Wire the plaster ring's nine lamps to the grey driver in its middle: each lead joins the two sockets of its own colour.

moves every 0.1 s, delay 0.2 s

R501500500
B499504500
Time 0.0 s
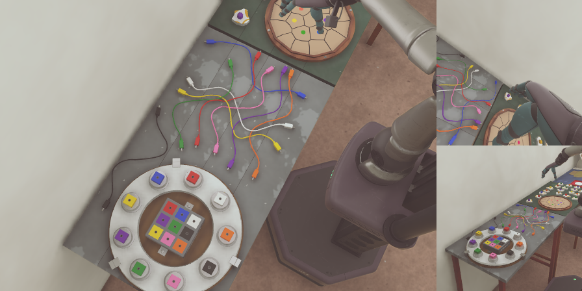C571 R558771438500600500414500551096t515488623i521606624m504606625r487607622l472604602e610688349

B496515501
R500499498 B491529502
B487543502
B484552503
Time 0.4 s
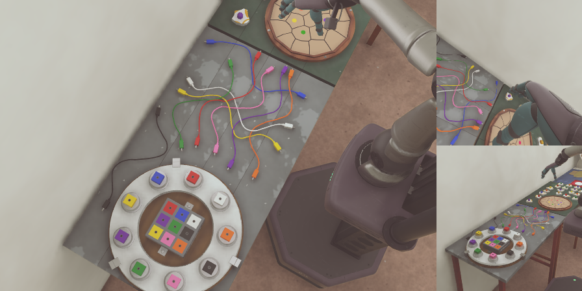C571 R556771433500600500414500550096t515488623i521606624m504606625r487607622l472604602e609688343

B483556503
B483555503
B484551503
B487543503
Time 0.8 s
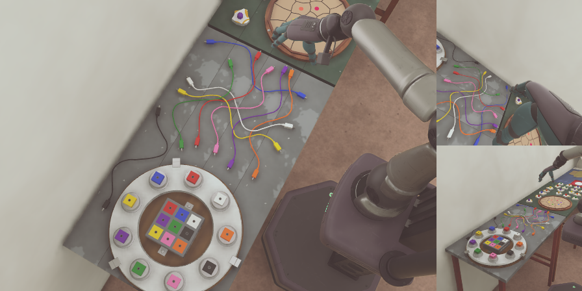C571 R550770410500600500413500550096t515488623i521606624m504606625r487607622l472604602e605688325

B491531502
B495516500
hold
hold
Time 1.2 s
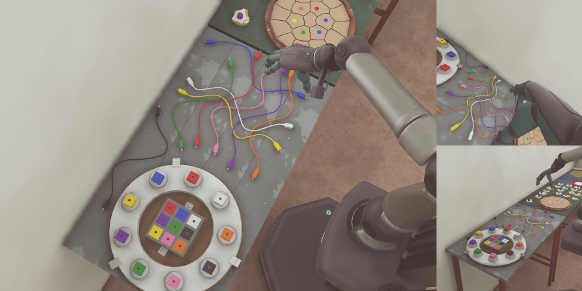C571 R545770392500600500413500549096t515488623i521606624m504606625r487607622l472604602e600688306

hold
hold
hold
hold
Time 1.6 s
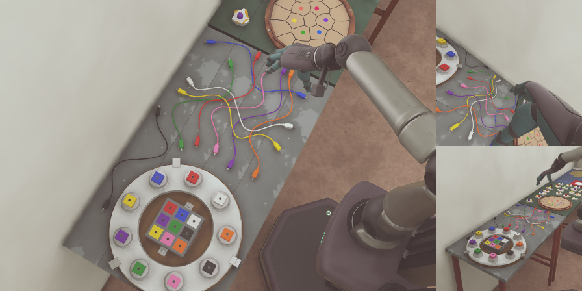C571 R546771393500600500413500549096t515488623i521606624m504606625r487607622l472604602e600688305

hold
hold
R501498500
R501492500e500492500
R501483500e500483500
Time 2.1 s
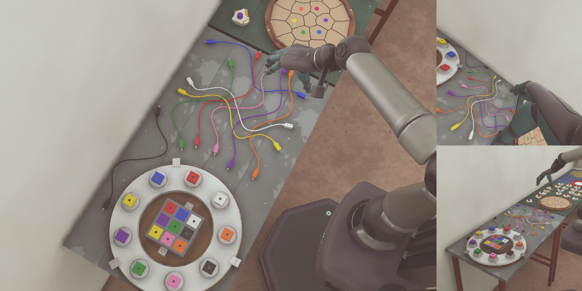C571 R546771393500600500413500549096t515488623i521606624m504606625r487607622l472604602e600688305

R501473500e500476499
R501468500e501474498
R500468499e501474498
R500472499e500474499
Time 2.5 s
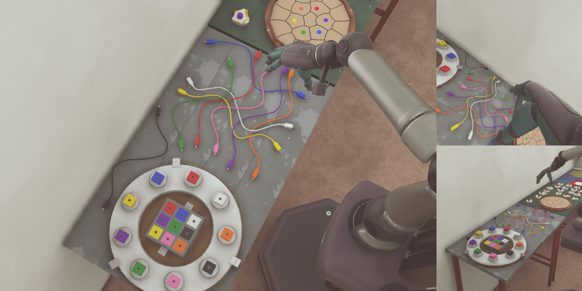C571 R546766393500600500413500549096t515488623i521606624m504606625r487607622l472604602e600684305

R500474500e500474500
R501475500e500474501
R501475500e500474501
R501479500e499474502
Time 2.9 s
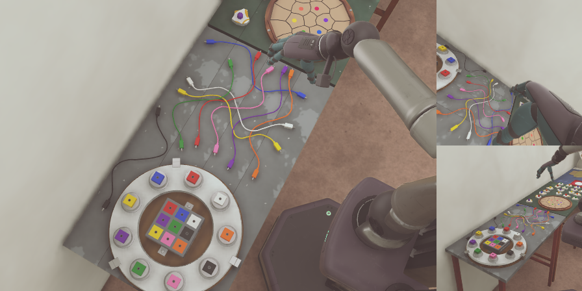C571 R546756393500600500413500549096t515488623i521606624m504606625r487607622l472604602e600675304

R501486500e499480502
R501494500
hold
hold
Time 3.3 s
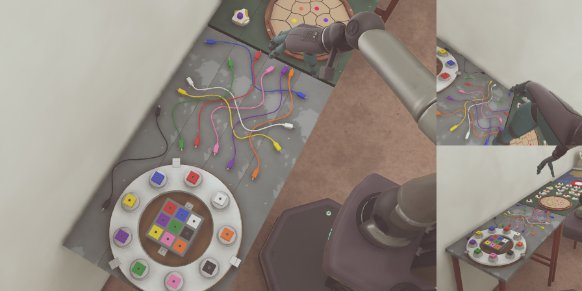C571 R546749393500600500413500549096t515488623i521606624m504606625r487607622l472604602e600666305

hold
hold
Ri498500500m500487500r500495501
Ri496500500m500461491r500472499l501485506
Ri495500500m501444468r501440477l505454502
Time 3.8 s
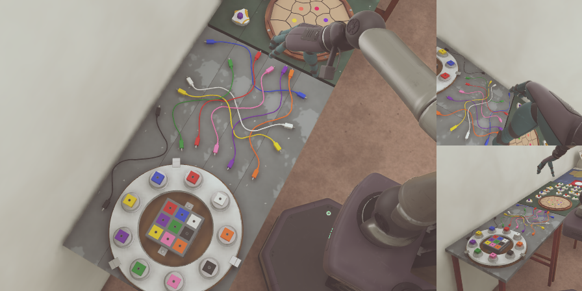C571 R546748393500600500413500549096t515488623i521606624m504606625r487607622l472604602e600665305

Rm502455454r502442452l507437477
Ri498500500m502478461r505468448l506454454
Rm501495480r502494469l504483458
Rr500500490l501499481
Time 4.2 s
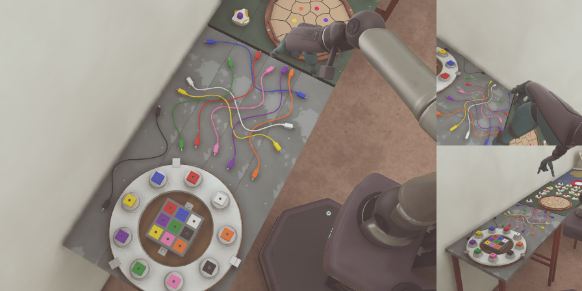C571 R546748393500600500413500549072t515488623i516604624m506544581r490540578l478539582e600665305

Rm500500498r500500498l500502495
R499501501500501500500t500509501i500491501r500500498l501501497
R496504506500503501500t500512501i500489501
R493509512500508503500t500514501i500486501r500500499
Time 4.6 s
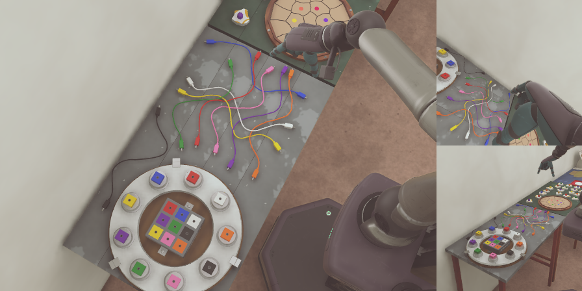C571 R546748393500600500413500549072t515488623i515605624m506544575r490540567l478539562e600665305

R490515518501513505500t500512500i500487500
R489520520501518506500t500513500i500487500
R488524520502521507500t500513500i500488500
R488526520502523508500t500512500i500488500
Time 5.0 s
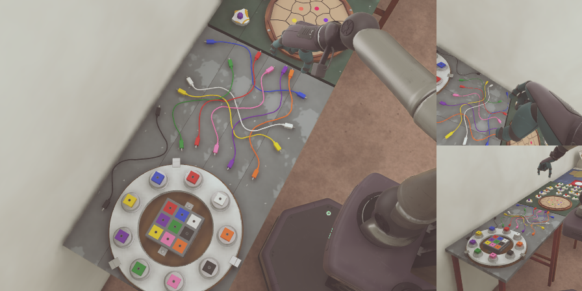C571 R543752397497600500418497558045t515505624i515586625m506544574r490540566l479539560e599666308

R489527518502523508500t500510500i500488500
R490528518502523508500t500509500i500490500
R490529517501523508500t500509500i500496500
R490529517502523508500t500500499i500498500
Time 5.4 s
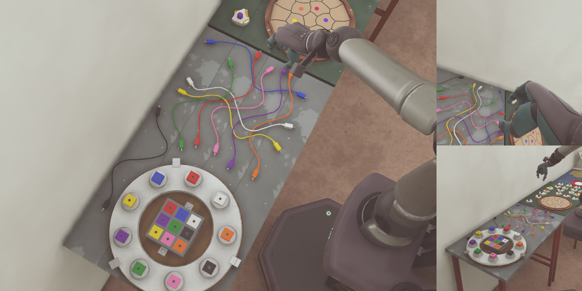C571 R538761404488599504436490577023t515520624i516571625m506544574r490540566l479539560e595666313

R490529517502522508500t501510498i501487497m500500498r500500499l500500499
R491529516502523508500t500502499i500497499m500499500r499500500l499500500
R491529516501523508500t501513497i501490497m500500498r500500499l500500499
R490530516501523508500t499498501i499503501m500500501r500500501l500500501
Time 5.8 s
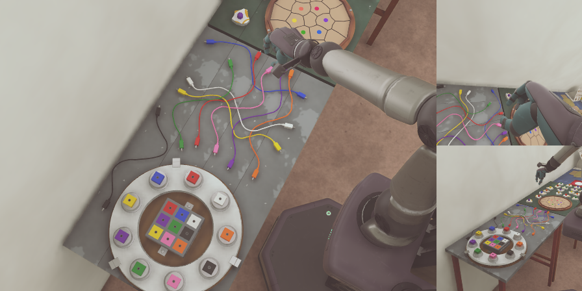C571 R534771410481598510460483590010t516528623i516562624m506544573r490540565l479539559e591668321

R490530516501523508500t500506499i500494499m500500499r500500499l501500499
R490530515502522507500t499494502i499507502m500500502r500500501l500500501
R490529515502523507500
R490530515502523508500
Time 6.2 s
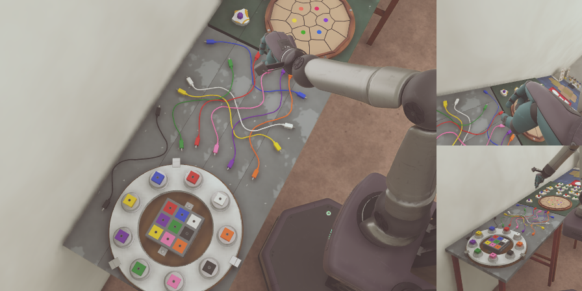C571 R530782417475595517490480597005t515532623i516560624m506543573r490540565l479539559e586674336

R490530515502523508500
R490530515502522508500
R490530515501522508500
R490530514501523508500
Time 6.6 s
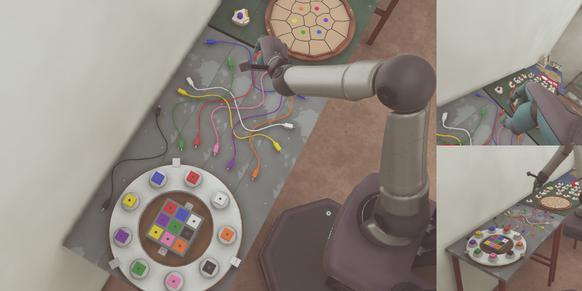C571 R526792423472592526518478596013t515527624i515566625m506543575r490540566l478539560e578681346

R490530515501523508500
R489530514502523507500
R490531515502523507500
R489531514501523507500
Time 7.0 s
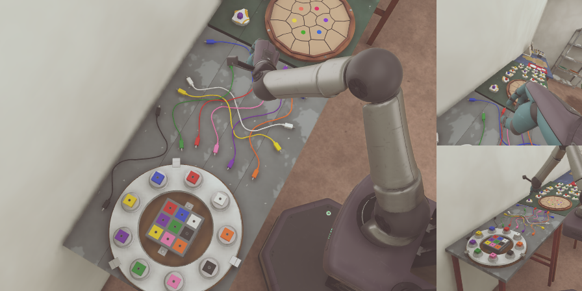C571 R523801428472590534542480589013t515527624i515566625m506543575r490540566l478539560e571689353

R489530515501522508500
R489530515501522508500
R489530515502523508500
R489530515502523508500
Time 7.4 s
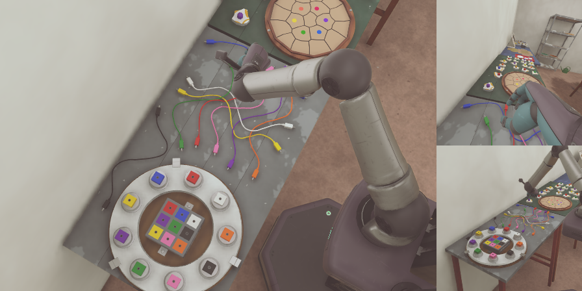C571 R519812433474587542565483574013t515527624i515566625m506543575r490540566l478539560e562701360

R489530515502523508500
R490531514501522508500
R490531513501522508500
R491531512501522508500
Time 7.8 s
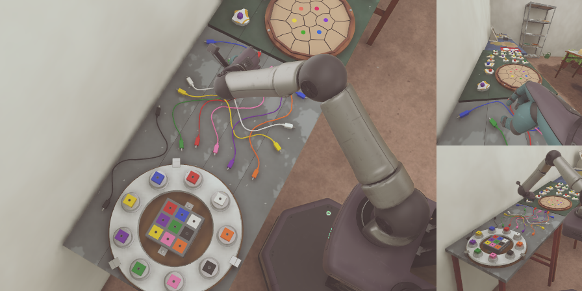C571 R515823440479584551585490551013t515527624i515566625m506543575r490540566l478539560e553719366

R492531510501521507500
R495530507501519506500
R498526503501514505500
R499519501501509504500
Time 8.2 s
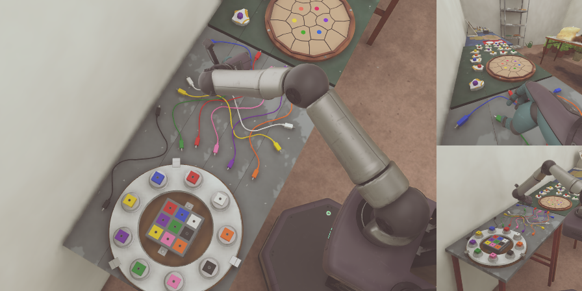C571 R512834444486582556596497528013t515527624i515566625m506543575r490540566l478539560e548735369

R500511499
hold
hold
R501499500
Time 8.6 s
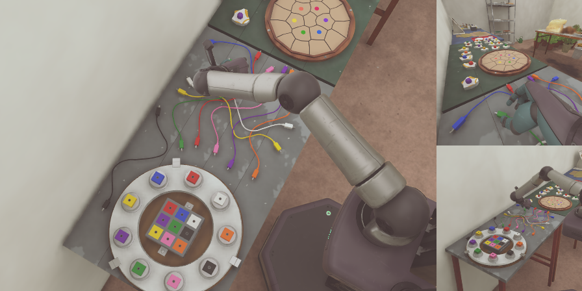C571 R512839444488581558598500521013t515527624i515566625m506543575r490540566l478539560e547742369

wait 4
R501498500
hold
hold
hold
R501501500500501500500
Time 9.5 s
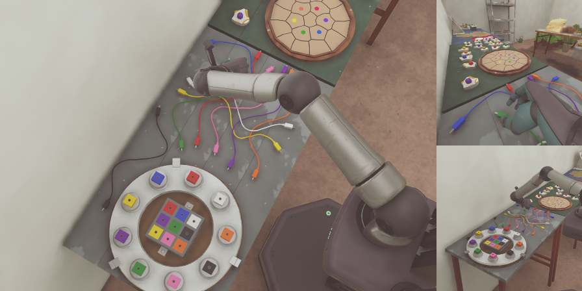C571 R512839444488581558598500521013t515527624i515566625m506543575r490540566l478539560e547741369

R500505501499501500500
R500510502
R499514504498500500500
R500517505
R500518505t500506500i500496500
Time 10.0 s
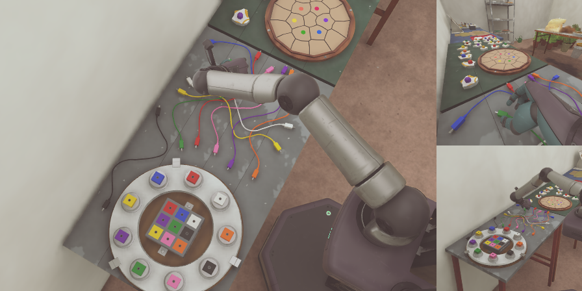C571 R512841445488581557598500520013t515527624i515566625m506543575r490540566l478539560e547743369

R500515504
R500510503i500495500
R500505501t500505500i500495500
Rt500504500i500495500
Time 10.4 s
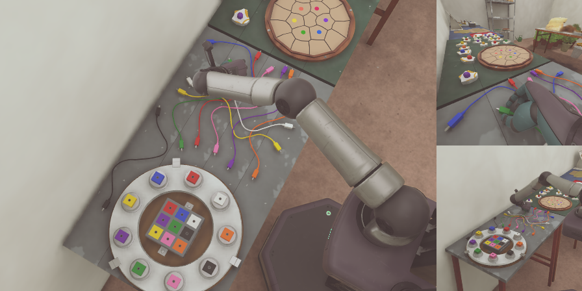C571 R511847447488582556598500520006t515532624i516563625m506543575r490540566l478539560e546751369

Rt500504500i501495500
Rt500504498i501495498m500500499l501500499
Rt501515494i503485494m500500497r500501498l501500498
Rt502525490i504476489r500500497l501500497
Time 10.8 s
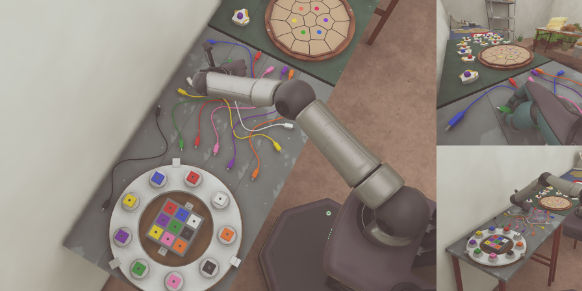C571 R511847447488582556598501520002t516534625i516560626m506543575r490540566l478539560e546751369

R502501500500501499500t502528488i505475488m500500497r500500497
R502501500i504475488m500500497r500500497l501500497
Rt502526489m500500497r500500497
Rm500500497r500500497l500500498
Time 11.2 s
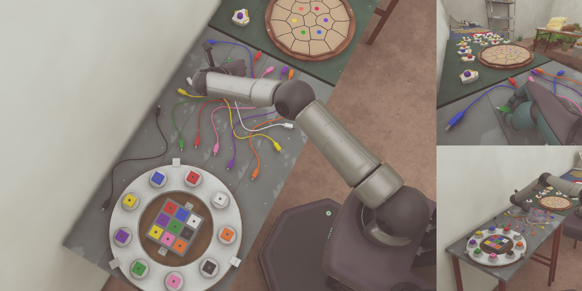C571 R511847447488582556598500520000t516536624i516558625m506544571r490540563l479539557e546752369

Rm500500497r500500497l500500498
R502497499500499500500
R502488499500499499500m500500497r500501497l500501498
R501474497499496495500
R499459494498491490500t501519493i503482493m500500497l500501498
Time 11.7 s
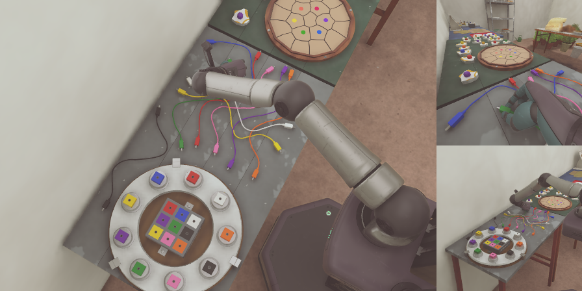C571 R511847447489582556598500520000t516536624i516558625m506544567r490540559l479539554e546752369

R496451487497487486500t500511496i502489496m500500497r499501499
R493450478497485484500m500501498l500501499
R490455469497484483500t501513496i502487495r500501499l500501499
R487461461497484483500r500502499
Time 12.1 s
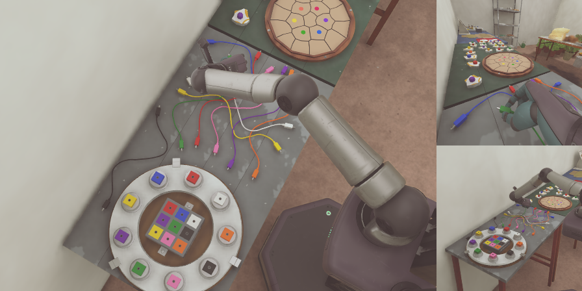C571 R511837445492584554596492528001t515536624i516558625m507544564r490541557l479541552e546742369

R486468456497484482500t502516494i503485494
R485472453497484482500t502519493i503482493
R485477451497484482500t502517494i503484494
R484481449497484482500t501511496i502489496
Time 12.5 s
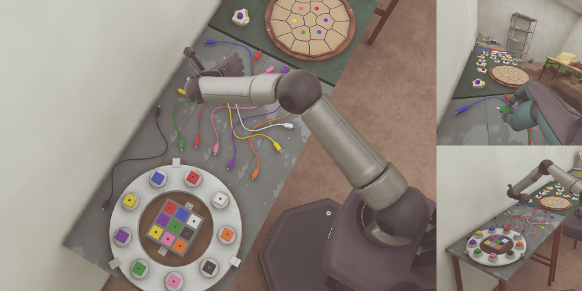C571 R507823433499587550585475546001t515535624i516558625m507545563r490543556l478542551e544728363

R484486447497483482500
R484491446497483483500
R484494446497484483500
R484497446497484483500
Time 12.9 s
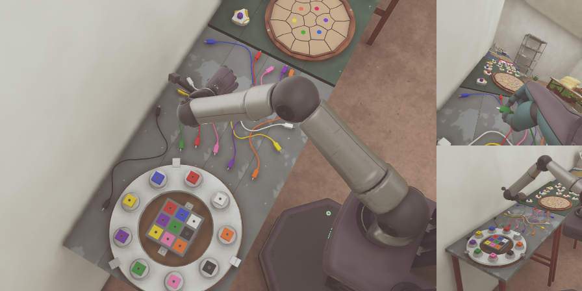C571 R501816414509588547566459564002t515535624i516558625m507545563r490543556l478542551e539719352

R484498446497484482500
R484500446497484482500
R484500446497484482500
R484500446497484482500
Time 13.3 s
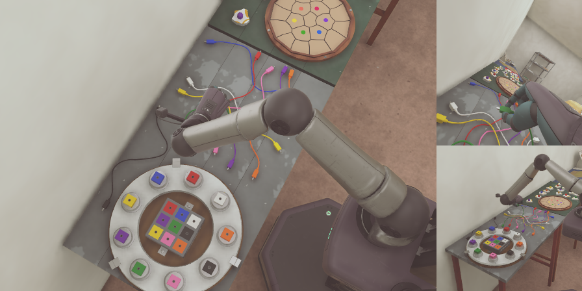C571 R496815398517587547546451574002t515535624i516558625m507545563r490543556l478542551e535717346

R484500445496484483500
R484500445496484483500
R484500445497484483500
R484500446497483482500
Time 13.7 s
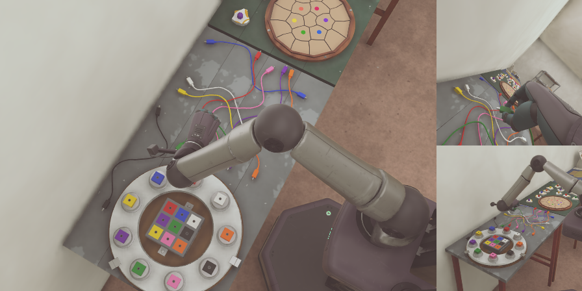C571 R491815380526584547520447583002t515535624i516558625m507545563r490543556l478542551e530717337

R485500446497483482500
R485500446497483482500
R485499446496484483500
R484497446496484483500
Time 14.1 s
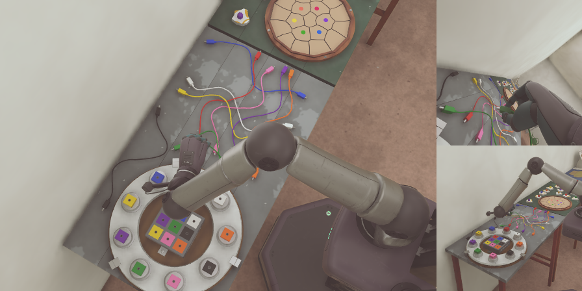C571 R485815361533580550493449586002t515535624i516558625m507545563r490543556l478542551e526718328

R485495446496484483500
R485493446497484483500
R485491446497483483500
R485489446497483483500t502512496
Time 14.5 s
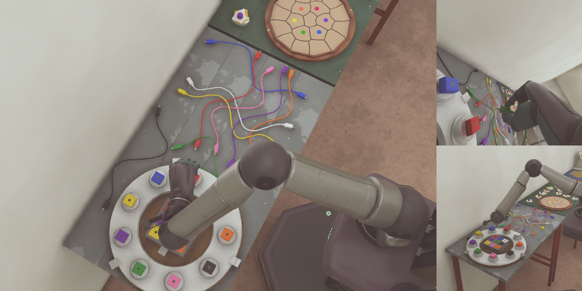C571 R479814343539575554467457584002t515535624i516558625m507545563r490543556l478542551e523719318

R486489446497483482500
R486489447497484482500
R487499449497484483500
R488513454496484483500
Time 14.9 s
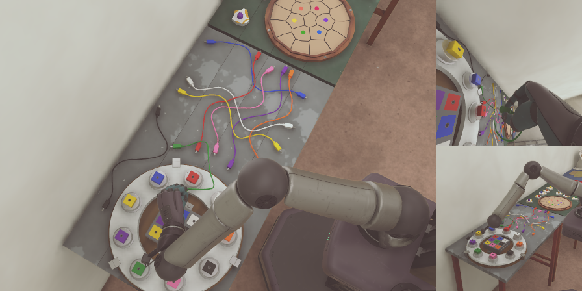C571 R473810323543567560441471575002t516535624i516558625m507545563r490543556l478542551e521719307

R491530464497486485500
R495544477498489489500
R499546489499493494500
R501538496
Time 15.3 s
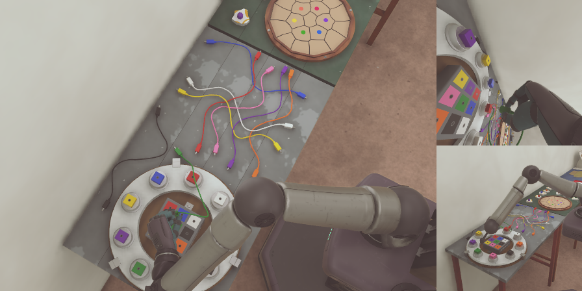C571 R469813309545562565426485565002t516535624i516558625m507545563r490543556l478542551e519724301

R501524499
R501512500499500500500
hold
hold
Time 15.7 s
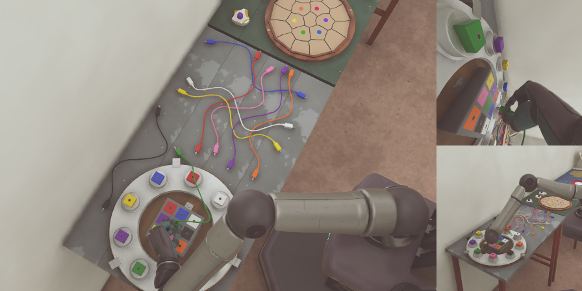C571 R469827306544559567421490561002t516535624i516558625m507545563r490543556l478542551e516734298

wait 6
R502499501
hold
hold
hold
R500501500501500500500
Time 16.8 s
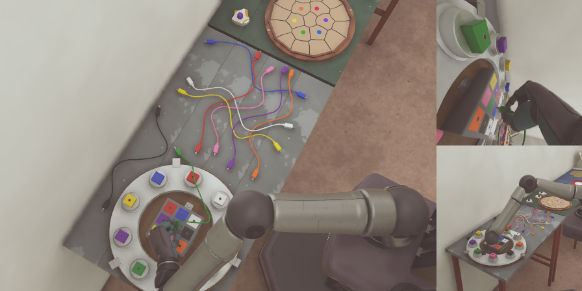C571 R469828307544560567421490561002t516535624i516558625m507545563r490543556l478542551e516734298

R499503499502500499500
R499504498503500499500
R499505498504500499500
R498504498
R498505499503501499500
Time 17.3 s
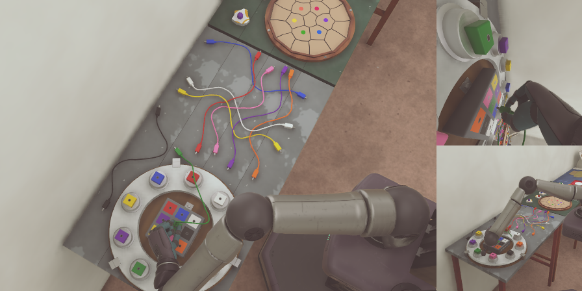C571 R468829306545558568421490561002t516535624i516558625m507545563r490543556l478542551e516737296

R499505499
R500506499
R502507500
R503507500
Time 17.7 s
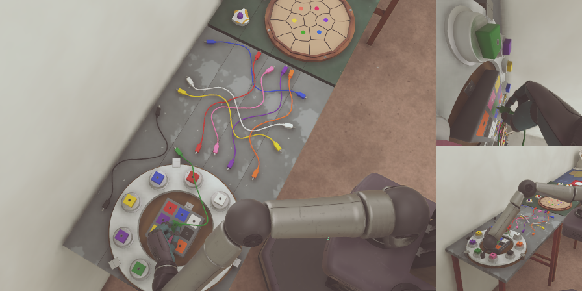C571 R467831306546555569422489561002t516535624i516558625m507545563r490543556l478542551e515741294

R504508500
R506510499t503514496i502486495
R507512499t504516494i503482493
R507512500t504518494i503479492
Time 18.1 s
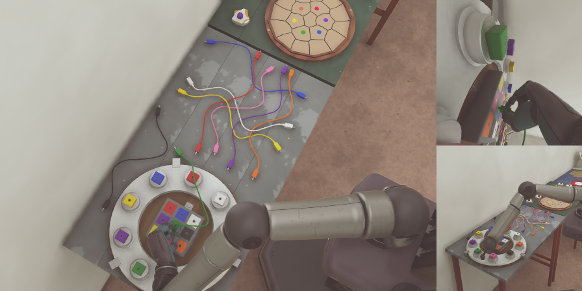C571 R467833305546555570422488561001t516536624i516559625m507545563r490543556l478542551e515742293

R506512501t505520492i505476490
Rt503523490i505473488
R505509502499500499500t504523490i506471487
R504506502
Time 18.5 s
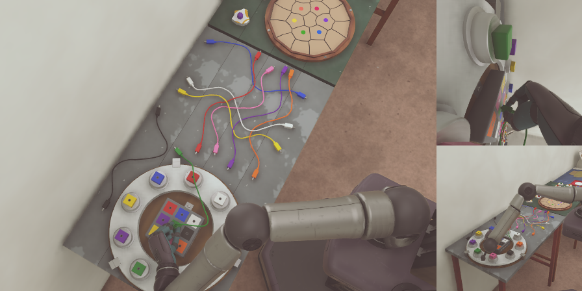C571 R468835305545555570422487561000t514539623i515561626m507545563r490543556l478542551e515744293

R503503502t505521491
R502501502
R501499502
R501497501
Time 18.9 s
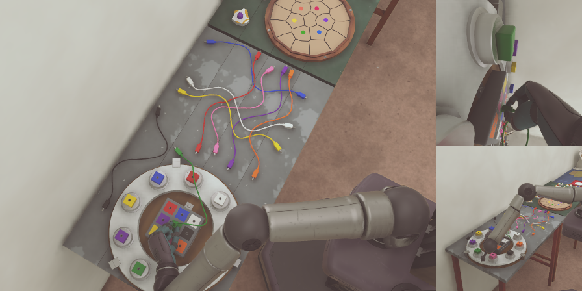C571 R467835305545555570422487561000t513540622i515561626m507545563r490543556l478542551e515744293

hold
R501498501
Rt503516494i504479492
Rt501509497i502487496m500500499
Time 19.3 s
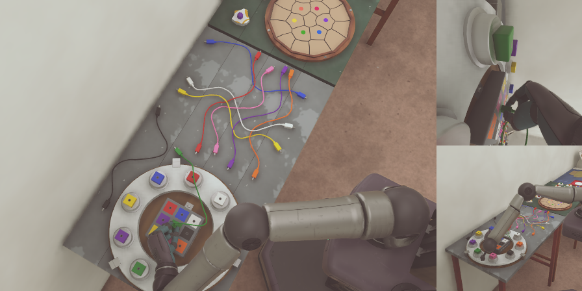C571 R467835306546555570422488561000t514539623i515560626m507545563r490543556l478542551e515744293

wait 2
Rt500505498i501493498
Rt500501500i501500500m500500501
Rt501498500i501502500
Rt500496500i500504500
Rt500494500i499504499m500500502r500499502l500499501
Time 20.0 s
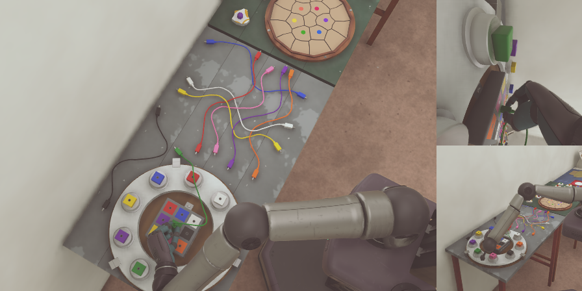C571 R467834306546555570422488561002t514536624i516562626m507545562r490543556l478542551e515743293

Rt500494501m500499506r500497503l501497503
Ri499501500r500499505l501498505
Rm500500505r500499503
Ri500499500m500501504r500500502l500500502
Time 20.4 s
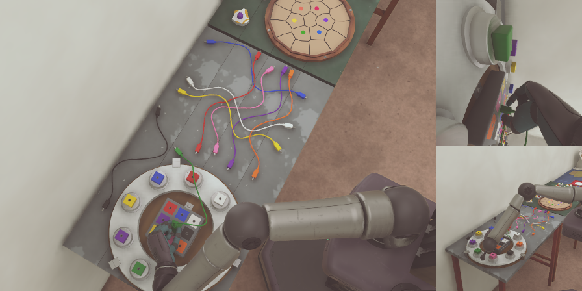C571 R467834306546555570422488561010t514530624i515566625m507544567r490541558l479539553e515743293

Rr500500502l500500502
R500495498r500500502
R497488495m499500502r500500502
R493477499500499500500r500500502l500500502
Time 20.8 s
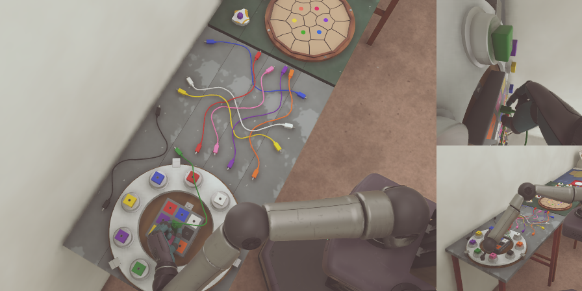C571 R467834306546555570422488561011t514529624i515565625m507545571r490541562l478539556e515743293

R489466509r500500502
R487462526498496501500m500499501r500500502
R489468544497493502500l501500501
R491477557496490502500m500499501r500499501
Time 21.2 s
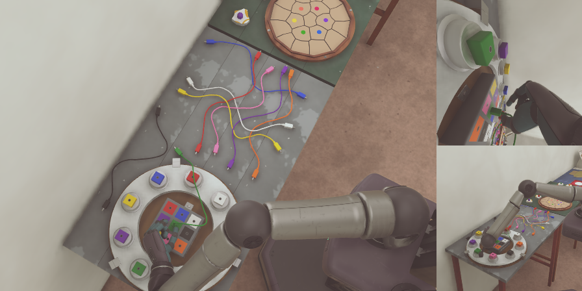C571 R464827306545555570421488560011t514529624i515565625m506544573r490541564l478539559e516740294

R493485564495488502500m500500501
R494490565495488502500
R495493566495488502500
R495495566495488502500
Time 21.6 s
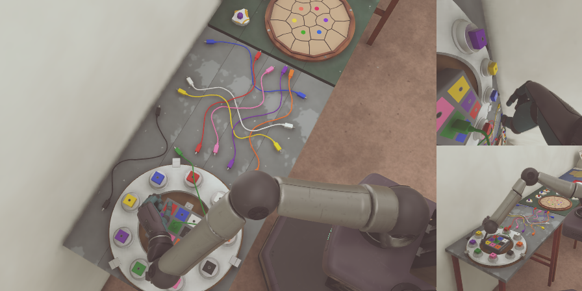C571 R460819325536559572415489551011t515529624i515565625m506543574r490540566l479539559e518727306

R495497567495488502500
R495499567495488502500
R495501566495488502500
R494503566495487502500
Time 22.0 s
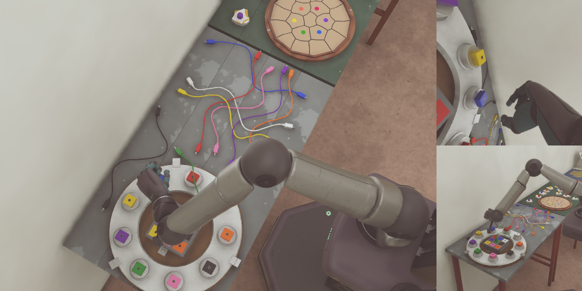C571 R457818347525564573409490540011t515529624i515565625m506543574r490540566l479539559e523718321

R494505566495487502500
R495508566495488503500
R495511565494488503500
R495517564494488502500
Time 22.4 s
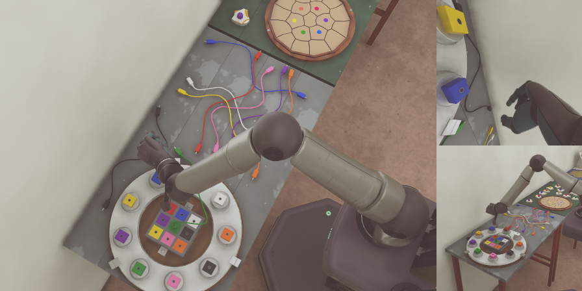C571 R454820369513569572404490527011t515529624i515565625m506543574r490540566l479539559e529715333

R495524561495487502500
R496533554495488502500e512535542
R498540543495488503500
R499540529496491502500
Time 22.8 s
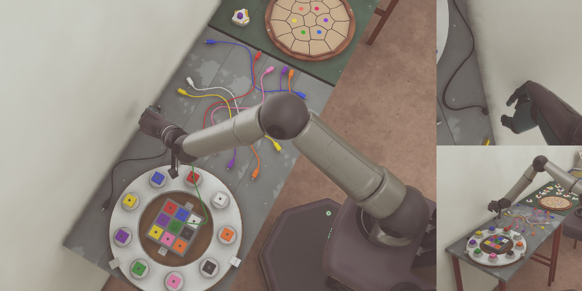C571 R452826390502573568401490514011t515529624i515565625m506543574r490540566l479539559e534719345

R500534516497493502500
R500522506
R501511502
hold
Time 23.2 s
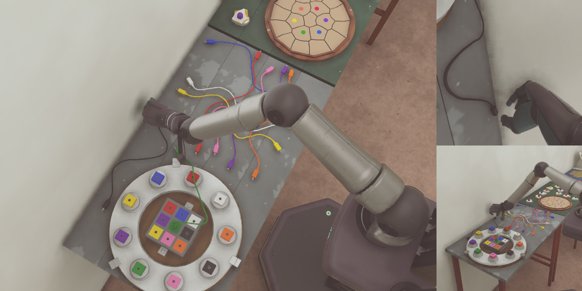C571 R451839400494576565401488504011t515529624i515565625m506543574r490540566l479539559e537731357

hold
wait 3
R500500499
hold
hold
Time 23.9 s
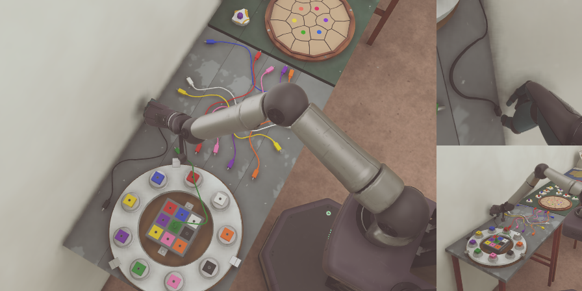C571 R451841400493576564401488503011t515529624i515565625m506543574r490540566l479539559e538734359

hold
hold
R501504501
R501509502501499500500
R501513504
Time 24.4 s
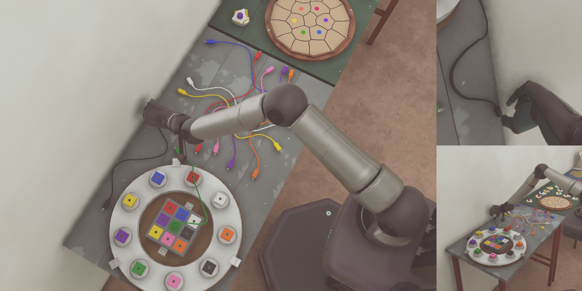C571 R451841400493576564401488503011t515529624i515565625m506543574r490540566l479539559e537735358

R501513505t500505500i500495500
R500510505500499500500
R501508503t500505500i500495500
Rt500505500i500495500
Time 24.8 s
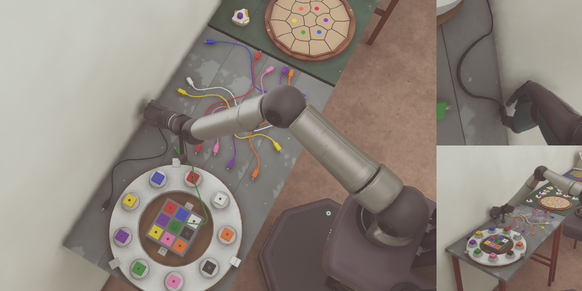C571 R451845401492576565401488502007t515531625i515563626m506544574r490540566l479539559e537738359

R501502500t500501500i500495500
Rt501505498i501494498
Rt502516494i503484493m500500497r500501498l500500498
Rt504526489i505475488r500500497
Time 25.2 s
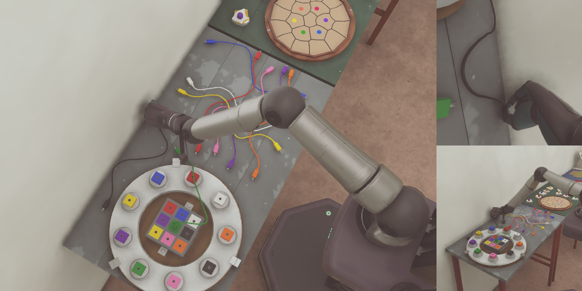C571 R450847402492576565401488502002t514534625i516559626m506544574r490540566l479539559e537740360

Rt504527488i505474487m500500497r500500497l501500497
Rm500500497r500500497
Ri505474488m500500497r500500497l501501497
R501495499m500500497r500500497
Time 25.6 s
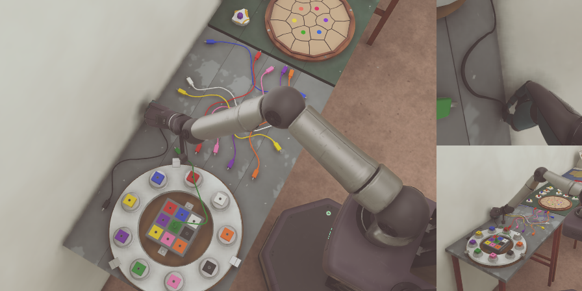C571 R450847402492576565401488502000t514536624i516558625m506544571r490540562l479539556e537740360

R501487499499501501500m500500497r500500497l500500498
R502470501498503503500m500500497r500501497l500500498e507478502
R504452502496506506500e512464502
R509438504494509508500m500500497l500501498e518453502
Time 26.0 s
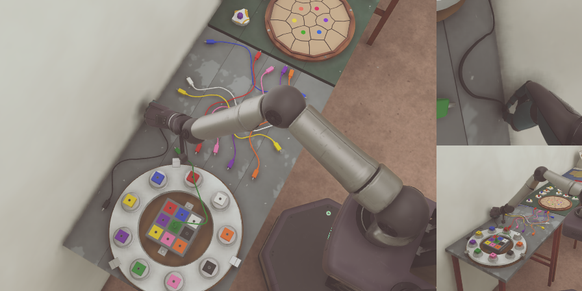C571 R451845402492576564401488502000t514536624i516558625m506544567r491540559l479540554e537739360

R515432506493511509500r499501498e523448501
R521431508493512510500e529447501
R525433509492512510500m500501498r499501499l500501499e533448500
R529434510492512510500
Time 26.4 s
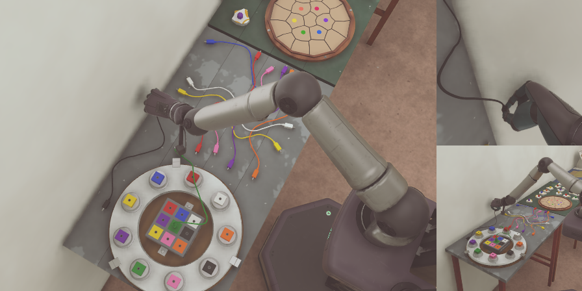C571 R453825403491579560403479513000t514536624i516558625m506544564r490541557l479541552e543725360

R530435512492512510500
R531435512492512511500
R532435512492512511500e538455488
R532435511492512510500e538456484
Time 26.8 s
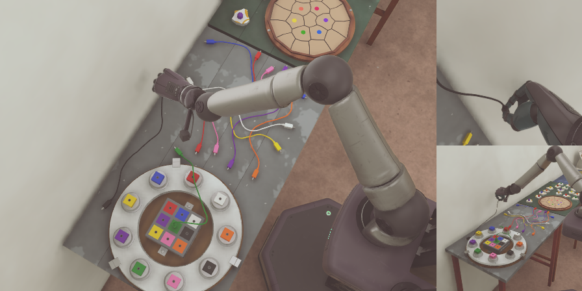C571 R462804406489583554409470529000t514536624i516558625m506545563r490542556l478541551e555707360

R532435511492512510500
R531436511492512510500
R531436511492512510500
R532436509492512510500
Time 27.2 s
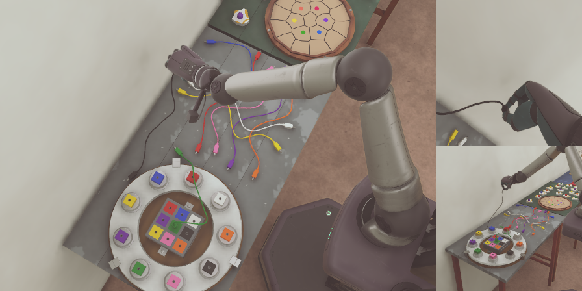C571 R473782410486587548419462544000t514536624i516558625m506545563r490542556l478541551e568692355

R533435507492512510500e529467461
R529446493493512511500e527472462
R523466473493512511500
R514492453492512510500t505525489r500501500
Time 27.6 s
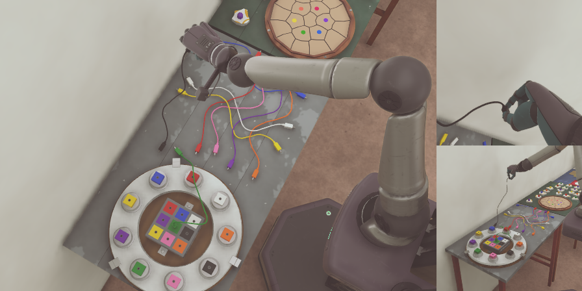C571 R483761413481589542431458559000t514536624i516558625m506545563r490542556l478541551e578679343

R505512442492512510500
R500524437492512510500
R497530436492512510500
R497531437492512510500
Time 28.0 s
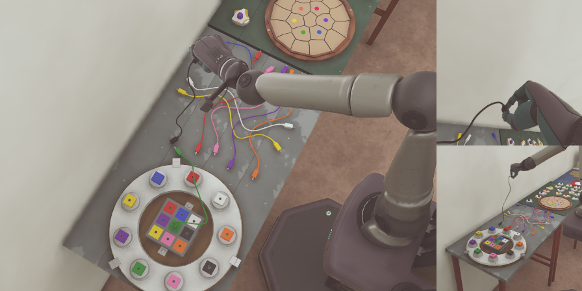C571 R487758398476590537445456571000t515536624i516558625m506545563r490543556l478541551e584673333

R497531437492512510500
R497531437492512510500e475509505
R497531437492512511500
R497532437492512511500
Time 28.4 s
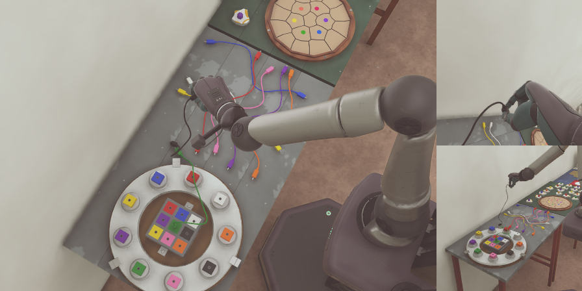C571 R485768376470589533462457582000t515536624i516558625m506545563r490543556l478541551e579674331

R497532437492512510500
R497532437492512510500
R497532436492512510500
R497532437492512510500
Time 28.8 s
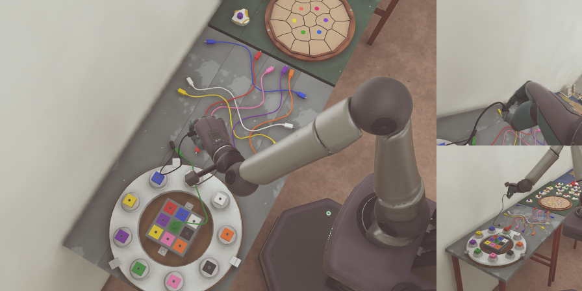C571 R483779355463588529479461590000t515536624i516558625m506545563r490543556l478541551e568678333

R497532437492512510500
R497532437492512510500e450534485
R497532437492512511500e450537481
R498533438492512511500e452540477
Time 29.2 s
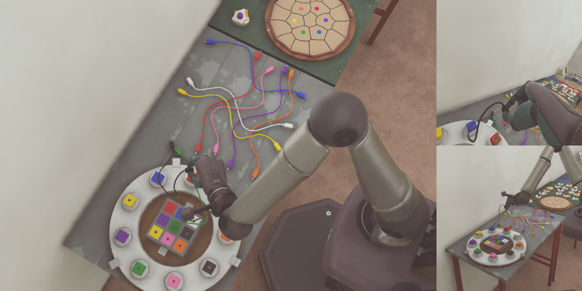C571 R481790334456586527496468595000t515536624i516558625m506545563r490543556l478541551e552687330

R498535439492511511500
R498541445492511510500
R499549454492512510500
R499556467493510509500
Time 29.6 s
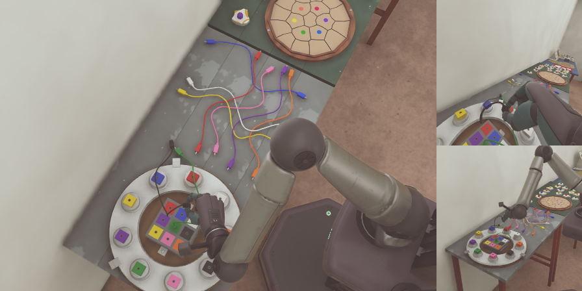C571 R480801312449582526513478597000t515536624i516558625m506545563r490543556l478541551e536699323

R500559480495507507500
R501553490497504504500
R502541497
R502525499t503527488i505473487
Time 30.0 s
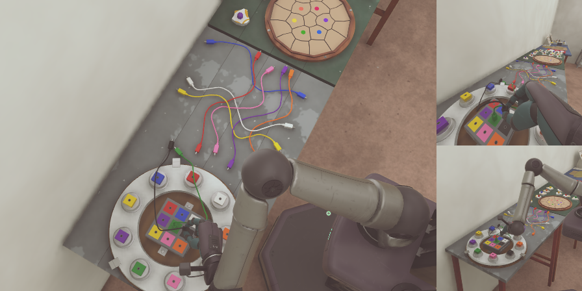C571 R478820301444579526525486596000t515536624i516558625m506545563r490543556l478541551e523716314

hold
hold
hold
R501500501
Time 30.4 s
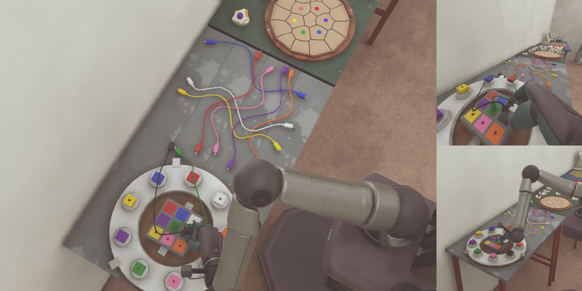C571 R479829301444579526526487596000t514537624i516558625m506545563r490543556l478541551e519725312

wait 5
R502500500502500504500
R502501500504499507500
R502502500505498509500
R502502500505498510500
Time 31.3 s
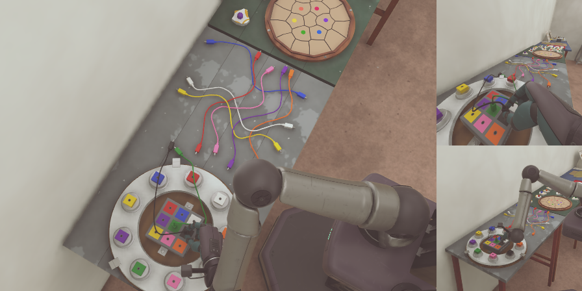C571 R479829301442577527527487595000t514537624i516558625m506545563r490543556l478541551e519726310

R502503500505498510500
R502503500505498510500
R502503500505498510500
R502503500505498510500
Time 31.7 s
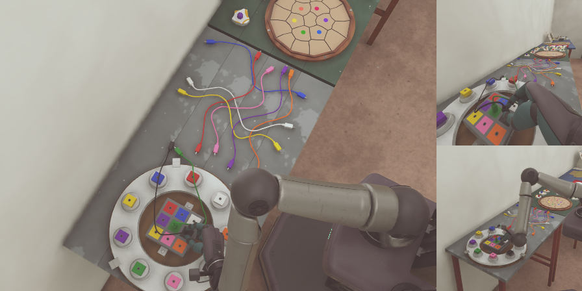C571 R479830301435570529526484595000t514537624i516558625m506545563r490543556l478541551e518728307

R502504499
R502505498502500504500
R502504499
R501503501
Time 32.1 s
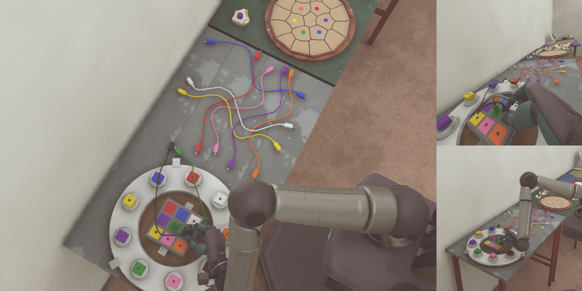C571 R478831301427561531526482595000t514537624i516558625m506545563r490543556l478541551e517732303

R500500503
R500500504
R501500502
hold
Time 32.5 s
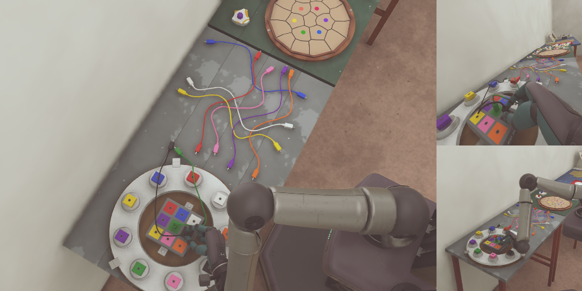C571 R478832301426560532526482595000t514537624i516558625m506545563r490543556l478541551e516734302

R502501499
R501502499
R501502500
hold
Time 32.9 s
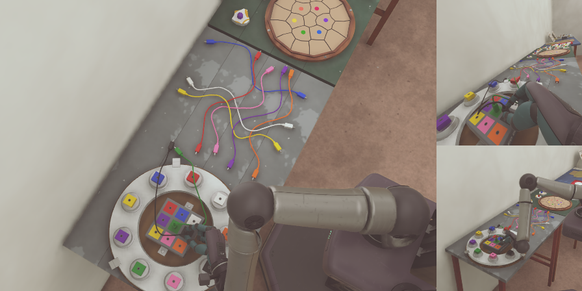C571 R478832301426560532526482595000t514537624i516558625m506545563r490543556l478541551e516734302

hold
hold
R501502502
R501504502
R501507502
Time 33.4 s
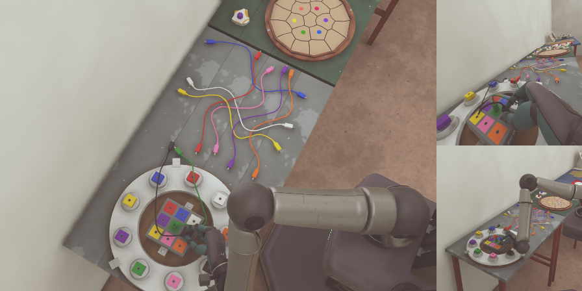C571 R478832301426559532527481595000t514537624i516558625m506545563r490543556l478541551e516734302

hold
hold
R500504501
hold
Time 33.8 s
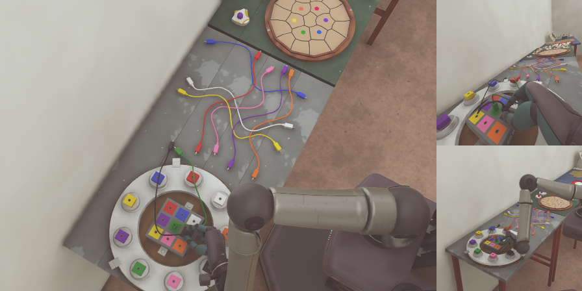C571 R478833301426559532527482595000t516536624i516558625m506545563r490543556l478541551e516735302

hold
hold
R501502503
R502501503
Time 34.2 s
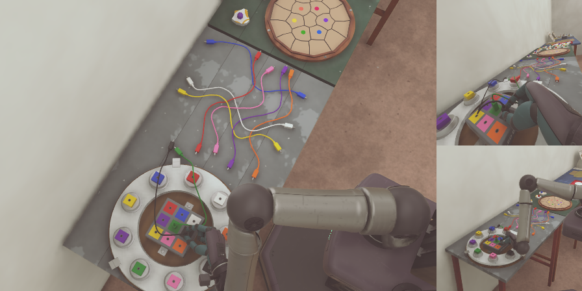C571 R478833301426559532527482595000t516537624i516558625m506545563r490543556l478541551e516735302

hold
R502501503
hold
hold
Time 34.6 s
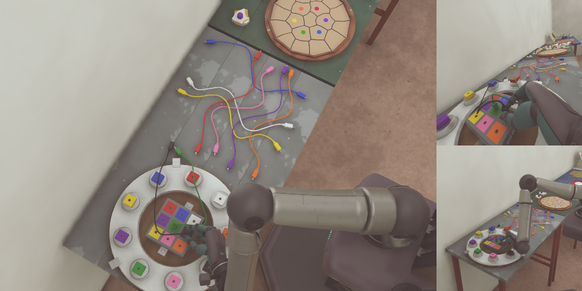C571 R479833301426559532526482595000t516536624i516558625m506545563r490543556l478541551e516735302

hold
R502502502
R502503502
hold
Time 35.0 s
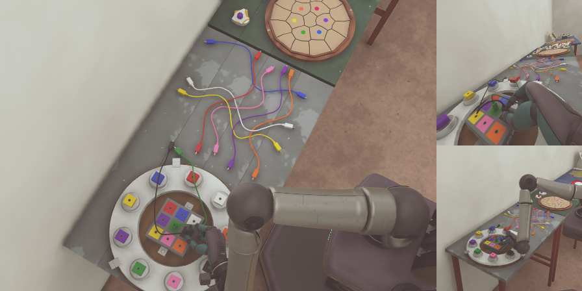C571 R479833301426560532526482595000t516536624i516558625m506545563r490543556l478541551e516735302

hold
R501505502
R500507502
hold
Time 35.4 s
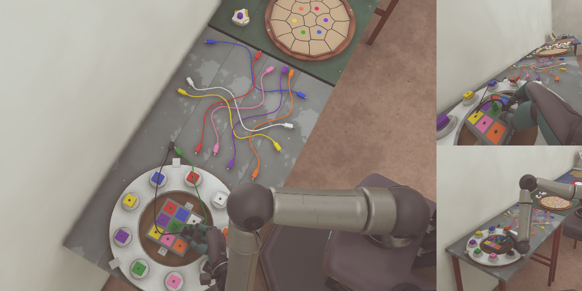C571 R479833301426559532526482595000t517536624i516558625m506545563r490543556l478541551e516735302

hold
hold
hold
R500506501e499506501
R500508501e499507501
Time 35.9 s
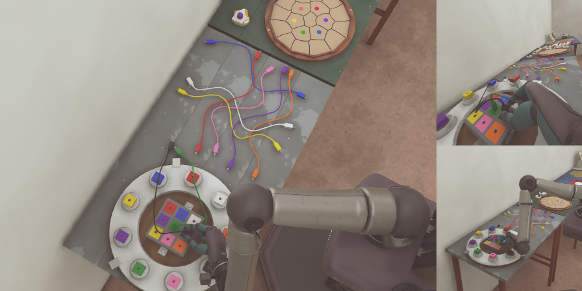C571 R479834302426559532527482595000t518537624i516558625m506545563r490543556l478541551e516736302

Re499507501
hold
hold
R500503501
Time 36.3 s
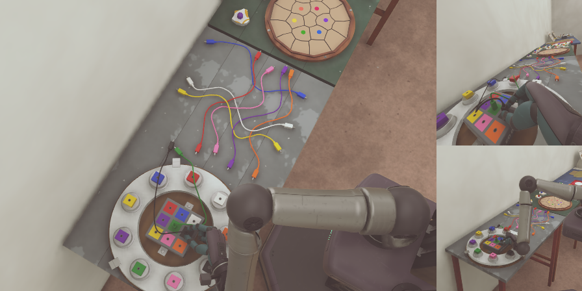C571 R479835301426559532527481595000t518537624i516558625m506545563r490543556l478541551e516737302

R500501501
R500499501
R500497501
hold
R501498501
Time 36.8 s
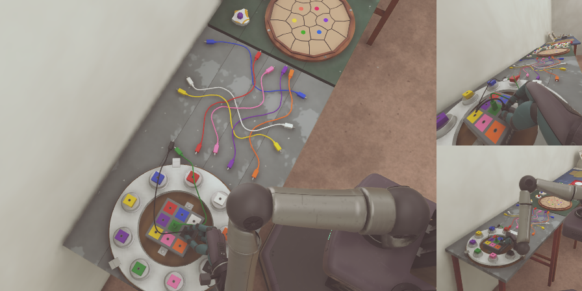C571 R479835301426559532527482595000t518537624i516558625m506545563r490543556l478541551e516737302

hold
hold
Rt501524490i504476489m500500501l500500501
Rt500512496i502487495m500498503r500500503l500500503
Rt499498500i499501499m500500506r500498508l501498507
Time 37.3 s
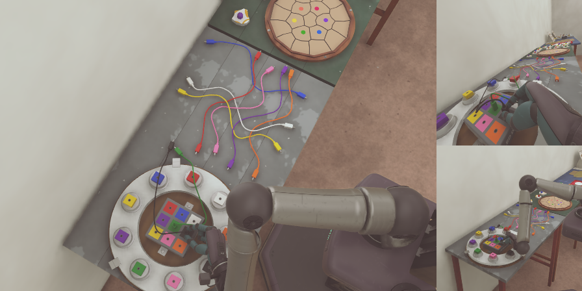C571 R479834302427560532526482595001t517536624i516558625m506545563r490543556l478541551e516736303

Rt498493500i498506500m500499506r500499506l501498504
Rt498493500i499507500l500499502
Rt498494500m500500502r500500502l500500502
Rt500498500i500502500m500500502r500500502
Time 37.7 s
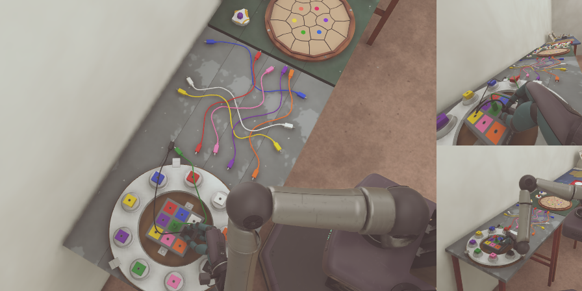C571 R479834302426560532527482595006t516532624i515562625m506544569r490541563l479540556e516736303

Rm500500502
Rm500500502r500499501l501500501
Rm500500502r500499501
R503495500m500500502l500500501
R507488499
R512475501500498501500m500500501
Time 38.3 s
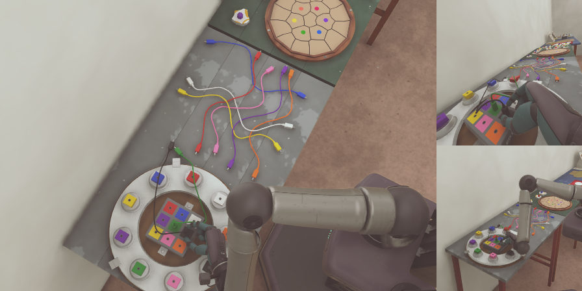C571 R479834302427560532526482595011t515528624i515565625m507544572r490540565l479539559e516736303

R516460505501496502500
R516451513502492503500
R513450522503486505500
R509456532505482506500t500499500i500501500
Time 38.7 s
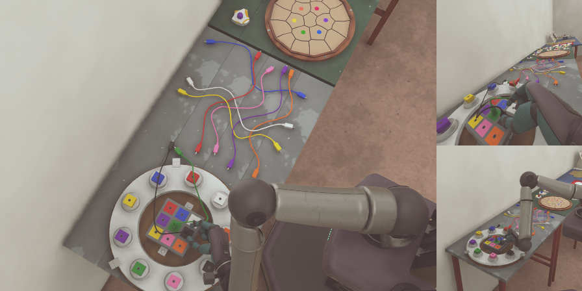C571 R481827302425559531525482595011t515528624i515565625m507544574r490540566l478539559e517730304

R506464538506479506500
R504470544507478505500e519469527
R504477548507478504500
R504482551507478503500
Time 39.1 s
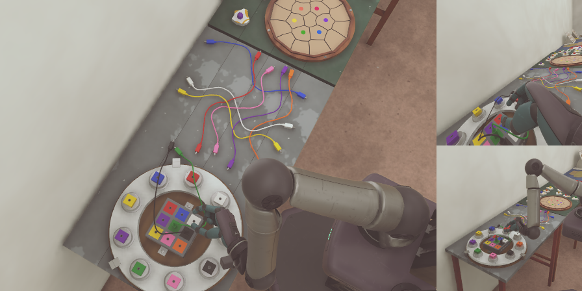C571 R484812310417553519508478597012t515528624i515566625m507544574r490540566l478539559e524714310

R504488553507478502500
R503492553506478501500
R503496554506478499500
R502500554505477497500
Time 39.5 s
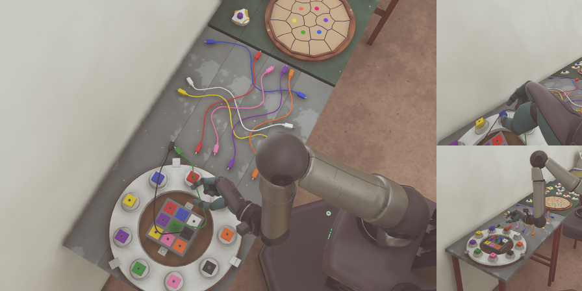C571 R485805326413549501484470594013t515527624i515566625m507544574r490540566l478539559e530706320

R502504553505477494500
R502509552504478492500
R502513551504478491500
R502519549502479489500e508509526
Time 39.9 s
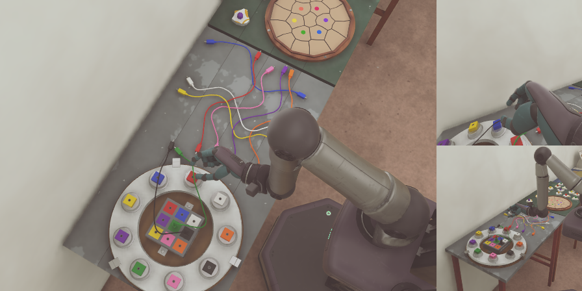C571 R485805344416552482460465585013t515527624i515566625m507544574r490540566l478539559e536704331

R501525546501480488500
R500531541500480486500
R500536537499481485500
R500540532498482485500
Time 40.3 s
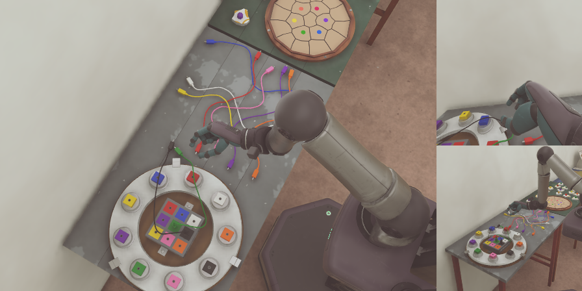C571 R485811360430561464437469571013t515527624i515566625m507544574r490540566l478539559e539706341

R500544527497482485500
R499545521496483485500
R499545516495484485500
R499540511496487488500
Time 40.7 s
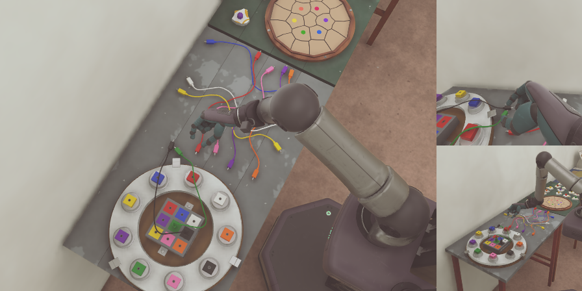C571 R485825371450570449419482555013t515527624i515566625m507544574r490540566l478539559e538715349

R499532506497491491500
R500521503499495495500
hold
R501504499
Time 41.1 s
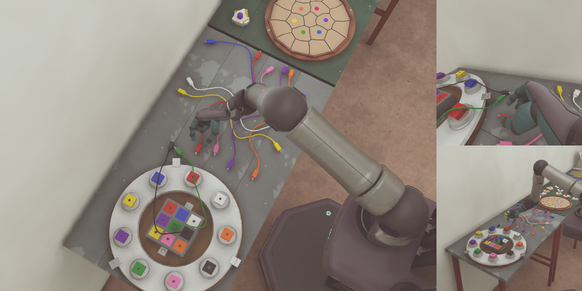C571 R486840375472574438409499541013t515527624i515566625m507544574r490540566l478539559e535730353

R501500499500500500500
hold
hold
R499504498e496507498
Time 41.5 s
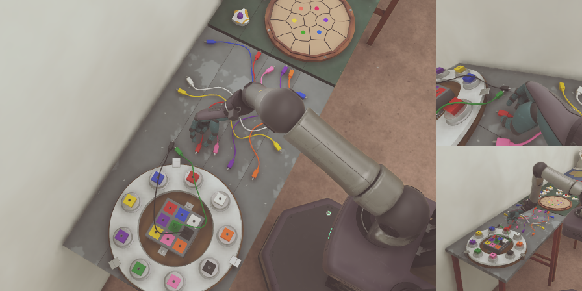C571 R486842375473574438408500540013t515527624i515566625m507544574r490540566l478539559e535731354

R498509497
R498513495
R498514495t500504500i500496500
R499511496
R499508497i500496500
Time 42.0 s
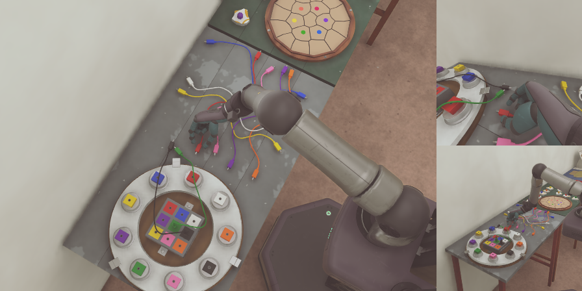C571 R485844374473574438408500540013t515527624i515566625m507544574r490540566l478539559e533733353

Rt500503500i500496500
Rt500503500i500496500
Ri500496500
Rt499504500i500496500
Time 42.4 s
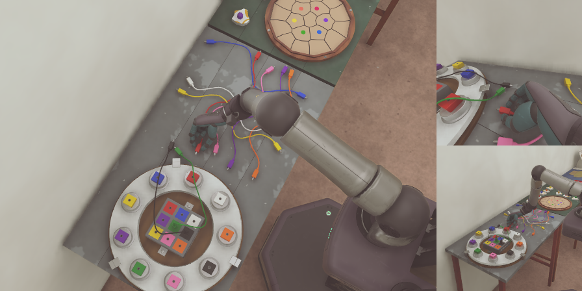C571 R484847374473574438408500540006t516532624i516561625m507544574r490540566l478539559e533736353

Ri501495500
Rt500509497i502491497m500500499l501500499
Rt501519493i503482492m500500497r500500497l501500498
Rt502528488i505475487l501500497
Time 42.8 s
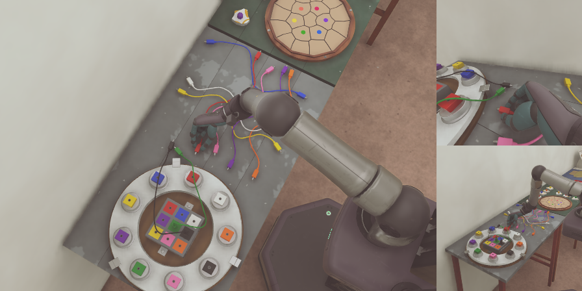C571 R484847374473574438408500540004t516533625i516558626m507544574r490540566l478539559e533736353

R501496499m500500497r500500497
R501487499501499501500i505475488m500500497r500500497l501500498
R502471500503499502500t501524491i504478490m500500497l501500498
R503453502506497504500t501516495i503486495m500500497r500500497l500500498
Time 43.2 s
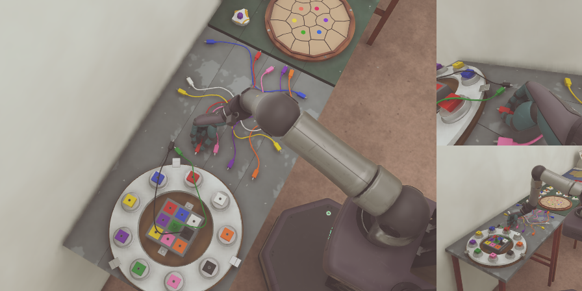C571 R484847373473574438408500540001t516534624i516556625m507544571r490540563l479540557e533736353

R505439505509497506500t501512496i502489496m500500497l500500498
R507432510510496507500m500500497r500501497l500500498
R510430514511496507500t501513496i501486495m500500497l500501498
R513431518511496507500m500500497r500501498l500501498
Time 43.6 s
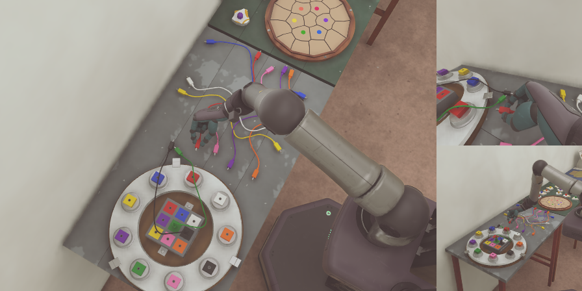C571 R485835374472576442407494537001t516535624i517557625m507544567r490540560l479540554e534725350

R515432521512496507500t501512496i501488495m500501498r500501498
R516433523512496507500t502512496l500501499
R516434523512496507500i502489496r499501499
R515434523512496507500r499502499e521466486
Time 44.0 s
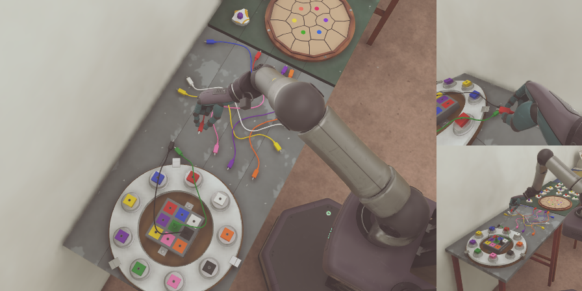C571 R488812380468581451407482532002t515534624i516557625m507544563r490541557l478541552e541708346

R515434523513497507500
R515433522513497507500
R516433522513498506500
R516434522513498506500t501513496i502486495
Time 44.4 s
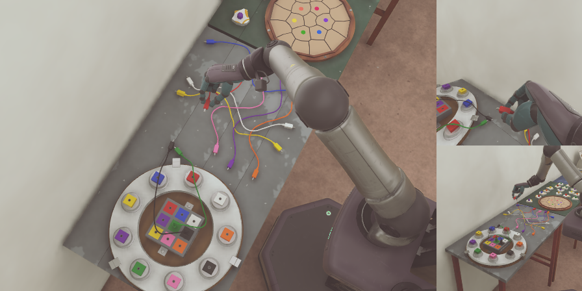C571 R493790389463585462408470525002t516534624i516558625m507545563r490543556l478541551e549696342

R516434523513498505500t502516495i503484494
R515434523513498505500t502519493i503481492
R516434523514498505500t501512497i501488496m500500499
R515433522514499504500
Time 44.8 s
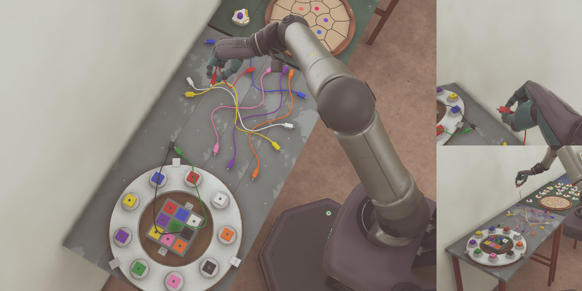C571 R498768397458587474410461517002t516534624i516557625m507545563r490543556l478541551e557686337

R509437515514499504500
R497442505514499503500t501512496
R481459489514499503500
R466482472514499502500
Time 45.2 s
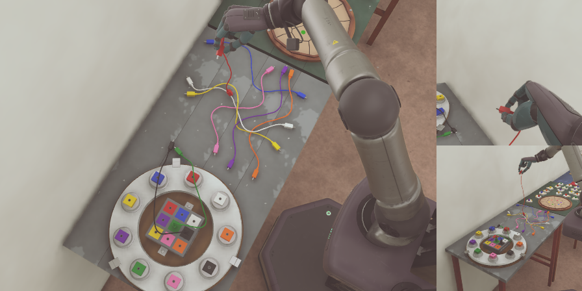C571 R502746405454588488411455509002t516534624i516558626m507545562r490543556l478541551e564680332

R456503459515499501500
R451515452515500501500
R451520451515500500500
R452521451515500500500t501513496i502486495
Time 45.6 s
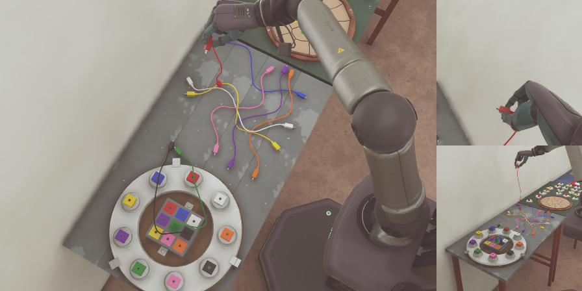C571 R491738397452587504412452498002t516534624i516558626m507545562r490543556l478541551e567674320

R454524450515499499500t501512496i502488495
R457527449514499498500
R465533448514500497500e491502477
R475539447514500497500i502488496
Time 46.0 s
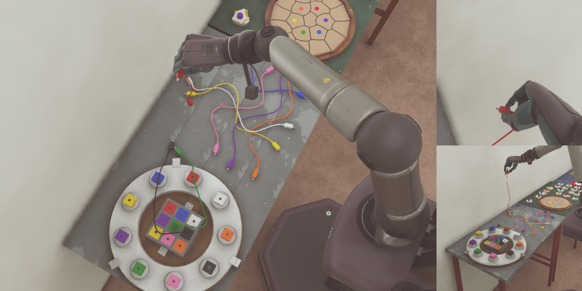C571 R476744383452586517412453491002t516534624i516557625m507545562r490543556l478541551e567673314

R485545447514499497500
R494549448514499496500
R499551450514499496500
R501553450514499495500e474515460
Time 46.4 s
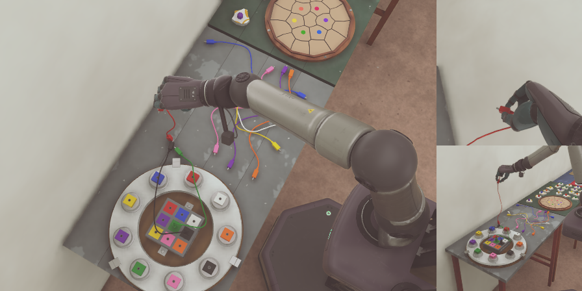C571 R465756366454584530411458483002t516535624i516558625m507545562r490543556l478541551e564674307

R501552451514499495500
R501552451515498495500
R501552451514498495500
R502552452514498494500
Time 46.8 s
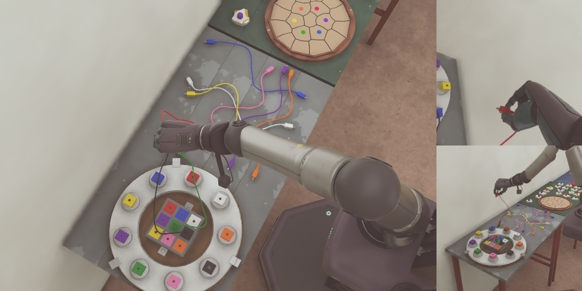C571 R464774349459580542409466476002t516535624i516558625m507545562r490543556l478541551e557678295

R502553453514498494500
R502554454514498494500e481553430
R501557459513498494500e484560432
R501561466513498494500e486568437
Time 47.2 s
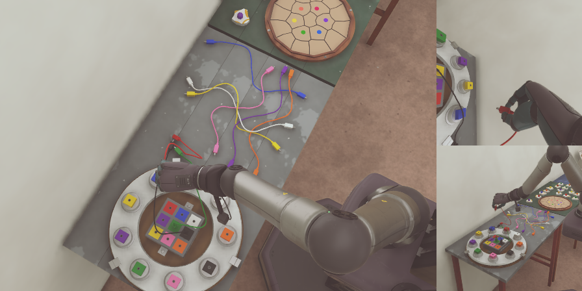C571 R464792333463575554408477469002t516535624i516558625m507545562r490543556l478541551e547690275

R501563477511498495500e485570451
R501563486508498497500e484568465
R502555494e485558479
R502542498502499499500e489543488
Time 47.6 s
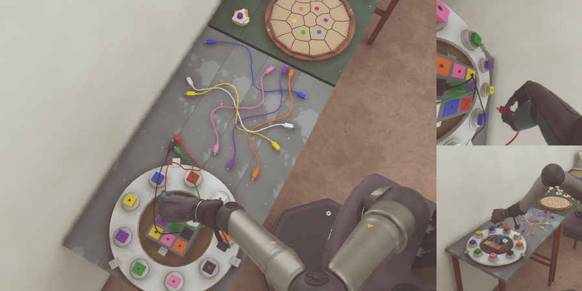C571 R464812321466569564407489464002t516535624i516558625m507545562r490543556l478541551e542711254

R502526500e493527494
hold
hold
hold
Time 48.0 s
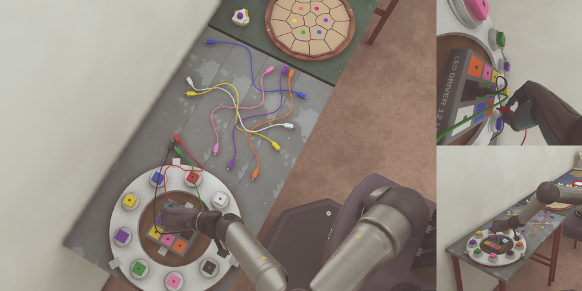C571 R464828320467567567408492462002t516535624i516558625m507545562r490543556l478541551e537727248

hold
hold
hold
hold
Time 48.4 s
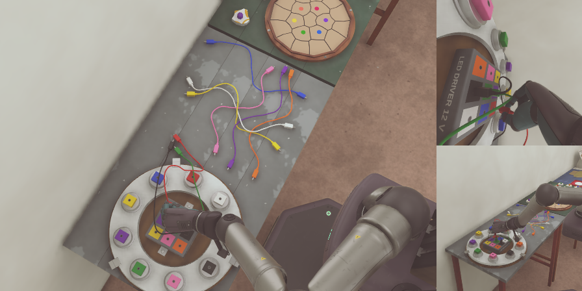C571 R465829320467567567408492462002t516535624i516558625m507545562r490543556l478541551e537728248

R502500501498500500500
R502501501497500499500
R502502501495500498500
R502503501495500498500
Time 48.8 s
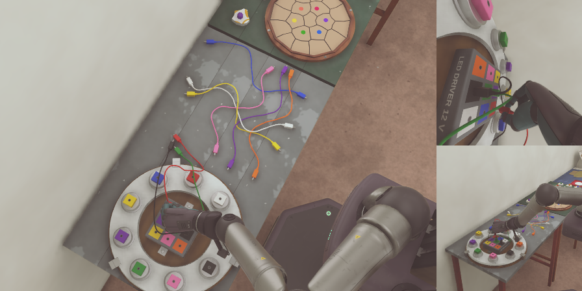C571 R465829320467568566408492462002t516535624i516558625m507545562r490543556l478541551e536728249

R502505501
R502506501
R502507500
R503507501
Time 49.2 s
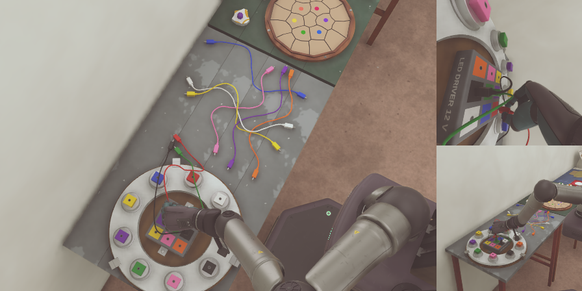C571 R465830320468571563408492463002t516535624i516558625m507545562r490543556l478541551e535726252

R504509503t502513496i503486495
R506511505t503515494i503483493m500500501
R506512505t503518494i504480492
R507513505t503520492i504477490
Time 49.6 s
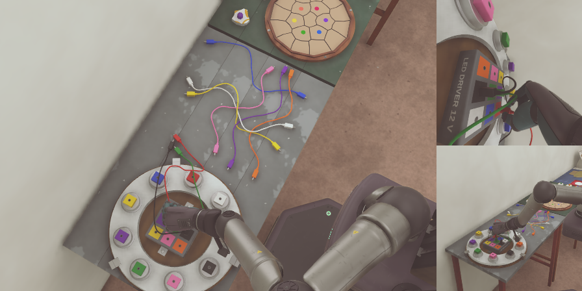C571 R465832320468571562408491463002t516535624i516558625m507545562r490543556l478541551e534727253

R506513505t503521492i503473488
R505510504t504522490i501470485
R504507504t505523490i505471486
R503506504
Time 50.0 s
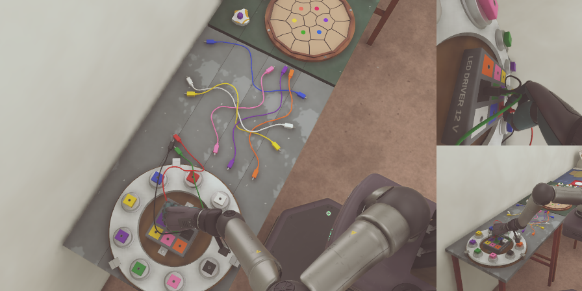C571 R465834320467571562408490462000t513538623i516560626m507545563r490543556l478541551e533730253

R502504503
R501502502
R501499501
R501498500
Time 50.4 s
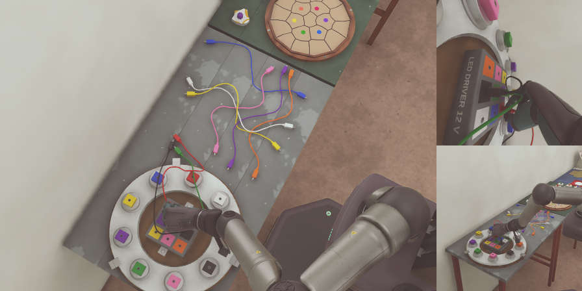C571 R465835320467571562408490462000t512538623i516559626m507545563r490543556l478541551e533730253

R501498500
hold
hold
Rt503516494i504481493
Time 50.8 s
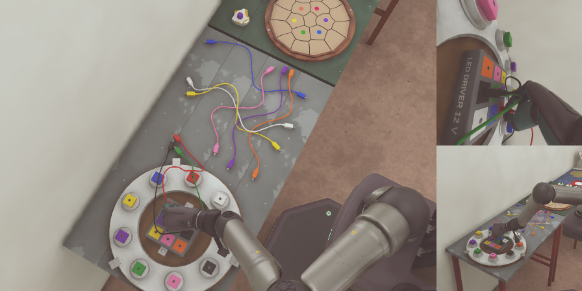C571 R465834320468571562408491463000t513537623i516559625m507545563r490543556l478541551e533729253

Rt501506498i501493498
Rt500499500i499501500
Rt499497500i498503500
Rt500495500i499504500
Rt501494500i499505499m500498503r500498504l500499502
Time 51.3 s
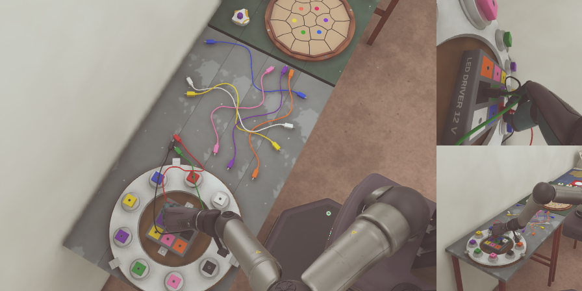C571 R465834320468571562408492463003t513535624i516561626m507545563r490543556l478541551e534729253

Ri499503499m500498505r500499503l501498505
Ri500501500m499499507r500498507l500499504
Rt501499501r500500504
Rr500500502l500500502
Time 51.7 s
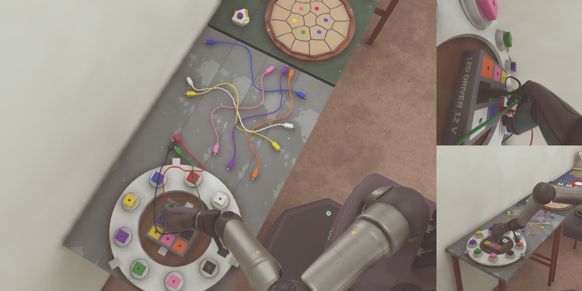C571 R465834320468571563408492463010t514529624i515565625m507543567r490542559l478540554e534729252

R501498500m500500502r500500502
R502491498m500500502l501500502
R504480497m500500502r500500502
R507462499m500500502r500500502l501500502
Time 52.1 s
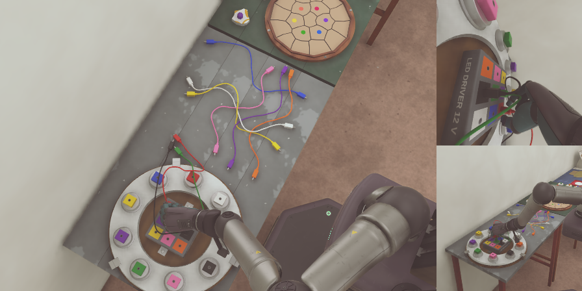C571 R465834320468571563408492463011t515529625i515565626m506543571r490541563l478540557e534729252

R509449503499501501500m500500502
R510446514495505503500m500501502r500499501
R509452524490510506500t500498500i499501500l500499501
R508463534486514508500
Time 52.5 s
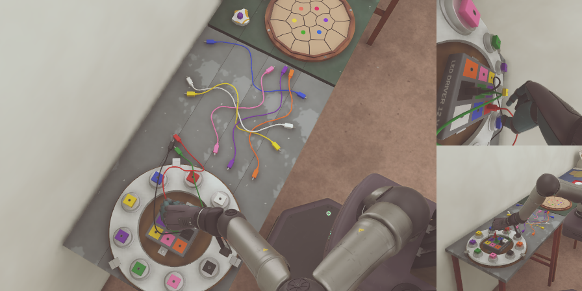C571 R467821319468571562407491463010t515529625i515565626m506543573r490541565l479540559e537719253

R507471539485516509500i500501500e499472534
R507478541485516510500e496479535
R507483543485516510500e495483536
R507486544484516510500e493486539
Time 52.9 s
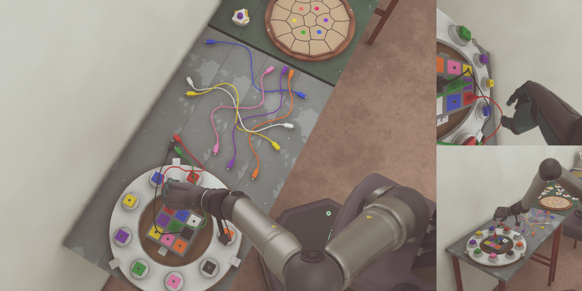C571 R469809330471578556404478480013t515527625i515566626m506544574r490540566l478539560e540704264

R507489545484516510500
R507491545484516510500
R507493546484516510500
R508494546484516510500
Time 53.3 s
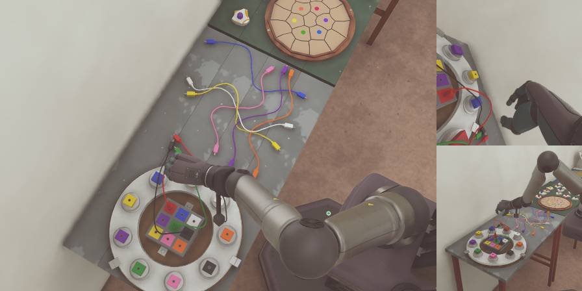C571 R471805344471584546406466503013t515527625i515566626m506544574r490540566l478539560e538699276

R508495546484516510500
R508496546485516510500
R508498546485516510500
R508500546484516510500
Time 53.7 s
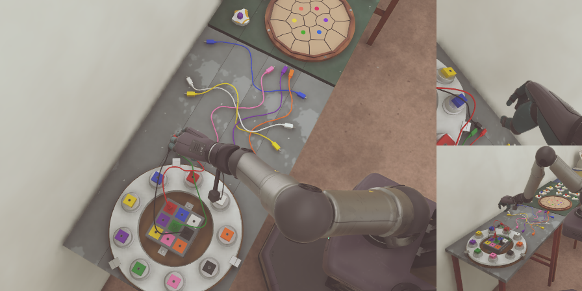C571 R473804359469588536414458528013t515527625i515566626m506544574r490540566l478539560e536696291

R508501546484516510500
R508503546484516510500
R508504545484516509500
R508506545484516509500
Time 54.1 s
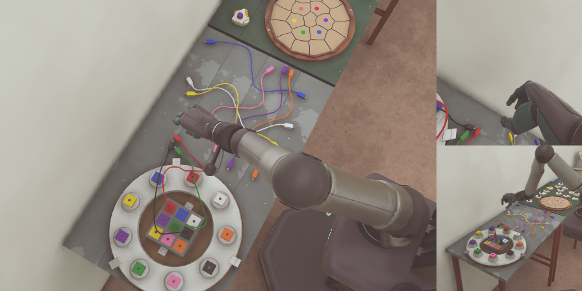C571 R475804376463590524428456553013t515527625i515566626m506544574r490540566l478539560e535696309

R508508545485516510500e501509537
R508510545485516510500e501512537
R508512544485516510500
R508515543484516510500
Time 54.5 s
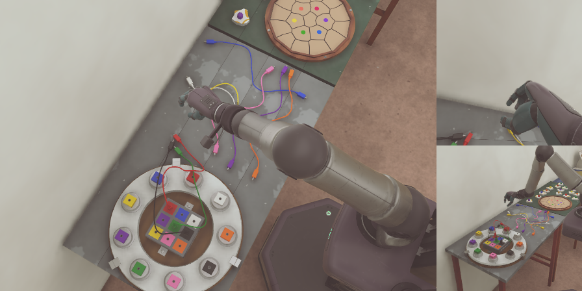C571 R477806389458589516442460571013t515527625i515566626m506544574r490540566l478539560e536697319

R508518541484516510500
R508522539484516510500
R507525536484516510500
R507529533484516509500
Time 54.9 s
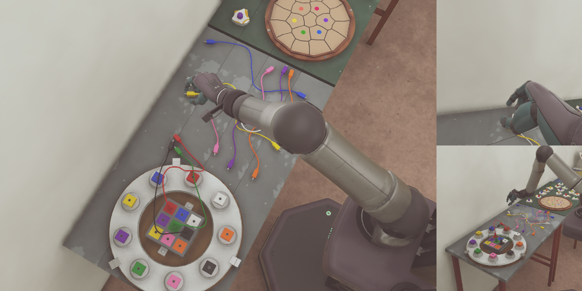C571 R479812403450586508461469587013t515527625i515566626m506544574r490540566l478539560e537702332

R506533529485517509500
R506536525485517510500
R505539521485516510500
R504542516486515509500
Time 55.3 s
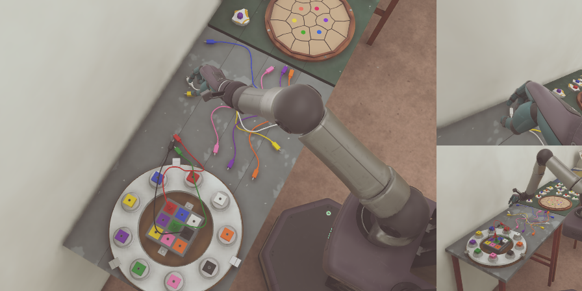C571 R480822414442581503481483597013t515527625i515566626m506544574r490540566l478539560e539710345

R504544512488512508500
R503538506492508505500e495533514
R502529504
R501516501498502501500
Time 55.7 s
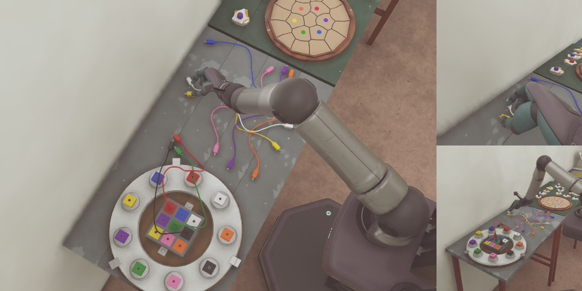C571 R481836419434575501499498600013t515527625i515566626m506544574r490540566l478539560e540721355

hold
hold
R501500499
hold
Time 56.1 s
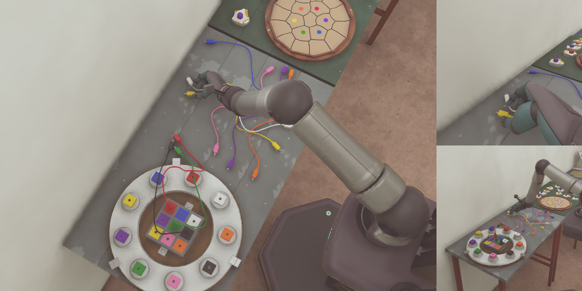C571 R481842420433574500501501600013t515527625i515566626m506544574r490540566l478539560e539727357

hold
R499504499501499500500
R497509499
R496513499
R495513500t500506500i500494500
R497511500
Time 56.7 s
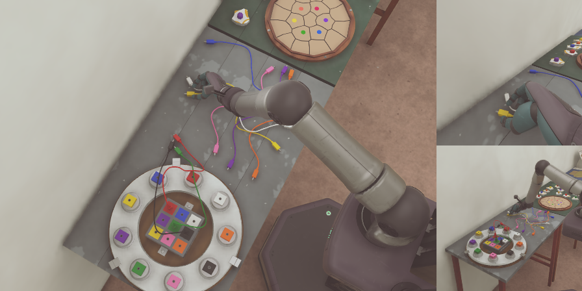C571 R481843420433575500501500600013t515527625i515566626m506544574r490540566l478539560e538729357

R498508500t500506500i500494500
Rt500505500i500494500
R500503499t500505500i501494500
Rt499502499i501496499
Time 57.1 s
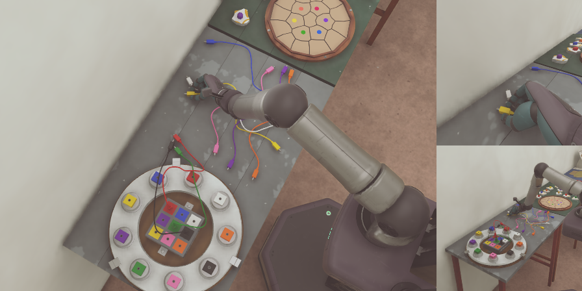C571 R479847420433574501500500600005t516532625i515561626m506544574r490540566l478539560e537733357

Rt500512496i502489496m500500498r500500499l501500499
Rt501522491i504479490m500500497r500500497l501500497
Rt501529487i505473486m500500497
Rm500500497r500500497l501500497
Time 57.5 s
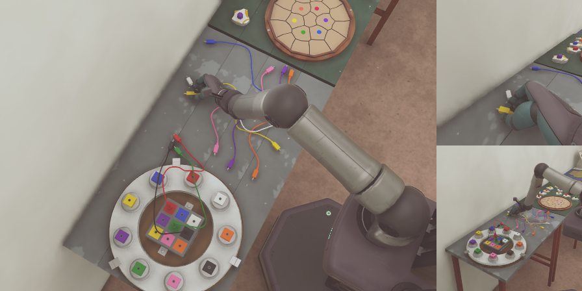C571 R479847420433574501500500600002t517534625i517557626m506544573r490540565l479539559e537733357

Rt501527488m500500497r500500497l501501497
Rm500500497
R501500500m500500497r500500497l500500498
R501493499t502527488i505474487m500500497r500501497l500500498
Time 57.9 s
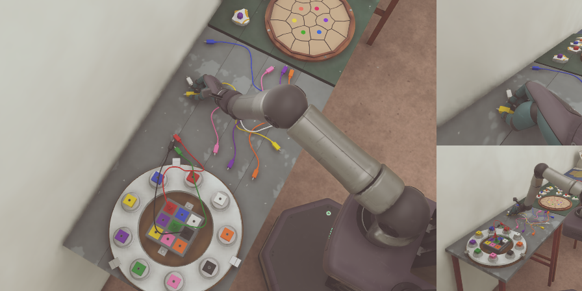C571 R479848420433574500500500600000t517535624i517557625m506544570r490540562l479539556e537733357

R502483499501499499500
R502464499503498497500t502525490i504476489m500500497r500501498l500501498
R503447498505497494500t501517494i503483493m500500497r500501498
R505435495506496491500t501512496i502488496
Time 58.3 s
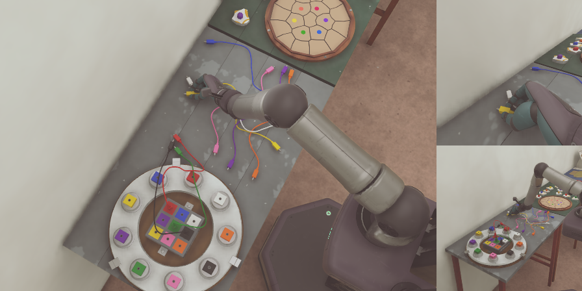C571 R479845420434575500500499600000t516535624i516557625m506544566r490541558l479540553e537729356

R507431493507495490500m500501498r500501499l500501499
R510430490507494490500t501515495i502484494r499501499
R512430489507494490500t502518494i503481492l500501499
R515431488507495490500t502521492i504479491r500501499
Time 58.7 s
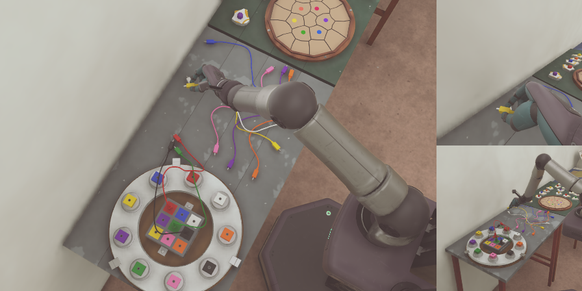C571 R481827419440580503496493600001t516535624i516558626m506544563r490542557l478541551e539715349

R515431487508495489500t503523490i505476489
R515432487508495489500t503526489i504474487
R515432487507494489500t503527489i505473487
R515432487507494490500
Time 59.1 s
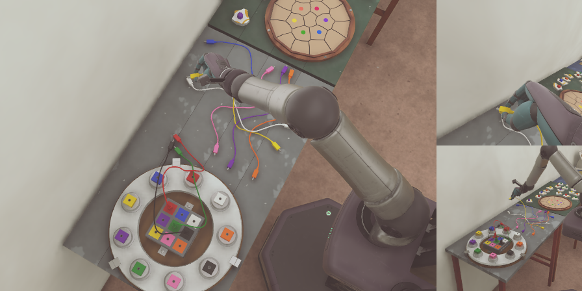C571 R486801415451587507487485598001t516535624i516557625m506545563r490543556l478542551e546693333

R516432487507494490500t503525490i505475489
R516432487507495490500t502522491i503478490
R515432487507495489500t503523491i505476489
R515432487507495489500t503525489i505474487
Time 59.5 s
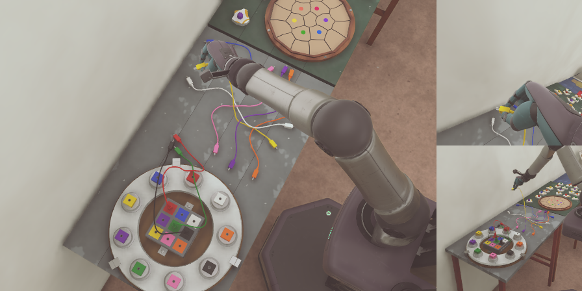C571 R490781411460591511480479596001t516536624i516557626m506545563r490543556l478542551e554683323

R515432486508495489500t503527488i504472486
R515432486508495490500i505473487e540480473
R513434484508494490500e541483477
R505446476507495490500
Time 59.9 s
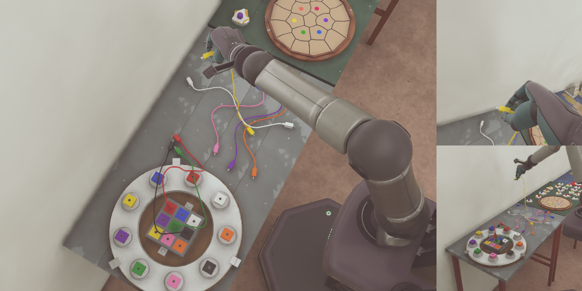C571 R495759407471594517471474592001t516535624i516557625m506545563r490543556l478542551e565674311

R493465466507495489500t503524490i504475488
R478493457507495489500t503521492i504478490
R469516455508494489500t503524490i504475488
R466532453508494490500t503523490i505476489
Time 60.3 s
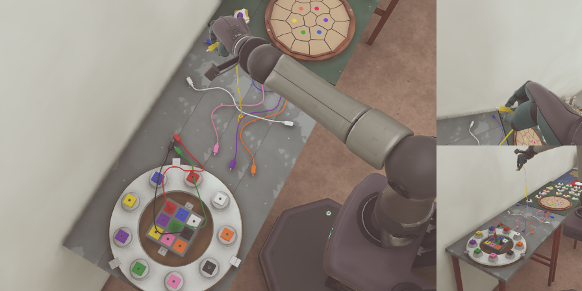C571 R498740399481595524462471588001t516535624i517557626m506545563r490543556l478542551e576669302

R468538452508495490500t501515495i503484494
R471539449507495490500t501512496i502487495
R474538447507495490500
R477538446507494490500
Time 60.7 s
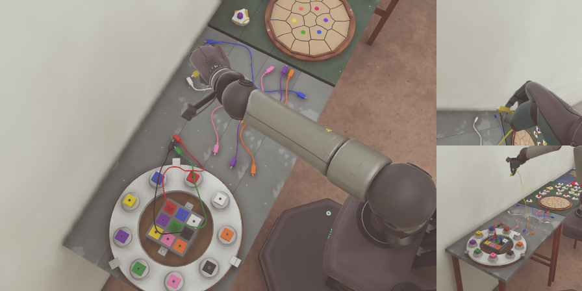C571 R487748384491595531453468582001t517535624i516557625m506545563r490543556l478542551e568673291

R478538445507494490500
R479538445507495490500
R479538445508495489500
R479539445508495489500
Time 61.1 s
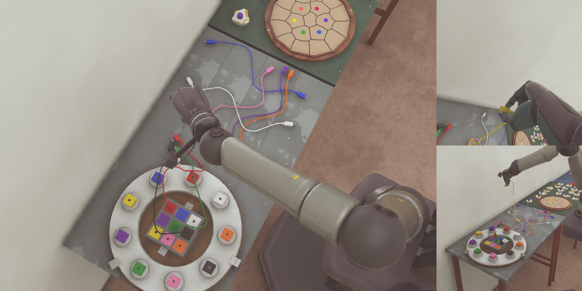C571 R477762364501592540443468575002t517535624i516558625m506545563r490543556l478542551e556684273

R479538444507494490500e484531468
R479539444507494490500e485531472
R479538445507494490500t501514496i503486495
R480539445507495490500t500513496i502487495
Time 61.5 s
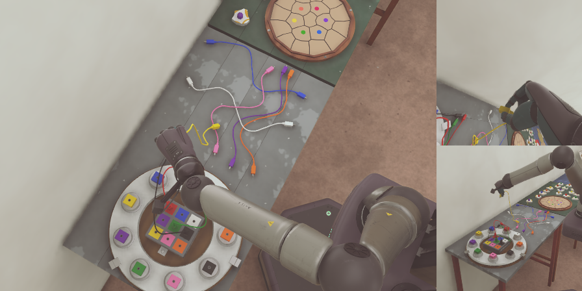C571 R471774348509588547435469570002t517535624i516558625m506545563r490543556l478542551e551692264

R479538444507495490500
R480538444507495490500
R480539445507494490500t501513496
R480541446507494489500
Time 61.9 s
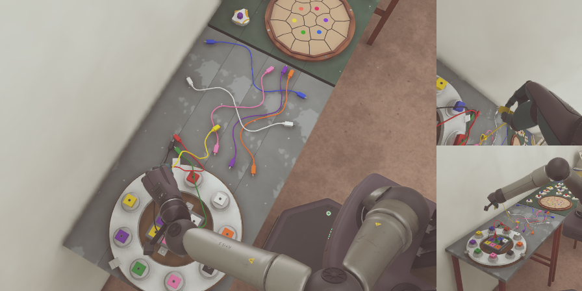C571 R464787329515582555428471563002t516535624i516558625m506545563r490543556l478542551e547703255

R481543449507495489500
R484550456507495490500
R488556465507495491500
R493560477505495493500
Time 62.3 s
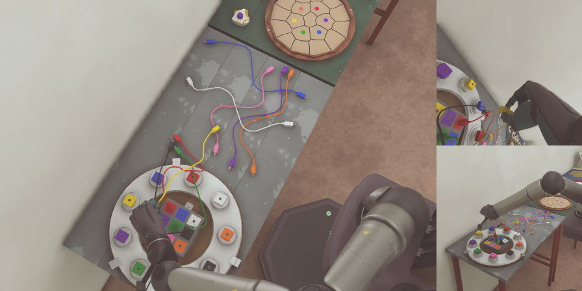C571 R456800311521574563420476555002t516535624i516558625m506545563r490543556l478542551e541717250

R496559487503497495500
R499548495
R501535499
R501519500500500500500
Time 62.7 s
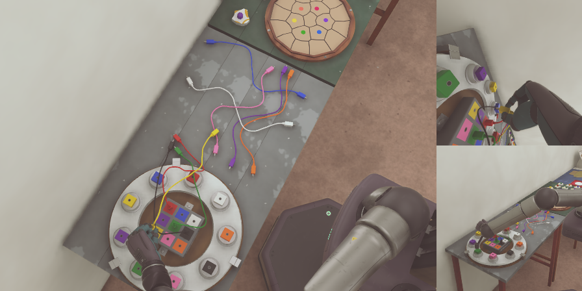C571 R453822302525567570415480550002t516535624i516558625m506545563r490543556l478542551e535738247

hold
hold
hold
hold
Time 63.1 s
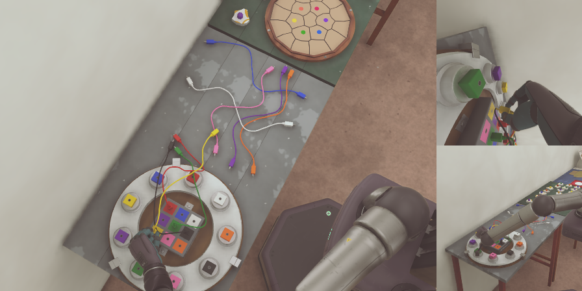C571 R453829301525567570415481550002t516535624i516558625m506545563r490543556l478542551e534742247

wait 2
R502499501
hold
R501501500500500497500
R500504499499500494500
R499505499499500492500
R499505500498500491500
R502503501
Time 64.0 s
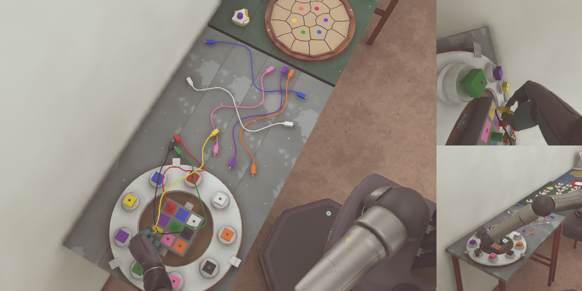C571 R453830301528566569415484550002t516535624i516558625m506545563r490543556l478542551e533742249

R505501503
R507500504
R507499504
R504499502500500500500
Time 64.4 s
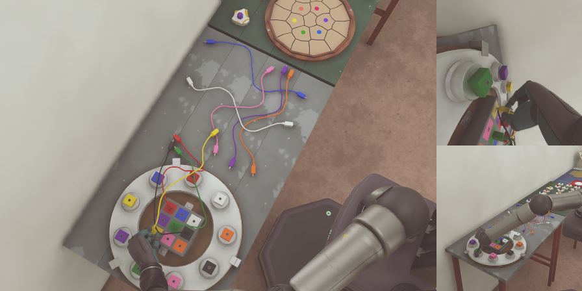C571 R453831301532565569414491550002t516535624i516558625m506545563r490543556l478542551e531742251

R500499500
R499500499
R499502499
R501504499
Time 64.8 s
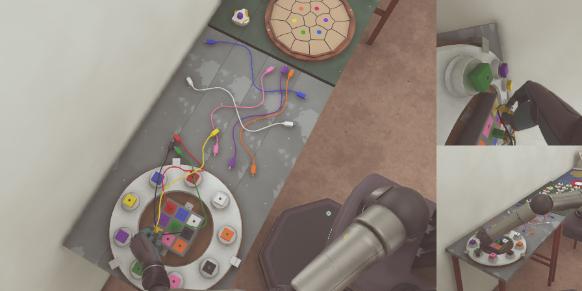C571 R454831302533565569414491550002t516535624i516558625m506545563r490543556l478542551e532742251

R502506500
R505509500
R506511501t501514495i502486495
R507513501t502517494i503483494
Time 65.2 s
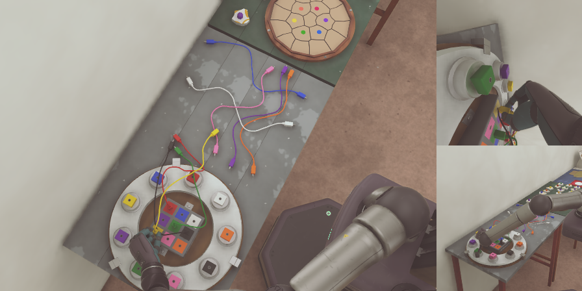C571 R453832302533565569414491550002t516535624i516558625m506545563r490543556l478542551e531743251

R508514501t503519493i504480492
R507513502t504520492i504476489
R506511502t503522491i504472488
R505510503t503523490i502469485
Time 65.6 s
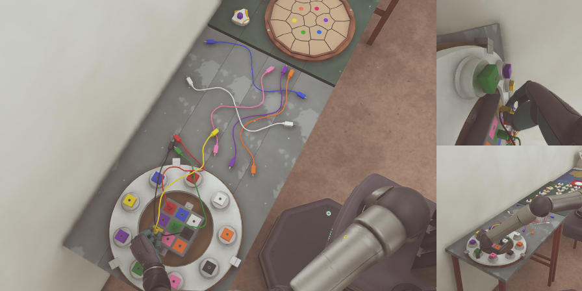C571 R454834302532565569414490549000t515539623i518561626m506545563r490543556l478542551e531745250

R504508503
R503505503
R503502503
R502500502
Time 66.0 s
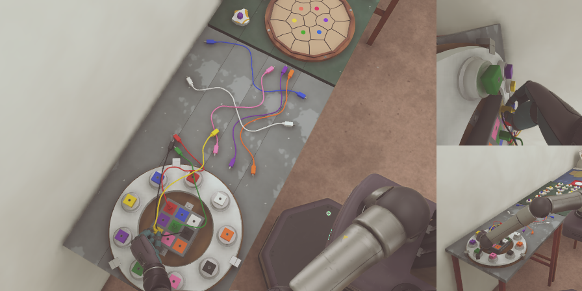C571 R454835301531565569414489549000t512539623i516560626m506545563r490543556l478542551e531745251

R501498502
R501498501
R501498501
Rt504525489i505471487
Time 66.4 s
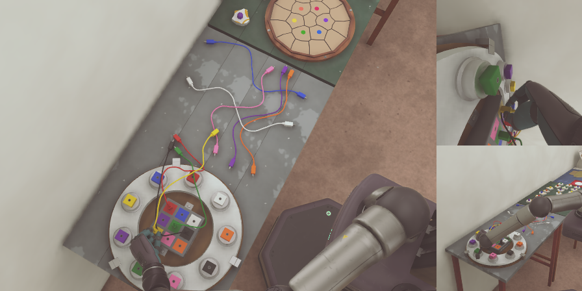C571 R453834302532565569414490550000t514538623i516559626m506545563r490543556l478542551e531745251

Rt503523490i504474489
Rt502515494i503482493
Rt501511496i502486495
Rt501506498i501492498
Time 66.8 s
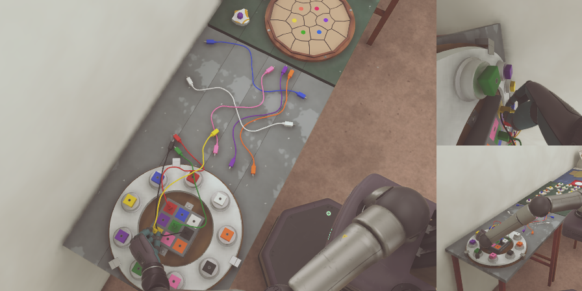C571 R453834302533565569414491550000t514537624i516559626m506545563r490543556l478542551e531745251

Rt500501500i500499500
Rt500499500i500502500
Rt500497500i499503500
Rt500494500i499505499m500500502r500499502l500499501
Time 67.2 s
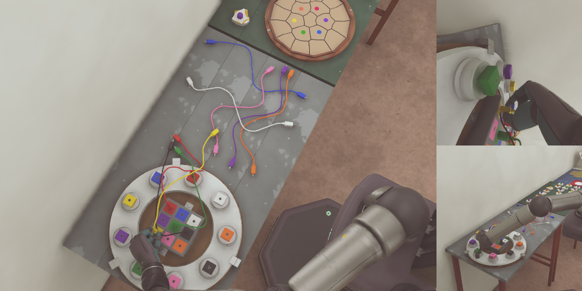C571 R453834302533565569414491550003t514535624i517561626m506545563r490543556l478542551e531744251

Rt500494500i498505499m500499505r500499504l500499503
Rt501496500i499502499m500497506r500498507l501498506
Rm500500505r500499506l500500504
Ri500499500m500501504l500500502
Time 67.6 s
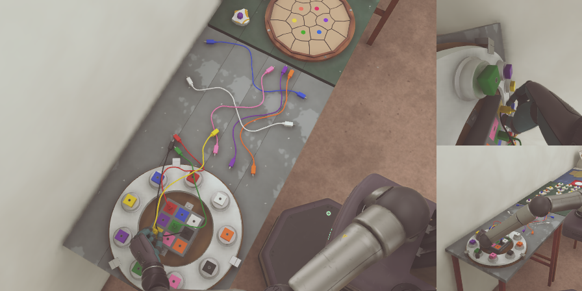C571 R453834302533565569414491550010t514530624i515566625m506544566r490542559l478541553e531745251

Rm500501504r500500502l500500502
R500495499t500499501m500500502r500500502
R499488496m500500502r500500502
R500474495499499501500m500500502r500500502l500500502
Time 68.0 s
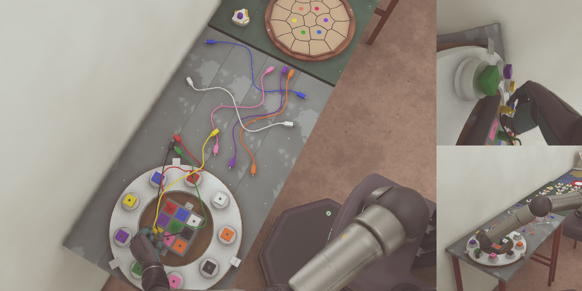C571 R453834302533565569414491550010t515529624i515565625m507544571r490541564l478540557e531745251

R503457499497497502500
R508446508494494503500m500500502l501500501
R515445520490490505500l501499501
R522452530487486507500t500498500i500501500
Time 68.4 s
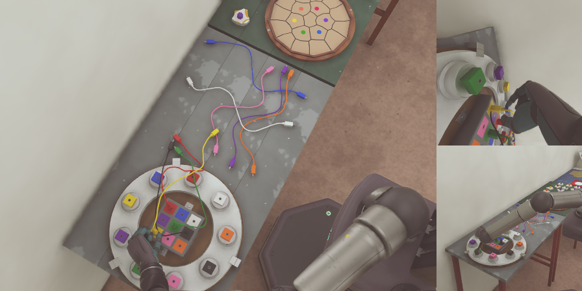C571 R453825301530567568413491548011t515529625i515565625m507544573r490541566l478540559e532739250

R528461539484484507500
R531470543483484507500i500501500
R533477547482484506500
R534483549481485505500
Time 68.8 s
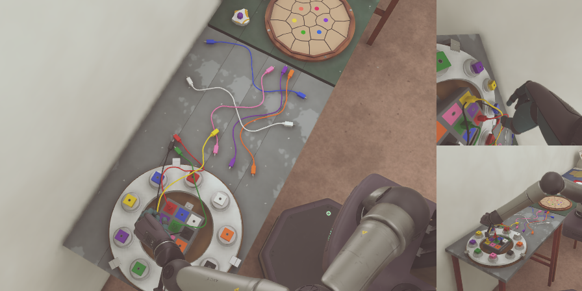C571 R459809311515578561407490535013t514527625i515566625m507544574r490540566l479539560e542716250

R535487551480485504500
R534492551479486503500e494474538
R534496551478487503500e487475553
R533499551477489502500e483476567
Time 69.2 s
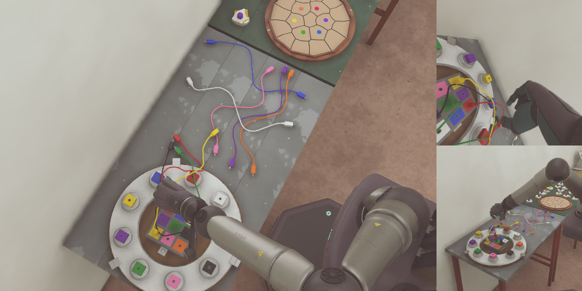C571 R469804326501590544403491520014t514527625i515566625m507544575r490540566l479539560e547702256

R532502552477491502500
R532506552476493501500
R531511551475495501500
R531517549475497500500e477513577
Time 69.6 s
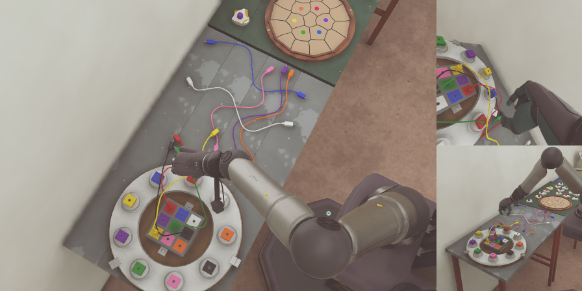C571 R479805343495598519401493510014t514527625i515566625m507544575r490540566l479539560e542694276

R530523548475499500500e476525574
R528530545475500500500e476535574
R526535542475502500500
R523541537475503500500
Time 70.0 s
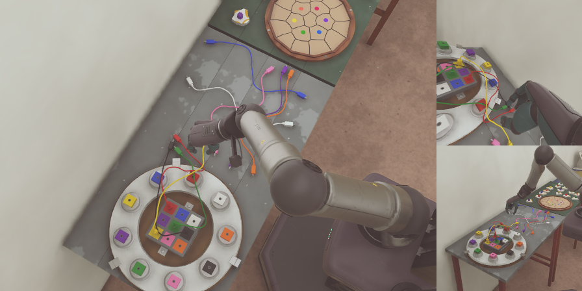C571 R489811358494599490400495508014t514527625i515566625m507544575r490540566l479539560e534697302

R520546533475505501500
R517549527476506501500
R514550522477506502500
R510546515481505502500
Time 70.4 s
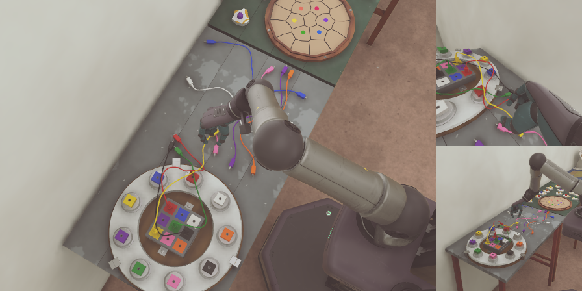C571 R496825369493592463401498513014t514527625i515566625m507544575r490540566l479539560e529712327

R506537509487504502500
R503525504492503501500
hold
hold
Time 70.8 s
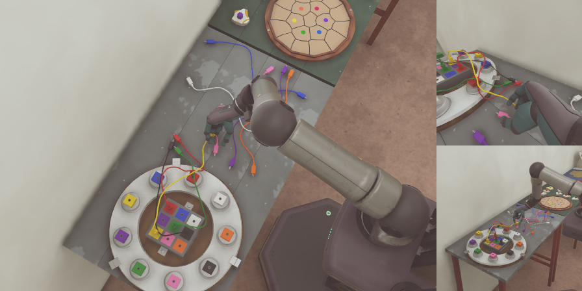C571 R499839374489582444402500519014t514527625i515566625m507544575r490540566l479539560e529729345

hold
hold
R501505499
R501511498
R500515497499500500500
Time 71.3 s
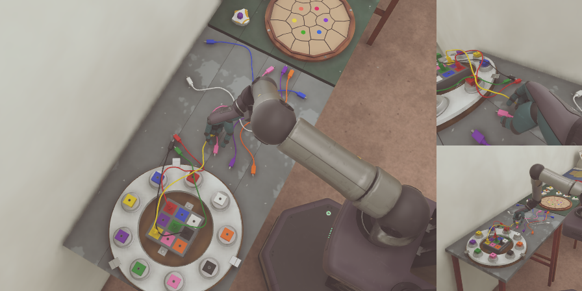C571 R499841374488581443402500520014t514527625i515566625m507544575r490540566l479539560e530732347

R500515496t500507500i500495500
R500512496
R500509496i500495500
R500505498t501506500i501495500
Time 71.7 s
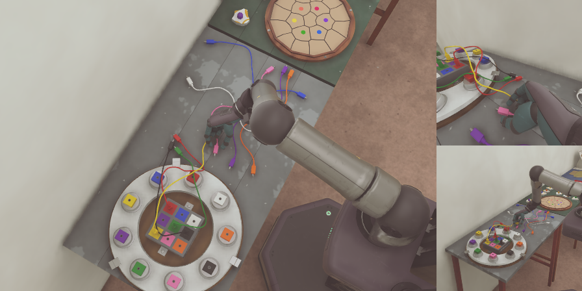C571 R499846373488581442402500520012t515528625i515565625m507544575r490540566l479539560e529736348

Ri501495500
Rt499506499i501495500
Rt499507497i501494498m500500499
Rt499518493i502485494m500500497r500500497l500500498
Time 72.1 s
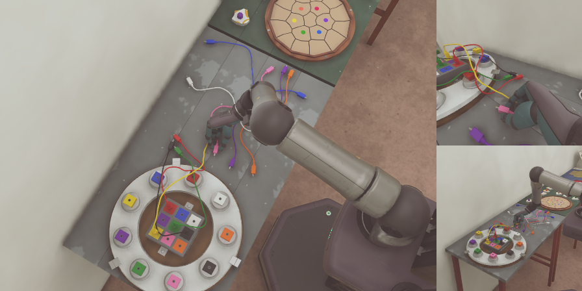C571 R498847373488581442402500520003t517533625i516560626m507544575r490541566l479539560e529737349

Rt500528488i504476488
Rt501529488i505473487m500500497r500500497l501500497
Rm500500497r500500497
Rm500500497l501501497
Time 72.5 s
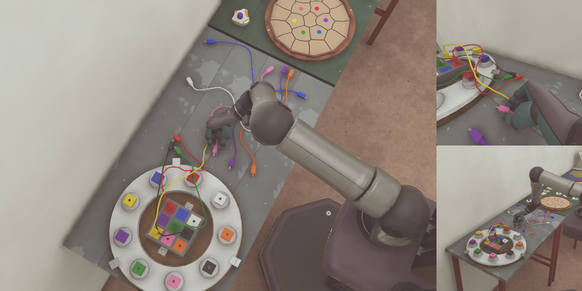C571 R498847373488581443402500520000t517535624i516558625m507544572r490541564l479539558e529737348

Rm500500497r500500497
hold
Rm500500497r500500497l500500498
hold
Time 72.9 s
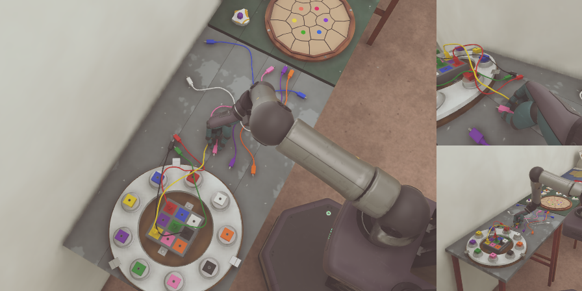C571 R498847373488581443402500520000t517536624i516558625m507544568r490541561l479540555e529737348

Rm500500497r500501497l500500498
hold
Rm500500497l500501498
Rm500501498r499501498
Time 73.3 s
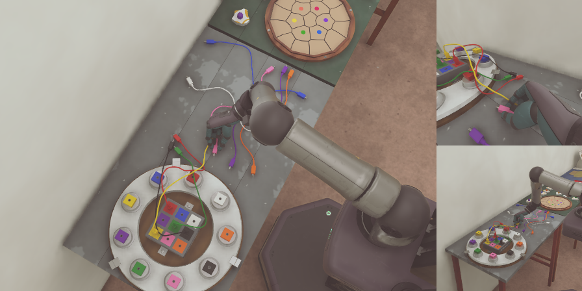C571 R498847373488581442402500520000t517536624i516558625m507544566r490541559l479540553e529737348

hold
hold
hold
R502502498
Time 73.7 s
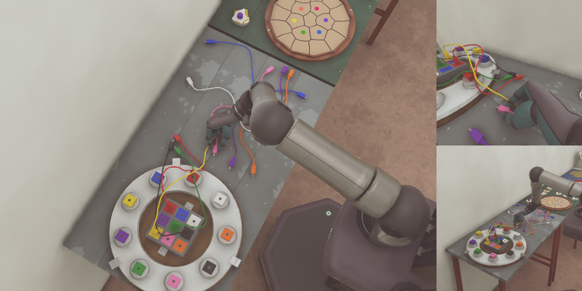C571 R498847373488581442402500520000t517536624i516558625m507545563r490542556l479541551e529737349

R502494497501500500500e497496494
R502484496503500499500
R499465492509501498500
R495449487515501497500t501522492i504480492r500501499l500501500
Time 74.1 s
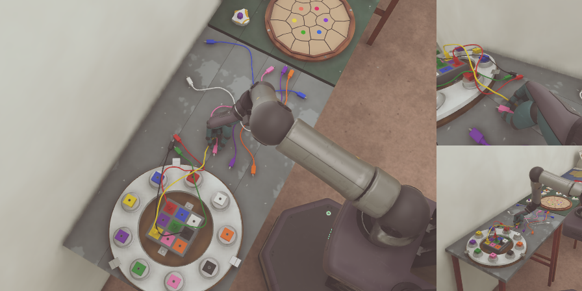C571 R498847373488581442402500520000t517536624i516558625m507545563r490542556l479541551e529737348

R490443476520501496500t501523491i504478491
R485446464522501496500t502526489i503475488
R481454454523502496500t504528487i501472486e505441416
R478460448523502495500e512449412
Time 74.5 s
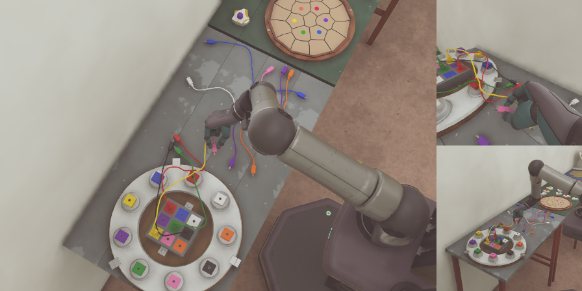C571 R497834369490589455402500521000t514537624i520558626m507545563r490543556l478542551e527721336

R477465444523502495500e519456411
R476467443524501495500e527462414
R477468443524501495500e533467419
R476469443524501495500e537473426
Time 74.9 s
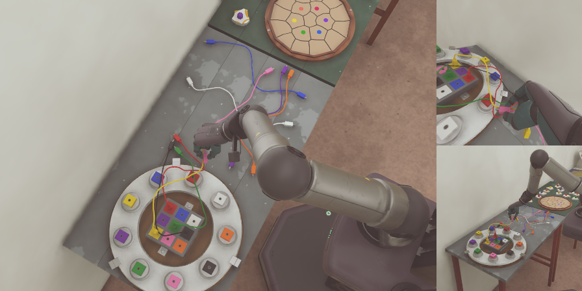C571 R489820354494598480403499523000t513537624i516559626m507545563r490543556l478542551e530702307

R476469443523502496500e540477436
R476470443523502496500e540478454
R476470443524502496500t504525490i504474489e537476479
R475469444524502496500t505527488i505473487e529478498
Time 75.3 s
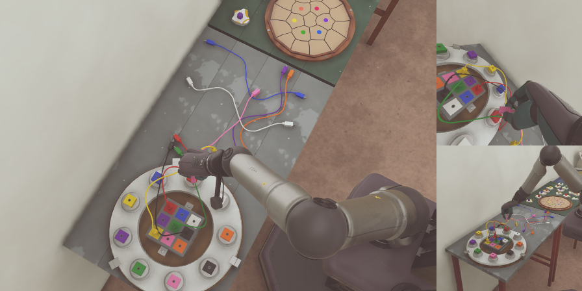C571 R480808334501599511403498525000t513537624i516559626m507545563r490543556l478542551e545690278

R473468444525501496500t505528487i505471486e518486500
R474470444524502496500e507498491
R477478442524502495500
R479491442524502495500t504521492i504478491
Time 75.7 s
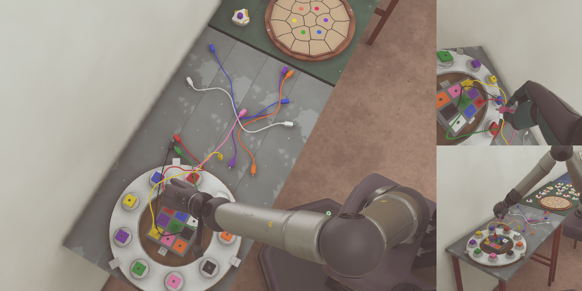C571 R472800318505594534403496525000t513537624i516559626m507545563r490543556l478542551e553685277

R484516452524502495500t504523491i504476490
R490540466524502495500t505525489i505474488
R496558480524502495500t504518493i502481492
R499565489523502496500t503513496i500486495
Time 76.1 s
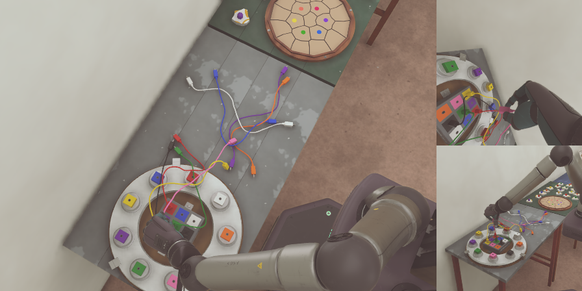C571 R464795300511581558404494526000t513537624i517559626m507545563r490543556l478542551e550691267

R501565495517501497500i502486495
R502560498511500498500
R502547500
R502533500502500500500
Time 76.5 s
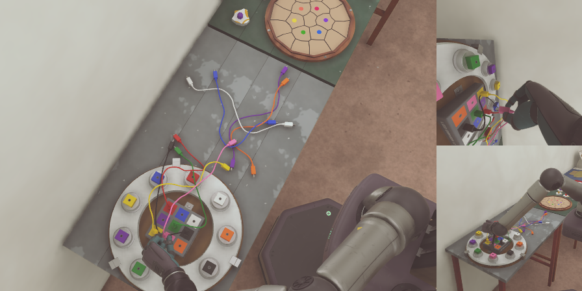C571 R463815295517562577404493527001t514536624i516559626m507545563r490543556l478542551e540715252

R501517500
R501507501
hold
hold
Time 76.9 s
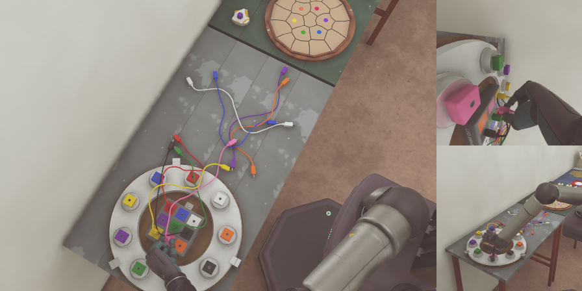C571 R463828295518558580404493527001t514536625i516559626m507545563r490543556l478542551e536728249

hold
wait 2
R502500501501500503500
R501501501502500505500
R501502502502499507500t501515495
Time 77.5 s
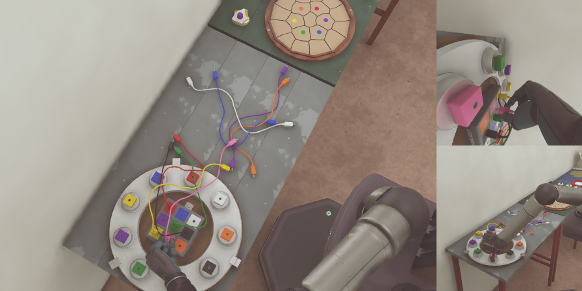C571 R463829295517558579404492527001t514536625i516559626m507545563r490543556l478542551e537728249

R501502502503499508500
R502503502503499508500
R502503502503500508500
R501504502
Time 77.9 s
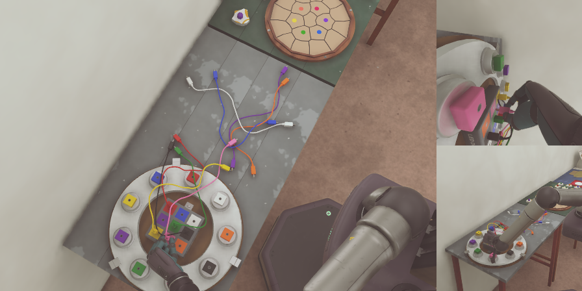C571 R463830296512557581405484526001t513536624i516559626m507545563r490543556l478542551e538731246

R501506501
R502506501
R503507501
R505508501
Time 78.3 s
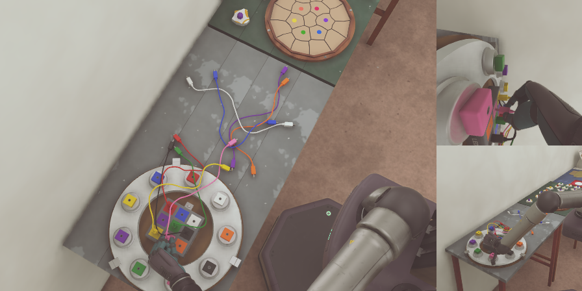C571 R463831296509556582406478525001t513536624i516559626m507545563r490543556l478542551e539735244

R506511501t503517494i503483494
R507512502t504519493i504479492
R506513502t504521492i504476490e498507501
Rt505522491i505472488e497506502
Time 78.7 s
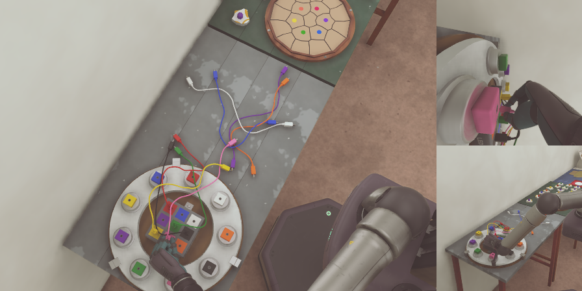C571 R464833296509556583406478525000t512538624i515560626m507545563r490543556l478542551e539737243

R504510502t504522490i503468485
R504508502t506524489
R503506503
R503503503
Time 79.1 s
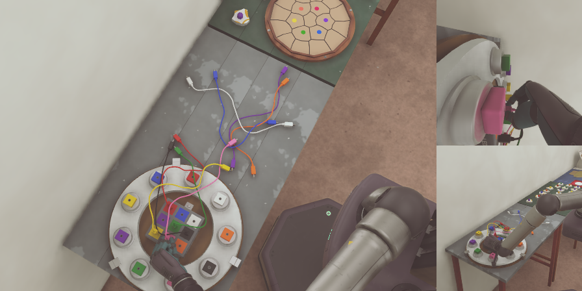C571 R463835296508556583406477525000t510540623i515561626m507545563r490543556l478542551e538738243

R502501502
R501499501
R500497501
Rt508526488i506470486
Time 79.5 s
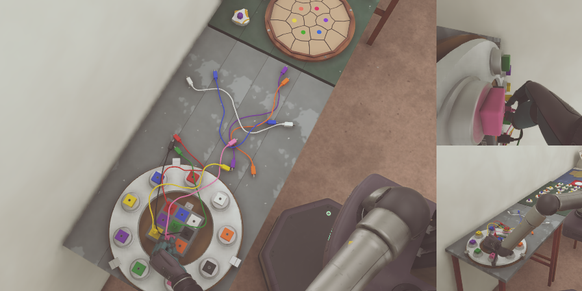C571 R463834296508556583406477525000t510540623i515561626m507545563r490543556l478542551e538738243

hold
Rt505520492i504478491
Rt504512496i503486495
Rt503513495
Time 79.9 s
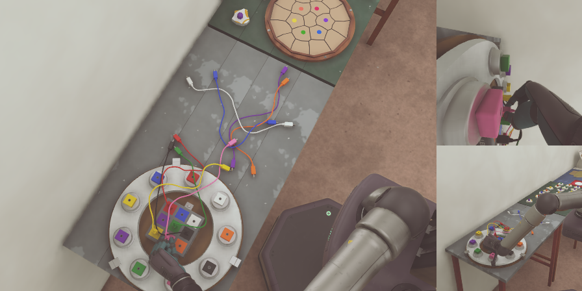C571 R463834296509556582406478525000t512538624i516560626m507545563r490543556l478542551e538737244

Rt502516494i500483494
Rt501509497i500491497
Rt501500500i501500500
Rt501498500i501502500
Rt501496500i501504500
Rt501492500i500506499m500499503r500499502l500499501
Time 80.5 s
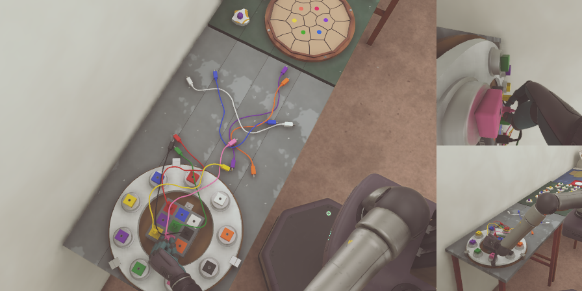C571 R463834296509556582406478525002t512537624i517561626m507545563r490543556l478542551e538737244

Rt502493500i499504499m500499507r500498506l501497503
Ri498501499m500498507r500499504l500499504
Rt502499500i498499500m499499507r500498504l500499503
Rr500499505l500501504
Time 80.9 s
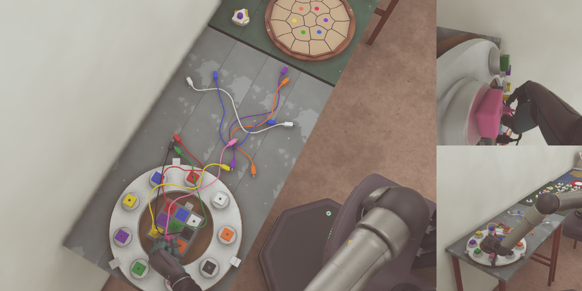C571 R463834296509556582406478525011t513529624i517566625m507544568r490541559l478540553e538737244

Rl501499504
R501494498m500501502r500501503l501499504
R501487495r500500502
R502474497500501502500r500500501
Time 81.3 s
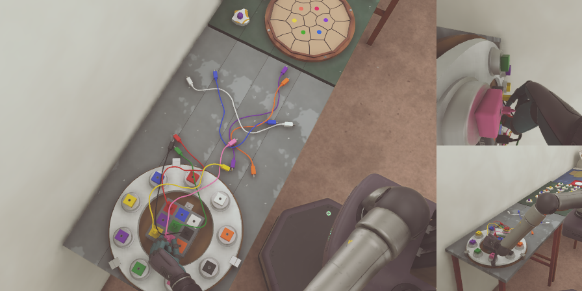C571 R463834296509556582406478525011t515529624i515566626m506543573r490540565l479539558e538737244

R504460504500503504500
R507453516500507507500
R509455527499511511500
R511464535499514515500t500498501i500501500
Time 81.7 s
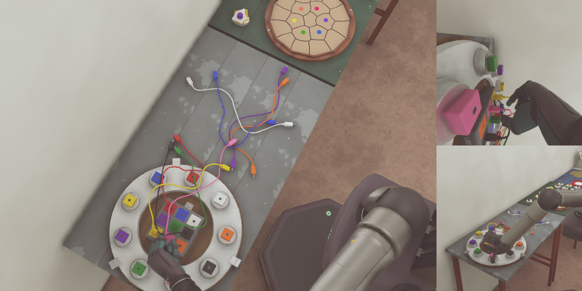C571 R464823297510556582407475528011t515529624i515566626m506544574r490540566l479539559e541729244

R511471540500516517500
R512476543500517517500
R512480545500517517500e493497509
R512483546500517517500e491498511
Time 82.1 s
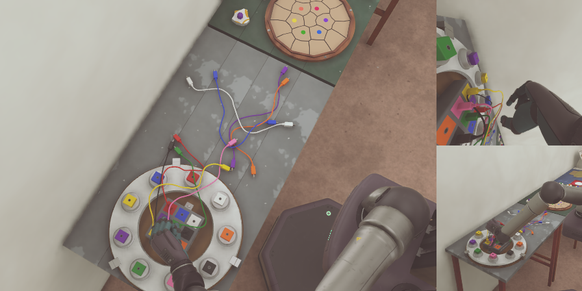C571 R467813307513559580418462541013t515527625i515566626m506544574r490540566l479539559e542724245

R512486547500516517500
R512487547500516518500
R513489548500517518500
R513491548499517518500
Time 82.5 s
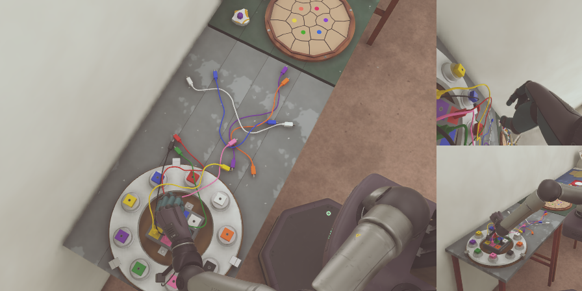C571 R471807324516563576439446557013t515527625i515566626m506544574r490540566l479539559e538724249

R513492548499517517500
R513493548500516517500
R513495548500516517500
R514496548500517517500
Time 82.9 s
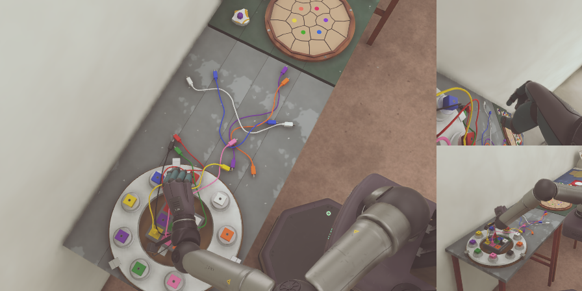C571 R475805340517567572463436568013t515527625i515566626m506544574r490540566l479539560e534725254

R513497548499517517500
R513497548499517517500e483503528
R514498549500516517500e483504529
R514500549500516518500
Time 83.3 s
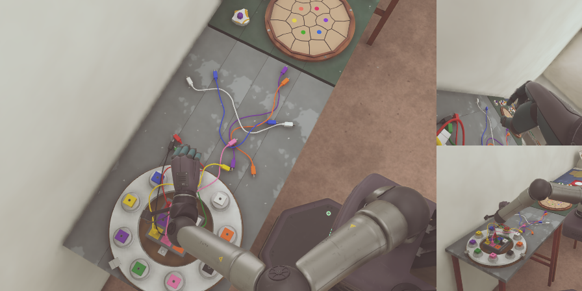C571 R478804354518570569487432572013t515527625i515566626m506544574r490540566l479539560e530727259

R514501548500516518500
R514502548499517518500
R514502548499517517500
R514503548499517517500
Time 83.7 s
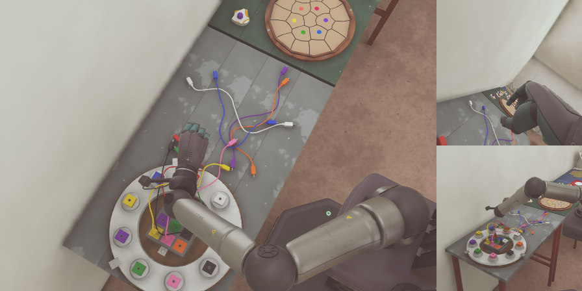C571 R482805370516574566515432572013t515527625i515566626m506544574r490540566l479539560e524728269

R513505548500516517500
R514507548500516517500
R514508548500516517500
R514509547499516518500
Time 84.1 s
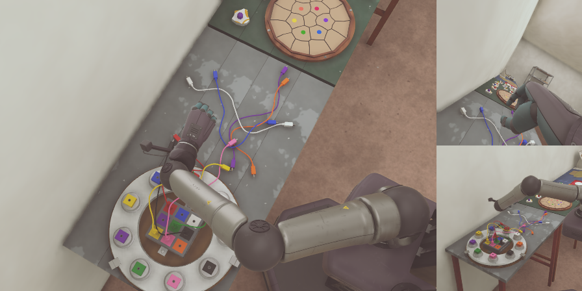C571 R486806386513577562542439567013t515527625i515566626m506544574r490540566l479539560e520731281

R513511547499516518500
R513514546499516518500
R513517545499517517500
R513520543499517517500
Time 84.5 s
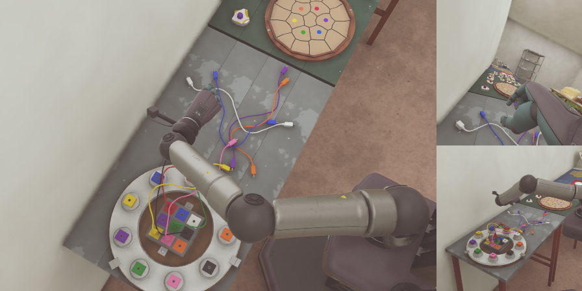C571 R490810402509580560565450557013t515527625i515566626m506544574r490540566l479539560e516734295

R513522542500516517500
R512525540500516518500
R512529538500516518500
R511532535499516518500
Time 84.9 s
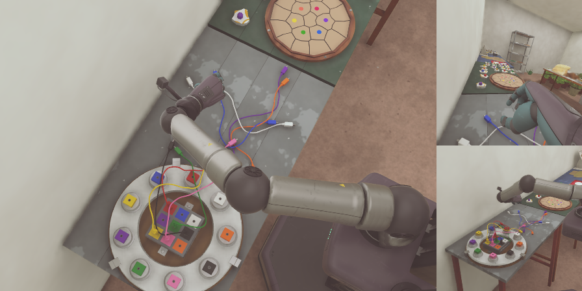C571 R494817417504581558583465542013t515527625i515566626m506544574r490540566l479539560e516739311

R511535532499516517500
R509537528499516517500
R508539522499515516500
R506536515499513514500
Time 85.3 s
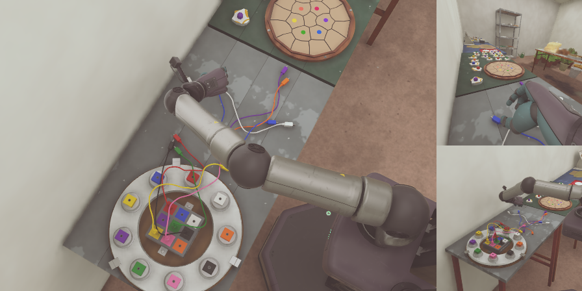C571 R497828428499582557595483525013t515527625i515566626m506544574r490540566l479539560e518747327

R504529509500509510500
R502520504500505506500
R501510501500502503500
R501504500
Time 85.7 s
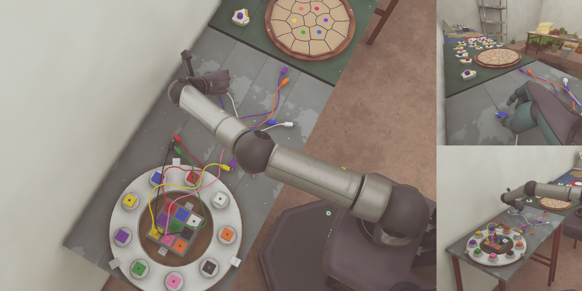C571 R499840434495582558599498511013t515527625i515566626m506544574r490540566l479539560e522756338

hold
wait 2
R501504501499500500500
R501509503498499500500
R501513504
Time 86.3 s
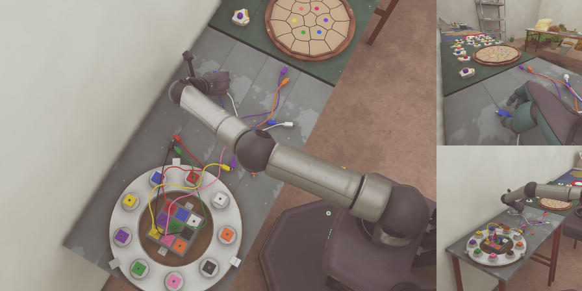C571 R498842434494582557599500510013t515527625i515566626m506544574r490540566l479539560e523758339

R501514504t500507500i500495500
R501511503
R501508502t500507500i500494500
Rt500506500i500494500
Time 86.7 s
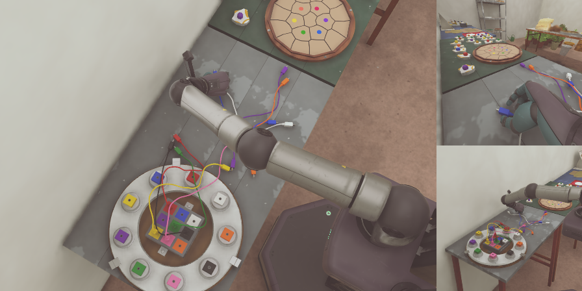C571 R498845435494583556599500511012t515528625i515566626m506544574r490540566l479539560e524762342

Rt500506500i501494500
R502503501t500506498i501494498
R502503501t501516494i503484494m500500498r500500498l500501498
Rt502525488i505475488m500500497r500500497l501500497
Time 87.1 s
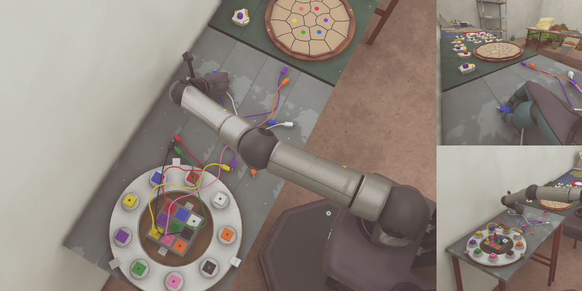C571 R498847435493582556599500511002t516535625i515560626m506544574r490540566l479539560e525764343

Rt502528487i505473487m500500497r500500497l501500497
Rt502529487i505472487m500500497r500500497l501501497
Ri505473487m500500497r500500497l501500498
R503497500t502528488m500500497r500500497l500500498
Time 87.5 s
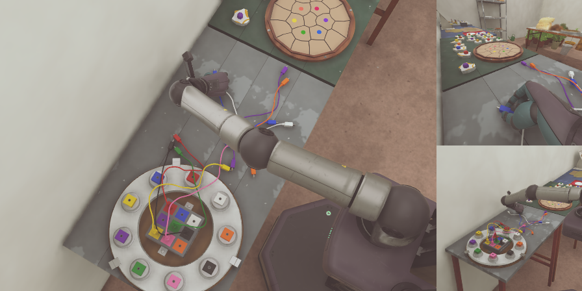C571 R498847436493583556599500511000t516536624i516558625m506544571r490540563l479539556e525765343

R503488500499501501500m500500497r500500497l500500498
R503472499498502503500
R503452498496504507500t502521492i503479491m500500497r500501497l500501498
R505439494494506510500t501513496i501487495m500500497l500501498e499430495
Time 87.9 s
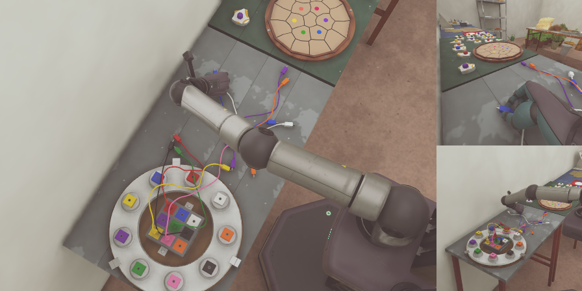C571 R498847436494583556599500511000t515537624i517558626m506544568r490540560l479540554e525764343

R508433491493507513500t502513496m500500497e504422496
R511431487492507514500t503513496m500501497r500501499l500501499e509421493
R513432484492507514500t504517494i502484494e514425491
R514432482491507514500t504520493i503482493r499502499
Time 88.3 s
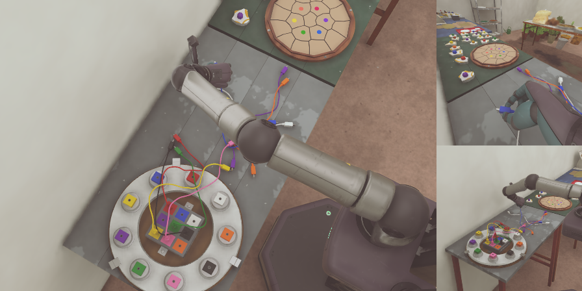C571 R499829434488585552599511505001t514536624i516559625m506544564r490541557l478541552e524743341

R515433481491507513500t504523491i504479491
R515433481490507513500t504525490i504477490
R516433481490507513500t505528488i505474488
R516433481490507513500t505528487i503472486
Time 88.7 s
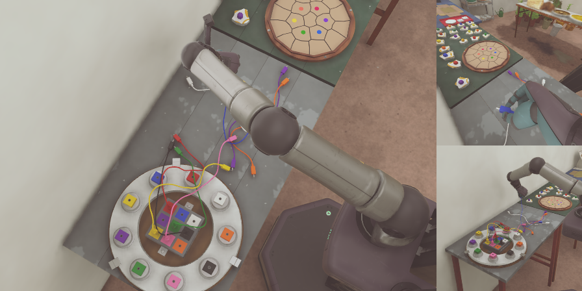C571 R503806429478587545596527495001t515536624i516558625m506545562r490542556l478542551e530717337

R516433481489507513500
R515433481489506513500i505473487
R515433481488506513500
R516433481488506512500
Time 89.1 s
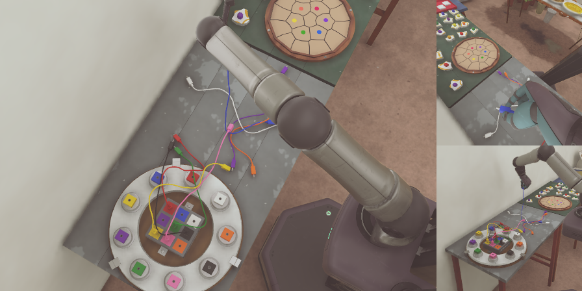C571 R507784422468587537590540484000t515537624i516559625m506545562r490543556l478542551e541698334

R516434481488506512500
R515434481488506512500
R514434480487505511500
R507438477487505511500
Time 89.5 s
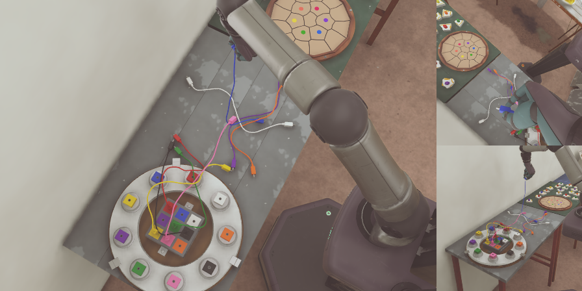C571 R512759414456586527581551470000t515537624i516559625m506545562r490543556l478542551e557684331

R495447472486506510500
R478466468486506510500
R462490466486506509500
R452511466486506509500
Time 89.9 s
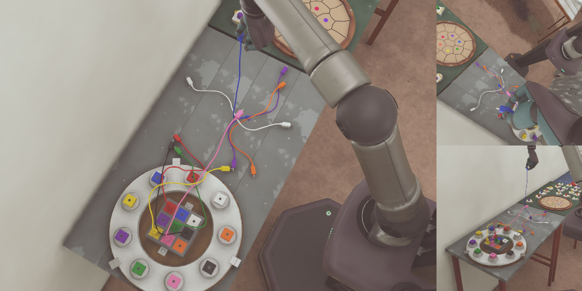C571 R513739406447583518571555457000t515537624i516559625m506545562r490543556l478542551e563679330

R448523467485506509500
R449529466485506508500
R453533464485506508500
R461536459485507507500
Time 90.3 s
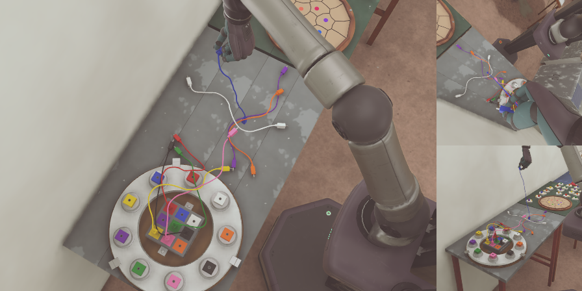C571 R499741396440580510563554445000t515537624i516559625m506545562r490543556l478542551e560682331

R472539454484507507500t506528488
R482541450484507506500
R489543448485507506500
R493544447485507505500
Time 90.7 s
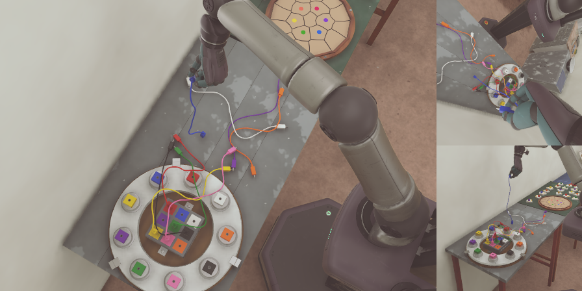C571 R484752382434576501554548431000t515537624i516559625m506545562r490543556l478542551e556684331

R495545447485508505500
R496545447484508504500
R496545447484508504500
R496544446484508503500
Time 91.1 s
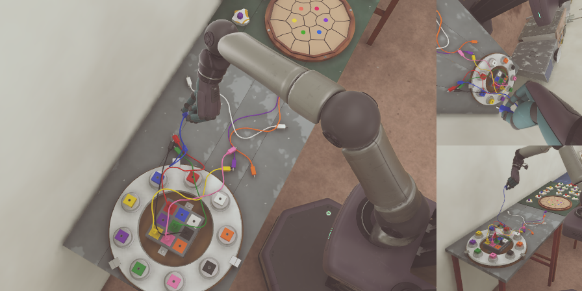C571 R480767364430571494545538419000t517537624i516559625m506545562r490543556l478542551e556683328

R496544446485509503500
R497544447485509502500
R497545447485509502500
R497546448485509502500
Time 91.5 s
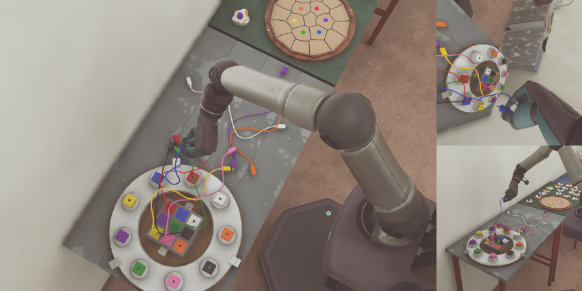C571 R478782346426566488535524410000t517537624i516559625m506545562r490543556l478542551e554684329

R496548449485510502500
R497551455486510502500
R498557463486511502500
R500560474488509502500t502528488
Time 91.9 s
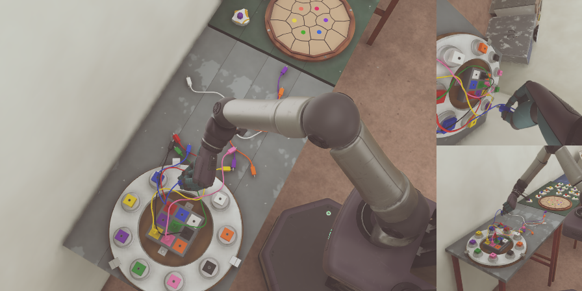C571 R476798328423562486525508403000t517537624i516559625m506545562r490543556l478542551e548690331

R501561485491507501500
R501553493
R501540497
R502525498t502525489i505475489e488523505
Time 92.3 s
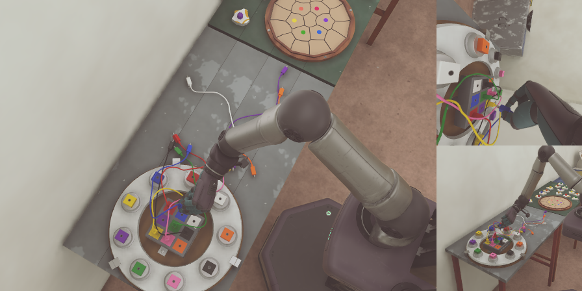C571 R475818318420559485514494401000t517537625i516559625m506545562r490543556l478542551e539704340

R502512500t501518493i503482493r500501499
Rt500513496i502487496
hold
Ri502486495
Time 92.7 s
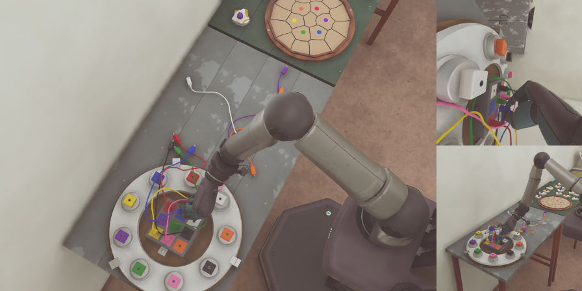C571 R475829317420558486513493401000t517537624i516559626m506545562r490543556l478542551e535714343

hold
hold
hold
R501501500500500502500
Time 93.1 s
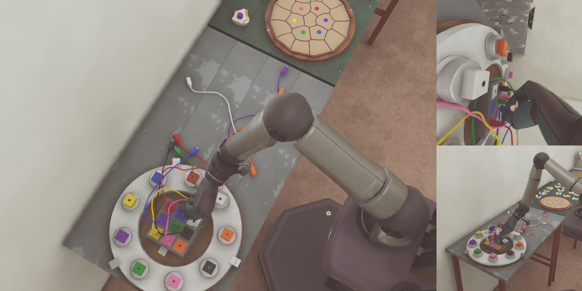C571 R475829317420558486513493401001t516536625i516559626m506545562r490543556l478542551e535714343

R501502500500500504500
R501504500501500505500
R500504500501501505500
R501505500
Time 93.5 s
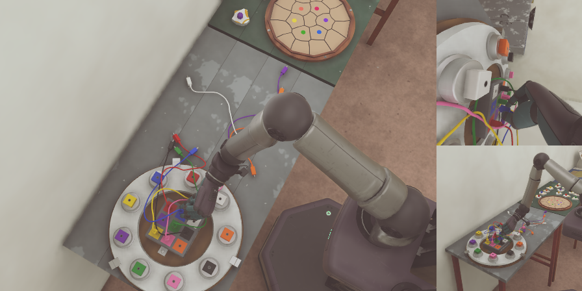C571 R475830317419556486513493401001t516536625i516559626m506545562r490543556l478542551e535715343

R501506500
R501507501
R501508502
R500508503
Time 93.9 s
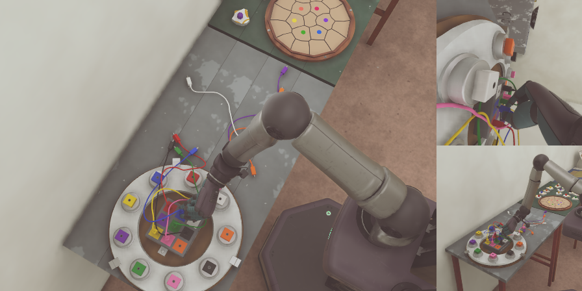C571 R474831317417554487512495401001t516536625i516559626m506545562r490543556l478542551e534717345

R500510504t501516494i503483494
R499511505t502519493i504480492
R499512505t502521491i504477490
R499510504t504522491i505473488
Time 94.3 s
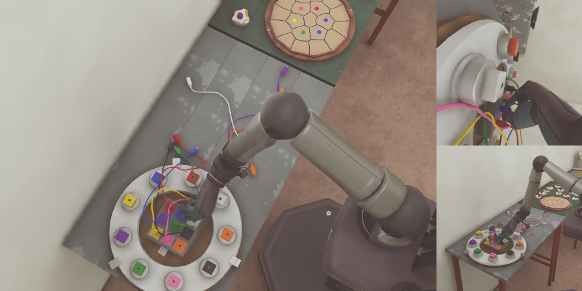C571 R474833318416553486513494401000t515537624i515560626m506545562r490543556l478542551e534719346

R500508503t503524489i502470486
R500508501t503524489i502469486
R499505500t506524489i506469486
R500503500t506524489
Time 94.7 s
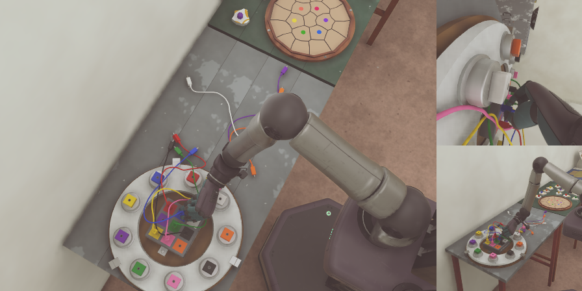C571 R474835318416553486513494401000t512540623i515562626m506545562r490543556l478542551e533722347

R500501499
R500499499
R501497499
hold
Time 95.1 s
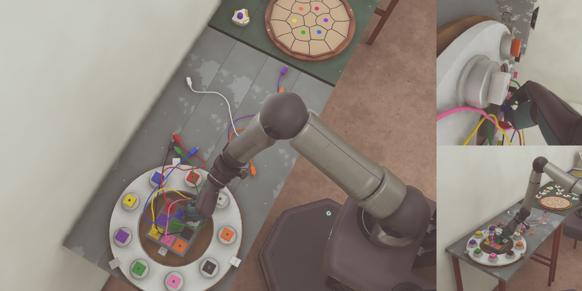C571 R475835317416553486512494401000t513540623i515561626m506545562r490543556l478542551e533721347

hold
hold
Rt502518493i504480492
Rt500506498i501493498
Rt500499500i500501500
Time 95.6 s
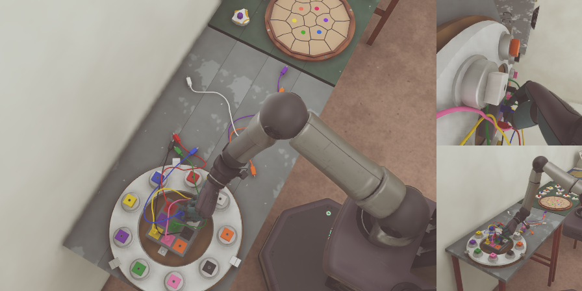C571 R475834317417554487512494401000t514538624i516561626m506545562r490543556l478542551e534720346

Rt500497500i499503500
Rt500496500i499505500
Rt500492500i499505499m500499505r500498504l500499504
Ri499502499m500499504l500499503
Rt501496500i500499499m500499508r500498507l501498506
Ri500498500m500500505r500499504l500500503
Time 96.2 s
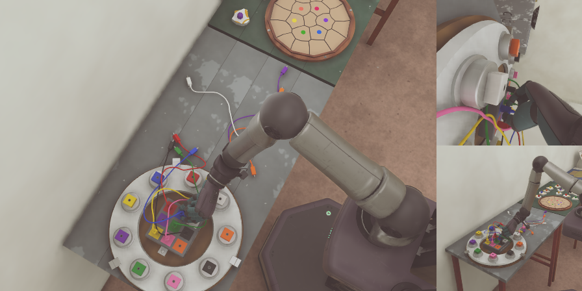C571 R474834317417554487512495401009t514531624i515567626m506544565r490542558l478541553e534720346

Rm500500504r500500504l500500503
R502498500m500500502r500500502l500500502
R506492501m500500502r500500502
R512484504m500500502r500500502
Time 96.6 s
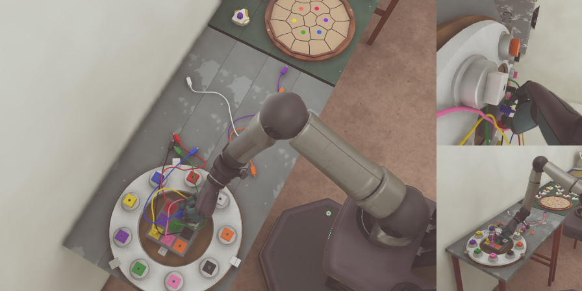C571 R474834317417554487512495401011t515529624i515566625m507544570r490541563l478540557e534720346

R520470510502498500500m500500502l501500501e514469495
R527458518505496499500m500500502e522456490
R531453526510493497500e526447483
R533455533515491495500t500498500i500501500r500499500l500499500e528447478
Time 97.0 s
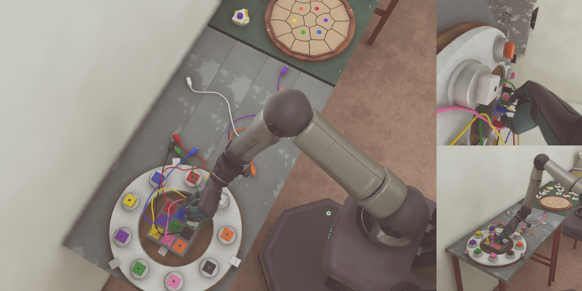C571 R479828319417554487513496401010t515529624i515565625m507543573r490541566l478540559e538711345

R533460538518489494500
R533466542520488493500i500501500
R533472546521489492500
R534477548521489491500
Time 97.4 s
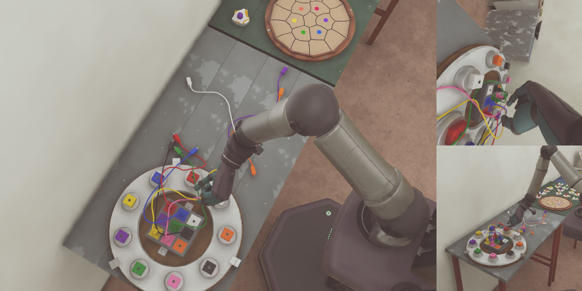C571 R488815328420559487522509403012t515528624i515566625m507544574r490540566l478539559e545698339

R535482550521490490500
R536485550521491490500
R536489551520491489500
R536491551520492488500
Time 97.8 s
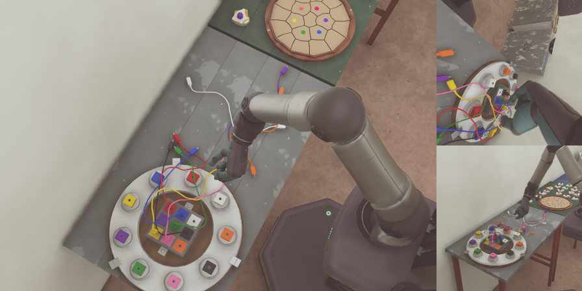C571 R499807344428569493536528411013t515527624i515566625m507544574r490540566l478539559e552687333

R536494551520492486500
R536497551520493485500
R535499551519493484500
R535502551518494483500
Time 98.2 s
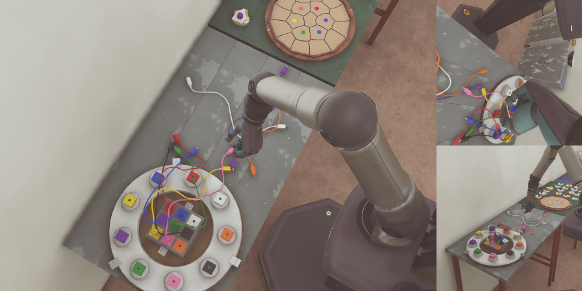C571 R512804361438578503548542423013t515527624i515566625m507544574r490540566l478539559e555684329

R535505551516494482500
R535508550515494481500
R534511550514494480500
R534514549513494480500
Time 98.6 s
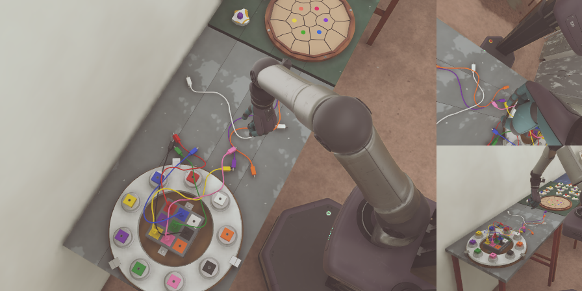C571 R524805378452587516562546436013t515527624i515566625m507544574r490540566l478539559e552685327

R533519548512495479500
R532524546511494478500
R530530544510494478500
R528535541509494478500
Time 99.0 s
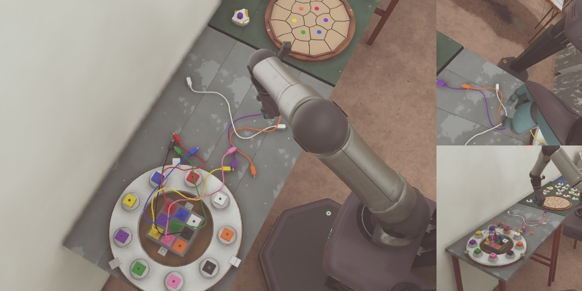C571 R538811397474593527578537449013t515527624i515566625m507544574r490540566l478539559e541697331

R525541537508494478500
R522546532508493477500
R517550526507493478500
R513550519506493480500
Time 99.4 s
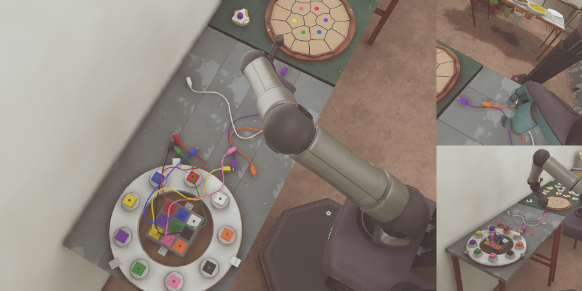C571 R546821410494594535587522456013t515527624i515566625m507544574r490540566l478539559e532711335

R508542511504495486500
R505531505502496491500
R502517501
hold
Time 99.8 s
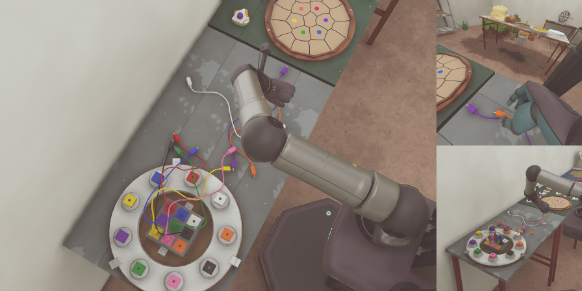C571 R552837418513590541593503464013t515527624i515566625m507544574r490540566l478539559e524734337

hold
hold
R501505501497499501500
R502509503495498502500
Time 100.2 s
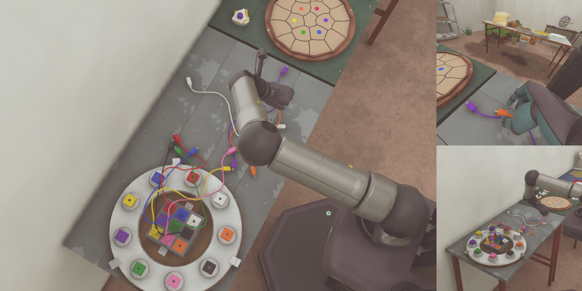C571 R552841418515590542594500466013t515527624i515566625m507544574r490540566l478539559e523739337

R503514504494498503500
R503514503495499502500t500504500i500495500
R502512502
R501509501t500504500i500495500
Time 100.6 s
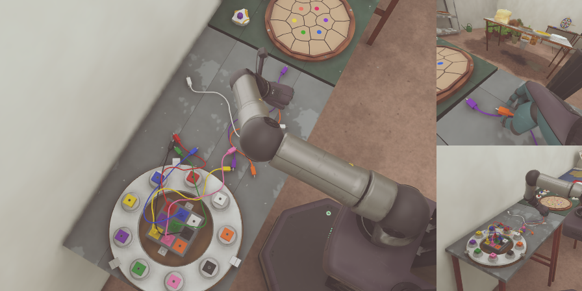C571 R552845419513592537595500468013t515527624i515566625m507544574r490540566l478539559e524740340

Rt500503500i501495500
Rt500503500i501495500
Rt500503500i501494500
Rt500504500i501494500
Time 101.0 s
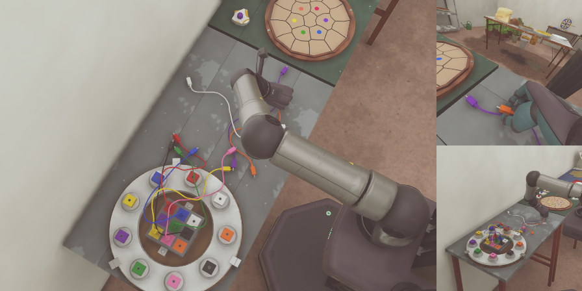C571 R552847419512592536595500468006t515531624i516560626m507544574r490540566l478539559e525742342

Rt500505499i501494498
Rt501518495i503482493m500500497r500501498l501501498
Rt503528489i505472486r500500497
R502503500t503530488i505471486m500500497r500500497l501501497
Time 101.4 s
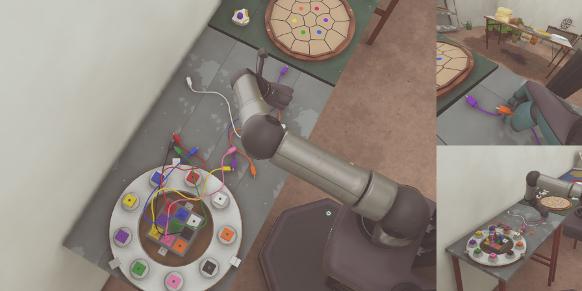C571 R552847419512593536595500468003t515532625i516557626m507544574r490540566l478539559e525742342

R502498500m500500497r500500497
R502490500500499499500m500500497r500500497l500500498
R501474499499496496500t503530487m500500497r500500497l500500498
R498454498498491492500t503523492i504478491m500500497r500500497l500500498
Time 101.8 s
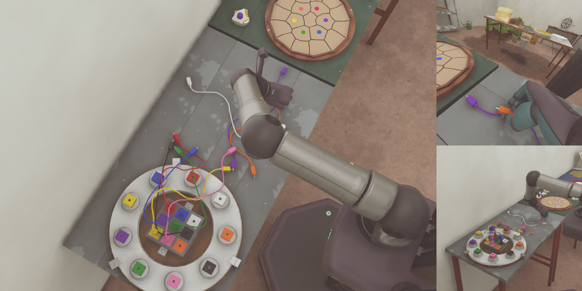C571 R552847419512593536595500468001t515533625i516555626m507544570r490540562l479540556e525741342

R495441494496487489500t502515496i502486495m500500497l500501498
R491434491496485487500m500500497r500501497l500501498
R487433487496484485500t502518494i503482493m500500497l500501498
R483434484496483485500t503522492i504480491m500501498l500501498
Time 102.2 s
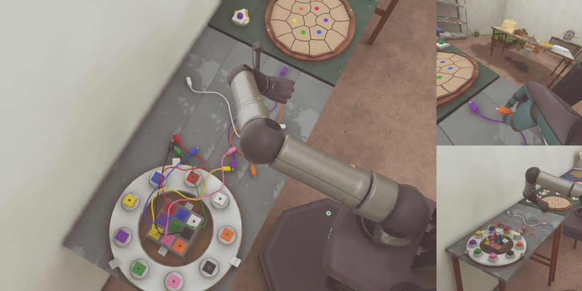C571 R551832419516592535597491478002t514533625i516555626m507544566r490540559l478540553e524735337

R481435482495483484500t503524491i504477490m500501498r500501499
R480436480495483484500t504527490i505475488e502470461
R479437480496483484500t504529488i505472486r500502499
R479437480496483485500t505530487i505471485
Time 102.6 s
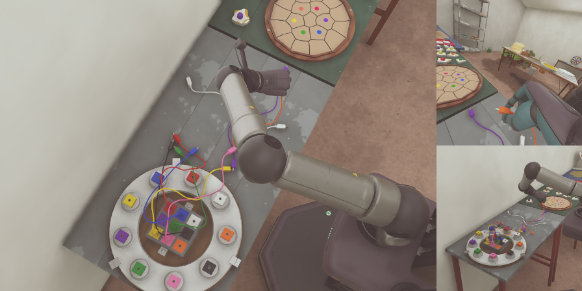C571 R545807412527590534596471501002t514533625i517555626m507545563r490542556l478542551e522721320

R479437480496483485500
R480437479495484485500
R480437479495484485500
R480437479496483485500
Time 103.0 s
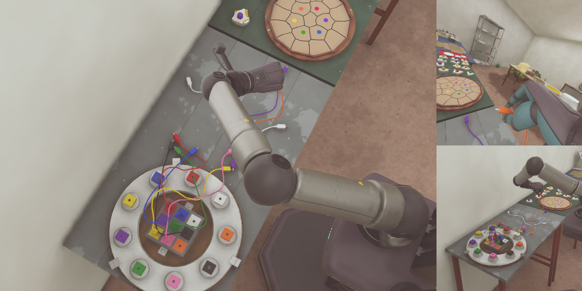C571 R539788406534587535589458519001t513534625i517555626m507545563r490543556l478542551e524713310

R480437480496483485500
R480438480496483484500
R480438480496483484500
R480438479496483485500e525473476
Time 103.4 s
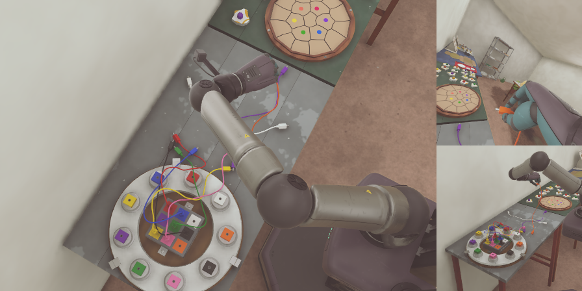C571 R532767399542582538574445538001t513534625i517555626m507545563r490543556l478542551e529704298

R481439476496483485500
R482441472495483485500
R487455462495483485500
R493477450496484485500
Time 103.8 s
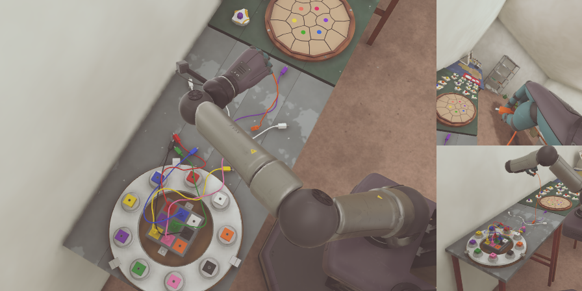C571 R524744391548576544551435556001t513534625i517555626m507545563r490543556l478542551e540693287

R500501441496484485500
R505518437496483485500
R506528438495483485500t506527489i505474487r499500500
R504534440495483485500t505518494i503482493
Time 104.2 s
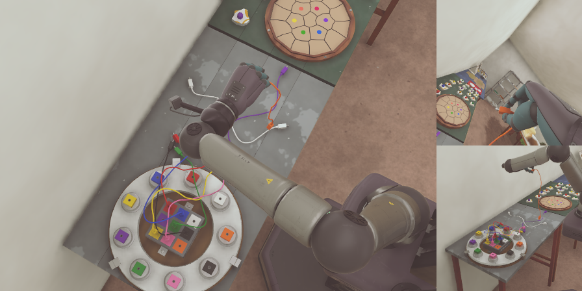C571 R522739375552570549531431566001t513534625i517555626m507545563r490543556l478542551e549687278

R496537443495484485500t504515496i502486495
R487539446495484485500
R478540449495484485500t503515495i501485494
R471540452495483485500
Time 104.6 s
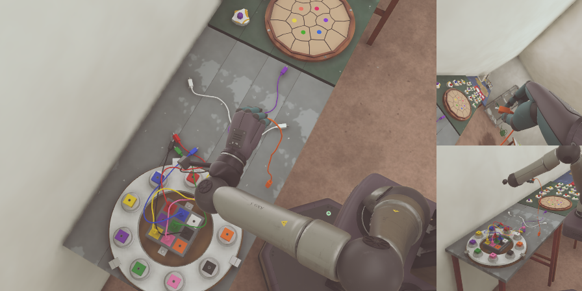C571 R521751353553563557501432574003t515533625i516556626m507545563r490543556l478542551e558687265

R467540454495483485500
R466540455495483485500
R466541456495483485500t502517494i503484494
R465541456495483485500t502516495i503486495
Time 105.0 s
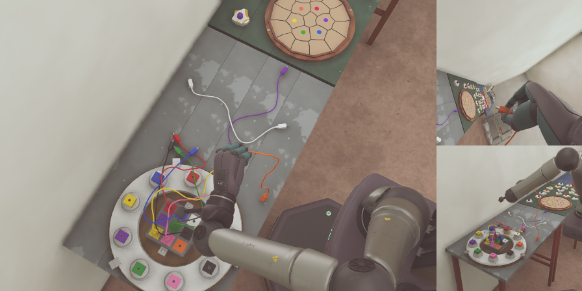C571 R512763339552557563478437575003t516533625i516556626m507545563r490543556l478542551e556692259

R465540456495483486500e486523487
R465540456495483486500i501485494
R465540457495483486500t502518494i501482493
R465540457495483485500t502521492i502479491
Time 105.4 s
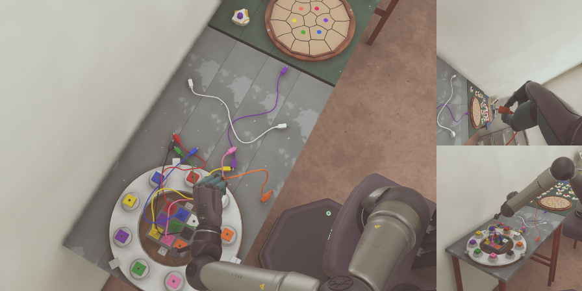C571 R498778323548551571451449570002t515533625i517556626m507545563r490543556l478542551e551702252

R466540456495483485500t503524491i504477490
R466540456495483485500t503526490i504474488
R466541457494483485500t505528488i503471485
R467543459494483486500t506529488i504470485
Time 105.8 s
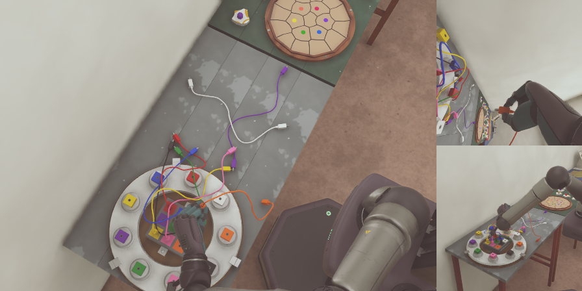C571 R487790310543548577432461562001t514534624i519556626m507545563r490543556l478542551e547709249

R471547464495483486500
R477554470495483486500i506471485
R485558479496485488500
R492560488497489491500
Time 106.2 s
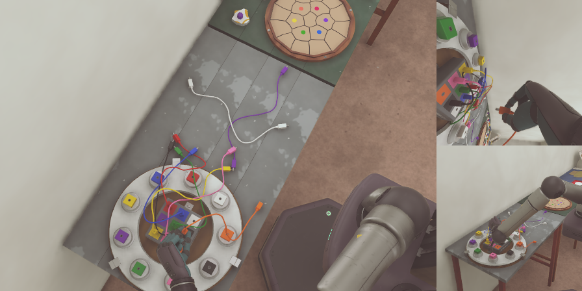C571 R475805297536545582416478549002t514534625i516555626m507545563r490543556l478542551e543719247

R497553494498493495500
R500540498
R501524500
R501512501t505523492i504479491
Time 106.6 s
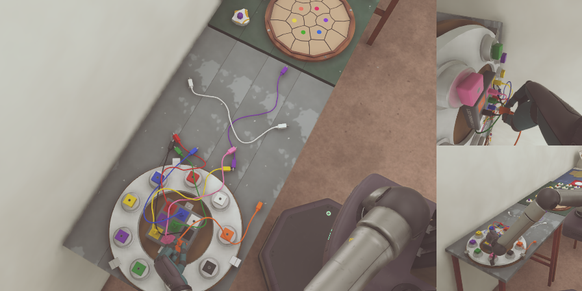C571 R471826292530544584408489539002t514533625i516555626m507545563r490543556l478542551e538734245

R501504501t504515495i502487495
hold
hold
Ri503485494
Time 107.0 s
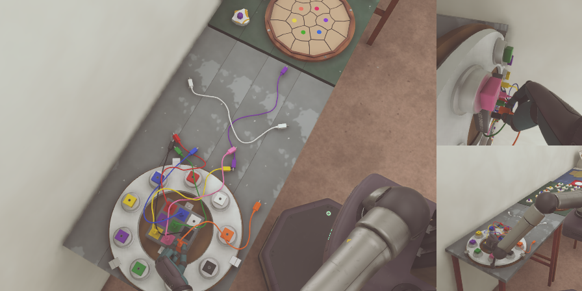C571 R471829292530545584408489538002t515533625i516556626m507545563r490543556l478542551e537737245

hold
hold
R502499500
hold
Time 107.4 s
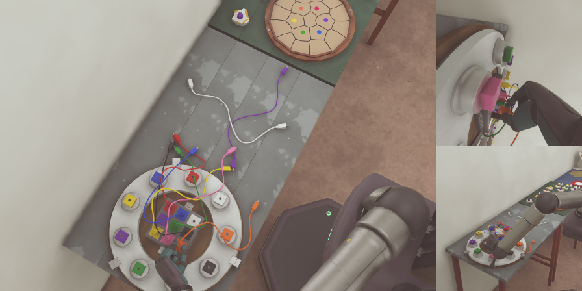C571 R471829292530545584408489538002t516533624i517556626m507545563r490543556l478542551e537737245

hold
R502499500
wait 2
R502501501501501502500
R501504500502501503500
R501506500
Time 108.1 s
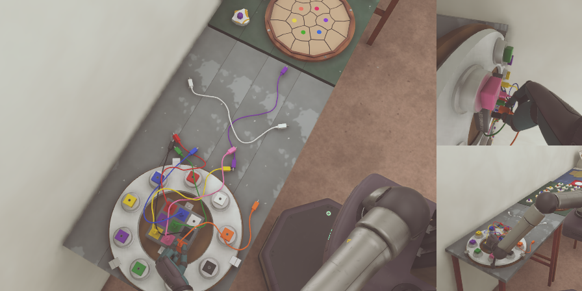C571 R472829292530545584408489538002t516533624i517556626m507545563r490543556l478542551e537737245

R501507500502500502500
R502507501501500501500
R503507500
R504508500
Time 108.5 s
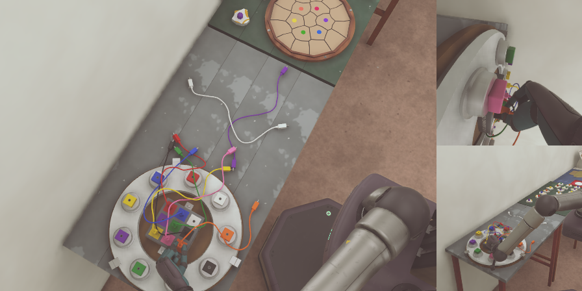C571 R471832292529544585409485539002t516533624i517556626m507545563r490543556l478542551e537741244

R506510499t502516495i502483493
R506512499t503518494i503480492
R506512499t503520493i504476490
R505512500t504520492i503471487
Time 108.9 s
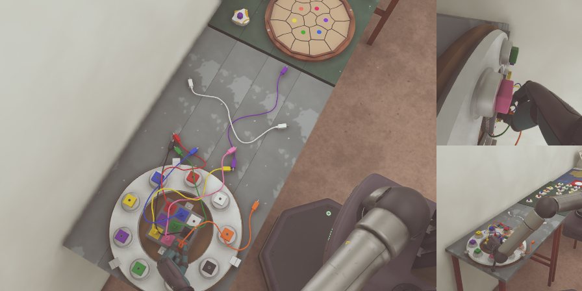C571 R472833292529543586409484539001t514536624i519559627m507545563r490543556l478542551e537742244

R505509500t503523490i500469485
R504506501t506524489i505466483
R504504502
R503502502
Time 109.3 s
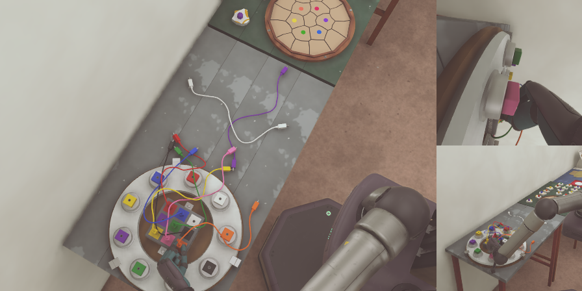C571 R472835292528543586409484538000t511539623i515560627m507545563r490543556l478542551e537744243

R502500502
R501498501
R501497501
R501497501
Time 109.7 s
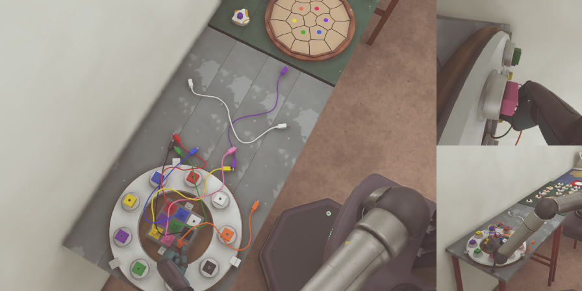C571 R471835292529543585409484538000t512538623i516559627m507545563r490543556l478542551e537744244

Rt504526489i505467484
Rt503523491i504471487
Rt502515495i503479492
Rt502518494i503477491
Rt501521492i501475489
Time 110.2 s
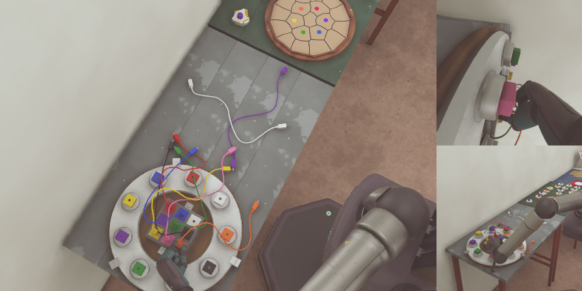C571 R471834292529544585409485539000t513536624i517558627m507545563r490543556l478542551e537743244

Rt499511497i498485495
Rt500499500i501500500
Rt501498500i502502500
Rt500496500i501504500
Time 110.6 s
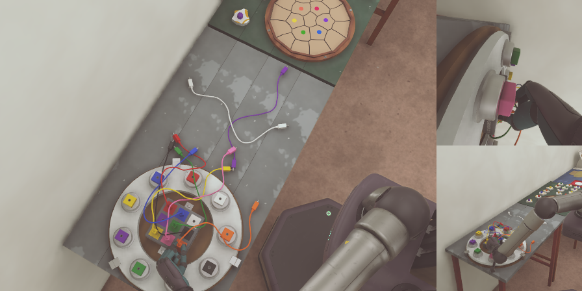C571 R471834292529544585409485539000t513536624i518558627m507545563r490543556l478542551e537743244

Rt500492500i499508499m500499503r500499502l500499501
Ri497507498m500499507r501497503l501497503
Rt501497500i497503499m500499508r500498506l501498505
Ri497499499m500500506r500499504l501499503
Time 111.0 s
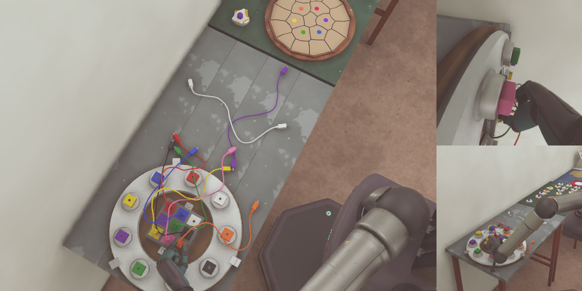C571 R471834292529544585409485539008t514531624i519563627m507544563r490542556l478541551e537743244

Rt501501500m499500505l500500502
Rm499500502r500500502l500500502
R501495498m500500502
R500488494r500500502l501500502
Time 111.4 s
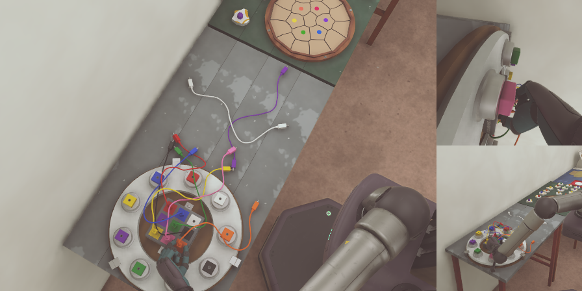C571 R471834292529544585409485539012t515528624i515566625m507543572r490540561l478539555e537743244

R502475494499499499500r500500502l501500502
R507460498497499497500r500500502e507458504
R512452507494497493500r500500502l500500502
R518455516490496488500l500500501
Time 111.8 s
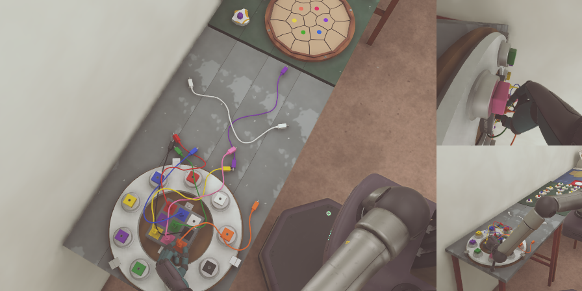C571 R471829291529544585409486538011t515528624i515565625m507543574r490540564l479539558e538736244

R521463524487494485500t500498500i500501500
R523470528485494484500
R525476531484494484500
R526479532484494484500
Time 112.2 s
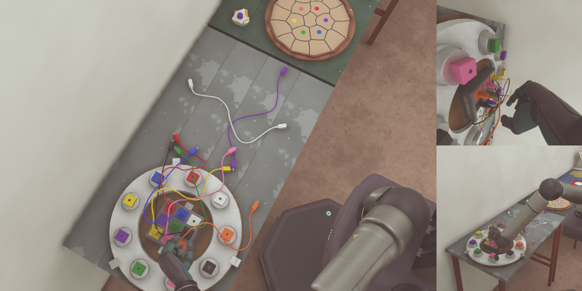C571 R476817294531548582406500535012t515528624i515566625m507543574r490540566l479539560e541719249

R526482534484494484500
R526484535483493484500
R526486536482493485500
R527488536482494486500
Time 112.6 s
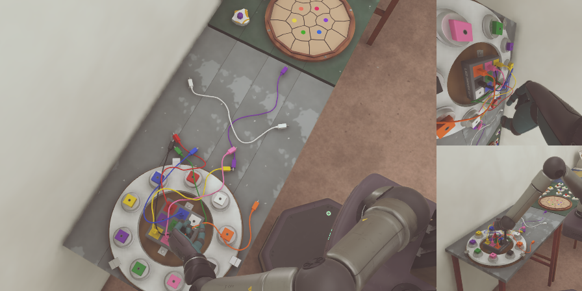C571 R484810305535557575406523526014t515526624i515566625m507543574r490540566l479539560e544700263

R527490536482494486500
R527492536482494486500
R527493537481493487500
R527493537481493488500
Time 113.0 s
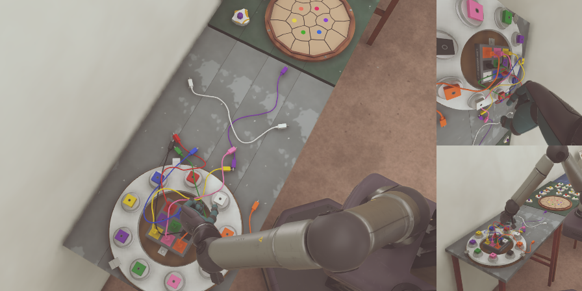C571 R493806316540564565411543512014t515526624i515566625m507543574r490540566l479539560e548687281

R527494538481492488500
R528496538480492489500
R527498538480492489500
R528499538480492489500
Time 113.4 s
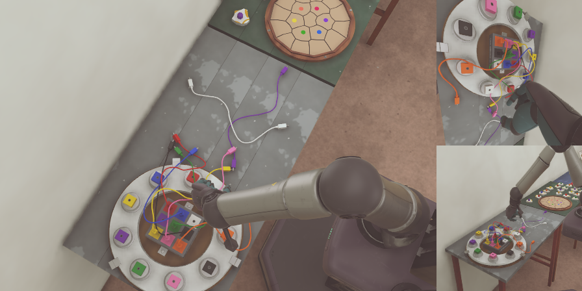C571 R502804328546571554418557494014t515526624i515566625m507543574r490540566l479539560e553680301

R528500538480491490500
R528501537480490491500
R528502538480490491500
R528503538480490492500
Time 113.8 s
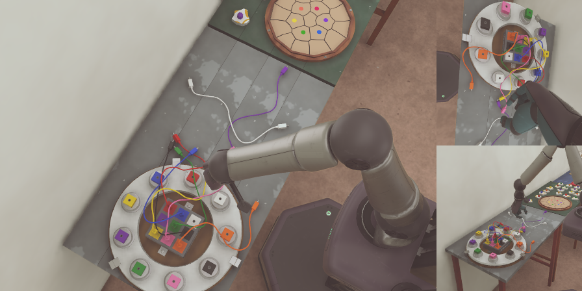C571 R511804340551576542428563473014t515526624i515566625m507543574r490540566l479539560e559679321

R528505538480489492500
R528506537480488492500
R527508536480488493500
R527509535480488493500
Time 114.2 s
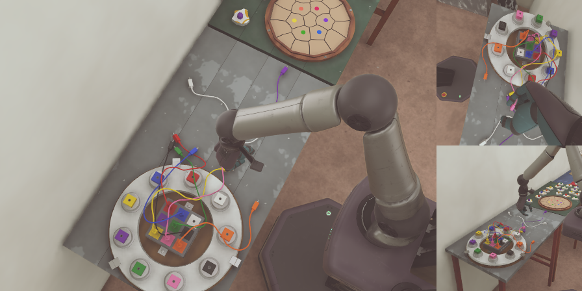C571 R520806352554579530438561450014t515526624i515566625m507543574r490540566l479539560e564682338

R527512535481487493500
R526514534481486494500
R526516534482486494500
R525518533482486494500
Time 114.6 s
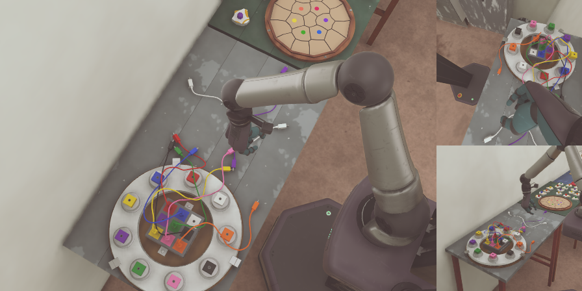C571 R529809364557580519452552429014t515526624i515566625m507543574r490540566l479539560e567691353

R524521531483485494500
R523524530483484494500
R522527528484484494500
R520530526484484494500
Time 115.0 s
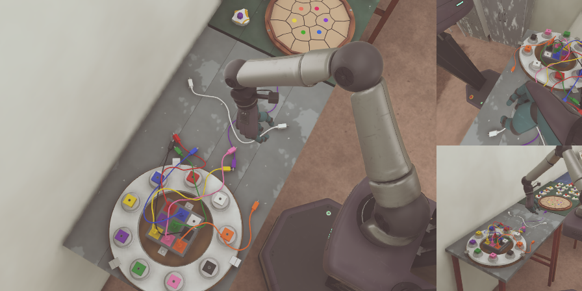C571 R537815375560579512468537413014t515526624i515566625m507543574r490540566l479539560e568703365

R518533523484484494500
R517535520484483494500
R514537517485483494500
R511537513487483495500
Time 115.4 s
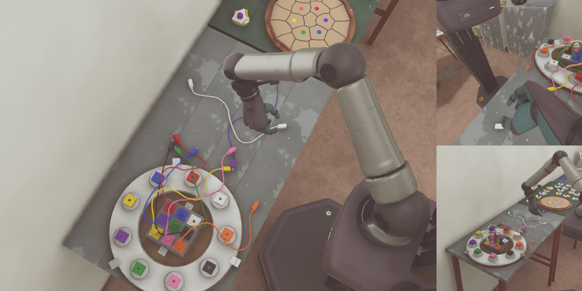C571 R544824384563577508487521403014t515526624i515566625m507543574r490540566l479539560e565719374

R508534509489486496500
R505528505492489497500
R503520502
hold
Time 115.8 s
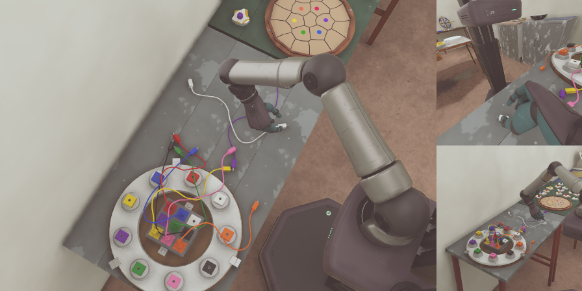C571 R549838390566574508509503400014t515526624i515566625m507543574r490540566l479539560e559740377

R501504500500499499500
hold
hold
hold
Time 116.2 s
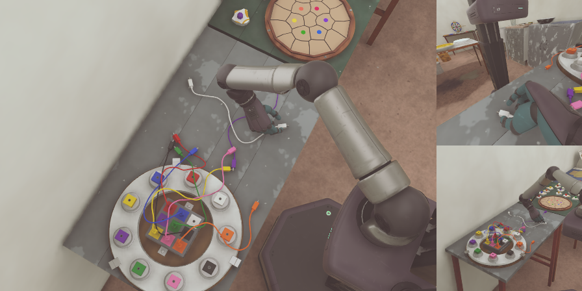C571 R549842390567574509512500401014t515526624i515566625m507543574r490540566l479539560e558743377

hold
hold
R500499499
R499499499
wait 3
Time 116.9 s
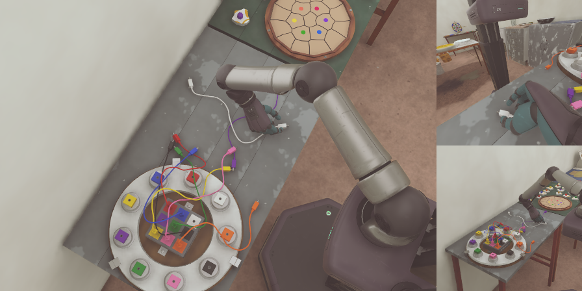C571 R549842390567573509512500401014t515526624i515566625m507543574r490540566l479539560e557744377

R502505499500500501500
R504509498499500502500
R505513499
R505514499t500505500i500496500
R504512500
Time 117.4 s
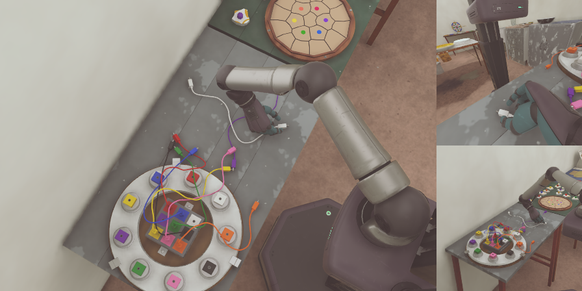C571 R549843390567574508512500401014t515526624i515566625m507543574r490540566l479539560e558744377

R504508499t500505500i500496500
R503504499t500504500i500495500
R502502499t499504500
R502502499500500501500t499504500i501495500
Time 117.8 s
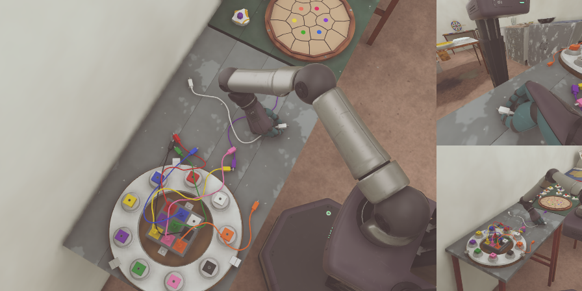C571 R550847390566574508512500401007t516531624i515563625m507543574r490540566l479539560e558747377

Rt499505500i501495500
Rt498502500i500499500
Rt499511496i501489496m500500499r500500499l500500499
Rt500521491i503480491m500500497r500500497l501500497
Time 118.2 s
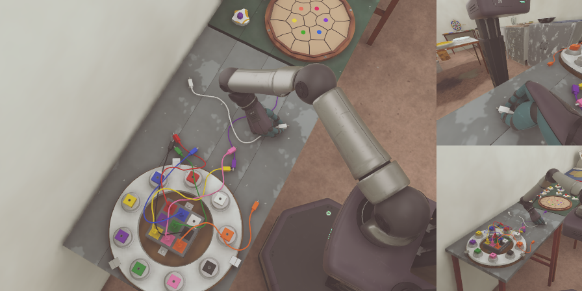C571 R550847390566575508512500401003t517533625i516559626m507543574r490540566l479539560e558747378

Rt501528487i505473486
R501497500m500500497r500500497l501501497
R500488500501500502500i505473487m500500497r500500497l501501497
R499473498501502505500t502526489m500500497
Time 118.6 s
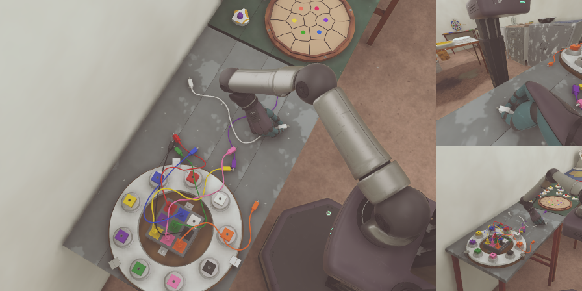C571 R550847390566575508512499401000t517536624i516558625m507544571r490540563l479539557e558747378

R497457494503505511500t501519493i503480492m500500497r500500497l500500498
R493449487504507517500t500511497i501487496m500500497l500500498e534435502
R486449478505509520500t501514495i503485494m500500497r500501497l500500498e537432497
R478456469504510522500t501518494i503482493m500500497l500501498
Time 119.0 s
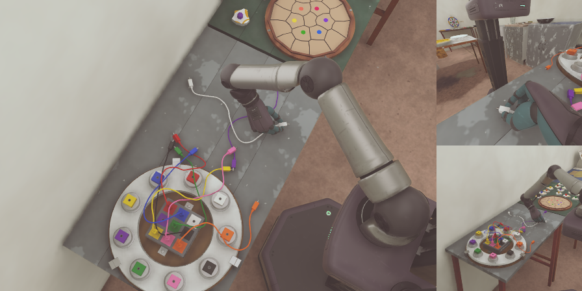C571 R550841389562578508511501401000t516536624i516558625m507544568r490540560l479540554e561738378

R472464463504510522500t502521492i504479491m500500497
R469470459504510522500t502523491i504477490m500501498r500501499
R468474457505510522500t503526489i505475488l500501499
R467476456505510522500t503527488i505474487m500501499r499501499
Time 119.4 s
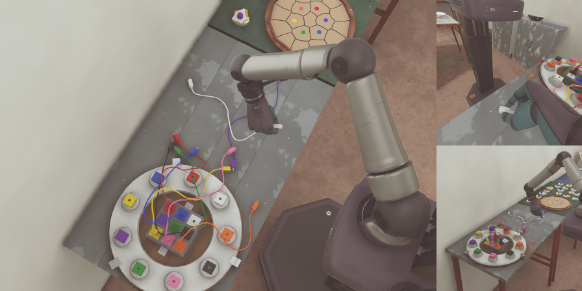C571 R542826381542590507499508400001t516535624i516558625m507544564r490541557l479541552e573717376

R467477456505510522500r499501499
R467478456504509522500
R467478456504509522500
R467478456504509522500
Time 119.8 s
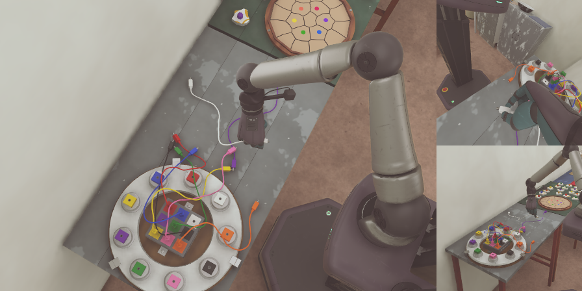C571 R530818366519598509485512402001t516536624i516558625m507545563r490542556l478542551e581703371

R467478455505510522500
R467479455505510523500
R467481455505510523500
R467483455505509523500
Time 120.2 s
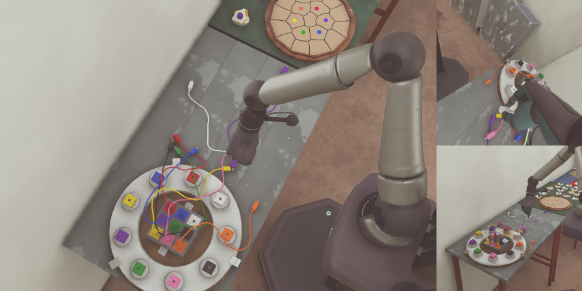C571 R516810350493599515470512405001t516536624i516558625m507545563r490542556l478542551e588693364

R466487454504509522500
R465492453504509522500
R465498452504509523500
R465504452505510523500
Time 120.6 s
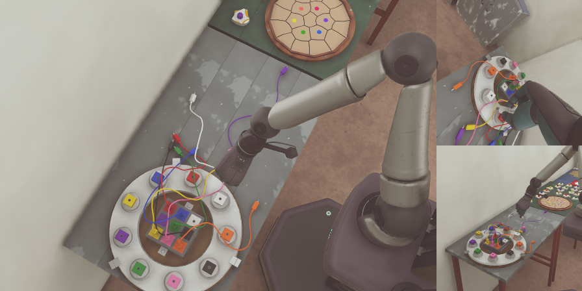C571 R504805335470593523457508410001t516536624i516558625m507545563r490542556l478542551e589692363

R465510452505510523500
R468520456505510523500e441549516
R473533461505509523500e435573522
R481545471504508519500e440587523
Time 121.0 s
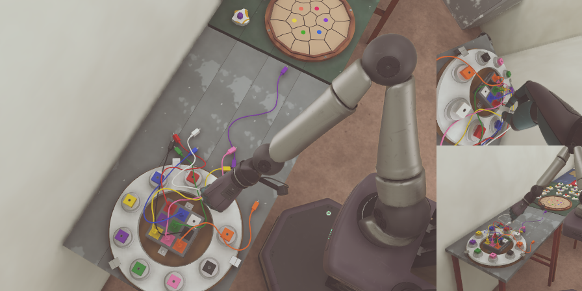C571 R492805322453583531447502415001t516536624i516558625m507545563r490542556l478542551e579696365

R490554481503506514500e451589519
R496552489502503509500e467576513
R500541495e481554507
R501526498t503519493i504480492r500501499e491532503
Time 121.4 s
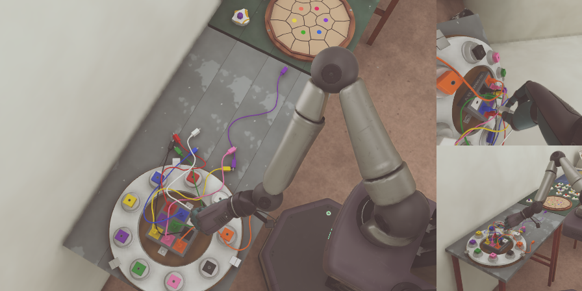C571 R484817312440569540440493421001t516536624i516558625m507545563r490542556l478542551e560721372

Rt500513496i502487495e496515500
hold
hold
R501500500
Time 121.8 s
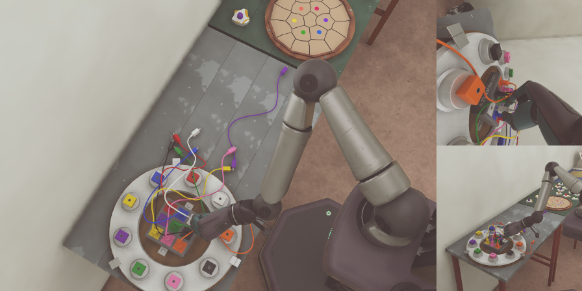C571 R483829311437566541439491421002t516535624i518558626m507545563r490543556l478542551e555735374

hold
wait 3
R501501500499500501500
R502502500498500502500
R502504501497501503500
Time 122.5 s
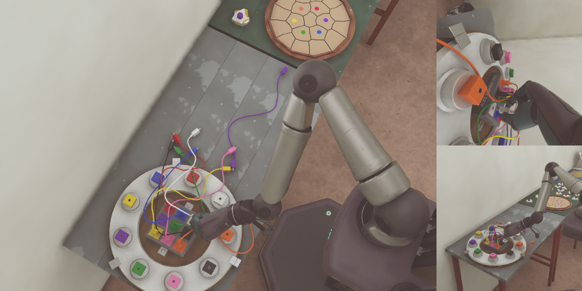C571 R483829311437566541439491421002t515535624i516558625m507545563r490543555l478542551e555736374

R502504501496501504500
R501505501
R501506500
R501507500e502512503
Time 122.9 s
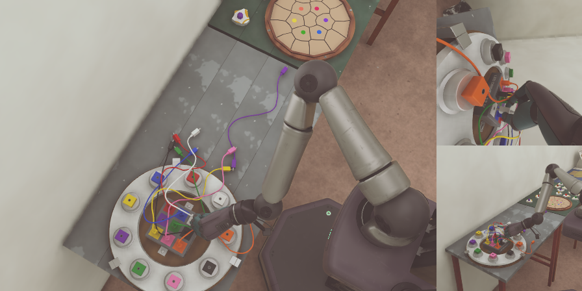C571 R484830311436565540439487422002t515535624i516558625m507545563r490543555l478542551e556739376

R502508501
R502509503
R502510504t502515495i503485495
R502511504t502517494i503482493
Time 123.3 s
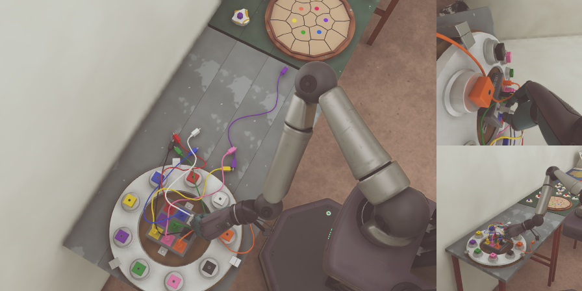C571 R483832311435565539439485422002t515535624i516558625m507545563r490543555l478542551e557743377

R502512504t503520493i504479492
Rt504521492i505475490
R501508503t505523491i505472488
R500507502t505524489i505469485
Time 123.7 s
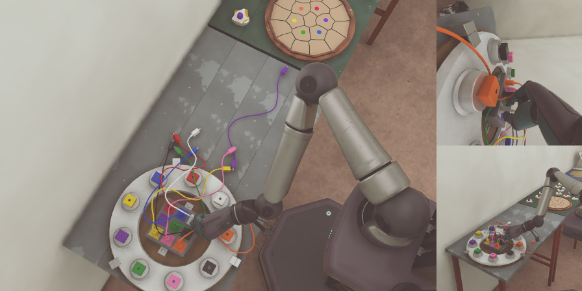C571 R484834311434565538440484422000t513538623i516560626m507545563r490543555l478542551e558746377

R499506502
R499504501
R500502500i506469486
R500500500
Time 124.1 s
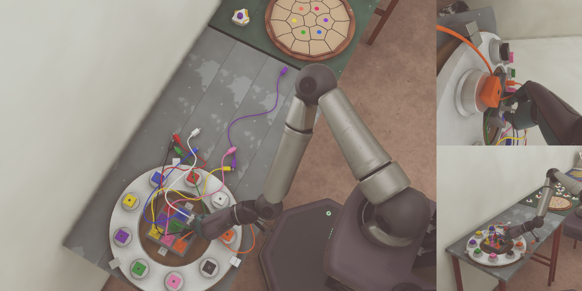C571 R484835311434564538440484422000t512539623i515560626m507545563r490543555l478542551e558747377

R500498500
R500498500
hold
hold
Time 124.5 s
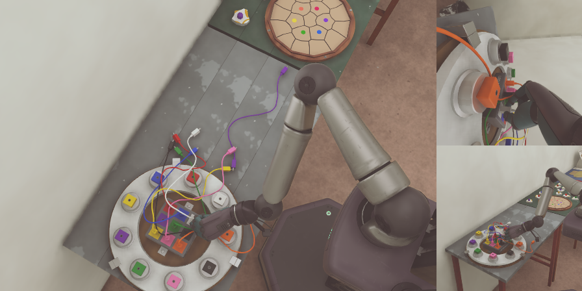C571 R484834311434565538439485422000t513538624i516559626m507545562r490543555l478542551e557746377

hold
Rt504518493i504478491m500500502r500499502l500499501
Rt502503498i501493497m500498506r500498506l501498505
Rt502493500i499504499m499499508r500499506l501498508
Rt501491501i498506500r500498508
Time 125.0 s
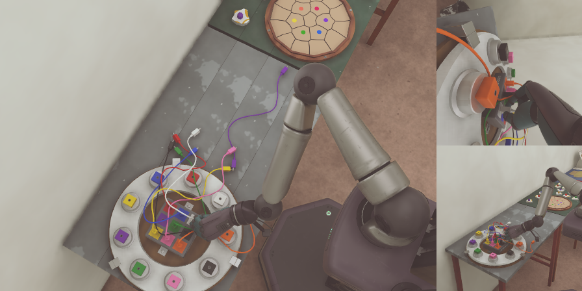C571 R483834311435565539439485422000t513537624i516559626m507545563r490543556l478541551e557745377

Rt501492501i498506500m500500503r500499505
Rt500496501m500500502r500499503l500500502
Rt500499500i499503500m500500502r500500501
Rt500501500m500500502
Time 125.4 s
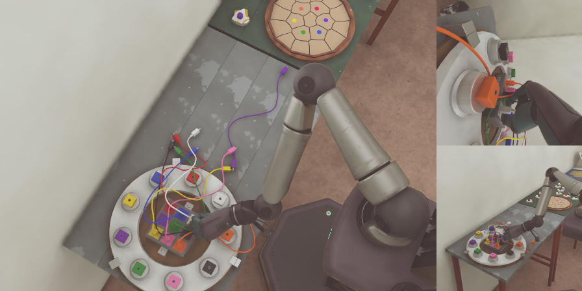C571 R483834311435565539439485422010t515529624i515564626m506544571r490540565l479539559e557745377

Rm500500502
R502498499
R505492497
R508482497e505486501
R513466499497501499500e514470503
R517454502494503497500i500500499e525456506
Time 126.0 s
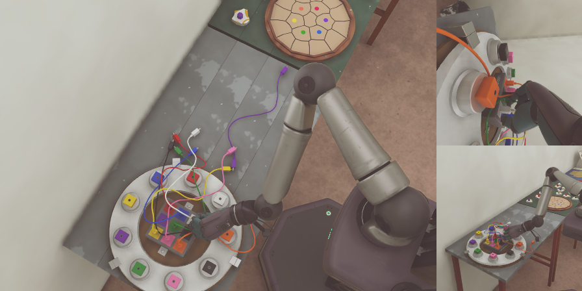C571 R484833311435565539439485422011t515529624i515566625m506544574r490540566l478539560e557744377

R517450508489505494500i500499500
R516455513485507492500t500498500i500501500
R513461520482509491500i500501500
R513466525480509490500
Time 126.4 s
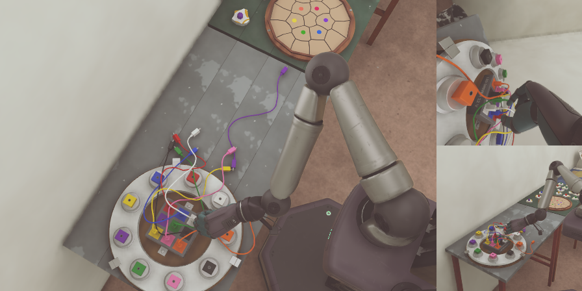C571 R488821311438569536437482425011t515529624i515566625m506544574r490540566l478539560e564732378

R513471530480509490500e560470505
R514476533480509490500
R515481536480510490500
R515486538480510490500
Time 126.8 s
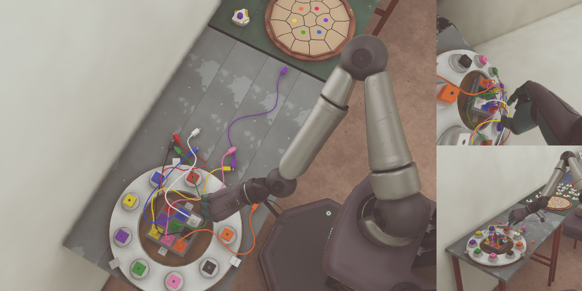C571 R493809318450582526427475436013t515527625i515567625m506544574r490540566l478539560e581717379

R516491539480509490500
R516495539480509490500
R516500539480509490500
R516505539480510490500
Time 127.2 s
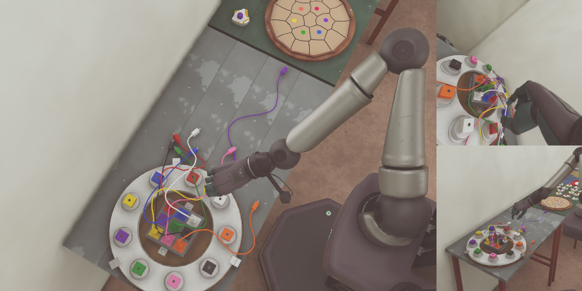C571 R499804332463593508416471453013t515527625i515567625m506544574r490540566l478539560e603712379

R516510538480510490500
R515515537481509490500
R514520535481509490500
R513524532481509490500
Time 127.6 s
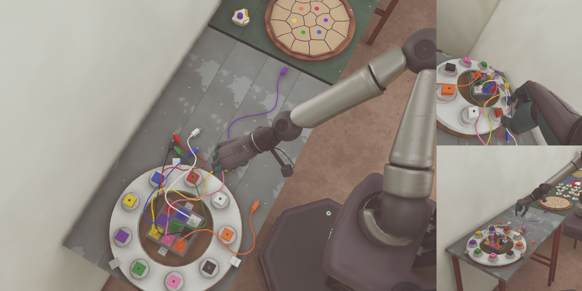C571 R504806343473596491410472468013t515527625i515567625m506544574r490540566l478539560e610712379

R512529528480510490500
R510532525480510490500
R509536521480509490500e488522510
R507538519481509490500e484523510
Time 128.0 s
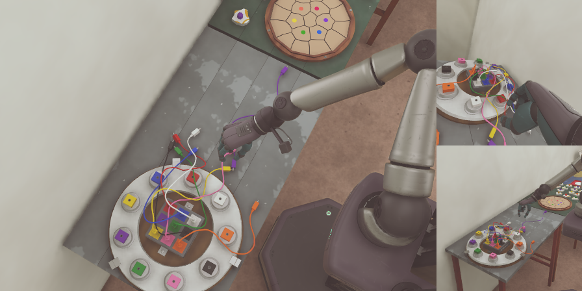C571 R509813353482594472404477484013t515527625i515567625m506544574r490540566l478539560e613717381

R506539516481509490500e484528511
R505540513481509490500e484530511
R505540510482509490500
R504538507483508491500
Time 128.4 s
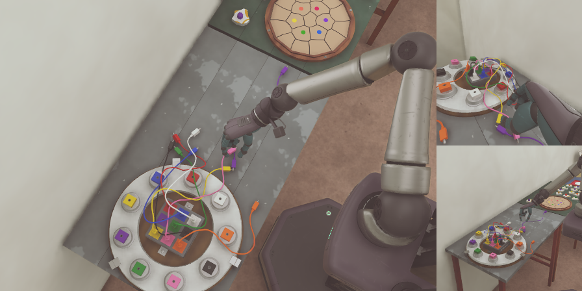C571 R511826359488587452401486499013t515527625i515567625m506544574r490540566l478539560e608725385

R502532505487507493500
R501525503491505495500
R501515501
hold
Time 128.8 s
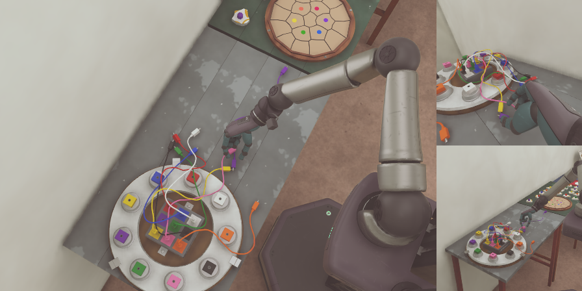C571 R513838362492576436401498510013t515527625i515567625m506544574r490540566l478539560e603736388

hold
hold
hold
R500504497
R500509496500500501500
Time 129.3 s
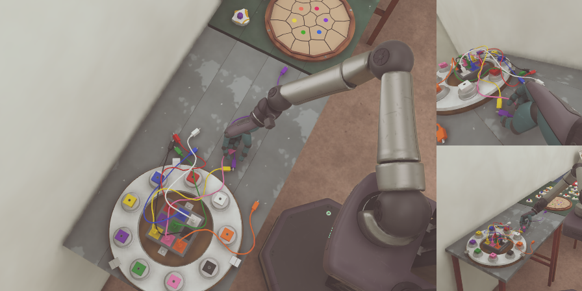C571 R513842362492574433401501513013t515527625i515567625m506544574r490540566l478539560e602739388

R500513494
R500514494t500506500i500496501
R500511495
R500508496i500495500
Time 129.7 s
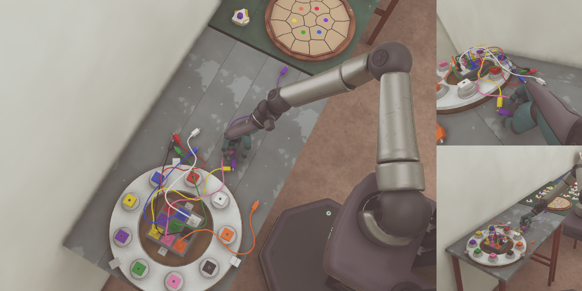C571 R513845361491574433401500513013t515527625i515567625m506544574r490540566l478539560e602742389

Rt500505500i501493500
Rt500505500i501493500
R502503498t500505500i501494500
Rt500506498i501493498
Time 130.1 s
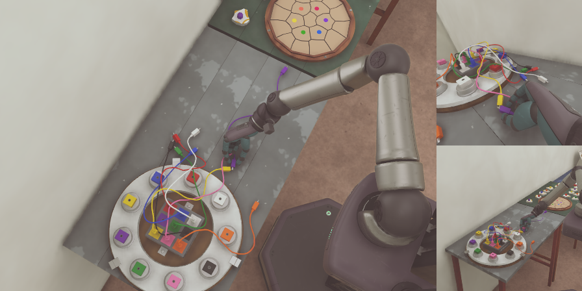C571 R512847361491574434401499513004t515534625i516560626m506544574r490540565l478539560e602744389

Rt501517494i503483493m500500498r500500498l501500498
Rt502526488i505474487m500500497r500500497
Rt503528487i505473486m500500497l501500497
Rt502529487i505472486m500500497r500500497
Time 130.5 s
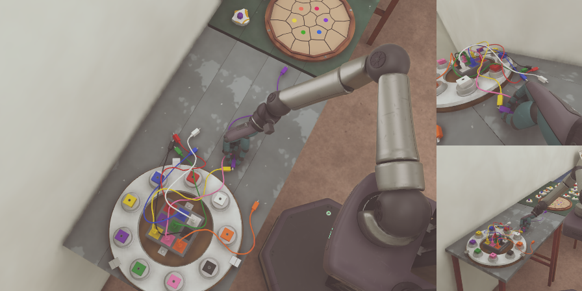C571 R512847361491574434401499512001t516535625i516558626m506544573r490540564l479539559e602744389

Ri505473487m500500497l501500498
R501502498499500500500t502528488i505472487m500500497r500500497l500500498
Rm500500497l500500498
Ri505472486m500500497r500501497l500500498
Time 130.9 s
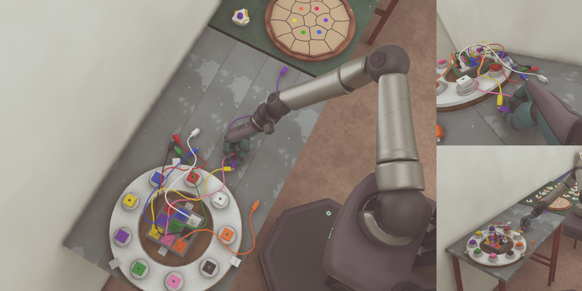C571 R513847360491574433401500513000t516536624i517558626m506544569r490540561l479539556e602745389

hold
Rm500500497r500501498l500501498
R501495498501501499500
R502485498501501498500
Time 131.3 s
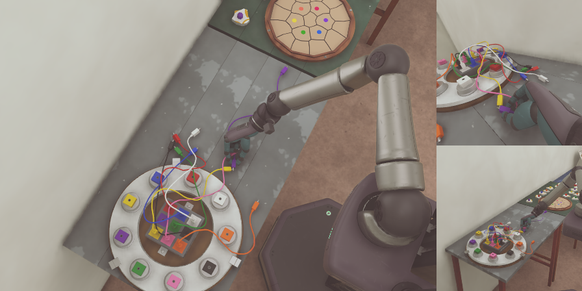C571 R513847360491574433401500512000t516536624i516558626m506544566r490541558l479539553e602745389

R504468501504503494500t502526489i505473487m500501498r500501499l500501499
R508452505508505489500t502518493i504481492
R517447512512506485500t501514496i502485495l500501499
R526450518514507483500t502517494i501482493r499501499
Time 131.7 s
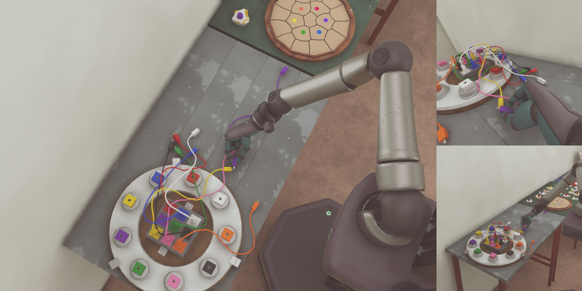C571 R513842361493576435401503515001t515536624i516558626m507545563r490542557l478541552e602739388

R524455523514507482500t505520493i501479491
R513458523515506482500t505524491i504477490
R489462513516505482500t506526489i505474488
R465467500516505482500t506528488i505472486
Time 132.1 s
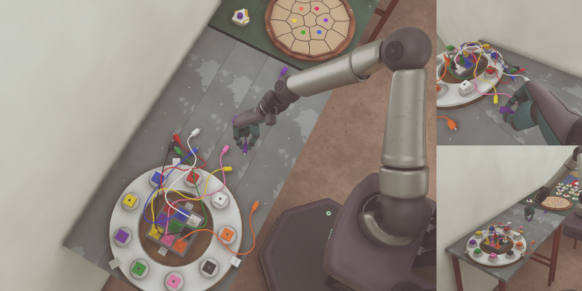C571 R522824369506586449406521526001t514536624i516558626m507545562r489543556l478542551e595704374

R447471489517504482500e421462432
R439474484518503483500e425475432
R438475482519503485500e431485430
R440476482520503486500e436493429
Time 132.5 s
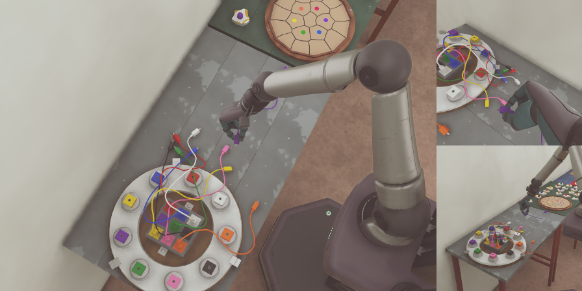C571 R511815369520591463412534534001t514536624i516557626m507545562r489543556l478542551e577691359

R440477482521502487500e440500428
R440477481522501488500e445508430
R440478479522501489500
R440479475523501491500
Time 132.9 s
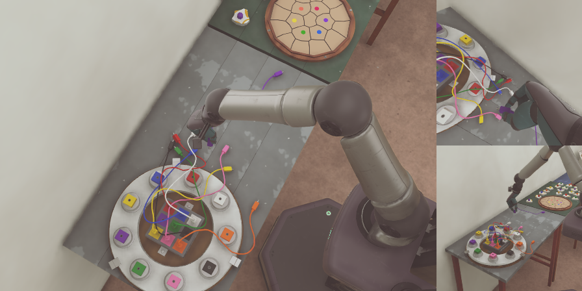C571 R491808364535592483419539545001t515536624i516557626m507545562r489543556l478542551e555687336

R445484467524501492500
R453489457524501493500
R464497447525501494500
R475503439525501496500
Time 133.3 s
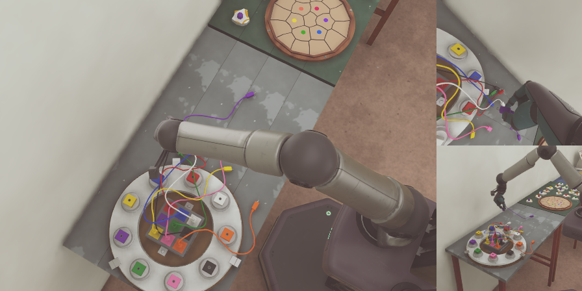C571 R472801357545589506424534556001t515536624i516557626m507545562r489543556l478542551e539693314

R483507435525501497500
R488510434525501498500
R490513434524501499500t505524491i504477490
R491516435524502500500t505523491i504478490
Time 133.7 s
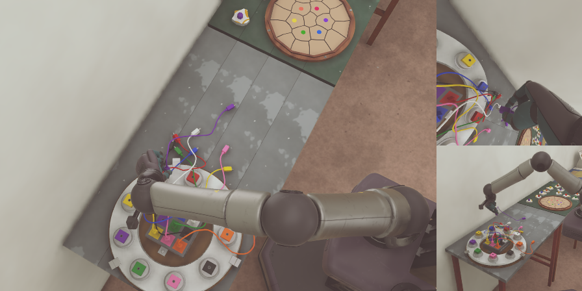C571 R462802337550581530427521565001t515536624i516557626m507545562r489543556l478542551e531702290

R492526442524503500500t505518494i503482493
R494537451525503501500t504514495i501486494
R496549465520503501500t504517494i501483493
R499555479514502501500t502514496i500486495
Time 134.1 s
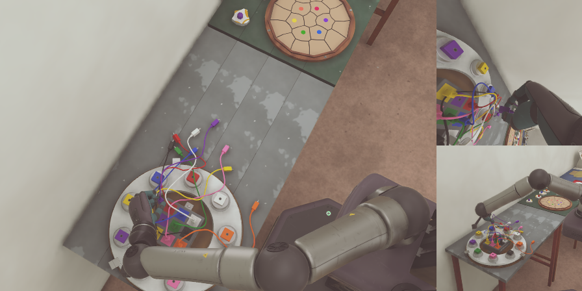C571 R459808317552570550429502570001t516535625i518558626m507545562r489543556l478542551e529718269

R501550491
R502538497503501500500
R502522500t500514495
Ri503484494
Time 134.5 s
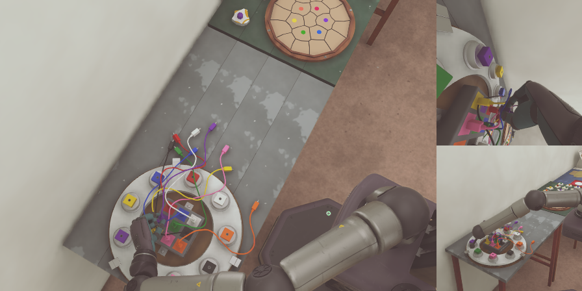C571 R458825310552561559430490571001t517536625i516559626m507545562r489543556l478542551e525741261

R501503500t500514495
hold
hold
hold
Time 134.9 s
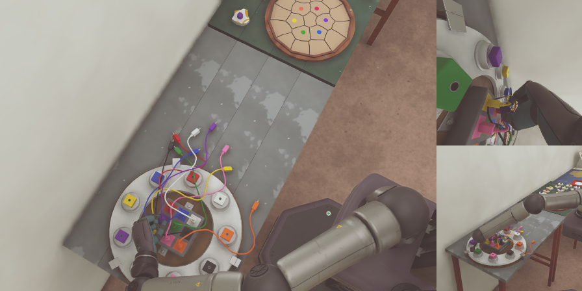C571 R458829310553561559431490571001t515536624i516558626m507545562r489543556l478542551e524747261

hold
hold
hold
R502499501
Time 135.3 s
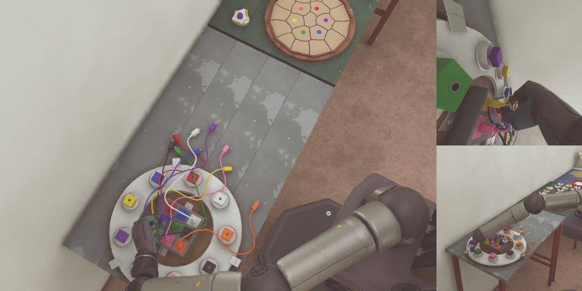C571 R458829310553561559431490571001t514536624i516558626m507545562r489543556l478542551e524747261

R502499502
hold
hold
hold
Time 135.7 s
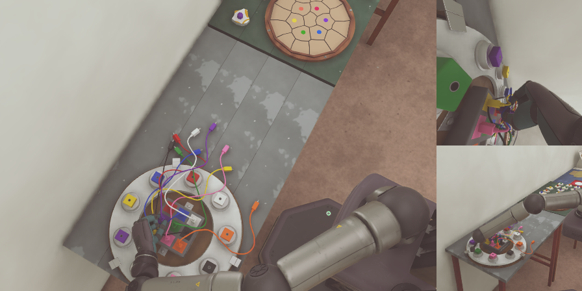C571 R458829310553561559431490571001t514536624i516558626m507545562r489543556l478542551e524746261

hold
hold
hold
hold
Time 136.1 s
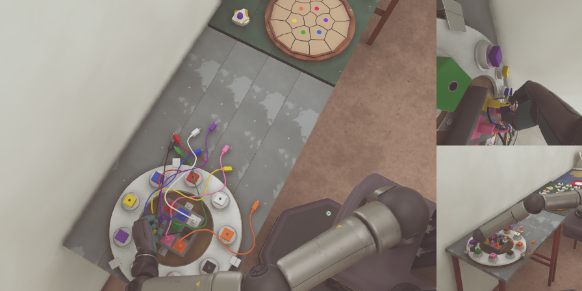C571 R458829310553561559431490571001t514536624i516558626m507545562r489543556l478542551e524746261

hold
hold
R502497500501501500500
R502494500502502501500
R501493501504504502500
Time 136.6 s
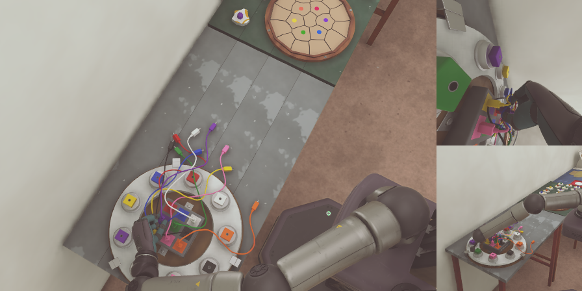C571 R458829310553561559431490571001t514536624i516558626m507545562r489543556l478542551e524746261

R500494501505506503500
R500498501506508503500
R500503501506508503500
R501506501505506502500
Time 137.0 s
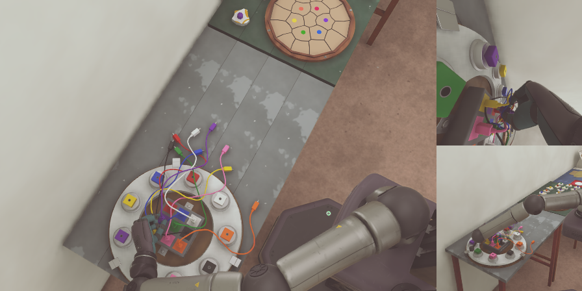C571 R458827310554559559435486574001t514536624i516558626m507545562r489543556l478542551e524750262

R502506501503504502500
R502504500
hold
hold
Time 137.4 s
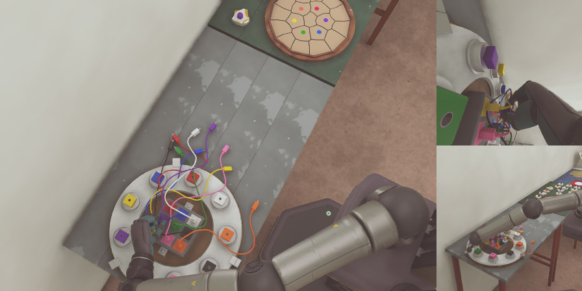C571 R458829310557558559440480577001t514536624i516558626m507545562r489543556l478542551e523756264

hold
hold
hold
hold
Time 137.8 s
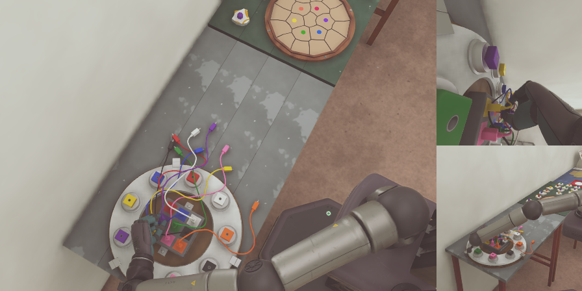C571 R458829310557558559441480578001t514536624i516558626m507545562r489543556l478542551e523757265

hold
R501502501501500500500
R501505501
R501507501
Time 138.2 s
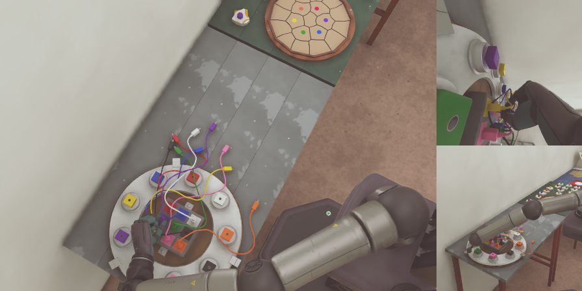C571 R458829310557558559441480578001t514536624i516558626m507545562r489543556l478542551e523757265

R502507501501500501500
R502507500
R503507499
R504509499500500500500t504515495i502483494
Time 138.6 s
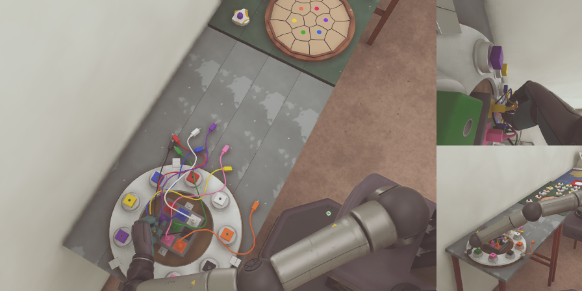C571 R458832311557557559441479578001t513536624i516558626m507545562r489543556l478542551e522759265

R506511499t505518494i503480493
R507514499t505520493i504477491
R508514499t506522491i505474489
R507513500t506524490i505470487
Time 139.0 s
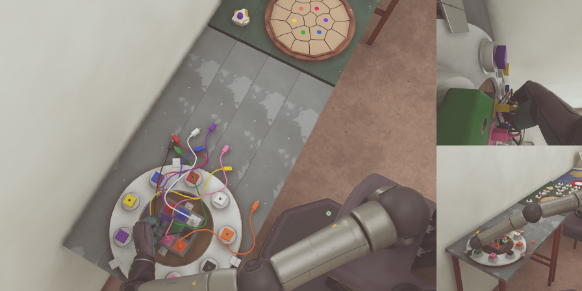C571 R458834310556557560441477577000t512537624i516560626m507545562r489543556l478542551e523761265

R506512501t507526489i506467485
R505510501
R504509502
R504506502t508524489i506466484
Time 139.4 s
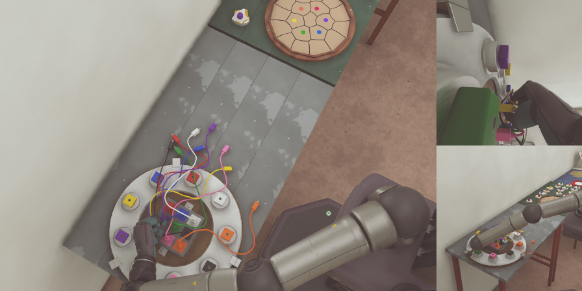C571 R458835310556557560441477577000t510541623i515562627m506546562r489543556l478542551e523762265

R503503501
R502500501
R501499501
R501499500
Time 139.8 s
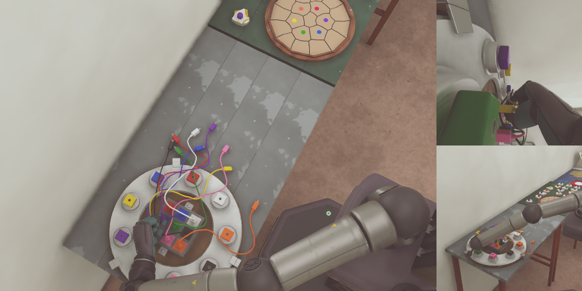C571 R458835311556557560441477577000t510541623i516561627m506546562r489543556l478542551e522763266

R501499500
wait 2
Rt507523490i505470486m500499501r500500501
Rt505509496i502484493m500500502r500499504l501499503
R502499501t504494500i500500498m500499506r501498508l501498507
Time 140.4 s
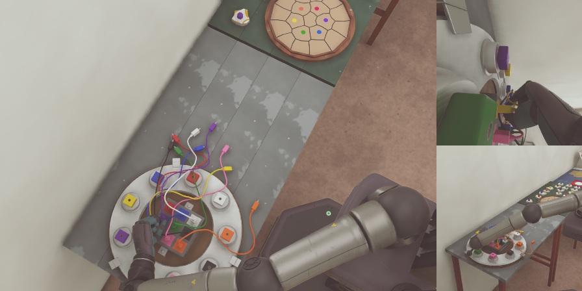C571 R458834311557557559441478578000t511539623i516560627m506546562r489543556l478542551e522762266

Rt504489501i499507499m500499507r500499506l500498505
Rt504490501i499508500m500499507
Rt503491501m500500505r500500502l500500502
Ri500502500m500500505r500500502
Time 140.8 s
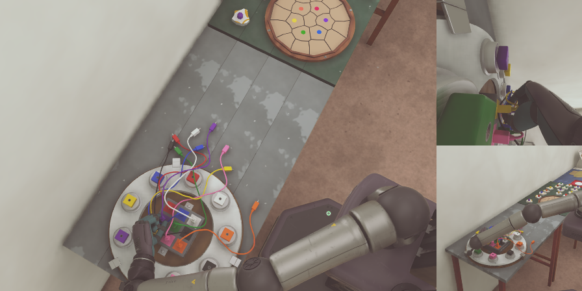C571 R458834311557557559441478578005t513533624i516561625m506544567r490541563l478540557e522762266

Rt500499500m499500506r500500502
Rt499501500i500499500m499501506l501500501
Rm500501505r500499501
hold
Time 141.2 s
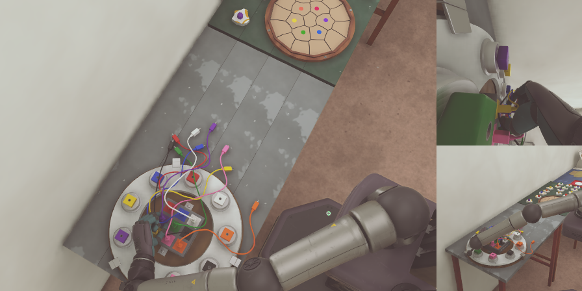C571 R458834311557557559441478578015t516526624i515567625m506543574r490541565l478539559e522762266

Rm500500502
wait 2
R502498502494500502500t500503499i500497499m500500497
R503497504487499503500t500508498i501492498m500500496r500500498l500500499
R503495505482499505500t500502500i500497500r500501500l500499500
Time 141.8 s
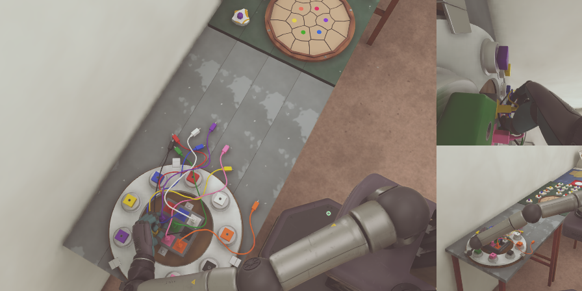C571 R458834311557557559441478578013t515527624i515566625m506544578r490540566l479539559e522761266

R504495505480499505500t501506499i501495499m500500497r500500499l500500499
R503495504480499506500t500500501i500499501m500499500r500500501l500500501
R503496503481498505500t500501501i500498501m500500501
R502497502487499504500t499496501
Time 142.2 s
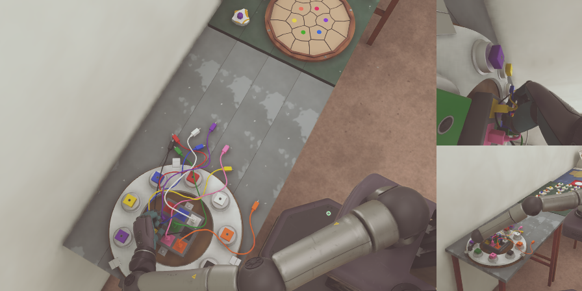C571 R458834312553570547441491580004t516533623i516560624m506544573r490540565l478539559e522745266

Ri500496500
Ri500494500
Rt501508498i501494498m500500499
Rt502520494i503483493m500500497r500500498l501500498
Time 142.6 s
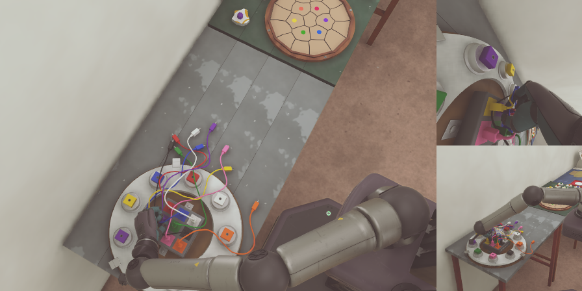C571 R458834312550578537440500580007t515530624i516559626m506544575r490540566l478539560e523738268

Rt503529489i505474487r500500497
Rt503528489i505473487m500500497l501500497
Rm500500497r500500497
R501500500m500500497r500500497l501500497
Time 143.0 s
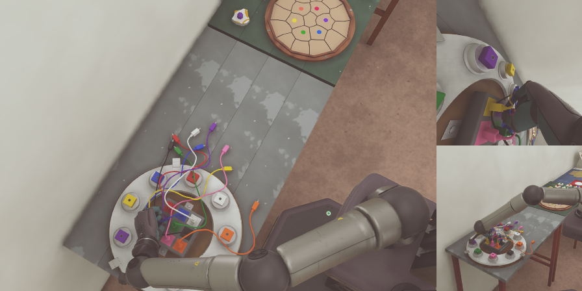C571 R458834312549579537440500580001t516534624i516557625m506544572r490540564l479539558e523738268

R502502500t503527489m500500497r500500497
R503506500i505472486m500500497r500500497l500500498
R504510499m500500497r500501497l500500498
R505512499
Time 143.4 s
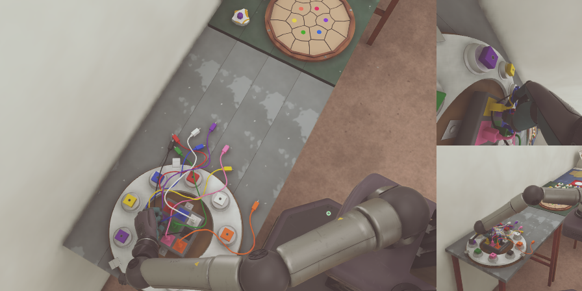C571 R458834312549579537440500580001t515535624i516557625m506544569r490540561l479539555e523738268

Rm500500497r500501498l500501498
hold
hold
R506512499m500501498r499501499l500501499
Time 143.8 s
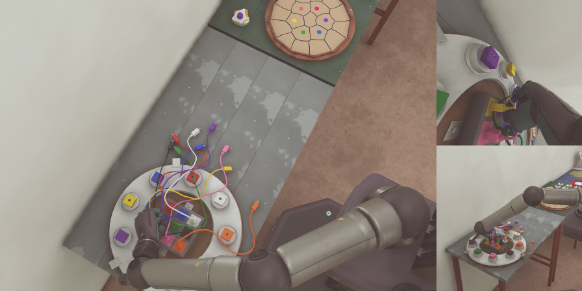C571 R458834312549579538440499580000t513536623i516557626m506544566r490541558l479540553e522739267

R506513499
R507514499
R506513499r500502499l500501500
hold
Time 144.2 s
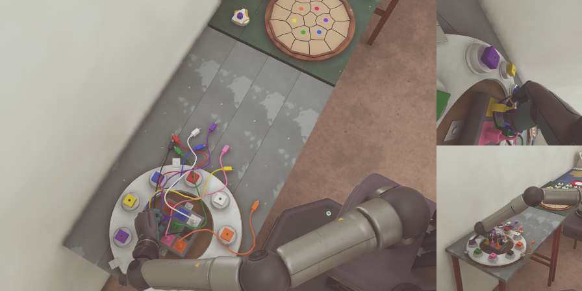C571 R458835312549579538440499580000t512536623i516558626m506545563r490542557l478541551e522739267

hold
R505509500
R504506501
R503502502
R502499502
hold
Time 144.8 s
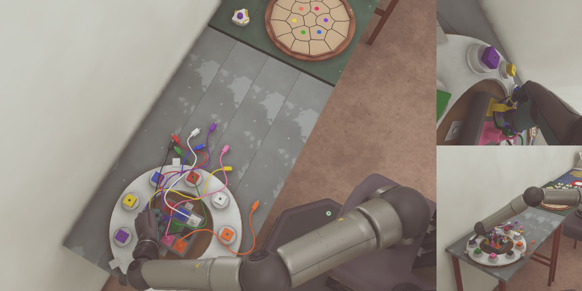C571 R458834312549578538440499580000t513536623i516558626m506545563r490543556l478542551e522739267

hold
hold
Rt504524490i505474488m500500501r500499501
Rt502512496i502487495m500498503r500499502l500500502
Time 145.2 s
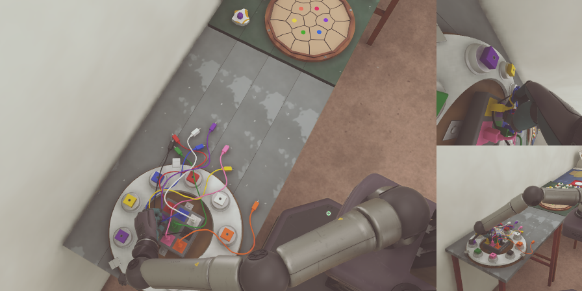C571 R458834312549579537440500580001t514536624i516557626m506545563r490543556l478542551e522738268

Rt501498500i500502499m500499506r500499505l501497505
Rt501493501i499507500m500499506r500498506l501497507
Rt501493501i499507500r500499504
Ri499506500m500500502l500500504
Rt500498500i500502500m500500502r500500502
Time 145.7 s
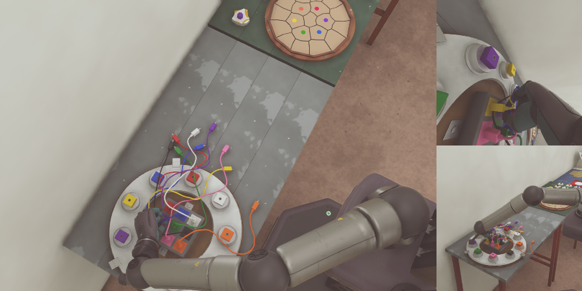C571 R458834312549579537440500580004t514533624i516561625m506544568r490541561l478539556e522738268

Rm500500502
Rt500501500m500500502r500500502
R501498500m500500502r500500502l501500500
R500494500m500500502
R499486498r500499501
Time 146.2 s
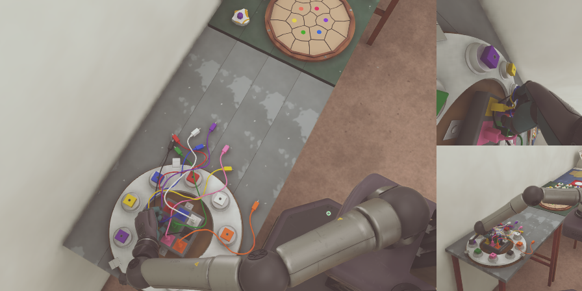C571 R458835312549579537440500580011t515529624i515565625m507544572r490541565l478539560e522738268

R499471497499499500500m500500501
R501454495
R504447496498495498500
R510453497496489495500
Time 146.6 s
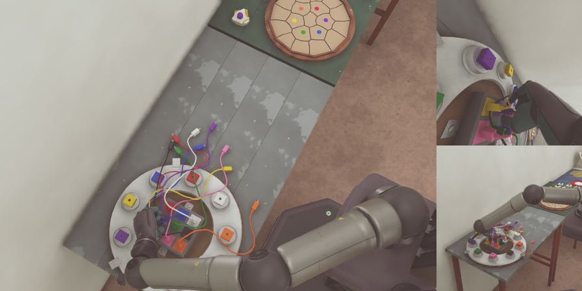C571 R458831311549579537440500580011t515529625i515565625m507544574r490540566l479539560e523736267

R514464500494483493500t500498500i500501500
R516474501492479491500
R517480502492478491500
R518484502492478491500
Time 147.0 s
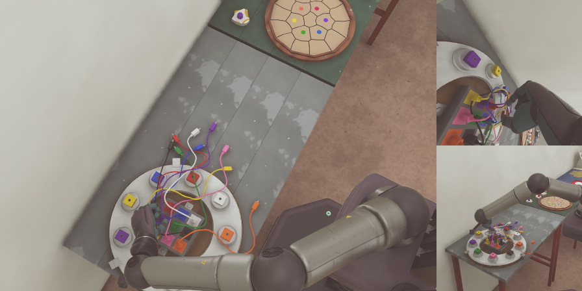C571 R460815310549578539432506573011t515529625i515566625m507543574r490540566l479539560e528720267

R520486503492479491500
R521488503492479491500
R522490504491479491500
R523491503491479491500
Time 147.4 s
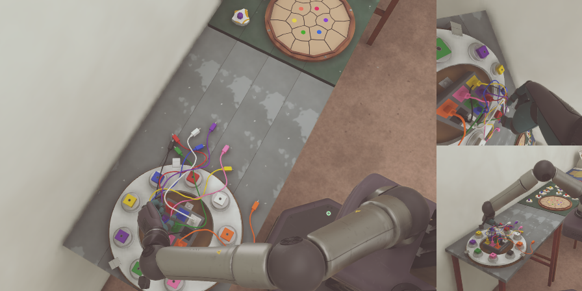C571 R466809311546577544416522550013t515527625i515566625m507544574r490540566l479539560e536703272

R523492504491479491500
R523493503492479491500
R523494504492478491500
R524494504492478491500
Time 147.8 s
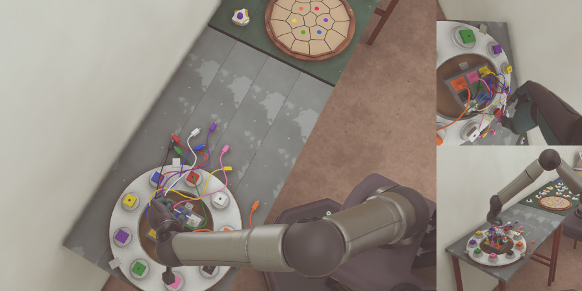C571 R472806312543577547410534528013t515527625i515566625m507544574r490540566l479539560e540695278

R524495504491479491500
R524496504491479491500
R524497504491479491500
R524497504492479491500
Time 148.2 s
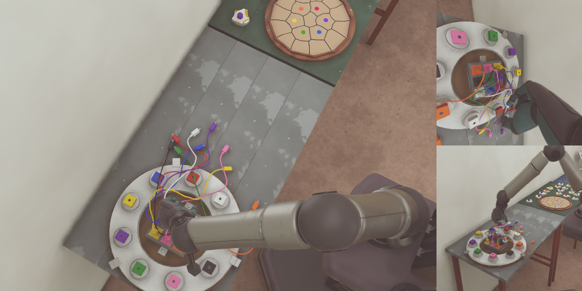C571 R480805314539577551411545502013t515527625i515566625m507544574r490540566l479539560e545687288

R524498504492479491500
R524498505492479491500
R525499505491479491500
R524499505491479491500
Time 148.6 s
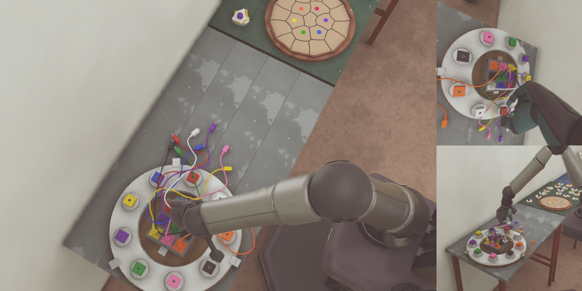C571 R487804315535578553419553476013t515527625i515566625m507544574r490540566l479539560e550682299

R524501504491478491500
R524502504491478491500
R524502505492479491500
R524503505492479491500
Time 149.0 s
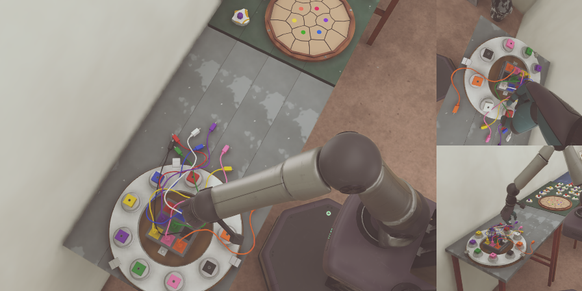C571 R495804316530580553434557452013t515527625i515566625m507544574r490540566l479539560e554680310

R524504505492479491500
R523505504491479491500
R523505505491478491500
R523506505491478491500
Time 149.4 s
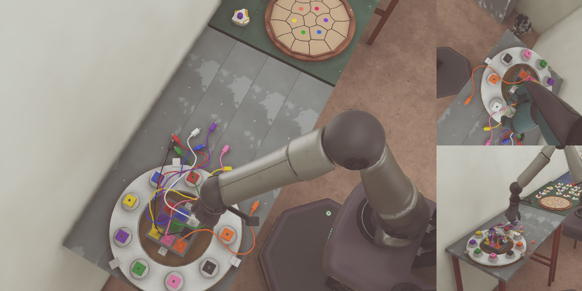C571 R503806318524582552457557430013t515527625i515566625m507544574r490540566l479539560e557681322

R523507505492478491500
R522509504492479491500
R521510504492479490500
R520511504492479490500
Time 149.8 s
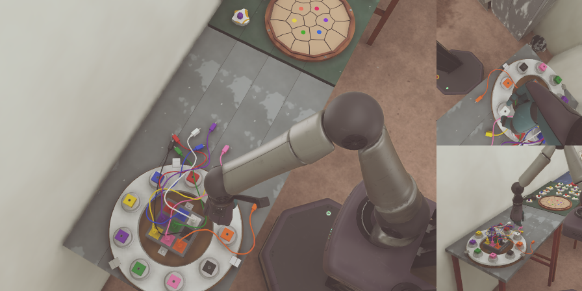C571 R510808319520585549483553417013t515527625i515566625m507544574r490540566l479539560e557683331

R519512504491479491500
R519513504491479491500
R518515504492479491500
R516516504492479491500
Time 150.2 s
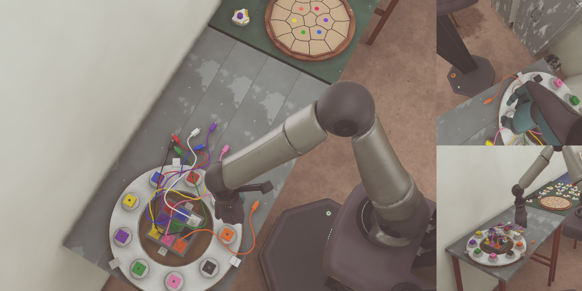C571 R516812320518587546510545411013t515527625i515566625m507544574r490540566l479539560e555688338

R515517503492479491500
R514518503492479491500
R513519503492478491500
R511519503492478491500
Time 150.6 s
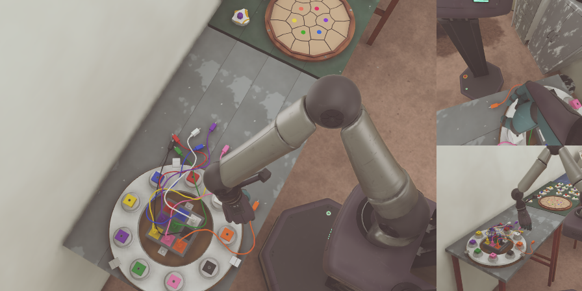C571 R521817321516589542533535412013t515527625i515566625m507544574r490540566l479539560e552693342

R509520502492479491500
R509520502492479491500
R508521502492479491500
R507521502492479491500
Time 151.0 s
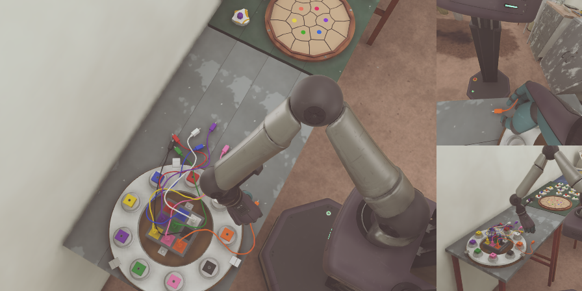C571 R524824322516591537557522421013t515527625i515566625m507544574r490540566l479539560e546702346

R506524502492479491500
R505528501493480492500
R504529501494484493500
R503527501
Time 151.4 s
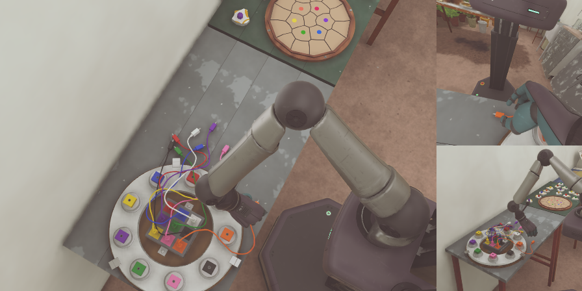C571 R526831322517593533577508436013t515527625i515566625m507544574r490540566l479539560e539712348

R503520501
hold
hold
hold
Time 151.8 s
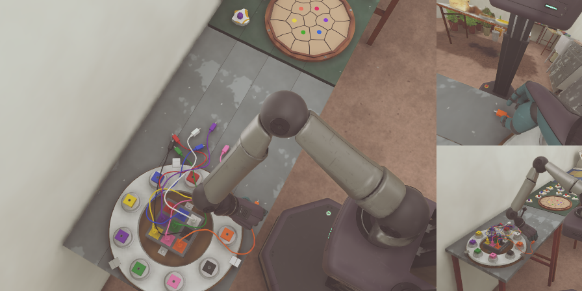C571 R527840323519594530585500447013t515527625i515566625m507544574r490540566l479539560e534721347

hold
R501505500500499500500
R501510501
R501514502
R501514502t500506500i500495500
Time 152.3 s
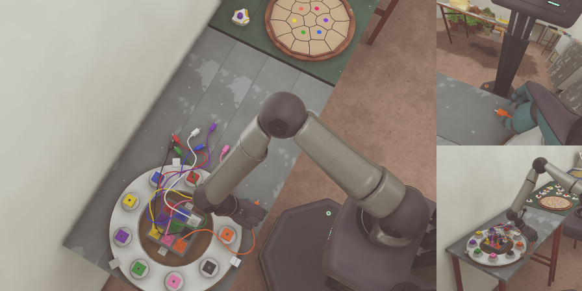C571 R528842323518594530585500448013t515527625i515566625m507544574r490540566l479539560e533722347

R502512502
R502509501t500506500i500495500
Rt500505500i500495500
Rt500505500i501495500
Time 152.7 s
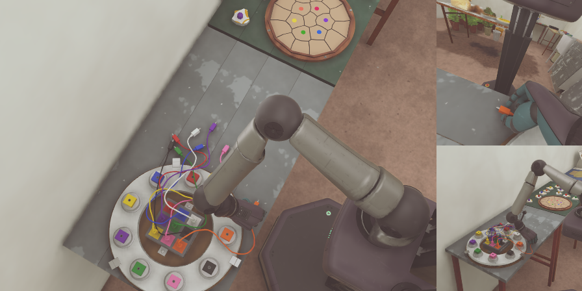C571 R528846323519593530585500448007t515531625i515563626m507544574r490540566l479539560e532726347

Rt500505500i501494500
Rt500506498i501494498
Rt501517493i503484493m500500498r500501498l500500498
Rt502527488i505475488m500500497r500500497
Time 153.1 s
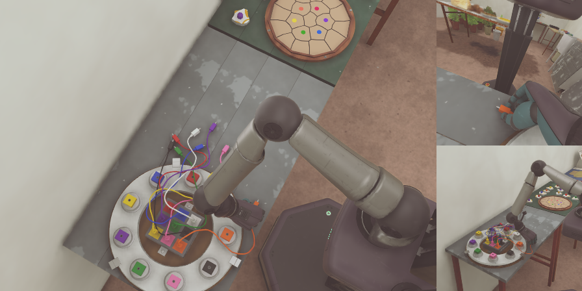C571 R527847323518593531586501448003t516534625i516559626m507544574r490540566l479539560e532726347

Rt502529487i504475488m500500497r500500497l501500497
Ri505475488m500500497r500500497
Rm500500497r500500497l501501497
Rm500500497r500500497
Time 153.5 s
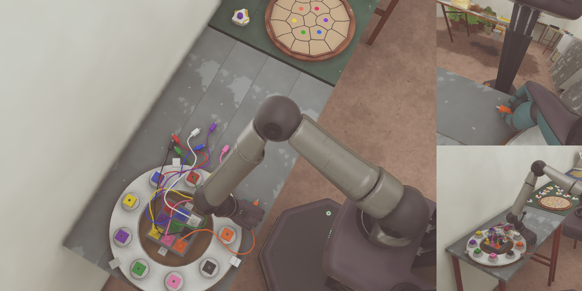C571 R527847323518593531586501448000t516535624i516557625m507544571r490540563l479539557e531727347

Rm500500497r500500497l500500498
Rm500500497r500501497l500500498
hold
R502495501499501501500m500500497r500501498l500501498
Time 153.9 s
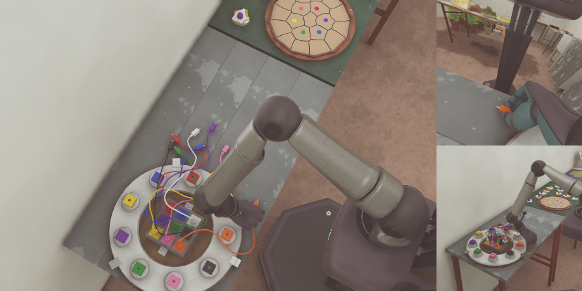C571 R527847323518593531586501448000t516535624i516557625m507544568r490540560l479540554e531727347

R502487501500503503500
R502478500500507507500t503526489i505476489m500501498r499501498
R502472499501511511500t502518494i503484494m500501498l500501499
R502471499501515514500t501513496i502489496r500501499
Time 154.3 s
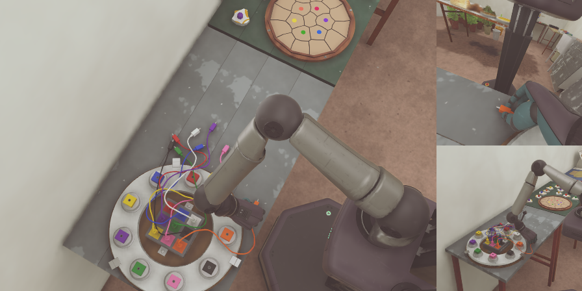C571 R528845323517594530585502447000t515536624i516557625m507544564r490541557l479541552e534723348

R502471499501516516500r500502499l500501499
R501473499501517518500
R501473498501516518500
R501474498500515519500
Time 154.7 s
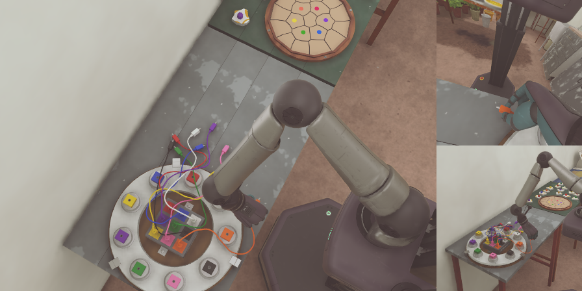C571 R527837323508595529575514435002t515535624i516558625m507545562r490542556l478542551e541712351

R501474497500514519500
R501474497500514520500
R501474496500513520500
R500475496499513521500
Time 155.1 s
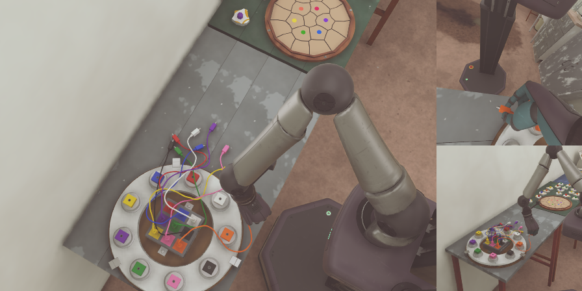C571 R527827322490595530555530422002t515535624i516558625m507545562r490543555l478542551e557696351

R500475495498512521500
R499475495498511522500
R498476494497510522500
R497477493496509522500
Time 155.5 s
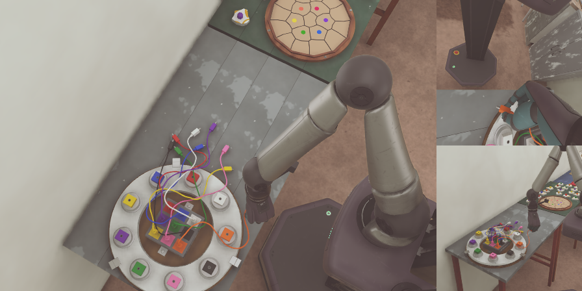C571 R526819321475591532537540416002t515535624i516558625m507545562r490543555l478542551e568688349

R496478492495509522500
R495479490494508522500t502514495i502487495
R493481489493507522500t503517494i503484494
R491484487492506522500t503520492i503481492
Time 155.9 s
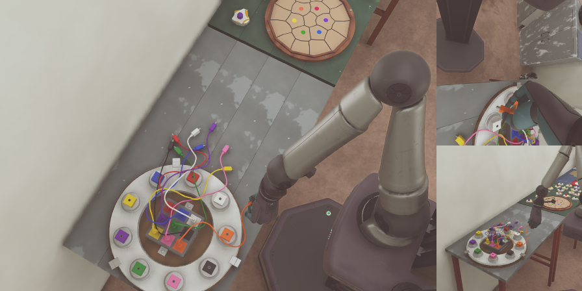C571 R524811319456584533516543411002t515535624i516558625m507545562r490543555l478542551e581681348

R489487485491506522500t502514495i502487495
R488491483490506522500t502512496i502488496
R486495482489505521500
R486501482488505521500t502513496i502486495
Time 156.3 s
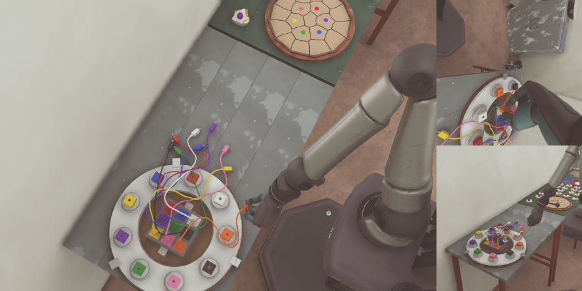C571 R520805314439573530499537407001t516536624i516558625m507545562r490543555l478542551e590683353

R486506482487505520500i501487495
R487511483486505520500t502512496
R489515484486505520500
R490519487486505519500i502488496e491598551
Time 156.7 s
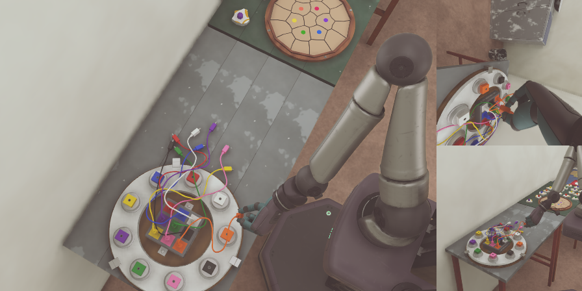C571 R514805307423559525484520403002t516535624i516558625m507545562r490543555l478542551e584700369

R492524489486505518500e501607544
R494532491487505515500e506607533
R496541492490503512500e504596520
R498541493494502507500e501573510
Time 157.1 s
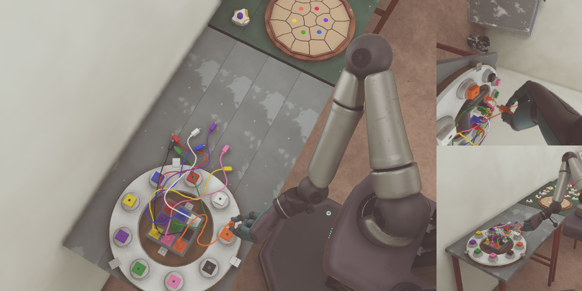C571 R510810304414546521477502403002t517535624i516558625m507545562r490543555l478542551e582724382

R500534495
R501520497
R501509499
hold
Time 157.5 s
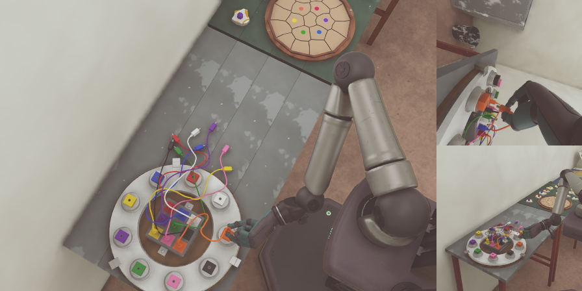C571 R508823301410539520474491404002t517535624i516558625m507545562r490543555l478542551e582754387

hold
hold
hold
Rt500513496
hold
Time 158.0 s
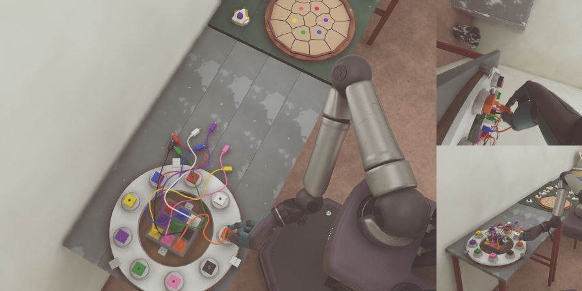C571 R508825301410539520474491404002t517535624i516558625m507545562r490543555l478542551e582754387

hold
hold
hold
R501500499
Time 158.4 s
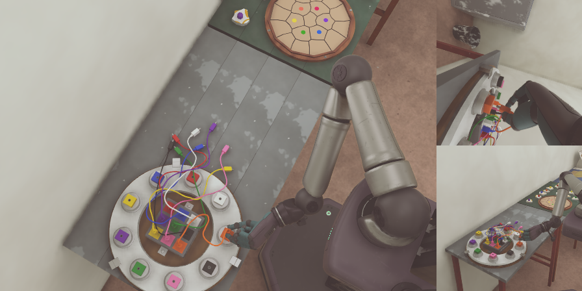C571 R508825301410539520474491404002t516535624i516559625m507545562r490543555l478542551e582754387

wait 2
R500503499500500503500
R500507499500501505500
R500509499
R501508499
R501508500
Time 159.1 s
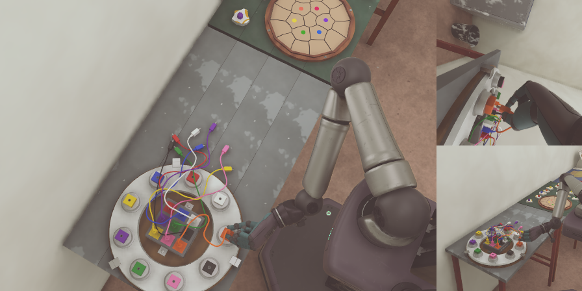C571 R508827301409535521474490404002t516535624i516559625m507545562r490543555l478542551e583758387

R501508501
R501509502
R500510504t503515495i503484494
R500512504t504517494i503481492
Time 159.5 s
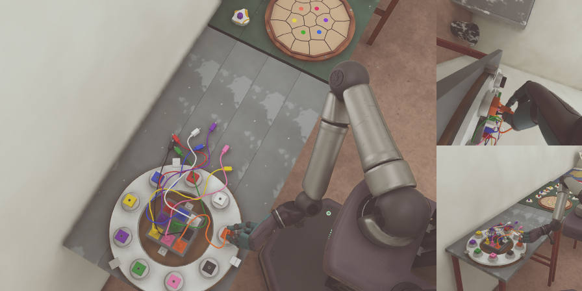C571 R508829301409535521474489404001t515536624i516559625m507545562r490543555l478542551e583760387

R499513505t505519493i504478491
R499511504501500499500t506521492i505475489
R499509502t507522491i506471487
R499507501t505524489
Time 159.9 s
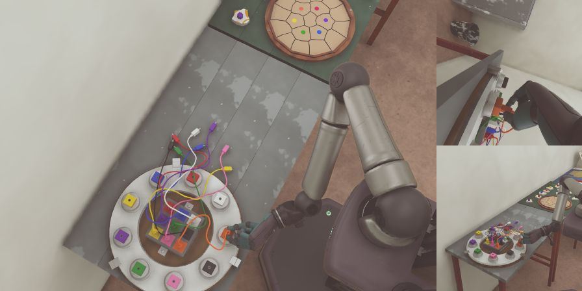C571 R508831301408534521474489404000t513538623i515560626m507545562r490543555l478542551e583762387

R499506500
R499504500
R499501500
R500499499
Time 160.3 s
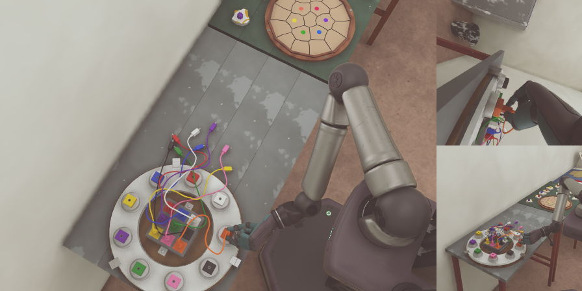C571 R508831301408534521474489404000t512539623i515560626m507545562r490543555l478542551e582763387

R500498499
R500498499
hold
hold
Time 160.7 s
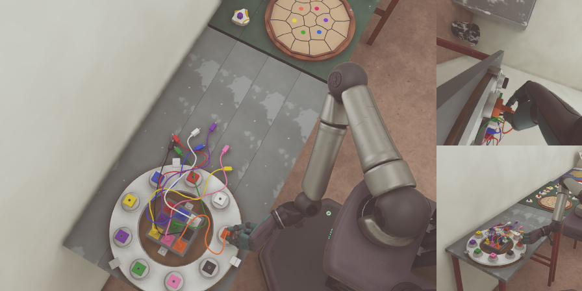C571 R508831301409535521474490404000t514538623i516559626m507545562r490543555l478542551e582762387

Rt502517494i503481493
Rt501506498i501494498
Rt500499500i500501500
Rt500497500i500503500
Rt500496500i500505500
Rt501493500i500505499m500499505r500498504l500498504
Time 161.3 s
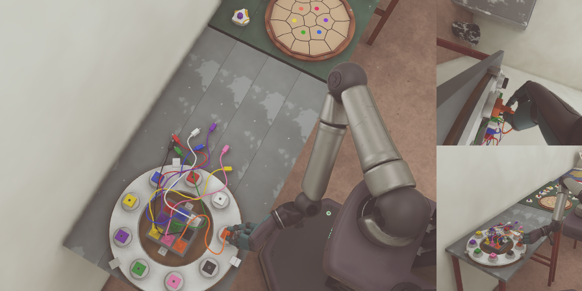C571 R508830301409535521474490404002t514536624i515561626m507545562r490543555l478542551e582761387

R501500499i499503499m500499504l500499503
Rt501497501i499500500m499499507r500498507l501498505
Rm499500504r500499504l500500503
Ri500499500l500500503
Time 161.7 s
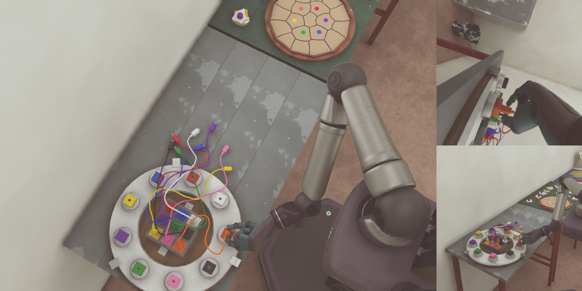C571 R508830301409535521474490404011t514529624i515566625m507544566r490541559l478541554e581762387

R501498499m500500502r500500502l500500502
R504491499m500500502r500500502
R506481501m500500502r500500502l501500501e508485503
R508466507502500498500m500500502r500500502l501500501
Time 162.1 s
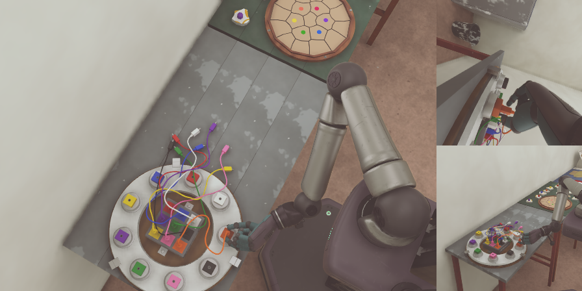C571 R508830301409535521474490404011t515529625i515565625m506544570r490541563l478540557e581762387

R507455515504499495500m500500502
R504454521508497490500m500500502l500499501
R500460526512497486500t500498499i500501500m500500502e509393481
R497468529514496483500
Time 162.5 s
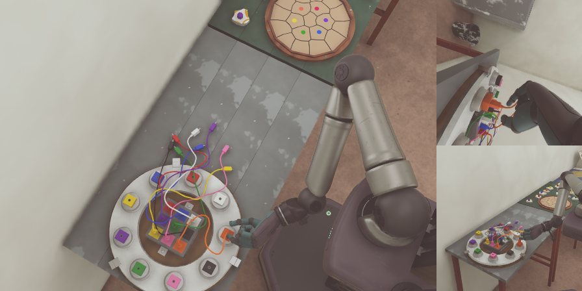C571 R510821303409536522474492404010t515529625i515565625m506543572r490541565l479540559e584750388

R495474531514497481500t500498500i500501500
R494479534513497480500
R492483536513497480500
R492486538512497480500
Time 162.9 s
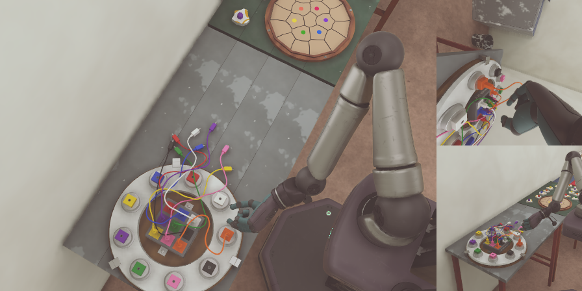C571 R509810313416549524479511403013t515527624i515567625m506543574r490541566l478539559e588715379

R491488539512497479500
R491490540511497479500
R491492540510497478500
R491495540509496478500
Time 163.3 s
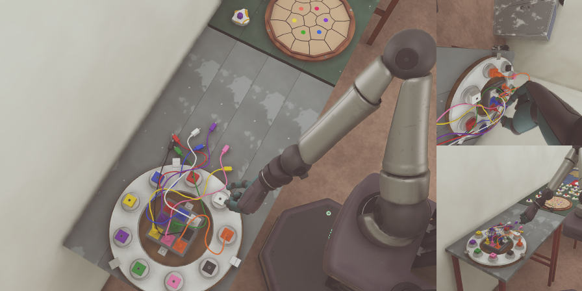C571 R507806325429564529487528405013t515527625i515567625m506543574r490541566l478539559e594697368

R491496540509496478500e485498497
R491498540508495478500e477502499
R491500540507495477500
R491502539506494477500
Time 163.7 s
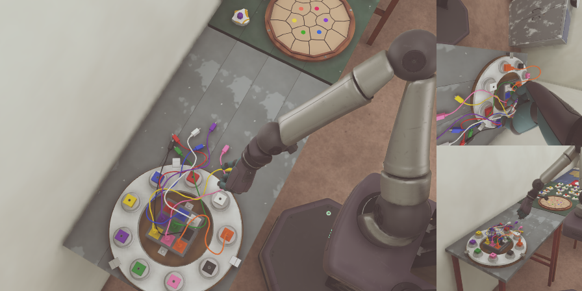C571 R504804339445576534500541409013t515527625i515567625m506543574r490541566l478539559e593695367

R491504539505493477500
R491507539504493477500
R491509539503492477500
R491512538503491478500
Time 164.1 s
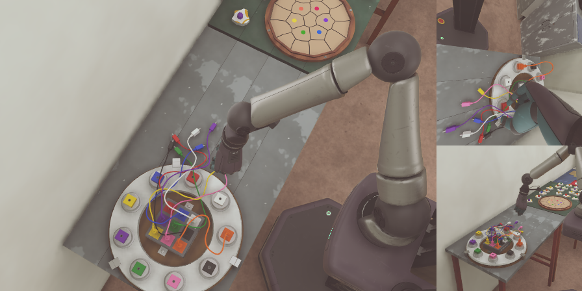C571 R501805353464586537517545412013t515527625i515567625m506543574r490541566l478539559e583698368

R491514536502490478500
R492518535502490478500
R492521533501489478500
R493525531501488479500
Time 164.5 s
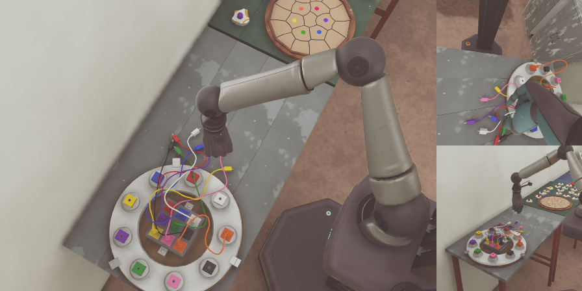C571 R499809366483592536537540416013t515527625i515567625m506543574r490541566l478539559e570707369

R493528528501488480500
R494531525500487480500
R494533523500486480500
R495536520500485481500
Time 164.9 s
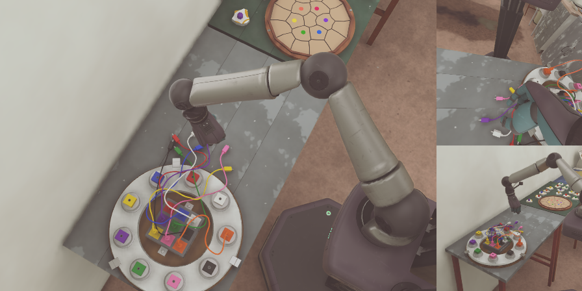C571 R496817377501593536557529423013t515527625i515567625m506543574r490541566l478539559e554721368

R496537517500485482500
R497537513500485483500
R498535509501486484500
R499530505501489488500
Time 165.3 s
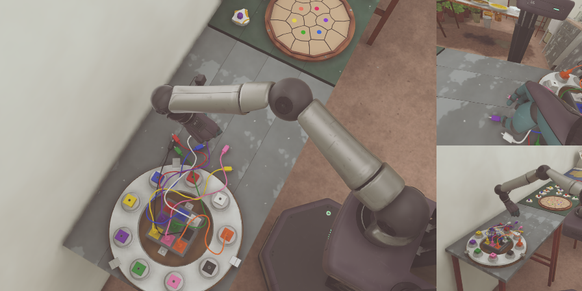C571 R495829384516592536574513434013t515527625i515567625m506543574r490541566l478539559e540740362

R500524502501493492500
R501514501500496496500
hold
hold
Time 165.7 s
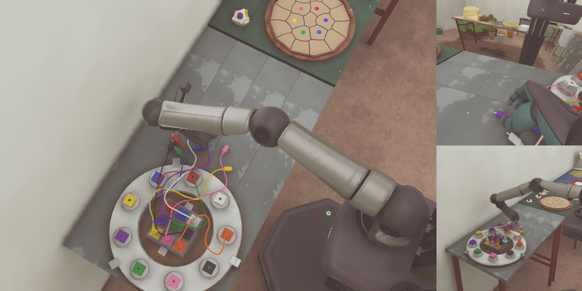C571 R494840387525588539583501444013t515527625i515567625m506543574r490541566l478539559e531758353

hold
hold
R502504502500499501500
R502509503500499502500
R503513504
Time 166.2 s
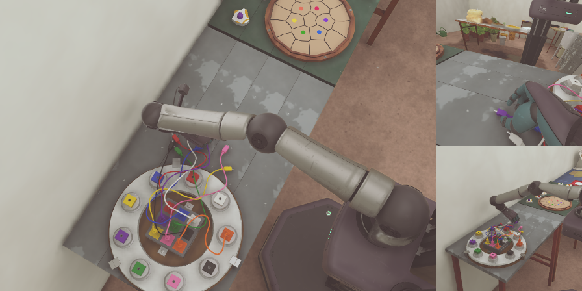C571 R494842387526588539584499446013t515527625i515567625m506543574r490541566l478539559e530761351

R503514504t500506500i500496500
R503512503
R503509502t500506500i500495500
Rt500505500i500495500
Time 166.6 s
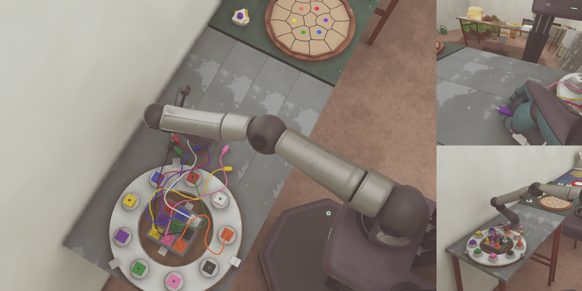C571 R495846388525588540584500446010t515530625i515565625m506543574r490541566l478539559e530763351

Rt500505500i500495500
R503503500t500505500i501495500
Rt500502500i500499500
Rt501511496i502489496m500500499r500500499l501500499
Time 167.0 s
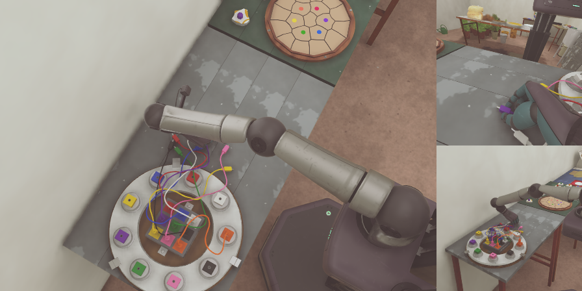C571 R494847389524588540585501447003t515534625i515560626m506543574r490541566l478539559e530765351

Rt502521491i504479491m500500497r500500497l501500497
Rt502529487i505473487
Rm500500497r500500497l501500497
Rm500500497r500500497l501500498
Rm500500497l500500498
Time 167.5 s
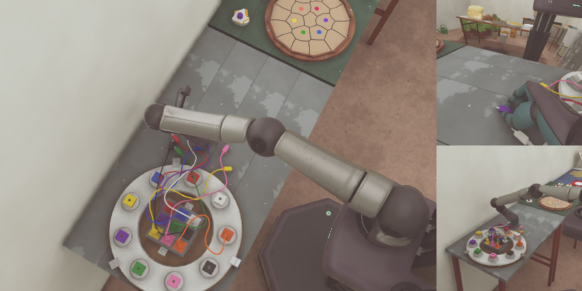C571 R494847389524588540585501447000t516536624i518558625m506543572r490540563l479539557e530765351

R503501499m500500497r500500497l500500498
R503494499499500500500
R503484498499501502500m500500497r500501497l500501498
R502467497498505506500t503525489i504476489m500500497l500501498
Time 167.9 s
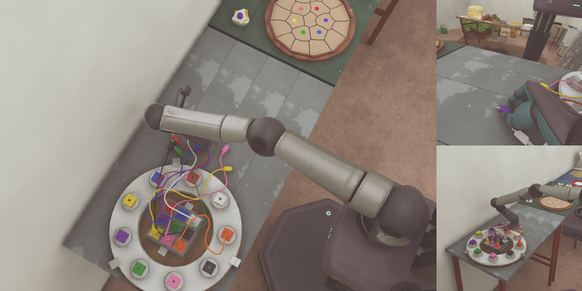C571 R494847389524588540585501447000t516536624i516558625m506543568r490540560l479539554e530765351

R501451495498510511500t503520492i503480492m500500497e523443531
R499442491497513515500t504523491i504478490m500501498r499501498l500501499
R496440485496515518500t504526489i504475488m500501498
R493442477496516518500t504527488i505474487m500501499r500501499l500501499
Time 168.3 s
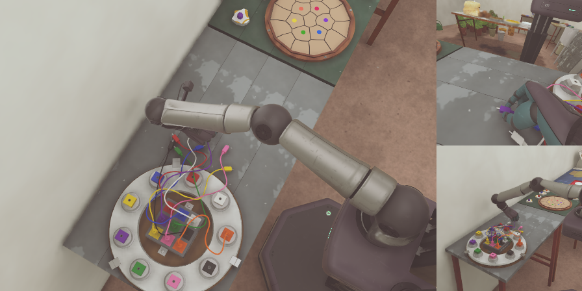C571 R494837387520591537581507441000t514536624i516558625m507544564r490541557l479540552e536747360

R491445472496516518500m500501499r500502499
R489447468496516518500t505527488
R489448467496516518500t504524490i503476489
R488449466496516518500t505527488i504474487
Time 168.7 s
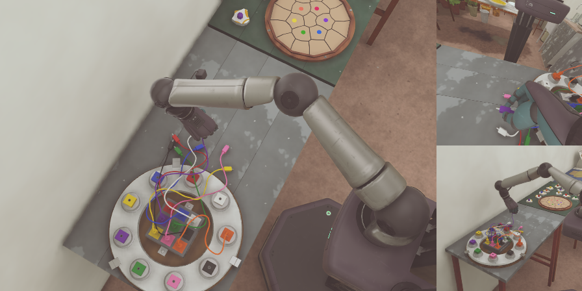C571 R492820381508595532568518429000t514536624i517558625m507545563r490542556l478541551e545732365

R488450466496515519500
R488450465496515519500
R488450465496515519500e533465499
R488451465495516518500t505525489i504476489
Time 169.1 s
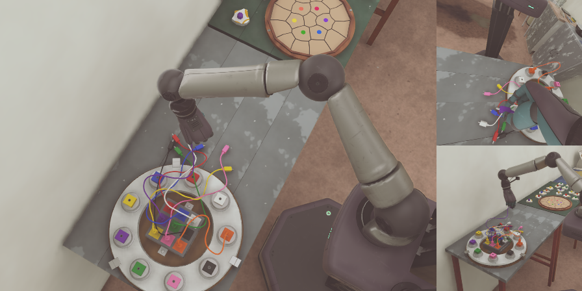C571 R487803370493596528549528417000t515536624i517558625m507545563r490543555l478542551e556716367

R486453464495516518500t505522491i503479491
R483457461496516518500t505523490i504478490
R479462458496515518500t504522491i503479491
R475471454496515519500t503518494i501483493
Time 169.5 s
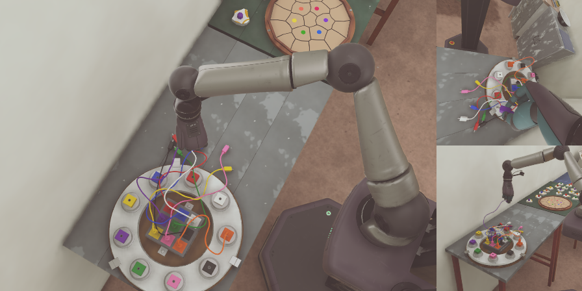C571 R481786358477594526527532409001t515536624i516558625m507545562r490543555l478542551e567704365

R471480453496515519500t503515495i502485495
R468488451496515519500t503518494i501483493
R465493450496515519500t503521492i503480492
R464497450496515519500t503523491i504477490
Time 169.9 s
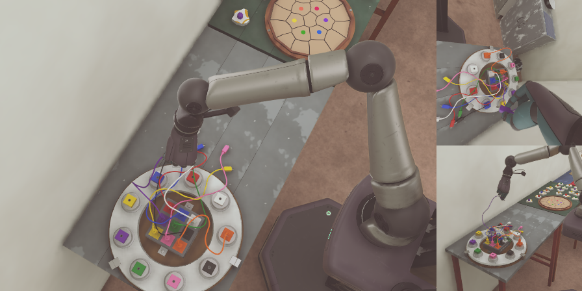C571 R472776344463588528503532405001t516536624i516558625m507545562r490543555l478542551e572696361

R464501450496515519500t503526489i505475488
R464507452496516519500t503527488i505474487
R464515454497516519500i504473487
R465526458497515519500
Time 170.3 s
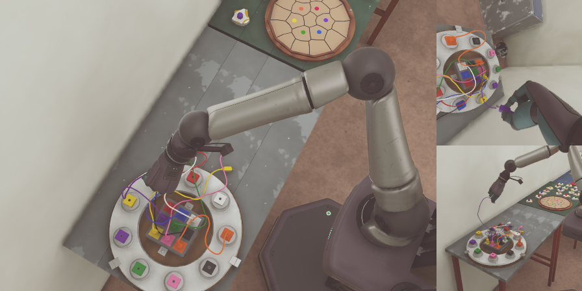C571 R460774327450580533480526406000t517536624i517558625m507545562r490543555l478542551e568691354

R467535461497515519500
R469541466496515519500
R471544469497515519500e447511422
R473546473497515519500e446525429
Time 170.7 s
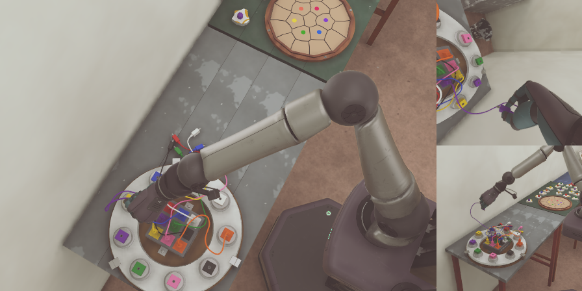C571 R447781313441571540458515411000t517536624i516558625m507545562r490543555l478542551e556688338

R475550477498516519500e446538438
R479555482498516519500
R485559486499515519500
R492562491500512515500
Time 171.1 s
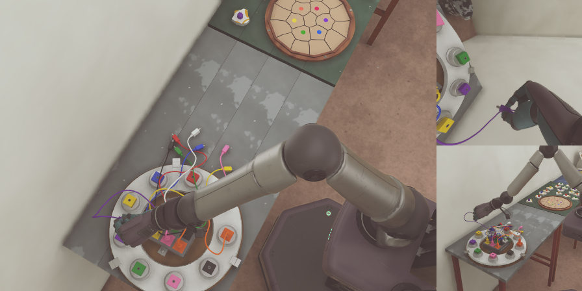C571 R437796303435560547441500419000t517536624i516558625m507545562r490543555l478542551e539693315

R497560495500508510500
R500549498500505506500
R501535499500502503500t502520492i504480491
R501520499t501512496i502488496
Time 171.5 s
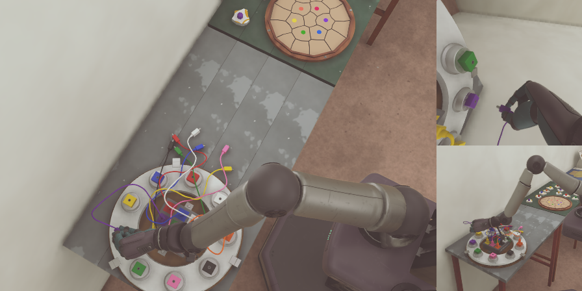C571 R432818299433549556430487429000t517536624i516558625m507545562r490543555l478542551e522716303

hold
Rt501512496i499487495
hold
hold
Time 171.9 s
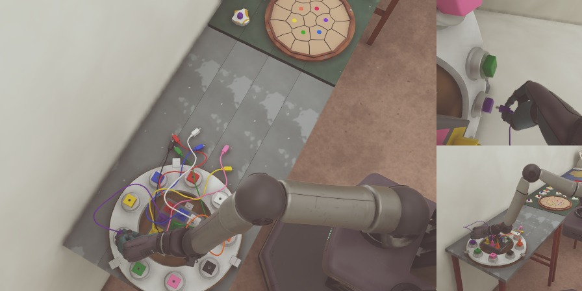C571 R432825299433547557430485430001t516536624i517559626m507545562r490543555l478542551e520721303

hold
hold
hold
hold
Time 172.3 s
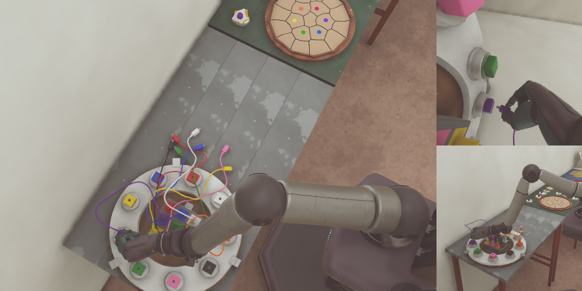C571 R432825299433547557430485430001t516536624i516559625m507545562r490543555l478542551e520721303

R502498501
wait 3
R501501501502500499500
R500503500504500499500
R499504500506501499500
R499504500506501499500
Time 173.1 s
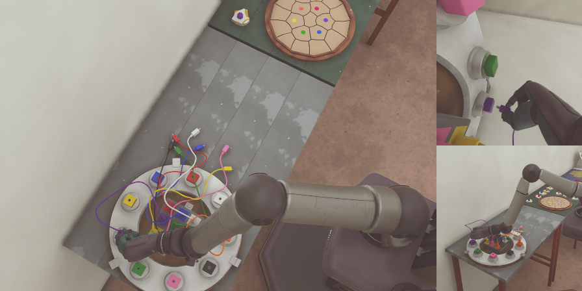C571 R432825299433547558430487430001t516536624i516559625m507545562r490543555l478542551e520721302

R500505500
R502505500
R502504500
R500502501
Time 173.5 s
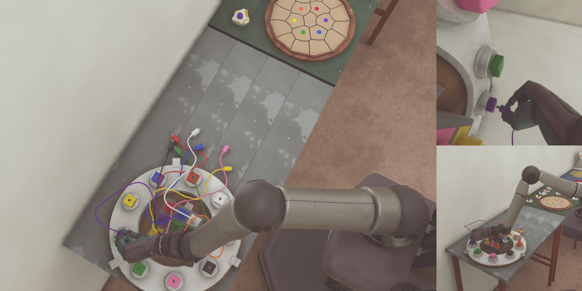C571 R431827299434545561429492430001t516536624i516559625m507545562r490543555l478542551e520722300

R499501501
hold
hold
R502501501
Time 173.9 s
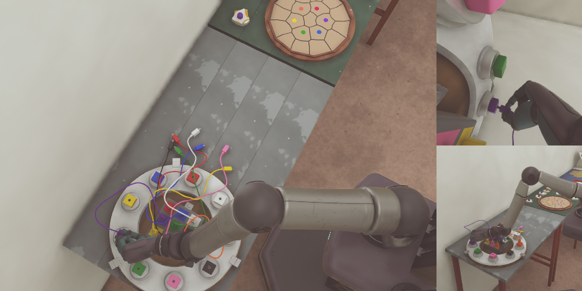C571 R431828299434544561429492430001t516536624i516559625m507545562r490543555l478542551e519724299

R502502500
R502502500t501515495i503484494
R502502500t501518494i503482493
Rt502520492i504479491
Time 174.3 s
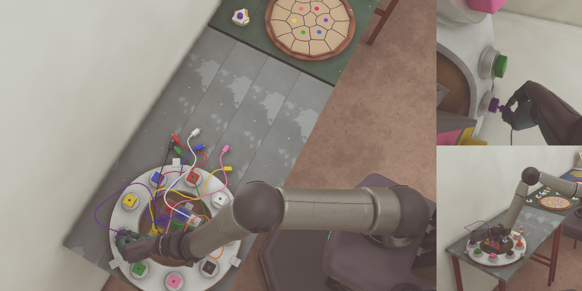C571 R431828299434544561429492430001t515536624i516559625m507545562r490543555l478542551e519724299

Rt503523491i504476489
Rt504525489i505474487
Rt503525489i502472486
R502501502t504525489
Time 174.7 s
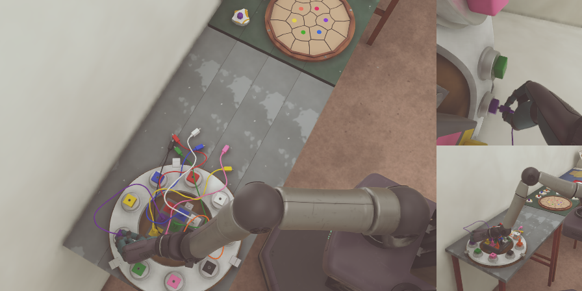C571 R431828299434544561429491430000t515537624i518559625m507545562r490543555l478542551e519724299

Rt505526489
hold
hold
R502502502
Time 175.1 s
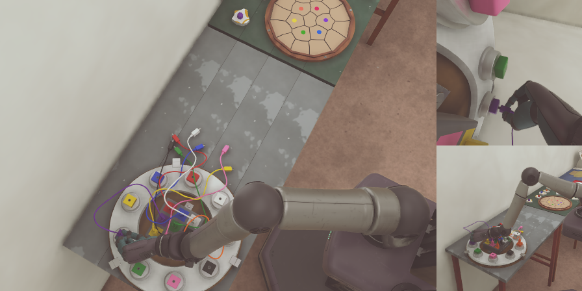C571 R431828299434544561429491430000t515536624i517558625m507545562r490543555l478542551e519724299

R503504503
R504508504
R505512506
R506515507
R506516507
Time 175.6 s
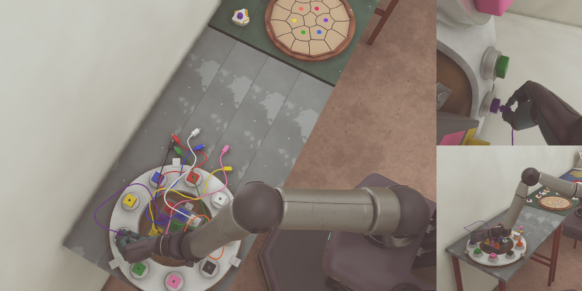C571 R431829299434544561430491430000t515537624i516559625m507545562r490543555l478542551e519725299

R505514506
R504512505t505524489i505471487
R503511504
R502510503
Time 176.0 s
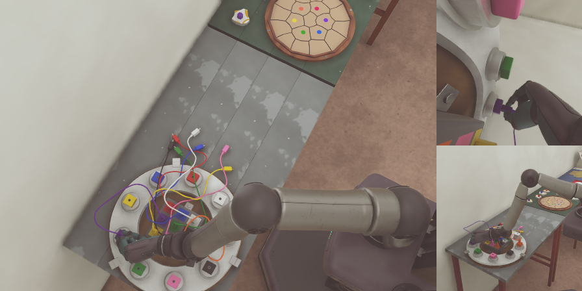C571 R432831299433543560430490429000t512540623i515561626m507545562r490543555l478542551e518727300

R502507502e499504502
R501504502
R501501501
R500499501
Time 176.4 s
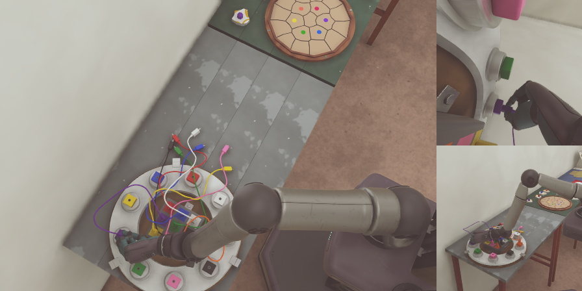C571 R432831299433543561430490430000t512540623i515561626m507545562r490543555l478542551e518727300

R500499501
hold
Rt504526488i505472487
hold
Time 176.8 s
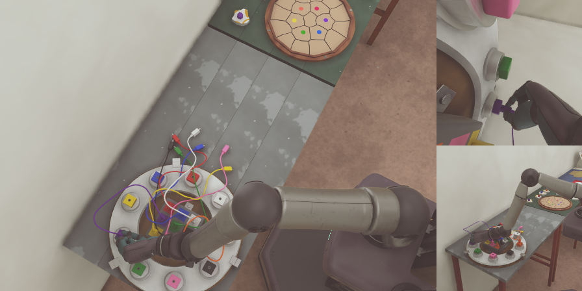C571 R431830299434544561429491430000t514538623i516560626m507545562r490543555l478542551e518726300

hold
Rt502513495i502486495
Rt501500500i501500500
Rt500498500i500502500
Rt500496500i500504500
Rt501493500i499505500m500500502r500499502l500499501
Rt501493500m500497504r500496504l501498505
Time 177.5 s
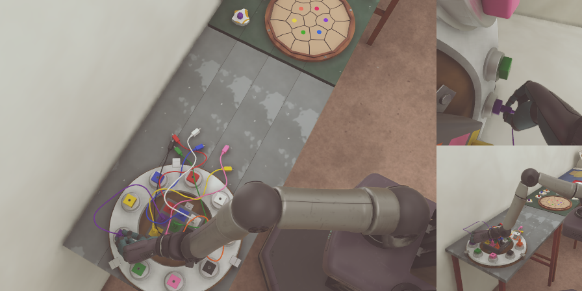C571 R431830299434544561429492430003t513536624i516562626m507545562r490543555l478542551e518726300

Ri499501500m500499505r500499505l500499504
R502498500t501498501i500499500m500499508r500499503l500499503
Rr500501504l501499504
Rm500500505l501499504
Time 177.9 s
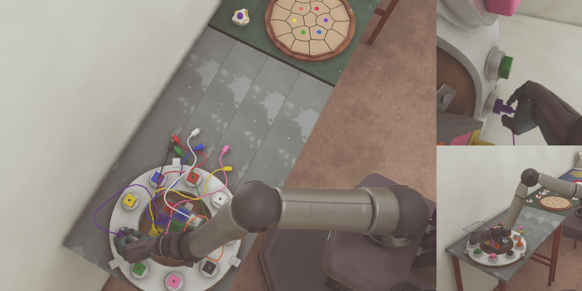C571 R431831300434545561429492430011t514529624i515566626m507543568r490541560l478540555e518726300

R503495498r500501503
R507488496m499500502r500500502
R514475497500502500500l500500501
R521460502499504500500r500499501
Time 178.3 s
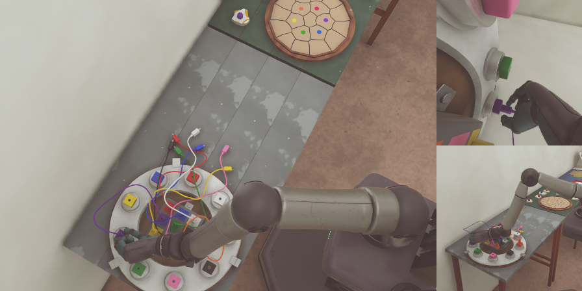C571 R432830299434545561429492430011t515529625i515565626m507543573r490542564l479539559e518726300

R526452512498509499500r500499501
R526452524495515499500
R525460536494521499500t500498500i499501500
R523468544493524499500r500500501e519468508
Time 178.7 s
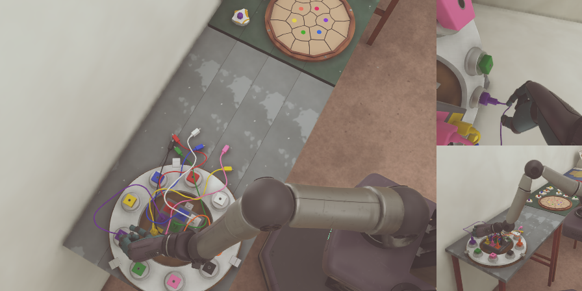C571 R438818301438546564425491434011t515529625i515565626m506543574r490541565l478539559e523715299

R523475549493524499500
R524480551493524499500
R525485553493524499500
R525489554493524499500
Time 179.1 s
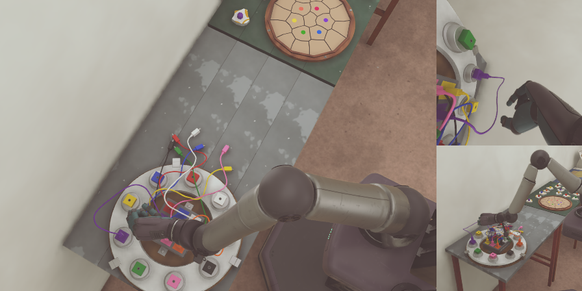C571 R446807315457552574411487457013t515527625i515566626m506543574r490540566l479539560e530703301

R525493554493524499500
R525496555493524499500
R525500555493524499500
R525503555493524499500
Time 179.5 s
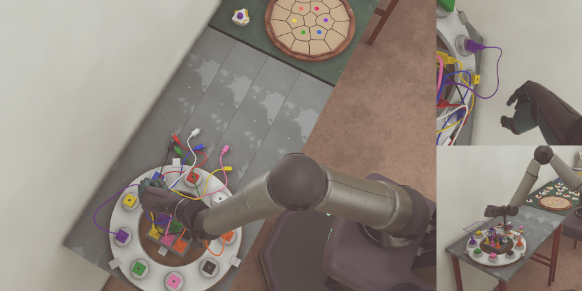C571 R456804336482560578402486488013t515527625i515566626m506543574r490540566l479539560e535697306

R524507554493524499500e500503520
R524511554493524499500
R523516554493524499500
R523521552493524499500
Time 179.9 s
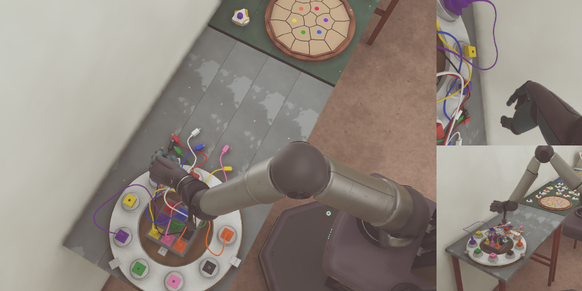C571 R465807354504566575402487517013t515527625i515566626m506543574r490540566l479539560e535697312

R522527549492524499500
R520533546492524499500
R518539542493524499500
R515545537493524499500
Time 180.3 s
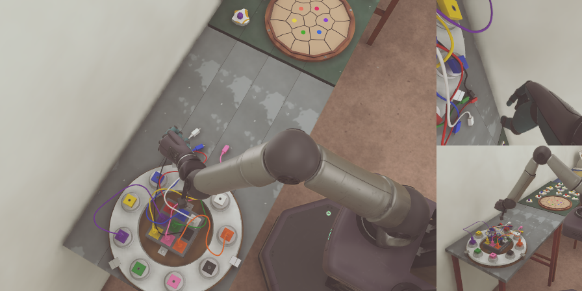C571 R472814369522572566409491541013t515527625i515566626m506543574r490540566l479539560e533701318

R513549530493523499500
R510550523493522499500
R508544516495518499500
R504535509496512499500
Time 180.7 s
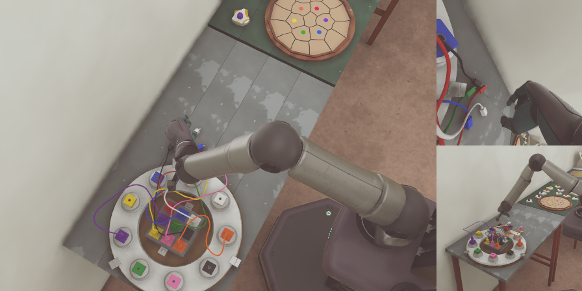C571 R478832381542577549426497567013t515527625i515566626m506543574r490540566l479539560e527717329

R503523505498507500500
Ri501500500
hold
R501500500
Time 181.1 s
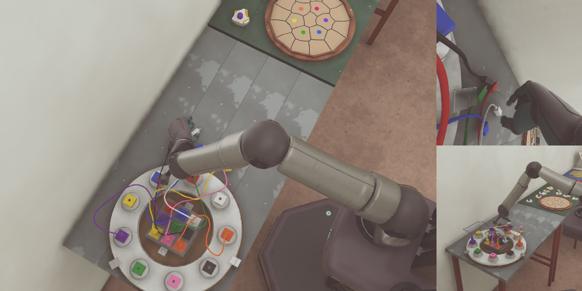C571 R479841383547578541434500575013t515527625i515566626m506543574r490540566l479539560e524725332

Ri499501500
hold
R501500500
R502504501
R504508501
R505512502
R505513503t500506500i500493500
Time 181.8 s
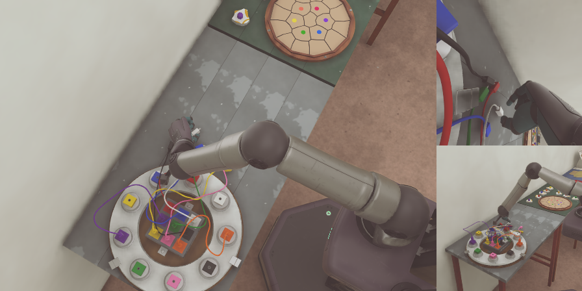C571 R479842383547578541434500575013t515527625i515567626m506543574r490540566l479539560e524726332

R504511503
R503507503t500506500i501492500
R503504501t500505500i501492500
Rt500505500i501493500
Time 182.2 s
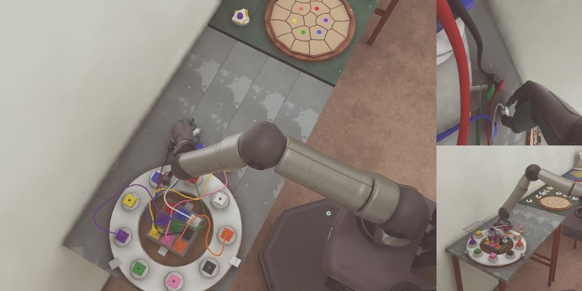C571 R480846384547578541434500575007t515531625i515562626m506543574r490540566l479539560e523729333

Rt501505498i501493497
Rt502516494i503483492m501500498r500500497l500501498
Rt503526489i505474487m501500497l501500497
Rt503529488i505472486m500500497r500500497l501501497
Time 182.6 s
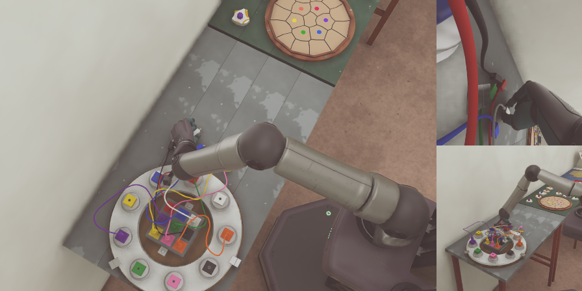C571 R480847384547578541434500575002t515533625i516557627m506543574r490540566l479539560e523730333

Rm500500497r500500497l501501497
R501500500i505472486m500500497r500500497
Rt504527488m500500497r500500497l500500498
Rt505527488m500500497r500500497l500500498
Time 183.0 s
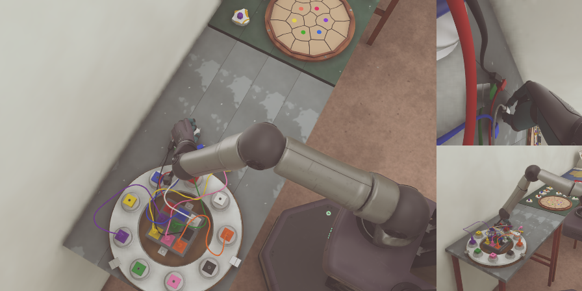C571 R481847384547578541434500575000t514535624i517557626m506543571r490541562l479540556e523730333

R501498500
R501491500499501501500m500500497r500501497l500501498
R502480499497501504500
R503467498494501509500t504519493i503480491m500500497l500501498
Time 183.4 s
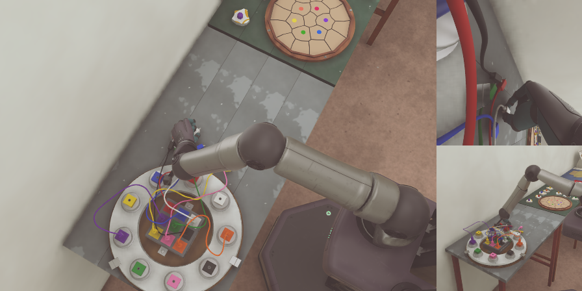C571 R481847384547578541434500575000t514535624i516557626m506543567r490540559l479540553e523730333

R505457497490501514500t504512496i502486495r499501499
R507453495488502518500m500501498r499501499l500501499
R508453493486502519500
R509455490486502520500m500501499r500501499
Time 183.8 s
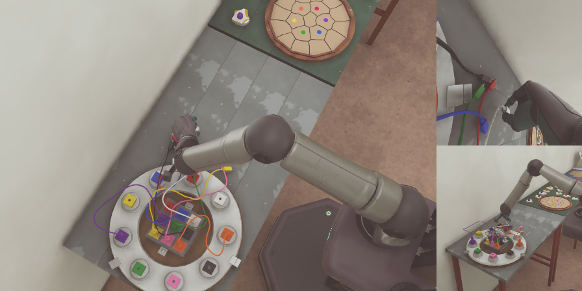C571 R481839383541584536435499576001t515535624i518557626m506544564r490542557l478541551e527720334

R509456488486502520500t502514495i502485494
R511458484486502520500t502513496i502486495
R512459482486502520500
R514463478486502520500i501486495
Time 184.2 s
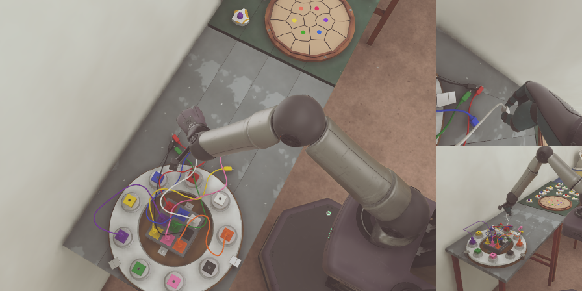C571 R483822379518596520438496578002t516534624i517557626m506545563r490543556l478542551e543698336

R515467474486502519500t502514495i501485494
R517473469486502519500t502513496i501486495
R519478466486502519500
R520484464485502520500
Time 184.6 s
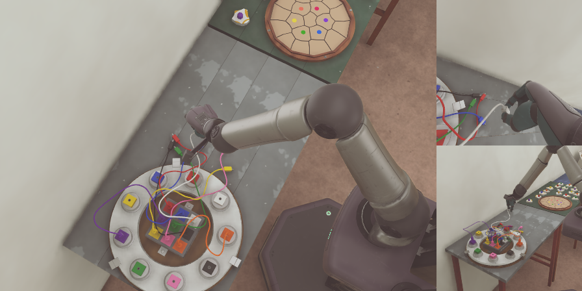C571 R486810371495600504441494580002t516534624i516557626m506545563r490543556l478542551e556686335

R520488462485501520500t502515495i503485494
R519492461486501520500t502517494i503482493
R518496460486501520500t502520493i503479491
R518501459486502521500t503523492i504477490
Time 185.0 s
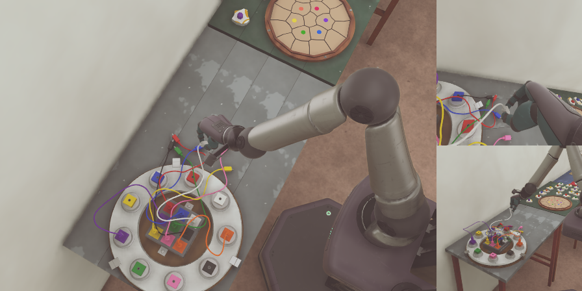C571 R491805360476597490443494582002t516534624i516557626m506545562r490543556l478542551e567683341

R518504460485502521500t503525490i502474488e526538557
R518508460485502521500t506527488i499472485e520552560
R517513461485501521500t508527489i504472486
R516520464486501521500t508527488
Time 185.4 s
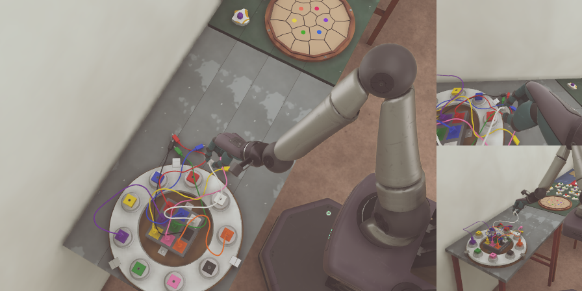C571 R496805346455586477446494584001t513535624i518557626m506545562r490543556l478542551e578689357

R515528467487502520500
R512538473489502516500
R510545478492501511500t504523491i505476489
R506541487t502515495i503484494
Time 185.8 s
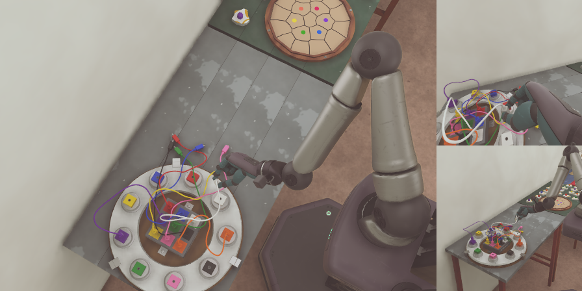C571 R501812332434566464450496586001t517535624i516557626m506545562r490543556l478542551e581721381

R504530492t500512496i502487495
R502517497
hold
hold
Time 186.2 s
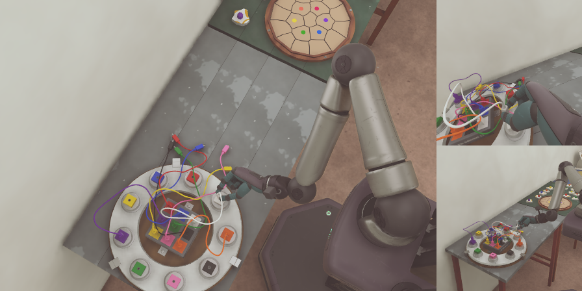C571 R502823328429559461450497587002t517534624i516557626m506545562r490543556l478542551e578738385

hold
hold
hold
hold
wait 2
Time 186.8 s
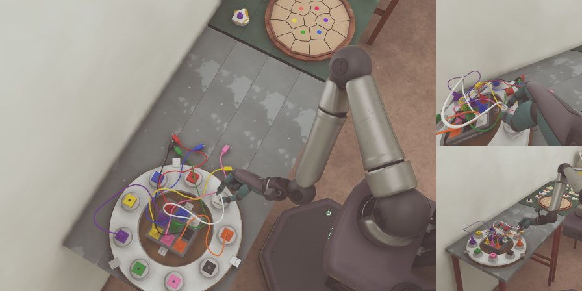C571 R502825328429559461450497587002t517534624i516557626m507545563r490543556l478542551e577740385

hold
R500499499
hold
hold
Rt499513496i502486495
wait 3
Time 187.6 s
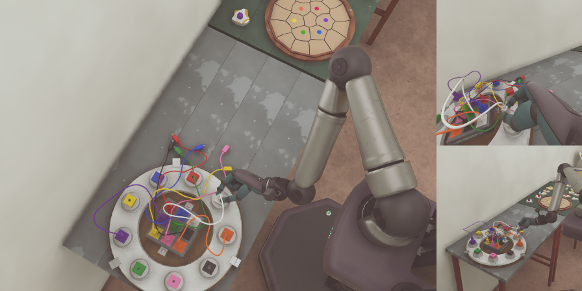C571 R502825328429559461450497587002t516534624i516557626m507545563r490543556l478542551e577740385

hold
hold
hold
R502501499503500500500
R502502499506500500500
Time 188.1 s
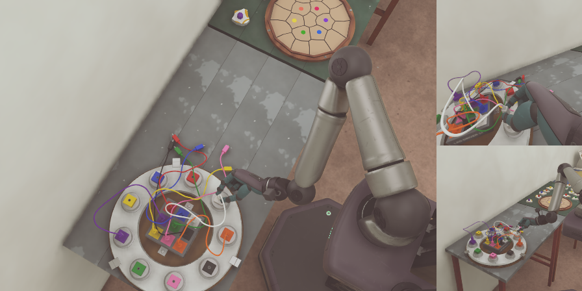C571 R502825328429559461450497587002t515534624i516557626m507545563r490543556l478542551e577740385

R503503499508500500500
R502503498509501501500
R502505498
R502506497
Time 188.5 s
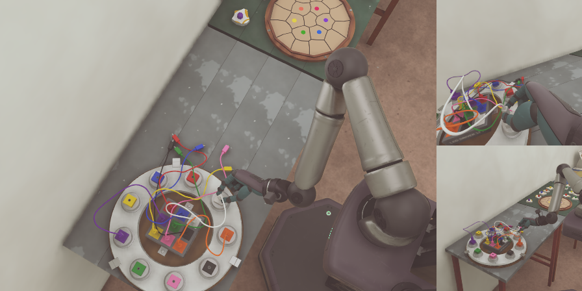C571 R503826328429562465450492586002t515534624i516557626m507545563r490543556l478542551e575740384

R502505499501500500500
R501503500
R499501502
hold
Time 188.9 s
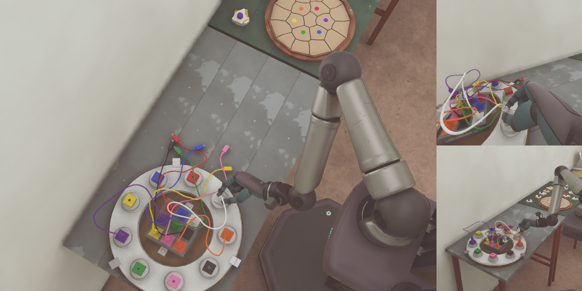C571 R503828327429563468451488586002t515534624i516557626m507545563r490543556l478542551e572744384

hold
R501501500
R501502499
hold
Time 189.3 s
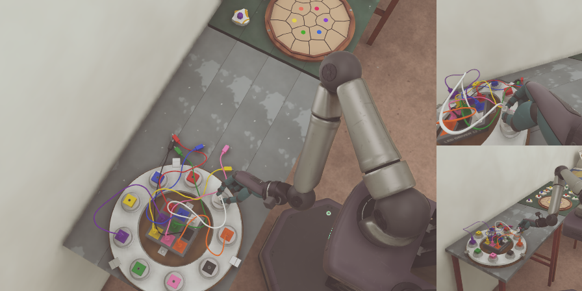C571 R503828328429563468451488586002t515534624i516557626m507545563r490543556l478542551e572743384

R501502499t502516495i503483494
Rt502519494i504480492
Rt502521492i504478490
Rt502524490i502475488
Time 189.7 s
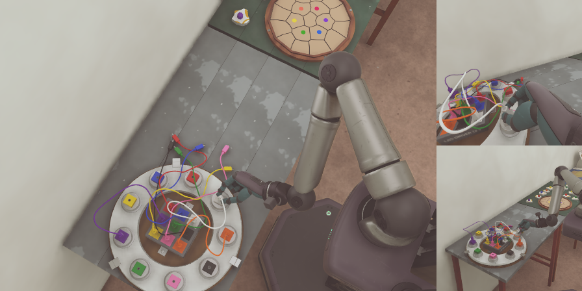C571 R503829328429563468451488586002t516534624i516557626m507545562r490543556l478542551e572744384

Rt502527488i499474486
Rt504528488i503472486
Ri505473486
hold
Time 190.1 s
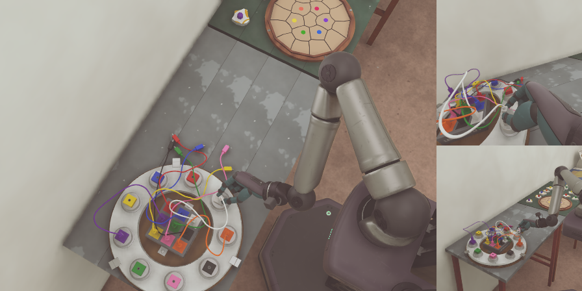C571 R503829328429563468451488586001t515534624i517556626m506545562r490543556l478542551e572744384

hold
hold
R501501499
R502502498
R502506497
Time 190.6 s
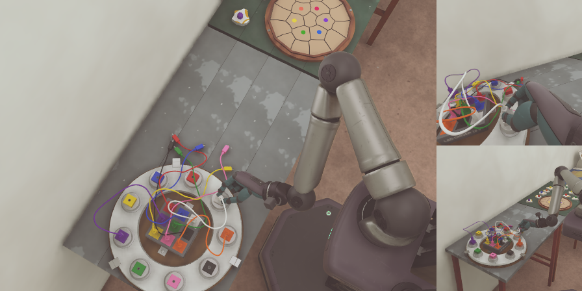C571 R503829328429563468451488586001t515534624i516556626m507545562r490543556l478542551e572744384

R503509496
R503512495
R503513495
R502511496t502525489
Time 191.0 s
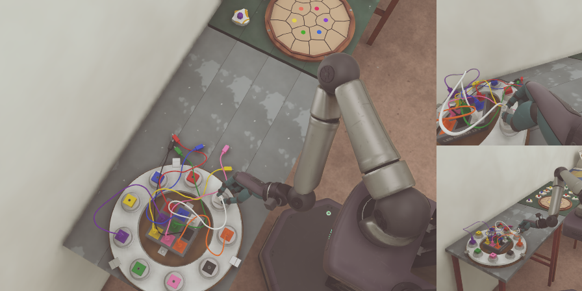C571 R503830328428562469451487586000t516535624i516557626m507545563r490543556l478542551e572746384

R501508497
R501507498
R500507499
R500505499
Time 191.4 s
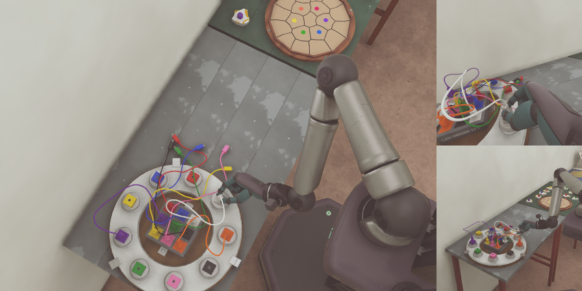C571 R503831328428562469451486586000t518538623i516559626m507545563r490543556l478542551e571748384

R500502499
R500500499
R500498499
hold
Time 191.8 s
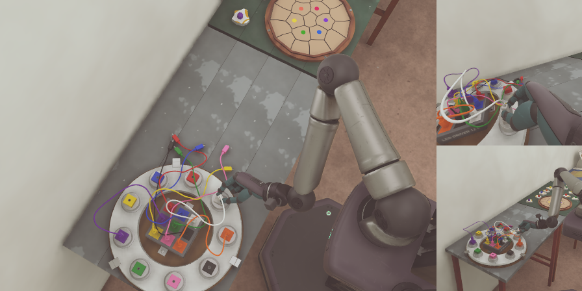C571 R503831328428562469451487586000t518537623i516558626m507545563r490543556l478542551e572746384

hold
Rt502526489
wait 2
Rt501513495i503484494
Rt500500499i500499500
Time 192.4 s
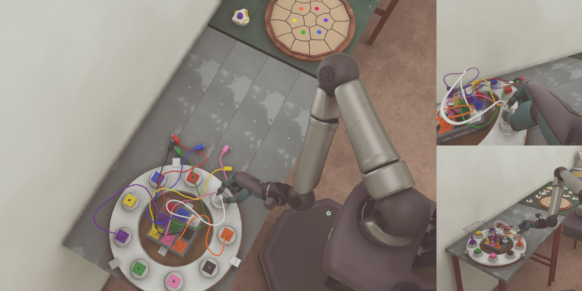C571 R503830328429563468451488586000t517536624i516558626m507545563r490543556l478542551e572746384

Rt500498500i500502500
Rt500496500i499504500
Rt500494500i499506499m500500502r500499502l500499501
Rt499494501i499506499m500497504r500497503l501497503
Rt499497501i500503500m500499507r500498506l500499504
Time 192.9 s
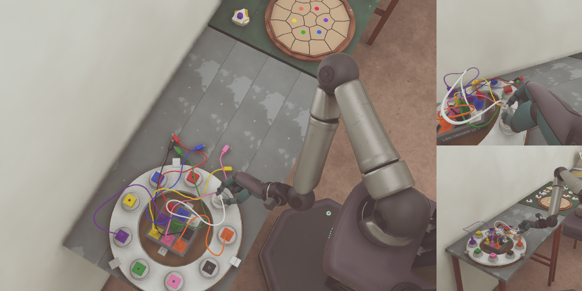C571 R503830328429563468451488586005t516533623i515562626m507545563r490543556l478542551e572746384

Ri500500499m500500504r500499504l500499503
Ri500498500m500500503l501499505
Rm500501504r500500502
R503495501r500500502l501500504
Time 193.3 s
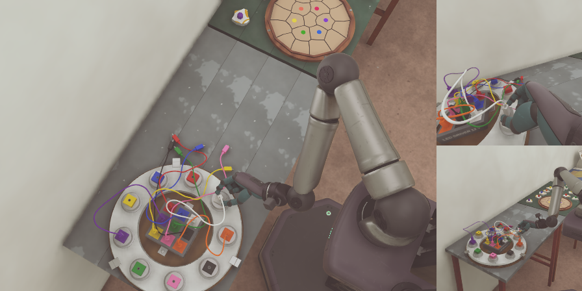C571 R503831328429563468451488586011t516529624i515566625m507543569r490540561l478540555e572746384

R507488503m499501503r500500502l500500502
R511476506499501500500m499500502r500500502
R513464511496504500500m500500502r500500502e528463503
R513461512491508499500r500500502
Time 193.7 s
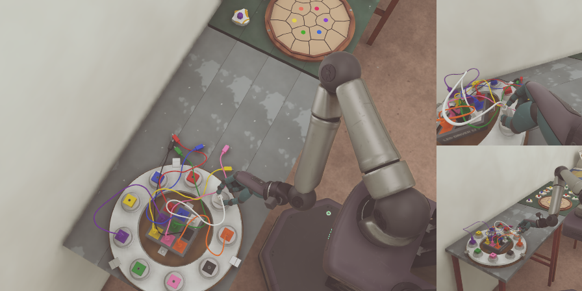C571 R504827329429563468451488586011t516529624i515565626m506544573r490540564l479539559e574742384

R510466511487512498500m500500501
R506474509484514497500t499498500i500502500
R503480508483515496500
R502483509482515495500
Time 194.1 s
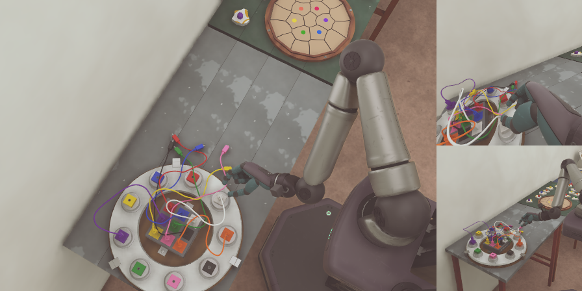C571 R508817332427560469460498591011t516529624i515565626m506544574r490540566l479539559e582732385

R501483509483515494500
R501484510483516493500
R500485511483516492500
R500487513483516491500
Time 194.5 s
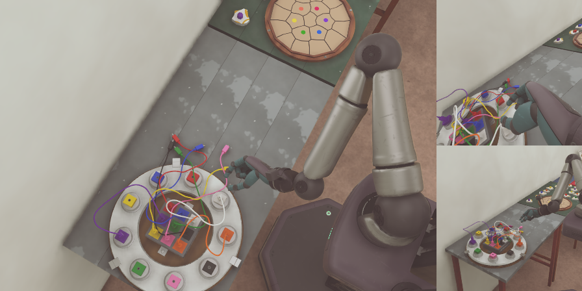C571 R508811335425559470477519595013t515527625i515566626m506544574r490540566l479539559e588724383

R500488515484515491500e515466485
R499489516484515490500e513466483
R499491516485515489500e510467481
R498492516486516488500e504468480
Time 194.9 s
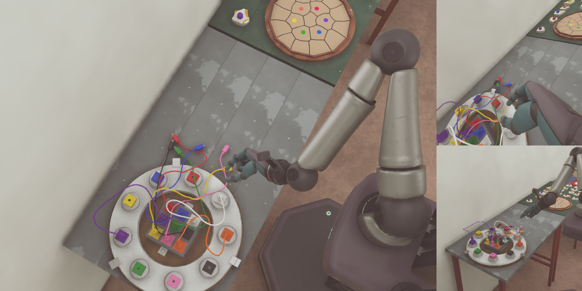C571 R507807340425561472497539592013t515527625i515566626m506544574r490540566l479539559e593712379

R499494517486516488500e501471480
R499496517487516487500e498476482
R498498518488516487500e496483487
R498499517489516486500e492492493
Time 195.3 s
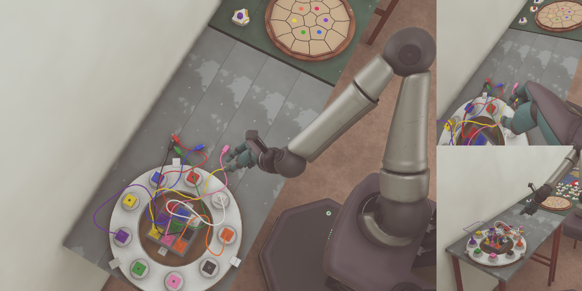C571 R507804347430567476523553582013t515527625i515566626m506544574r490540566l479539559e595700371

R498501517489516485500
R498504516490516484500
R498506516492517484500
R498508514494517483500
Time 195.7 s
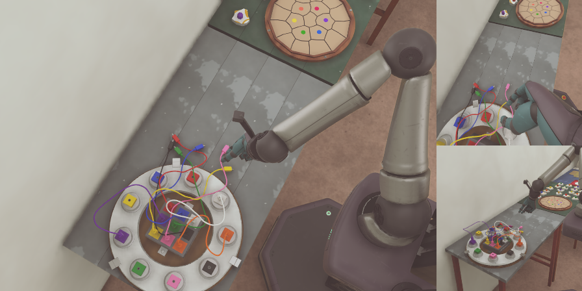C571 R506805353438575479546557568013t515527625i515566626m506544574r490540566l479539559e592698370

R498509513495517483500
R498511511496517483500
R498512511498518484500
R498513510500518484500
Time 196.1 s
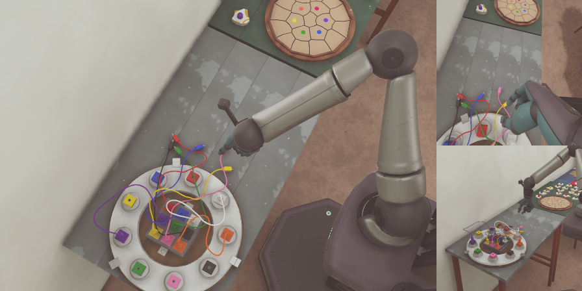C571 R506808358448584484566551555013t515527625i515566626m506544574r490540566l479539559e586701371

R498514509501519484500
R498515508502519485500
R498515507503519485500
R498516506505519486500
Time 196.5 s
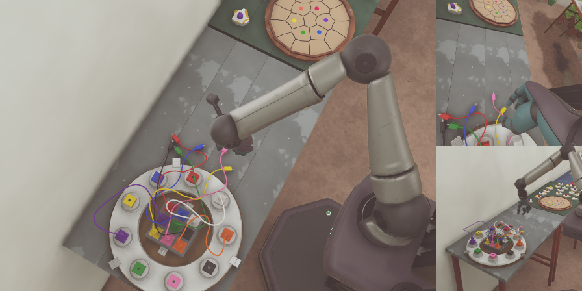C571 R505813362462592493584537538013t515527625i515566626m506544574r490540566l479539559e575707371

R499517505506519486500
R498517504506519487500
R498517504507520488500
R498517503507520489500
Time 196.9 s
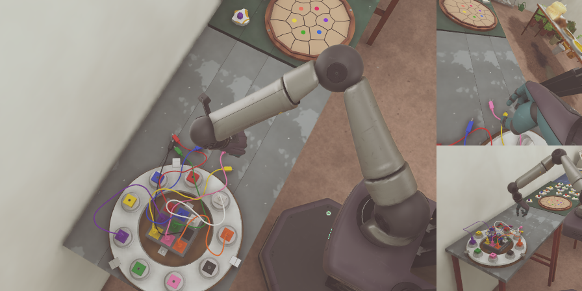C571 R505819365478597505596521519013t515527625i515566626m506544574r490540566l479539559e563713370

R499518503508520490500
R499519502509520490500
R499519502509521491500
R499519502509521492500
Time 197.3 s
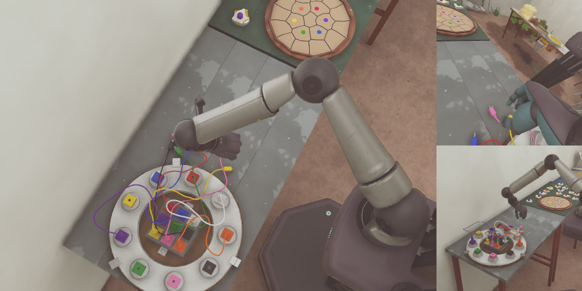C571 R505826366495598518600506495013t515527625i515566626m506544574r490540566l479539559e550724366

R499518502510521493500
R499518501510521494500
R499519501510521495500
R499519501510521495500
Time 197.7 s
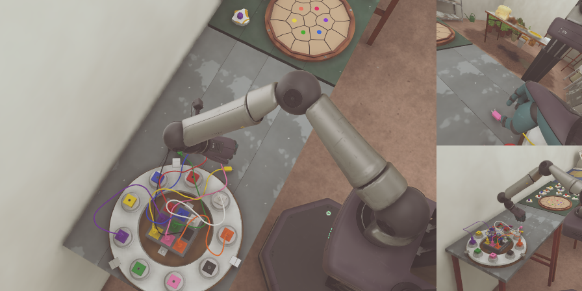C571 R505831367508596527596499473013t515527625i515566626m506544574r490540566l479539559e544731364

R499520501509520496500
R500518500508517497500
R500516500506513499500
R501511500504508499500
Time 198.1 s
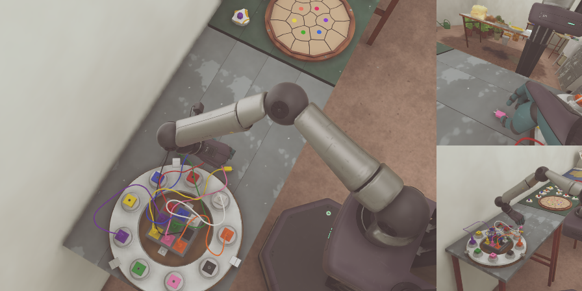C571 R504838368521592534587498451013t515527625i515566626m506544574r490540566l479539559e539740362

R501506500502504500500
hold
hold
hold
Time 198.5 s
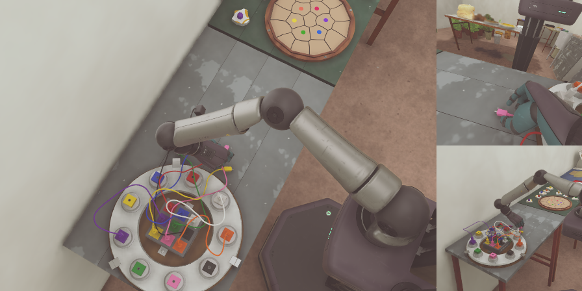C571 R504841368526590536582499443013t515527625i515566626m506544574r490540566l479539559e537745361

R501501500500497500500
R502504500500494500500
R503507500500492501500
R503510501500492501500
R503511502
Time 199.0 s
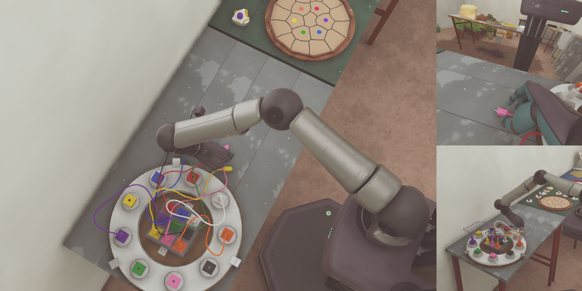C571 R504842368524590537584500446013t515527625i515566626m506544574r490540566l479539559e537745360

R503512502500497500500t500506500i500495500
R502510501
R502508501t500506500i500494500
Rt500505500i501494500
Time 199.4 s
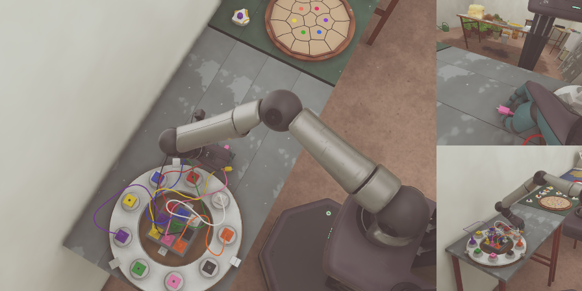C571 R505846369521590538587500451010t515530625i515564626m506544574r490540566l479539559e537746360

Rt500505500i501494500
Rt500505500i501494500
Rt500507498i501493498
Rt501517494i503483493m500500497r500500498l500501498
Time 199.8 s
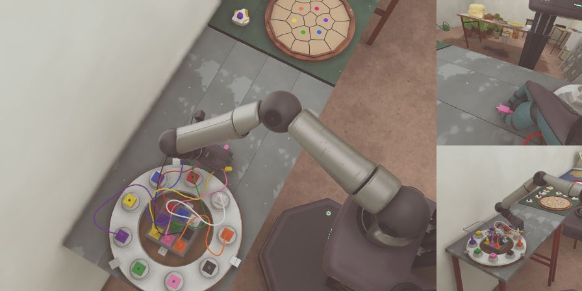C571 R505847369521590538587501451003t516533625i516559626m506544574r490540566l479539559e536747360

Rt502527488i505475487r500500497l501500497
Rt502529487i505474486m500500497r500500497l501500497
Rt502530487i505473487m500500497r500500497l501500498
Rm500500497r500500497l500500498
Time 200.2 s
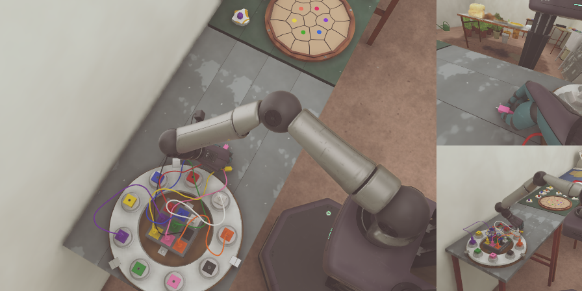C571 R505847369521590538587501451001t516534624i516556625m506544572r490540564l479539557e536747360

Rt502529488m500500497r500500497l500500498
Rm500500497r500500497l500500498
R502500500
R502492500499501500500m500500497r500501497l500501498
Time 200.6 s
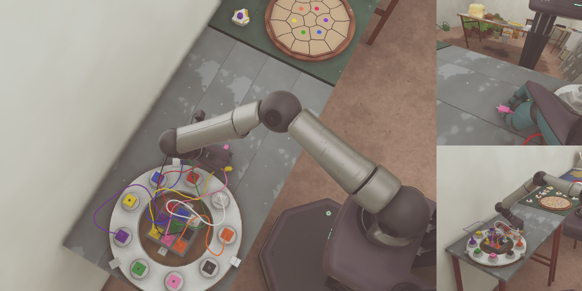C571 R505847369521590538587501451001t516535624i516556625m506544568r490540560l479539554e536747360

R502479499499503502500
R500458497499507507500t502524490i504477489m500500497l500501498
R498443492499512512500t501516495i503485494m500500497r500501499
R494435485499515515500t501514496i502487495m500501498l500501499
R490435477499516517500t502516495i501484494r499501499
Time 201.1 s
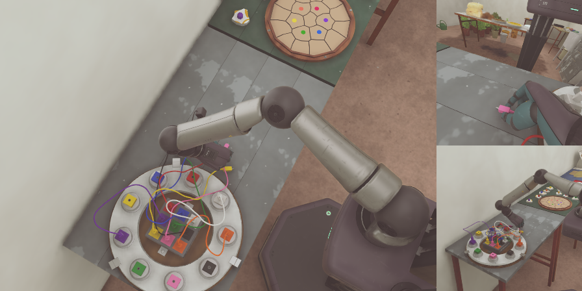C571 R505842368520591537586502449001t515535624i517557626m506544565r490541557l479540552e539742362

R486438470499516518500t503518494i502483493r499501499
R483441466499516518500t503515495i502486495r499502499
R482443463498515519500t503516494i502484494
R482443462497515520500t503519493i502481492
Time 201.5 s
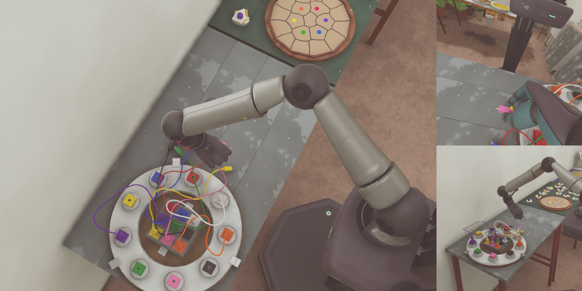C571 R501820362508594534574517434002t515535625i516557626m506545563r490542556l478541551e549723365

R482444461497514520500t503516495i502484494
R482445460496513521500t503519493i503481492e529465494
R481448457495511521500t503521492i503479491e529476499
R481453453494510521500t504524490i505476489e527486505
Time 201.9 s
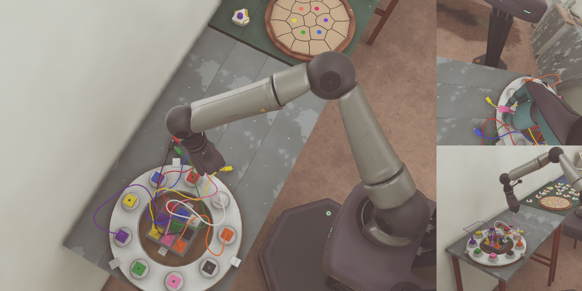C571 R493799347490594532553532421002t515535624i516558626m506545563r490543556l478541551e561705363

R480462447493509521500t504527488i504474487e520496508
R480472442492509522500t505528488i504472486e514497505
R479481438491508522500t504527488i505473487e508497501
R480487436490507522500t504526489e502495497
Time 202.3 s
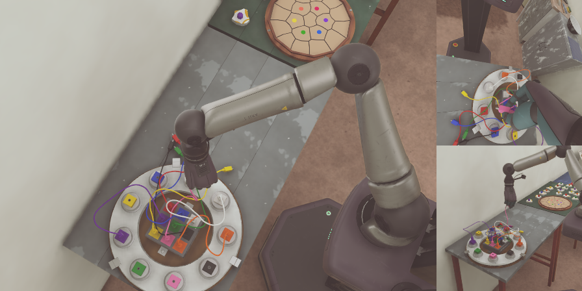C571 R486785334474592529537537415001t515535624i516557626m506545563r490543556l478541551e567701364

R480492434488505521500t504528488i505472487e497497496
R482498434487505521500i505472486
R484507434486504520500
R487517436485504520500t505528488
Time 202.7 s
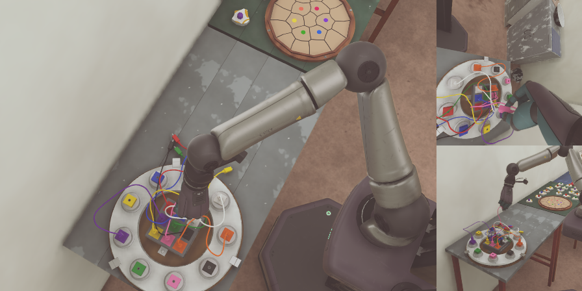C571 R478780312454586522520535408001t515536624i517557626m506545563r490543556l478541551e569700363

R491529439484503519500
R495540444483503519500
R498548448482503518500
R500554454481503517500
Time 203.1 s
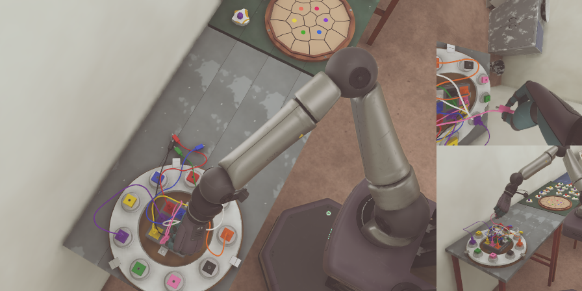C571 R472784290436576512508522403001t516535624i516557626m506545563r490543556l478541551e563700360

R501560463481503516500e446535479
R502565474483503515500e447558493
R503567485488503511500
R503561493493502508500t502527488i505473487
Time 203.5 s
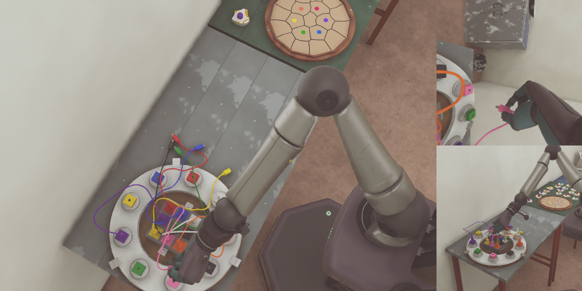C571 R470800273423563499502502400001t517535624i516557626m506545563r490543556l478541551e548704351

R503547497t501519493i503480492
R503532499499500502500t501513496i502486495
hold
R501506500
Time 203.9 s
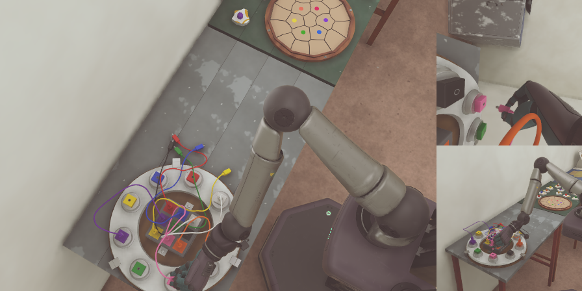C571 R470822269416554495500491400001t517535624i516558626m506545563r490543556l478541551e534727351

hold
hold
hold
hold
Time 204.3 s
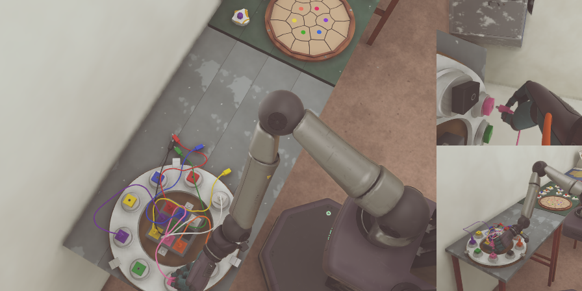C571 R470825269416554495500491400002t516535625i516558626m506545563r490543556l478541551e534729352

hold
hold
hold
R502499501
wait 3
R500500500500500499500
R499501500500500498500
R499502500500500497500
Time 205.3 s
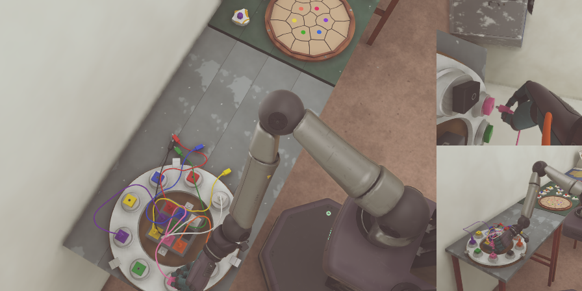C571 R470825269416554495500491400002t516535625i516558626m506545563r490543556l478541551e534729352

R499503500
R499504499
R498505499500500499500
R500504500
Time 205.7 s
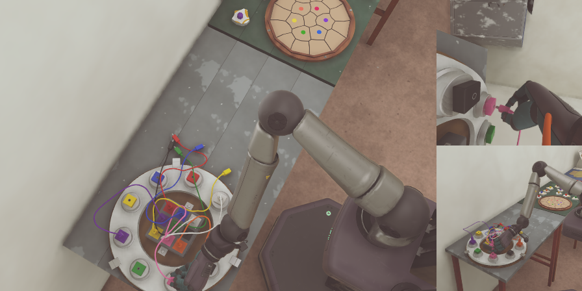C571 R469826269418556495500491400002t516535625i516558626m506545563r490543556l478541551e534729351

R502503501t500514496
R504501501
R504501501t501515495i503484494
Rt501518493i503481492
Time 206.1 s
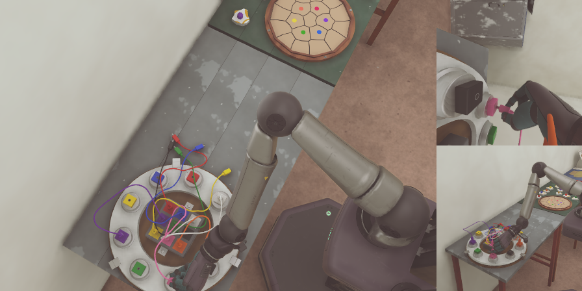C571 R469827269418557495500491400002t516535625i516558626m506545563r490543556l478541551e533730351

R501501501t502521492i504479491
R500502500t502523491i504476489
R500502500t503525490i505474488
Rt503528488i505471486
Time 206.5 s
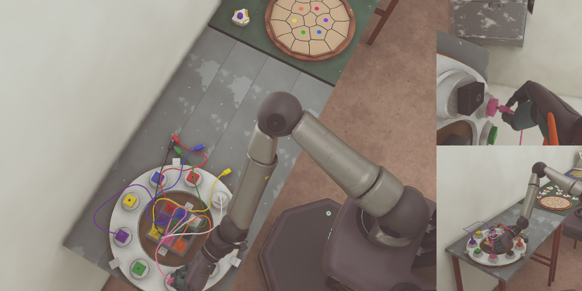C571 R469827269418557495500491400001t516535624i516558626m506545563r490543556l478541551e533730351

R501502501
R501501501t504528488
hold
hold
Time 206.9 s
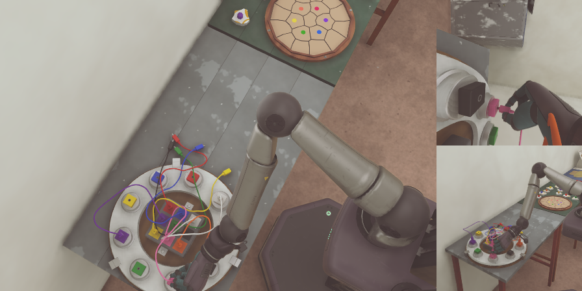C571 R469828269418557495500491400001t515536624i516557626m506545563r490543556l478541551e533731351

R501501502
R501503503
R501507504
R502510505
R502512505
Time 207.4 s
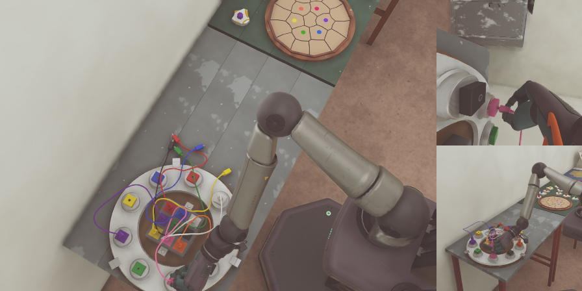C571 R469828269418557495500490400001t515536624i516558626m506545563r490543556l478541551e533732352

R502513505t506526489
R502512504
Rt505526488
R502509502
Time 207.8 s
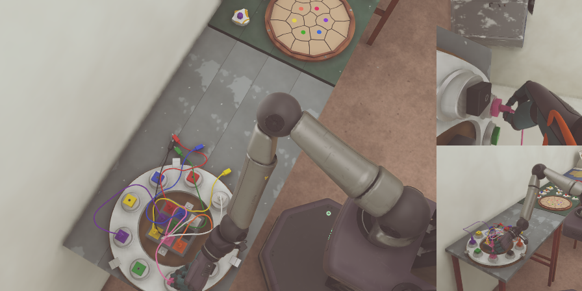C571 R469830269417556494500490401000t513538624i515559626m506545563r490543556l478541551e533734353

R502508502
R501505501
R501502501
R501500500
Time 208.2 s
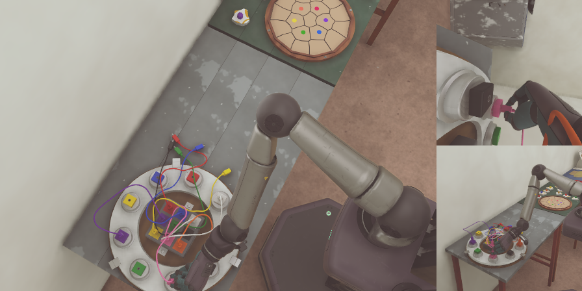C571 R469830269417556494500490401000t512539623i515560627m506545563r490543556l478541551e533734352

R500498500
hold
hold
hold
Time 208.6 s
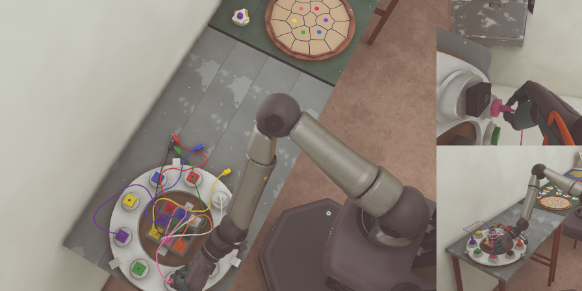C571 R469830269418557495500490400000t514538624i516560626m506545563r490543556l478541551e533733352

Rt502520492i504476490
Rt501507498i501492498
Rt500499500i500501500
Rt500497500i499503500
Rt500495500i499505500
Rt501492500i499506499m500498503r500498504l500500503
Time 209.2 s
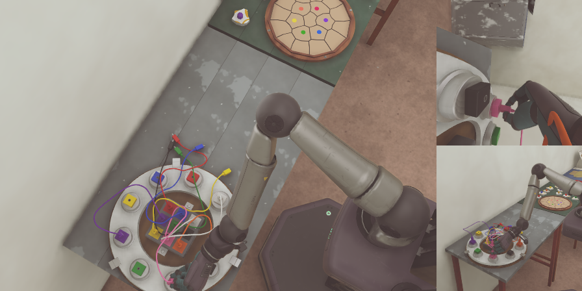C571 R469830269418557495500491400002t514536624i516561627m506545563r490543556l478541551e533733352

Rt501494500i499503498m500499503l500499503
Ri500501499m500499507r500498507l501498506
Ri500499500r500500504l501499503
Rr500500504l500500503
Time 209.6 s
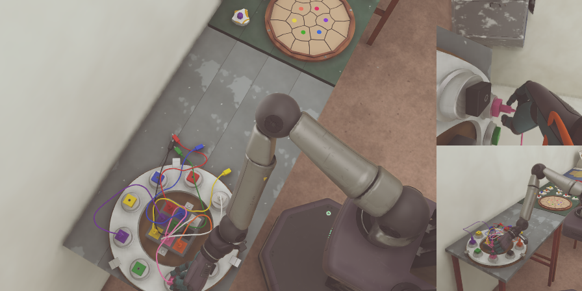C571 R469830269418557495500491400011t514529624i515566625m506544566r490541559l478541554e533733352

R502497500m500500502l500500502
R506491501m500500502r500500502
R510482503500500501500m500500502r500500502
R515468508501498503500m500500502l501500501
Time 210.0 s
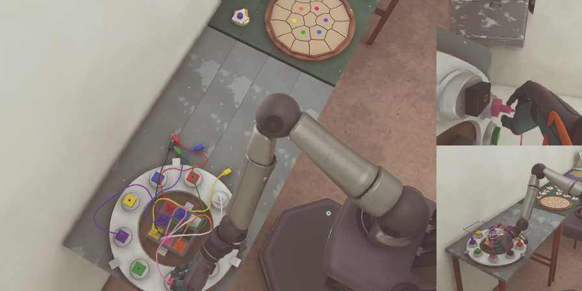C571 R469830269418557495500491400011t515529624i515566626m506543571r490541564l478540558e533732351

R516457512503495506500m500500502r500499501
R515457515506491510500m500500502
R512463516508487513500t500498501i500501500l500499501
R508470517509485514500
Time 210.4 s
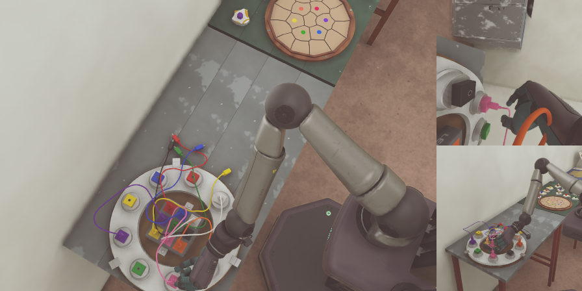C571 R473819272416554493503493400011t515529624i515566626m507543573r490540566l479540559e537724354

R506473518510483515500
R504475519510483515500e526486516
R504476521510483515500e523480507
R503477522510482515500
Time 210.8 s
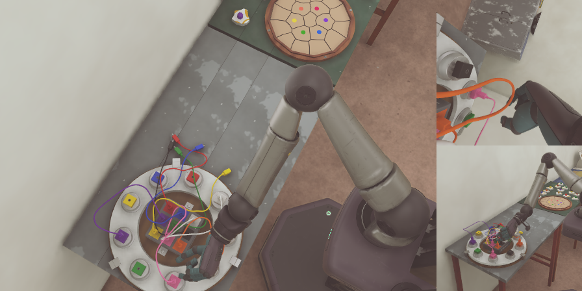C571 R476807278410539482523507403013t514527625i515567626m507543574r490540566l478539560e549716362

R503478524510482514500
R503480525510481514500
R503481526510481513500
R503483528510481512500
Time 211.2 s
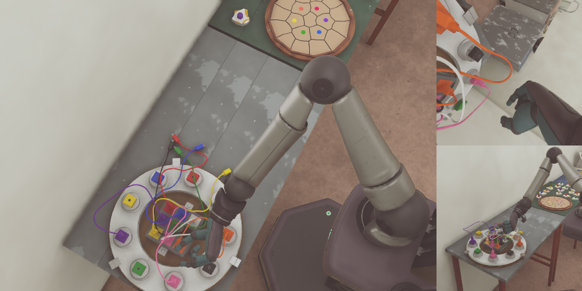C571 R476799285410527467540523411013t514527625i515567626m507543574r490540566l478539560e555707360

R503484529510481512500
R503486530510480512500
R502487531510480511500
R502489532510480511500
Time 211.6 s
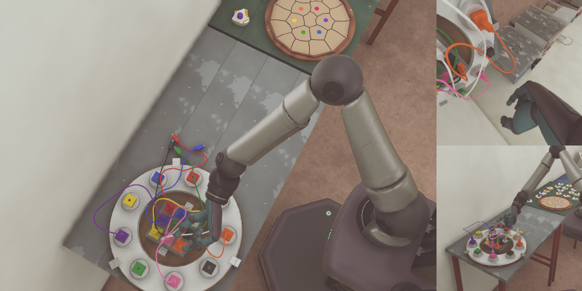C571 R477793294416519450553540425013t514527625i515567626m507543574r490540566l478539560e558700356

R501489532510480510500
R501491532510480510500
R501492533510480509500
R501494533510479509500
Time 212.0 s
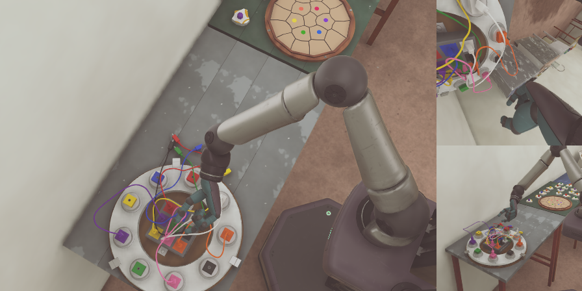C571 R478790304427516433563555445013t514527625i515567626m507543574r490540566l478539560e558698354

R501495533510479509500
R501496533511479508500
R500497533511479508500
R500498533511479507500
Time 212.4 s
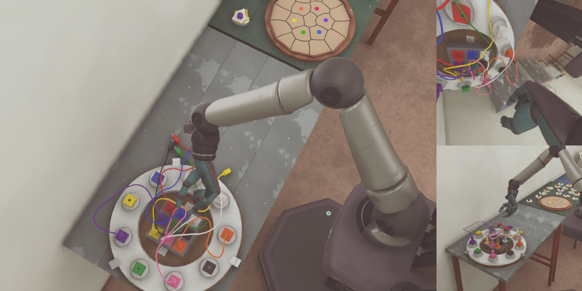C571 R479788313442518421567565465013t514527625i515567626m507543574r490540566l478539560e557699354

R500500532511479507500
R500501532511479506500
R500502531511479506500
R500503531512479505500
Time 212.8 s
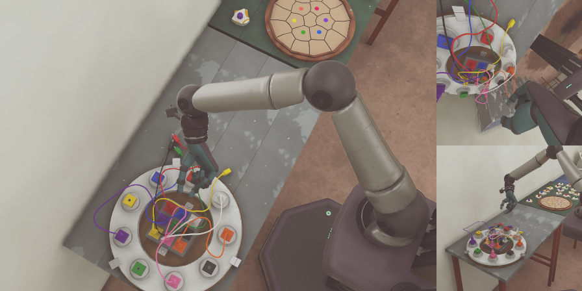C571 R479788324461525411567574491013t514527625i515567626m507543574r490540566l478539560e554701354

R501505530512479505500
R500506530512479504500
R500508529512479504500
R500509529513480504500
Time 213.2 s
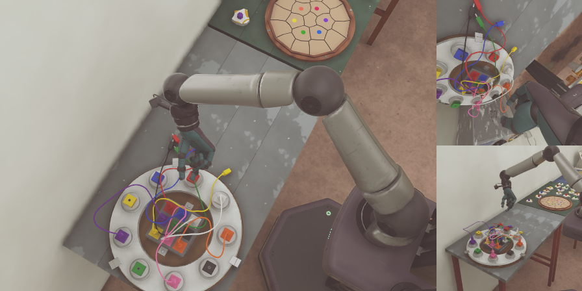C571 R480790335482535408561577517013t514527625i515567626m507543574r490540566l478539560e549705353

R501510527513479503500
R501512526513479503500
R500514525513479502500
R500516524514480502500
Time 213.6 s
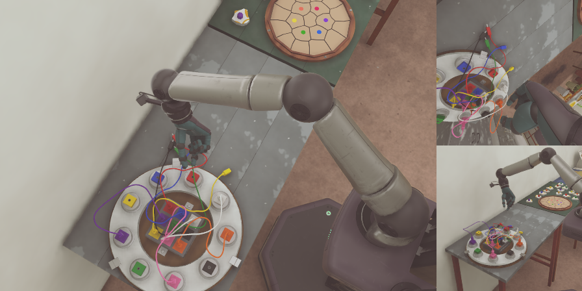C571 R480794344502548412551575542013t514527625i515567626m507543574r490540566l478539560e544709351

R500518523514480502500
R500518521514480502500
R501520519514480501500e490506491
R501522517515480501500e490505491
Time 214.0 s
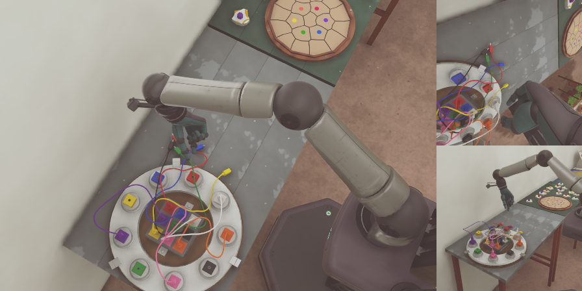C571 R481800353521561424537568564013t514527625i515567626m507543574r490540566l478539560e540712348

R501523516515480501500
R500524515515480501500
R500524514515480500500
R501526512516481500500
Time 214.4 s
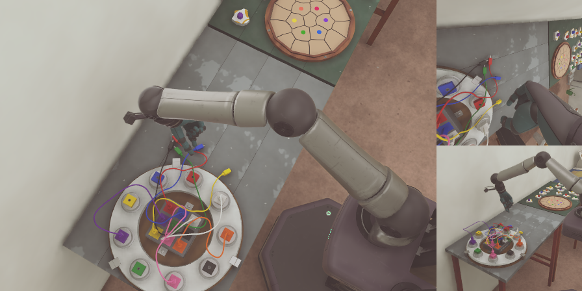C571 R481809361538574444516554582013t514527625i515567626m507543574r490540566l478539560e536713344

R501527511516481500500
R501527510516481500500
R501528509517481500500
R501528507517481500500
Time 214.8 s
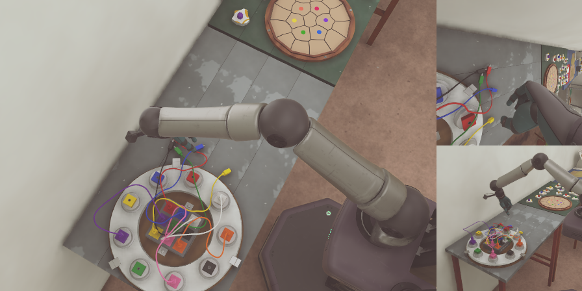C571 R481817365547581465499540592013t514527625i515567626m507543574r490540566l478539560e533714340

R502529506517482499500
R502529505517482499500
R502530505517482499500
R502529503516483499500e484518475
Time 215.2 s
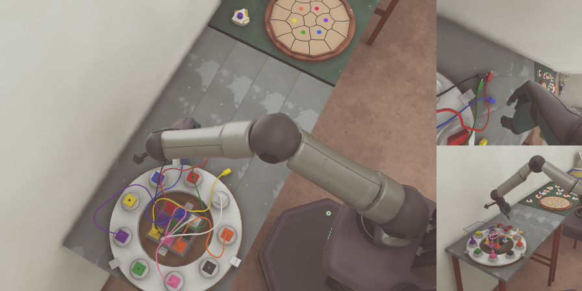C571 R482827368553585492479522595013t514527625i515567626m507543574r490540566l478539560e528716332

R501528502515484499500e485520476
R501525501512488500500
R502520501509491500500
R502512500
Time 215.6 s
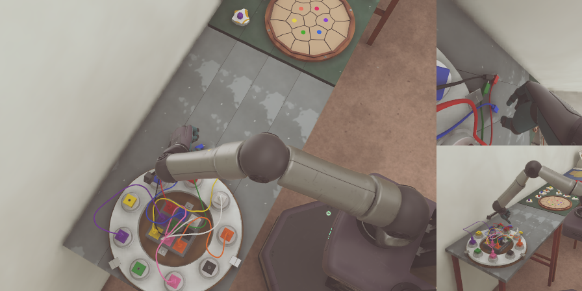C571 R482837371553583518461505592013t514527625i515567626m507543574r490540566l478539560e523722324

R502506500
hold
hold
hold
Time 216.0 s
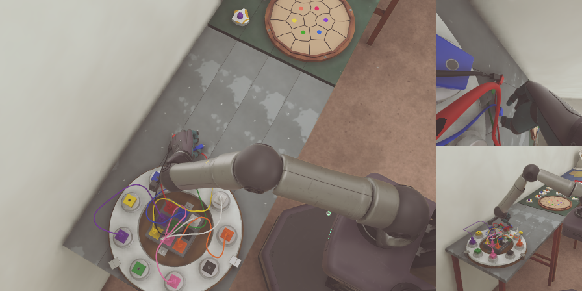C571 R482841371552582525456500590013t514527625i515567626m507543574r490540566l478539560e520726320

R501501502
R502503503500500501500
R503507505
R504510505
R504512504
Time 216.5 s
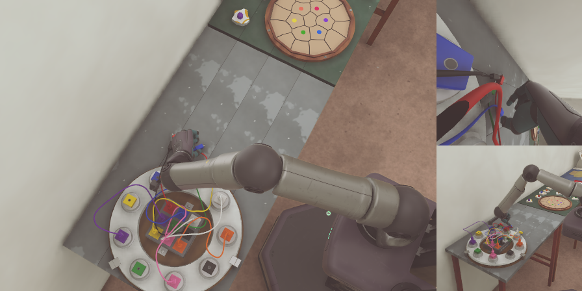C571 R482842371552582526456500590013t514527625i515567626m507543574r490540566l478539560e520726320

R504512503t500507500i500494500
R504510502500499501500
R503507502t500507500i500493500
Rt501506500i501493500
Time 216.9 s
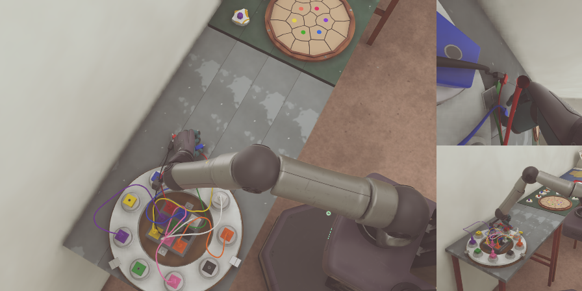C571 R483847373551582526456500590007t514531625i515562626m507543574r490540566l478539560e519729320

Rt501506500i501493500
Rt501507498i501492498
Rt502520493i503480492m500500498r500501498l501501498
Rt504530488i506470487m500500497r500500497
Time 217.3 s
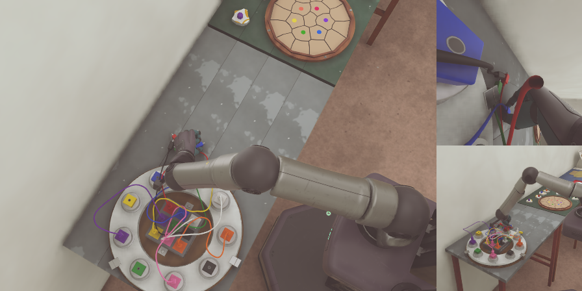C571 R483847373550582526455499589002t514534626i515559627m507543574r490540566l478539560e519730320

Rt504532486i507468484m500500497l501501497
Rm500500497r500500497
Rm500500497r500500497l501500498
R503497499498500501500m500500497r500500497l500500498
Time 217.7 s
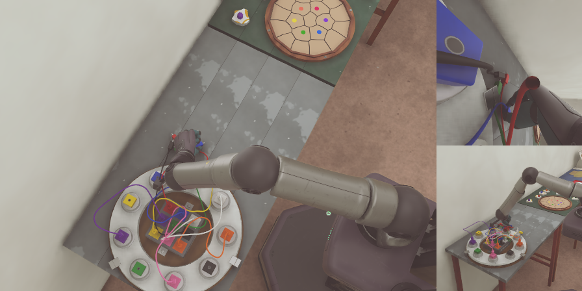C571 R483847373550582526455499589000t514536625i516558627m507543571r490540563l479540557e519730320

R503488499497500502500
R502476499495498505500m500500497r500501497l500500498
R501464500492495510500t503524491i505475490m500500497l500501498
R501459499488493514500t502516495i503483494m500500497r500501497l500501498e527445513
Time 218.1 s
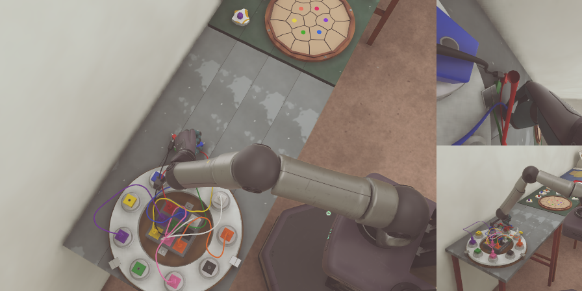C571 R483846373549583525455500589000t514536625i516558626m507543568r490540560l479540555e520728320

R501457499485492516500m500500497l500501498
R501457497484491517500t503519493i504480492m500501498r500501498l500501498
R499458496484491518500t502518494i503482493m500501498
R498458495485491518500t502520493i502480492m500501499r500501499
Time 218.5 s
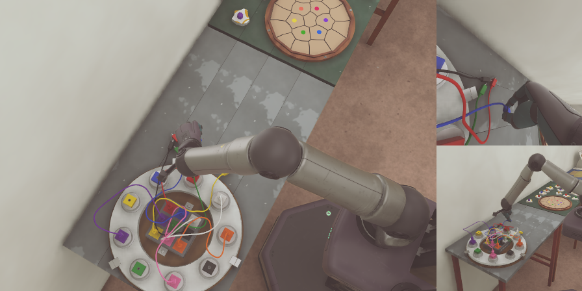C571 R482831372532594515446505584000t514535625i517558627m507544564r490541557l478541552e530707325

R496459494485491518500t503518494i501482493r500502499
R494461492485491518500t503517494i503483494
R492463490484491518500
R490466487484492518500t503520493i503480493
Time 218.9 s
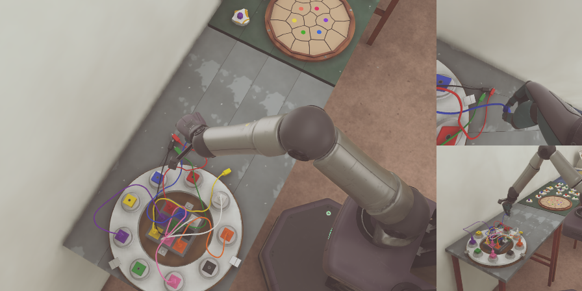C571 R480819370513599502438507578001t514536625i516558626m507545563r490543556l478542551e540696328

R487469484484492518500t503518494i503481493
R483474481485491518500t503521493i504478492
R480480478485491518500t503519494i504480493
R478487476485491518500t503518494i503481493
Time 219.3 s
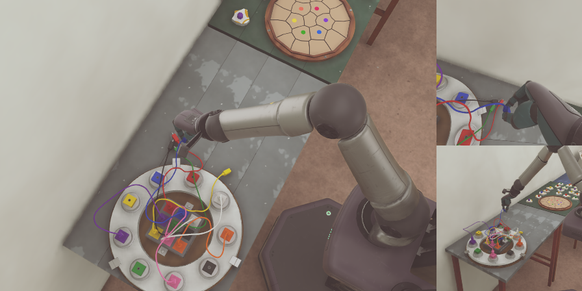C571 R475808365493599484429506570001t514536625i516558627m507545563r490543556l478542551e553688335

R476494475484491518500t503517494i501483493
R476501475484491518500t503518494i501481493
R476508475484491518500t504522492i504479491
R478516476484491518500t504524491i504476490e491538532
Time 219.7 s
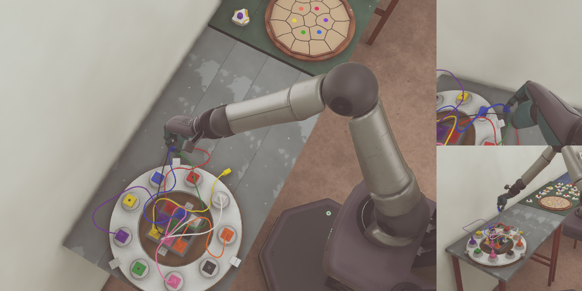C571 R466804355474590464420502560001t514535625i516558627m507545563r490543556l478542551e560692350

R481524479484492518500t505527489i505473488e487546532
R485534482486493516500t505530487i503471486e484553531
R489544487489494513500t506532486i504469485e482557528
R493545491493496508500e482552520
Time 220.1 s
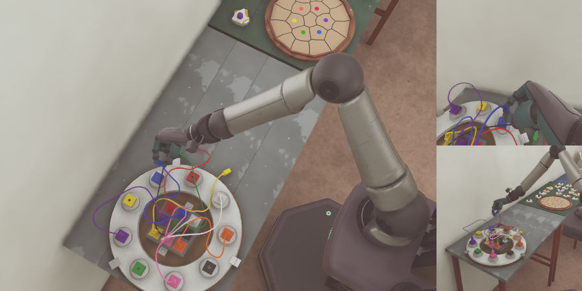C571 R458811347462575446415495552000t513536625i517557627m507545563r490543556l478542551e557706361

R497538495t506524491i503476490
R499525497t506521493i504479492
Rt505517495i502483494
hold
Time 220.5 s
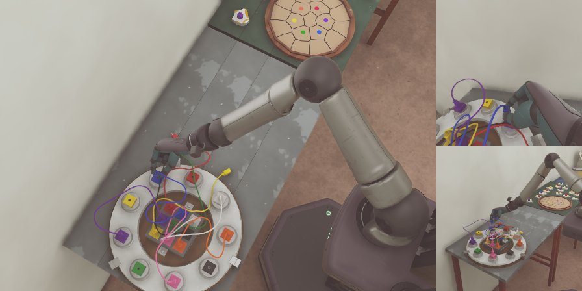C571 R456824344459569440413492549000t514536625i520558627m507545563r490543556l478542551e552721366

R501501500t505516495i498482493
Ri502483494
hold
hold
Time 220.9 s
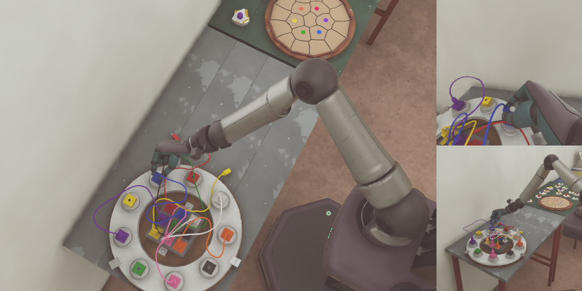C571 R456825344459569440414492550001t515535625i516558627m507545563r490543556l478542551e552722366

hold
R501501500501501501500
R500504501501501502500
R501506500
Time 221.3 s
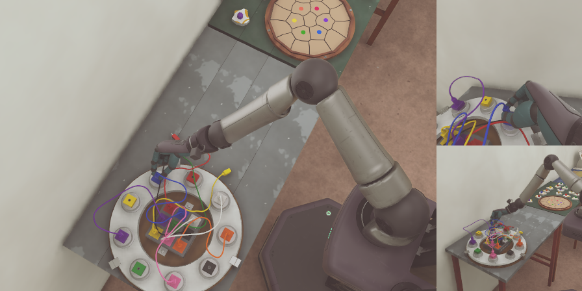C571 R456825344459569440414492550001t516535626i516558627m507545563r490543556l478542551e551722366

R502506500t500518494i503482494
R502504500
R500502500
R498501500
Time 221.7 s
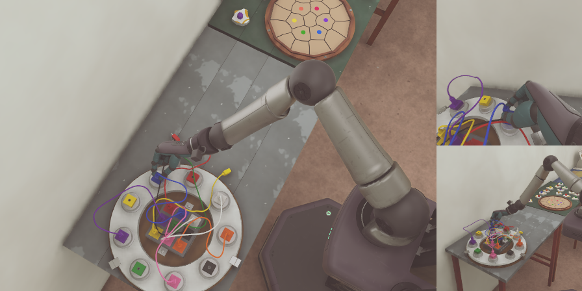C571 R456827344458569441414490550001t515535625i516558627m507545563r490543556l478542551e551723367

hold
hold
R501501500
R502502500
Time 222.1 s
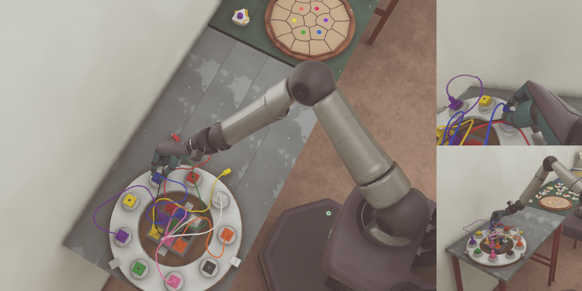C571 R455828345458569441414490550001t515535625i516558627m507545563r490543556l478542551e550724367

R502503500
Rt502521493i504479492
Rt502524491i504476490
Rt503526489i504473488
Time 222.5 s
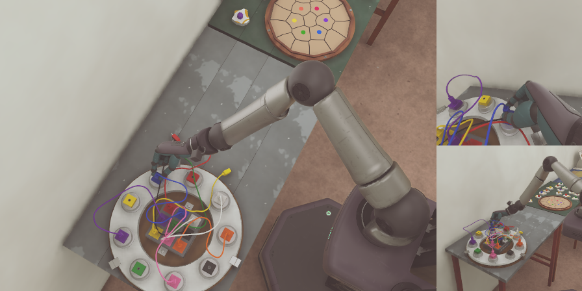C571 R455828345458569441414490550001t515535625i516558627m507545563r490543556l478542551e550724367

Rt503529488i502471486
Rt503531486i503468484
Rt504533486i505467484
hold
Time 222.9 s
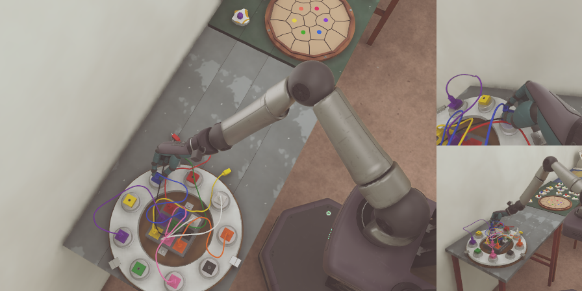C571 R455828345458569441414490550000t515536625i517557627m507545563r490543556l478542551e550725367

hold
R501502500
R503505499
R504510498
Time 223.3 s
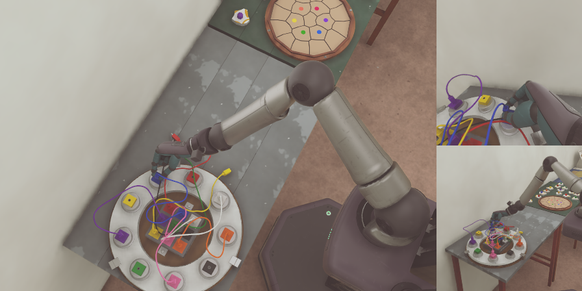C571 R455828345458569441414490550000t515536625i517558627m507545563r490543556l478542551e550725367

R506513498
R506516497
R506516498
hold
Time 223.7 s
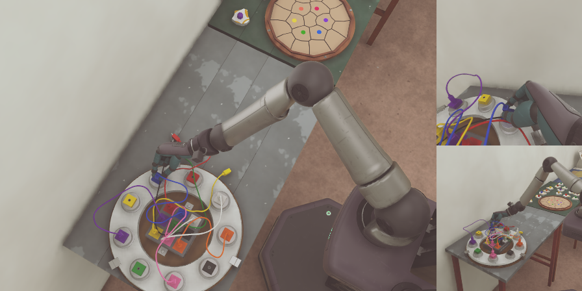C571 R456829344457568441414489550000t516537625i517559627m507545563r490543556l478542551e550726367

R503511498
hold
R502508499
R501506499
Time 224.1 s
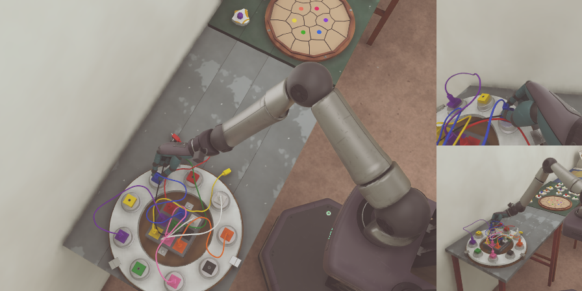C571 R456831345456568441414489550000t518539625i517560628m507545563r490543556l478542551e550727367

R500503499
R500500499
R500499499
R500499499
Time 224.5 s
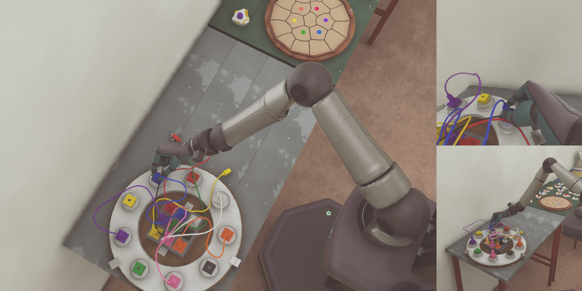C571 R455830345457568441414489550000t517538625i517560627m507545563r490543556l478542551e550727367

hold
hold
R501501499
R502503499
R503508498
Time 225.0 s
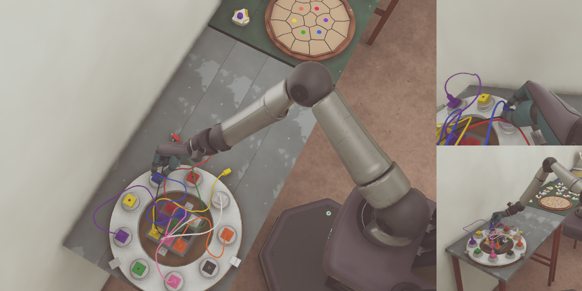C571 R455830345458569441414490550000t516538625i516560627m507545563r490543556l478542551e550726367

R504512498
R505513498
hold
hold
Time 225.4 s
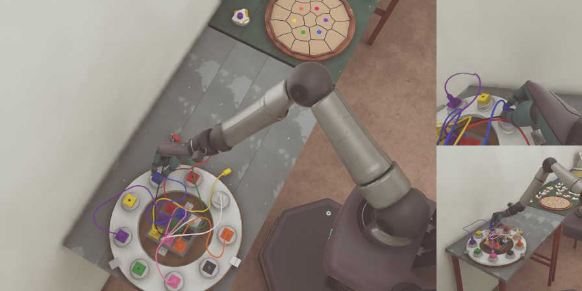C571 R455831345457568441414489550000t517538625i516560627m507545563r490543556l478542551e550727367

Ri506463483
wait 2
R504513497
R505515497
R505516497
hold
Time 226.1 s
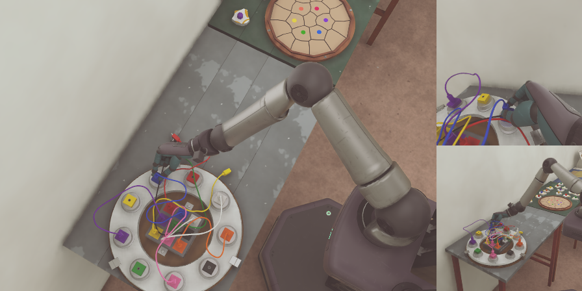C571 R456831345456568441414488550000t518539625i516560628m507545563r490543556l478542551e550727367

hold
R503511498
R502507498
R501502499
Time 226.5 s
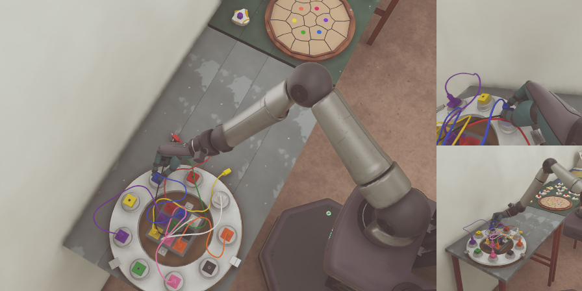C571 R456831345456567441414488550000t519539625i516560628m507545563r490543556l478542551e549728368

R501499499
R501499499
R501500499
hold
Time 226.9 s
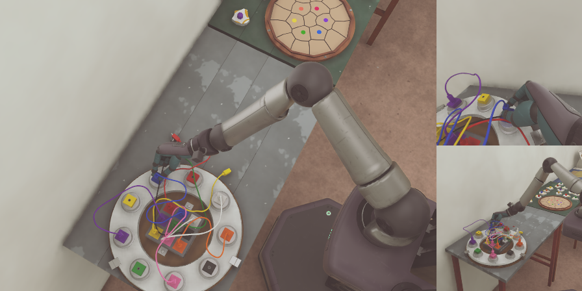C571 R455830345457568441414489550000t517538625i516560628m507545563r490543556l478542551e550727367

hold
Rt502528487i506467485m500500501r499499501
Rt500514494i503481493m500498503r500497503l501499503
Rt499497498i500501498m500497507r500499505l501498507
Rt499491499i499506498m499499510r500499506l500498505
Rt499491500i500506498r500499504
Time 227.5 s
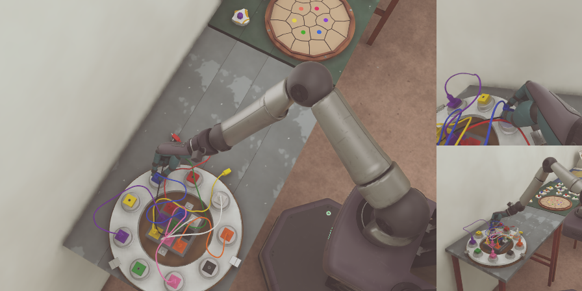C571 R455830345457568441414490550000t516537625i516559627m507544564r490542557l478541552e550726367

Rt499492500i500505498r500500502l500500502
Rt500497500i500502500r500500502
Ri499500500r500500502
Rt500501501r500499503l501500501
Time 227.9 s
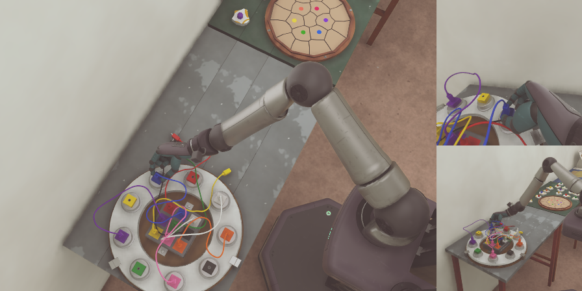C571 R455830345458569441414490550011t515529624i515565625m506543574r490541563l478539557e550726367

Rt500501500i500499500r500500502
R502495501r500500501
R505488504
R510474508502501499500
R516459511504502497500
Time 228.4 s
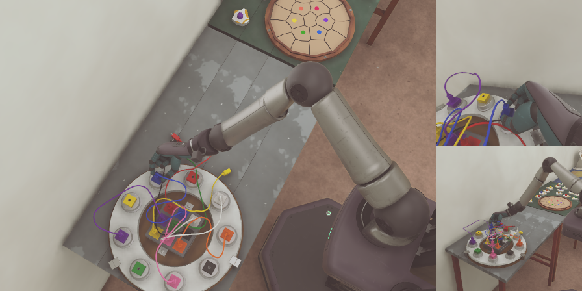C571 R456830345458569441414490550010t515529624i515565625m506543574r490540566l479540559e550726367

R521450511507503493500
R524451507510505489500
R527457503513506485500t500498500i499501500
R531464499515507484500
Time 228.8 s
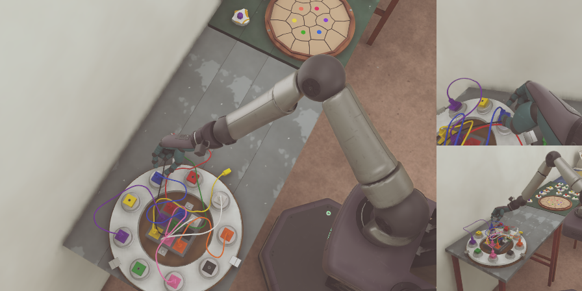C571 R460819348459572444415491552010t515529624i515565625m506543574r490540566l479540559e555714365

R536472498516507483500i500501500
R541479498517507483500
R543488498516508483500
R544495498516508483500
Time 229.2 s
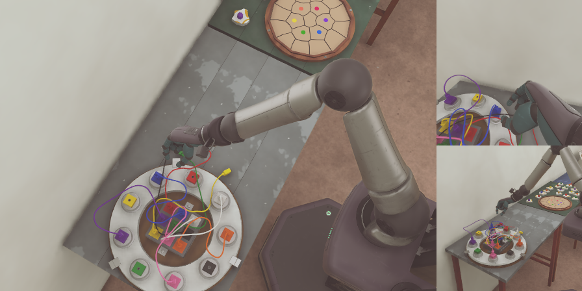C571 R472806349471588462419498558013t515527624i515566625m506543574r490540566l479540559e559688342

R544504499516508483500
R542512499516508483500
R539520499517508483500
R533527499517507483500
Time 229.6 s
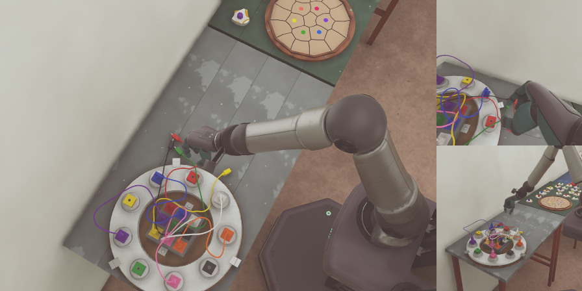C571 R485805349484596479423501564013t515527624i515566625m506543574r490540566l479540559e557681323

R528533499517507483500
R522537500517507483500
R518541500518508483500
R513543499518507483500
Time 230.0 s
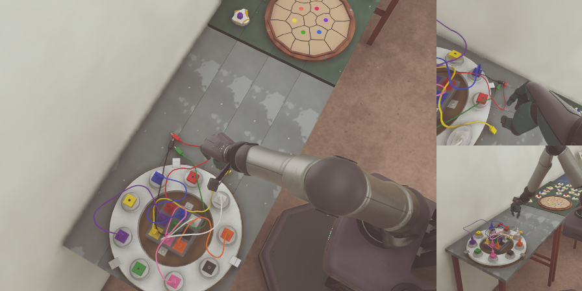C571 R497814350502600497430504571013t515527624i515566625m506543574r490540566l479540559e546686297

R510543499517507484500
R507543499516507484500
R505539500513506487500
R503532499510504491500
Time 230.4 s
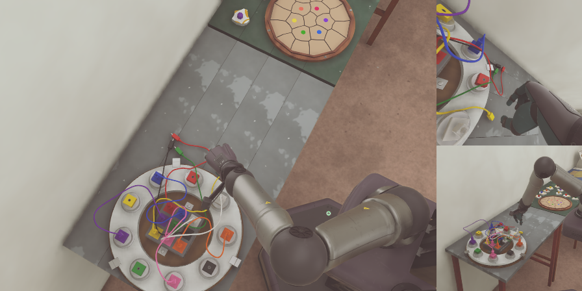C571 R503828350523596515437502578013t515527624i515566625m506543574r490540566l479540559e533708271

R502521500506502495500
R502511500503501497500
hold
hold
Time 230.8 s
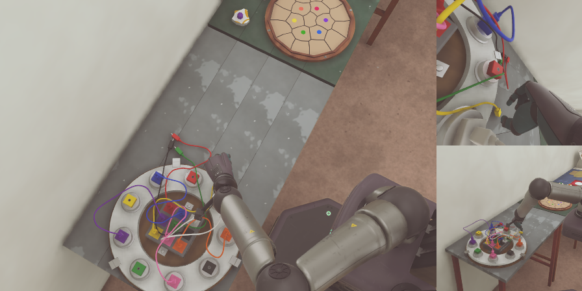C571 R504839350536590526442500581013t515527624i515566625m506543574r490540566l479540559e529729259

hold
R503505501499500501500
R504510502
R505514502499501501500
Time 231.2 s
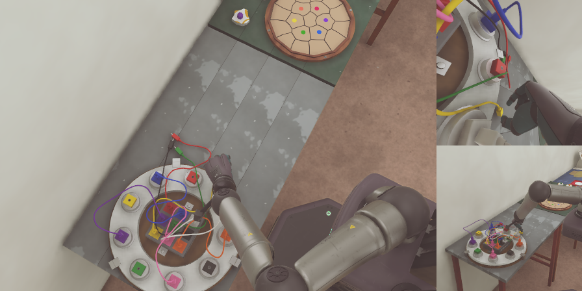C571 R504840350537589526442500582013t515527624i515566625m506543574r490540566l479540559e529729259

R504515502t501504500i500496500
R503512502
R503509502t500504500i500496500
Rt500503500i500496500
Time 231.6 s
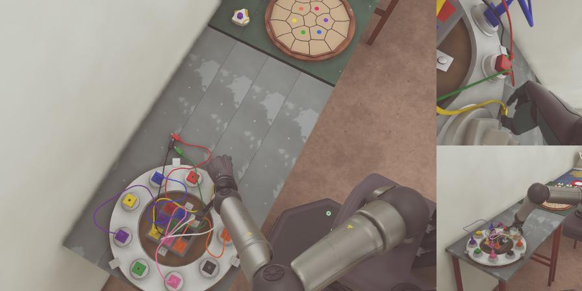C571 R506845350536590525443500582010t515529624i516565625m506543574r490540566l479540559e528732260

Rt500503500i500496500
Rt500503500i500496500
R501500500t500503500i501496500
Rt499500500i500499500
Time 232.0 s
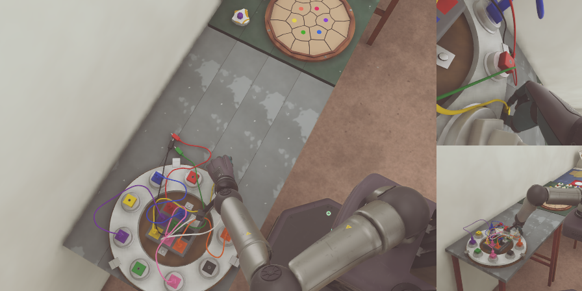C571 R506846351536590525443500582004t515533624i516560625m506543574r490540566l479540559e527735260

Rt501510497i502489496m500500499r500500499l500500499
Rt502520492i503480491m500500497r500500497l500500497
Rt504527488i505474487
Rt503526489i505476488m500500497r500500497
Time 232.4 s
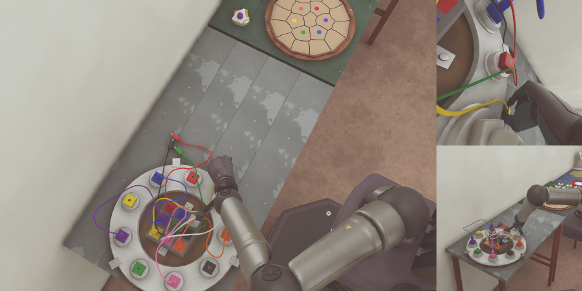C571 R506847351536590525443500582002t515534624i516558625m506543573r490540565l479540558e527735260

R501495500i505475488m500500497r500500497l501501498
R501486500499499501500m500500497l501501498
R500471500497498503500m500500497r500500497l501501498
R499454498494496507500m500500497l500500498
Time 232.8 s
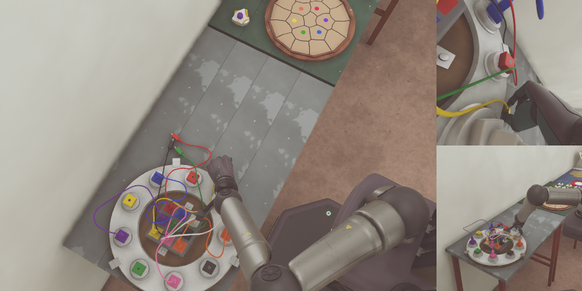C571 R506846351536590525443500582000t515535624i516557625m506544569r490540561l479540555e527735260

R496441496491495510500m500500497r500501497l500500498
R492435491489494512500
R487435486488494512500m500500497l500501498
R482437482488494512500r499501498
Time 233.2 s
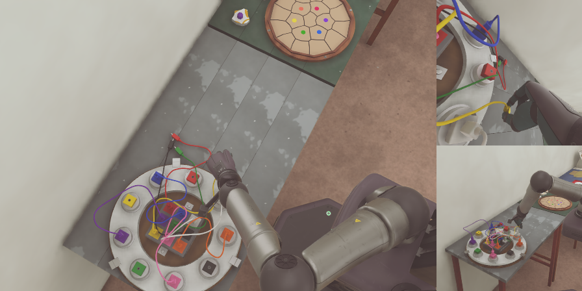C571 R504831349528594520439501579000t515535624i516557625m506544566r490541558l479541553e531719264

R479439479488494512500
R476440477488493513500t504526489m500501499r499501499
R475441477488493513500
R473442477488493513500
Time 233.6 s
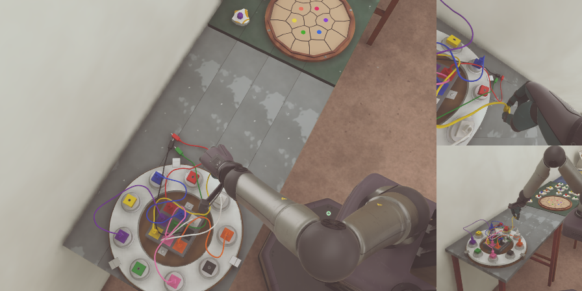C571 R497810343513599508433503575000t515535624i516557625m506544564r490542556l478542551e544692275

R467447476487493513500
R460455476487493512500
R451466477487494513500
R445478478488494513500
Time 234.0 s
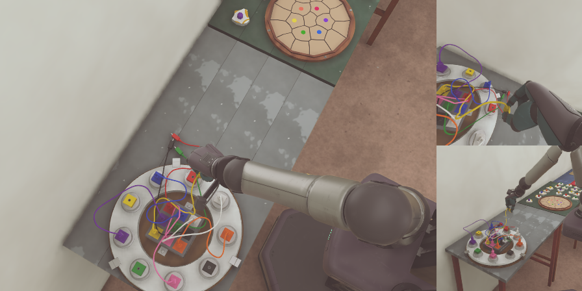C571 R486792334498600494427502568001t515535624i516557625m506545563r490542556l478542551e561677288

R440490480488494513500
R438499483488493513500
R438510488487493513500
R440522495487493513500
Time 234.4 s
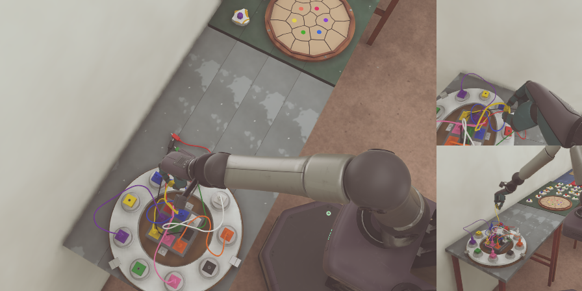C571 R467785326485597480422501563001t515535624i516557625m506545563r490542556l478542551e561675300

R446534503487494513500
R452544508487494514500
R461553511487494514500
R470560511487494514500
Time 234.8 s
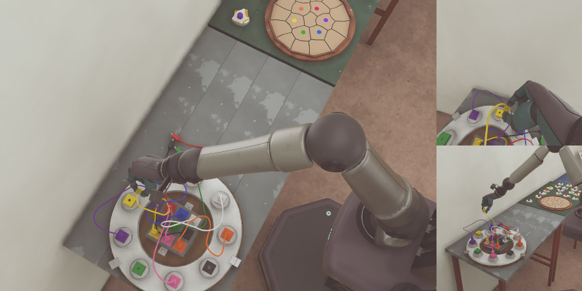C571 R446793324474590465417498556001t515535624i516557625m506545563r490542556l478542551e550685319

R480562509489495512500
R489562506492497509500
R496554503495498506500
R500543500
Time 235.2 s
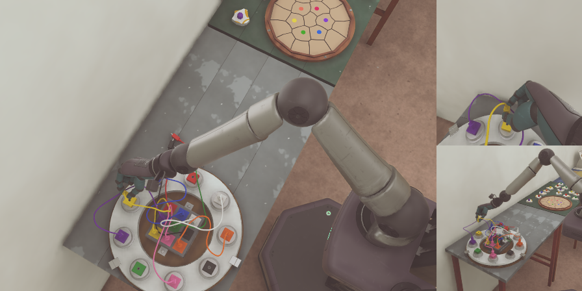C571 R435811327465580452414493551001t515535624i516557625m506545563r490542556l478542551e542710349

R502527500
R502514499
hold
hold
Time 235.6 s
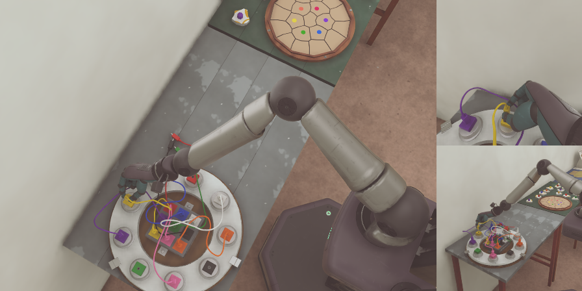C571 R434825327463578449414492550001t515535624i516557625m506545563r490542556l478542551e541728359

hold
hold
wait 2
R501501500501501501500e495498494
R501503500503501502500
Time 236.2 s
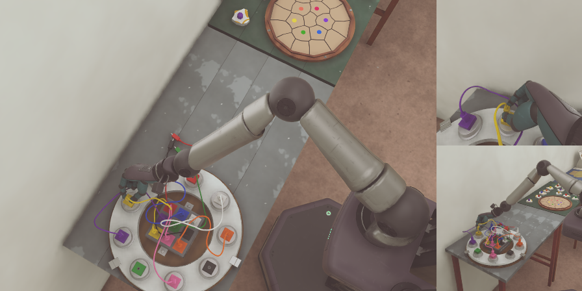C571 R435826327463578449414492550001t515535624i516557625m506545563r490542556l478542551e540729360

R502505499
R503506499
R502505499
R500503500
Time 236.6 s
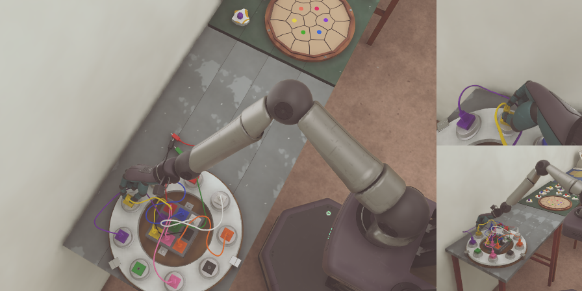C571 R435827327461578451414489550001t515535624i516557625m506545563r490542556l478542551e539728358

R499501501
R498500501
R500500501
R502500500
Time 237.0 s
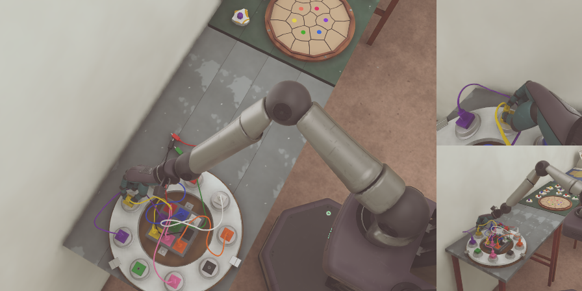C571 R434828327461578451414489550001t515535624i516557625m506545563r490542556l478542551e538729357

R502501500
R502502500
hold
hold
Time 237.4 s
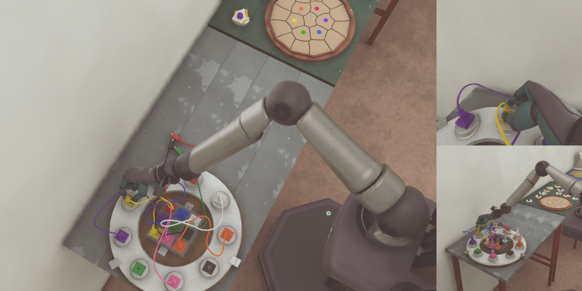C571 R434828327461578451414489550001t516535624i516557625m506545563r490542556l478542551e538730358

hold
R501501500
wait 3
R502502499
R504507498
R506511497
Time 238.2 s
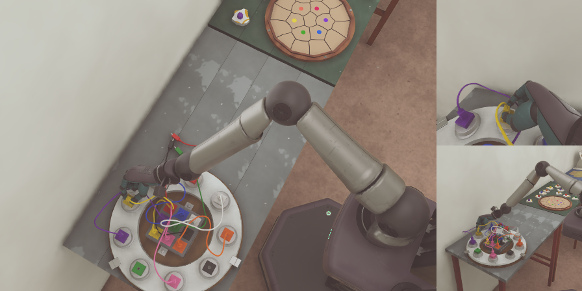C571 R435829327461578451414489550001t516535624i516557625m506545563r490542556l478542551e538730358

R506514496
R507516496
R506516497
R504513497
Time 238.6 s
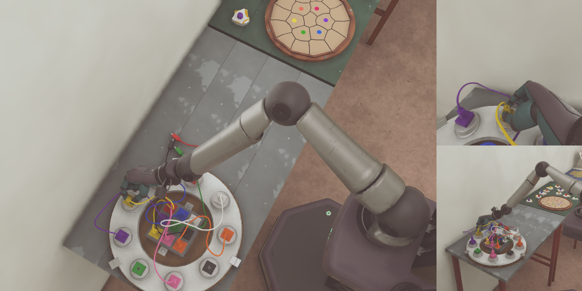C571 R435830327460578452415488551000t517536623i516558625m506545563r490542556l478542551e538731358

R503510498
R502509498t500522490i505471487r500501500
R501507499
R501503499
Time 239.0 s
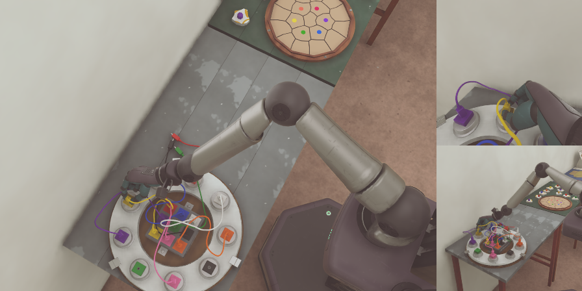C571 R435831327460578452415487551000t518539623i516560625m506545563r490542556l478542551e538733358

R500500499
R500498500
R500498500
hold
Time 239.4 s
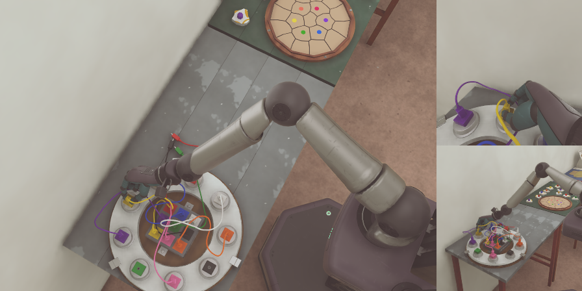C571 R435831327460578452415488550000t518538623i516559625m506545563r490543556l478542551e538732358

hold
R501501499
R502503499
R504508498
R505512497
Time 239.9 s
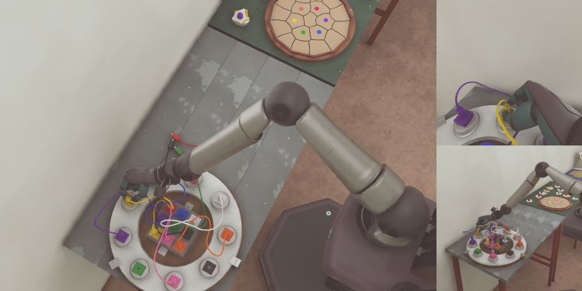C571 R435831327461578451414489550000t517537623i516559625m506545563r490543556l478542551e538732358

R505513497
hold
hold
hold
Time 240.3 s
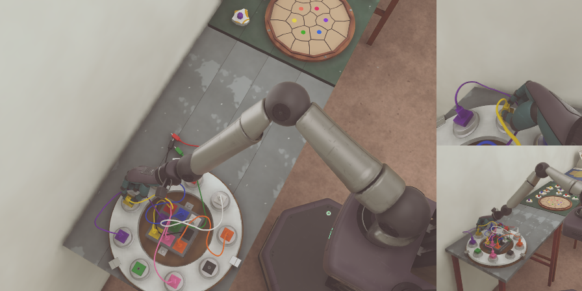C571 R435831327460578452415487551000t518538623i516559625m506545563r490543556l478542551e538733358

R505513497
R505516496
hold
hold
hold
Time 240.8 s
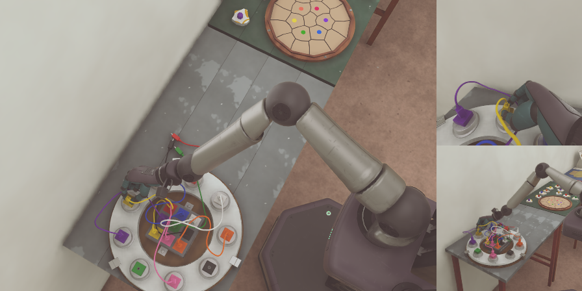C571 R435831327459577452415487551000t519538623i517559625m506545563r490543556l478542551e538733359

hold
R504511497
R503506498
R501502498
R501499499
R501499499
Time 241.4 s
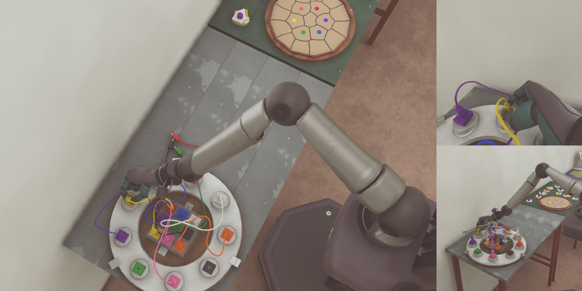C571 R435831327460578452415487551000t519538623i517559625m506545563r490543556l478542551e538733359

hold
hold
hold
Rt500521491i504475488m500500501
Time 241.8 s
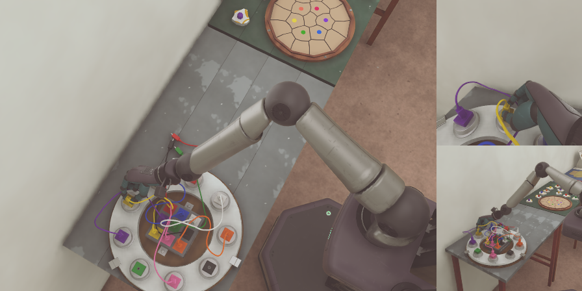C571 R435831327461578451414488550000t517537623i516559625m506545563r490543556l478542551e538732358

Rt499510497i502486495m500498503r500499504l501498502
Rt498496500i499500499m500500506l501498506
Rt497492501i498505500m500499506r500498508l500499505
Rt498491501i499506500m500500505l500499503
Ri499505500m500500502r500499504l500500502
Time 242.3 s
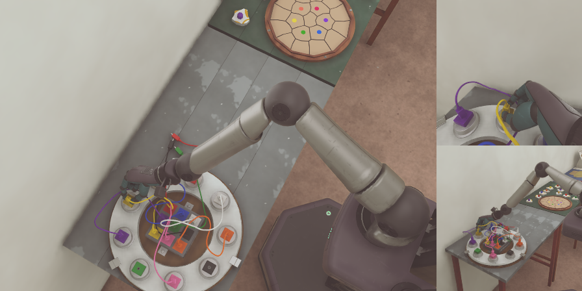C571 R435831327461578451414489551002t517535623i516561625m506544567r490542560l479540555e538732358

Rt500498501i500502500m500500502r500500502
Ri500499500m500500502l500500502
Rt500501500i500499500m500500502
R501498500m500500502
R502494502m500500502l501500501
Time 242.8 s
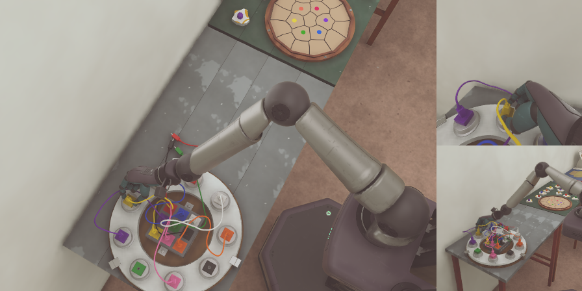C571 R435831327461578451414489550011t515528625i515565625m506543572r490540566l478539559e538732358

R504487504
R508475509500501500500
R513461514500504502500
R516456517501508504500
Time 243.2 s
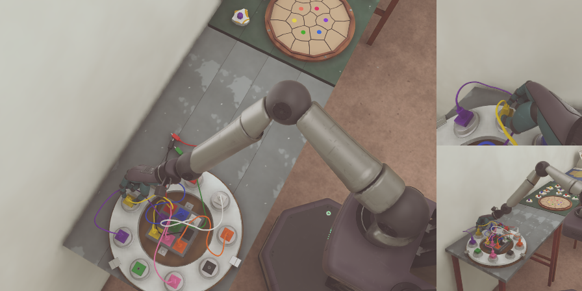C571 R435829328461578451414489551010t515529624i515565625m506543574r490540566l479539559e539731358

R517458518502514506500
R518465518502518508500t500498500i500502500
R518471519502521509500
R520476521501522509500
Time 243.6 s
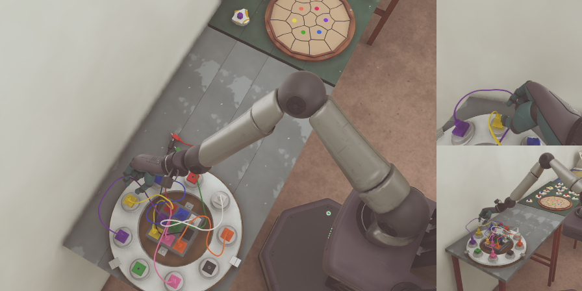C571 R440814334450576459423483561011t515528624i515565625m506543574r490541566l479539559e544714354

R521480524501522509500
R522484526500522509500
R523487528499522509500
R523491529498522509500i499505501
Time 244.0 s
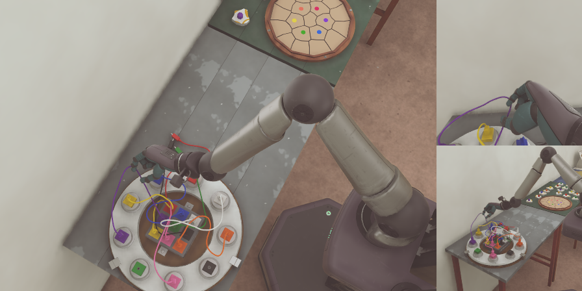C571 R446807342434571474443476578011t515527624i516563625m506543574r490541566l479539559e545706349

R523493532497522508500i498510502
R523496535497523507500i497516504
R524497538496524507500i496522505
R524499541495525506500i495530507
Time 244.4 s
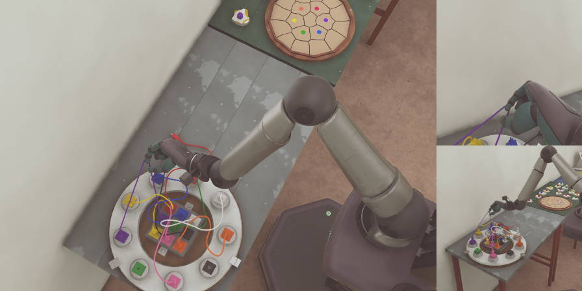C571 R453806348424564488465475590004t515527624i518548620m506543574r490540566l479539559e545706349

R526501544495525505500i494537508
R527504548494526503500i494545509
R528507551494526501500i493553509
R525514542492524499500i496534503
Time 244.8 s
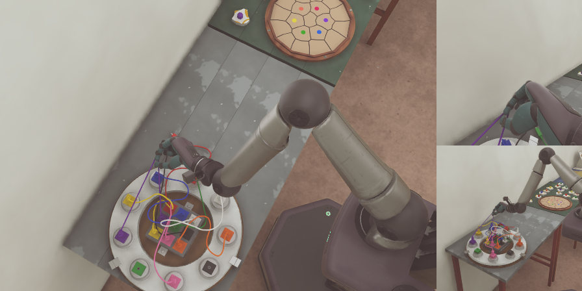C571 R457808353421561499485481597001t515525625i520538615m506543574r490541566l479539559e543708349

R516524520491521498500i501491499
R511528513491521496500i502479500
R511530513491521495500i502483499
R510531513491521494500i501492499e490524506
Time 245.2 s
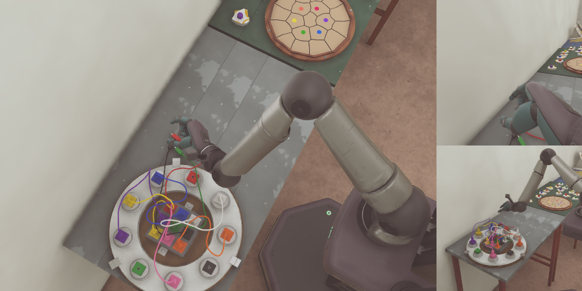C571 R466813370424562518514489598020t515527624i514579626m506543574r490540566l479539559e544710352

R509532512491521493500
R507533510491521492500i500498500
R506534509491520491500i500499500
R504534506492519491500
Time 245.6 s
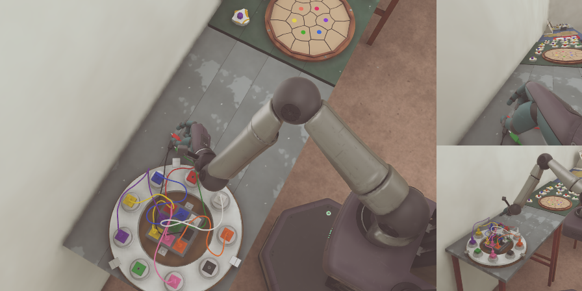C571 R470825375436570530540498592014t515527624i515568625m506543574r490540566l479539559e539720354

R503533505493518491500
R502530503494516492500
R502525501496512494500
R502517501497507496500
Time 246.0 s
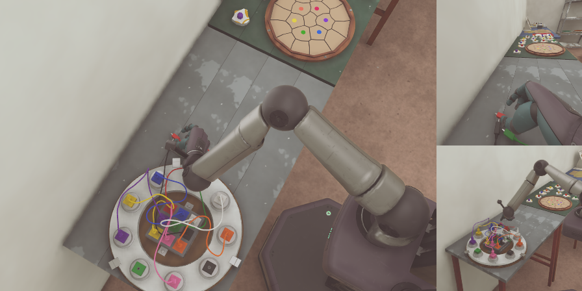C571 R471836377449578535557500582013t515527624i515567625m506543574r490540566l479539559e536727354

R501509500
hold
hold
hold
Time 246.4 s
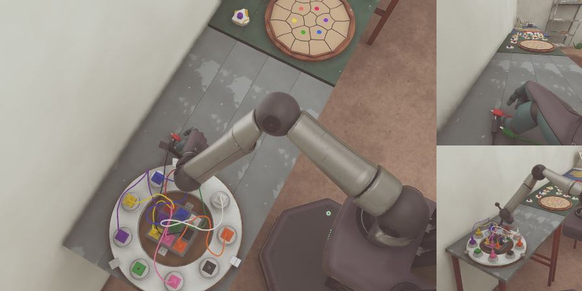C571 R471842377456582536564500577013t515527624i515567625m506543574r490540566l479539559e533735353

R501504502501500501500
R501509504
R501514504
R500514504
R499512503
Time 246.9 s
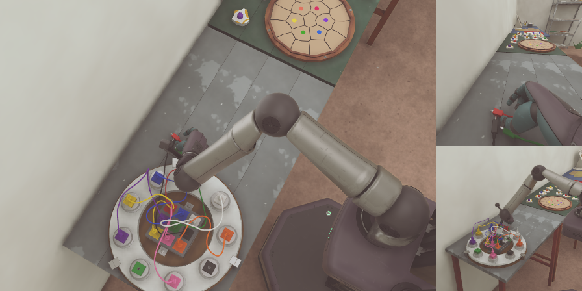C571 R471843378455581537564500577013t515527624i515567625m506543574r490540566l479539559e533736353

R498508503
R496505503
R494502504
R491502506t499499500
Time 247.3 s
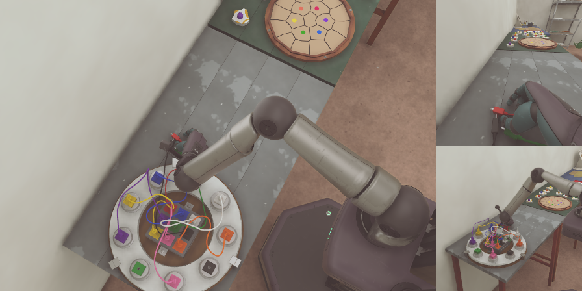C571 R471847379455581537564500577013t516528624i515567625m506543574r490540566l479539559e532740353

R491502507t499504500i500495500
hold
R499502502i500495500
Rt499503500i500495500
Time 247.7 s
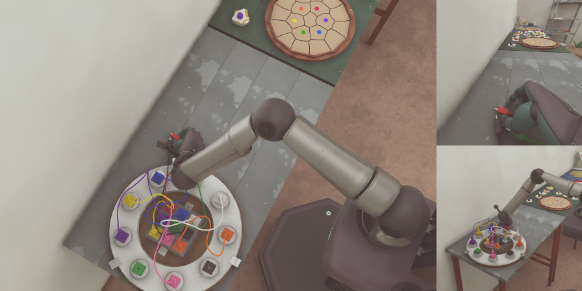C571 R468847381455581537564500577010t516530624i515565625m506543574r490540566l479539559e531741352

R502502499t499504500i500495500
Ri501494500
Rt499504500i501493500
Rt499505500i501492499
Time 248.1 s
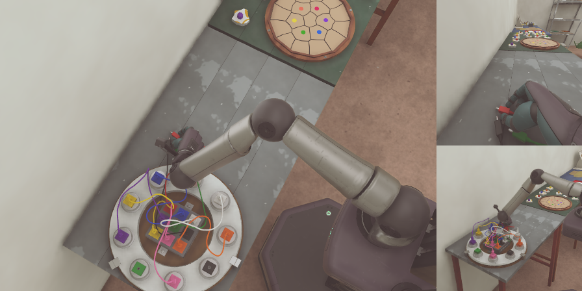C571 R468847381455581538564500577005t516532624i516561626m506543574r490540566l479539559e531741352

Rt500505498i501492497
Rt501516494i503482492m500500497r500500498l500500498
Rt502525489i505473487r500500497
Rt502527488i505472486m500500497l501500497
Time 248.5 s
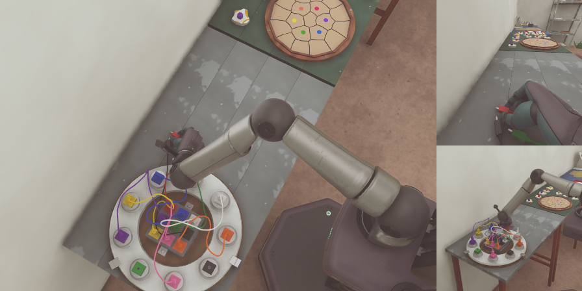C571 R468847381455581538564500577002t516534625i516559627m506543574r490540566l479539559e531741352

R502502500m500500497r500500497
Rt502527488m500500497r500500497l501501498
R502498499500499500500m500500497l500500498
R502491499501498498500m500500497r500500497l500500498
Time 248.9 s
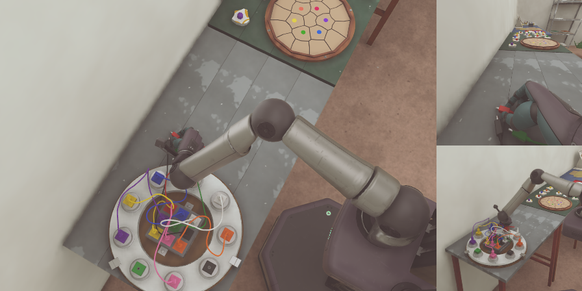C571 R468847381455581538564500577000t517535624i516557625m506544570r490540562l479539556e531741352

R502482499504494496500
R502475499508490493500t501520492i504479491m500500497r500501497l500501498
R502474498511485491500t500512496i502487495m500500497r500501497l500501498
R501476497512483489500m500500497l500501498
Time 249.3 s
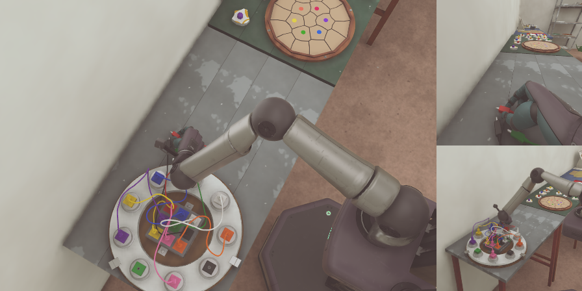C571 R468844381456581538560496580000t516535624i516557626m507544567r490540559l479540554e531739352

R501477497513483488500m500501498r500501498
R501478497513483488500l500501499
R502478497513483488500
R502478497513482488500r499502499
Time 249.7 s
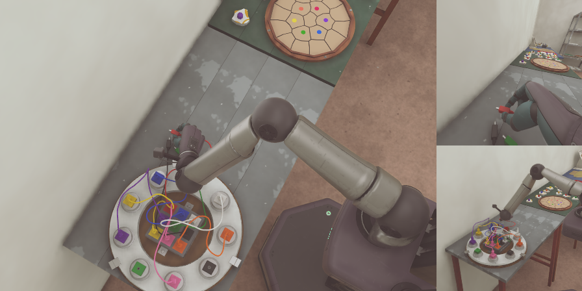C571 R468835380459581541540475588002t516535624i516558626m507545563r490542556l478541551e530731348

R503478496513482488500
R502478496513482489500
R503479495513482489500
R503479495513482489500
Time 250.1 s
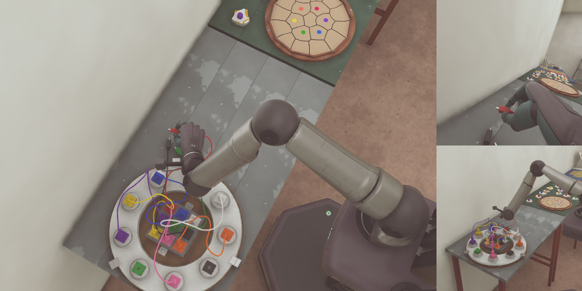C571 R468829379461581545519460589002t516535624i516558626m507545563r490543556l478542551e530726345

R503479494513482488500
R503479493513483488500
R504479493513483488500
R504480493513482489500
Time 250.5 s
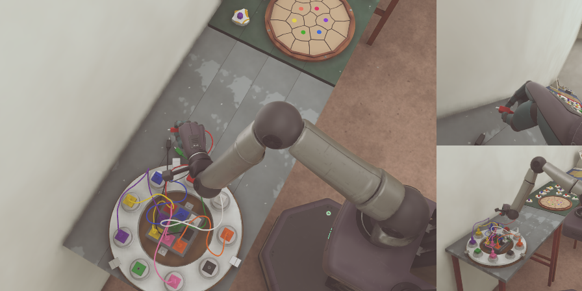C571 R469822377462579549494446584002t516535624i516558626m507545563r489543556l478542551e531720341

R504481492513482489500e505483492
R505481491513482488500e506483492
R505481490513482488500
R506482489513482488500
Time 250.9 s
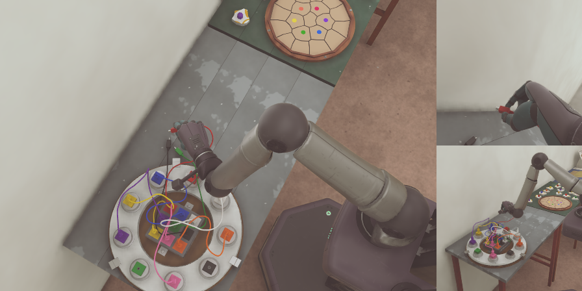C571 R470814374462576553467435569002t516535624i516558626m507545563r489543556l478542551e532712336

R506483488513482489500
R507485486513482489500
R508486485513482488500
R508487484513482488500
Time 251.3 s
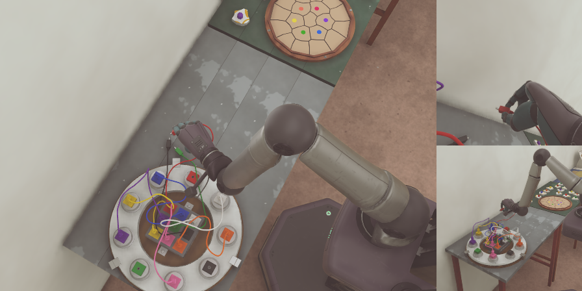C571 R471809371461573556448432552002t516535624i516558626m507545563r489543556l478542551e534707333

R508489482513483488500
R509491482513483489500
R509493481513482488500
R509495481513482488500
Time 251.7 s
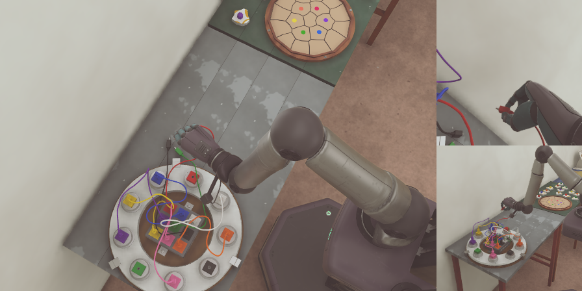C571 R473805365460570559430435529002t516535624i516558626m507545563r489543556l478542551e536701329

R509497481513482488500
R509499480512482489500
R509501481512482489500
R510503481512482488500
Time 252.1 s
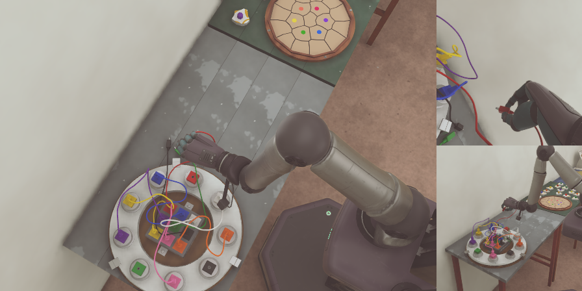C571 R476804358456566561417445500002t516535624i516558626m507545563r489543556l478542551e538697325

R510505481513482488500
R509507481513482488500
R509509482513482488500
R508511484513482488500
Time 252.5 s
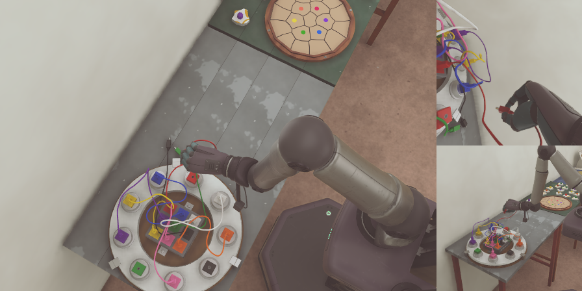C571 R479805352453564561413457478002t516535624i516558626m507545563r489543556l478542551e539695322

R508513485513482488500
R507516488513483488500
R507524489511484489500
R506535490509487492500
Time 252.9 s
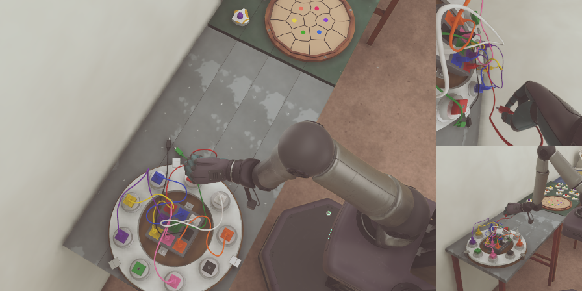C571 R481809347449561560415474454002t516535624i516558626m507545563r489543556l478542551e538695319

R505539492506491494500
R503534496
R502523498
hold
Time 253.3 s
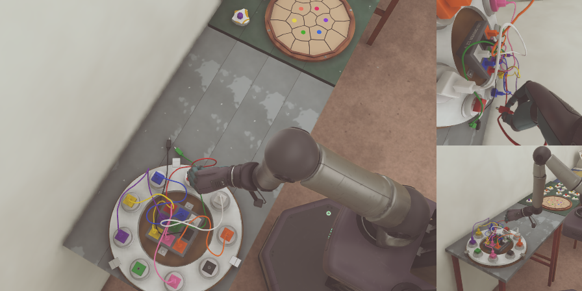C571 R482821343446560559421488440002t516535624i516558626m507545563r489543556l478542551e531704319

hold
hold
hold
hold
hold
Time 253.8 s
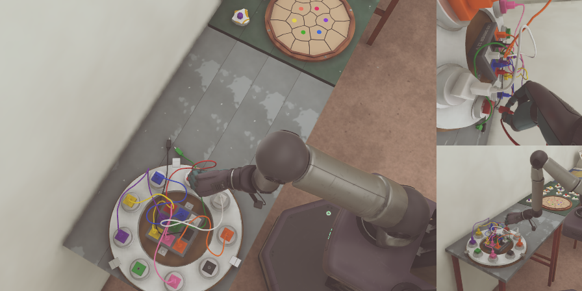C571 R482824343446560559421488440002t516535624i516558626m507545563r489543556l478542551e529707320

hold
R501503501501500501500
R501506500502500503500
R500508500
R500508500
R501508501
R503508501
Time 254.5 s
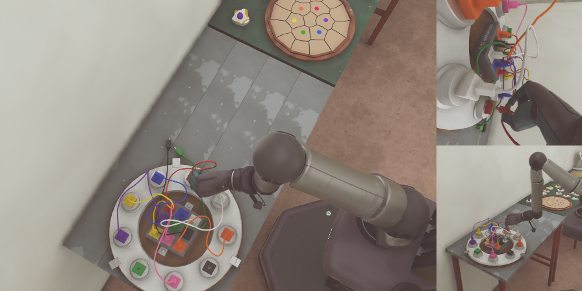C571 R482826343445558560421488440002t516535624i516558626m507545563r489543556l478542551e527710320

R504509503t501514496i503485495
R505512504t502516494i503482493
R505513505t503519493i504479491
R506513505t504521492i505475490
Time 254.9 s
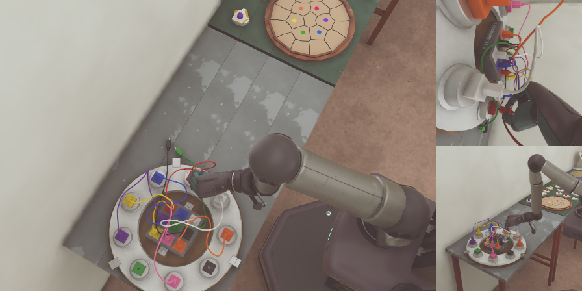C571 R482828343445558560421487440001t515535624i516558626m507545563r489543556l478542551e526712320

R505511504t504522491i505472488
R503509504t505524490i506469486
R502508503t506523490
R501507502i506468485
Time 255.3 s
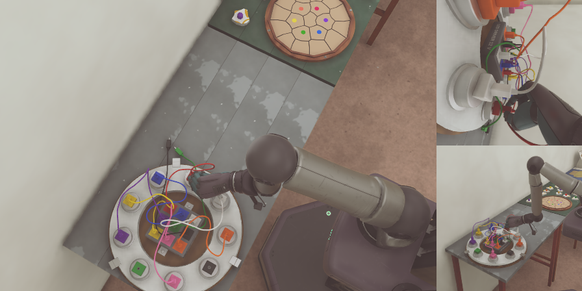C571 R482830343444557560422486439000t512539623i515561627m507545563r489543556l478542551e525715321

R500505502
R500502501
R499500501
R499498500
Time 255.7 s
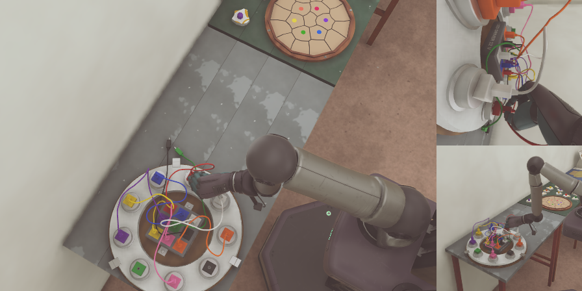C571 R482830343444557560422486440000t512539623i515560626m507545563r489543556l478542551e525715321

hold
R500499501
hold
hold
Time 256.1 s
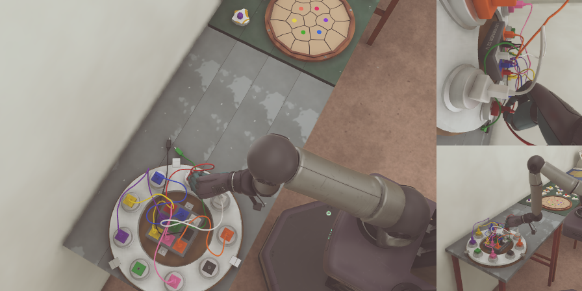C571 R482830343445558560421487440000t514537623i516559626m507545563r489543556l478542551e526714320

Rt501513495i502484494
Rt499500500i500499500
Rt500498500i500502500
Rt500497500i500504500
Rt501494500i500507499m500500502r500499502l500499501
Rt501493500i499505499m500500504r501496504l501497503
Rt501496501i499502500m500499504r500499505l501498505
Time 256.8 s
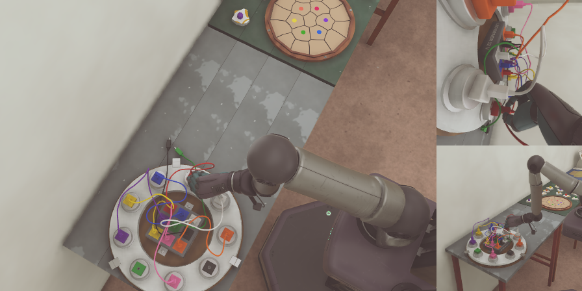C571 R482830343445558560421488440004t514534624i516561626m507545563r489543556l478542551e526714320

Rm500499507r500499503l501499503
Ri500499500m500500504r500501504l500500502
Rm499501504r500500504l500500502
R503495498m499500502
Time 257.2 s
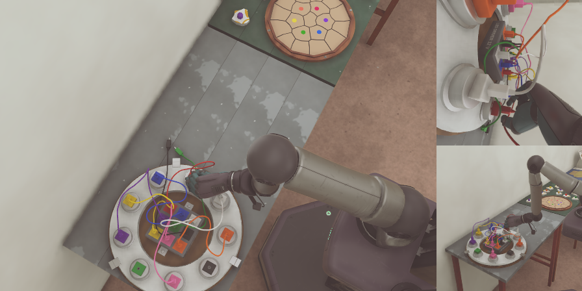C571 R482830343445558560421488440011t515528624i515566626m507544568r490541560l478539555e526714320

R506488495m500500502r500500502l501500502
R507474494499501500500m500500502r500500502l501500502
R507458494499503499500m500500502
R500447502498507498500r500499501l500500502
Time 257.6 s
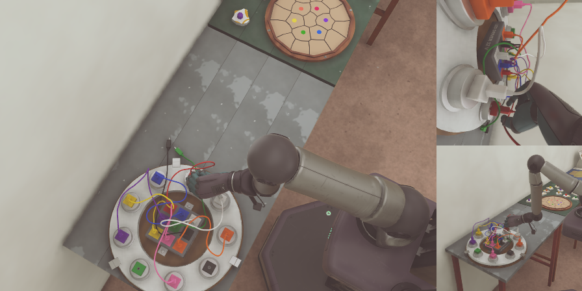C571 R482828342445558560421488440011t515529625i515565626m506544572r490541564l478539557e526712320

R490443514496512497500l500500501
R479451528495516496500t500498500i500501500
R469464539494518495500
R463483546493519494500
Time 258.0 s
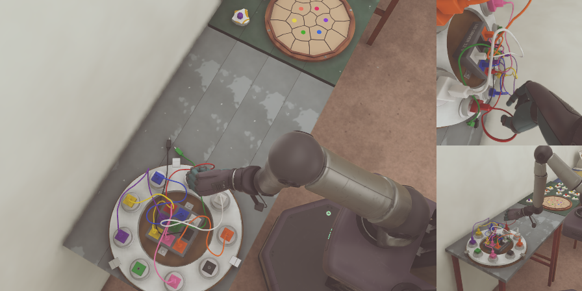C571 R482813343450560562417488445011t515529625i515565626m506544574r490540566l479539560e536696316

R460501549493519495500
R463519546493519495500
R469536539494519495500
R475548531494519495500
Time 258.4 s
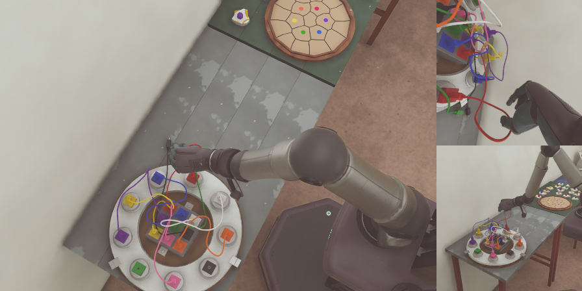C571 R471806357468568566407490465013t515527625i515566626m506544574r490540566l479539560e542690315

R481557524494519495500
R486560517494519495500t500500499
R490560512494518495500
R494552507495514496500
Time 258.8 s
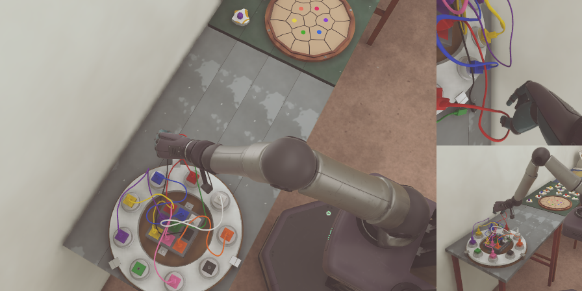C571 R462820369488574566401494488014t515527625i515566626m506544574r490540566l479539560e530704314

R497539504497509497500
R499524502499505499500e490525494
Re495513498
hold
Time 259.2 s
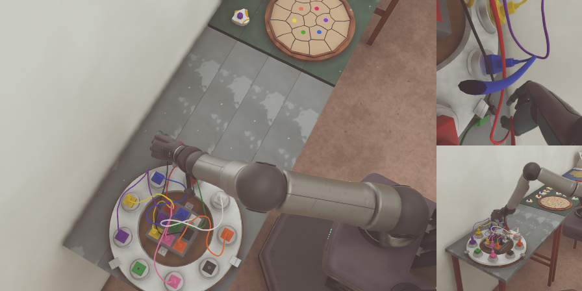C571 R460840372504579562400500506014t515527624i515566626m506544574r490540566l479539560e519724307

hold
hold
R502505501502501500500t499501501
R501510502503502500500
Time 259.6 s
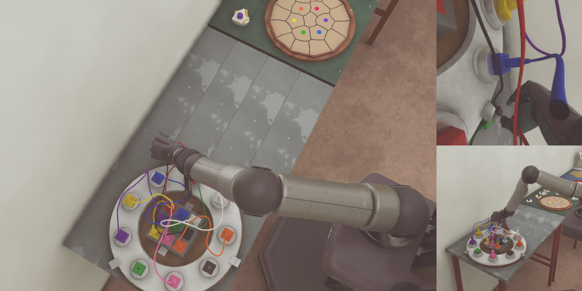C571 R460842372504578562400500508014t515527624i515566626m506544574r490540566l479539560e519725307

R501514504504502499500
R501514505t500506500i500494500
R502512505t500506500
R502508504t500506500i500494500
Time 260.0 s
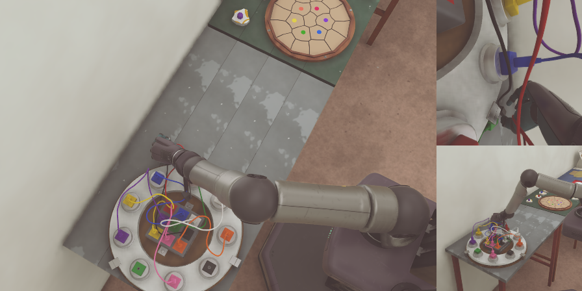C571 R460845373506576564400500509013t514527625i515566626m506544574r490540566l479539560e518729304

R502505502t501506500i501494500
Rt501506500i501494500
Rt501502499i500497499
R502502501t502514495i502486495m500500499r500500499l500500499
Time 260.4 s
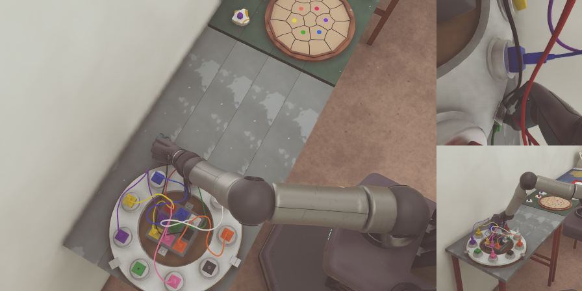C571 R460847374506576565400500510003t514534625i516559626m506544574r490540566l479539560e517732304

Rt503525491i504475490m500500497r500500497l501500497
Rt504531487i506469486
Ri505469485m500500497r500500497l501501497
Rm500500497r500500497l501501497
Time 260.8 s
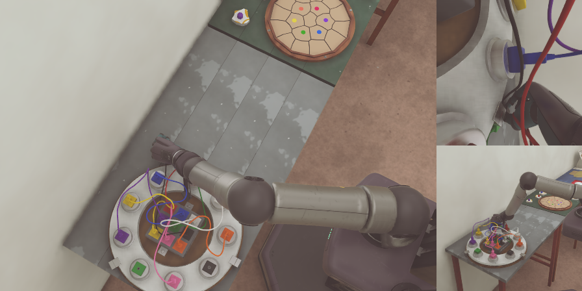C571 R459847374506576565400500510000t514537624i518558626m506544572r490540564l479539557e517732304

R503498500499501500500m500500497
R503490500m500500497r500500497l500500498
R503474499497503503500
R503453497493506507500t505526489i504472487m500500497r500501497l500500498
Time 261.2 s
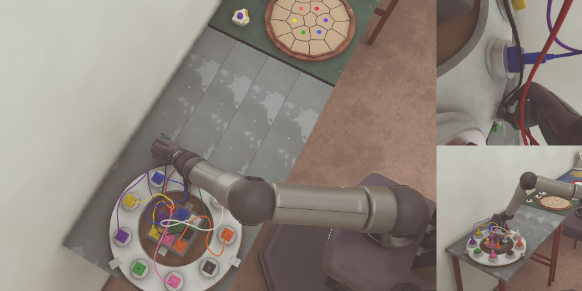C571 R460847374506576565400500510000t513537624i517558626m506544568r490540561l479540554e517732304

R504439493489509511500t504518494i502480492m500500497l500501498
R506433488487511513500t504514495i501484494m500500497r500501498
R508433481486512514500i503484494m500501497l500501499
R509435475486512514500t504517495i503483494r499501499l500501499
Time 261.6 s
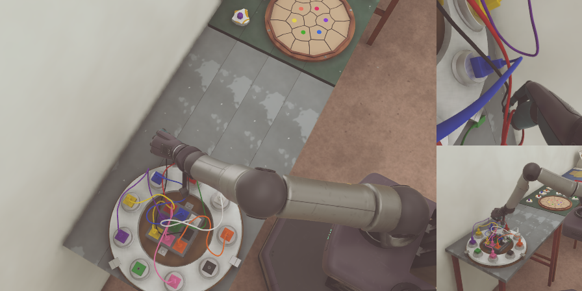C571 R460830372503583556402491519000t512536624i516558626m506544565r490541557l479541552e523715306

R511436471486512514500t505520493i504480492
R511437469486512514500t505523492i504477491r500501499
R512438469486512514500t505525490i503474488r500501499
R512438469486512514500t506528489i502472487
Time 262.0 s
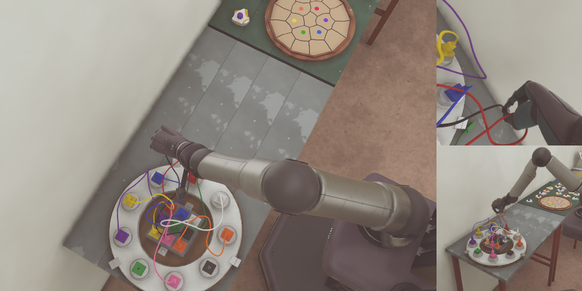C571 R463808362496590542409479535000t512536624i519557626m506545563r490542556l478542551e535696302

R513439468486512513500t507530487i504470485
R513439466486512514500e546469465
R514443461486512514500r500501500e548472465
R518451455485512514500e550474472
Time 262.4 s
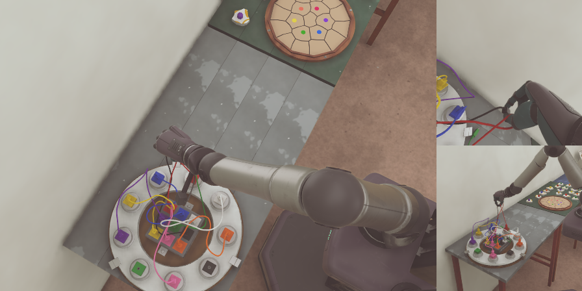C571 R466789350485595529418472551000t511536624i517557626m506545562r490542556l478542551e550683293

R521467447485512513500
R524479443486513513500
R526487440486513513500
R527492437486512514500
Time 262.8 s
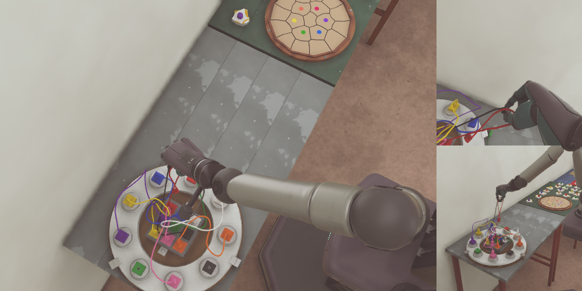C571 R470776335474595517430469564000t511536624i517557626m506545562r490543556l478542551e563676286

R527498437486512514500
R528504437486512514500
R528514440485512514500
R528525444485511514500
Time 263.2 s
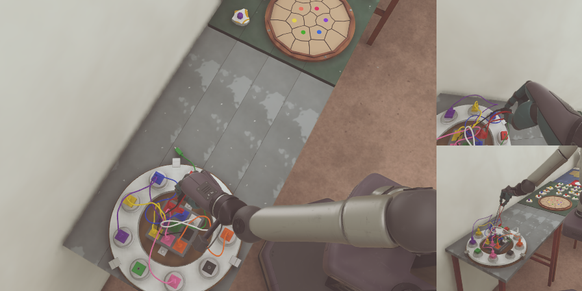C571 R478774314461592507445470578000t509536624i517556626m506545562r490543556l478542551e575671284

R528536449486511514500e489516464
R527544453486512514500
R526550457486512514500
R524553461485512515500
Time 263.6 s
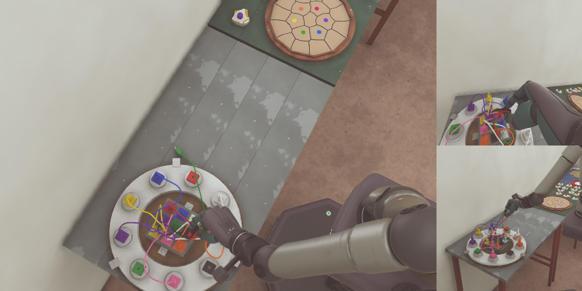C571 R486783295447585499461476589000t509536624i517557626m506545562r490543556l478542551e576673277

R522557467485512515500
R518562474485512514500
R514564482487510512500e473560447
R509563489491507508500e475562454
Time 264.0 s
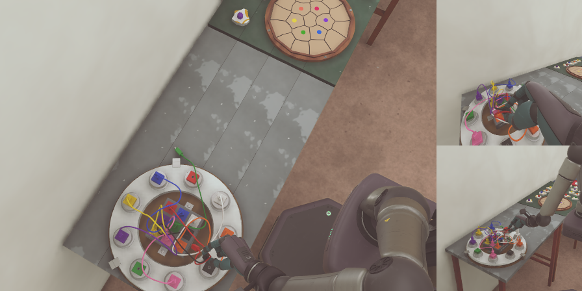C571 R493801281432574495478486597000t509536624i517557626m506545562r490543556l478542551e568684259

R505554495495504505500
R503542499
R501526501
R501513501499500500500t508523492i504477490
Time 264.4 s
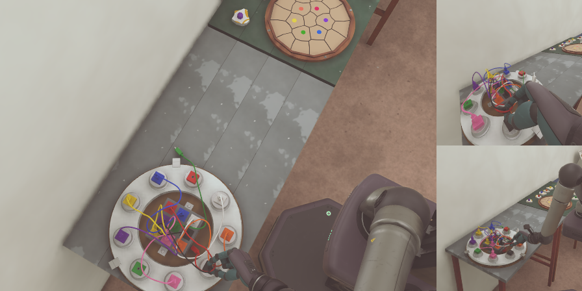C571 R495822277425566494487494599000t509536624i517557626m506545562r490543556l478542551e558707241

Rt507515495i502485494r500500499
hold
Rt506516495
hold
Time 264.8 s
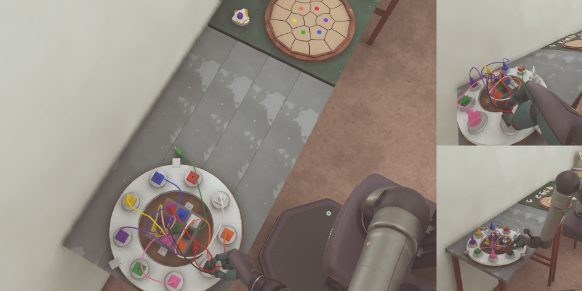C571 R496826277425566494487495599001t511535625i516557626m506545562r490543556l478542551e556711240

hold
hold
hold
hold
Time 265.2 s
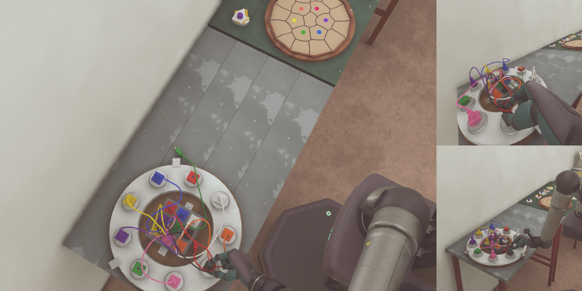C571 R496826277425566493487495599001t512535625i516557626m506545562r490543556l478542551e556711240

hold
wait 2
R501500502497500501500
R500501503494501502500
R500501504492501502500
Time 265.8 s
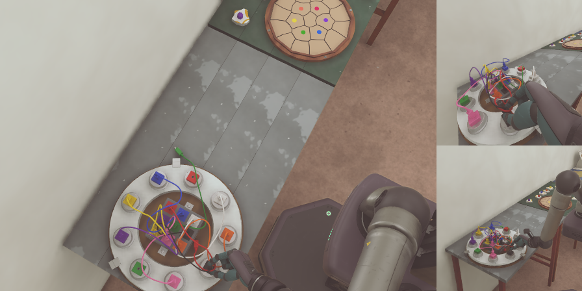C571 R496826277425566493487495599001t512535625i516557626m506545562r490543556l478542551e556711240

R499501503492501503500
R500502501494500502500
R501504500
R501504500
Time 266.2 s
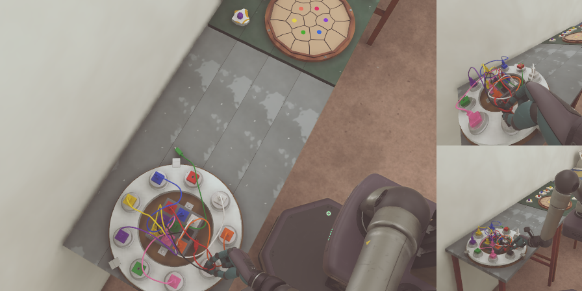C571 R495826278423563489488502599001t512535625i517557626m506545562r490543556l478542551e555710241

R500503502
hold
R500501503
hold
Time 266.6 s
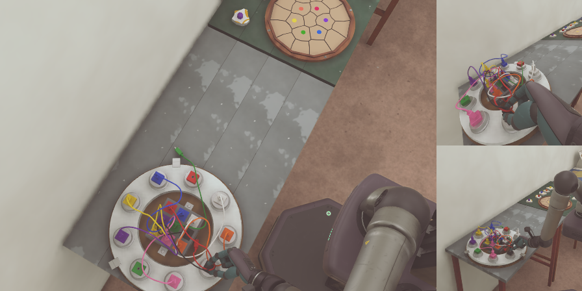C571 R495827278423562487488505599001t512535625i517557626m506545562r490543556l478542551e555711241

R501501500
R501501500
R501502500
R501502500
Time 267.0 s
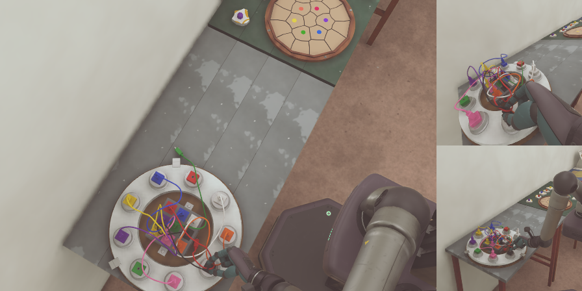C571 R495828278423562487488505599001t512535625i517557626m506545562r490543556l478542551e554712241

hold
Rt505520494i503482493
Rt505523492i503479491
Rt505525491i503476490
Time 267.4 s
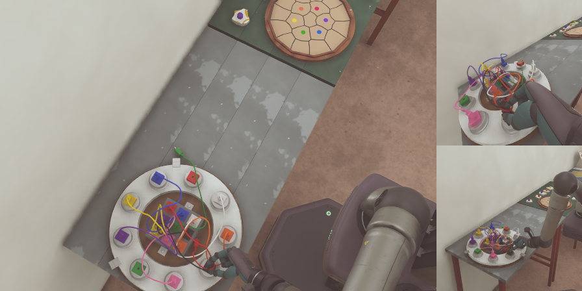C571 R495828278423562488488505599001t512535625i517557626m506545562r490543556l478542551e554712241

Rt505527489i502474488
Rt506530487i504471486
Rt506531486i506470485
hold
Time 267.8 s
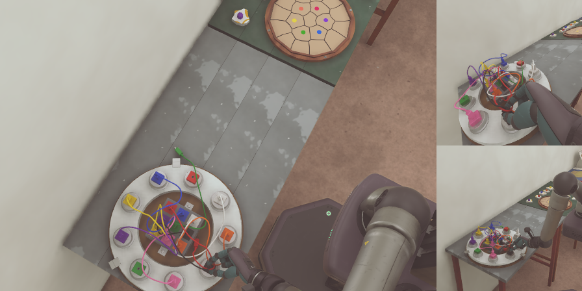C571 R495828278423562487488505599001t512536625i516557626m506545562r490543556l478542551e554712241

hold
R501502501
R502503501
R502505500
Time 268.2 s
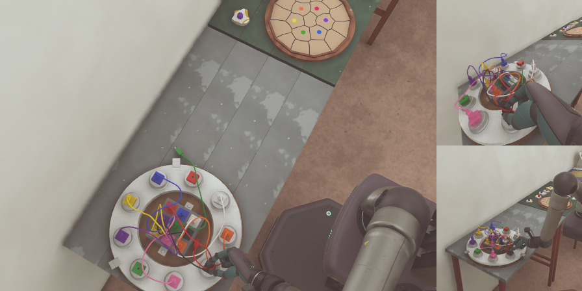C571 R495828278423562487488505599000t512536625i516557626m506545562r490543556l478542551e554712241

R501506500
R501506499
hold
hold
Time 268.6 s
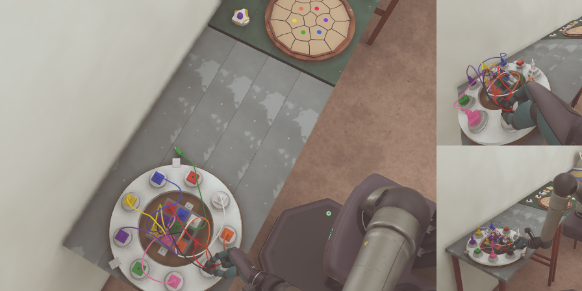C571 R495829278423562488488505599000t512536625i516557626m506545562r490543556l478542551e554713240

hold
R500504500
R500505500
hold
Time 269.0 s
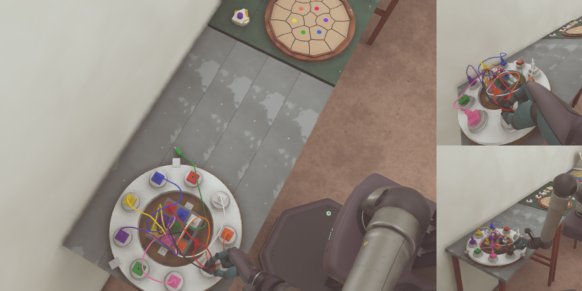C571 R495829278422562488488504599000t513536625i517557626m506545562r490543556l478542551e554714240

R500505500
hold
hold
hold
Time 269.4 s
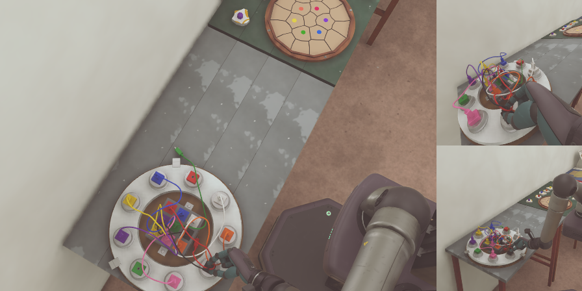C571 R495830278422562488488504599000t513536625i516557626m506545562r490543556l478542551e553714240

hold
R501502500
hold
R501501501
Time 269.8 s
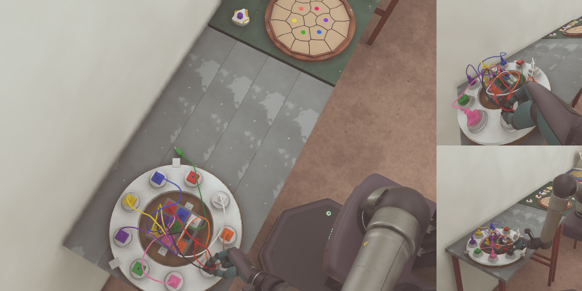C571 R495830278422562488488505599000t513536625i516557626m506545562r490543556l478542551e553714240

R501500501
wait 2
Rt506530487
R501500501t505522491i504478490m500500502r500499502l500499501
Rt503507497i501493496m500499507r500498506l501498506
Rt503496500i500504499m500497508r500498509l501498505
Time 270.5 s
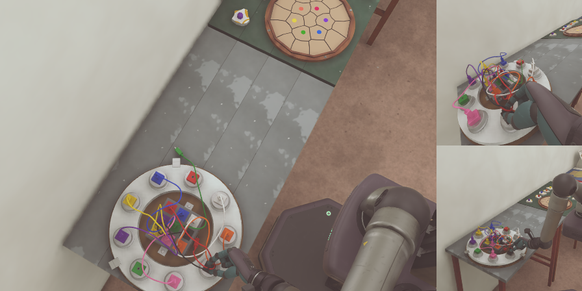C571 R495830278423562488488505599000t513536625i516557626m506545562r490543556l478542551e553714240

Rt503495500i500505500m500499508
Rt502495500i499505500m500500505r500499505l500500502
Ri499504500m500500502r500500502
Rt500499500i500501500m500501502l500500502
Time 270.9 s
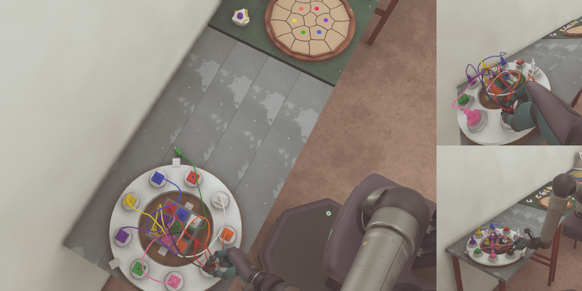C571 R495830278423562487488505599005t515532624i516562625m506543572r490541564l479539556e553714240

Rl500500502
Rt500501500
hold
R504499501l501500501e504501496
R507499502
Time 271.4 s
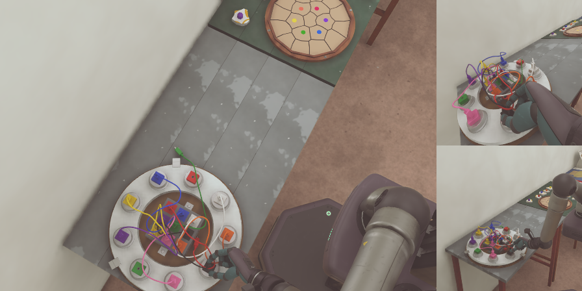C571 R495830278423562487488505599008t515530624i516563625m506544574r490540566l478539559e553714240

R510500502
R510501502
hold
Rm500499500
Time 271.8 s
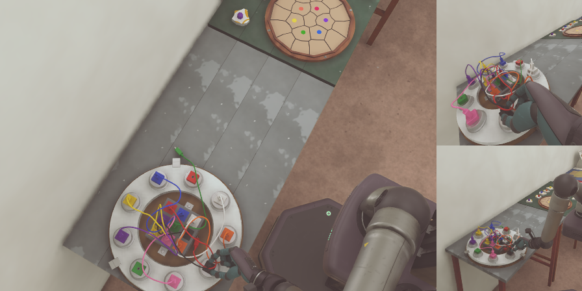C571 R497830278423562488488505599008t515531624i516563625m506544574r490541566l479539559e555714239

hold
Rt500504500i500495500
hold
Rt500504500i500495500
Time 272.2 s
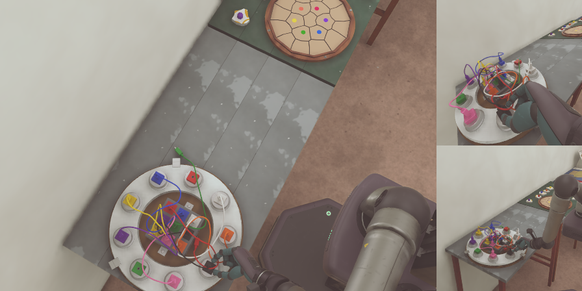C571 R498830278423562487488505599006t515532624i516562626m506543574r490541566l479539560e555714239

Rt500504500i501495500
Rt500504500i501495500
Rt500504500i501494500
Rt499504500i500494499
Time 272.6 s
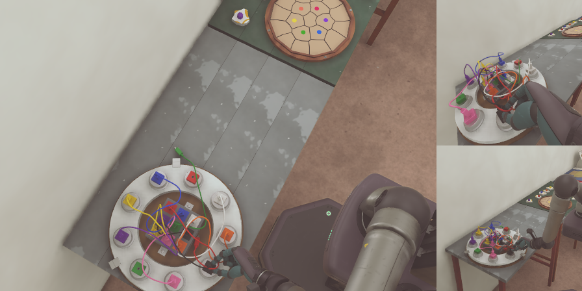C571 R498830278423562487488505599000t515536624i516556626m506543574r490541566l479539560e555714239

Rt499504500i500494499
Rt500505500i501494498
Rt500506500
Rt500507499i500500501
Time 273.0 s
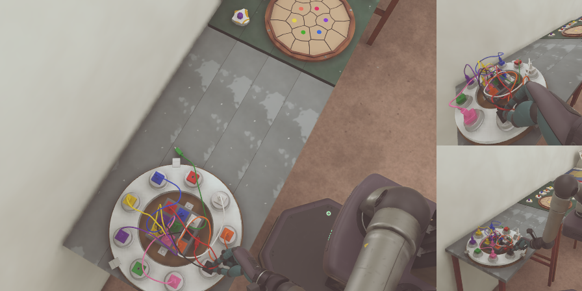C571 R498830278423562487488505599000t515539625i517551626m506543574r490541566l479539560e555714239

Rt501509497i501492497
Rt502514495i502486495m500500497r500500497l500500497
Rt502510496i502488496
Rm500500497r500500497
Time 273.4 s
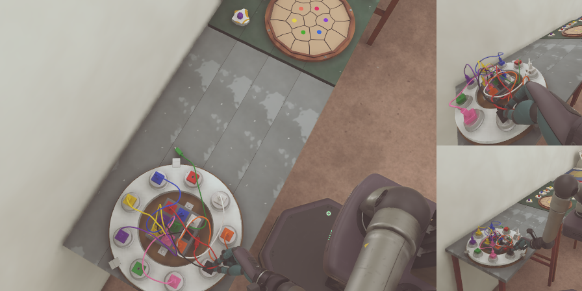C571 R498830278423562487488505599000t514541625i517550625m506543574r490541566l479539559e555714239

Rm500500497r500500497l501500498
Rm500500497l501501498
Rm500500497r500500497l500500498
Rm500500497r500500497l500500498
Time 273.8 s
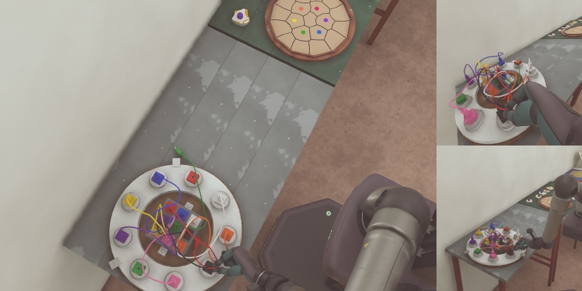C571 R498830278423562487488505599000t514540625i517549625m506543570r490540562l479539556e555714239

Rm500500497l500500498
Rm500500497r499501498l500501498
Rm500501498
Rl500501499
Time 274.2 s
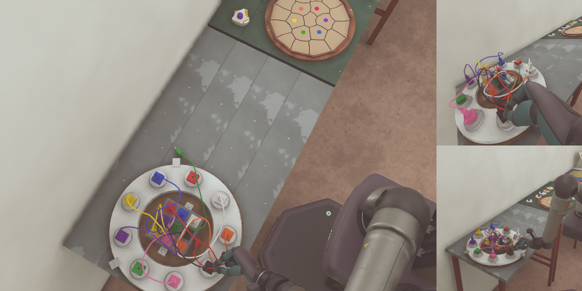C571 R498830278423562487488505599000t514539625i517549625m506543566r491540559l479540553e555714239

Rm500501499r500501499l500501499
hold
R501497501r500501499
R502492501
R502483502
R502471503
R500462504500498500500
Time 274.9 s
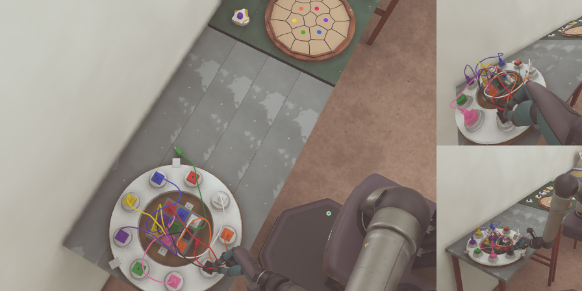C571 R498828279423563487488505599000t514539625i517549625m506544564r490542557l478542552e555712240

R499457507501495498500t502512496i502490496r500501499
R496455509502493497500t502513496i502489496m500501499
R492454512503491496500e520456532
R489455513503490496500t502515495i502487494e521458534
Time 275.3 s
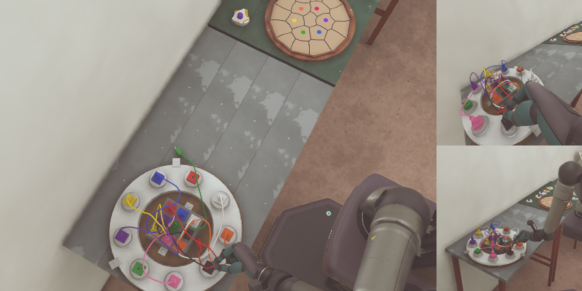C571 R498817280424564485484504599000t514540625i518549625m506544564r490543556l478542551e559702245

R487456515503490496500t502516494i502487494e521461537
R486458517502490496500i502487494e520463540
R485459519502490497500t503518494e521466541
R485460521502490497500i502488495
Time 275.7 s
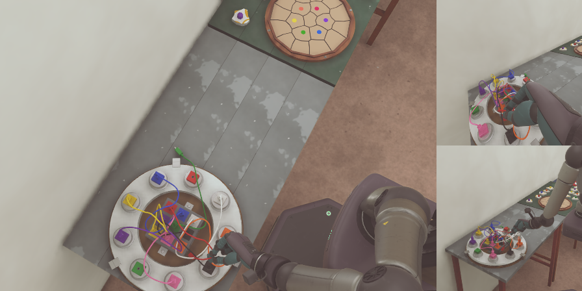C571 R494802284429568479474502596000t513538625i518547624m506545563r490543556l478542551e566687256

R485461524503490497500
R485462526503490496500i501487494l500500499
R485464529503490496500t504519494
R486466531503490496500t504519493
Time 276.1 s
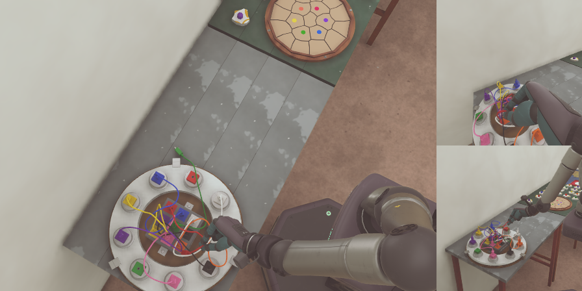C571 R489789291435571473463501593000t513538625i517546624m506545563r490543556l478542551e573677270

R488468534503490496500t504519493i502485493
R491472537503490496500
R496477541502490496500t504519493
R501483542502490497500
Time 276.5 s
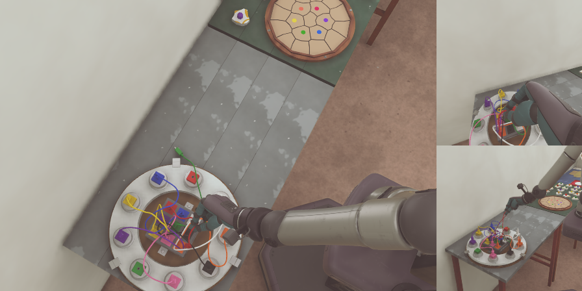C571 R484778301443576469452500588000t512540625i518547624m506545563r490543556l478542551e580670283

R507490542502491497500t505521492i504483492
R510495540503491497500e507496531
R512498537503492497500i503483492e506498527
R513500534503492497500e505499524
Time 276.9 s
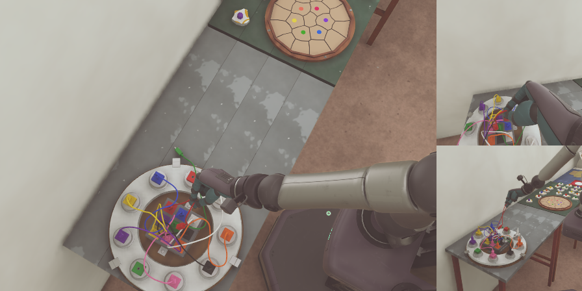C571 R485773314450579464442500582000t512540625i517547624m506545563r490543556l478542550e584667296

R511501527502494497500
R509500519501496498500
hold
R504499504
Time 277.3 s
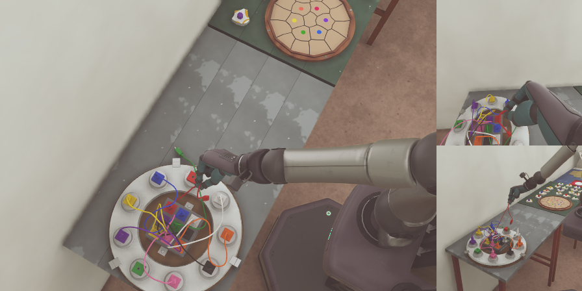C571 R488773324456581462436500577000t512540625i518547624m506545563r490543556l478542550e586667305

hold
hold
hold
hold
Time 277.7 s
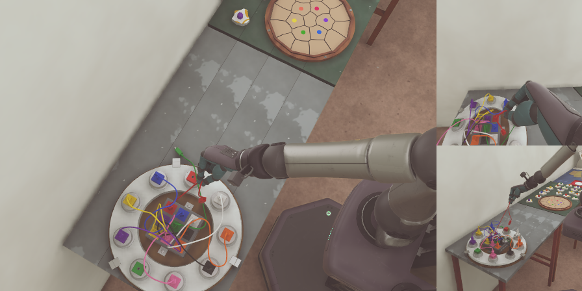C571 R489774326456582462435500576000t512540625i518547624m506545563r490543556l478542550e586667307

hold
hold
hold
hold
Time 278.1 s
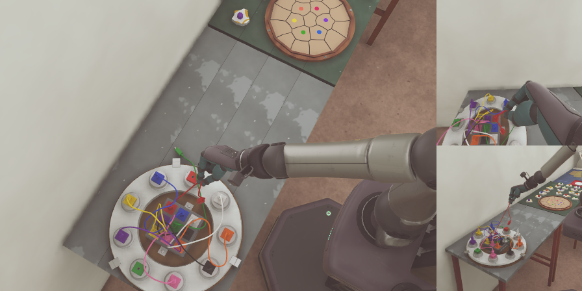C571 R489774326456582462435500576000t512540625i518547624m506545563r490543556l478542550e586667307

hold
hold
R502499501
R505500504
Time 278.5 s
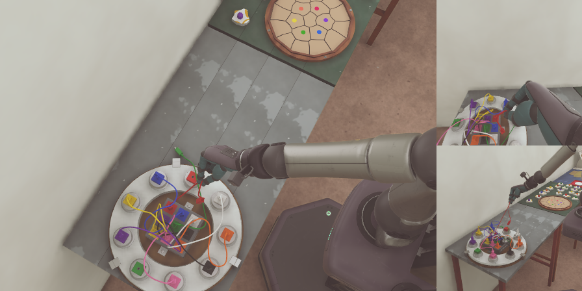C571 R489774326456582462435500576000t512540625i518547624m506545563r490543556l478542550e586667307

R508503509
R515508517
R521513525500499500500
R525516530501497500500
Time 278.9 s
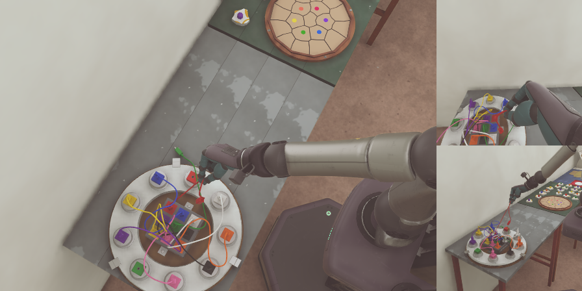C571 R490774327456582462435500576000t512540625i518547624m506545563r490543556l478542550e586667307

R527518533501494500500
R527520533501492500500
R527522532501491499500
R527524531501490499500
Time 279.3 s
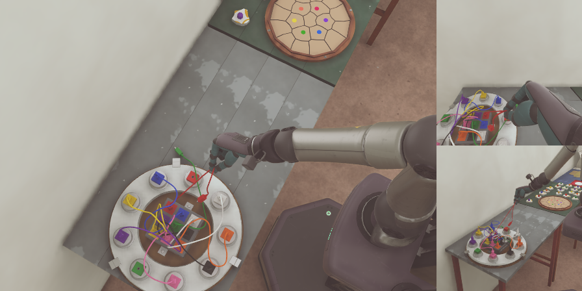C571 R498781339459582461431500572000t512540625i518547624m506545563r490543556l478542550e583668314

R527526531501490499500
R526528531501491499500
R525529531501491500500
R525530530502491500500
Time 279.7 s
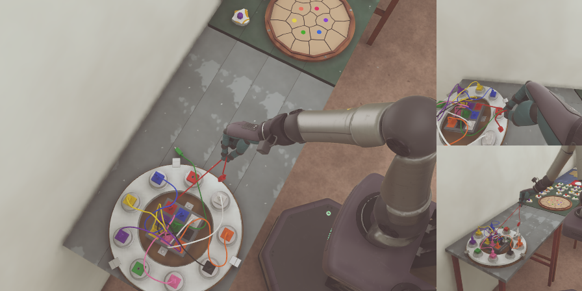C571 R505789346464583457424500565000t512541625i518548625m506545563r490543556l478542550e578671321

R524531531502491499500
R522533531502491499500
R519535532502492499500i502480491
R517536532503492499500
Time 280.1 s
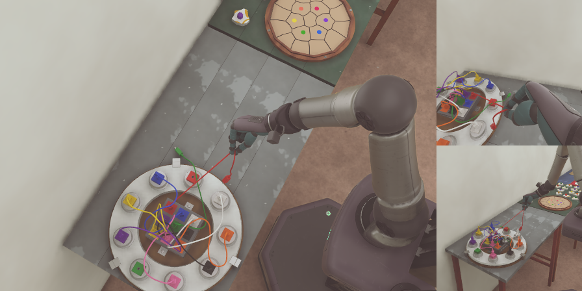C571 R511800354469583454417500555000t512543624i518550625m506545563r490543556l478542550e571677334

R514537532503492499500
R511538533503492499500
R508539534503492498500
R506539535503492498500
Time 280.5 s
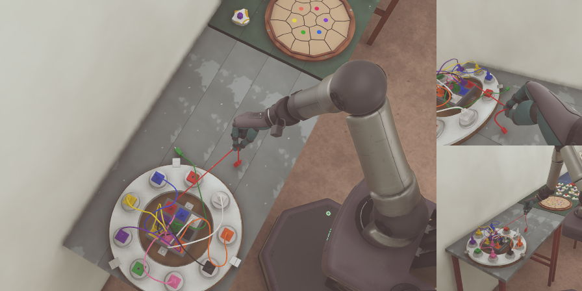C571 R514813361475584452411499545000t511545624i519552626m506545563r490543556l478542550e564688347

R504539536504493498500
R502539538504493498500
R501538539504494498500
R502536540504494497500t505512495
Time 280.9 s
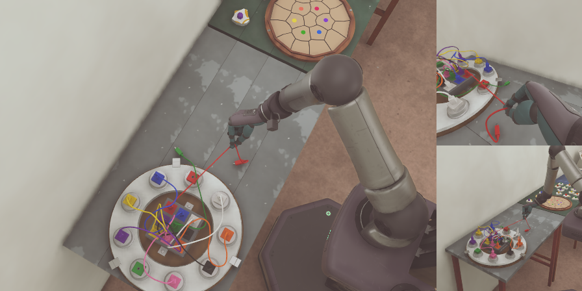C571 R512828368481584449405498532000t512548622i520554627m506545563r490543556l478542550e557705360

R504532538505496497500
R506525534505497497500
R509518531
R512512528
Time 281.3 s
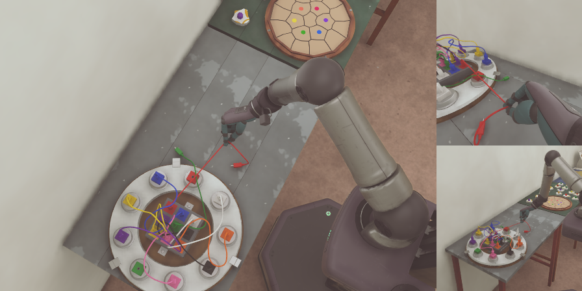C571 R508838373486584448403498524000t512550622i521557627m506545563r490543556l478542550e554715364

hold
hold
Rt503506497
Ri498467487
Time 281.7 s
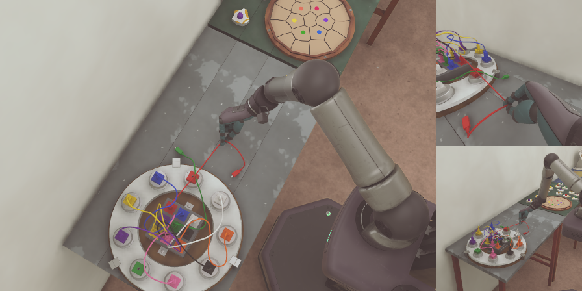C571 R507841375487584448402497520000t514554620i523562628m506546563r490543556l478542550e552720366

hold
hold
Rt502503498i497467487l500500501
Rt502494502i496475492m500498503r500499502l501499503
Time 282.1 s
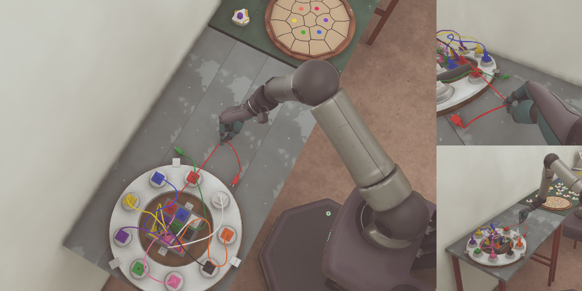C571 R508841375487584448402497520000t514555620i523563629m506546563r490543556l478542550e552720366

Rt501480504i494491496m500498507r500499504
Rt501474505i492500497m500499509r500498508l500499505
R510502516503504497500t500475503i492501496r500498507l500499504
Rt500483501i495501496m500500505
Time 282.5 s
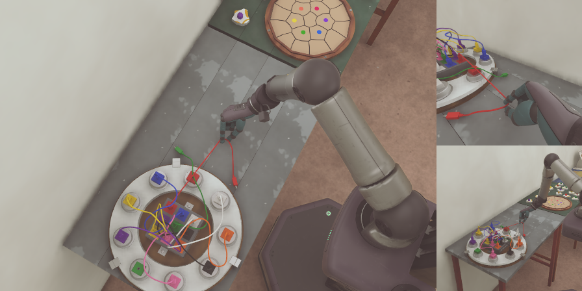C571 R510841378487585450402498522000t515544622i521566629m506544568r490542559l479540553e553720366

R499499499t500494500m500500502r500500502l500500502
Rt500501500i499500500m500500502r500500501
Ri500500501r500500501l500500502
Ri500500501
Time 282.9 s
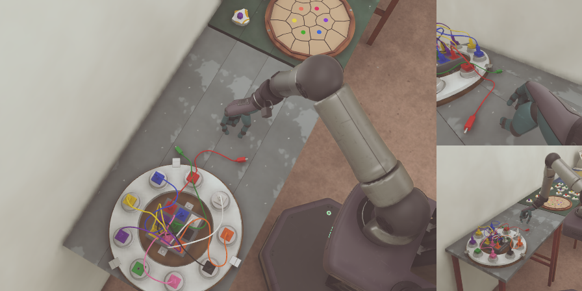C571 R512842382488586451403500524016t515524624i515567624m506544574r490540565l478540557e554719367

Rl501500501
hold
R501498500l501499501
R501495500
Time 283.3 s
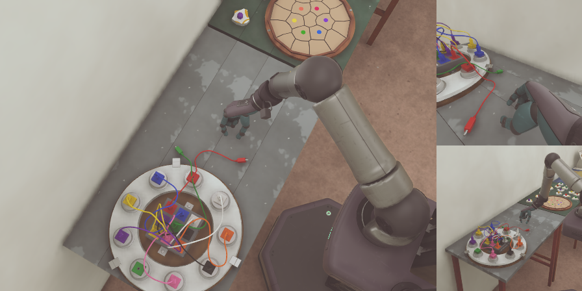C571 R511842381488587452403500524014t515527624i515567625m507544574r490540566l479540559e553719366

R501490500
R501482501
R501475502
R501470503
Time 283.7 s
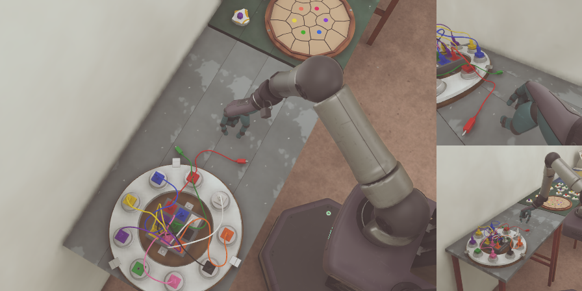C571 R511839381488587452403500524014t515527624i515567625m507544574r490540566l479539560e553717365

R501471502
R501479501
hold
hold
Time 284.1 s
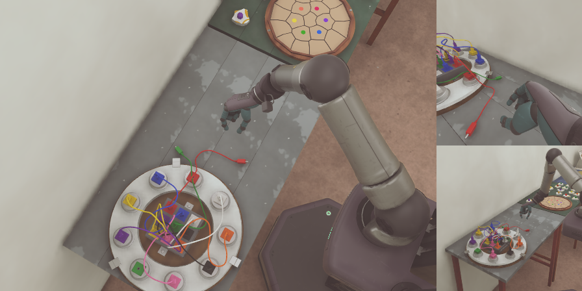C571 R511830382488587452403500524014t515527624i515567625m507544574r490540566l479539560e554710362

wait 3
R501500499
hold
hold
R500496499501497501500
R500491498501494503500
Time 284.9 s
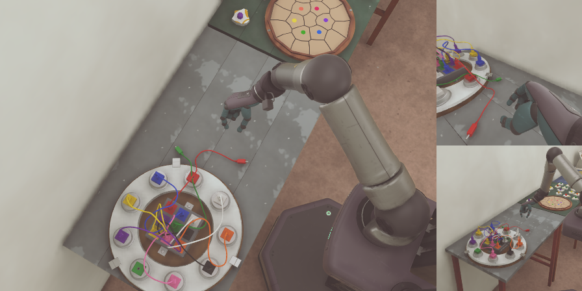C571 R512829382488587452403500524014t515527624i515567625m507544574r490540566l479539560e555710362

R500486497503488505500
R501483496504484506500
R502485493505480507500
R503488489505479507500
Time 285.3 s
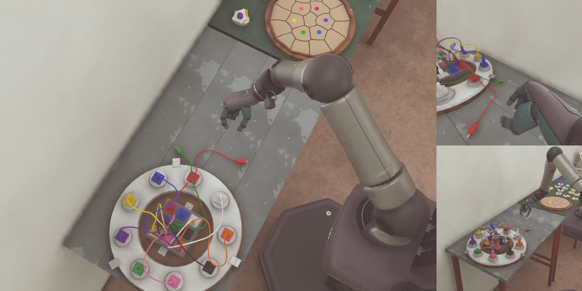C571 R511827382489587452401496516014t515527624i515567625m507544574r490540566l479539560e555709362

R503492485505478507500
R502495484506478506500
R502498483506477505500
R502499482507477504500
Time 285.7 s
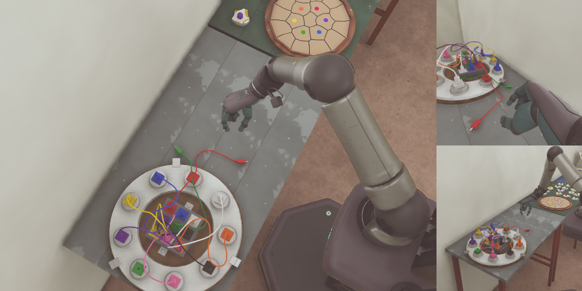C571 R512823378493589456401488491014t515527624i515567625m507544574r490540566l479539560e555708361

R503500482507477503500
R503500482506477502500
R503501483506477501500
R502502483506477499500
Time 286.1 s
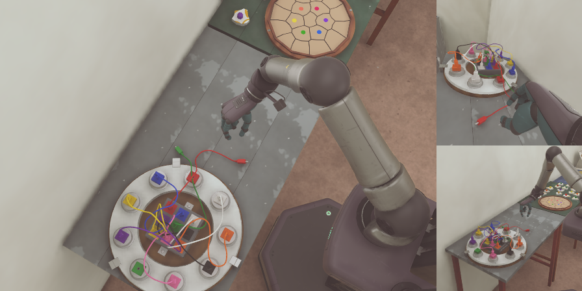C571 R513823373500593462408485464014t515527624i515567625m507544574r490540566l479539560e553708359

R502503483505477498500
R501505483505477496500
R501507484504477495500
R501509485503477493500
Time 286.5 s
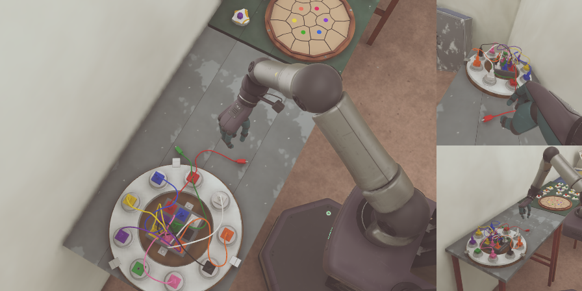C571 R514824368510595470421489440014t515527624i515567625m507544574r490540566l479539560e549708356

R501511488503478492500
R501513489502478491500
R500514491501478491500e480522492
R500515492499478490500
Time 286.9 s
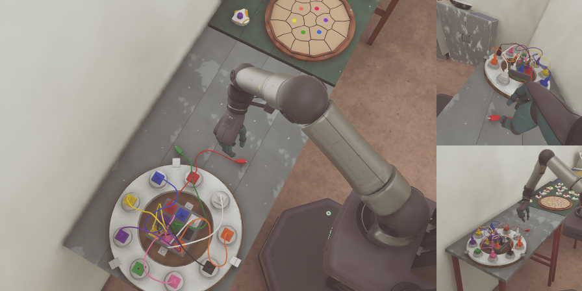C571 R514827363525594478439498421014t515527624i515567625m507544574r490540566l479539560e542711351

R499515494499479490500
R499516495498479489500
R499516496497479489500e476538487
R500517496496480489500e476542485
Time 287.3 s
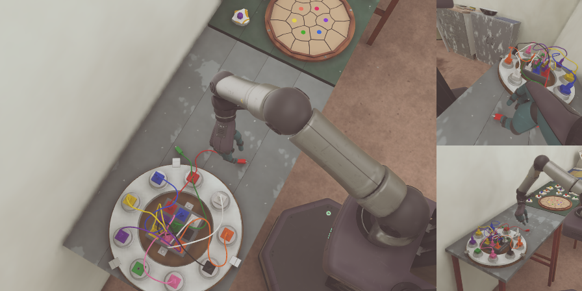C571 R515832361540591486460503408014t515527624i515567625m507544574r490540566l479539560e535719348

R500517497496481490500e478544487
R500518497496482490500
R500515498496486492500
R500513499497490495500e491530493
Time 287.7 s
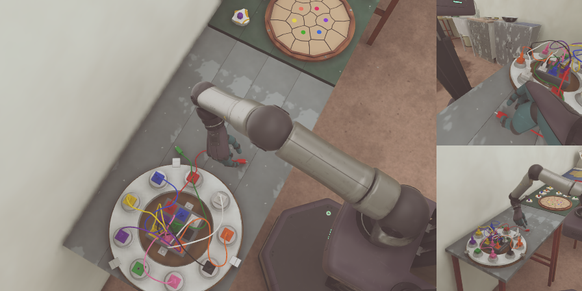C571 R515838360553584493483502401014t515527624i515567625m507544574r490540566l479539560e528732344

R501508499e494518494
R501504499500497499500e496510496
hold
hold
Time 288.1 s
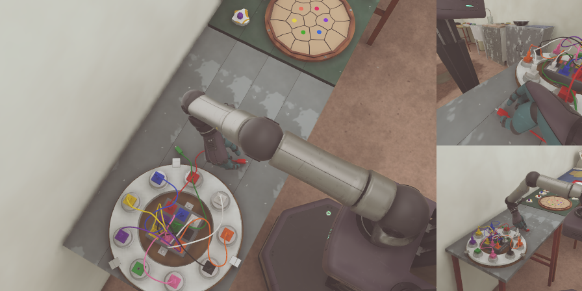C571 R515842360559581496494500400014t515527624i515567625m507544574r490540566l479539560e524742341

hold
R501501501499503495500
R501504502499506489500
R502508503498508485500
R503511502498508485500
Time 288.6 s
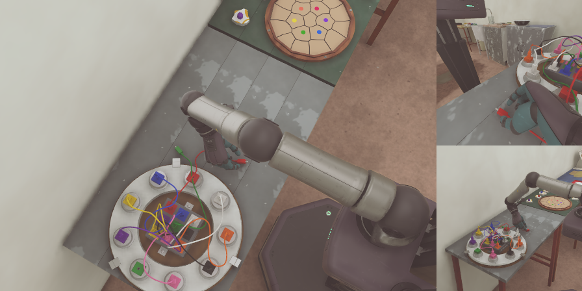C571 R515842360560580497495500400014t515527624i515567625m507544574r490540566l479539560e524743341

R505512501499506489500
R506512500500504494500t500505500i500495500
R505510500
R504507499500501499500t500505500i501495500
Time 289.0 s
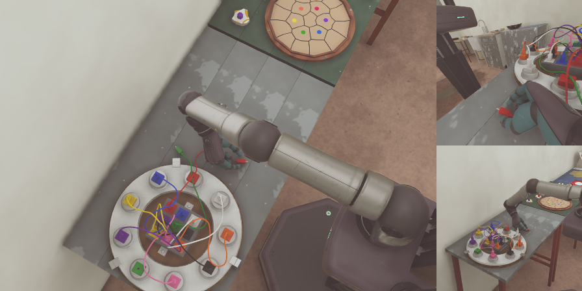C571 R516845360572569489486499401014t515527624i515567625m507544574r490540566l479539560e525756344

Rt500505500i501495500
R502501500i500495500
Rt499505500i500495500
Rt499501500i500498500
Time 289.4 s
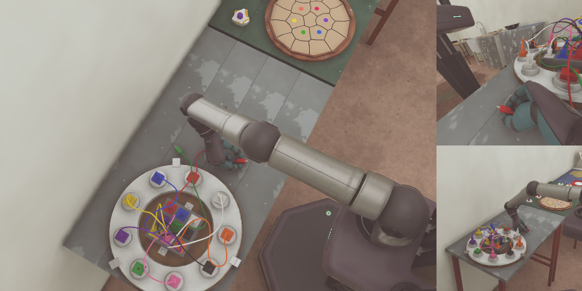C571 R517847360573567488484500401005t516533625i516560626m506544574r490540566l479539560e526759345

Rt500513496i502488496m500500498r500500499l500500499
Rt501524491i504477490m500500497r500500497l500500497
Rt502530487i506471486m500500497l501500497
Rm500500497r500500497
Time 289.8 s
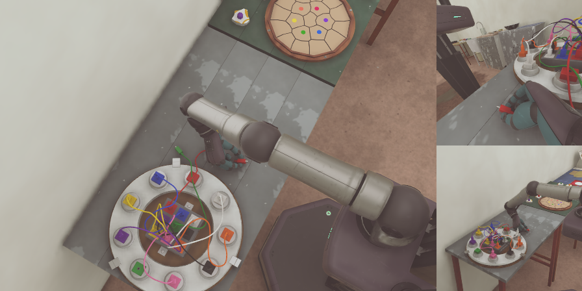C571 R517848360573567488484500401002t517535625i516558626m507544573r490540566l479539559e526759345

Rm500500497r500500497l501501497
Rm500500497r500500497
R501499499500500501500m500500497r500500497l500500498
R501491499500500502500m500500497r500500497l500500498
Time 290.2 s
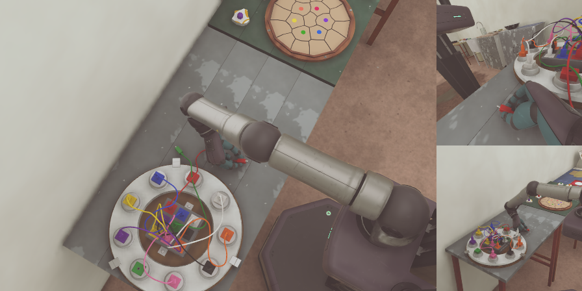C571 R517848361573567488484500401000t516536624i516558625m507544569r490540561l479539555e526759345

R501482499501501505500
R501471500502502511500t501520492i504479491m500500497r500501498l500501498
R501466499504503517500t500513495i502486495m500500497r500501498l500501498
R501463498505504522500e507427495
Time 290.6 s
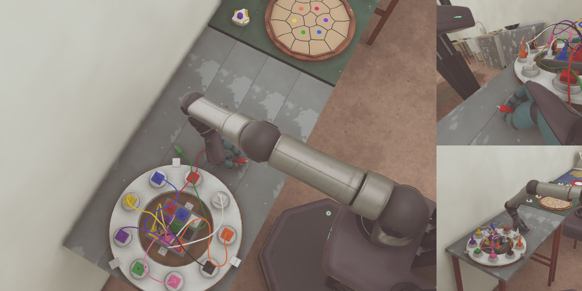C571 R517846360572568488484500401000t516536624i516558625m507544566r491540559l479540553e525755345

R501464497505504523500m500501498r499501499l500501499
R500465497505504524500t501514496
R499466497505504523500
R498466497504505524500r500502499
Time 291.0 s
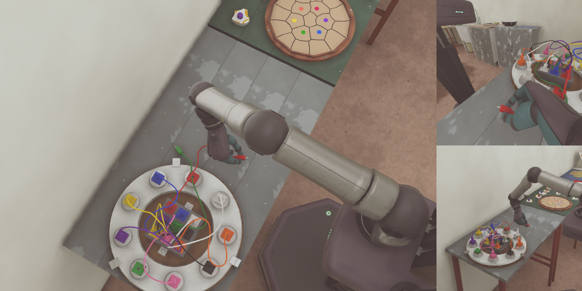C571 R516833360552585490479501402002t515535624i516558626m507545563r490541557l479541551e528727342

R498467496504505523500
R497467496505505523500
R495468495505504523500
R493469494505504524500
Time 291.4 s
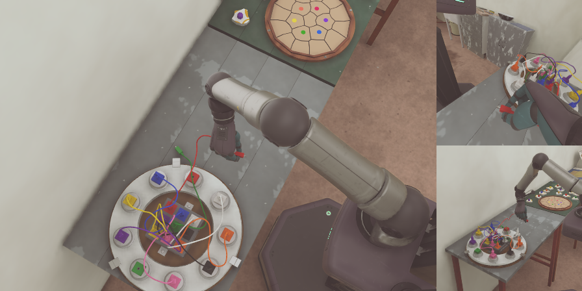C571 R514823359526596492474499404002t515535625i516558626m507545563r490543556l478541551e536708339

R491471494505504524500
R489473493505504524500
R486475492505504523500
R484478490504504523500
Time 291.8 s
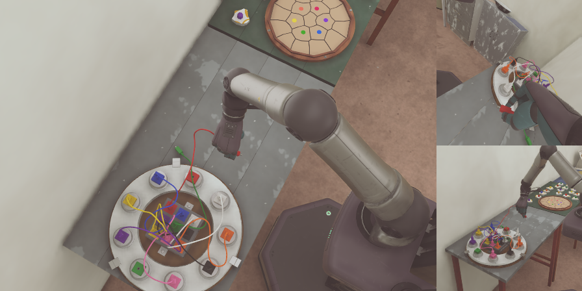C571 R511814357502600497470498405002t515535625i516558626m507545563r490543556l478541551e544697337

R481482489504505523500
R479486488505505524500
R477490488505505524500
R476495487505504524500
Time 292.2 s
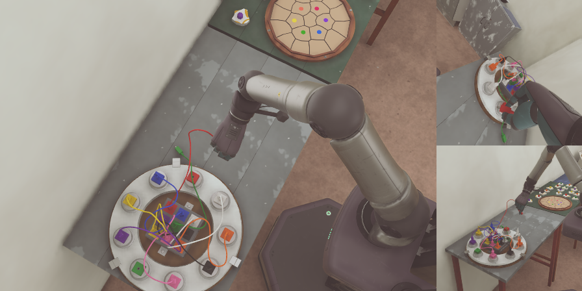C571 R503806354472596504466494406002t515535625i516558626m507545563r490543556l478541551e554687335

R476499487505504523500e509500513
R476503486505504523500e504506517
R476507487505504524500e499512520
R477511487505504524500t501517494i503483494
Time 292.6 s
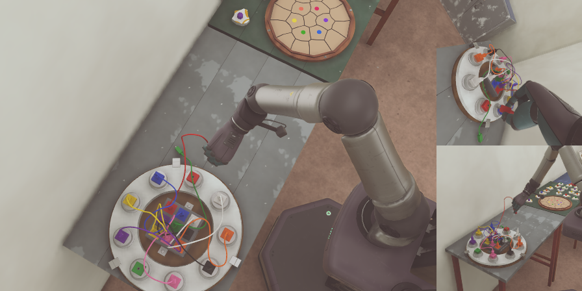C571 R494804351451586510464490407002t515535625i516558626m507545563r490543556l478541551e557686337

R478516488505504524500t502520493i504480492
R480521489505505524500t501517494i503483494
R483527491505505523500t502520493i502480492
R487537493504504519500t502517494i500483493
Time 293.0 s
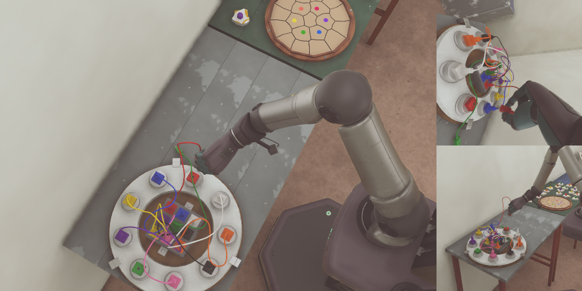C571 R485807346430569517463485408002t515535624i517558626m507545563r490543556l478541551e556691344

R491544495503503514500t502515495i502484494
R494540497t502514496i503485495
R498530498
R500516499
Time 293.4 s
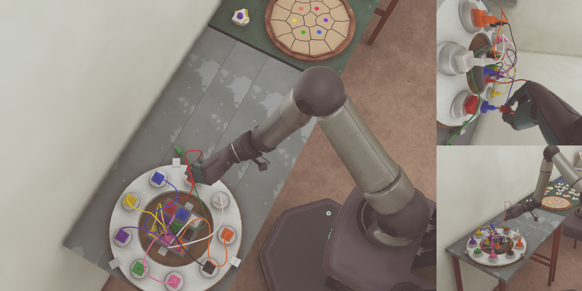C571 R479817344417551524462481410001t514535624i516558626m507545563r490543556l478541551e548707354

Rt502515495
hold
hold
R501499500501500500500
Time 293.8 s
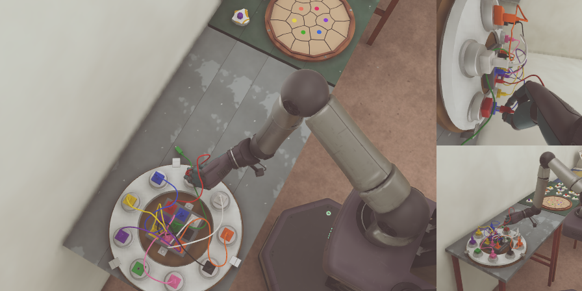C571 R479825344416548525462480410002t514535625i517558626m507545563r490543556l478541551e544716357

hold
hold
hold
R501502499499500503500
R501505499498501507500
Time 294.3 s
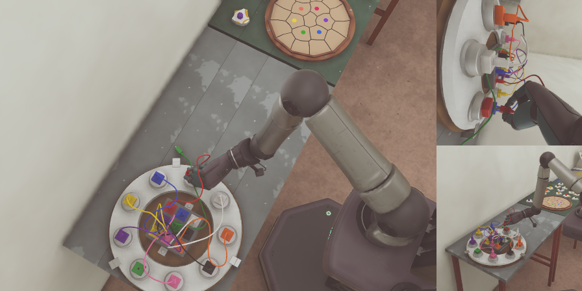C571 R479825344416548525462481410001t514535625i517558626m507545563r490543556l478541551e544716357

R502507499497502509500
R503506500496502510500
R506503501
R510501502
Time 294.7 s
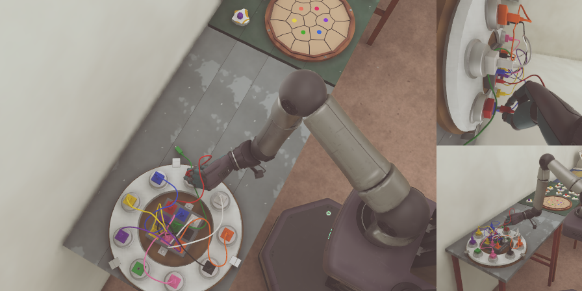C571 R479826344414544525462477410001t514535625i517558626m507545563r490543556l478541551e544720359

R514500502500500502500
R514500501
hold
R503500500
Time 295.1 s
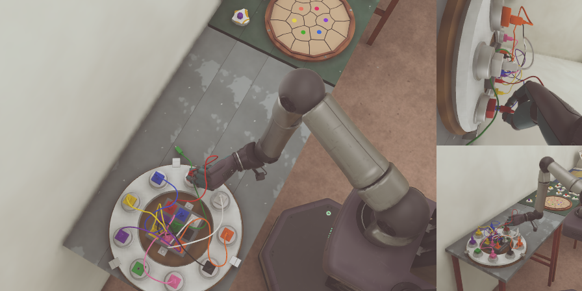C571 R481827344411539525463473411001t514535625i517558626m507545563r490543556l478541551e545724362

R499500500
R497500499
R498500499
R501501499
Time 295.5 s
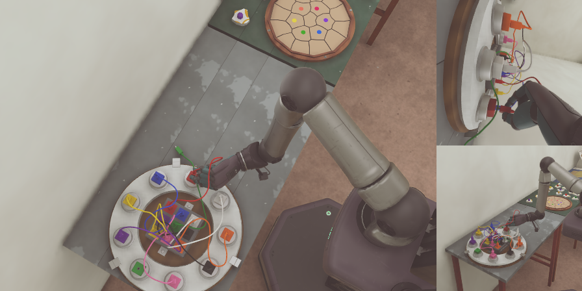C571 R483827344411539525463473411001t514535625i517558626m507545563r490543556l478541551e545725363

R501502500
R500502500
R498501500
R498500500
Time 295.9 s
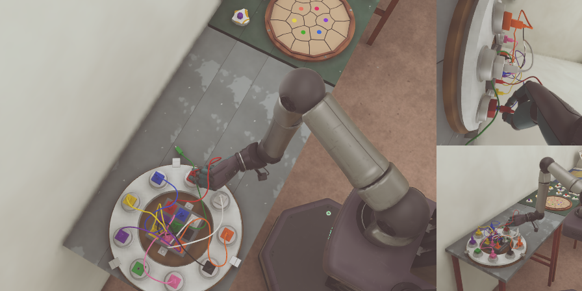C571 R482828344411539525463473411001t514535625i517558626m507545563r490543556l478541551e545725363

R500500500
R502501500
R502502500
R502503500t503516495i502483494
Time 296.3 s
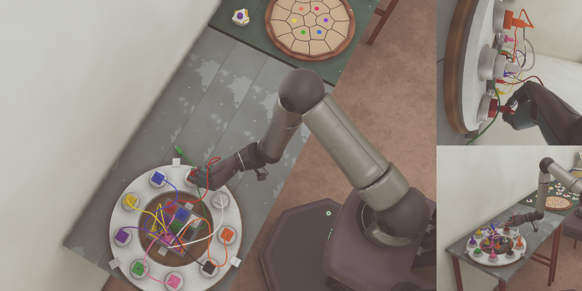C571 R482828344411539525463473411001t514536625i517558626m507545563r490543556l478541551e545725362

Rt503519493i502480492
Rt504522492i503477490
Rt504524491i504475489
Rt505527489i505472487
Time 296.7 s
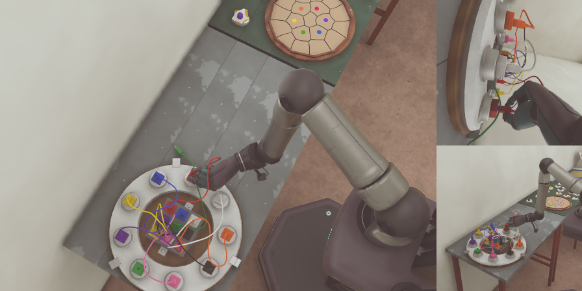C571 R482829344411538525463473411001t513536624i516558626m507545563r490543556l478541551e545726363

Rt506529487i506470485
hold
hold
R501501500
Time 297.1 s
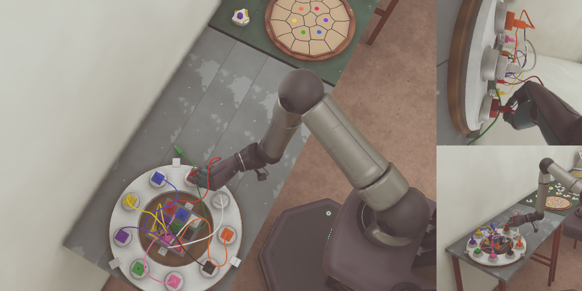C571 R482829344411538525463473411000t513537624i516558626m507545563r490543556l478541551e545726363

R501503501
R502506503
R504510504
R504512504
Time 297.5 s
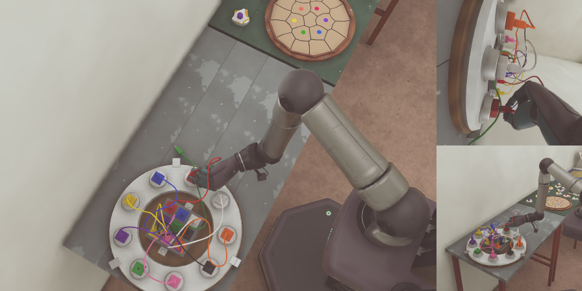C571 R482829344411538525463473411000t512537624i516558626m507545563r490543556l478541551e545727363

R504513504
R504511503
R503508501
R502507500
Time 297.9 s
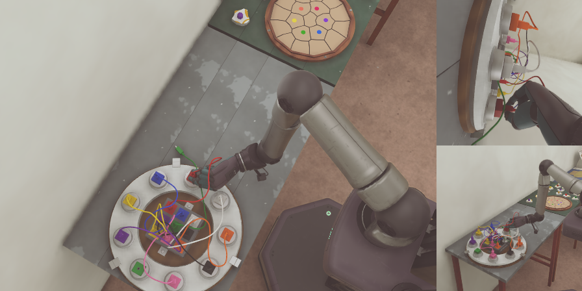C571 R482831345411537525464472411000t511540623i515561627m507545563r490543556l478541551e544729364

R502506499
R501504499
R501501499
R500499499
R500497498
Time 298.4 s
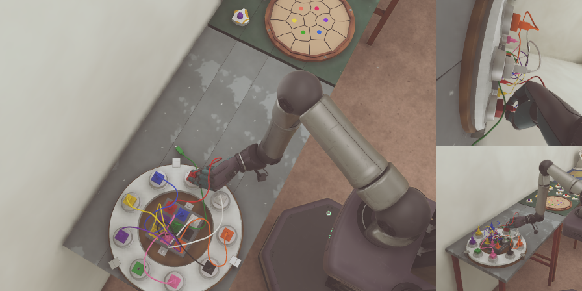C571 R482831345411537525464472411000t510541623i515562627m507545563r490543556l478541551e544729364

hold
hold
hold
hold
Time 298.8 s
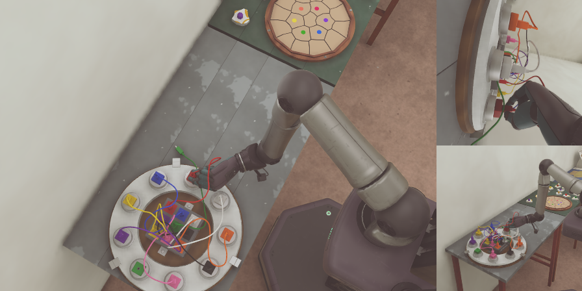C571 R482831344411538525463473411000t512539623i516560627m507545563r490543556l478541551e544728363

Rt506523490i505471487m500500501r500500501
Rt505510496i503484493m500498503r500499504l500500503
Rt503496500i500499498m500499506r500498508l501498507
Rt503491501i499505499m500499506r500499506
R501500500t503491501i498505499l500499502
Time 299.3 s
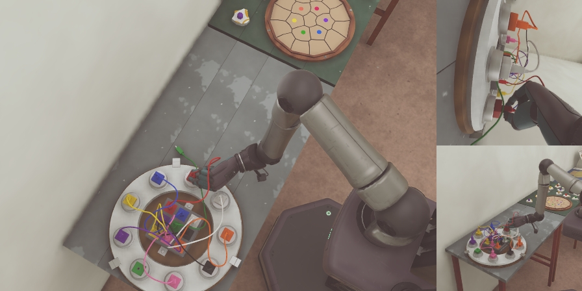C571 R482831344411538525463473411000t512537623i516560626m507544565r490542558l478541553e544728363

Rt503492501i499505500r500500502l500500502
Rt500497500i499502500m499500502
Rt499500500r500500502
Rt499501500i500499500m500500502r500499501l500500501
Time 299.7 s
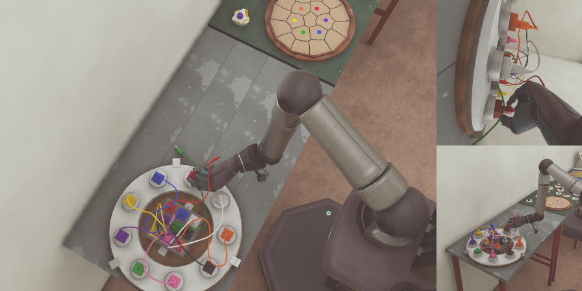C571 R482831344411539525463473411012t516528624i515566625m506544571r490541564l479539558e544728363

R501499500m500500502r500499501
R503498500m500500502r500499501
R506495499m500500502
R512489498m500500502
R519482497
R528477496
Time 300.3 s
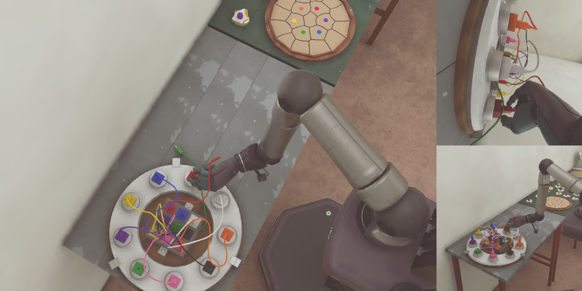C571 R482830344411539525463473411011t515528624i515565625m506543573r490540566l479539559e544728363

R535474494
R540475493
R542478493
R539484494
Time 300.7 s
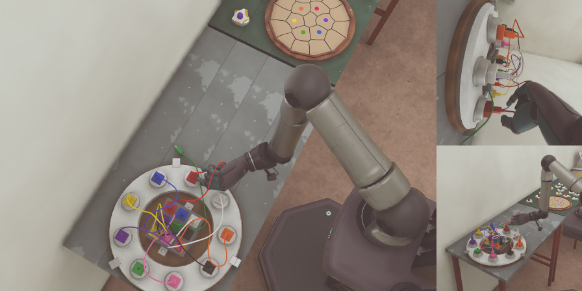C571 R490824343411539525463473411011t515528624i515565625m506543574r490540566l479539559e548721363

R532489495
R522494496
R512497498
hold
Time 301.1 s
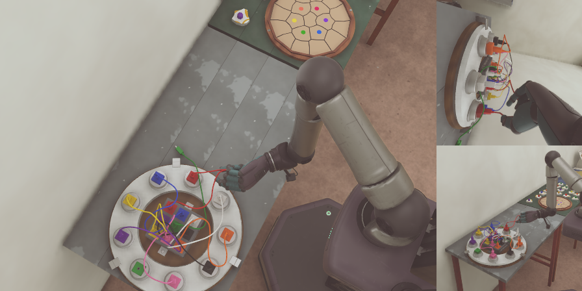C571 R503818341411539525463473411011t515528624i515565625m506543574r490540566l479539559e553715364

hold
hold
R506499503t500499500i500501500
R511499508500500499500
R519498519499502498500
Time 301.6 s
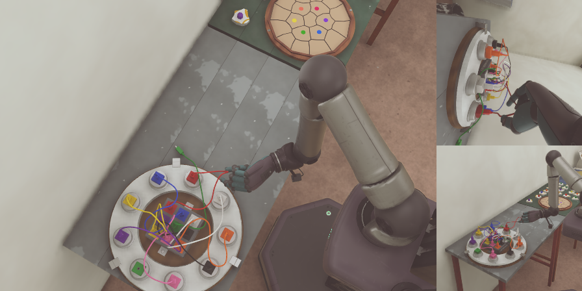C571 R506817340411539525463473411011t515528624i515565625m506543574r490540566l479539559e554715365

R524498529497504495500
R520498540494506492500
R509500546492508489500
R492503547490510487500
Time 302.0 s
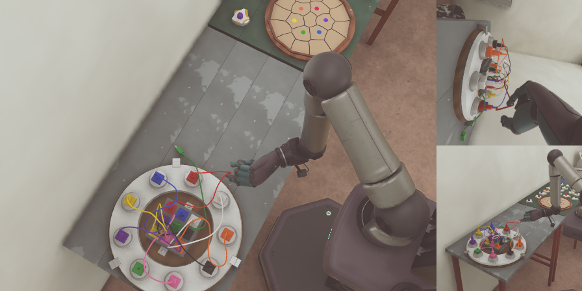C571 R511817345413541526461473412012t515527624i515566625m506543574r490540566l479539559e557713366

R478506543490511486500
R466509537490512485500i500499500
R458510530490511485500
R453512523490511485500
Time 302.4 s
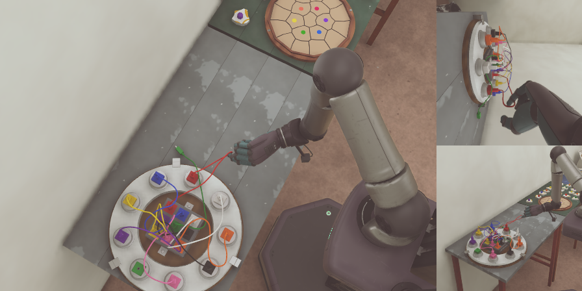C571 R511818361422555529448470420013t515527624i515567625m506543574r490540566l479539559e560708364

R451513517490511485500
R449515510490512485500
R449517504490512486500
R450521498490511486500
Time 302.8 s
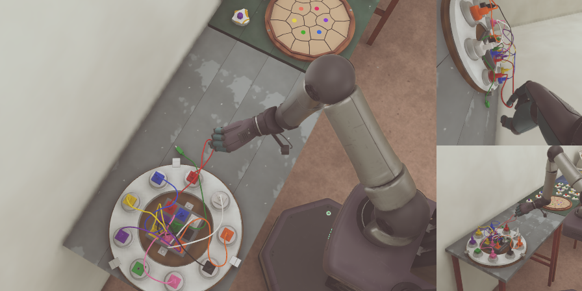C571 R496823370437572531434471431012t515528624i515566625m506543574r490540566l479539559e555706359

R454525495491511486500
R460527493491510487500
R469528493492509488500
R479523494494507491500
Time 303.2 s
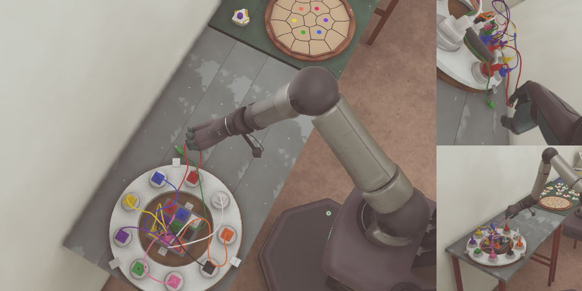C571 R480831371454584528421476443012t515528624i515566625m506543574r490540566l479539559e546710354

R488517495496505494500
R494509497
hold
hold
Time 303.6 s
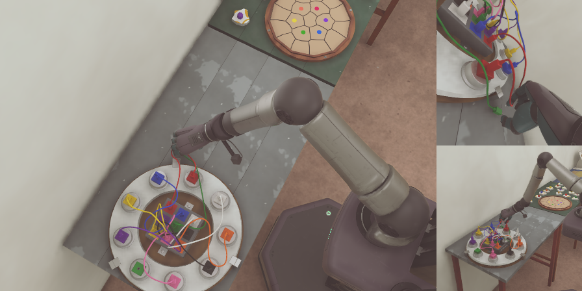C571 R471840369468591524414482453012t515528624i515566625m506543574r490540566l479539559e540716352

hold
R501494499t500494500i500506500
R502486498499500499500t500488500i500512500
R502473496496499498500
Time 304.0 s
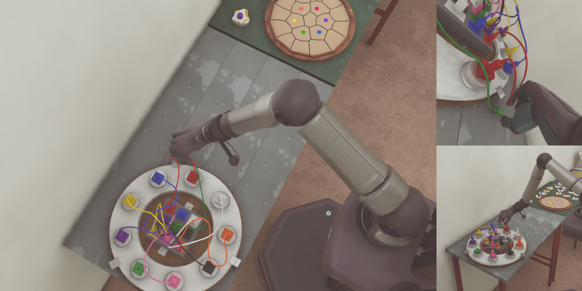C571 R471841368468592524413482453013t515527624i515566625m506543574r490540566l479539559e540716352

R502461494491498497500
R503453493487497496500
R503449493485496495500i500501500
R504448492484496494500
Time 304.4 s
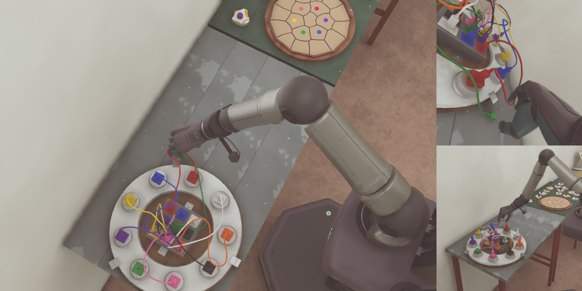C571 R471829366470594516414481453030t515516624i515578625m506543574r490540566l479539559e544708350

R504447492483495494500
R504447491483496493500
R505448492483496493500
R505452492484496494500
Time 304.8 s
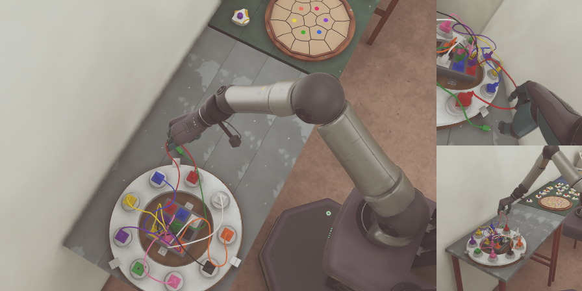C571 R472814363475597500415478453030t515515624i515578625m506543574r490540566l479539559e548701347

R504458493486496495500
R503468494489497496500
R502478496492498497500
R502487498
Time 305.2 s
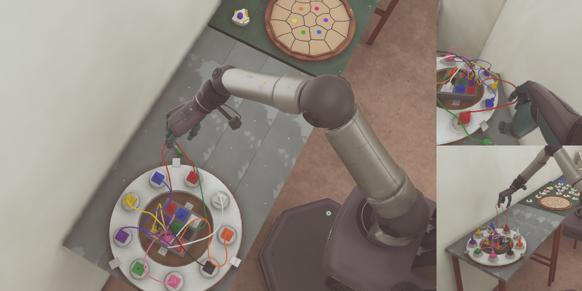C571 R474798360483597480415475453030t515515624i515578625m506543574r490540566l479539559e550695342

hold
hold
hold
hold
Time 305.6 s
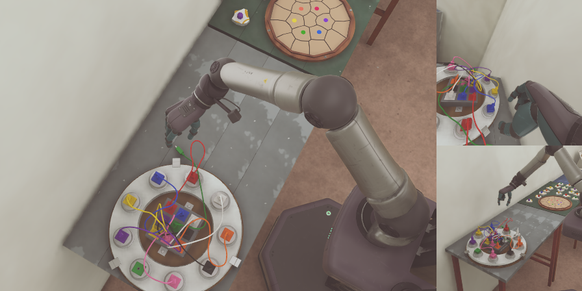C571 R474794359484596476415475453030t515515624i515578625m506543574r490540566l479539559e551694342

hold
hold
hold
hold
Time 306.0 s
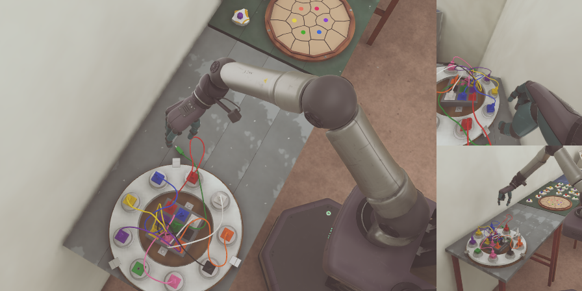C571 R474794359484596476415475453030t515515624i515578625m506543574r490540566l479539559e551694342

hold
hold
R498501504t500505500i500495500
R493503511t500512500i500488500
R486508522503501501500t500502500i500496500
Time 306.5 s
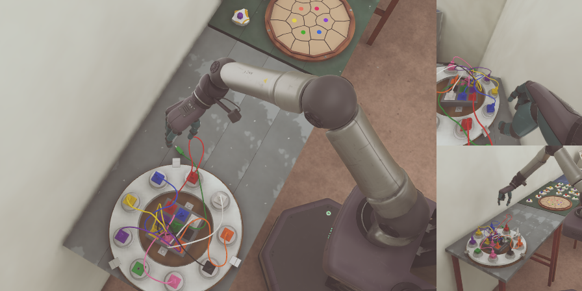C571 R474794359484596476415475453030t515515624i515578625m506543574r490540566l479539559e551694342

R481513530507502503500t501509499i501492499m500500499r500500499l500500499
R479522533510503504500t500503500i500496500m500501500r499500500l500500501
R481530532513504505500m499500500l500500501e489524515
R487541524514504505500t500501500i500498500m500500501r500500501
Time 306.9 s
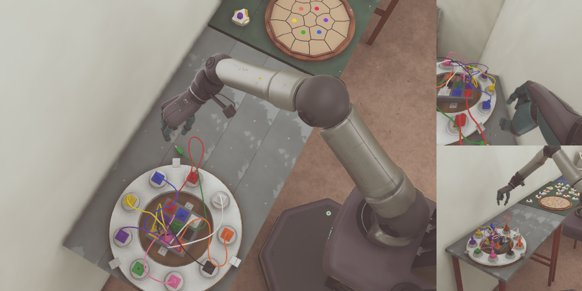C571 R469798367483597481415475453016t515525624i516568625m506543574r490540565l478539559e547700345

R494548515514504506500t501513497i501487497m500500498r500501498l501500498
R501553505514504506500t500501500i500499500m501500500r501500500l501500500
R507555499515504505500t500506499i500495499m500500499r500500499l500500499
R511555492515504505500t499495501i499506501m500500501r500500501l500500501
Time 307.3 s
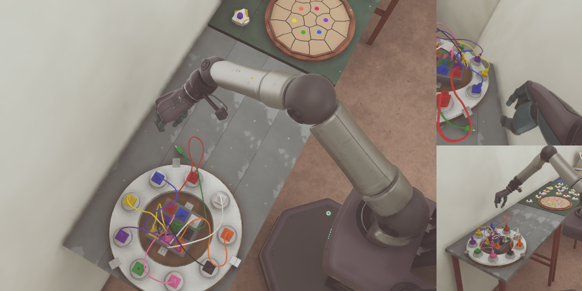C571 R464812375477597496415478453005t516532623i516560624m506544573r490540565l479539559e544708350

R514553487514504505500
R516548483513503505500
R517540482512503504500
R514529484510502503500
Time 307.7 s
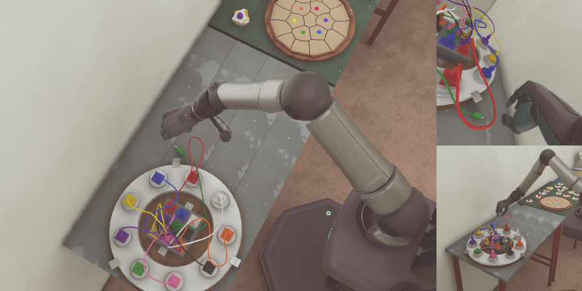C571 R467830373471595513414480454010t515529624i515564625m506544574r490540566l479539560e544713355

R510520488507501502500e498509504
hold
R503504497
hold
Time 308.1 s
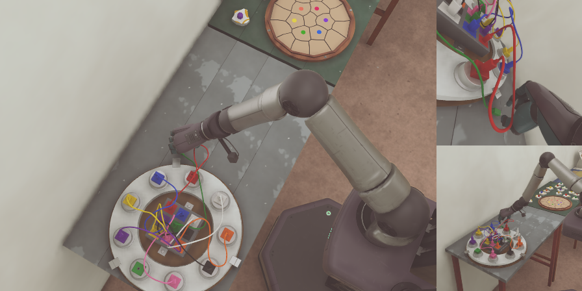C571 R470839369468592523413482454011t515528624i515565625m506544574r490540566l479539560e544716357

hold
hold
R500505501502501501500
R499510501504502502500
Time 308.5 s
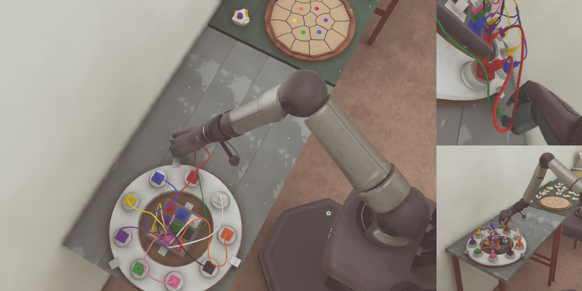C571 R471841369468592524413482453011t515528624i515565625m506544574r490540566l479539560e544717357

R499514502504502502500
R498514502503502501500t500504500i500496500
R499512502
R499509501t500504500i500496500
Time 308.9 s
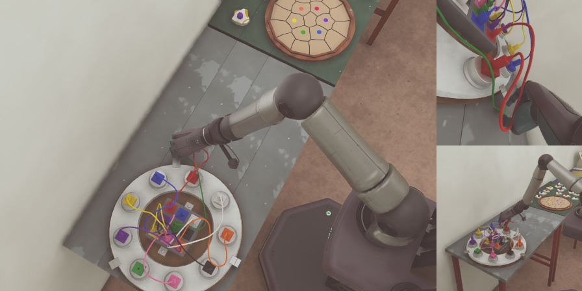C571 R470844369467590528413482454011t515528624i515565625m506544574r490540566l479539560e542719357

Rt500503500i500496500
Rt500503500i500501500
Rt501503500
Rt501504499i501494498
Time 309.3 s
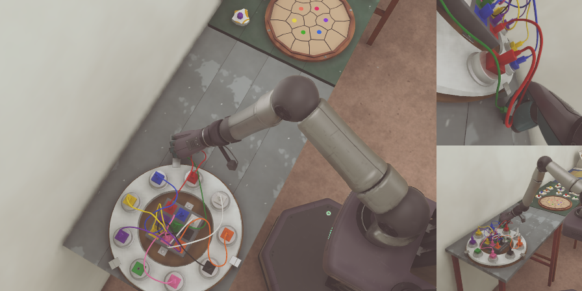C571 R470846370467590529412483455004t514533624i515561625m506544574r490540566l479539560e541722357

Rt503514495i503482494m500500497r500500497l500500498
Rt504523490i505474489
Rt504525489i505474488m500500497r500500497l501500497
Rt504524490m500500497r500500497
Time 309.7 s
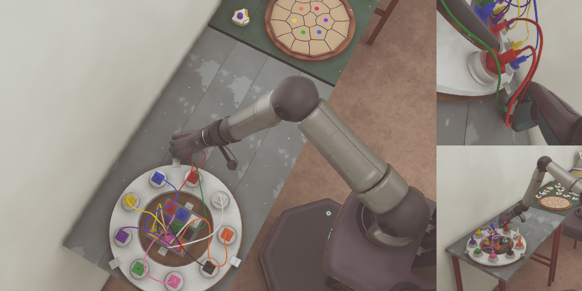C571 R470847370467590529412483455001t514535623i516558625m507544573r490540564l479539559e541722357

R502500502m500500497r500500497l501501498
R504500506t504524490m500500497r500500497l500500498
R505500511m500500497r500500497l500500498
R507500515
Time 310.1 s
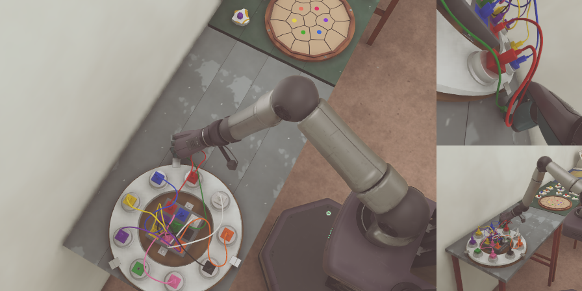C571 R470847370467590529412483455000t514536623i516558624m507544569r490540561l479540556e541722357

R507500515t504522491i504477490
R506500512t502511496i502488495m500500502r500500502l500500502
R504500507502499500500t501498500i499501500m500500505r500500504l501498503
R502500503504499500500t501494501i498505500m500500507l500499505
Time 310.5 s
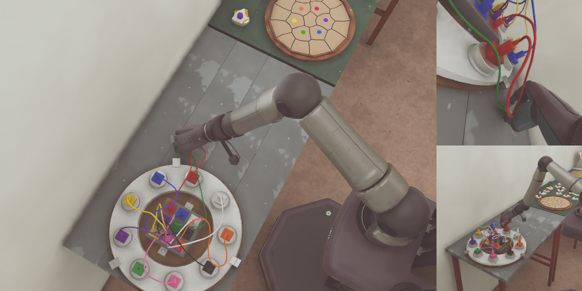C571 R472847374467590529413483455000t514536623i517559625m507544567r490540559l479540554e542723359

R501500500509497500500t501493502i499505501r500500502
R501501497514496499500t501493502r500500502
R501502496518494499500t501493501r500500502
R501503496520494499500t502494501i500499500r500500502
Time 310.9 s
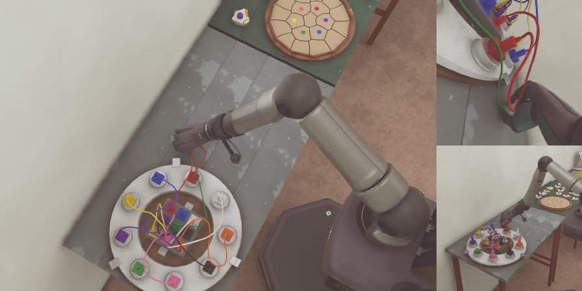C571 R472847375466587535414487451007t514532624i515564626m507544574r490540563l478539559e541722357

R502502497518494499500t502494501r500500502
R502501498513496499500
R502500499508498500500
R501500500t502498501
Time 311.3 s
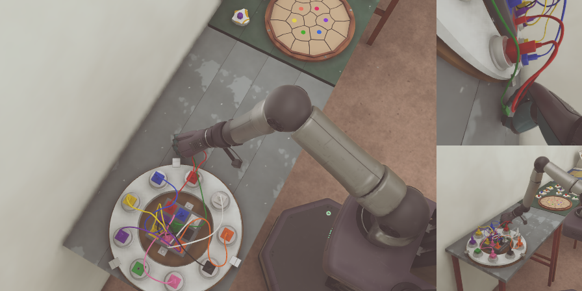C571 R472847375465580549417497445011t515528624i515564626m507544574r490540566l478539559e536722351

Rt501500501
Rt501501500
Rt501502500
Rt501502499
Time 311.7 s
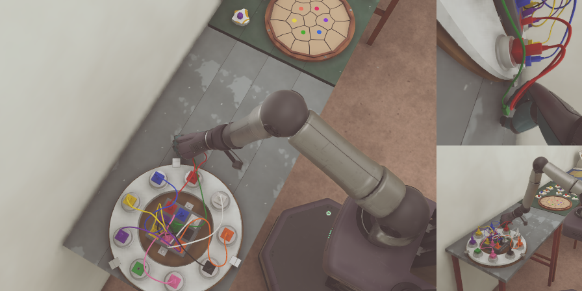C571 R472847375464577552417500444012t515527625i515564626m507544574r490540566l478539559e534722348

Rt500508499i500494500
R500501498500503500500t500508499i501494500
R499502497501507501500i501494500
R500503497t500505500i501493500
Rt500505498i501493498
Rt502517494i503485493m500500498r500501498l501501498
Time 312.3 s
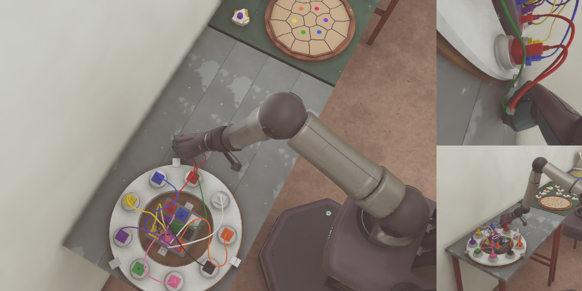C571 R472847375466577554415500447004t515533625i516558626m507544574r490540566l478539559e533722347

Rt504527488i505476487m500500497r500500497
R502502499t504527488i506473486m500500497l501500497
Rt503526489m500500497r500500497l500500498
Rm500500497r500500497l500500498
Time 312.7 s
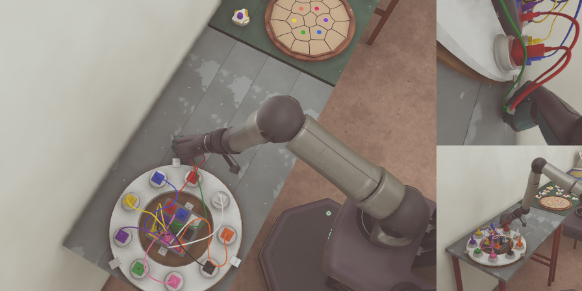C571 R471847374467576555414499449000t515536623i516558625m507544571r490540563l479540557e532722345

Rm500500497r500500497l500500498
R503497499m500500497r500500497l501501498
R503489499499501500500
R505473501496504502500m500500497r500501497l500501498
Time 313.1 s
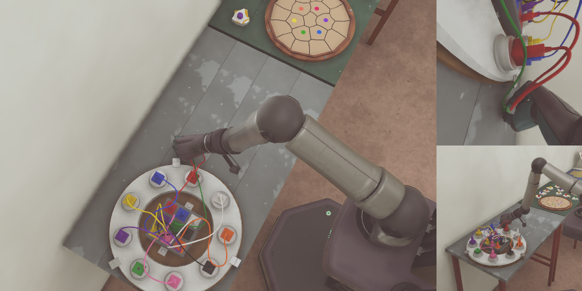C571 R471847374467576555414499449000t515535624i516557625m507544568r491540560l479540555e532722345

R508454504492508505500t503518493i504479491m500500497l500500498
R517443509488511507500t502511497i502487496l500500498
R529441514485513508500i502486495m500501497r499501499l500501498
R539444513484514509500t502513496i503484495
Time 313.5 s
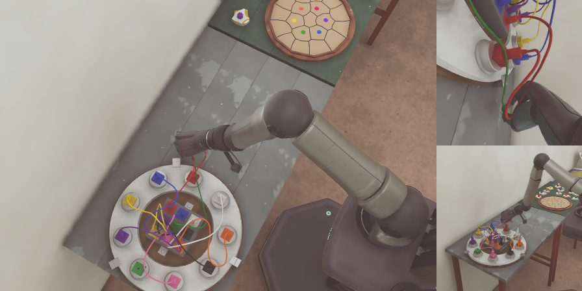C571 R473838375467578553411494454001t515535624i516557625m507544565r491541557l479541552e535716345

R544446509484515509500t502517494i503482493r499501499
R543447496484515509500t502520492i504480491r500502499
R537446482484515509500t502523491i504477489
R530446470484514509500t503525490i505475488
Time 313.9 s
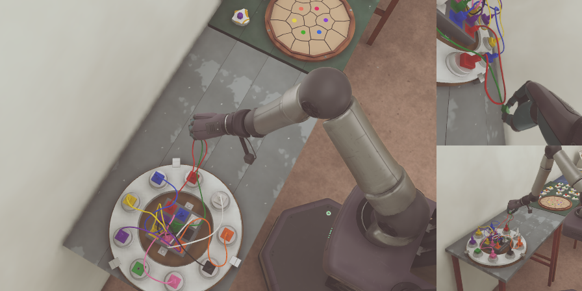C571 R487817378467584542406476474002t515534624i516556626m507545562r490542556l478542551e555696349

R524447463483514509500t503528488i505473486
R521448459483515509500t504528488
R518448456484515509500
R513451453484515509500
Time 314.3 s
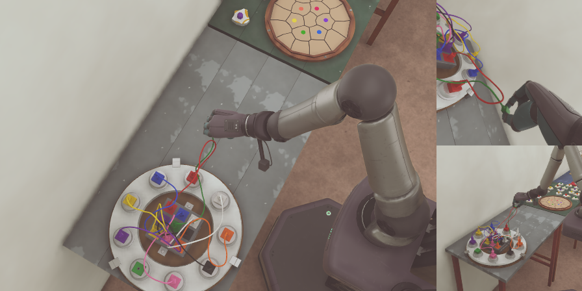C571 R495801368464587533407465493001t514535624i516556625m507545562r490543556l478542551e565684342

R503456449484514509500
R490463446484514509500
R478472445484514509500
R469479445484515509500t505525490i504476488
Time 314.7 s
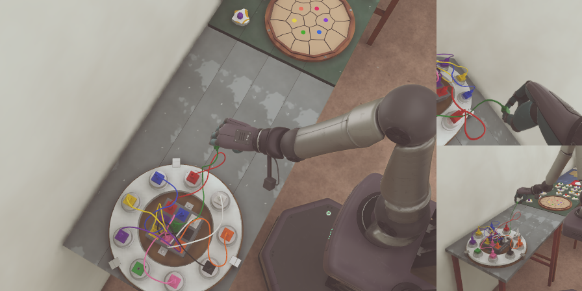C571 R498785352460589523412456517001t514535624i516556625m507545562r490543556l478542551e577673327

R464484445484515509500t506528488i505473486
R462486445484515509500i505473487
R461488445483515509500
R461489445483515509500e474507489
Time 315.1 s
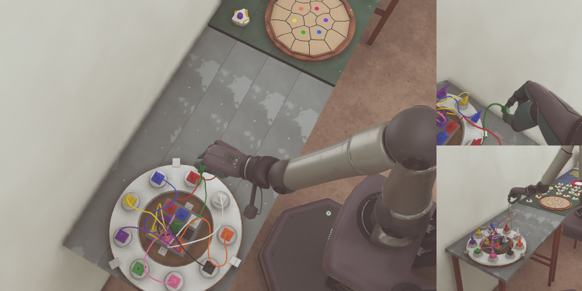C571 R485777331453587513423452542001t513534624i516556625m507545562r490543556l478542551e576670314

R461490445483515509500
R462495446484515509500
R462503446484515509500
R464516448484515509500t507525490i505476489
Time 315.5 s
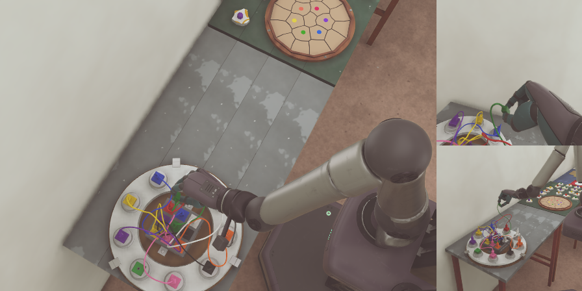C571 R473774314446584506435454561001t513535624i516556626m507545562r490543556l478542551e570672311

R466529452484515509500t507528488i505473487
R469539456484515509500t506521492i504480491
R471545459484515510500t504513496i502488495
R473549461484515510500
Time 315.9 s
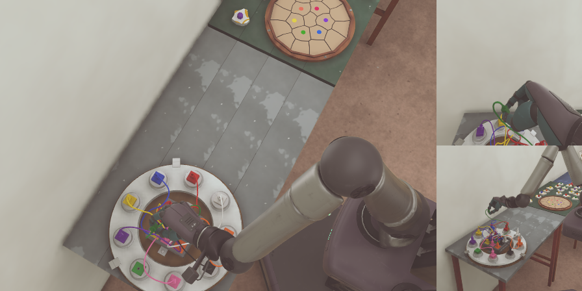C571 R460780296438579501452461579002t515534624i516556626m507545562r490543556l478542551e553680307

R475553463484515510500t502513496
R478557468483515509500t501513496
R483561474483515509500
R489563482486512508500
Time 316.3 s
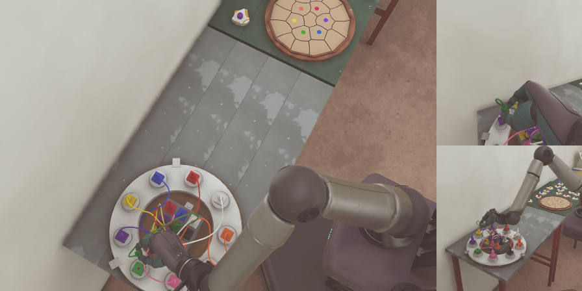C571 R450797283430571499471473592002t517534624i516557625m507545562r490543556l478542551e534697300

R494562490490509506500
R498554495
R500540499498502502500
R502525500
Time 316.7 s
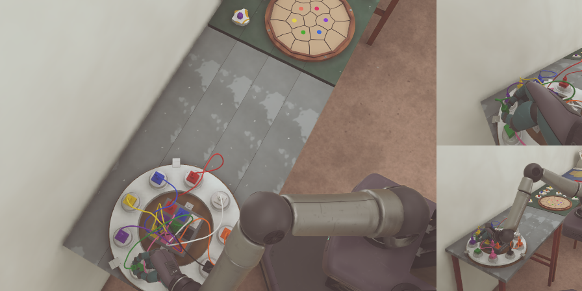C571 R445818277424565498486486598003t517534624i516557625m507545562r490543556l478542551e522717293

hold
hold
R501500500t500514496
hold
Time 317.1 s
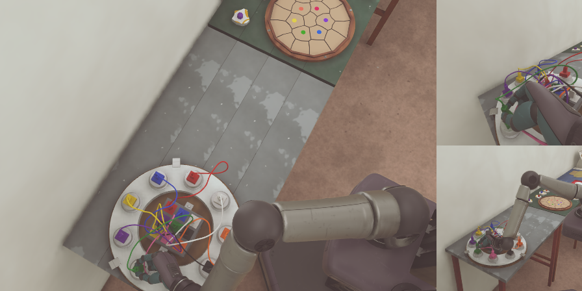C571 R445826277423564499487487598003t517534624i516557625m507545562r490543556l478542551e519727291

hold
hold
hold
hold
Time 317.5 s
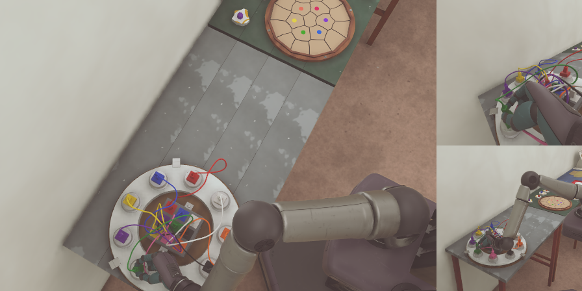C571 R445826277423564499487487598002t516534624i516557625m507545562r490543556l478542551e519727291

hold
R502498501
hold
hold
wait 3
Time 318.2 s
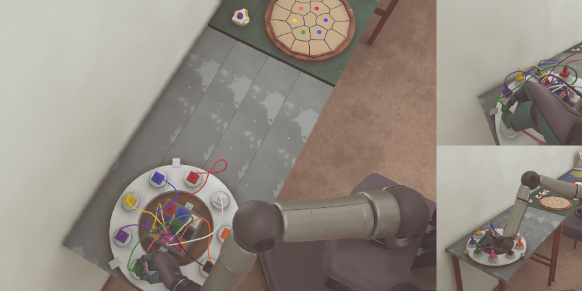C571 R445826277423564499487487598002t516534624i516557625m507545562r490543556l478542551e519727291

hold
R501501501498501501500
R500503502497501501500
R500505501497501501500
R499506501
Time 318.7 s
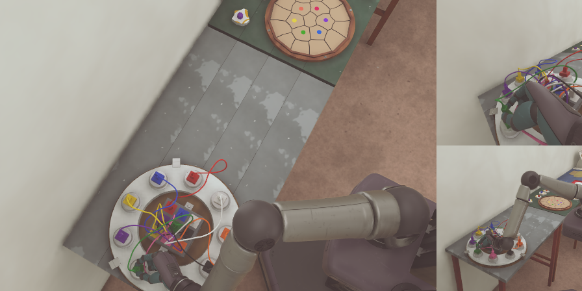C571 R445827277423564498488488599002t516534624i516557625m507545562r490543556l478542551e519727291

R501505500
R502503501
R504500502
Rt500513496
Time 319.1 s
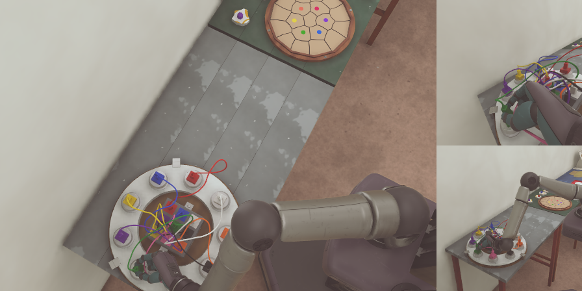C571 R444829277423563497488490599002t516534624i516557625m507545562r490543556l478542551e518729291

hold
R501500500
R500501500
R500502500
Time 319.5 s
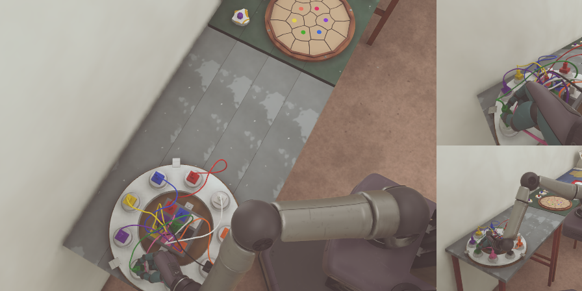C571 R445829277423563497488490599002t515534624i516557625m507545562r490543556l478542551e518728291

R501502500
hold
Rt501516495i503484494
Rt502519493i504481492
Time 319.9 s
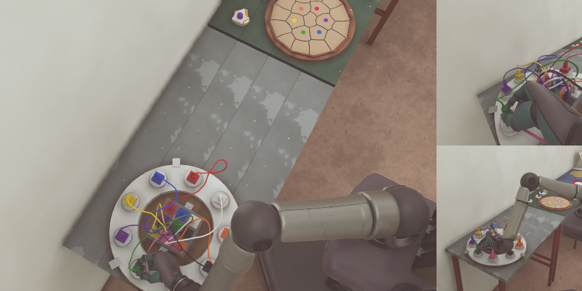C571 R445829277423563497488489599002t515534624i516557625m507545562r490543556l478542551e518729291

Rt502521492i504478491
Rt501520493i501480492
Rt501521492i499479491
Rt503524490i504475488
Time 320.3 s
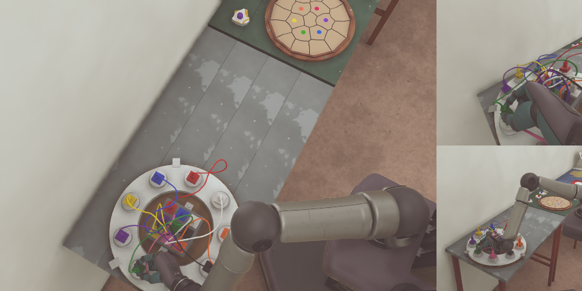C571 R445830277423563497488490599002t515534624i519556626m507545562r490543556l478542551e518729291

Rt503527489i504473487
Rt503528488i503472486
Ri506472486
R502501500
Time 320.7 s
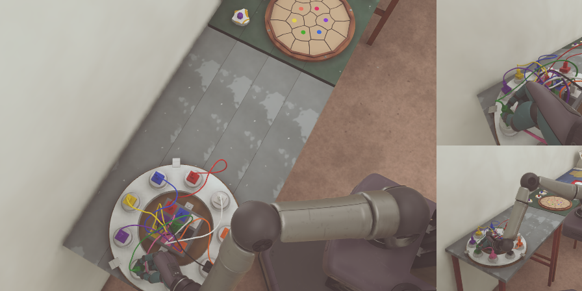C571 R445829277423563497488490599002t515534624i516556626m507545562r490543556l478542551e518729291

R502504499
R503509498
R503512496
R503514496
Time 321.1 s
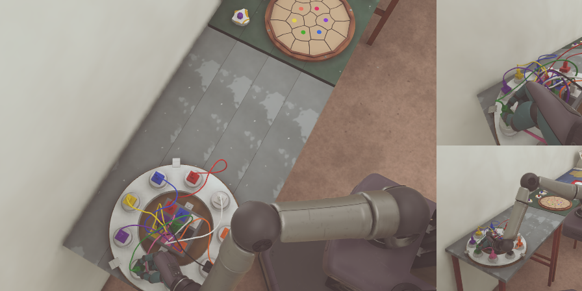C571 R445830277422563498488489599001t515535624i516556626m507545562r490543556l478542551e518729291

R502512496
R503510498
R502509499
R502509500
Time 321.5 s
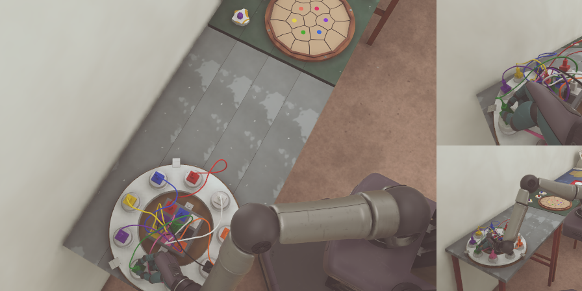C571 R445831277422562498489489599000t517536624i516558626m507545562r490543556l478542551e518732290

R502507500
R502504501
R502501501
R501498501
R501498501
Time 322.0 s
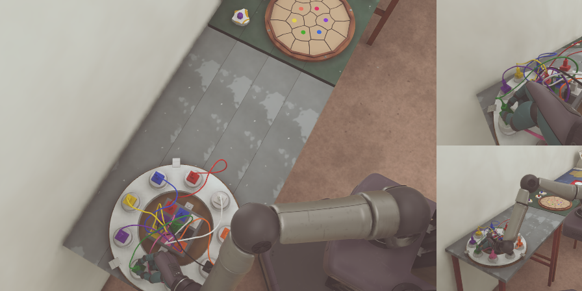C571 R445831277422563498488489599001t517536624i516557626m507545562r490543556l478542551e518731291

hold
hold
Rm500500501
Rt501522491i504476489m500500502r500499501l500500501
Rt500508497i502492496m500498504r500500504l501499503
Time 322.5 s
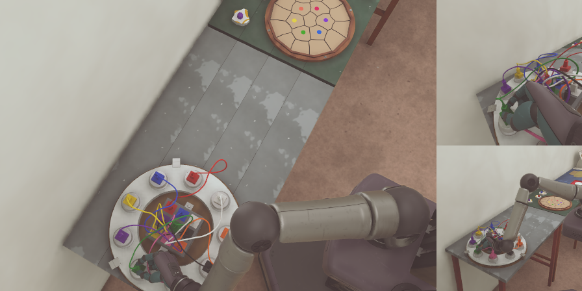C571 R445831277423563497488489599001t516535624i516557626m507545562r490543556l478542551e518730291

Rt499496500i499505499m499499507r500499506l500499505
Rt498494501i498508500m499498508r500498508l501498507
Rt498493501i498508500m499500507
Ri499504500m500500505l500499504
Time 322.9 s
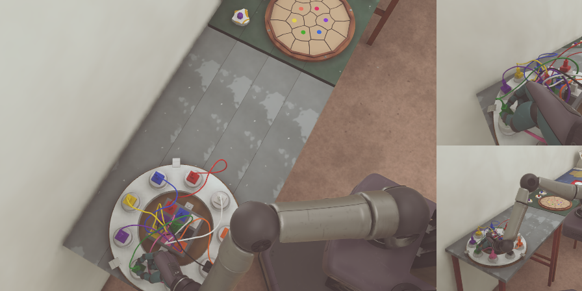C571 R445831278423563497488490599004t516533624i516560625m506544568r490542561l479540555e518730291

Rt499497500r500500502
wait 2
R502498500
R505493500
R510485500
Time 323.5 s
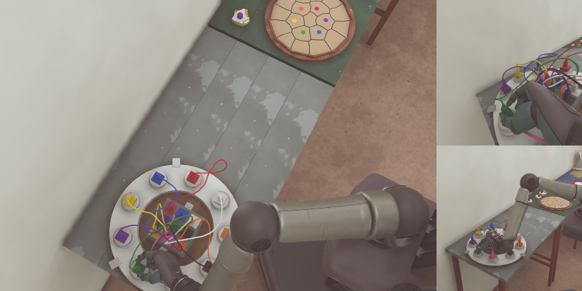C571 R445831278423563497488489599011t515528624i515565625m506543574r490541566l478539560e518730291

R517470501t500501500
R523455502
R522443502
R518436501t500496500i500504500
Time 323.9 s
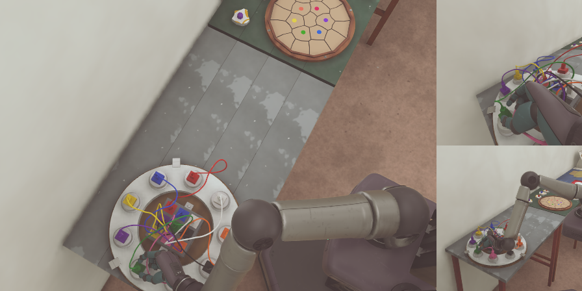C571 R447827278423563497488489599012t515528624i515565625m506543574r490541566l478539560e519726292

R513433501t500491500i500509500
R511432501
R511434501
R511437500
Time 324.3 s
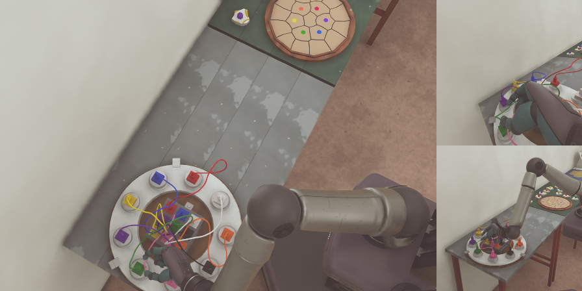C571 R453807278423563497488490599017t515525625i515569625m506544575r490541566l478539560e526709296

R509449501
R505463500
R503479501
R501490500
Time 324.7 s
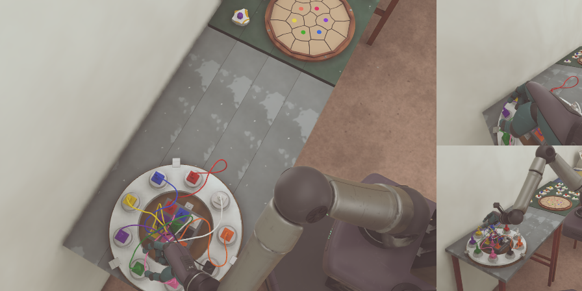C571 R457786278423563497488490599024t515520624i515574625m506544575r490541566l478539560e537694299

hold
hold
R505495506
R509490514
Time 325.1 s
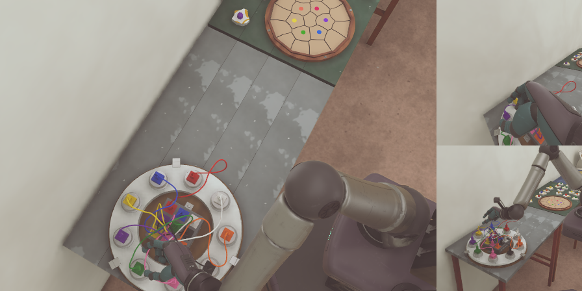C571 R457781278423563497488490599024t515520624i515574625m506544575r490541566l478539560e540691300

R516481529
R522475541
R527471551
R531472556
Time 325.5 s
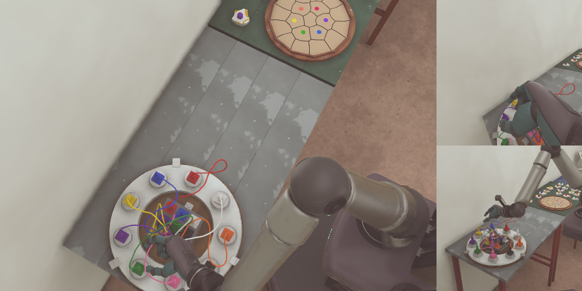C571 R459778282423563497488490599024t515520624i515574625m506544575r490541566l478539560e543688302

R533477559
R534484562
R535492563
R535498564
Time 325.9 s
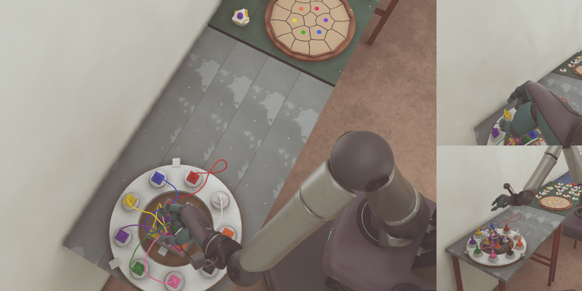C571 R468769300422563497488490599024t515520624i515574625m506544575r490541566l478539560e559676310

R535501564
R535503564
R536504564
R536504563
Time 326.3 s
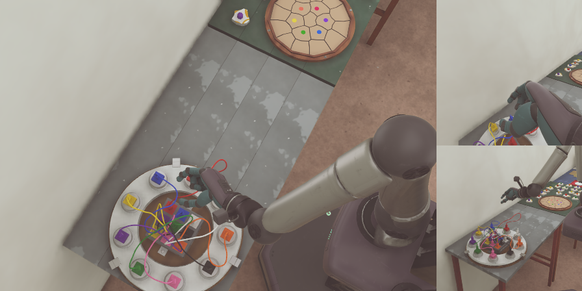C571 R479768321422563497488489599024t515520624i515574625m506544575r490541566l478539560e574670313

R533504558
R529503551
R522503539
R516502527
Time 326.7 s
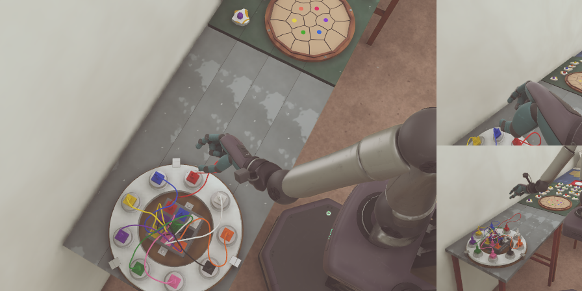C571 R490769342422563497488490599024t515520624i515574625m506544575r490541566l478539560e583668315

R509500515500500500500
hold
hold
hold
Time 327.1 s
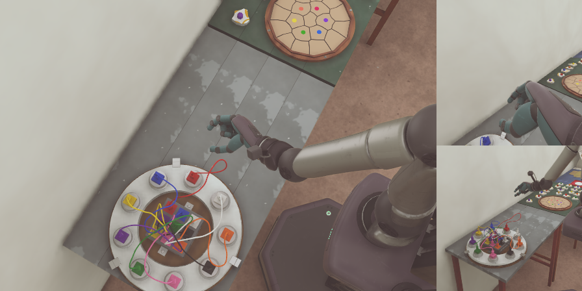C571 R496770353423563497488490599024t515520624i515574625m506544575r490541566l478539560e586668316

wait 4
R500500500
hold
hold
hold
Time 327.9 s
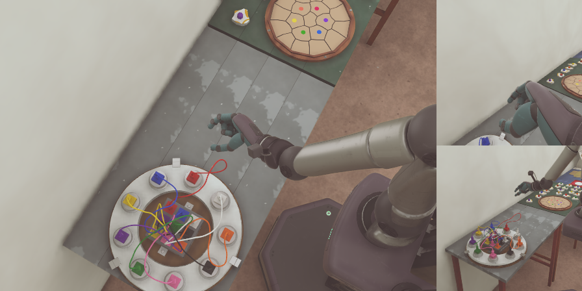C571 R497770353423563497488490599024t515520624i515574625m506544575r490541566l478539560e586668316

hold
hold
hold
hold
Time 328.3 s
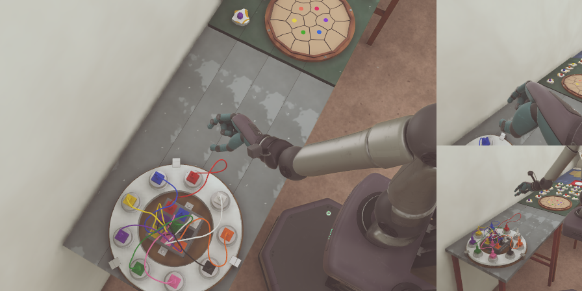C571 R496770353423563497488490599024t515520624i515574625m506544575r490541566l478539560e586668316

hold
hold
hold
hold
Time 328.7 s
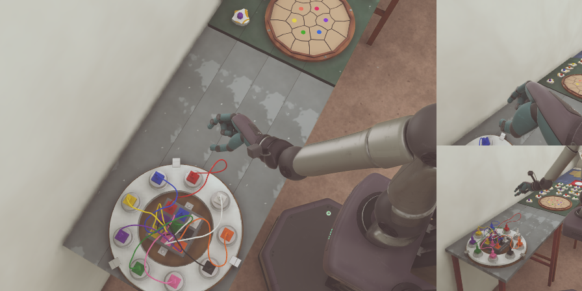C571 R496770353423563497488490599024t515520624i515574625m506544575r490541566l478539560e586668316

done
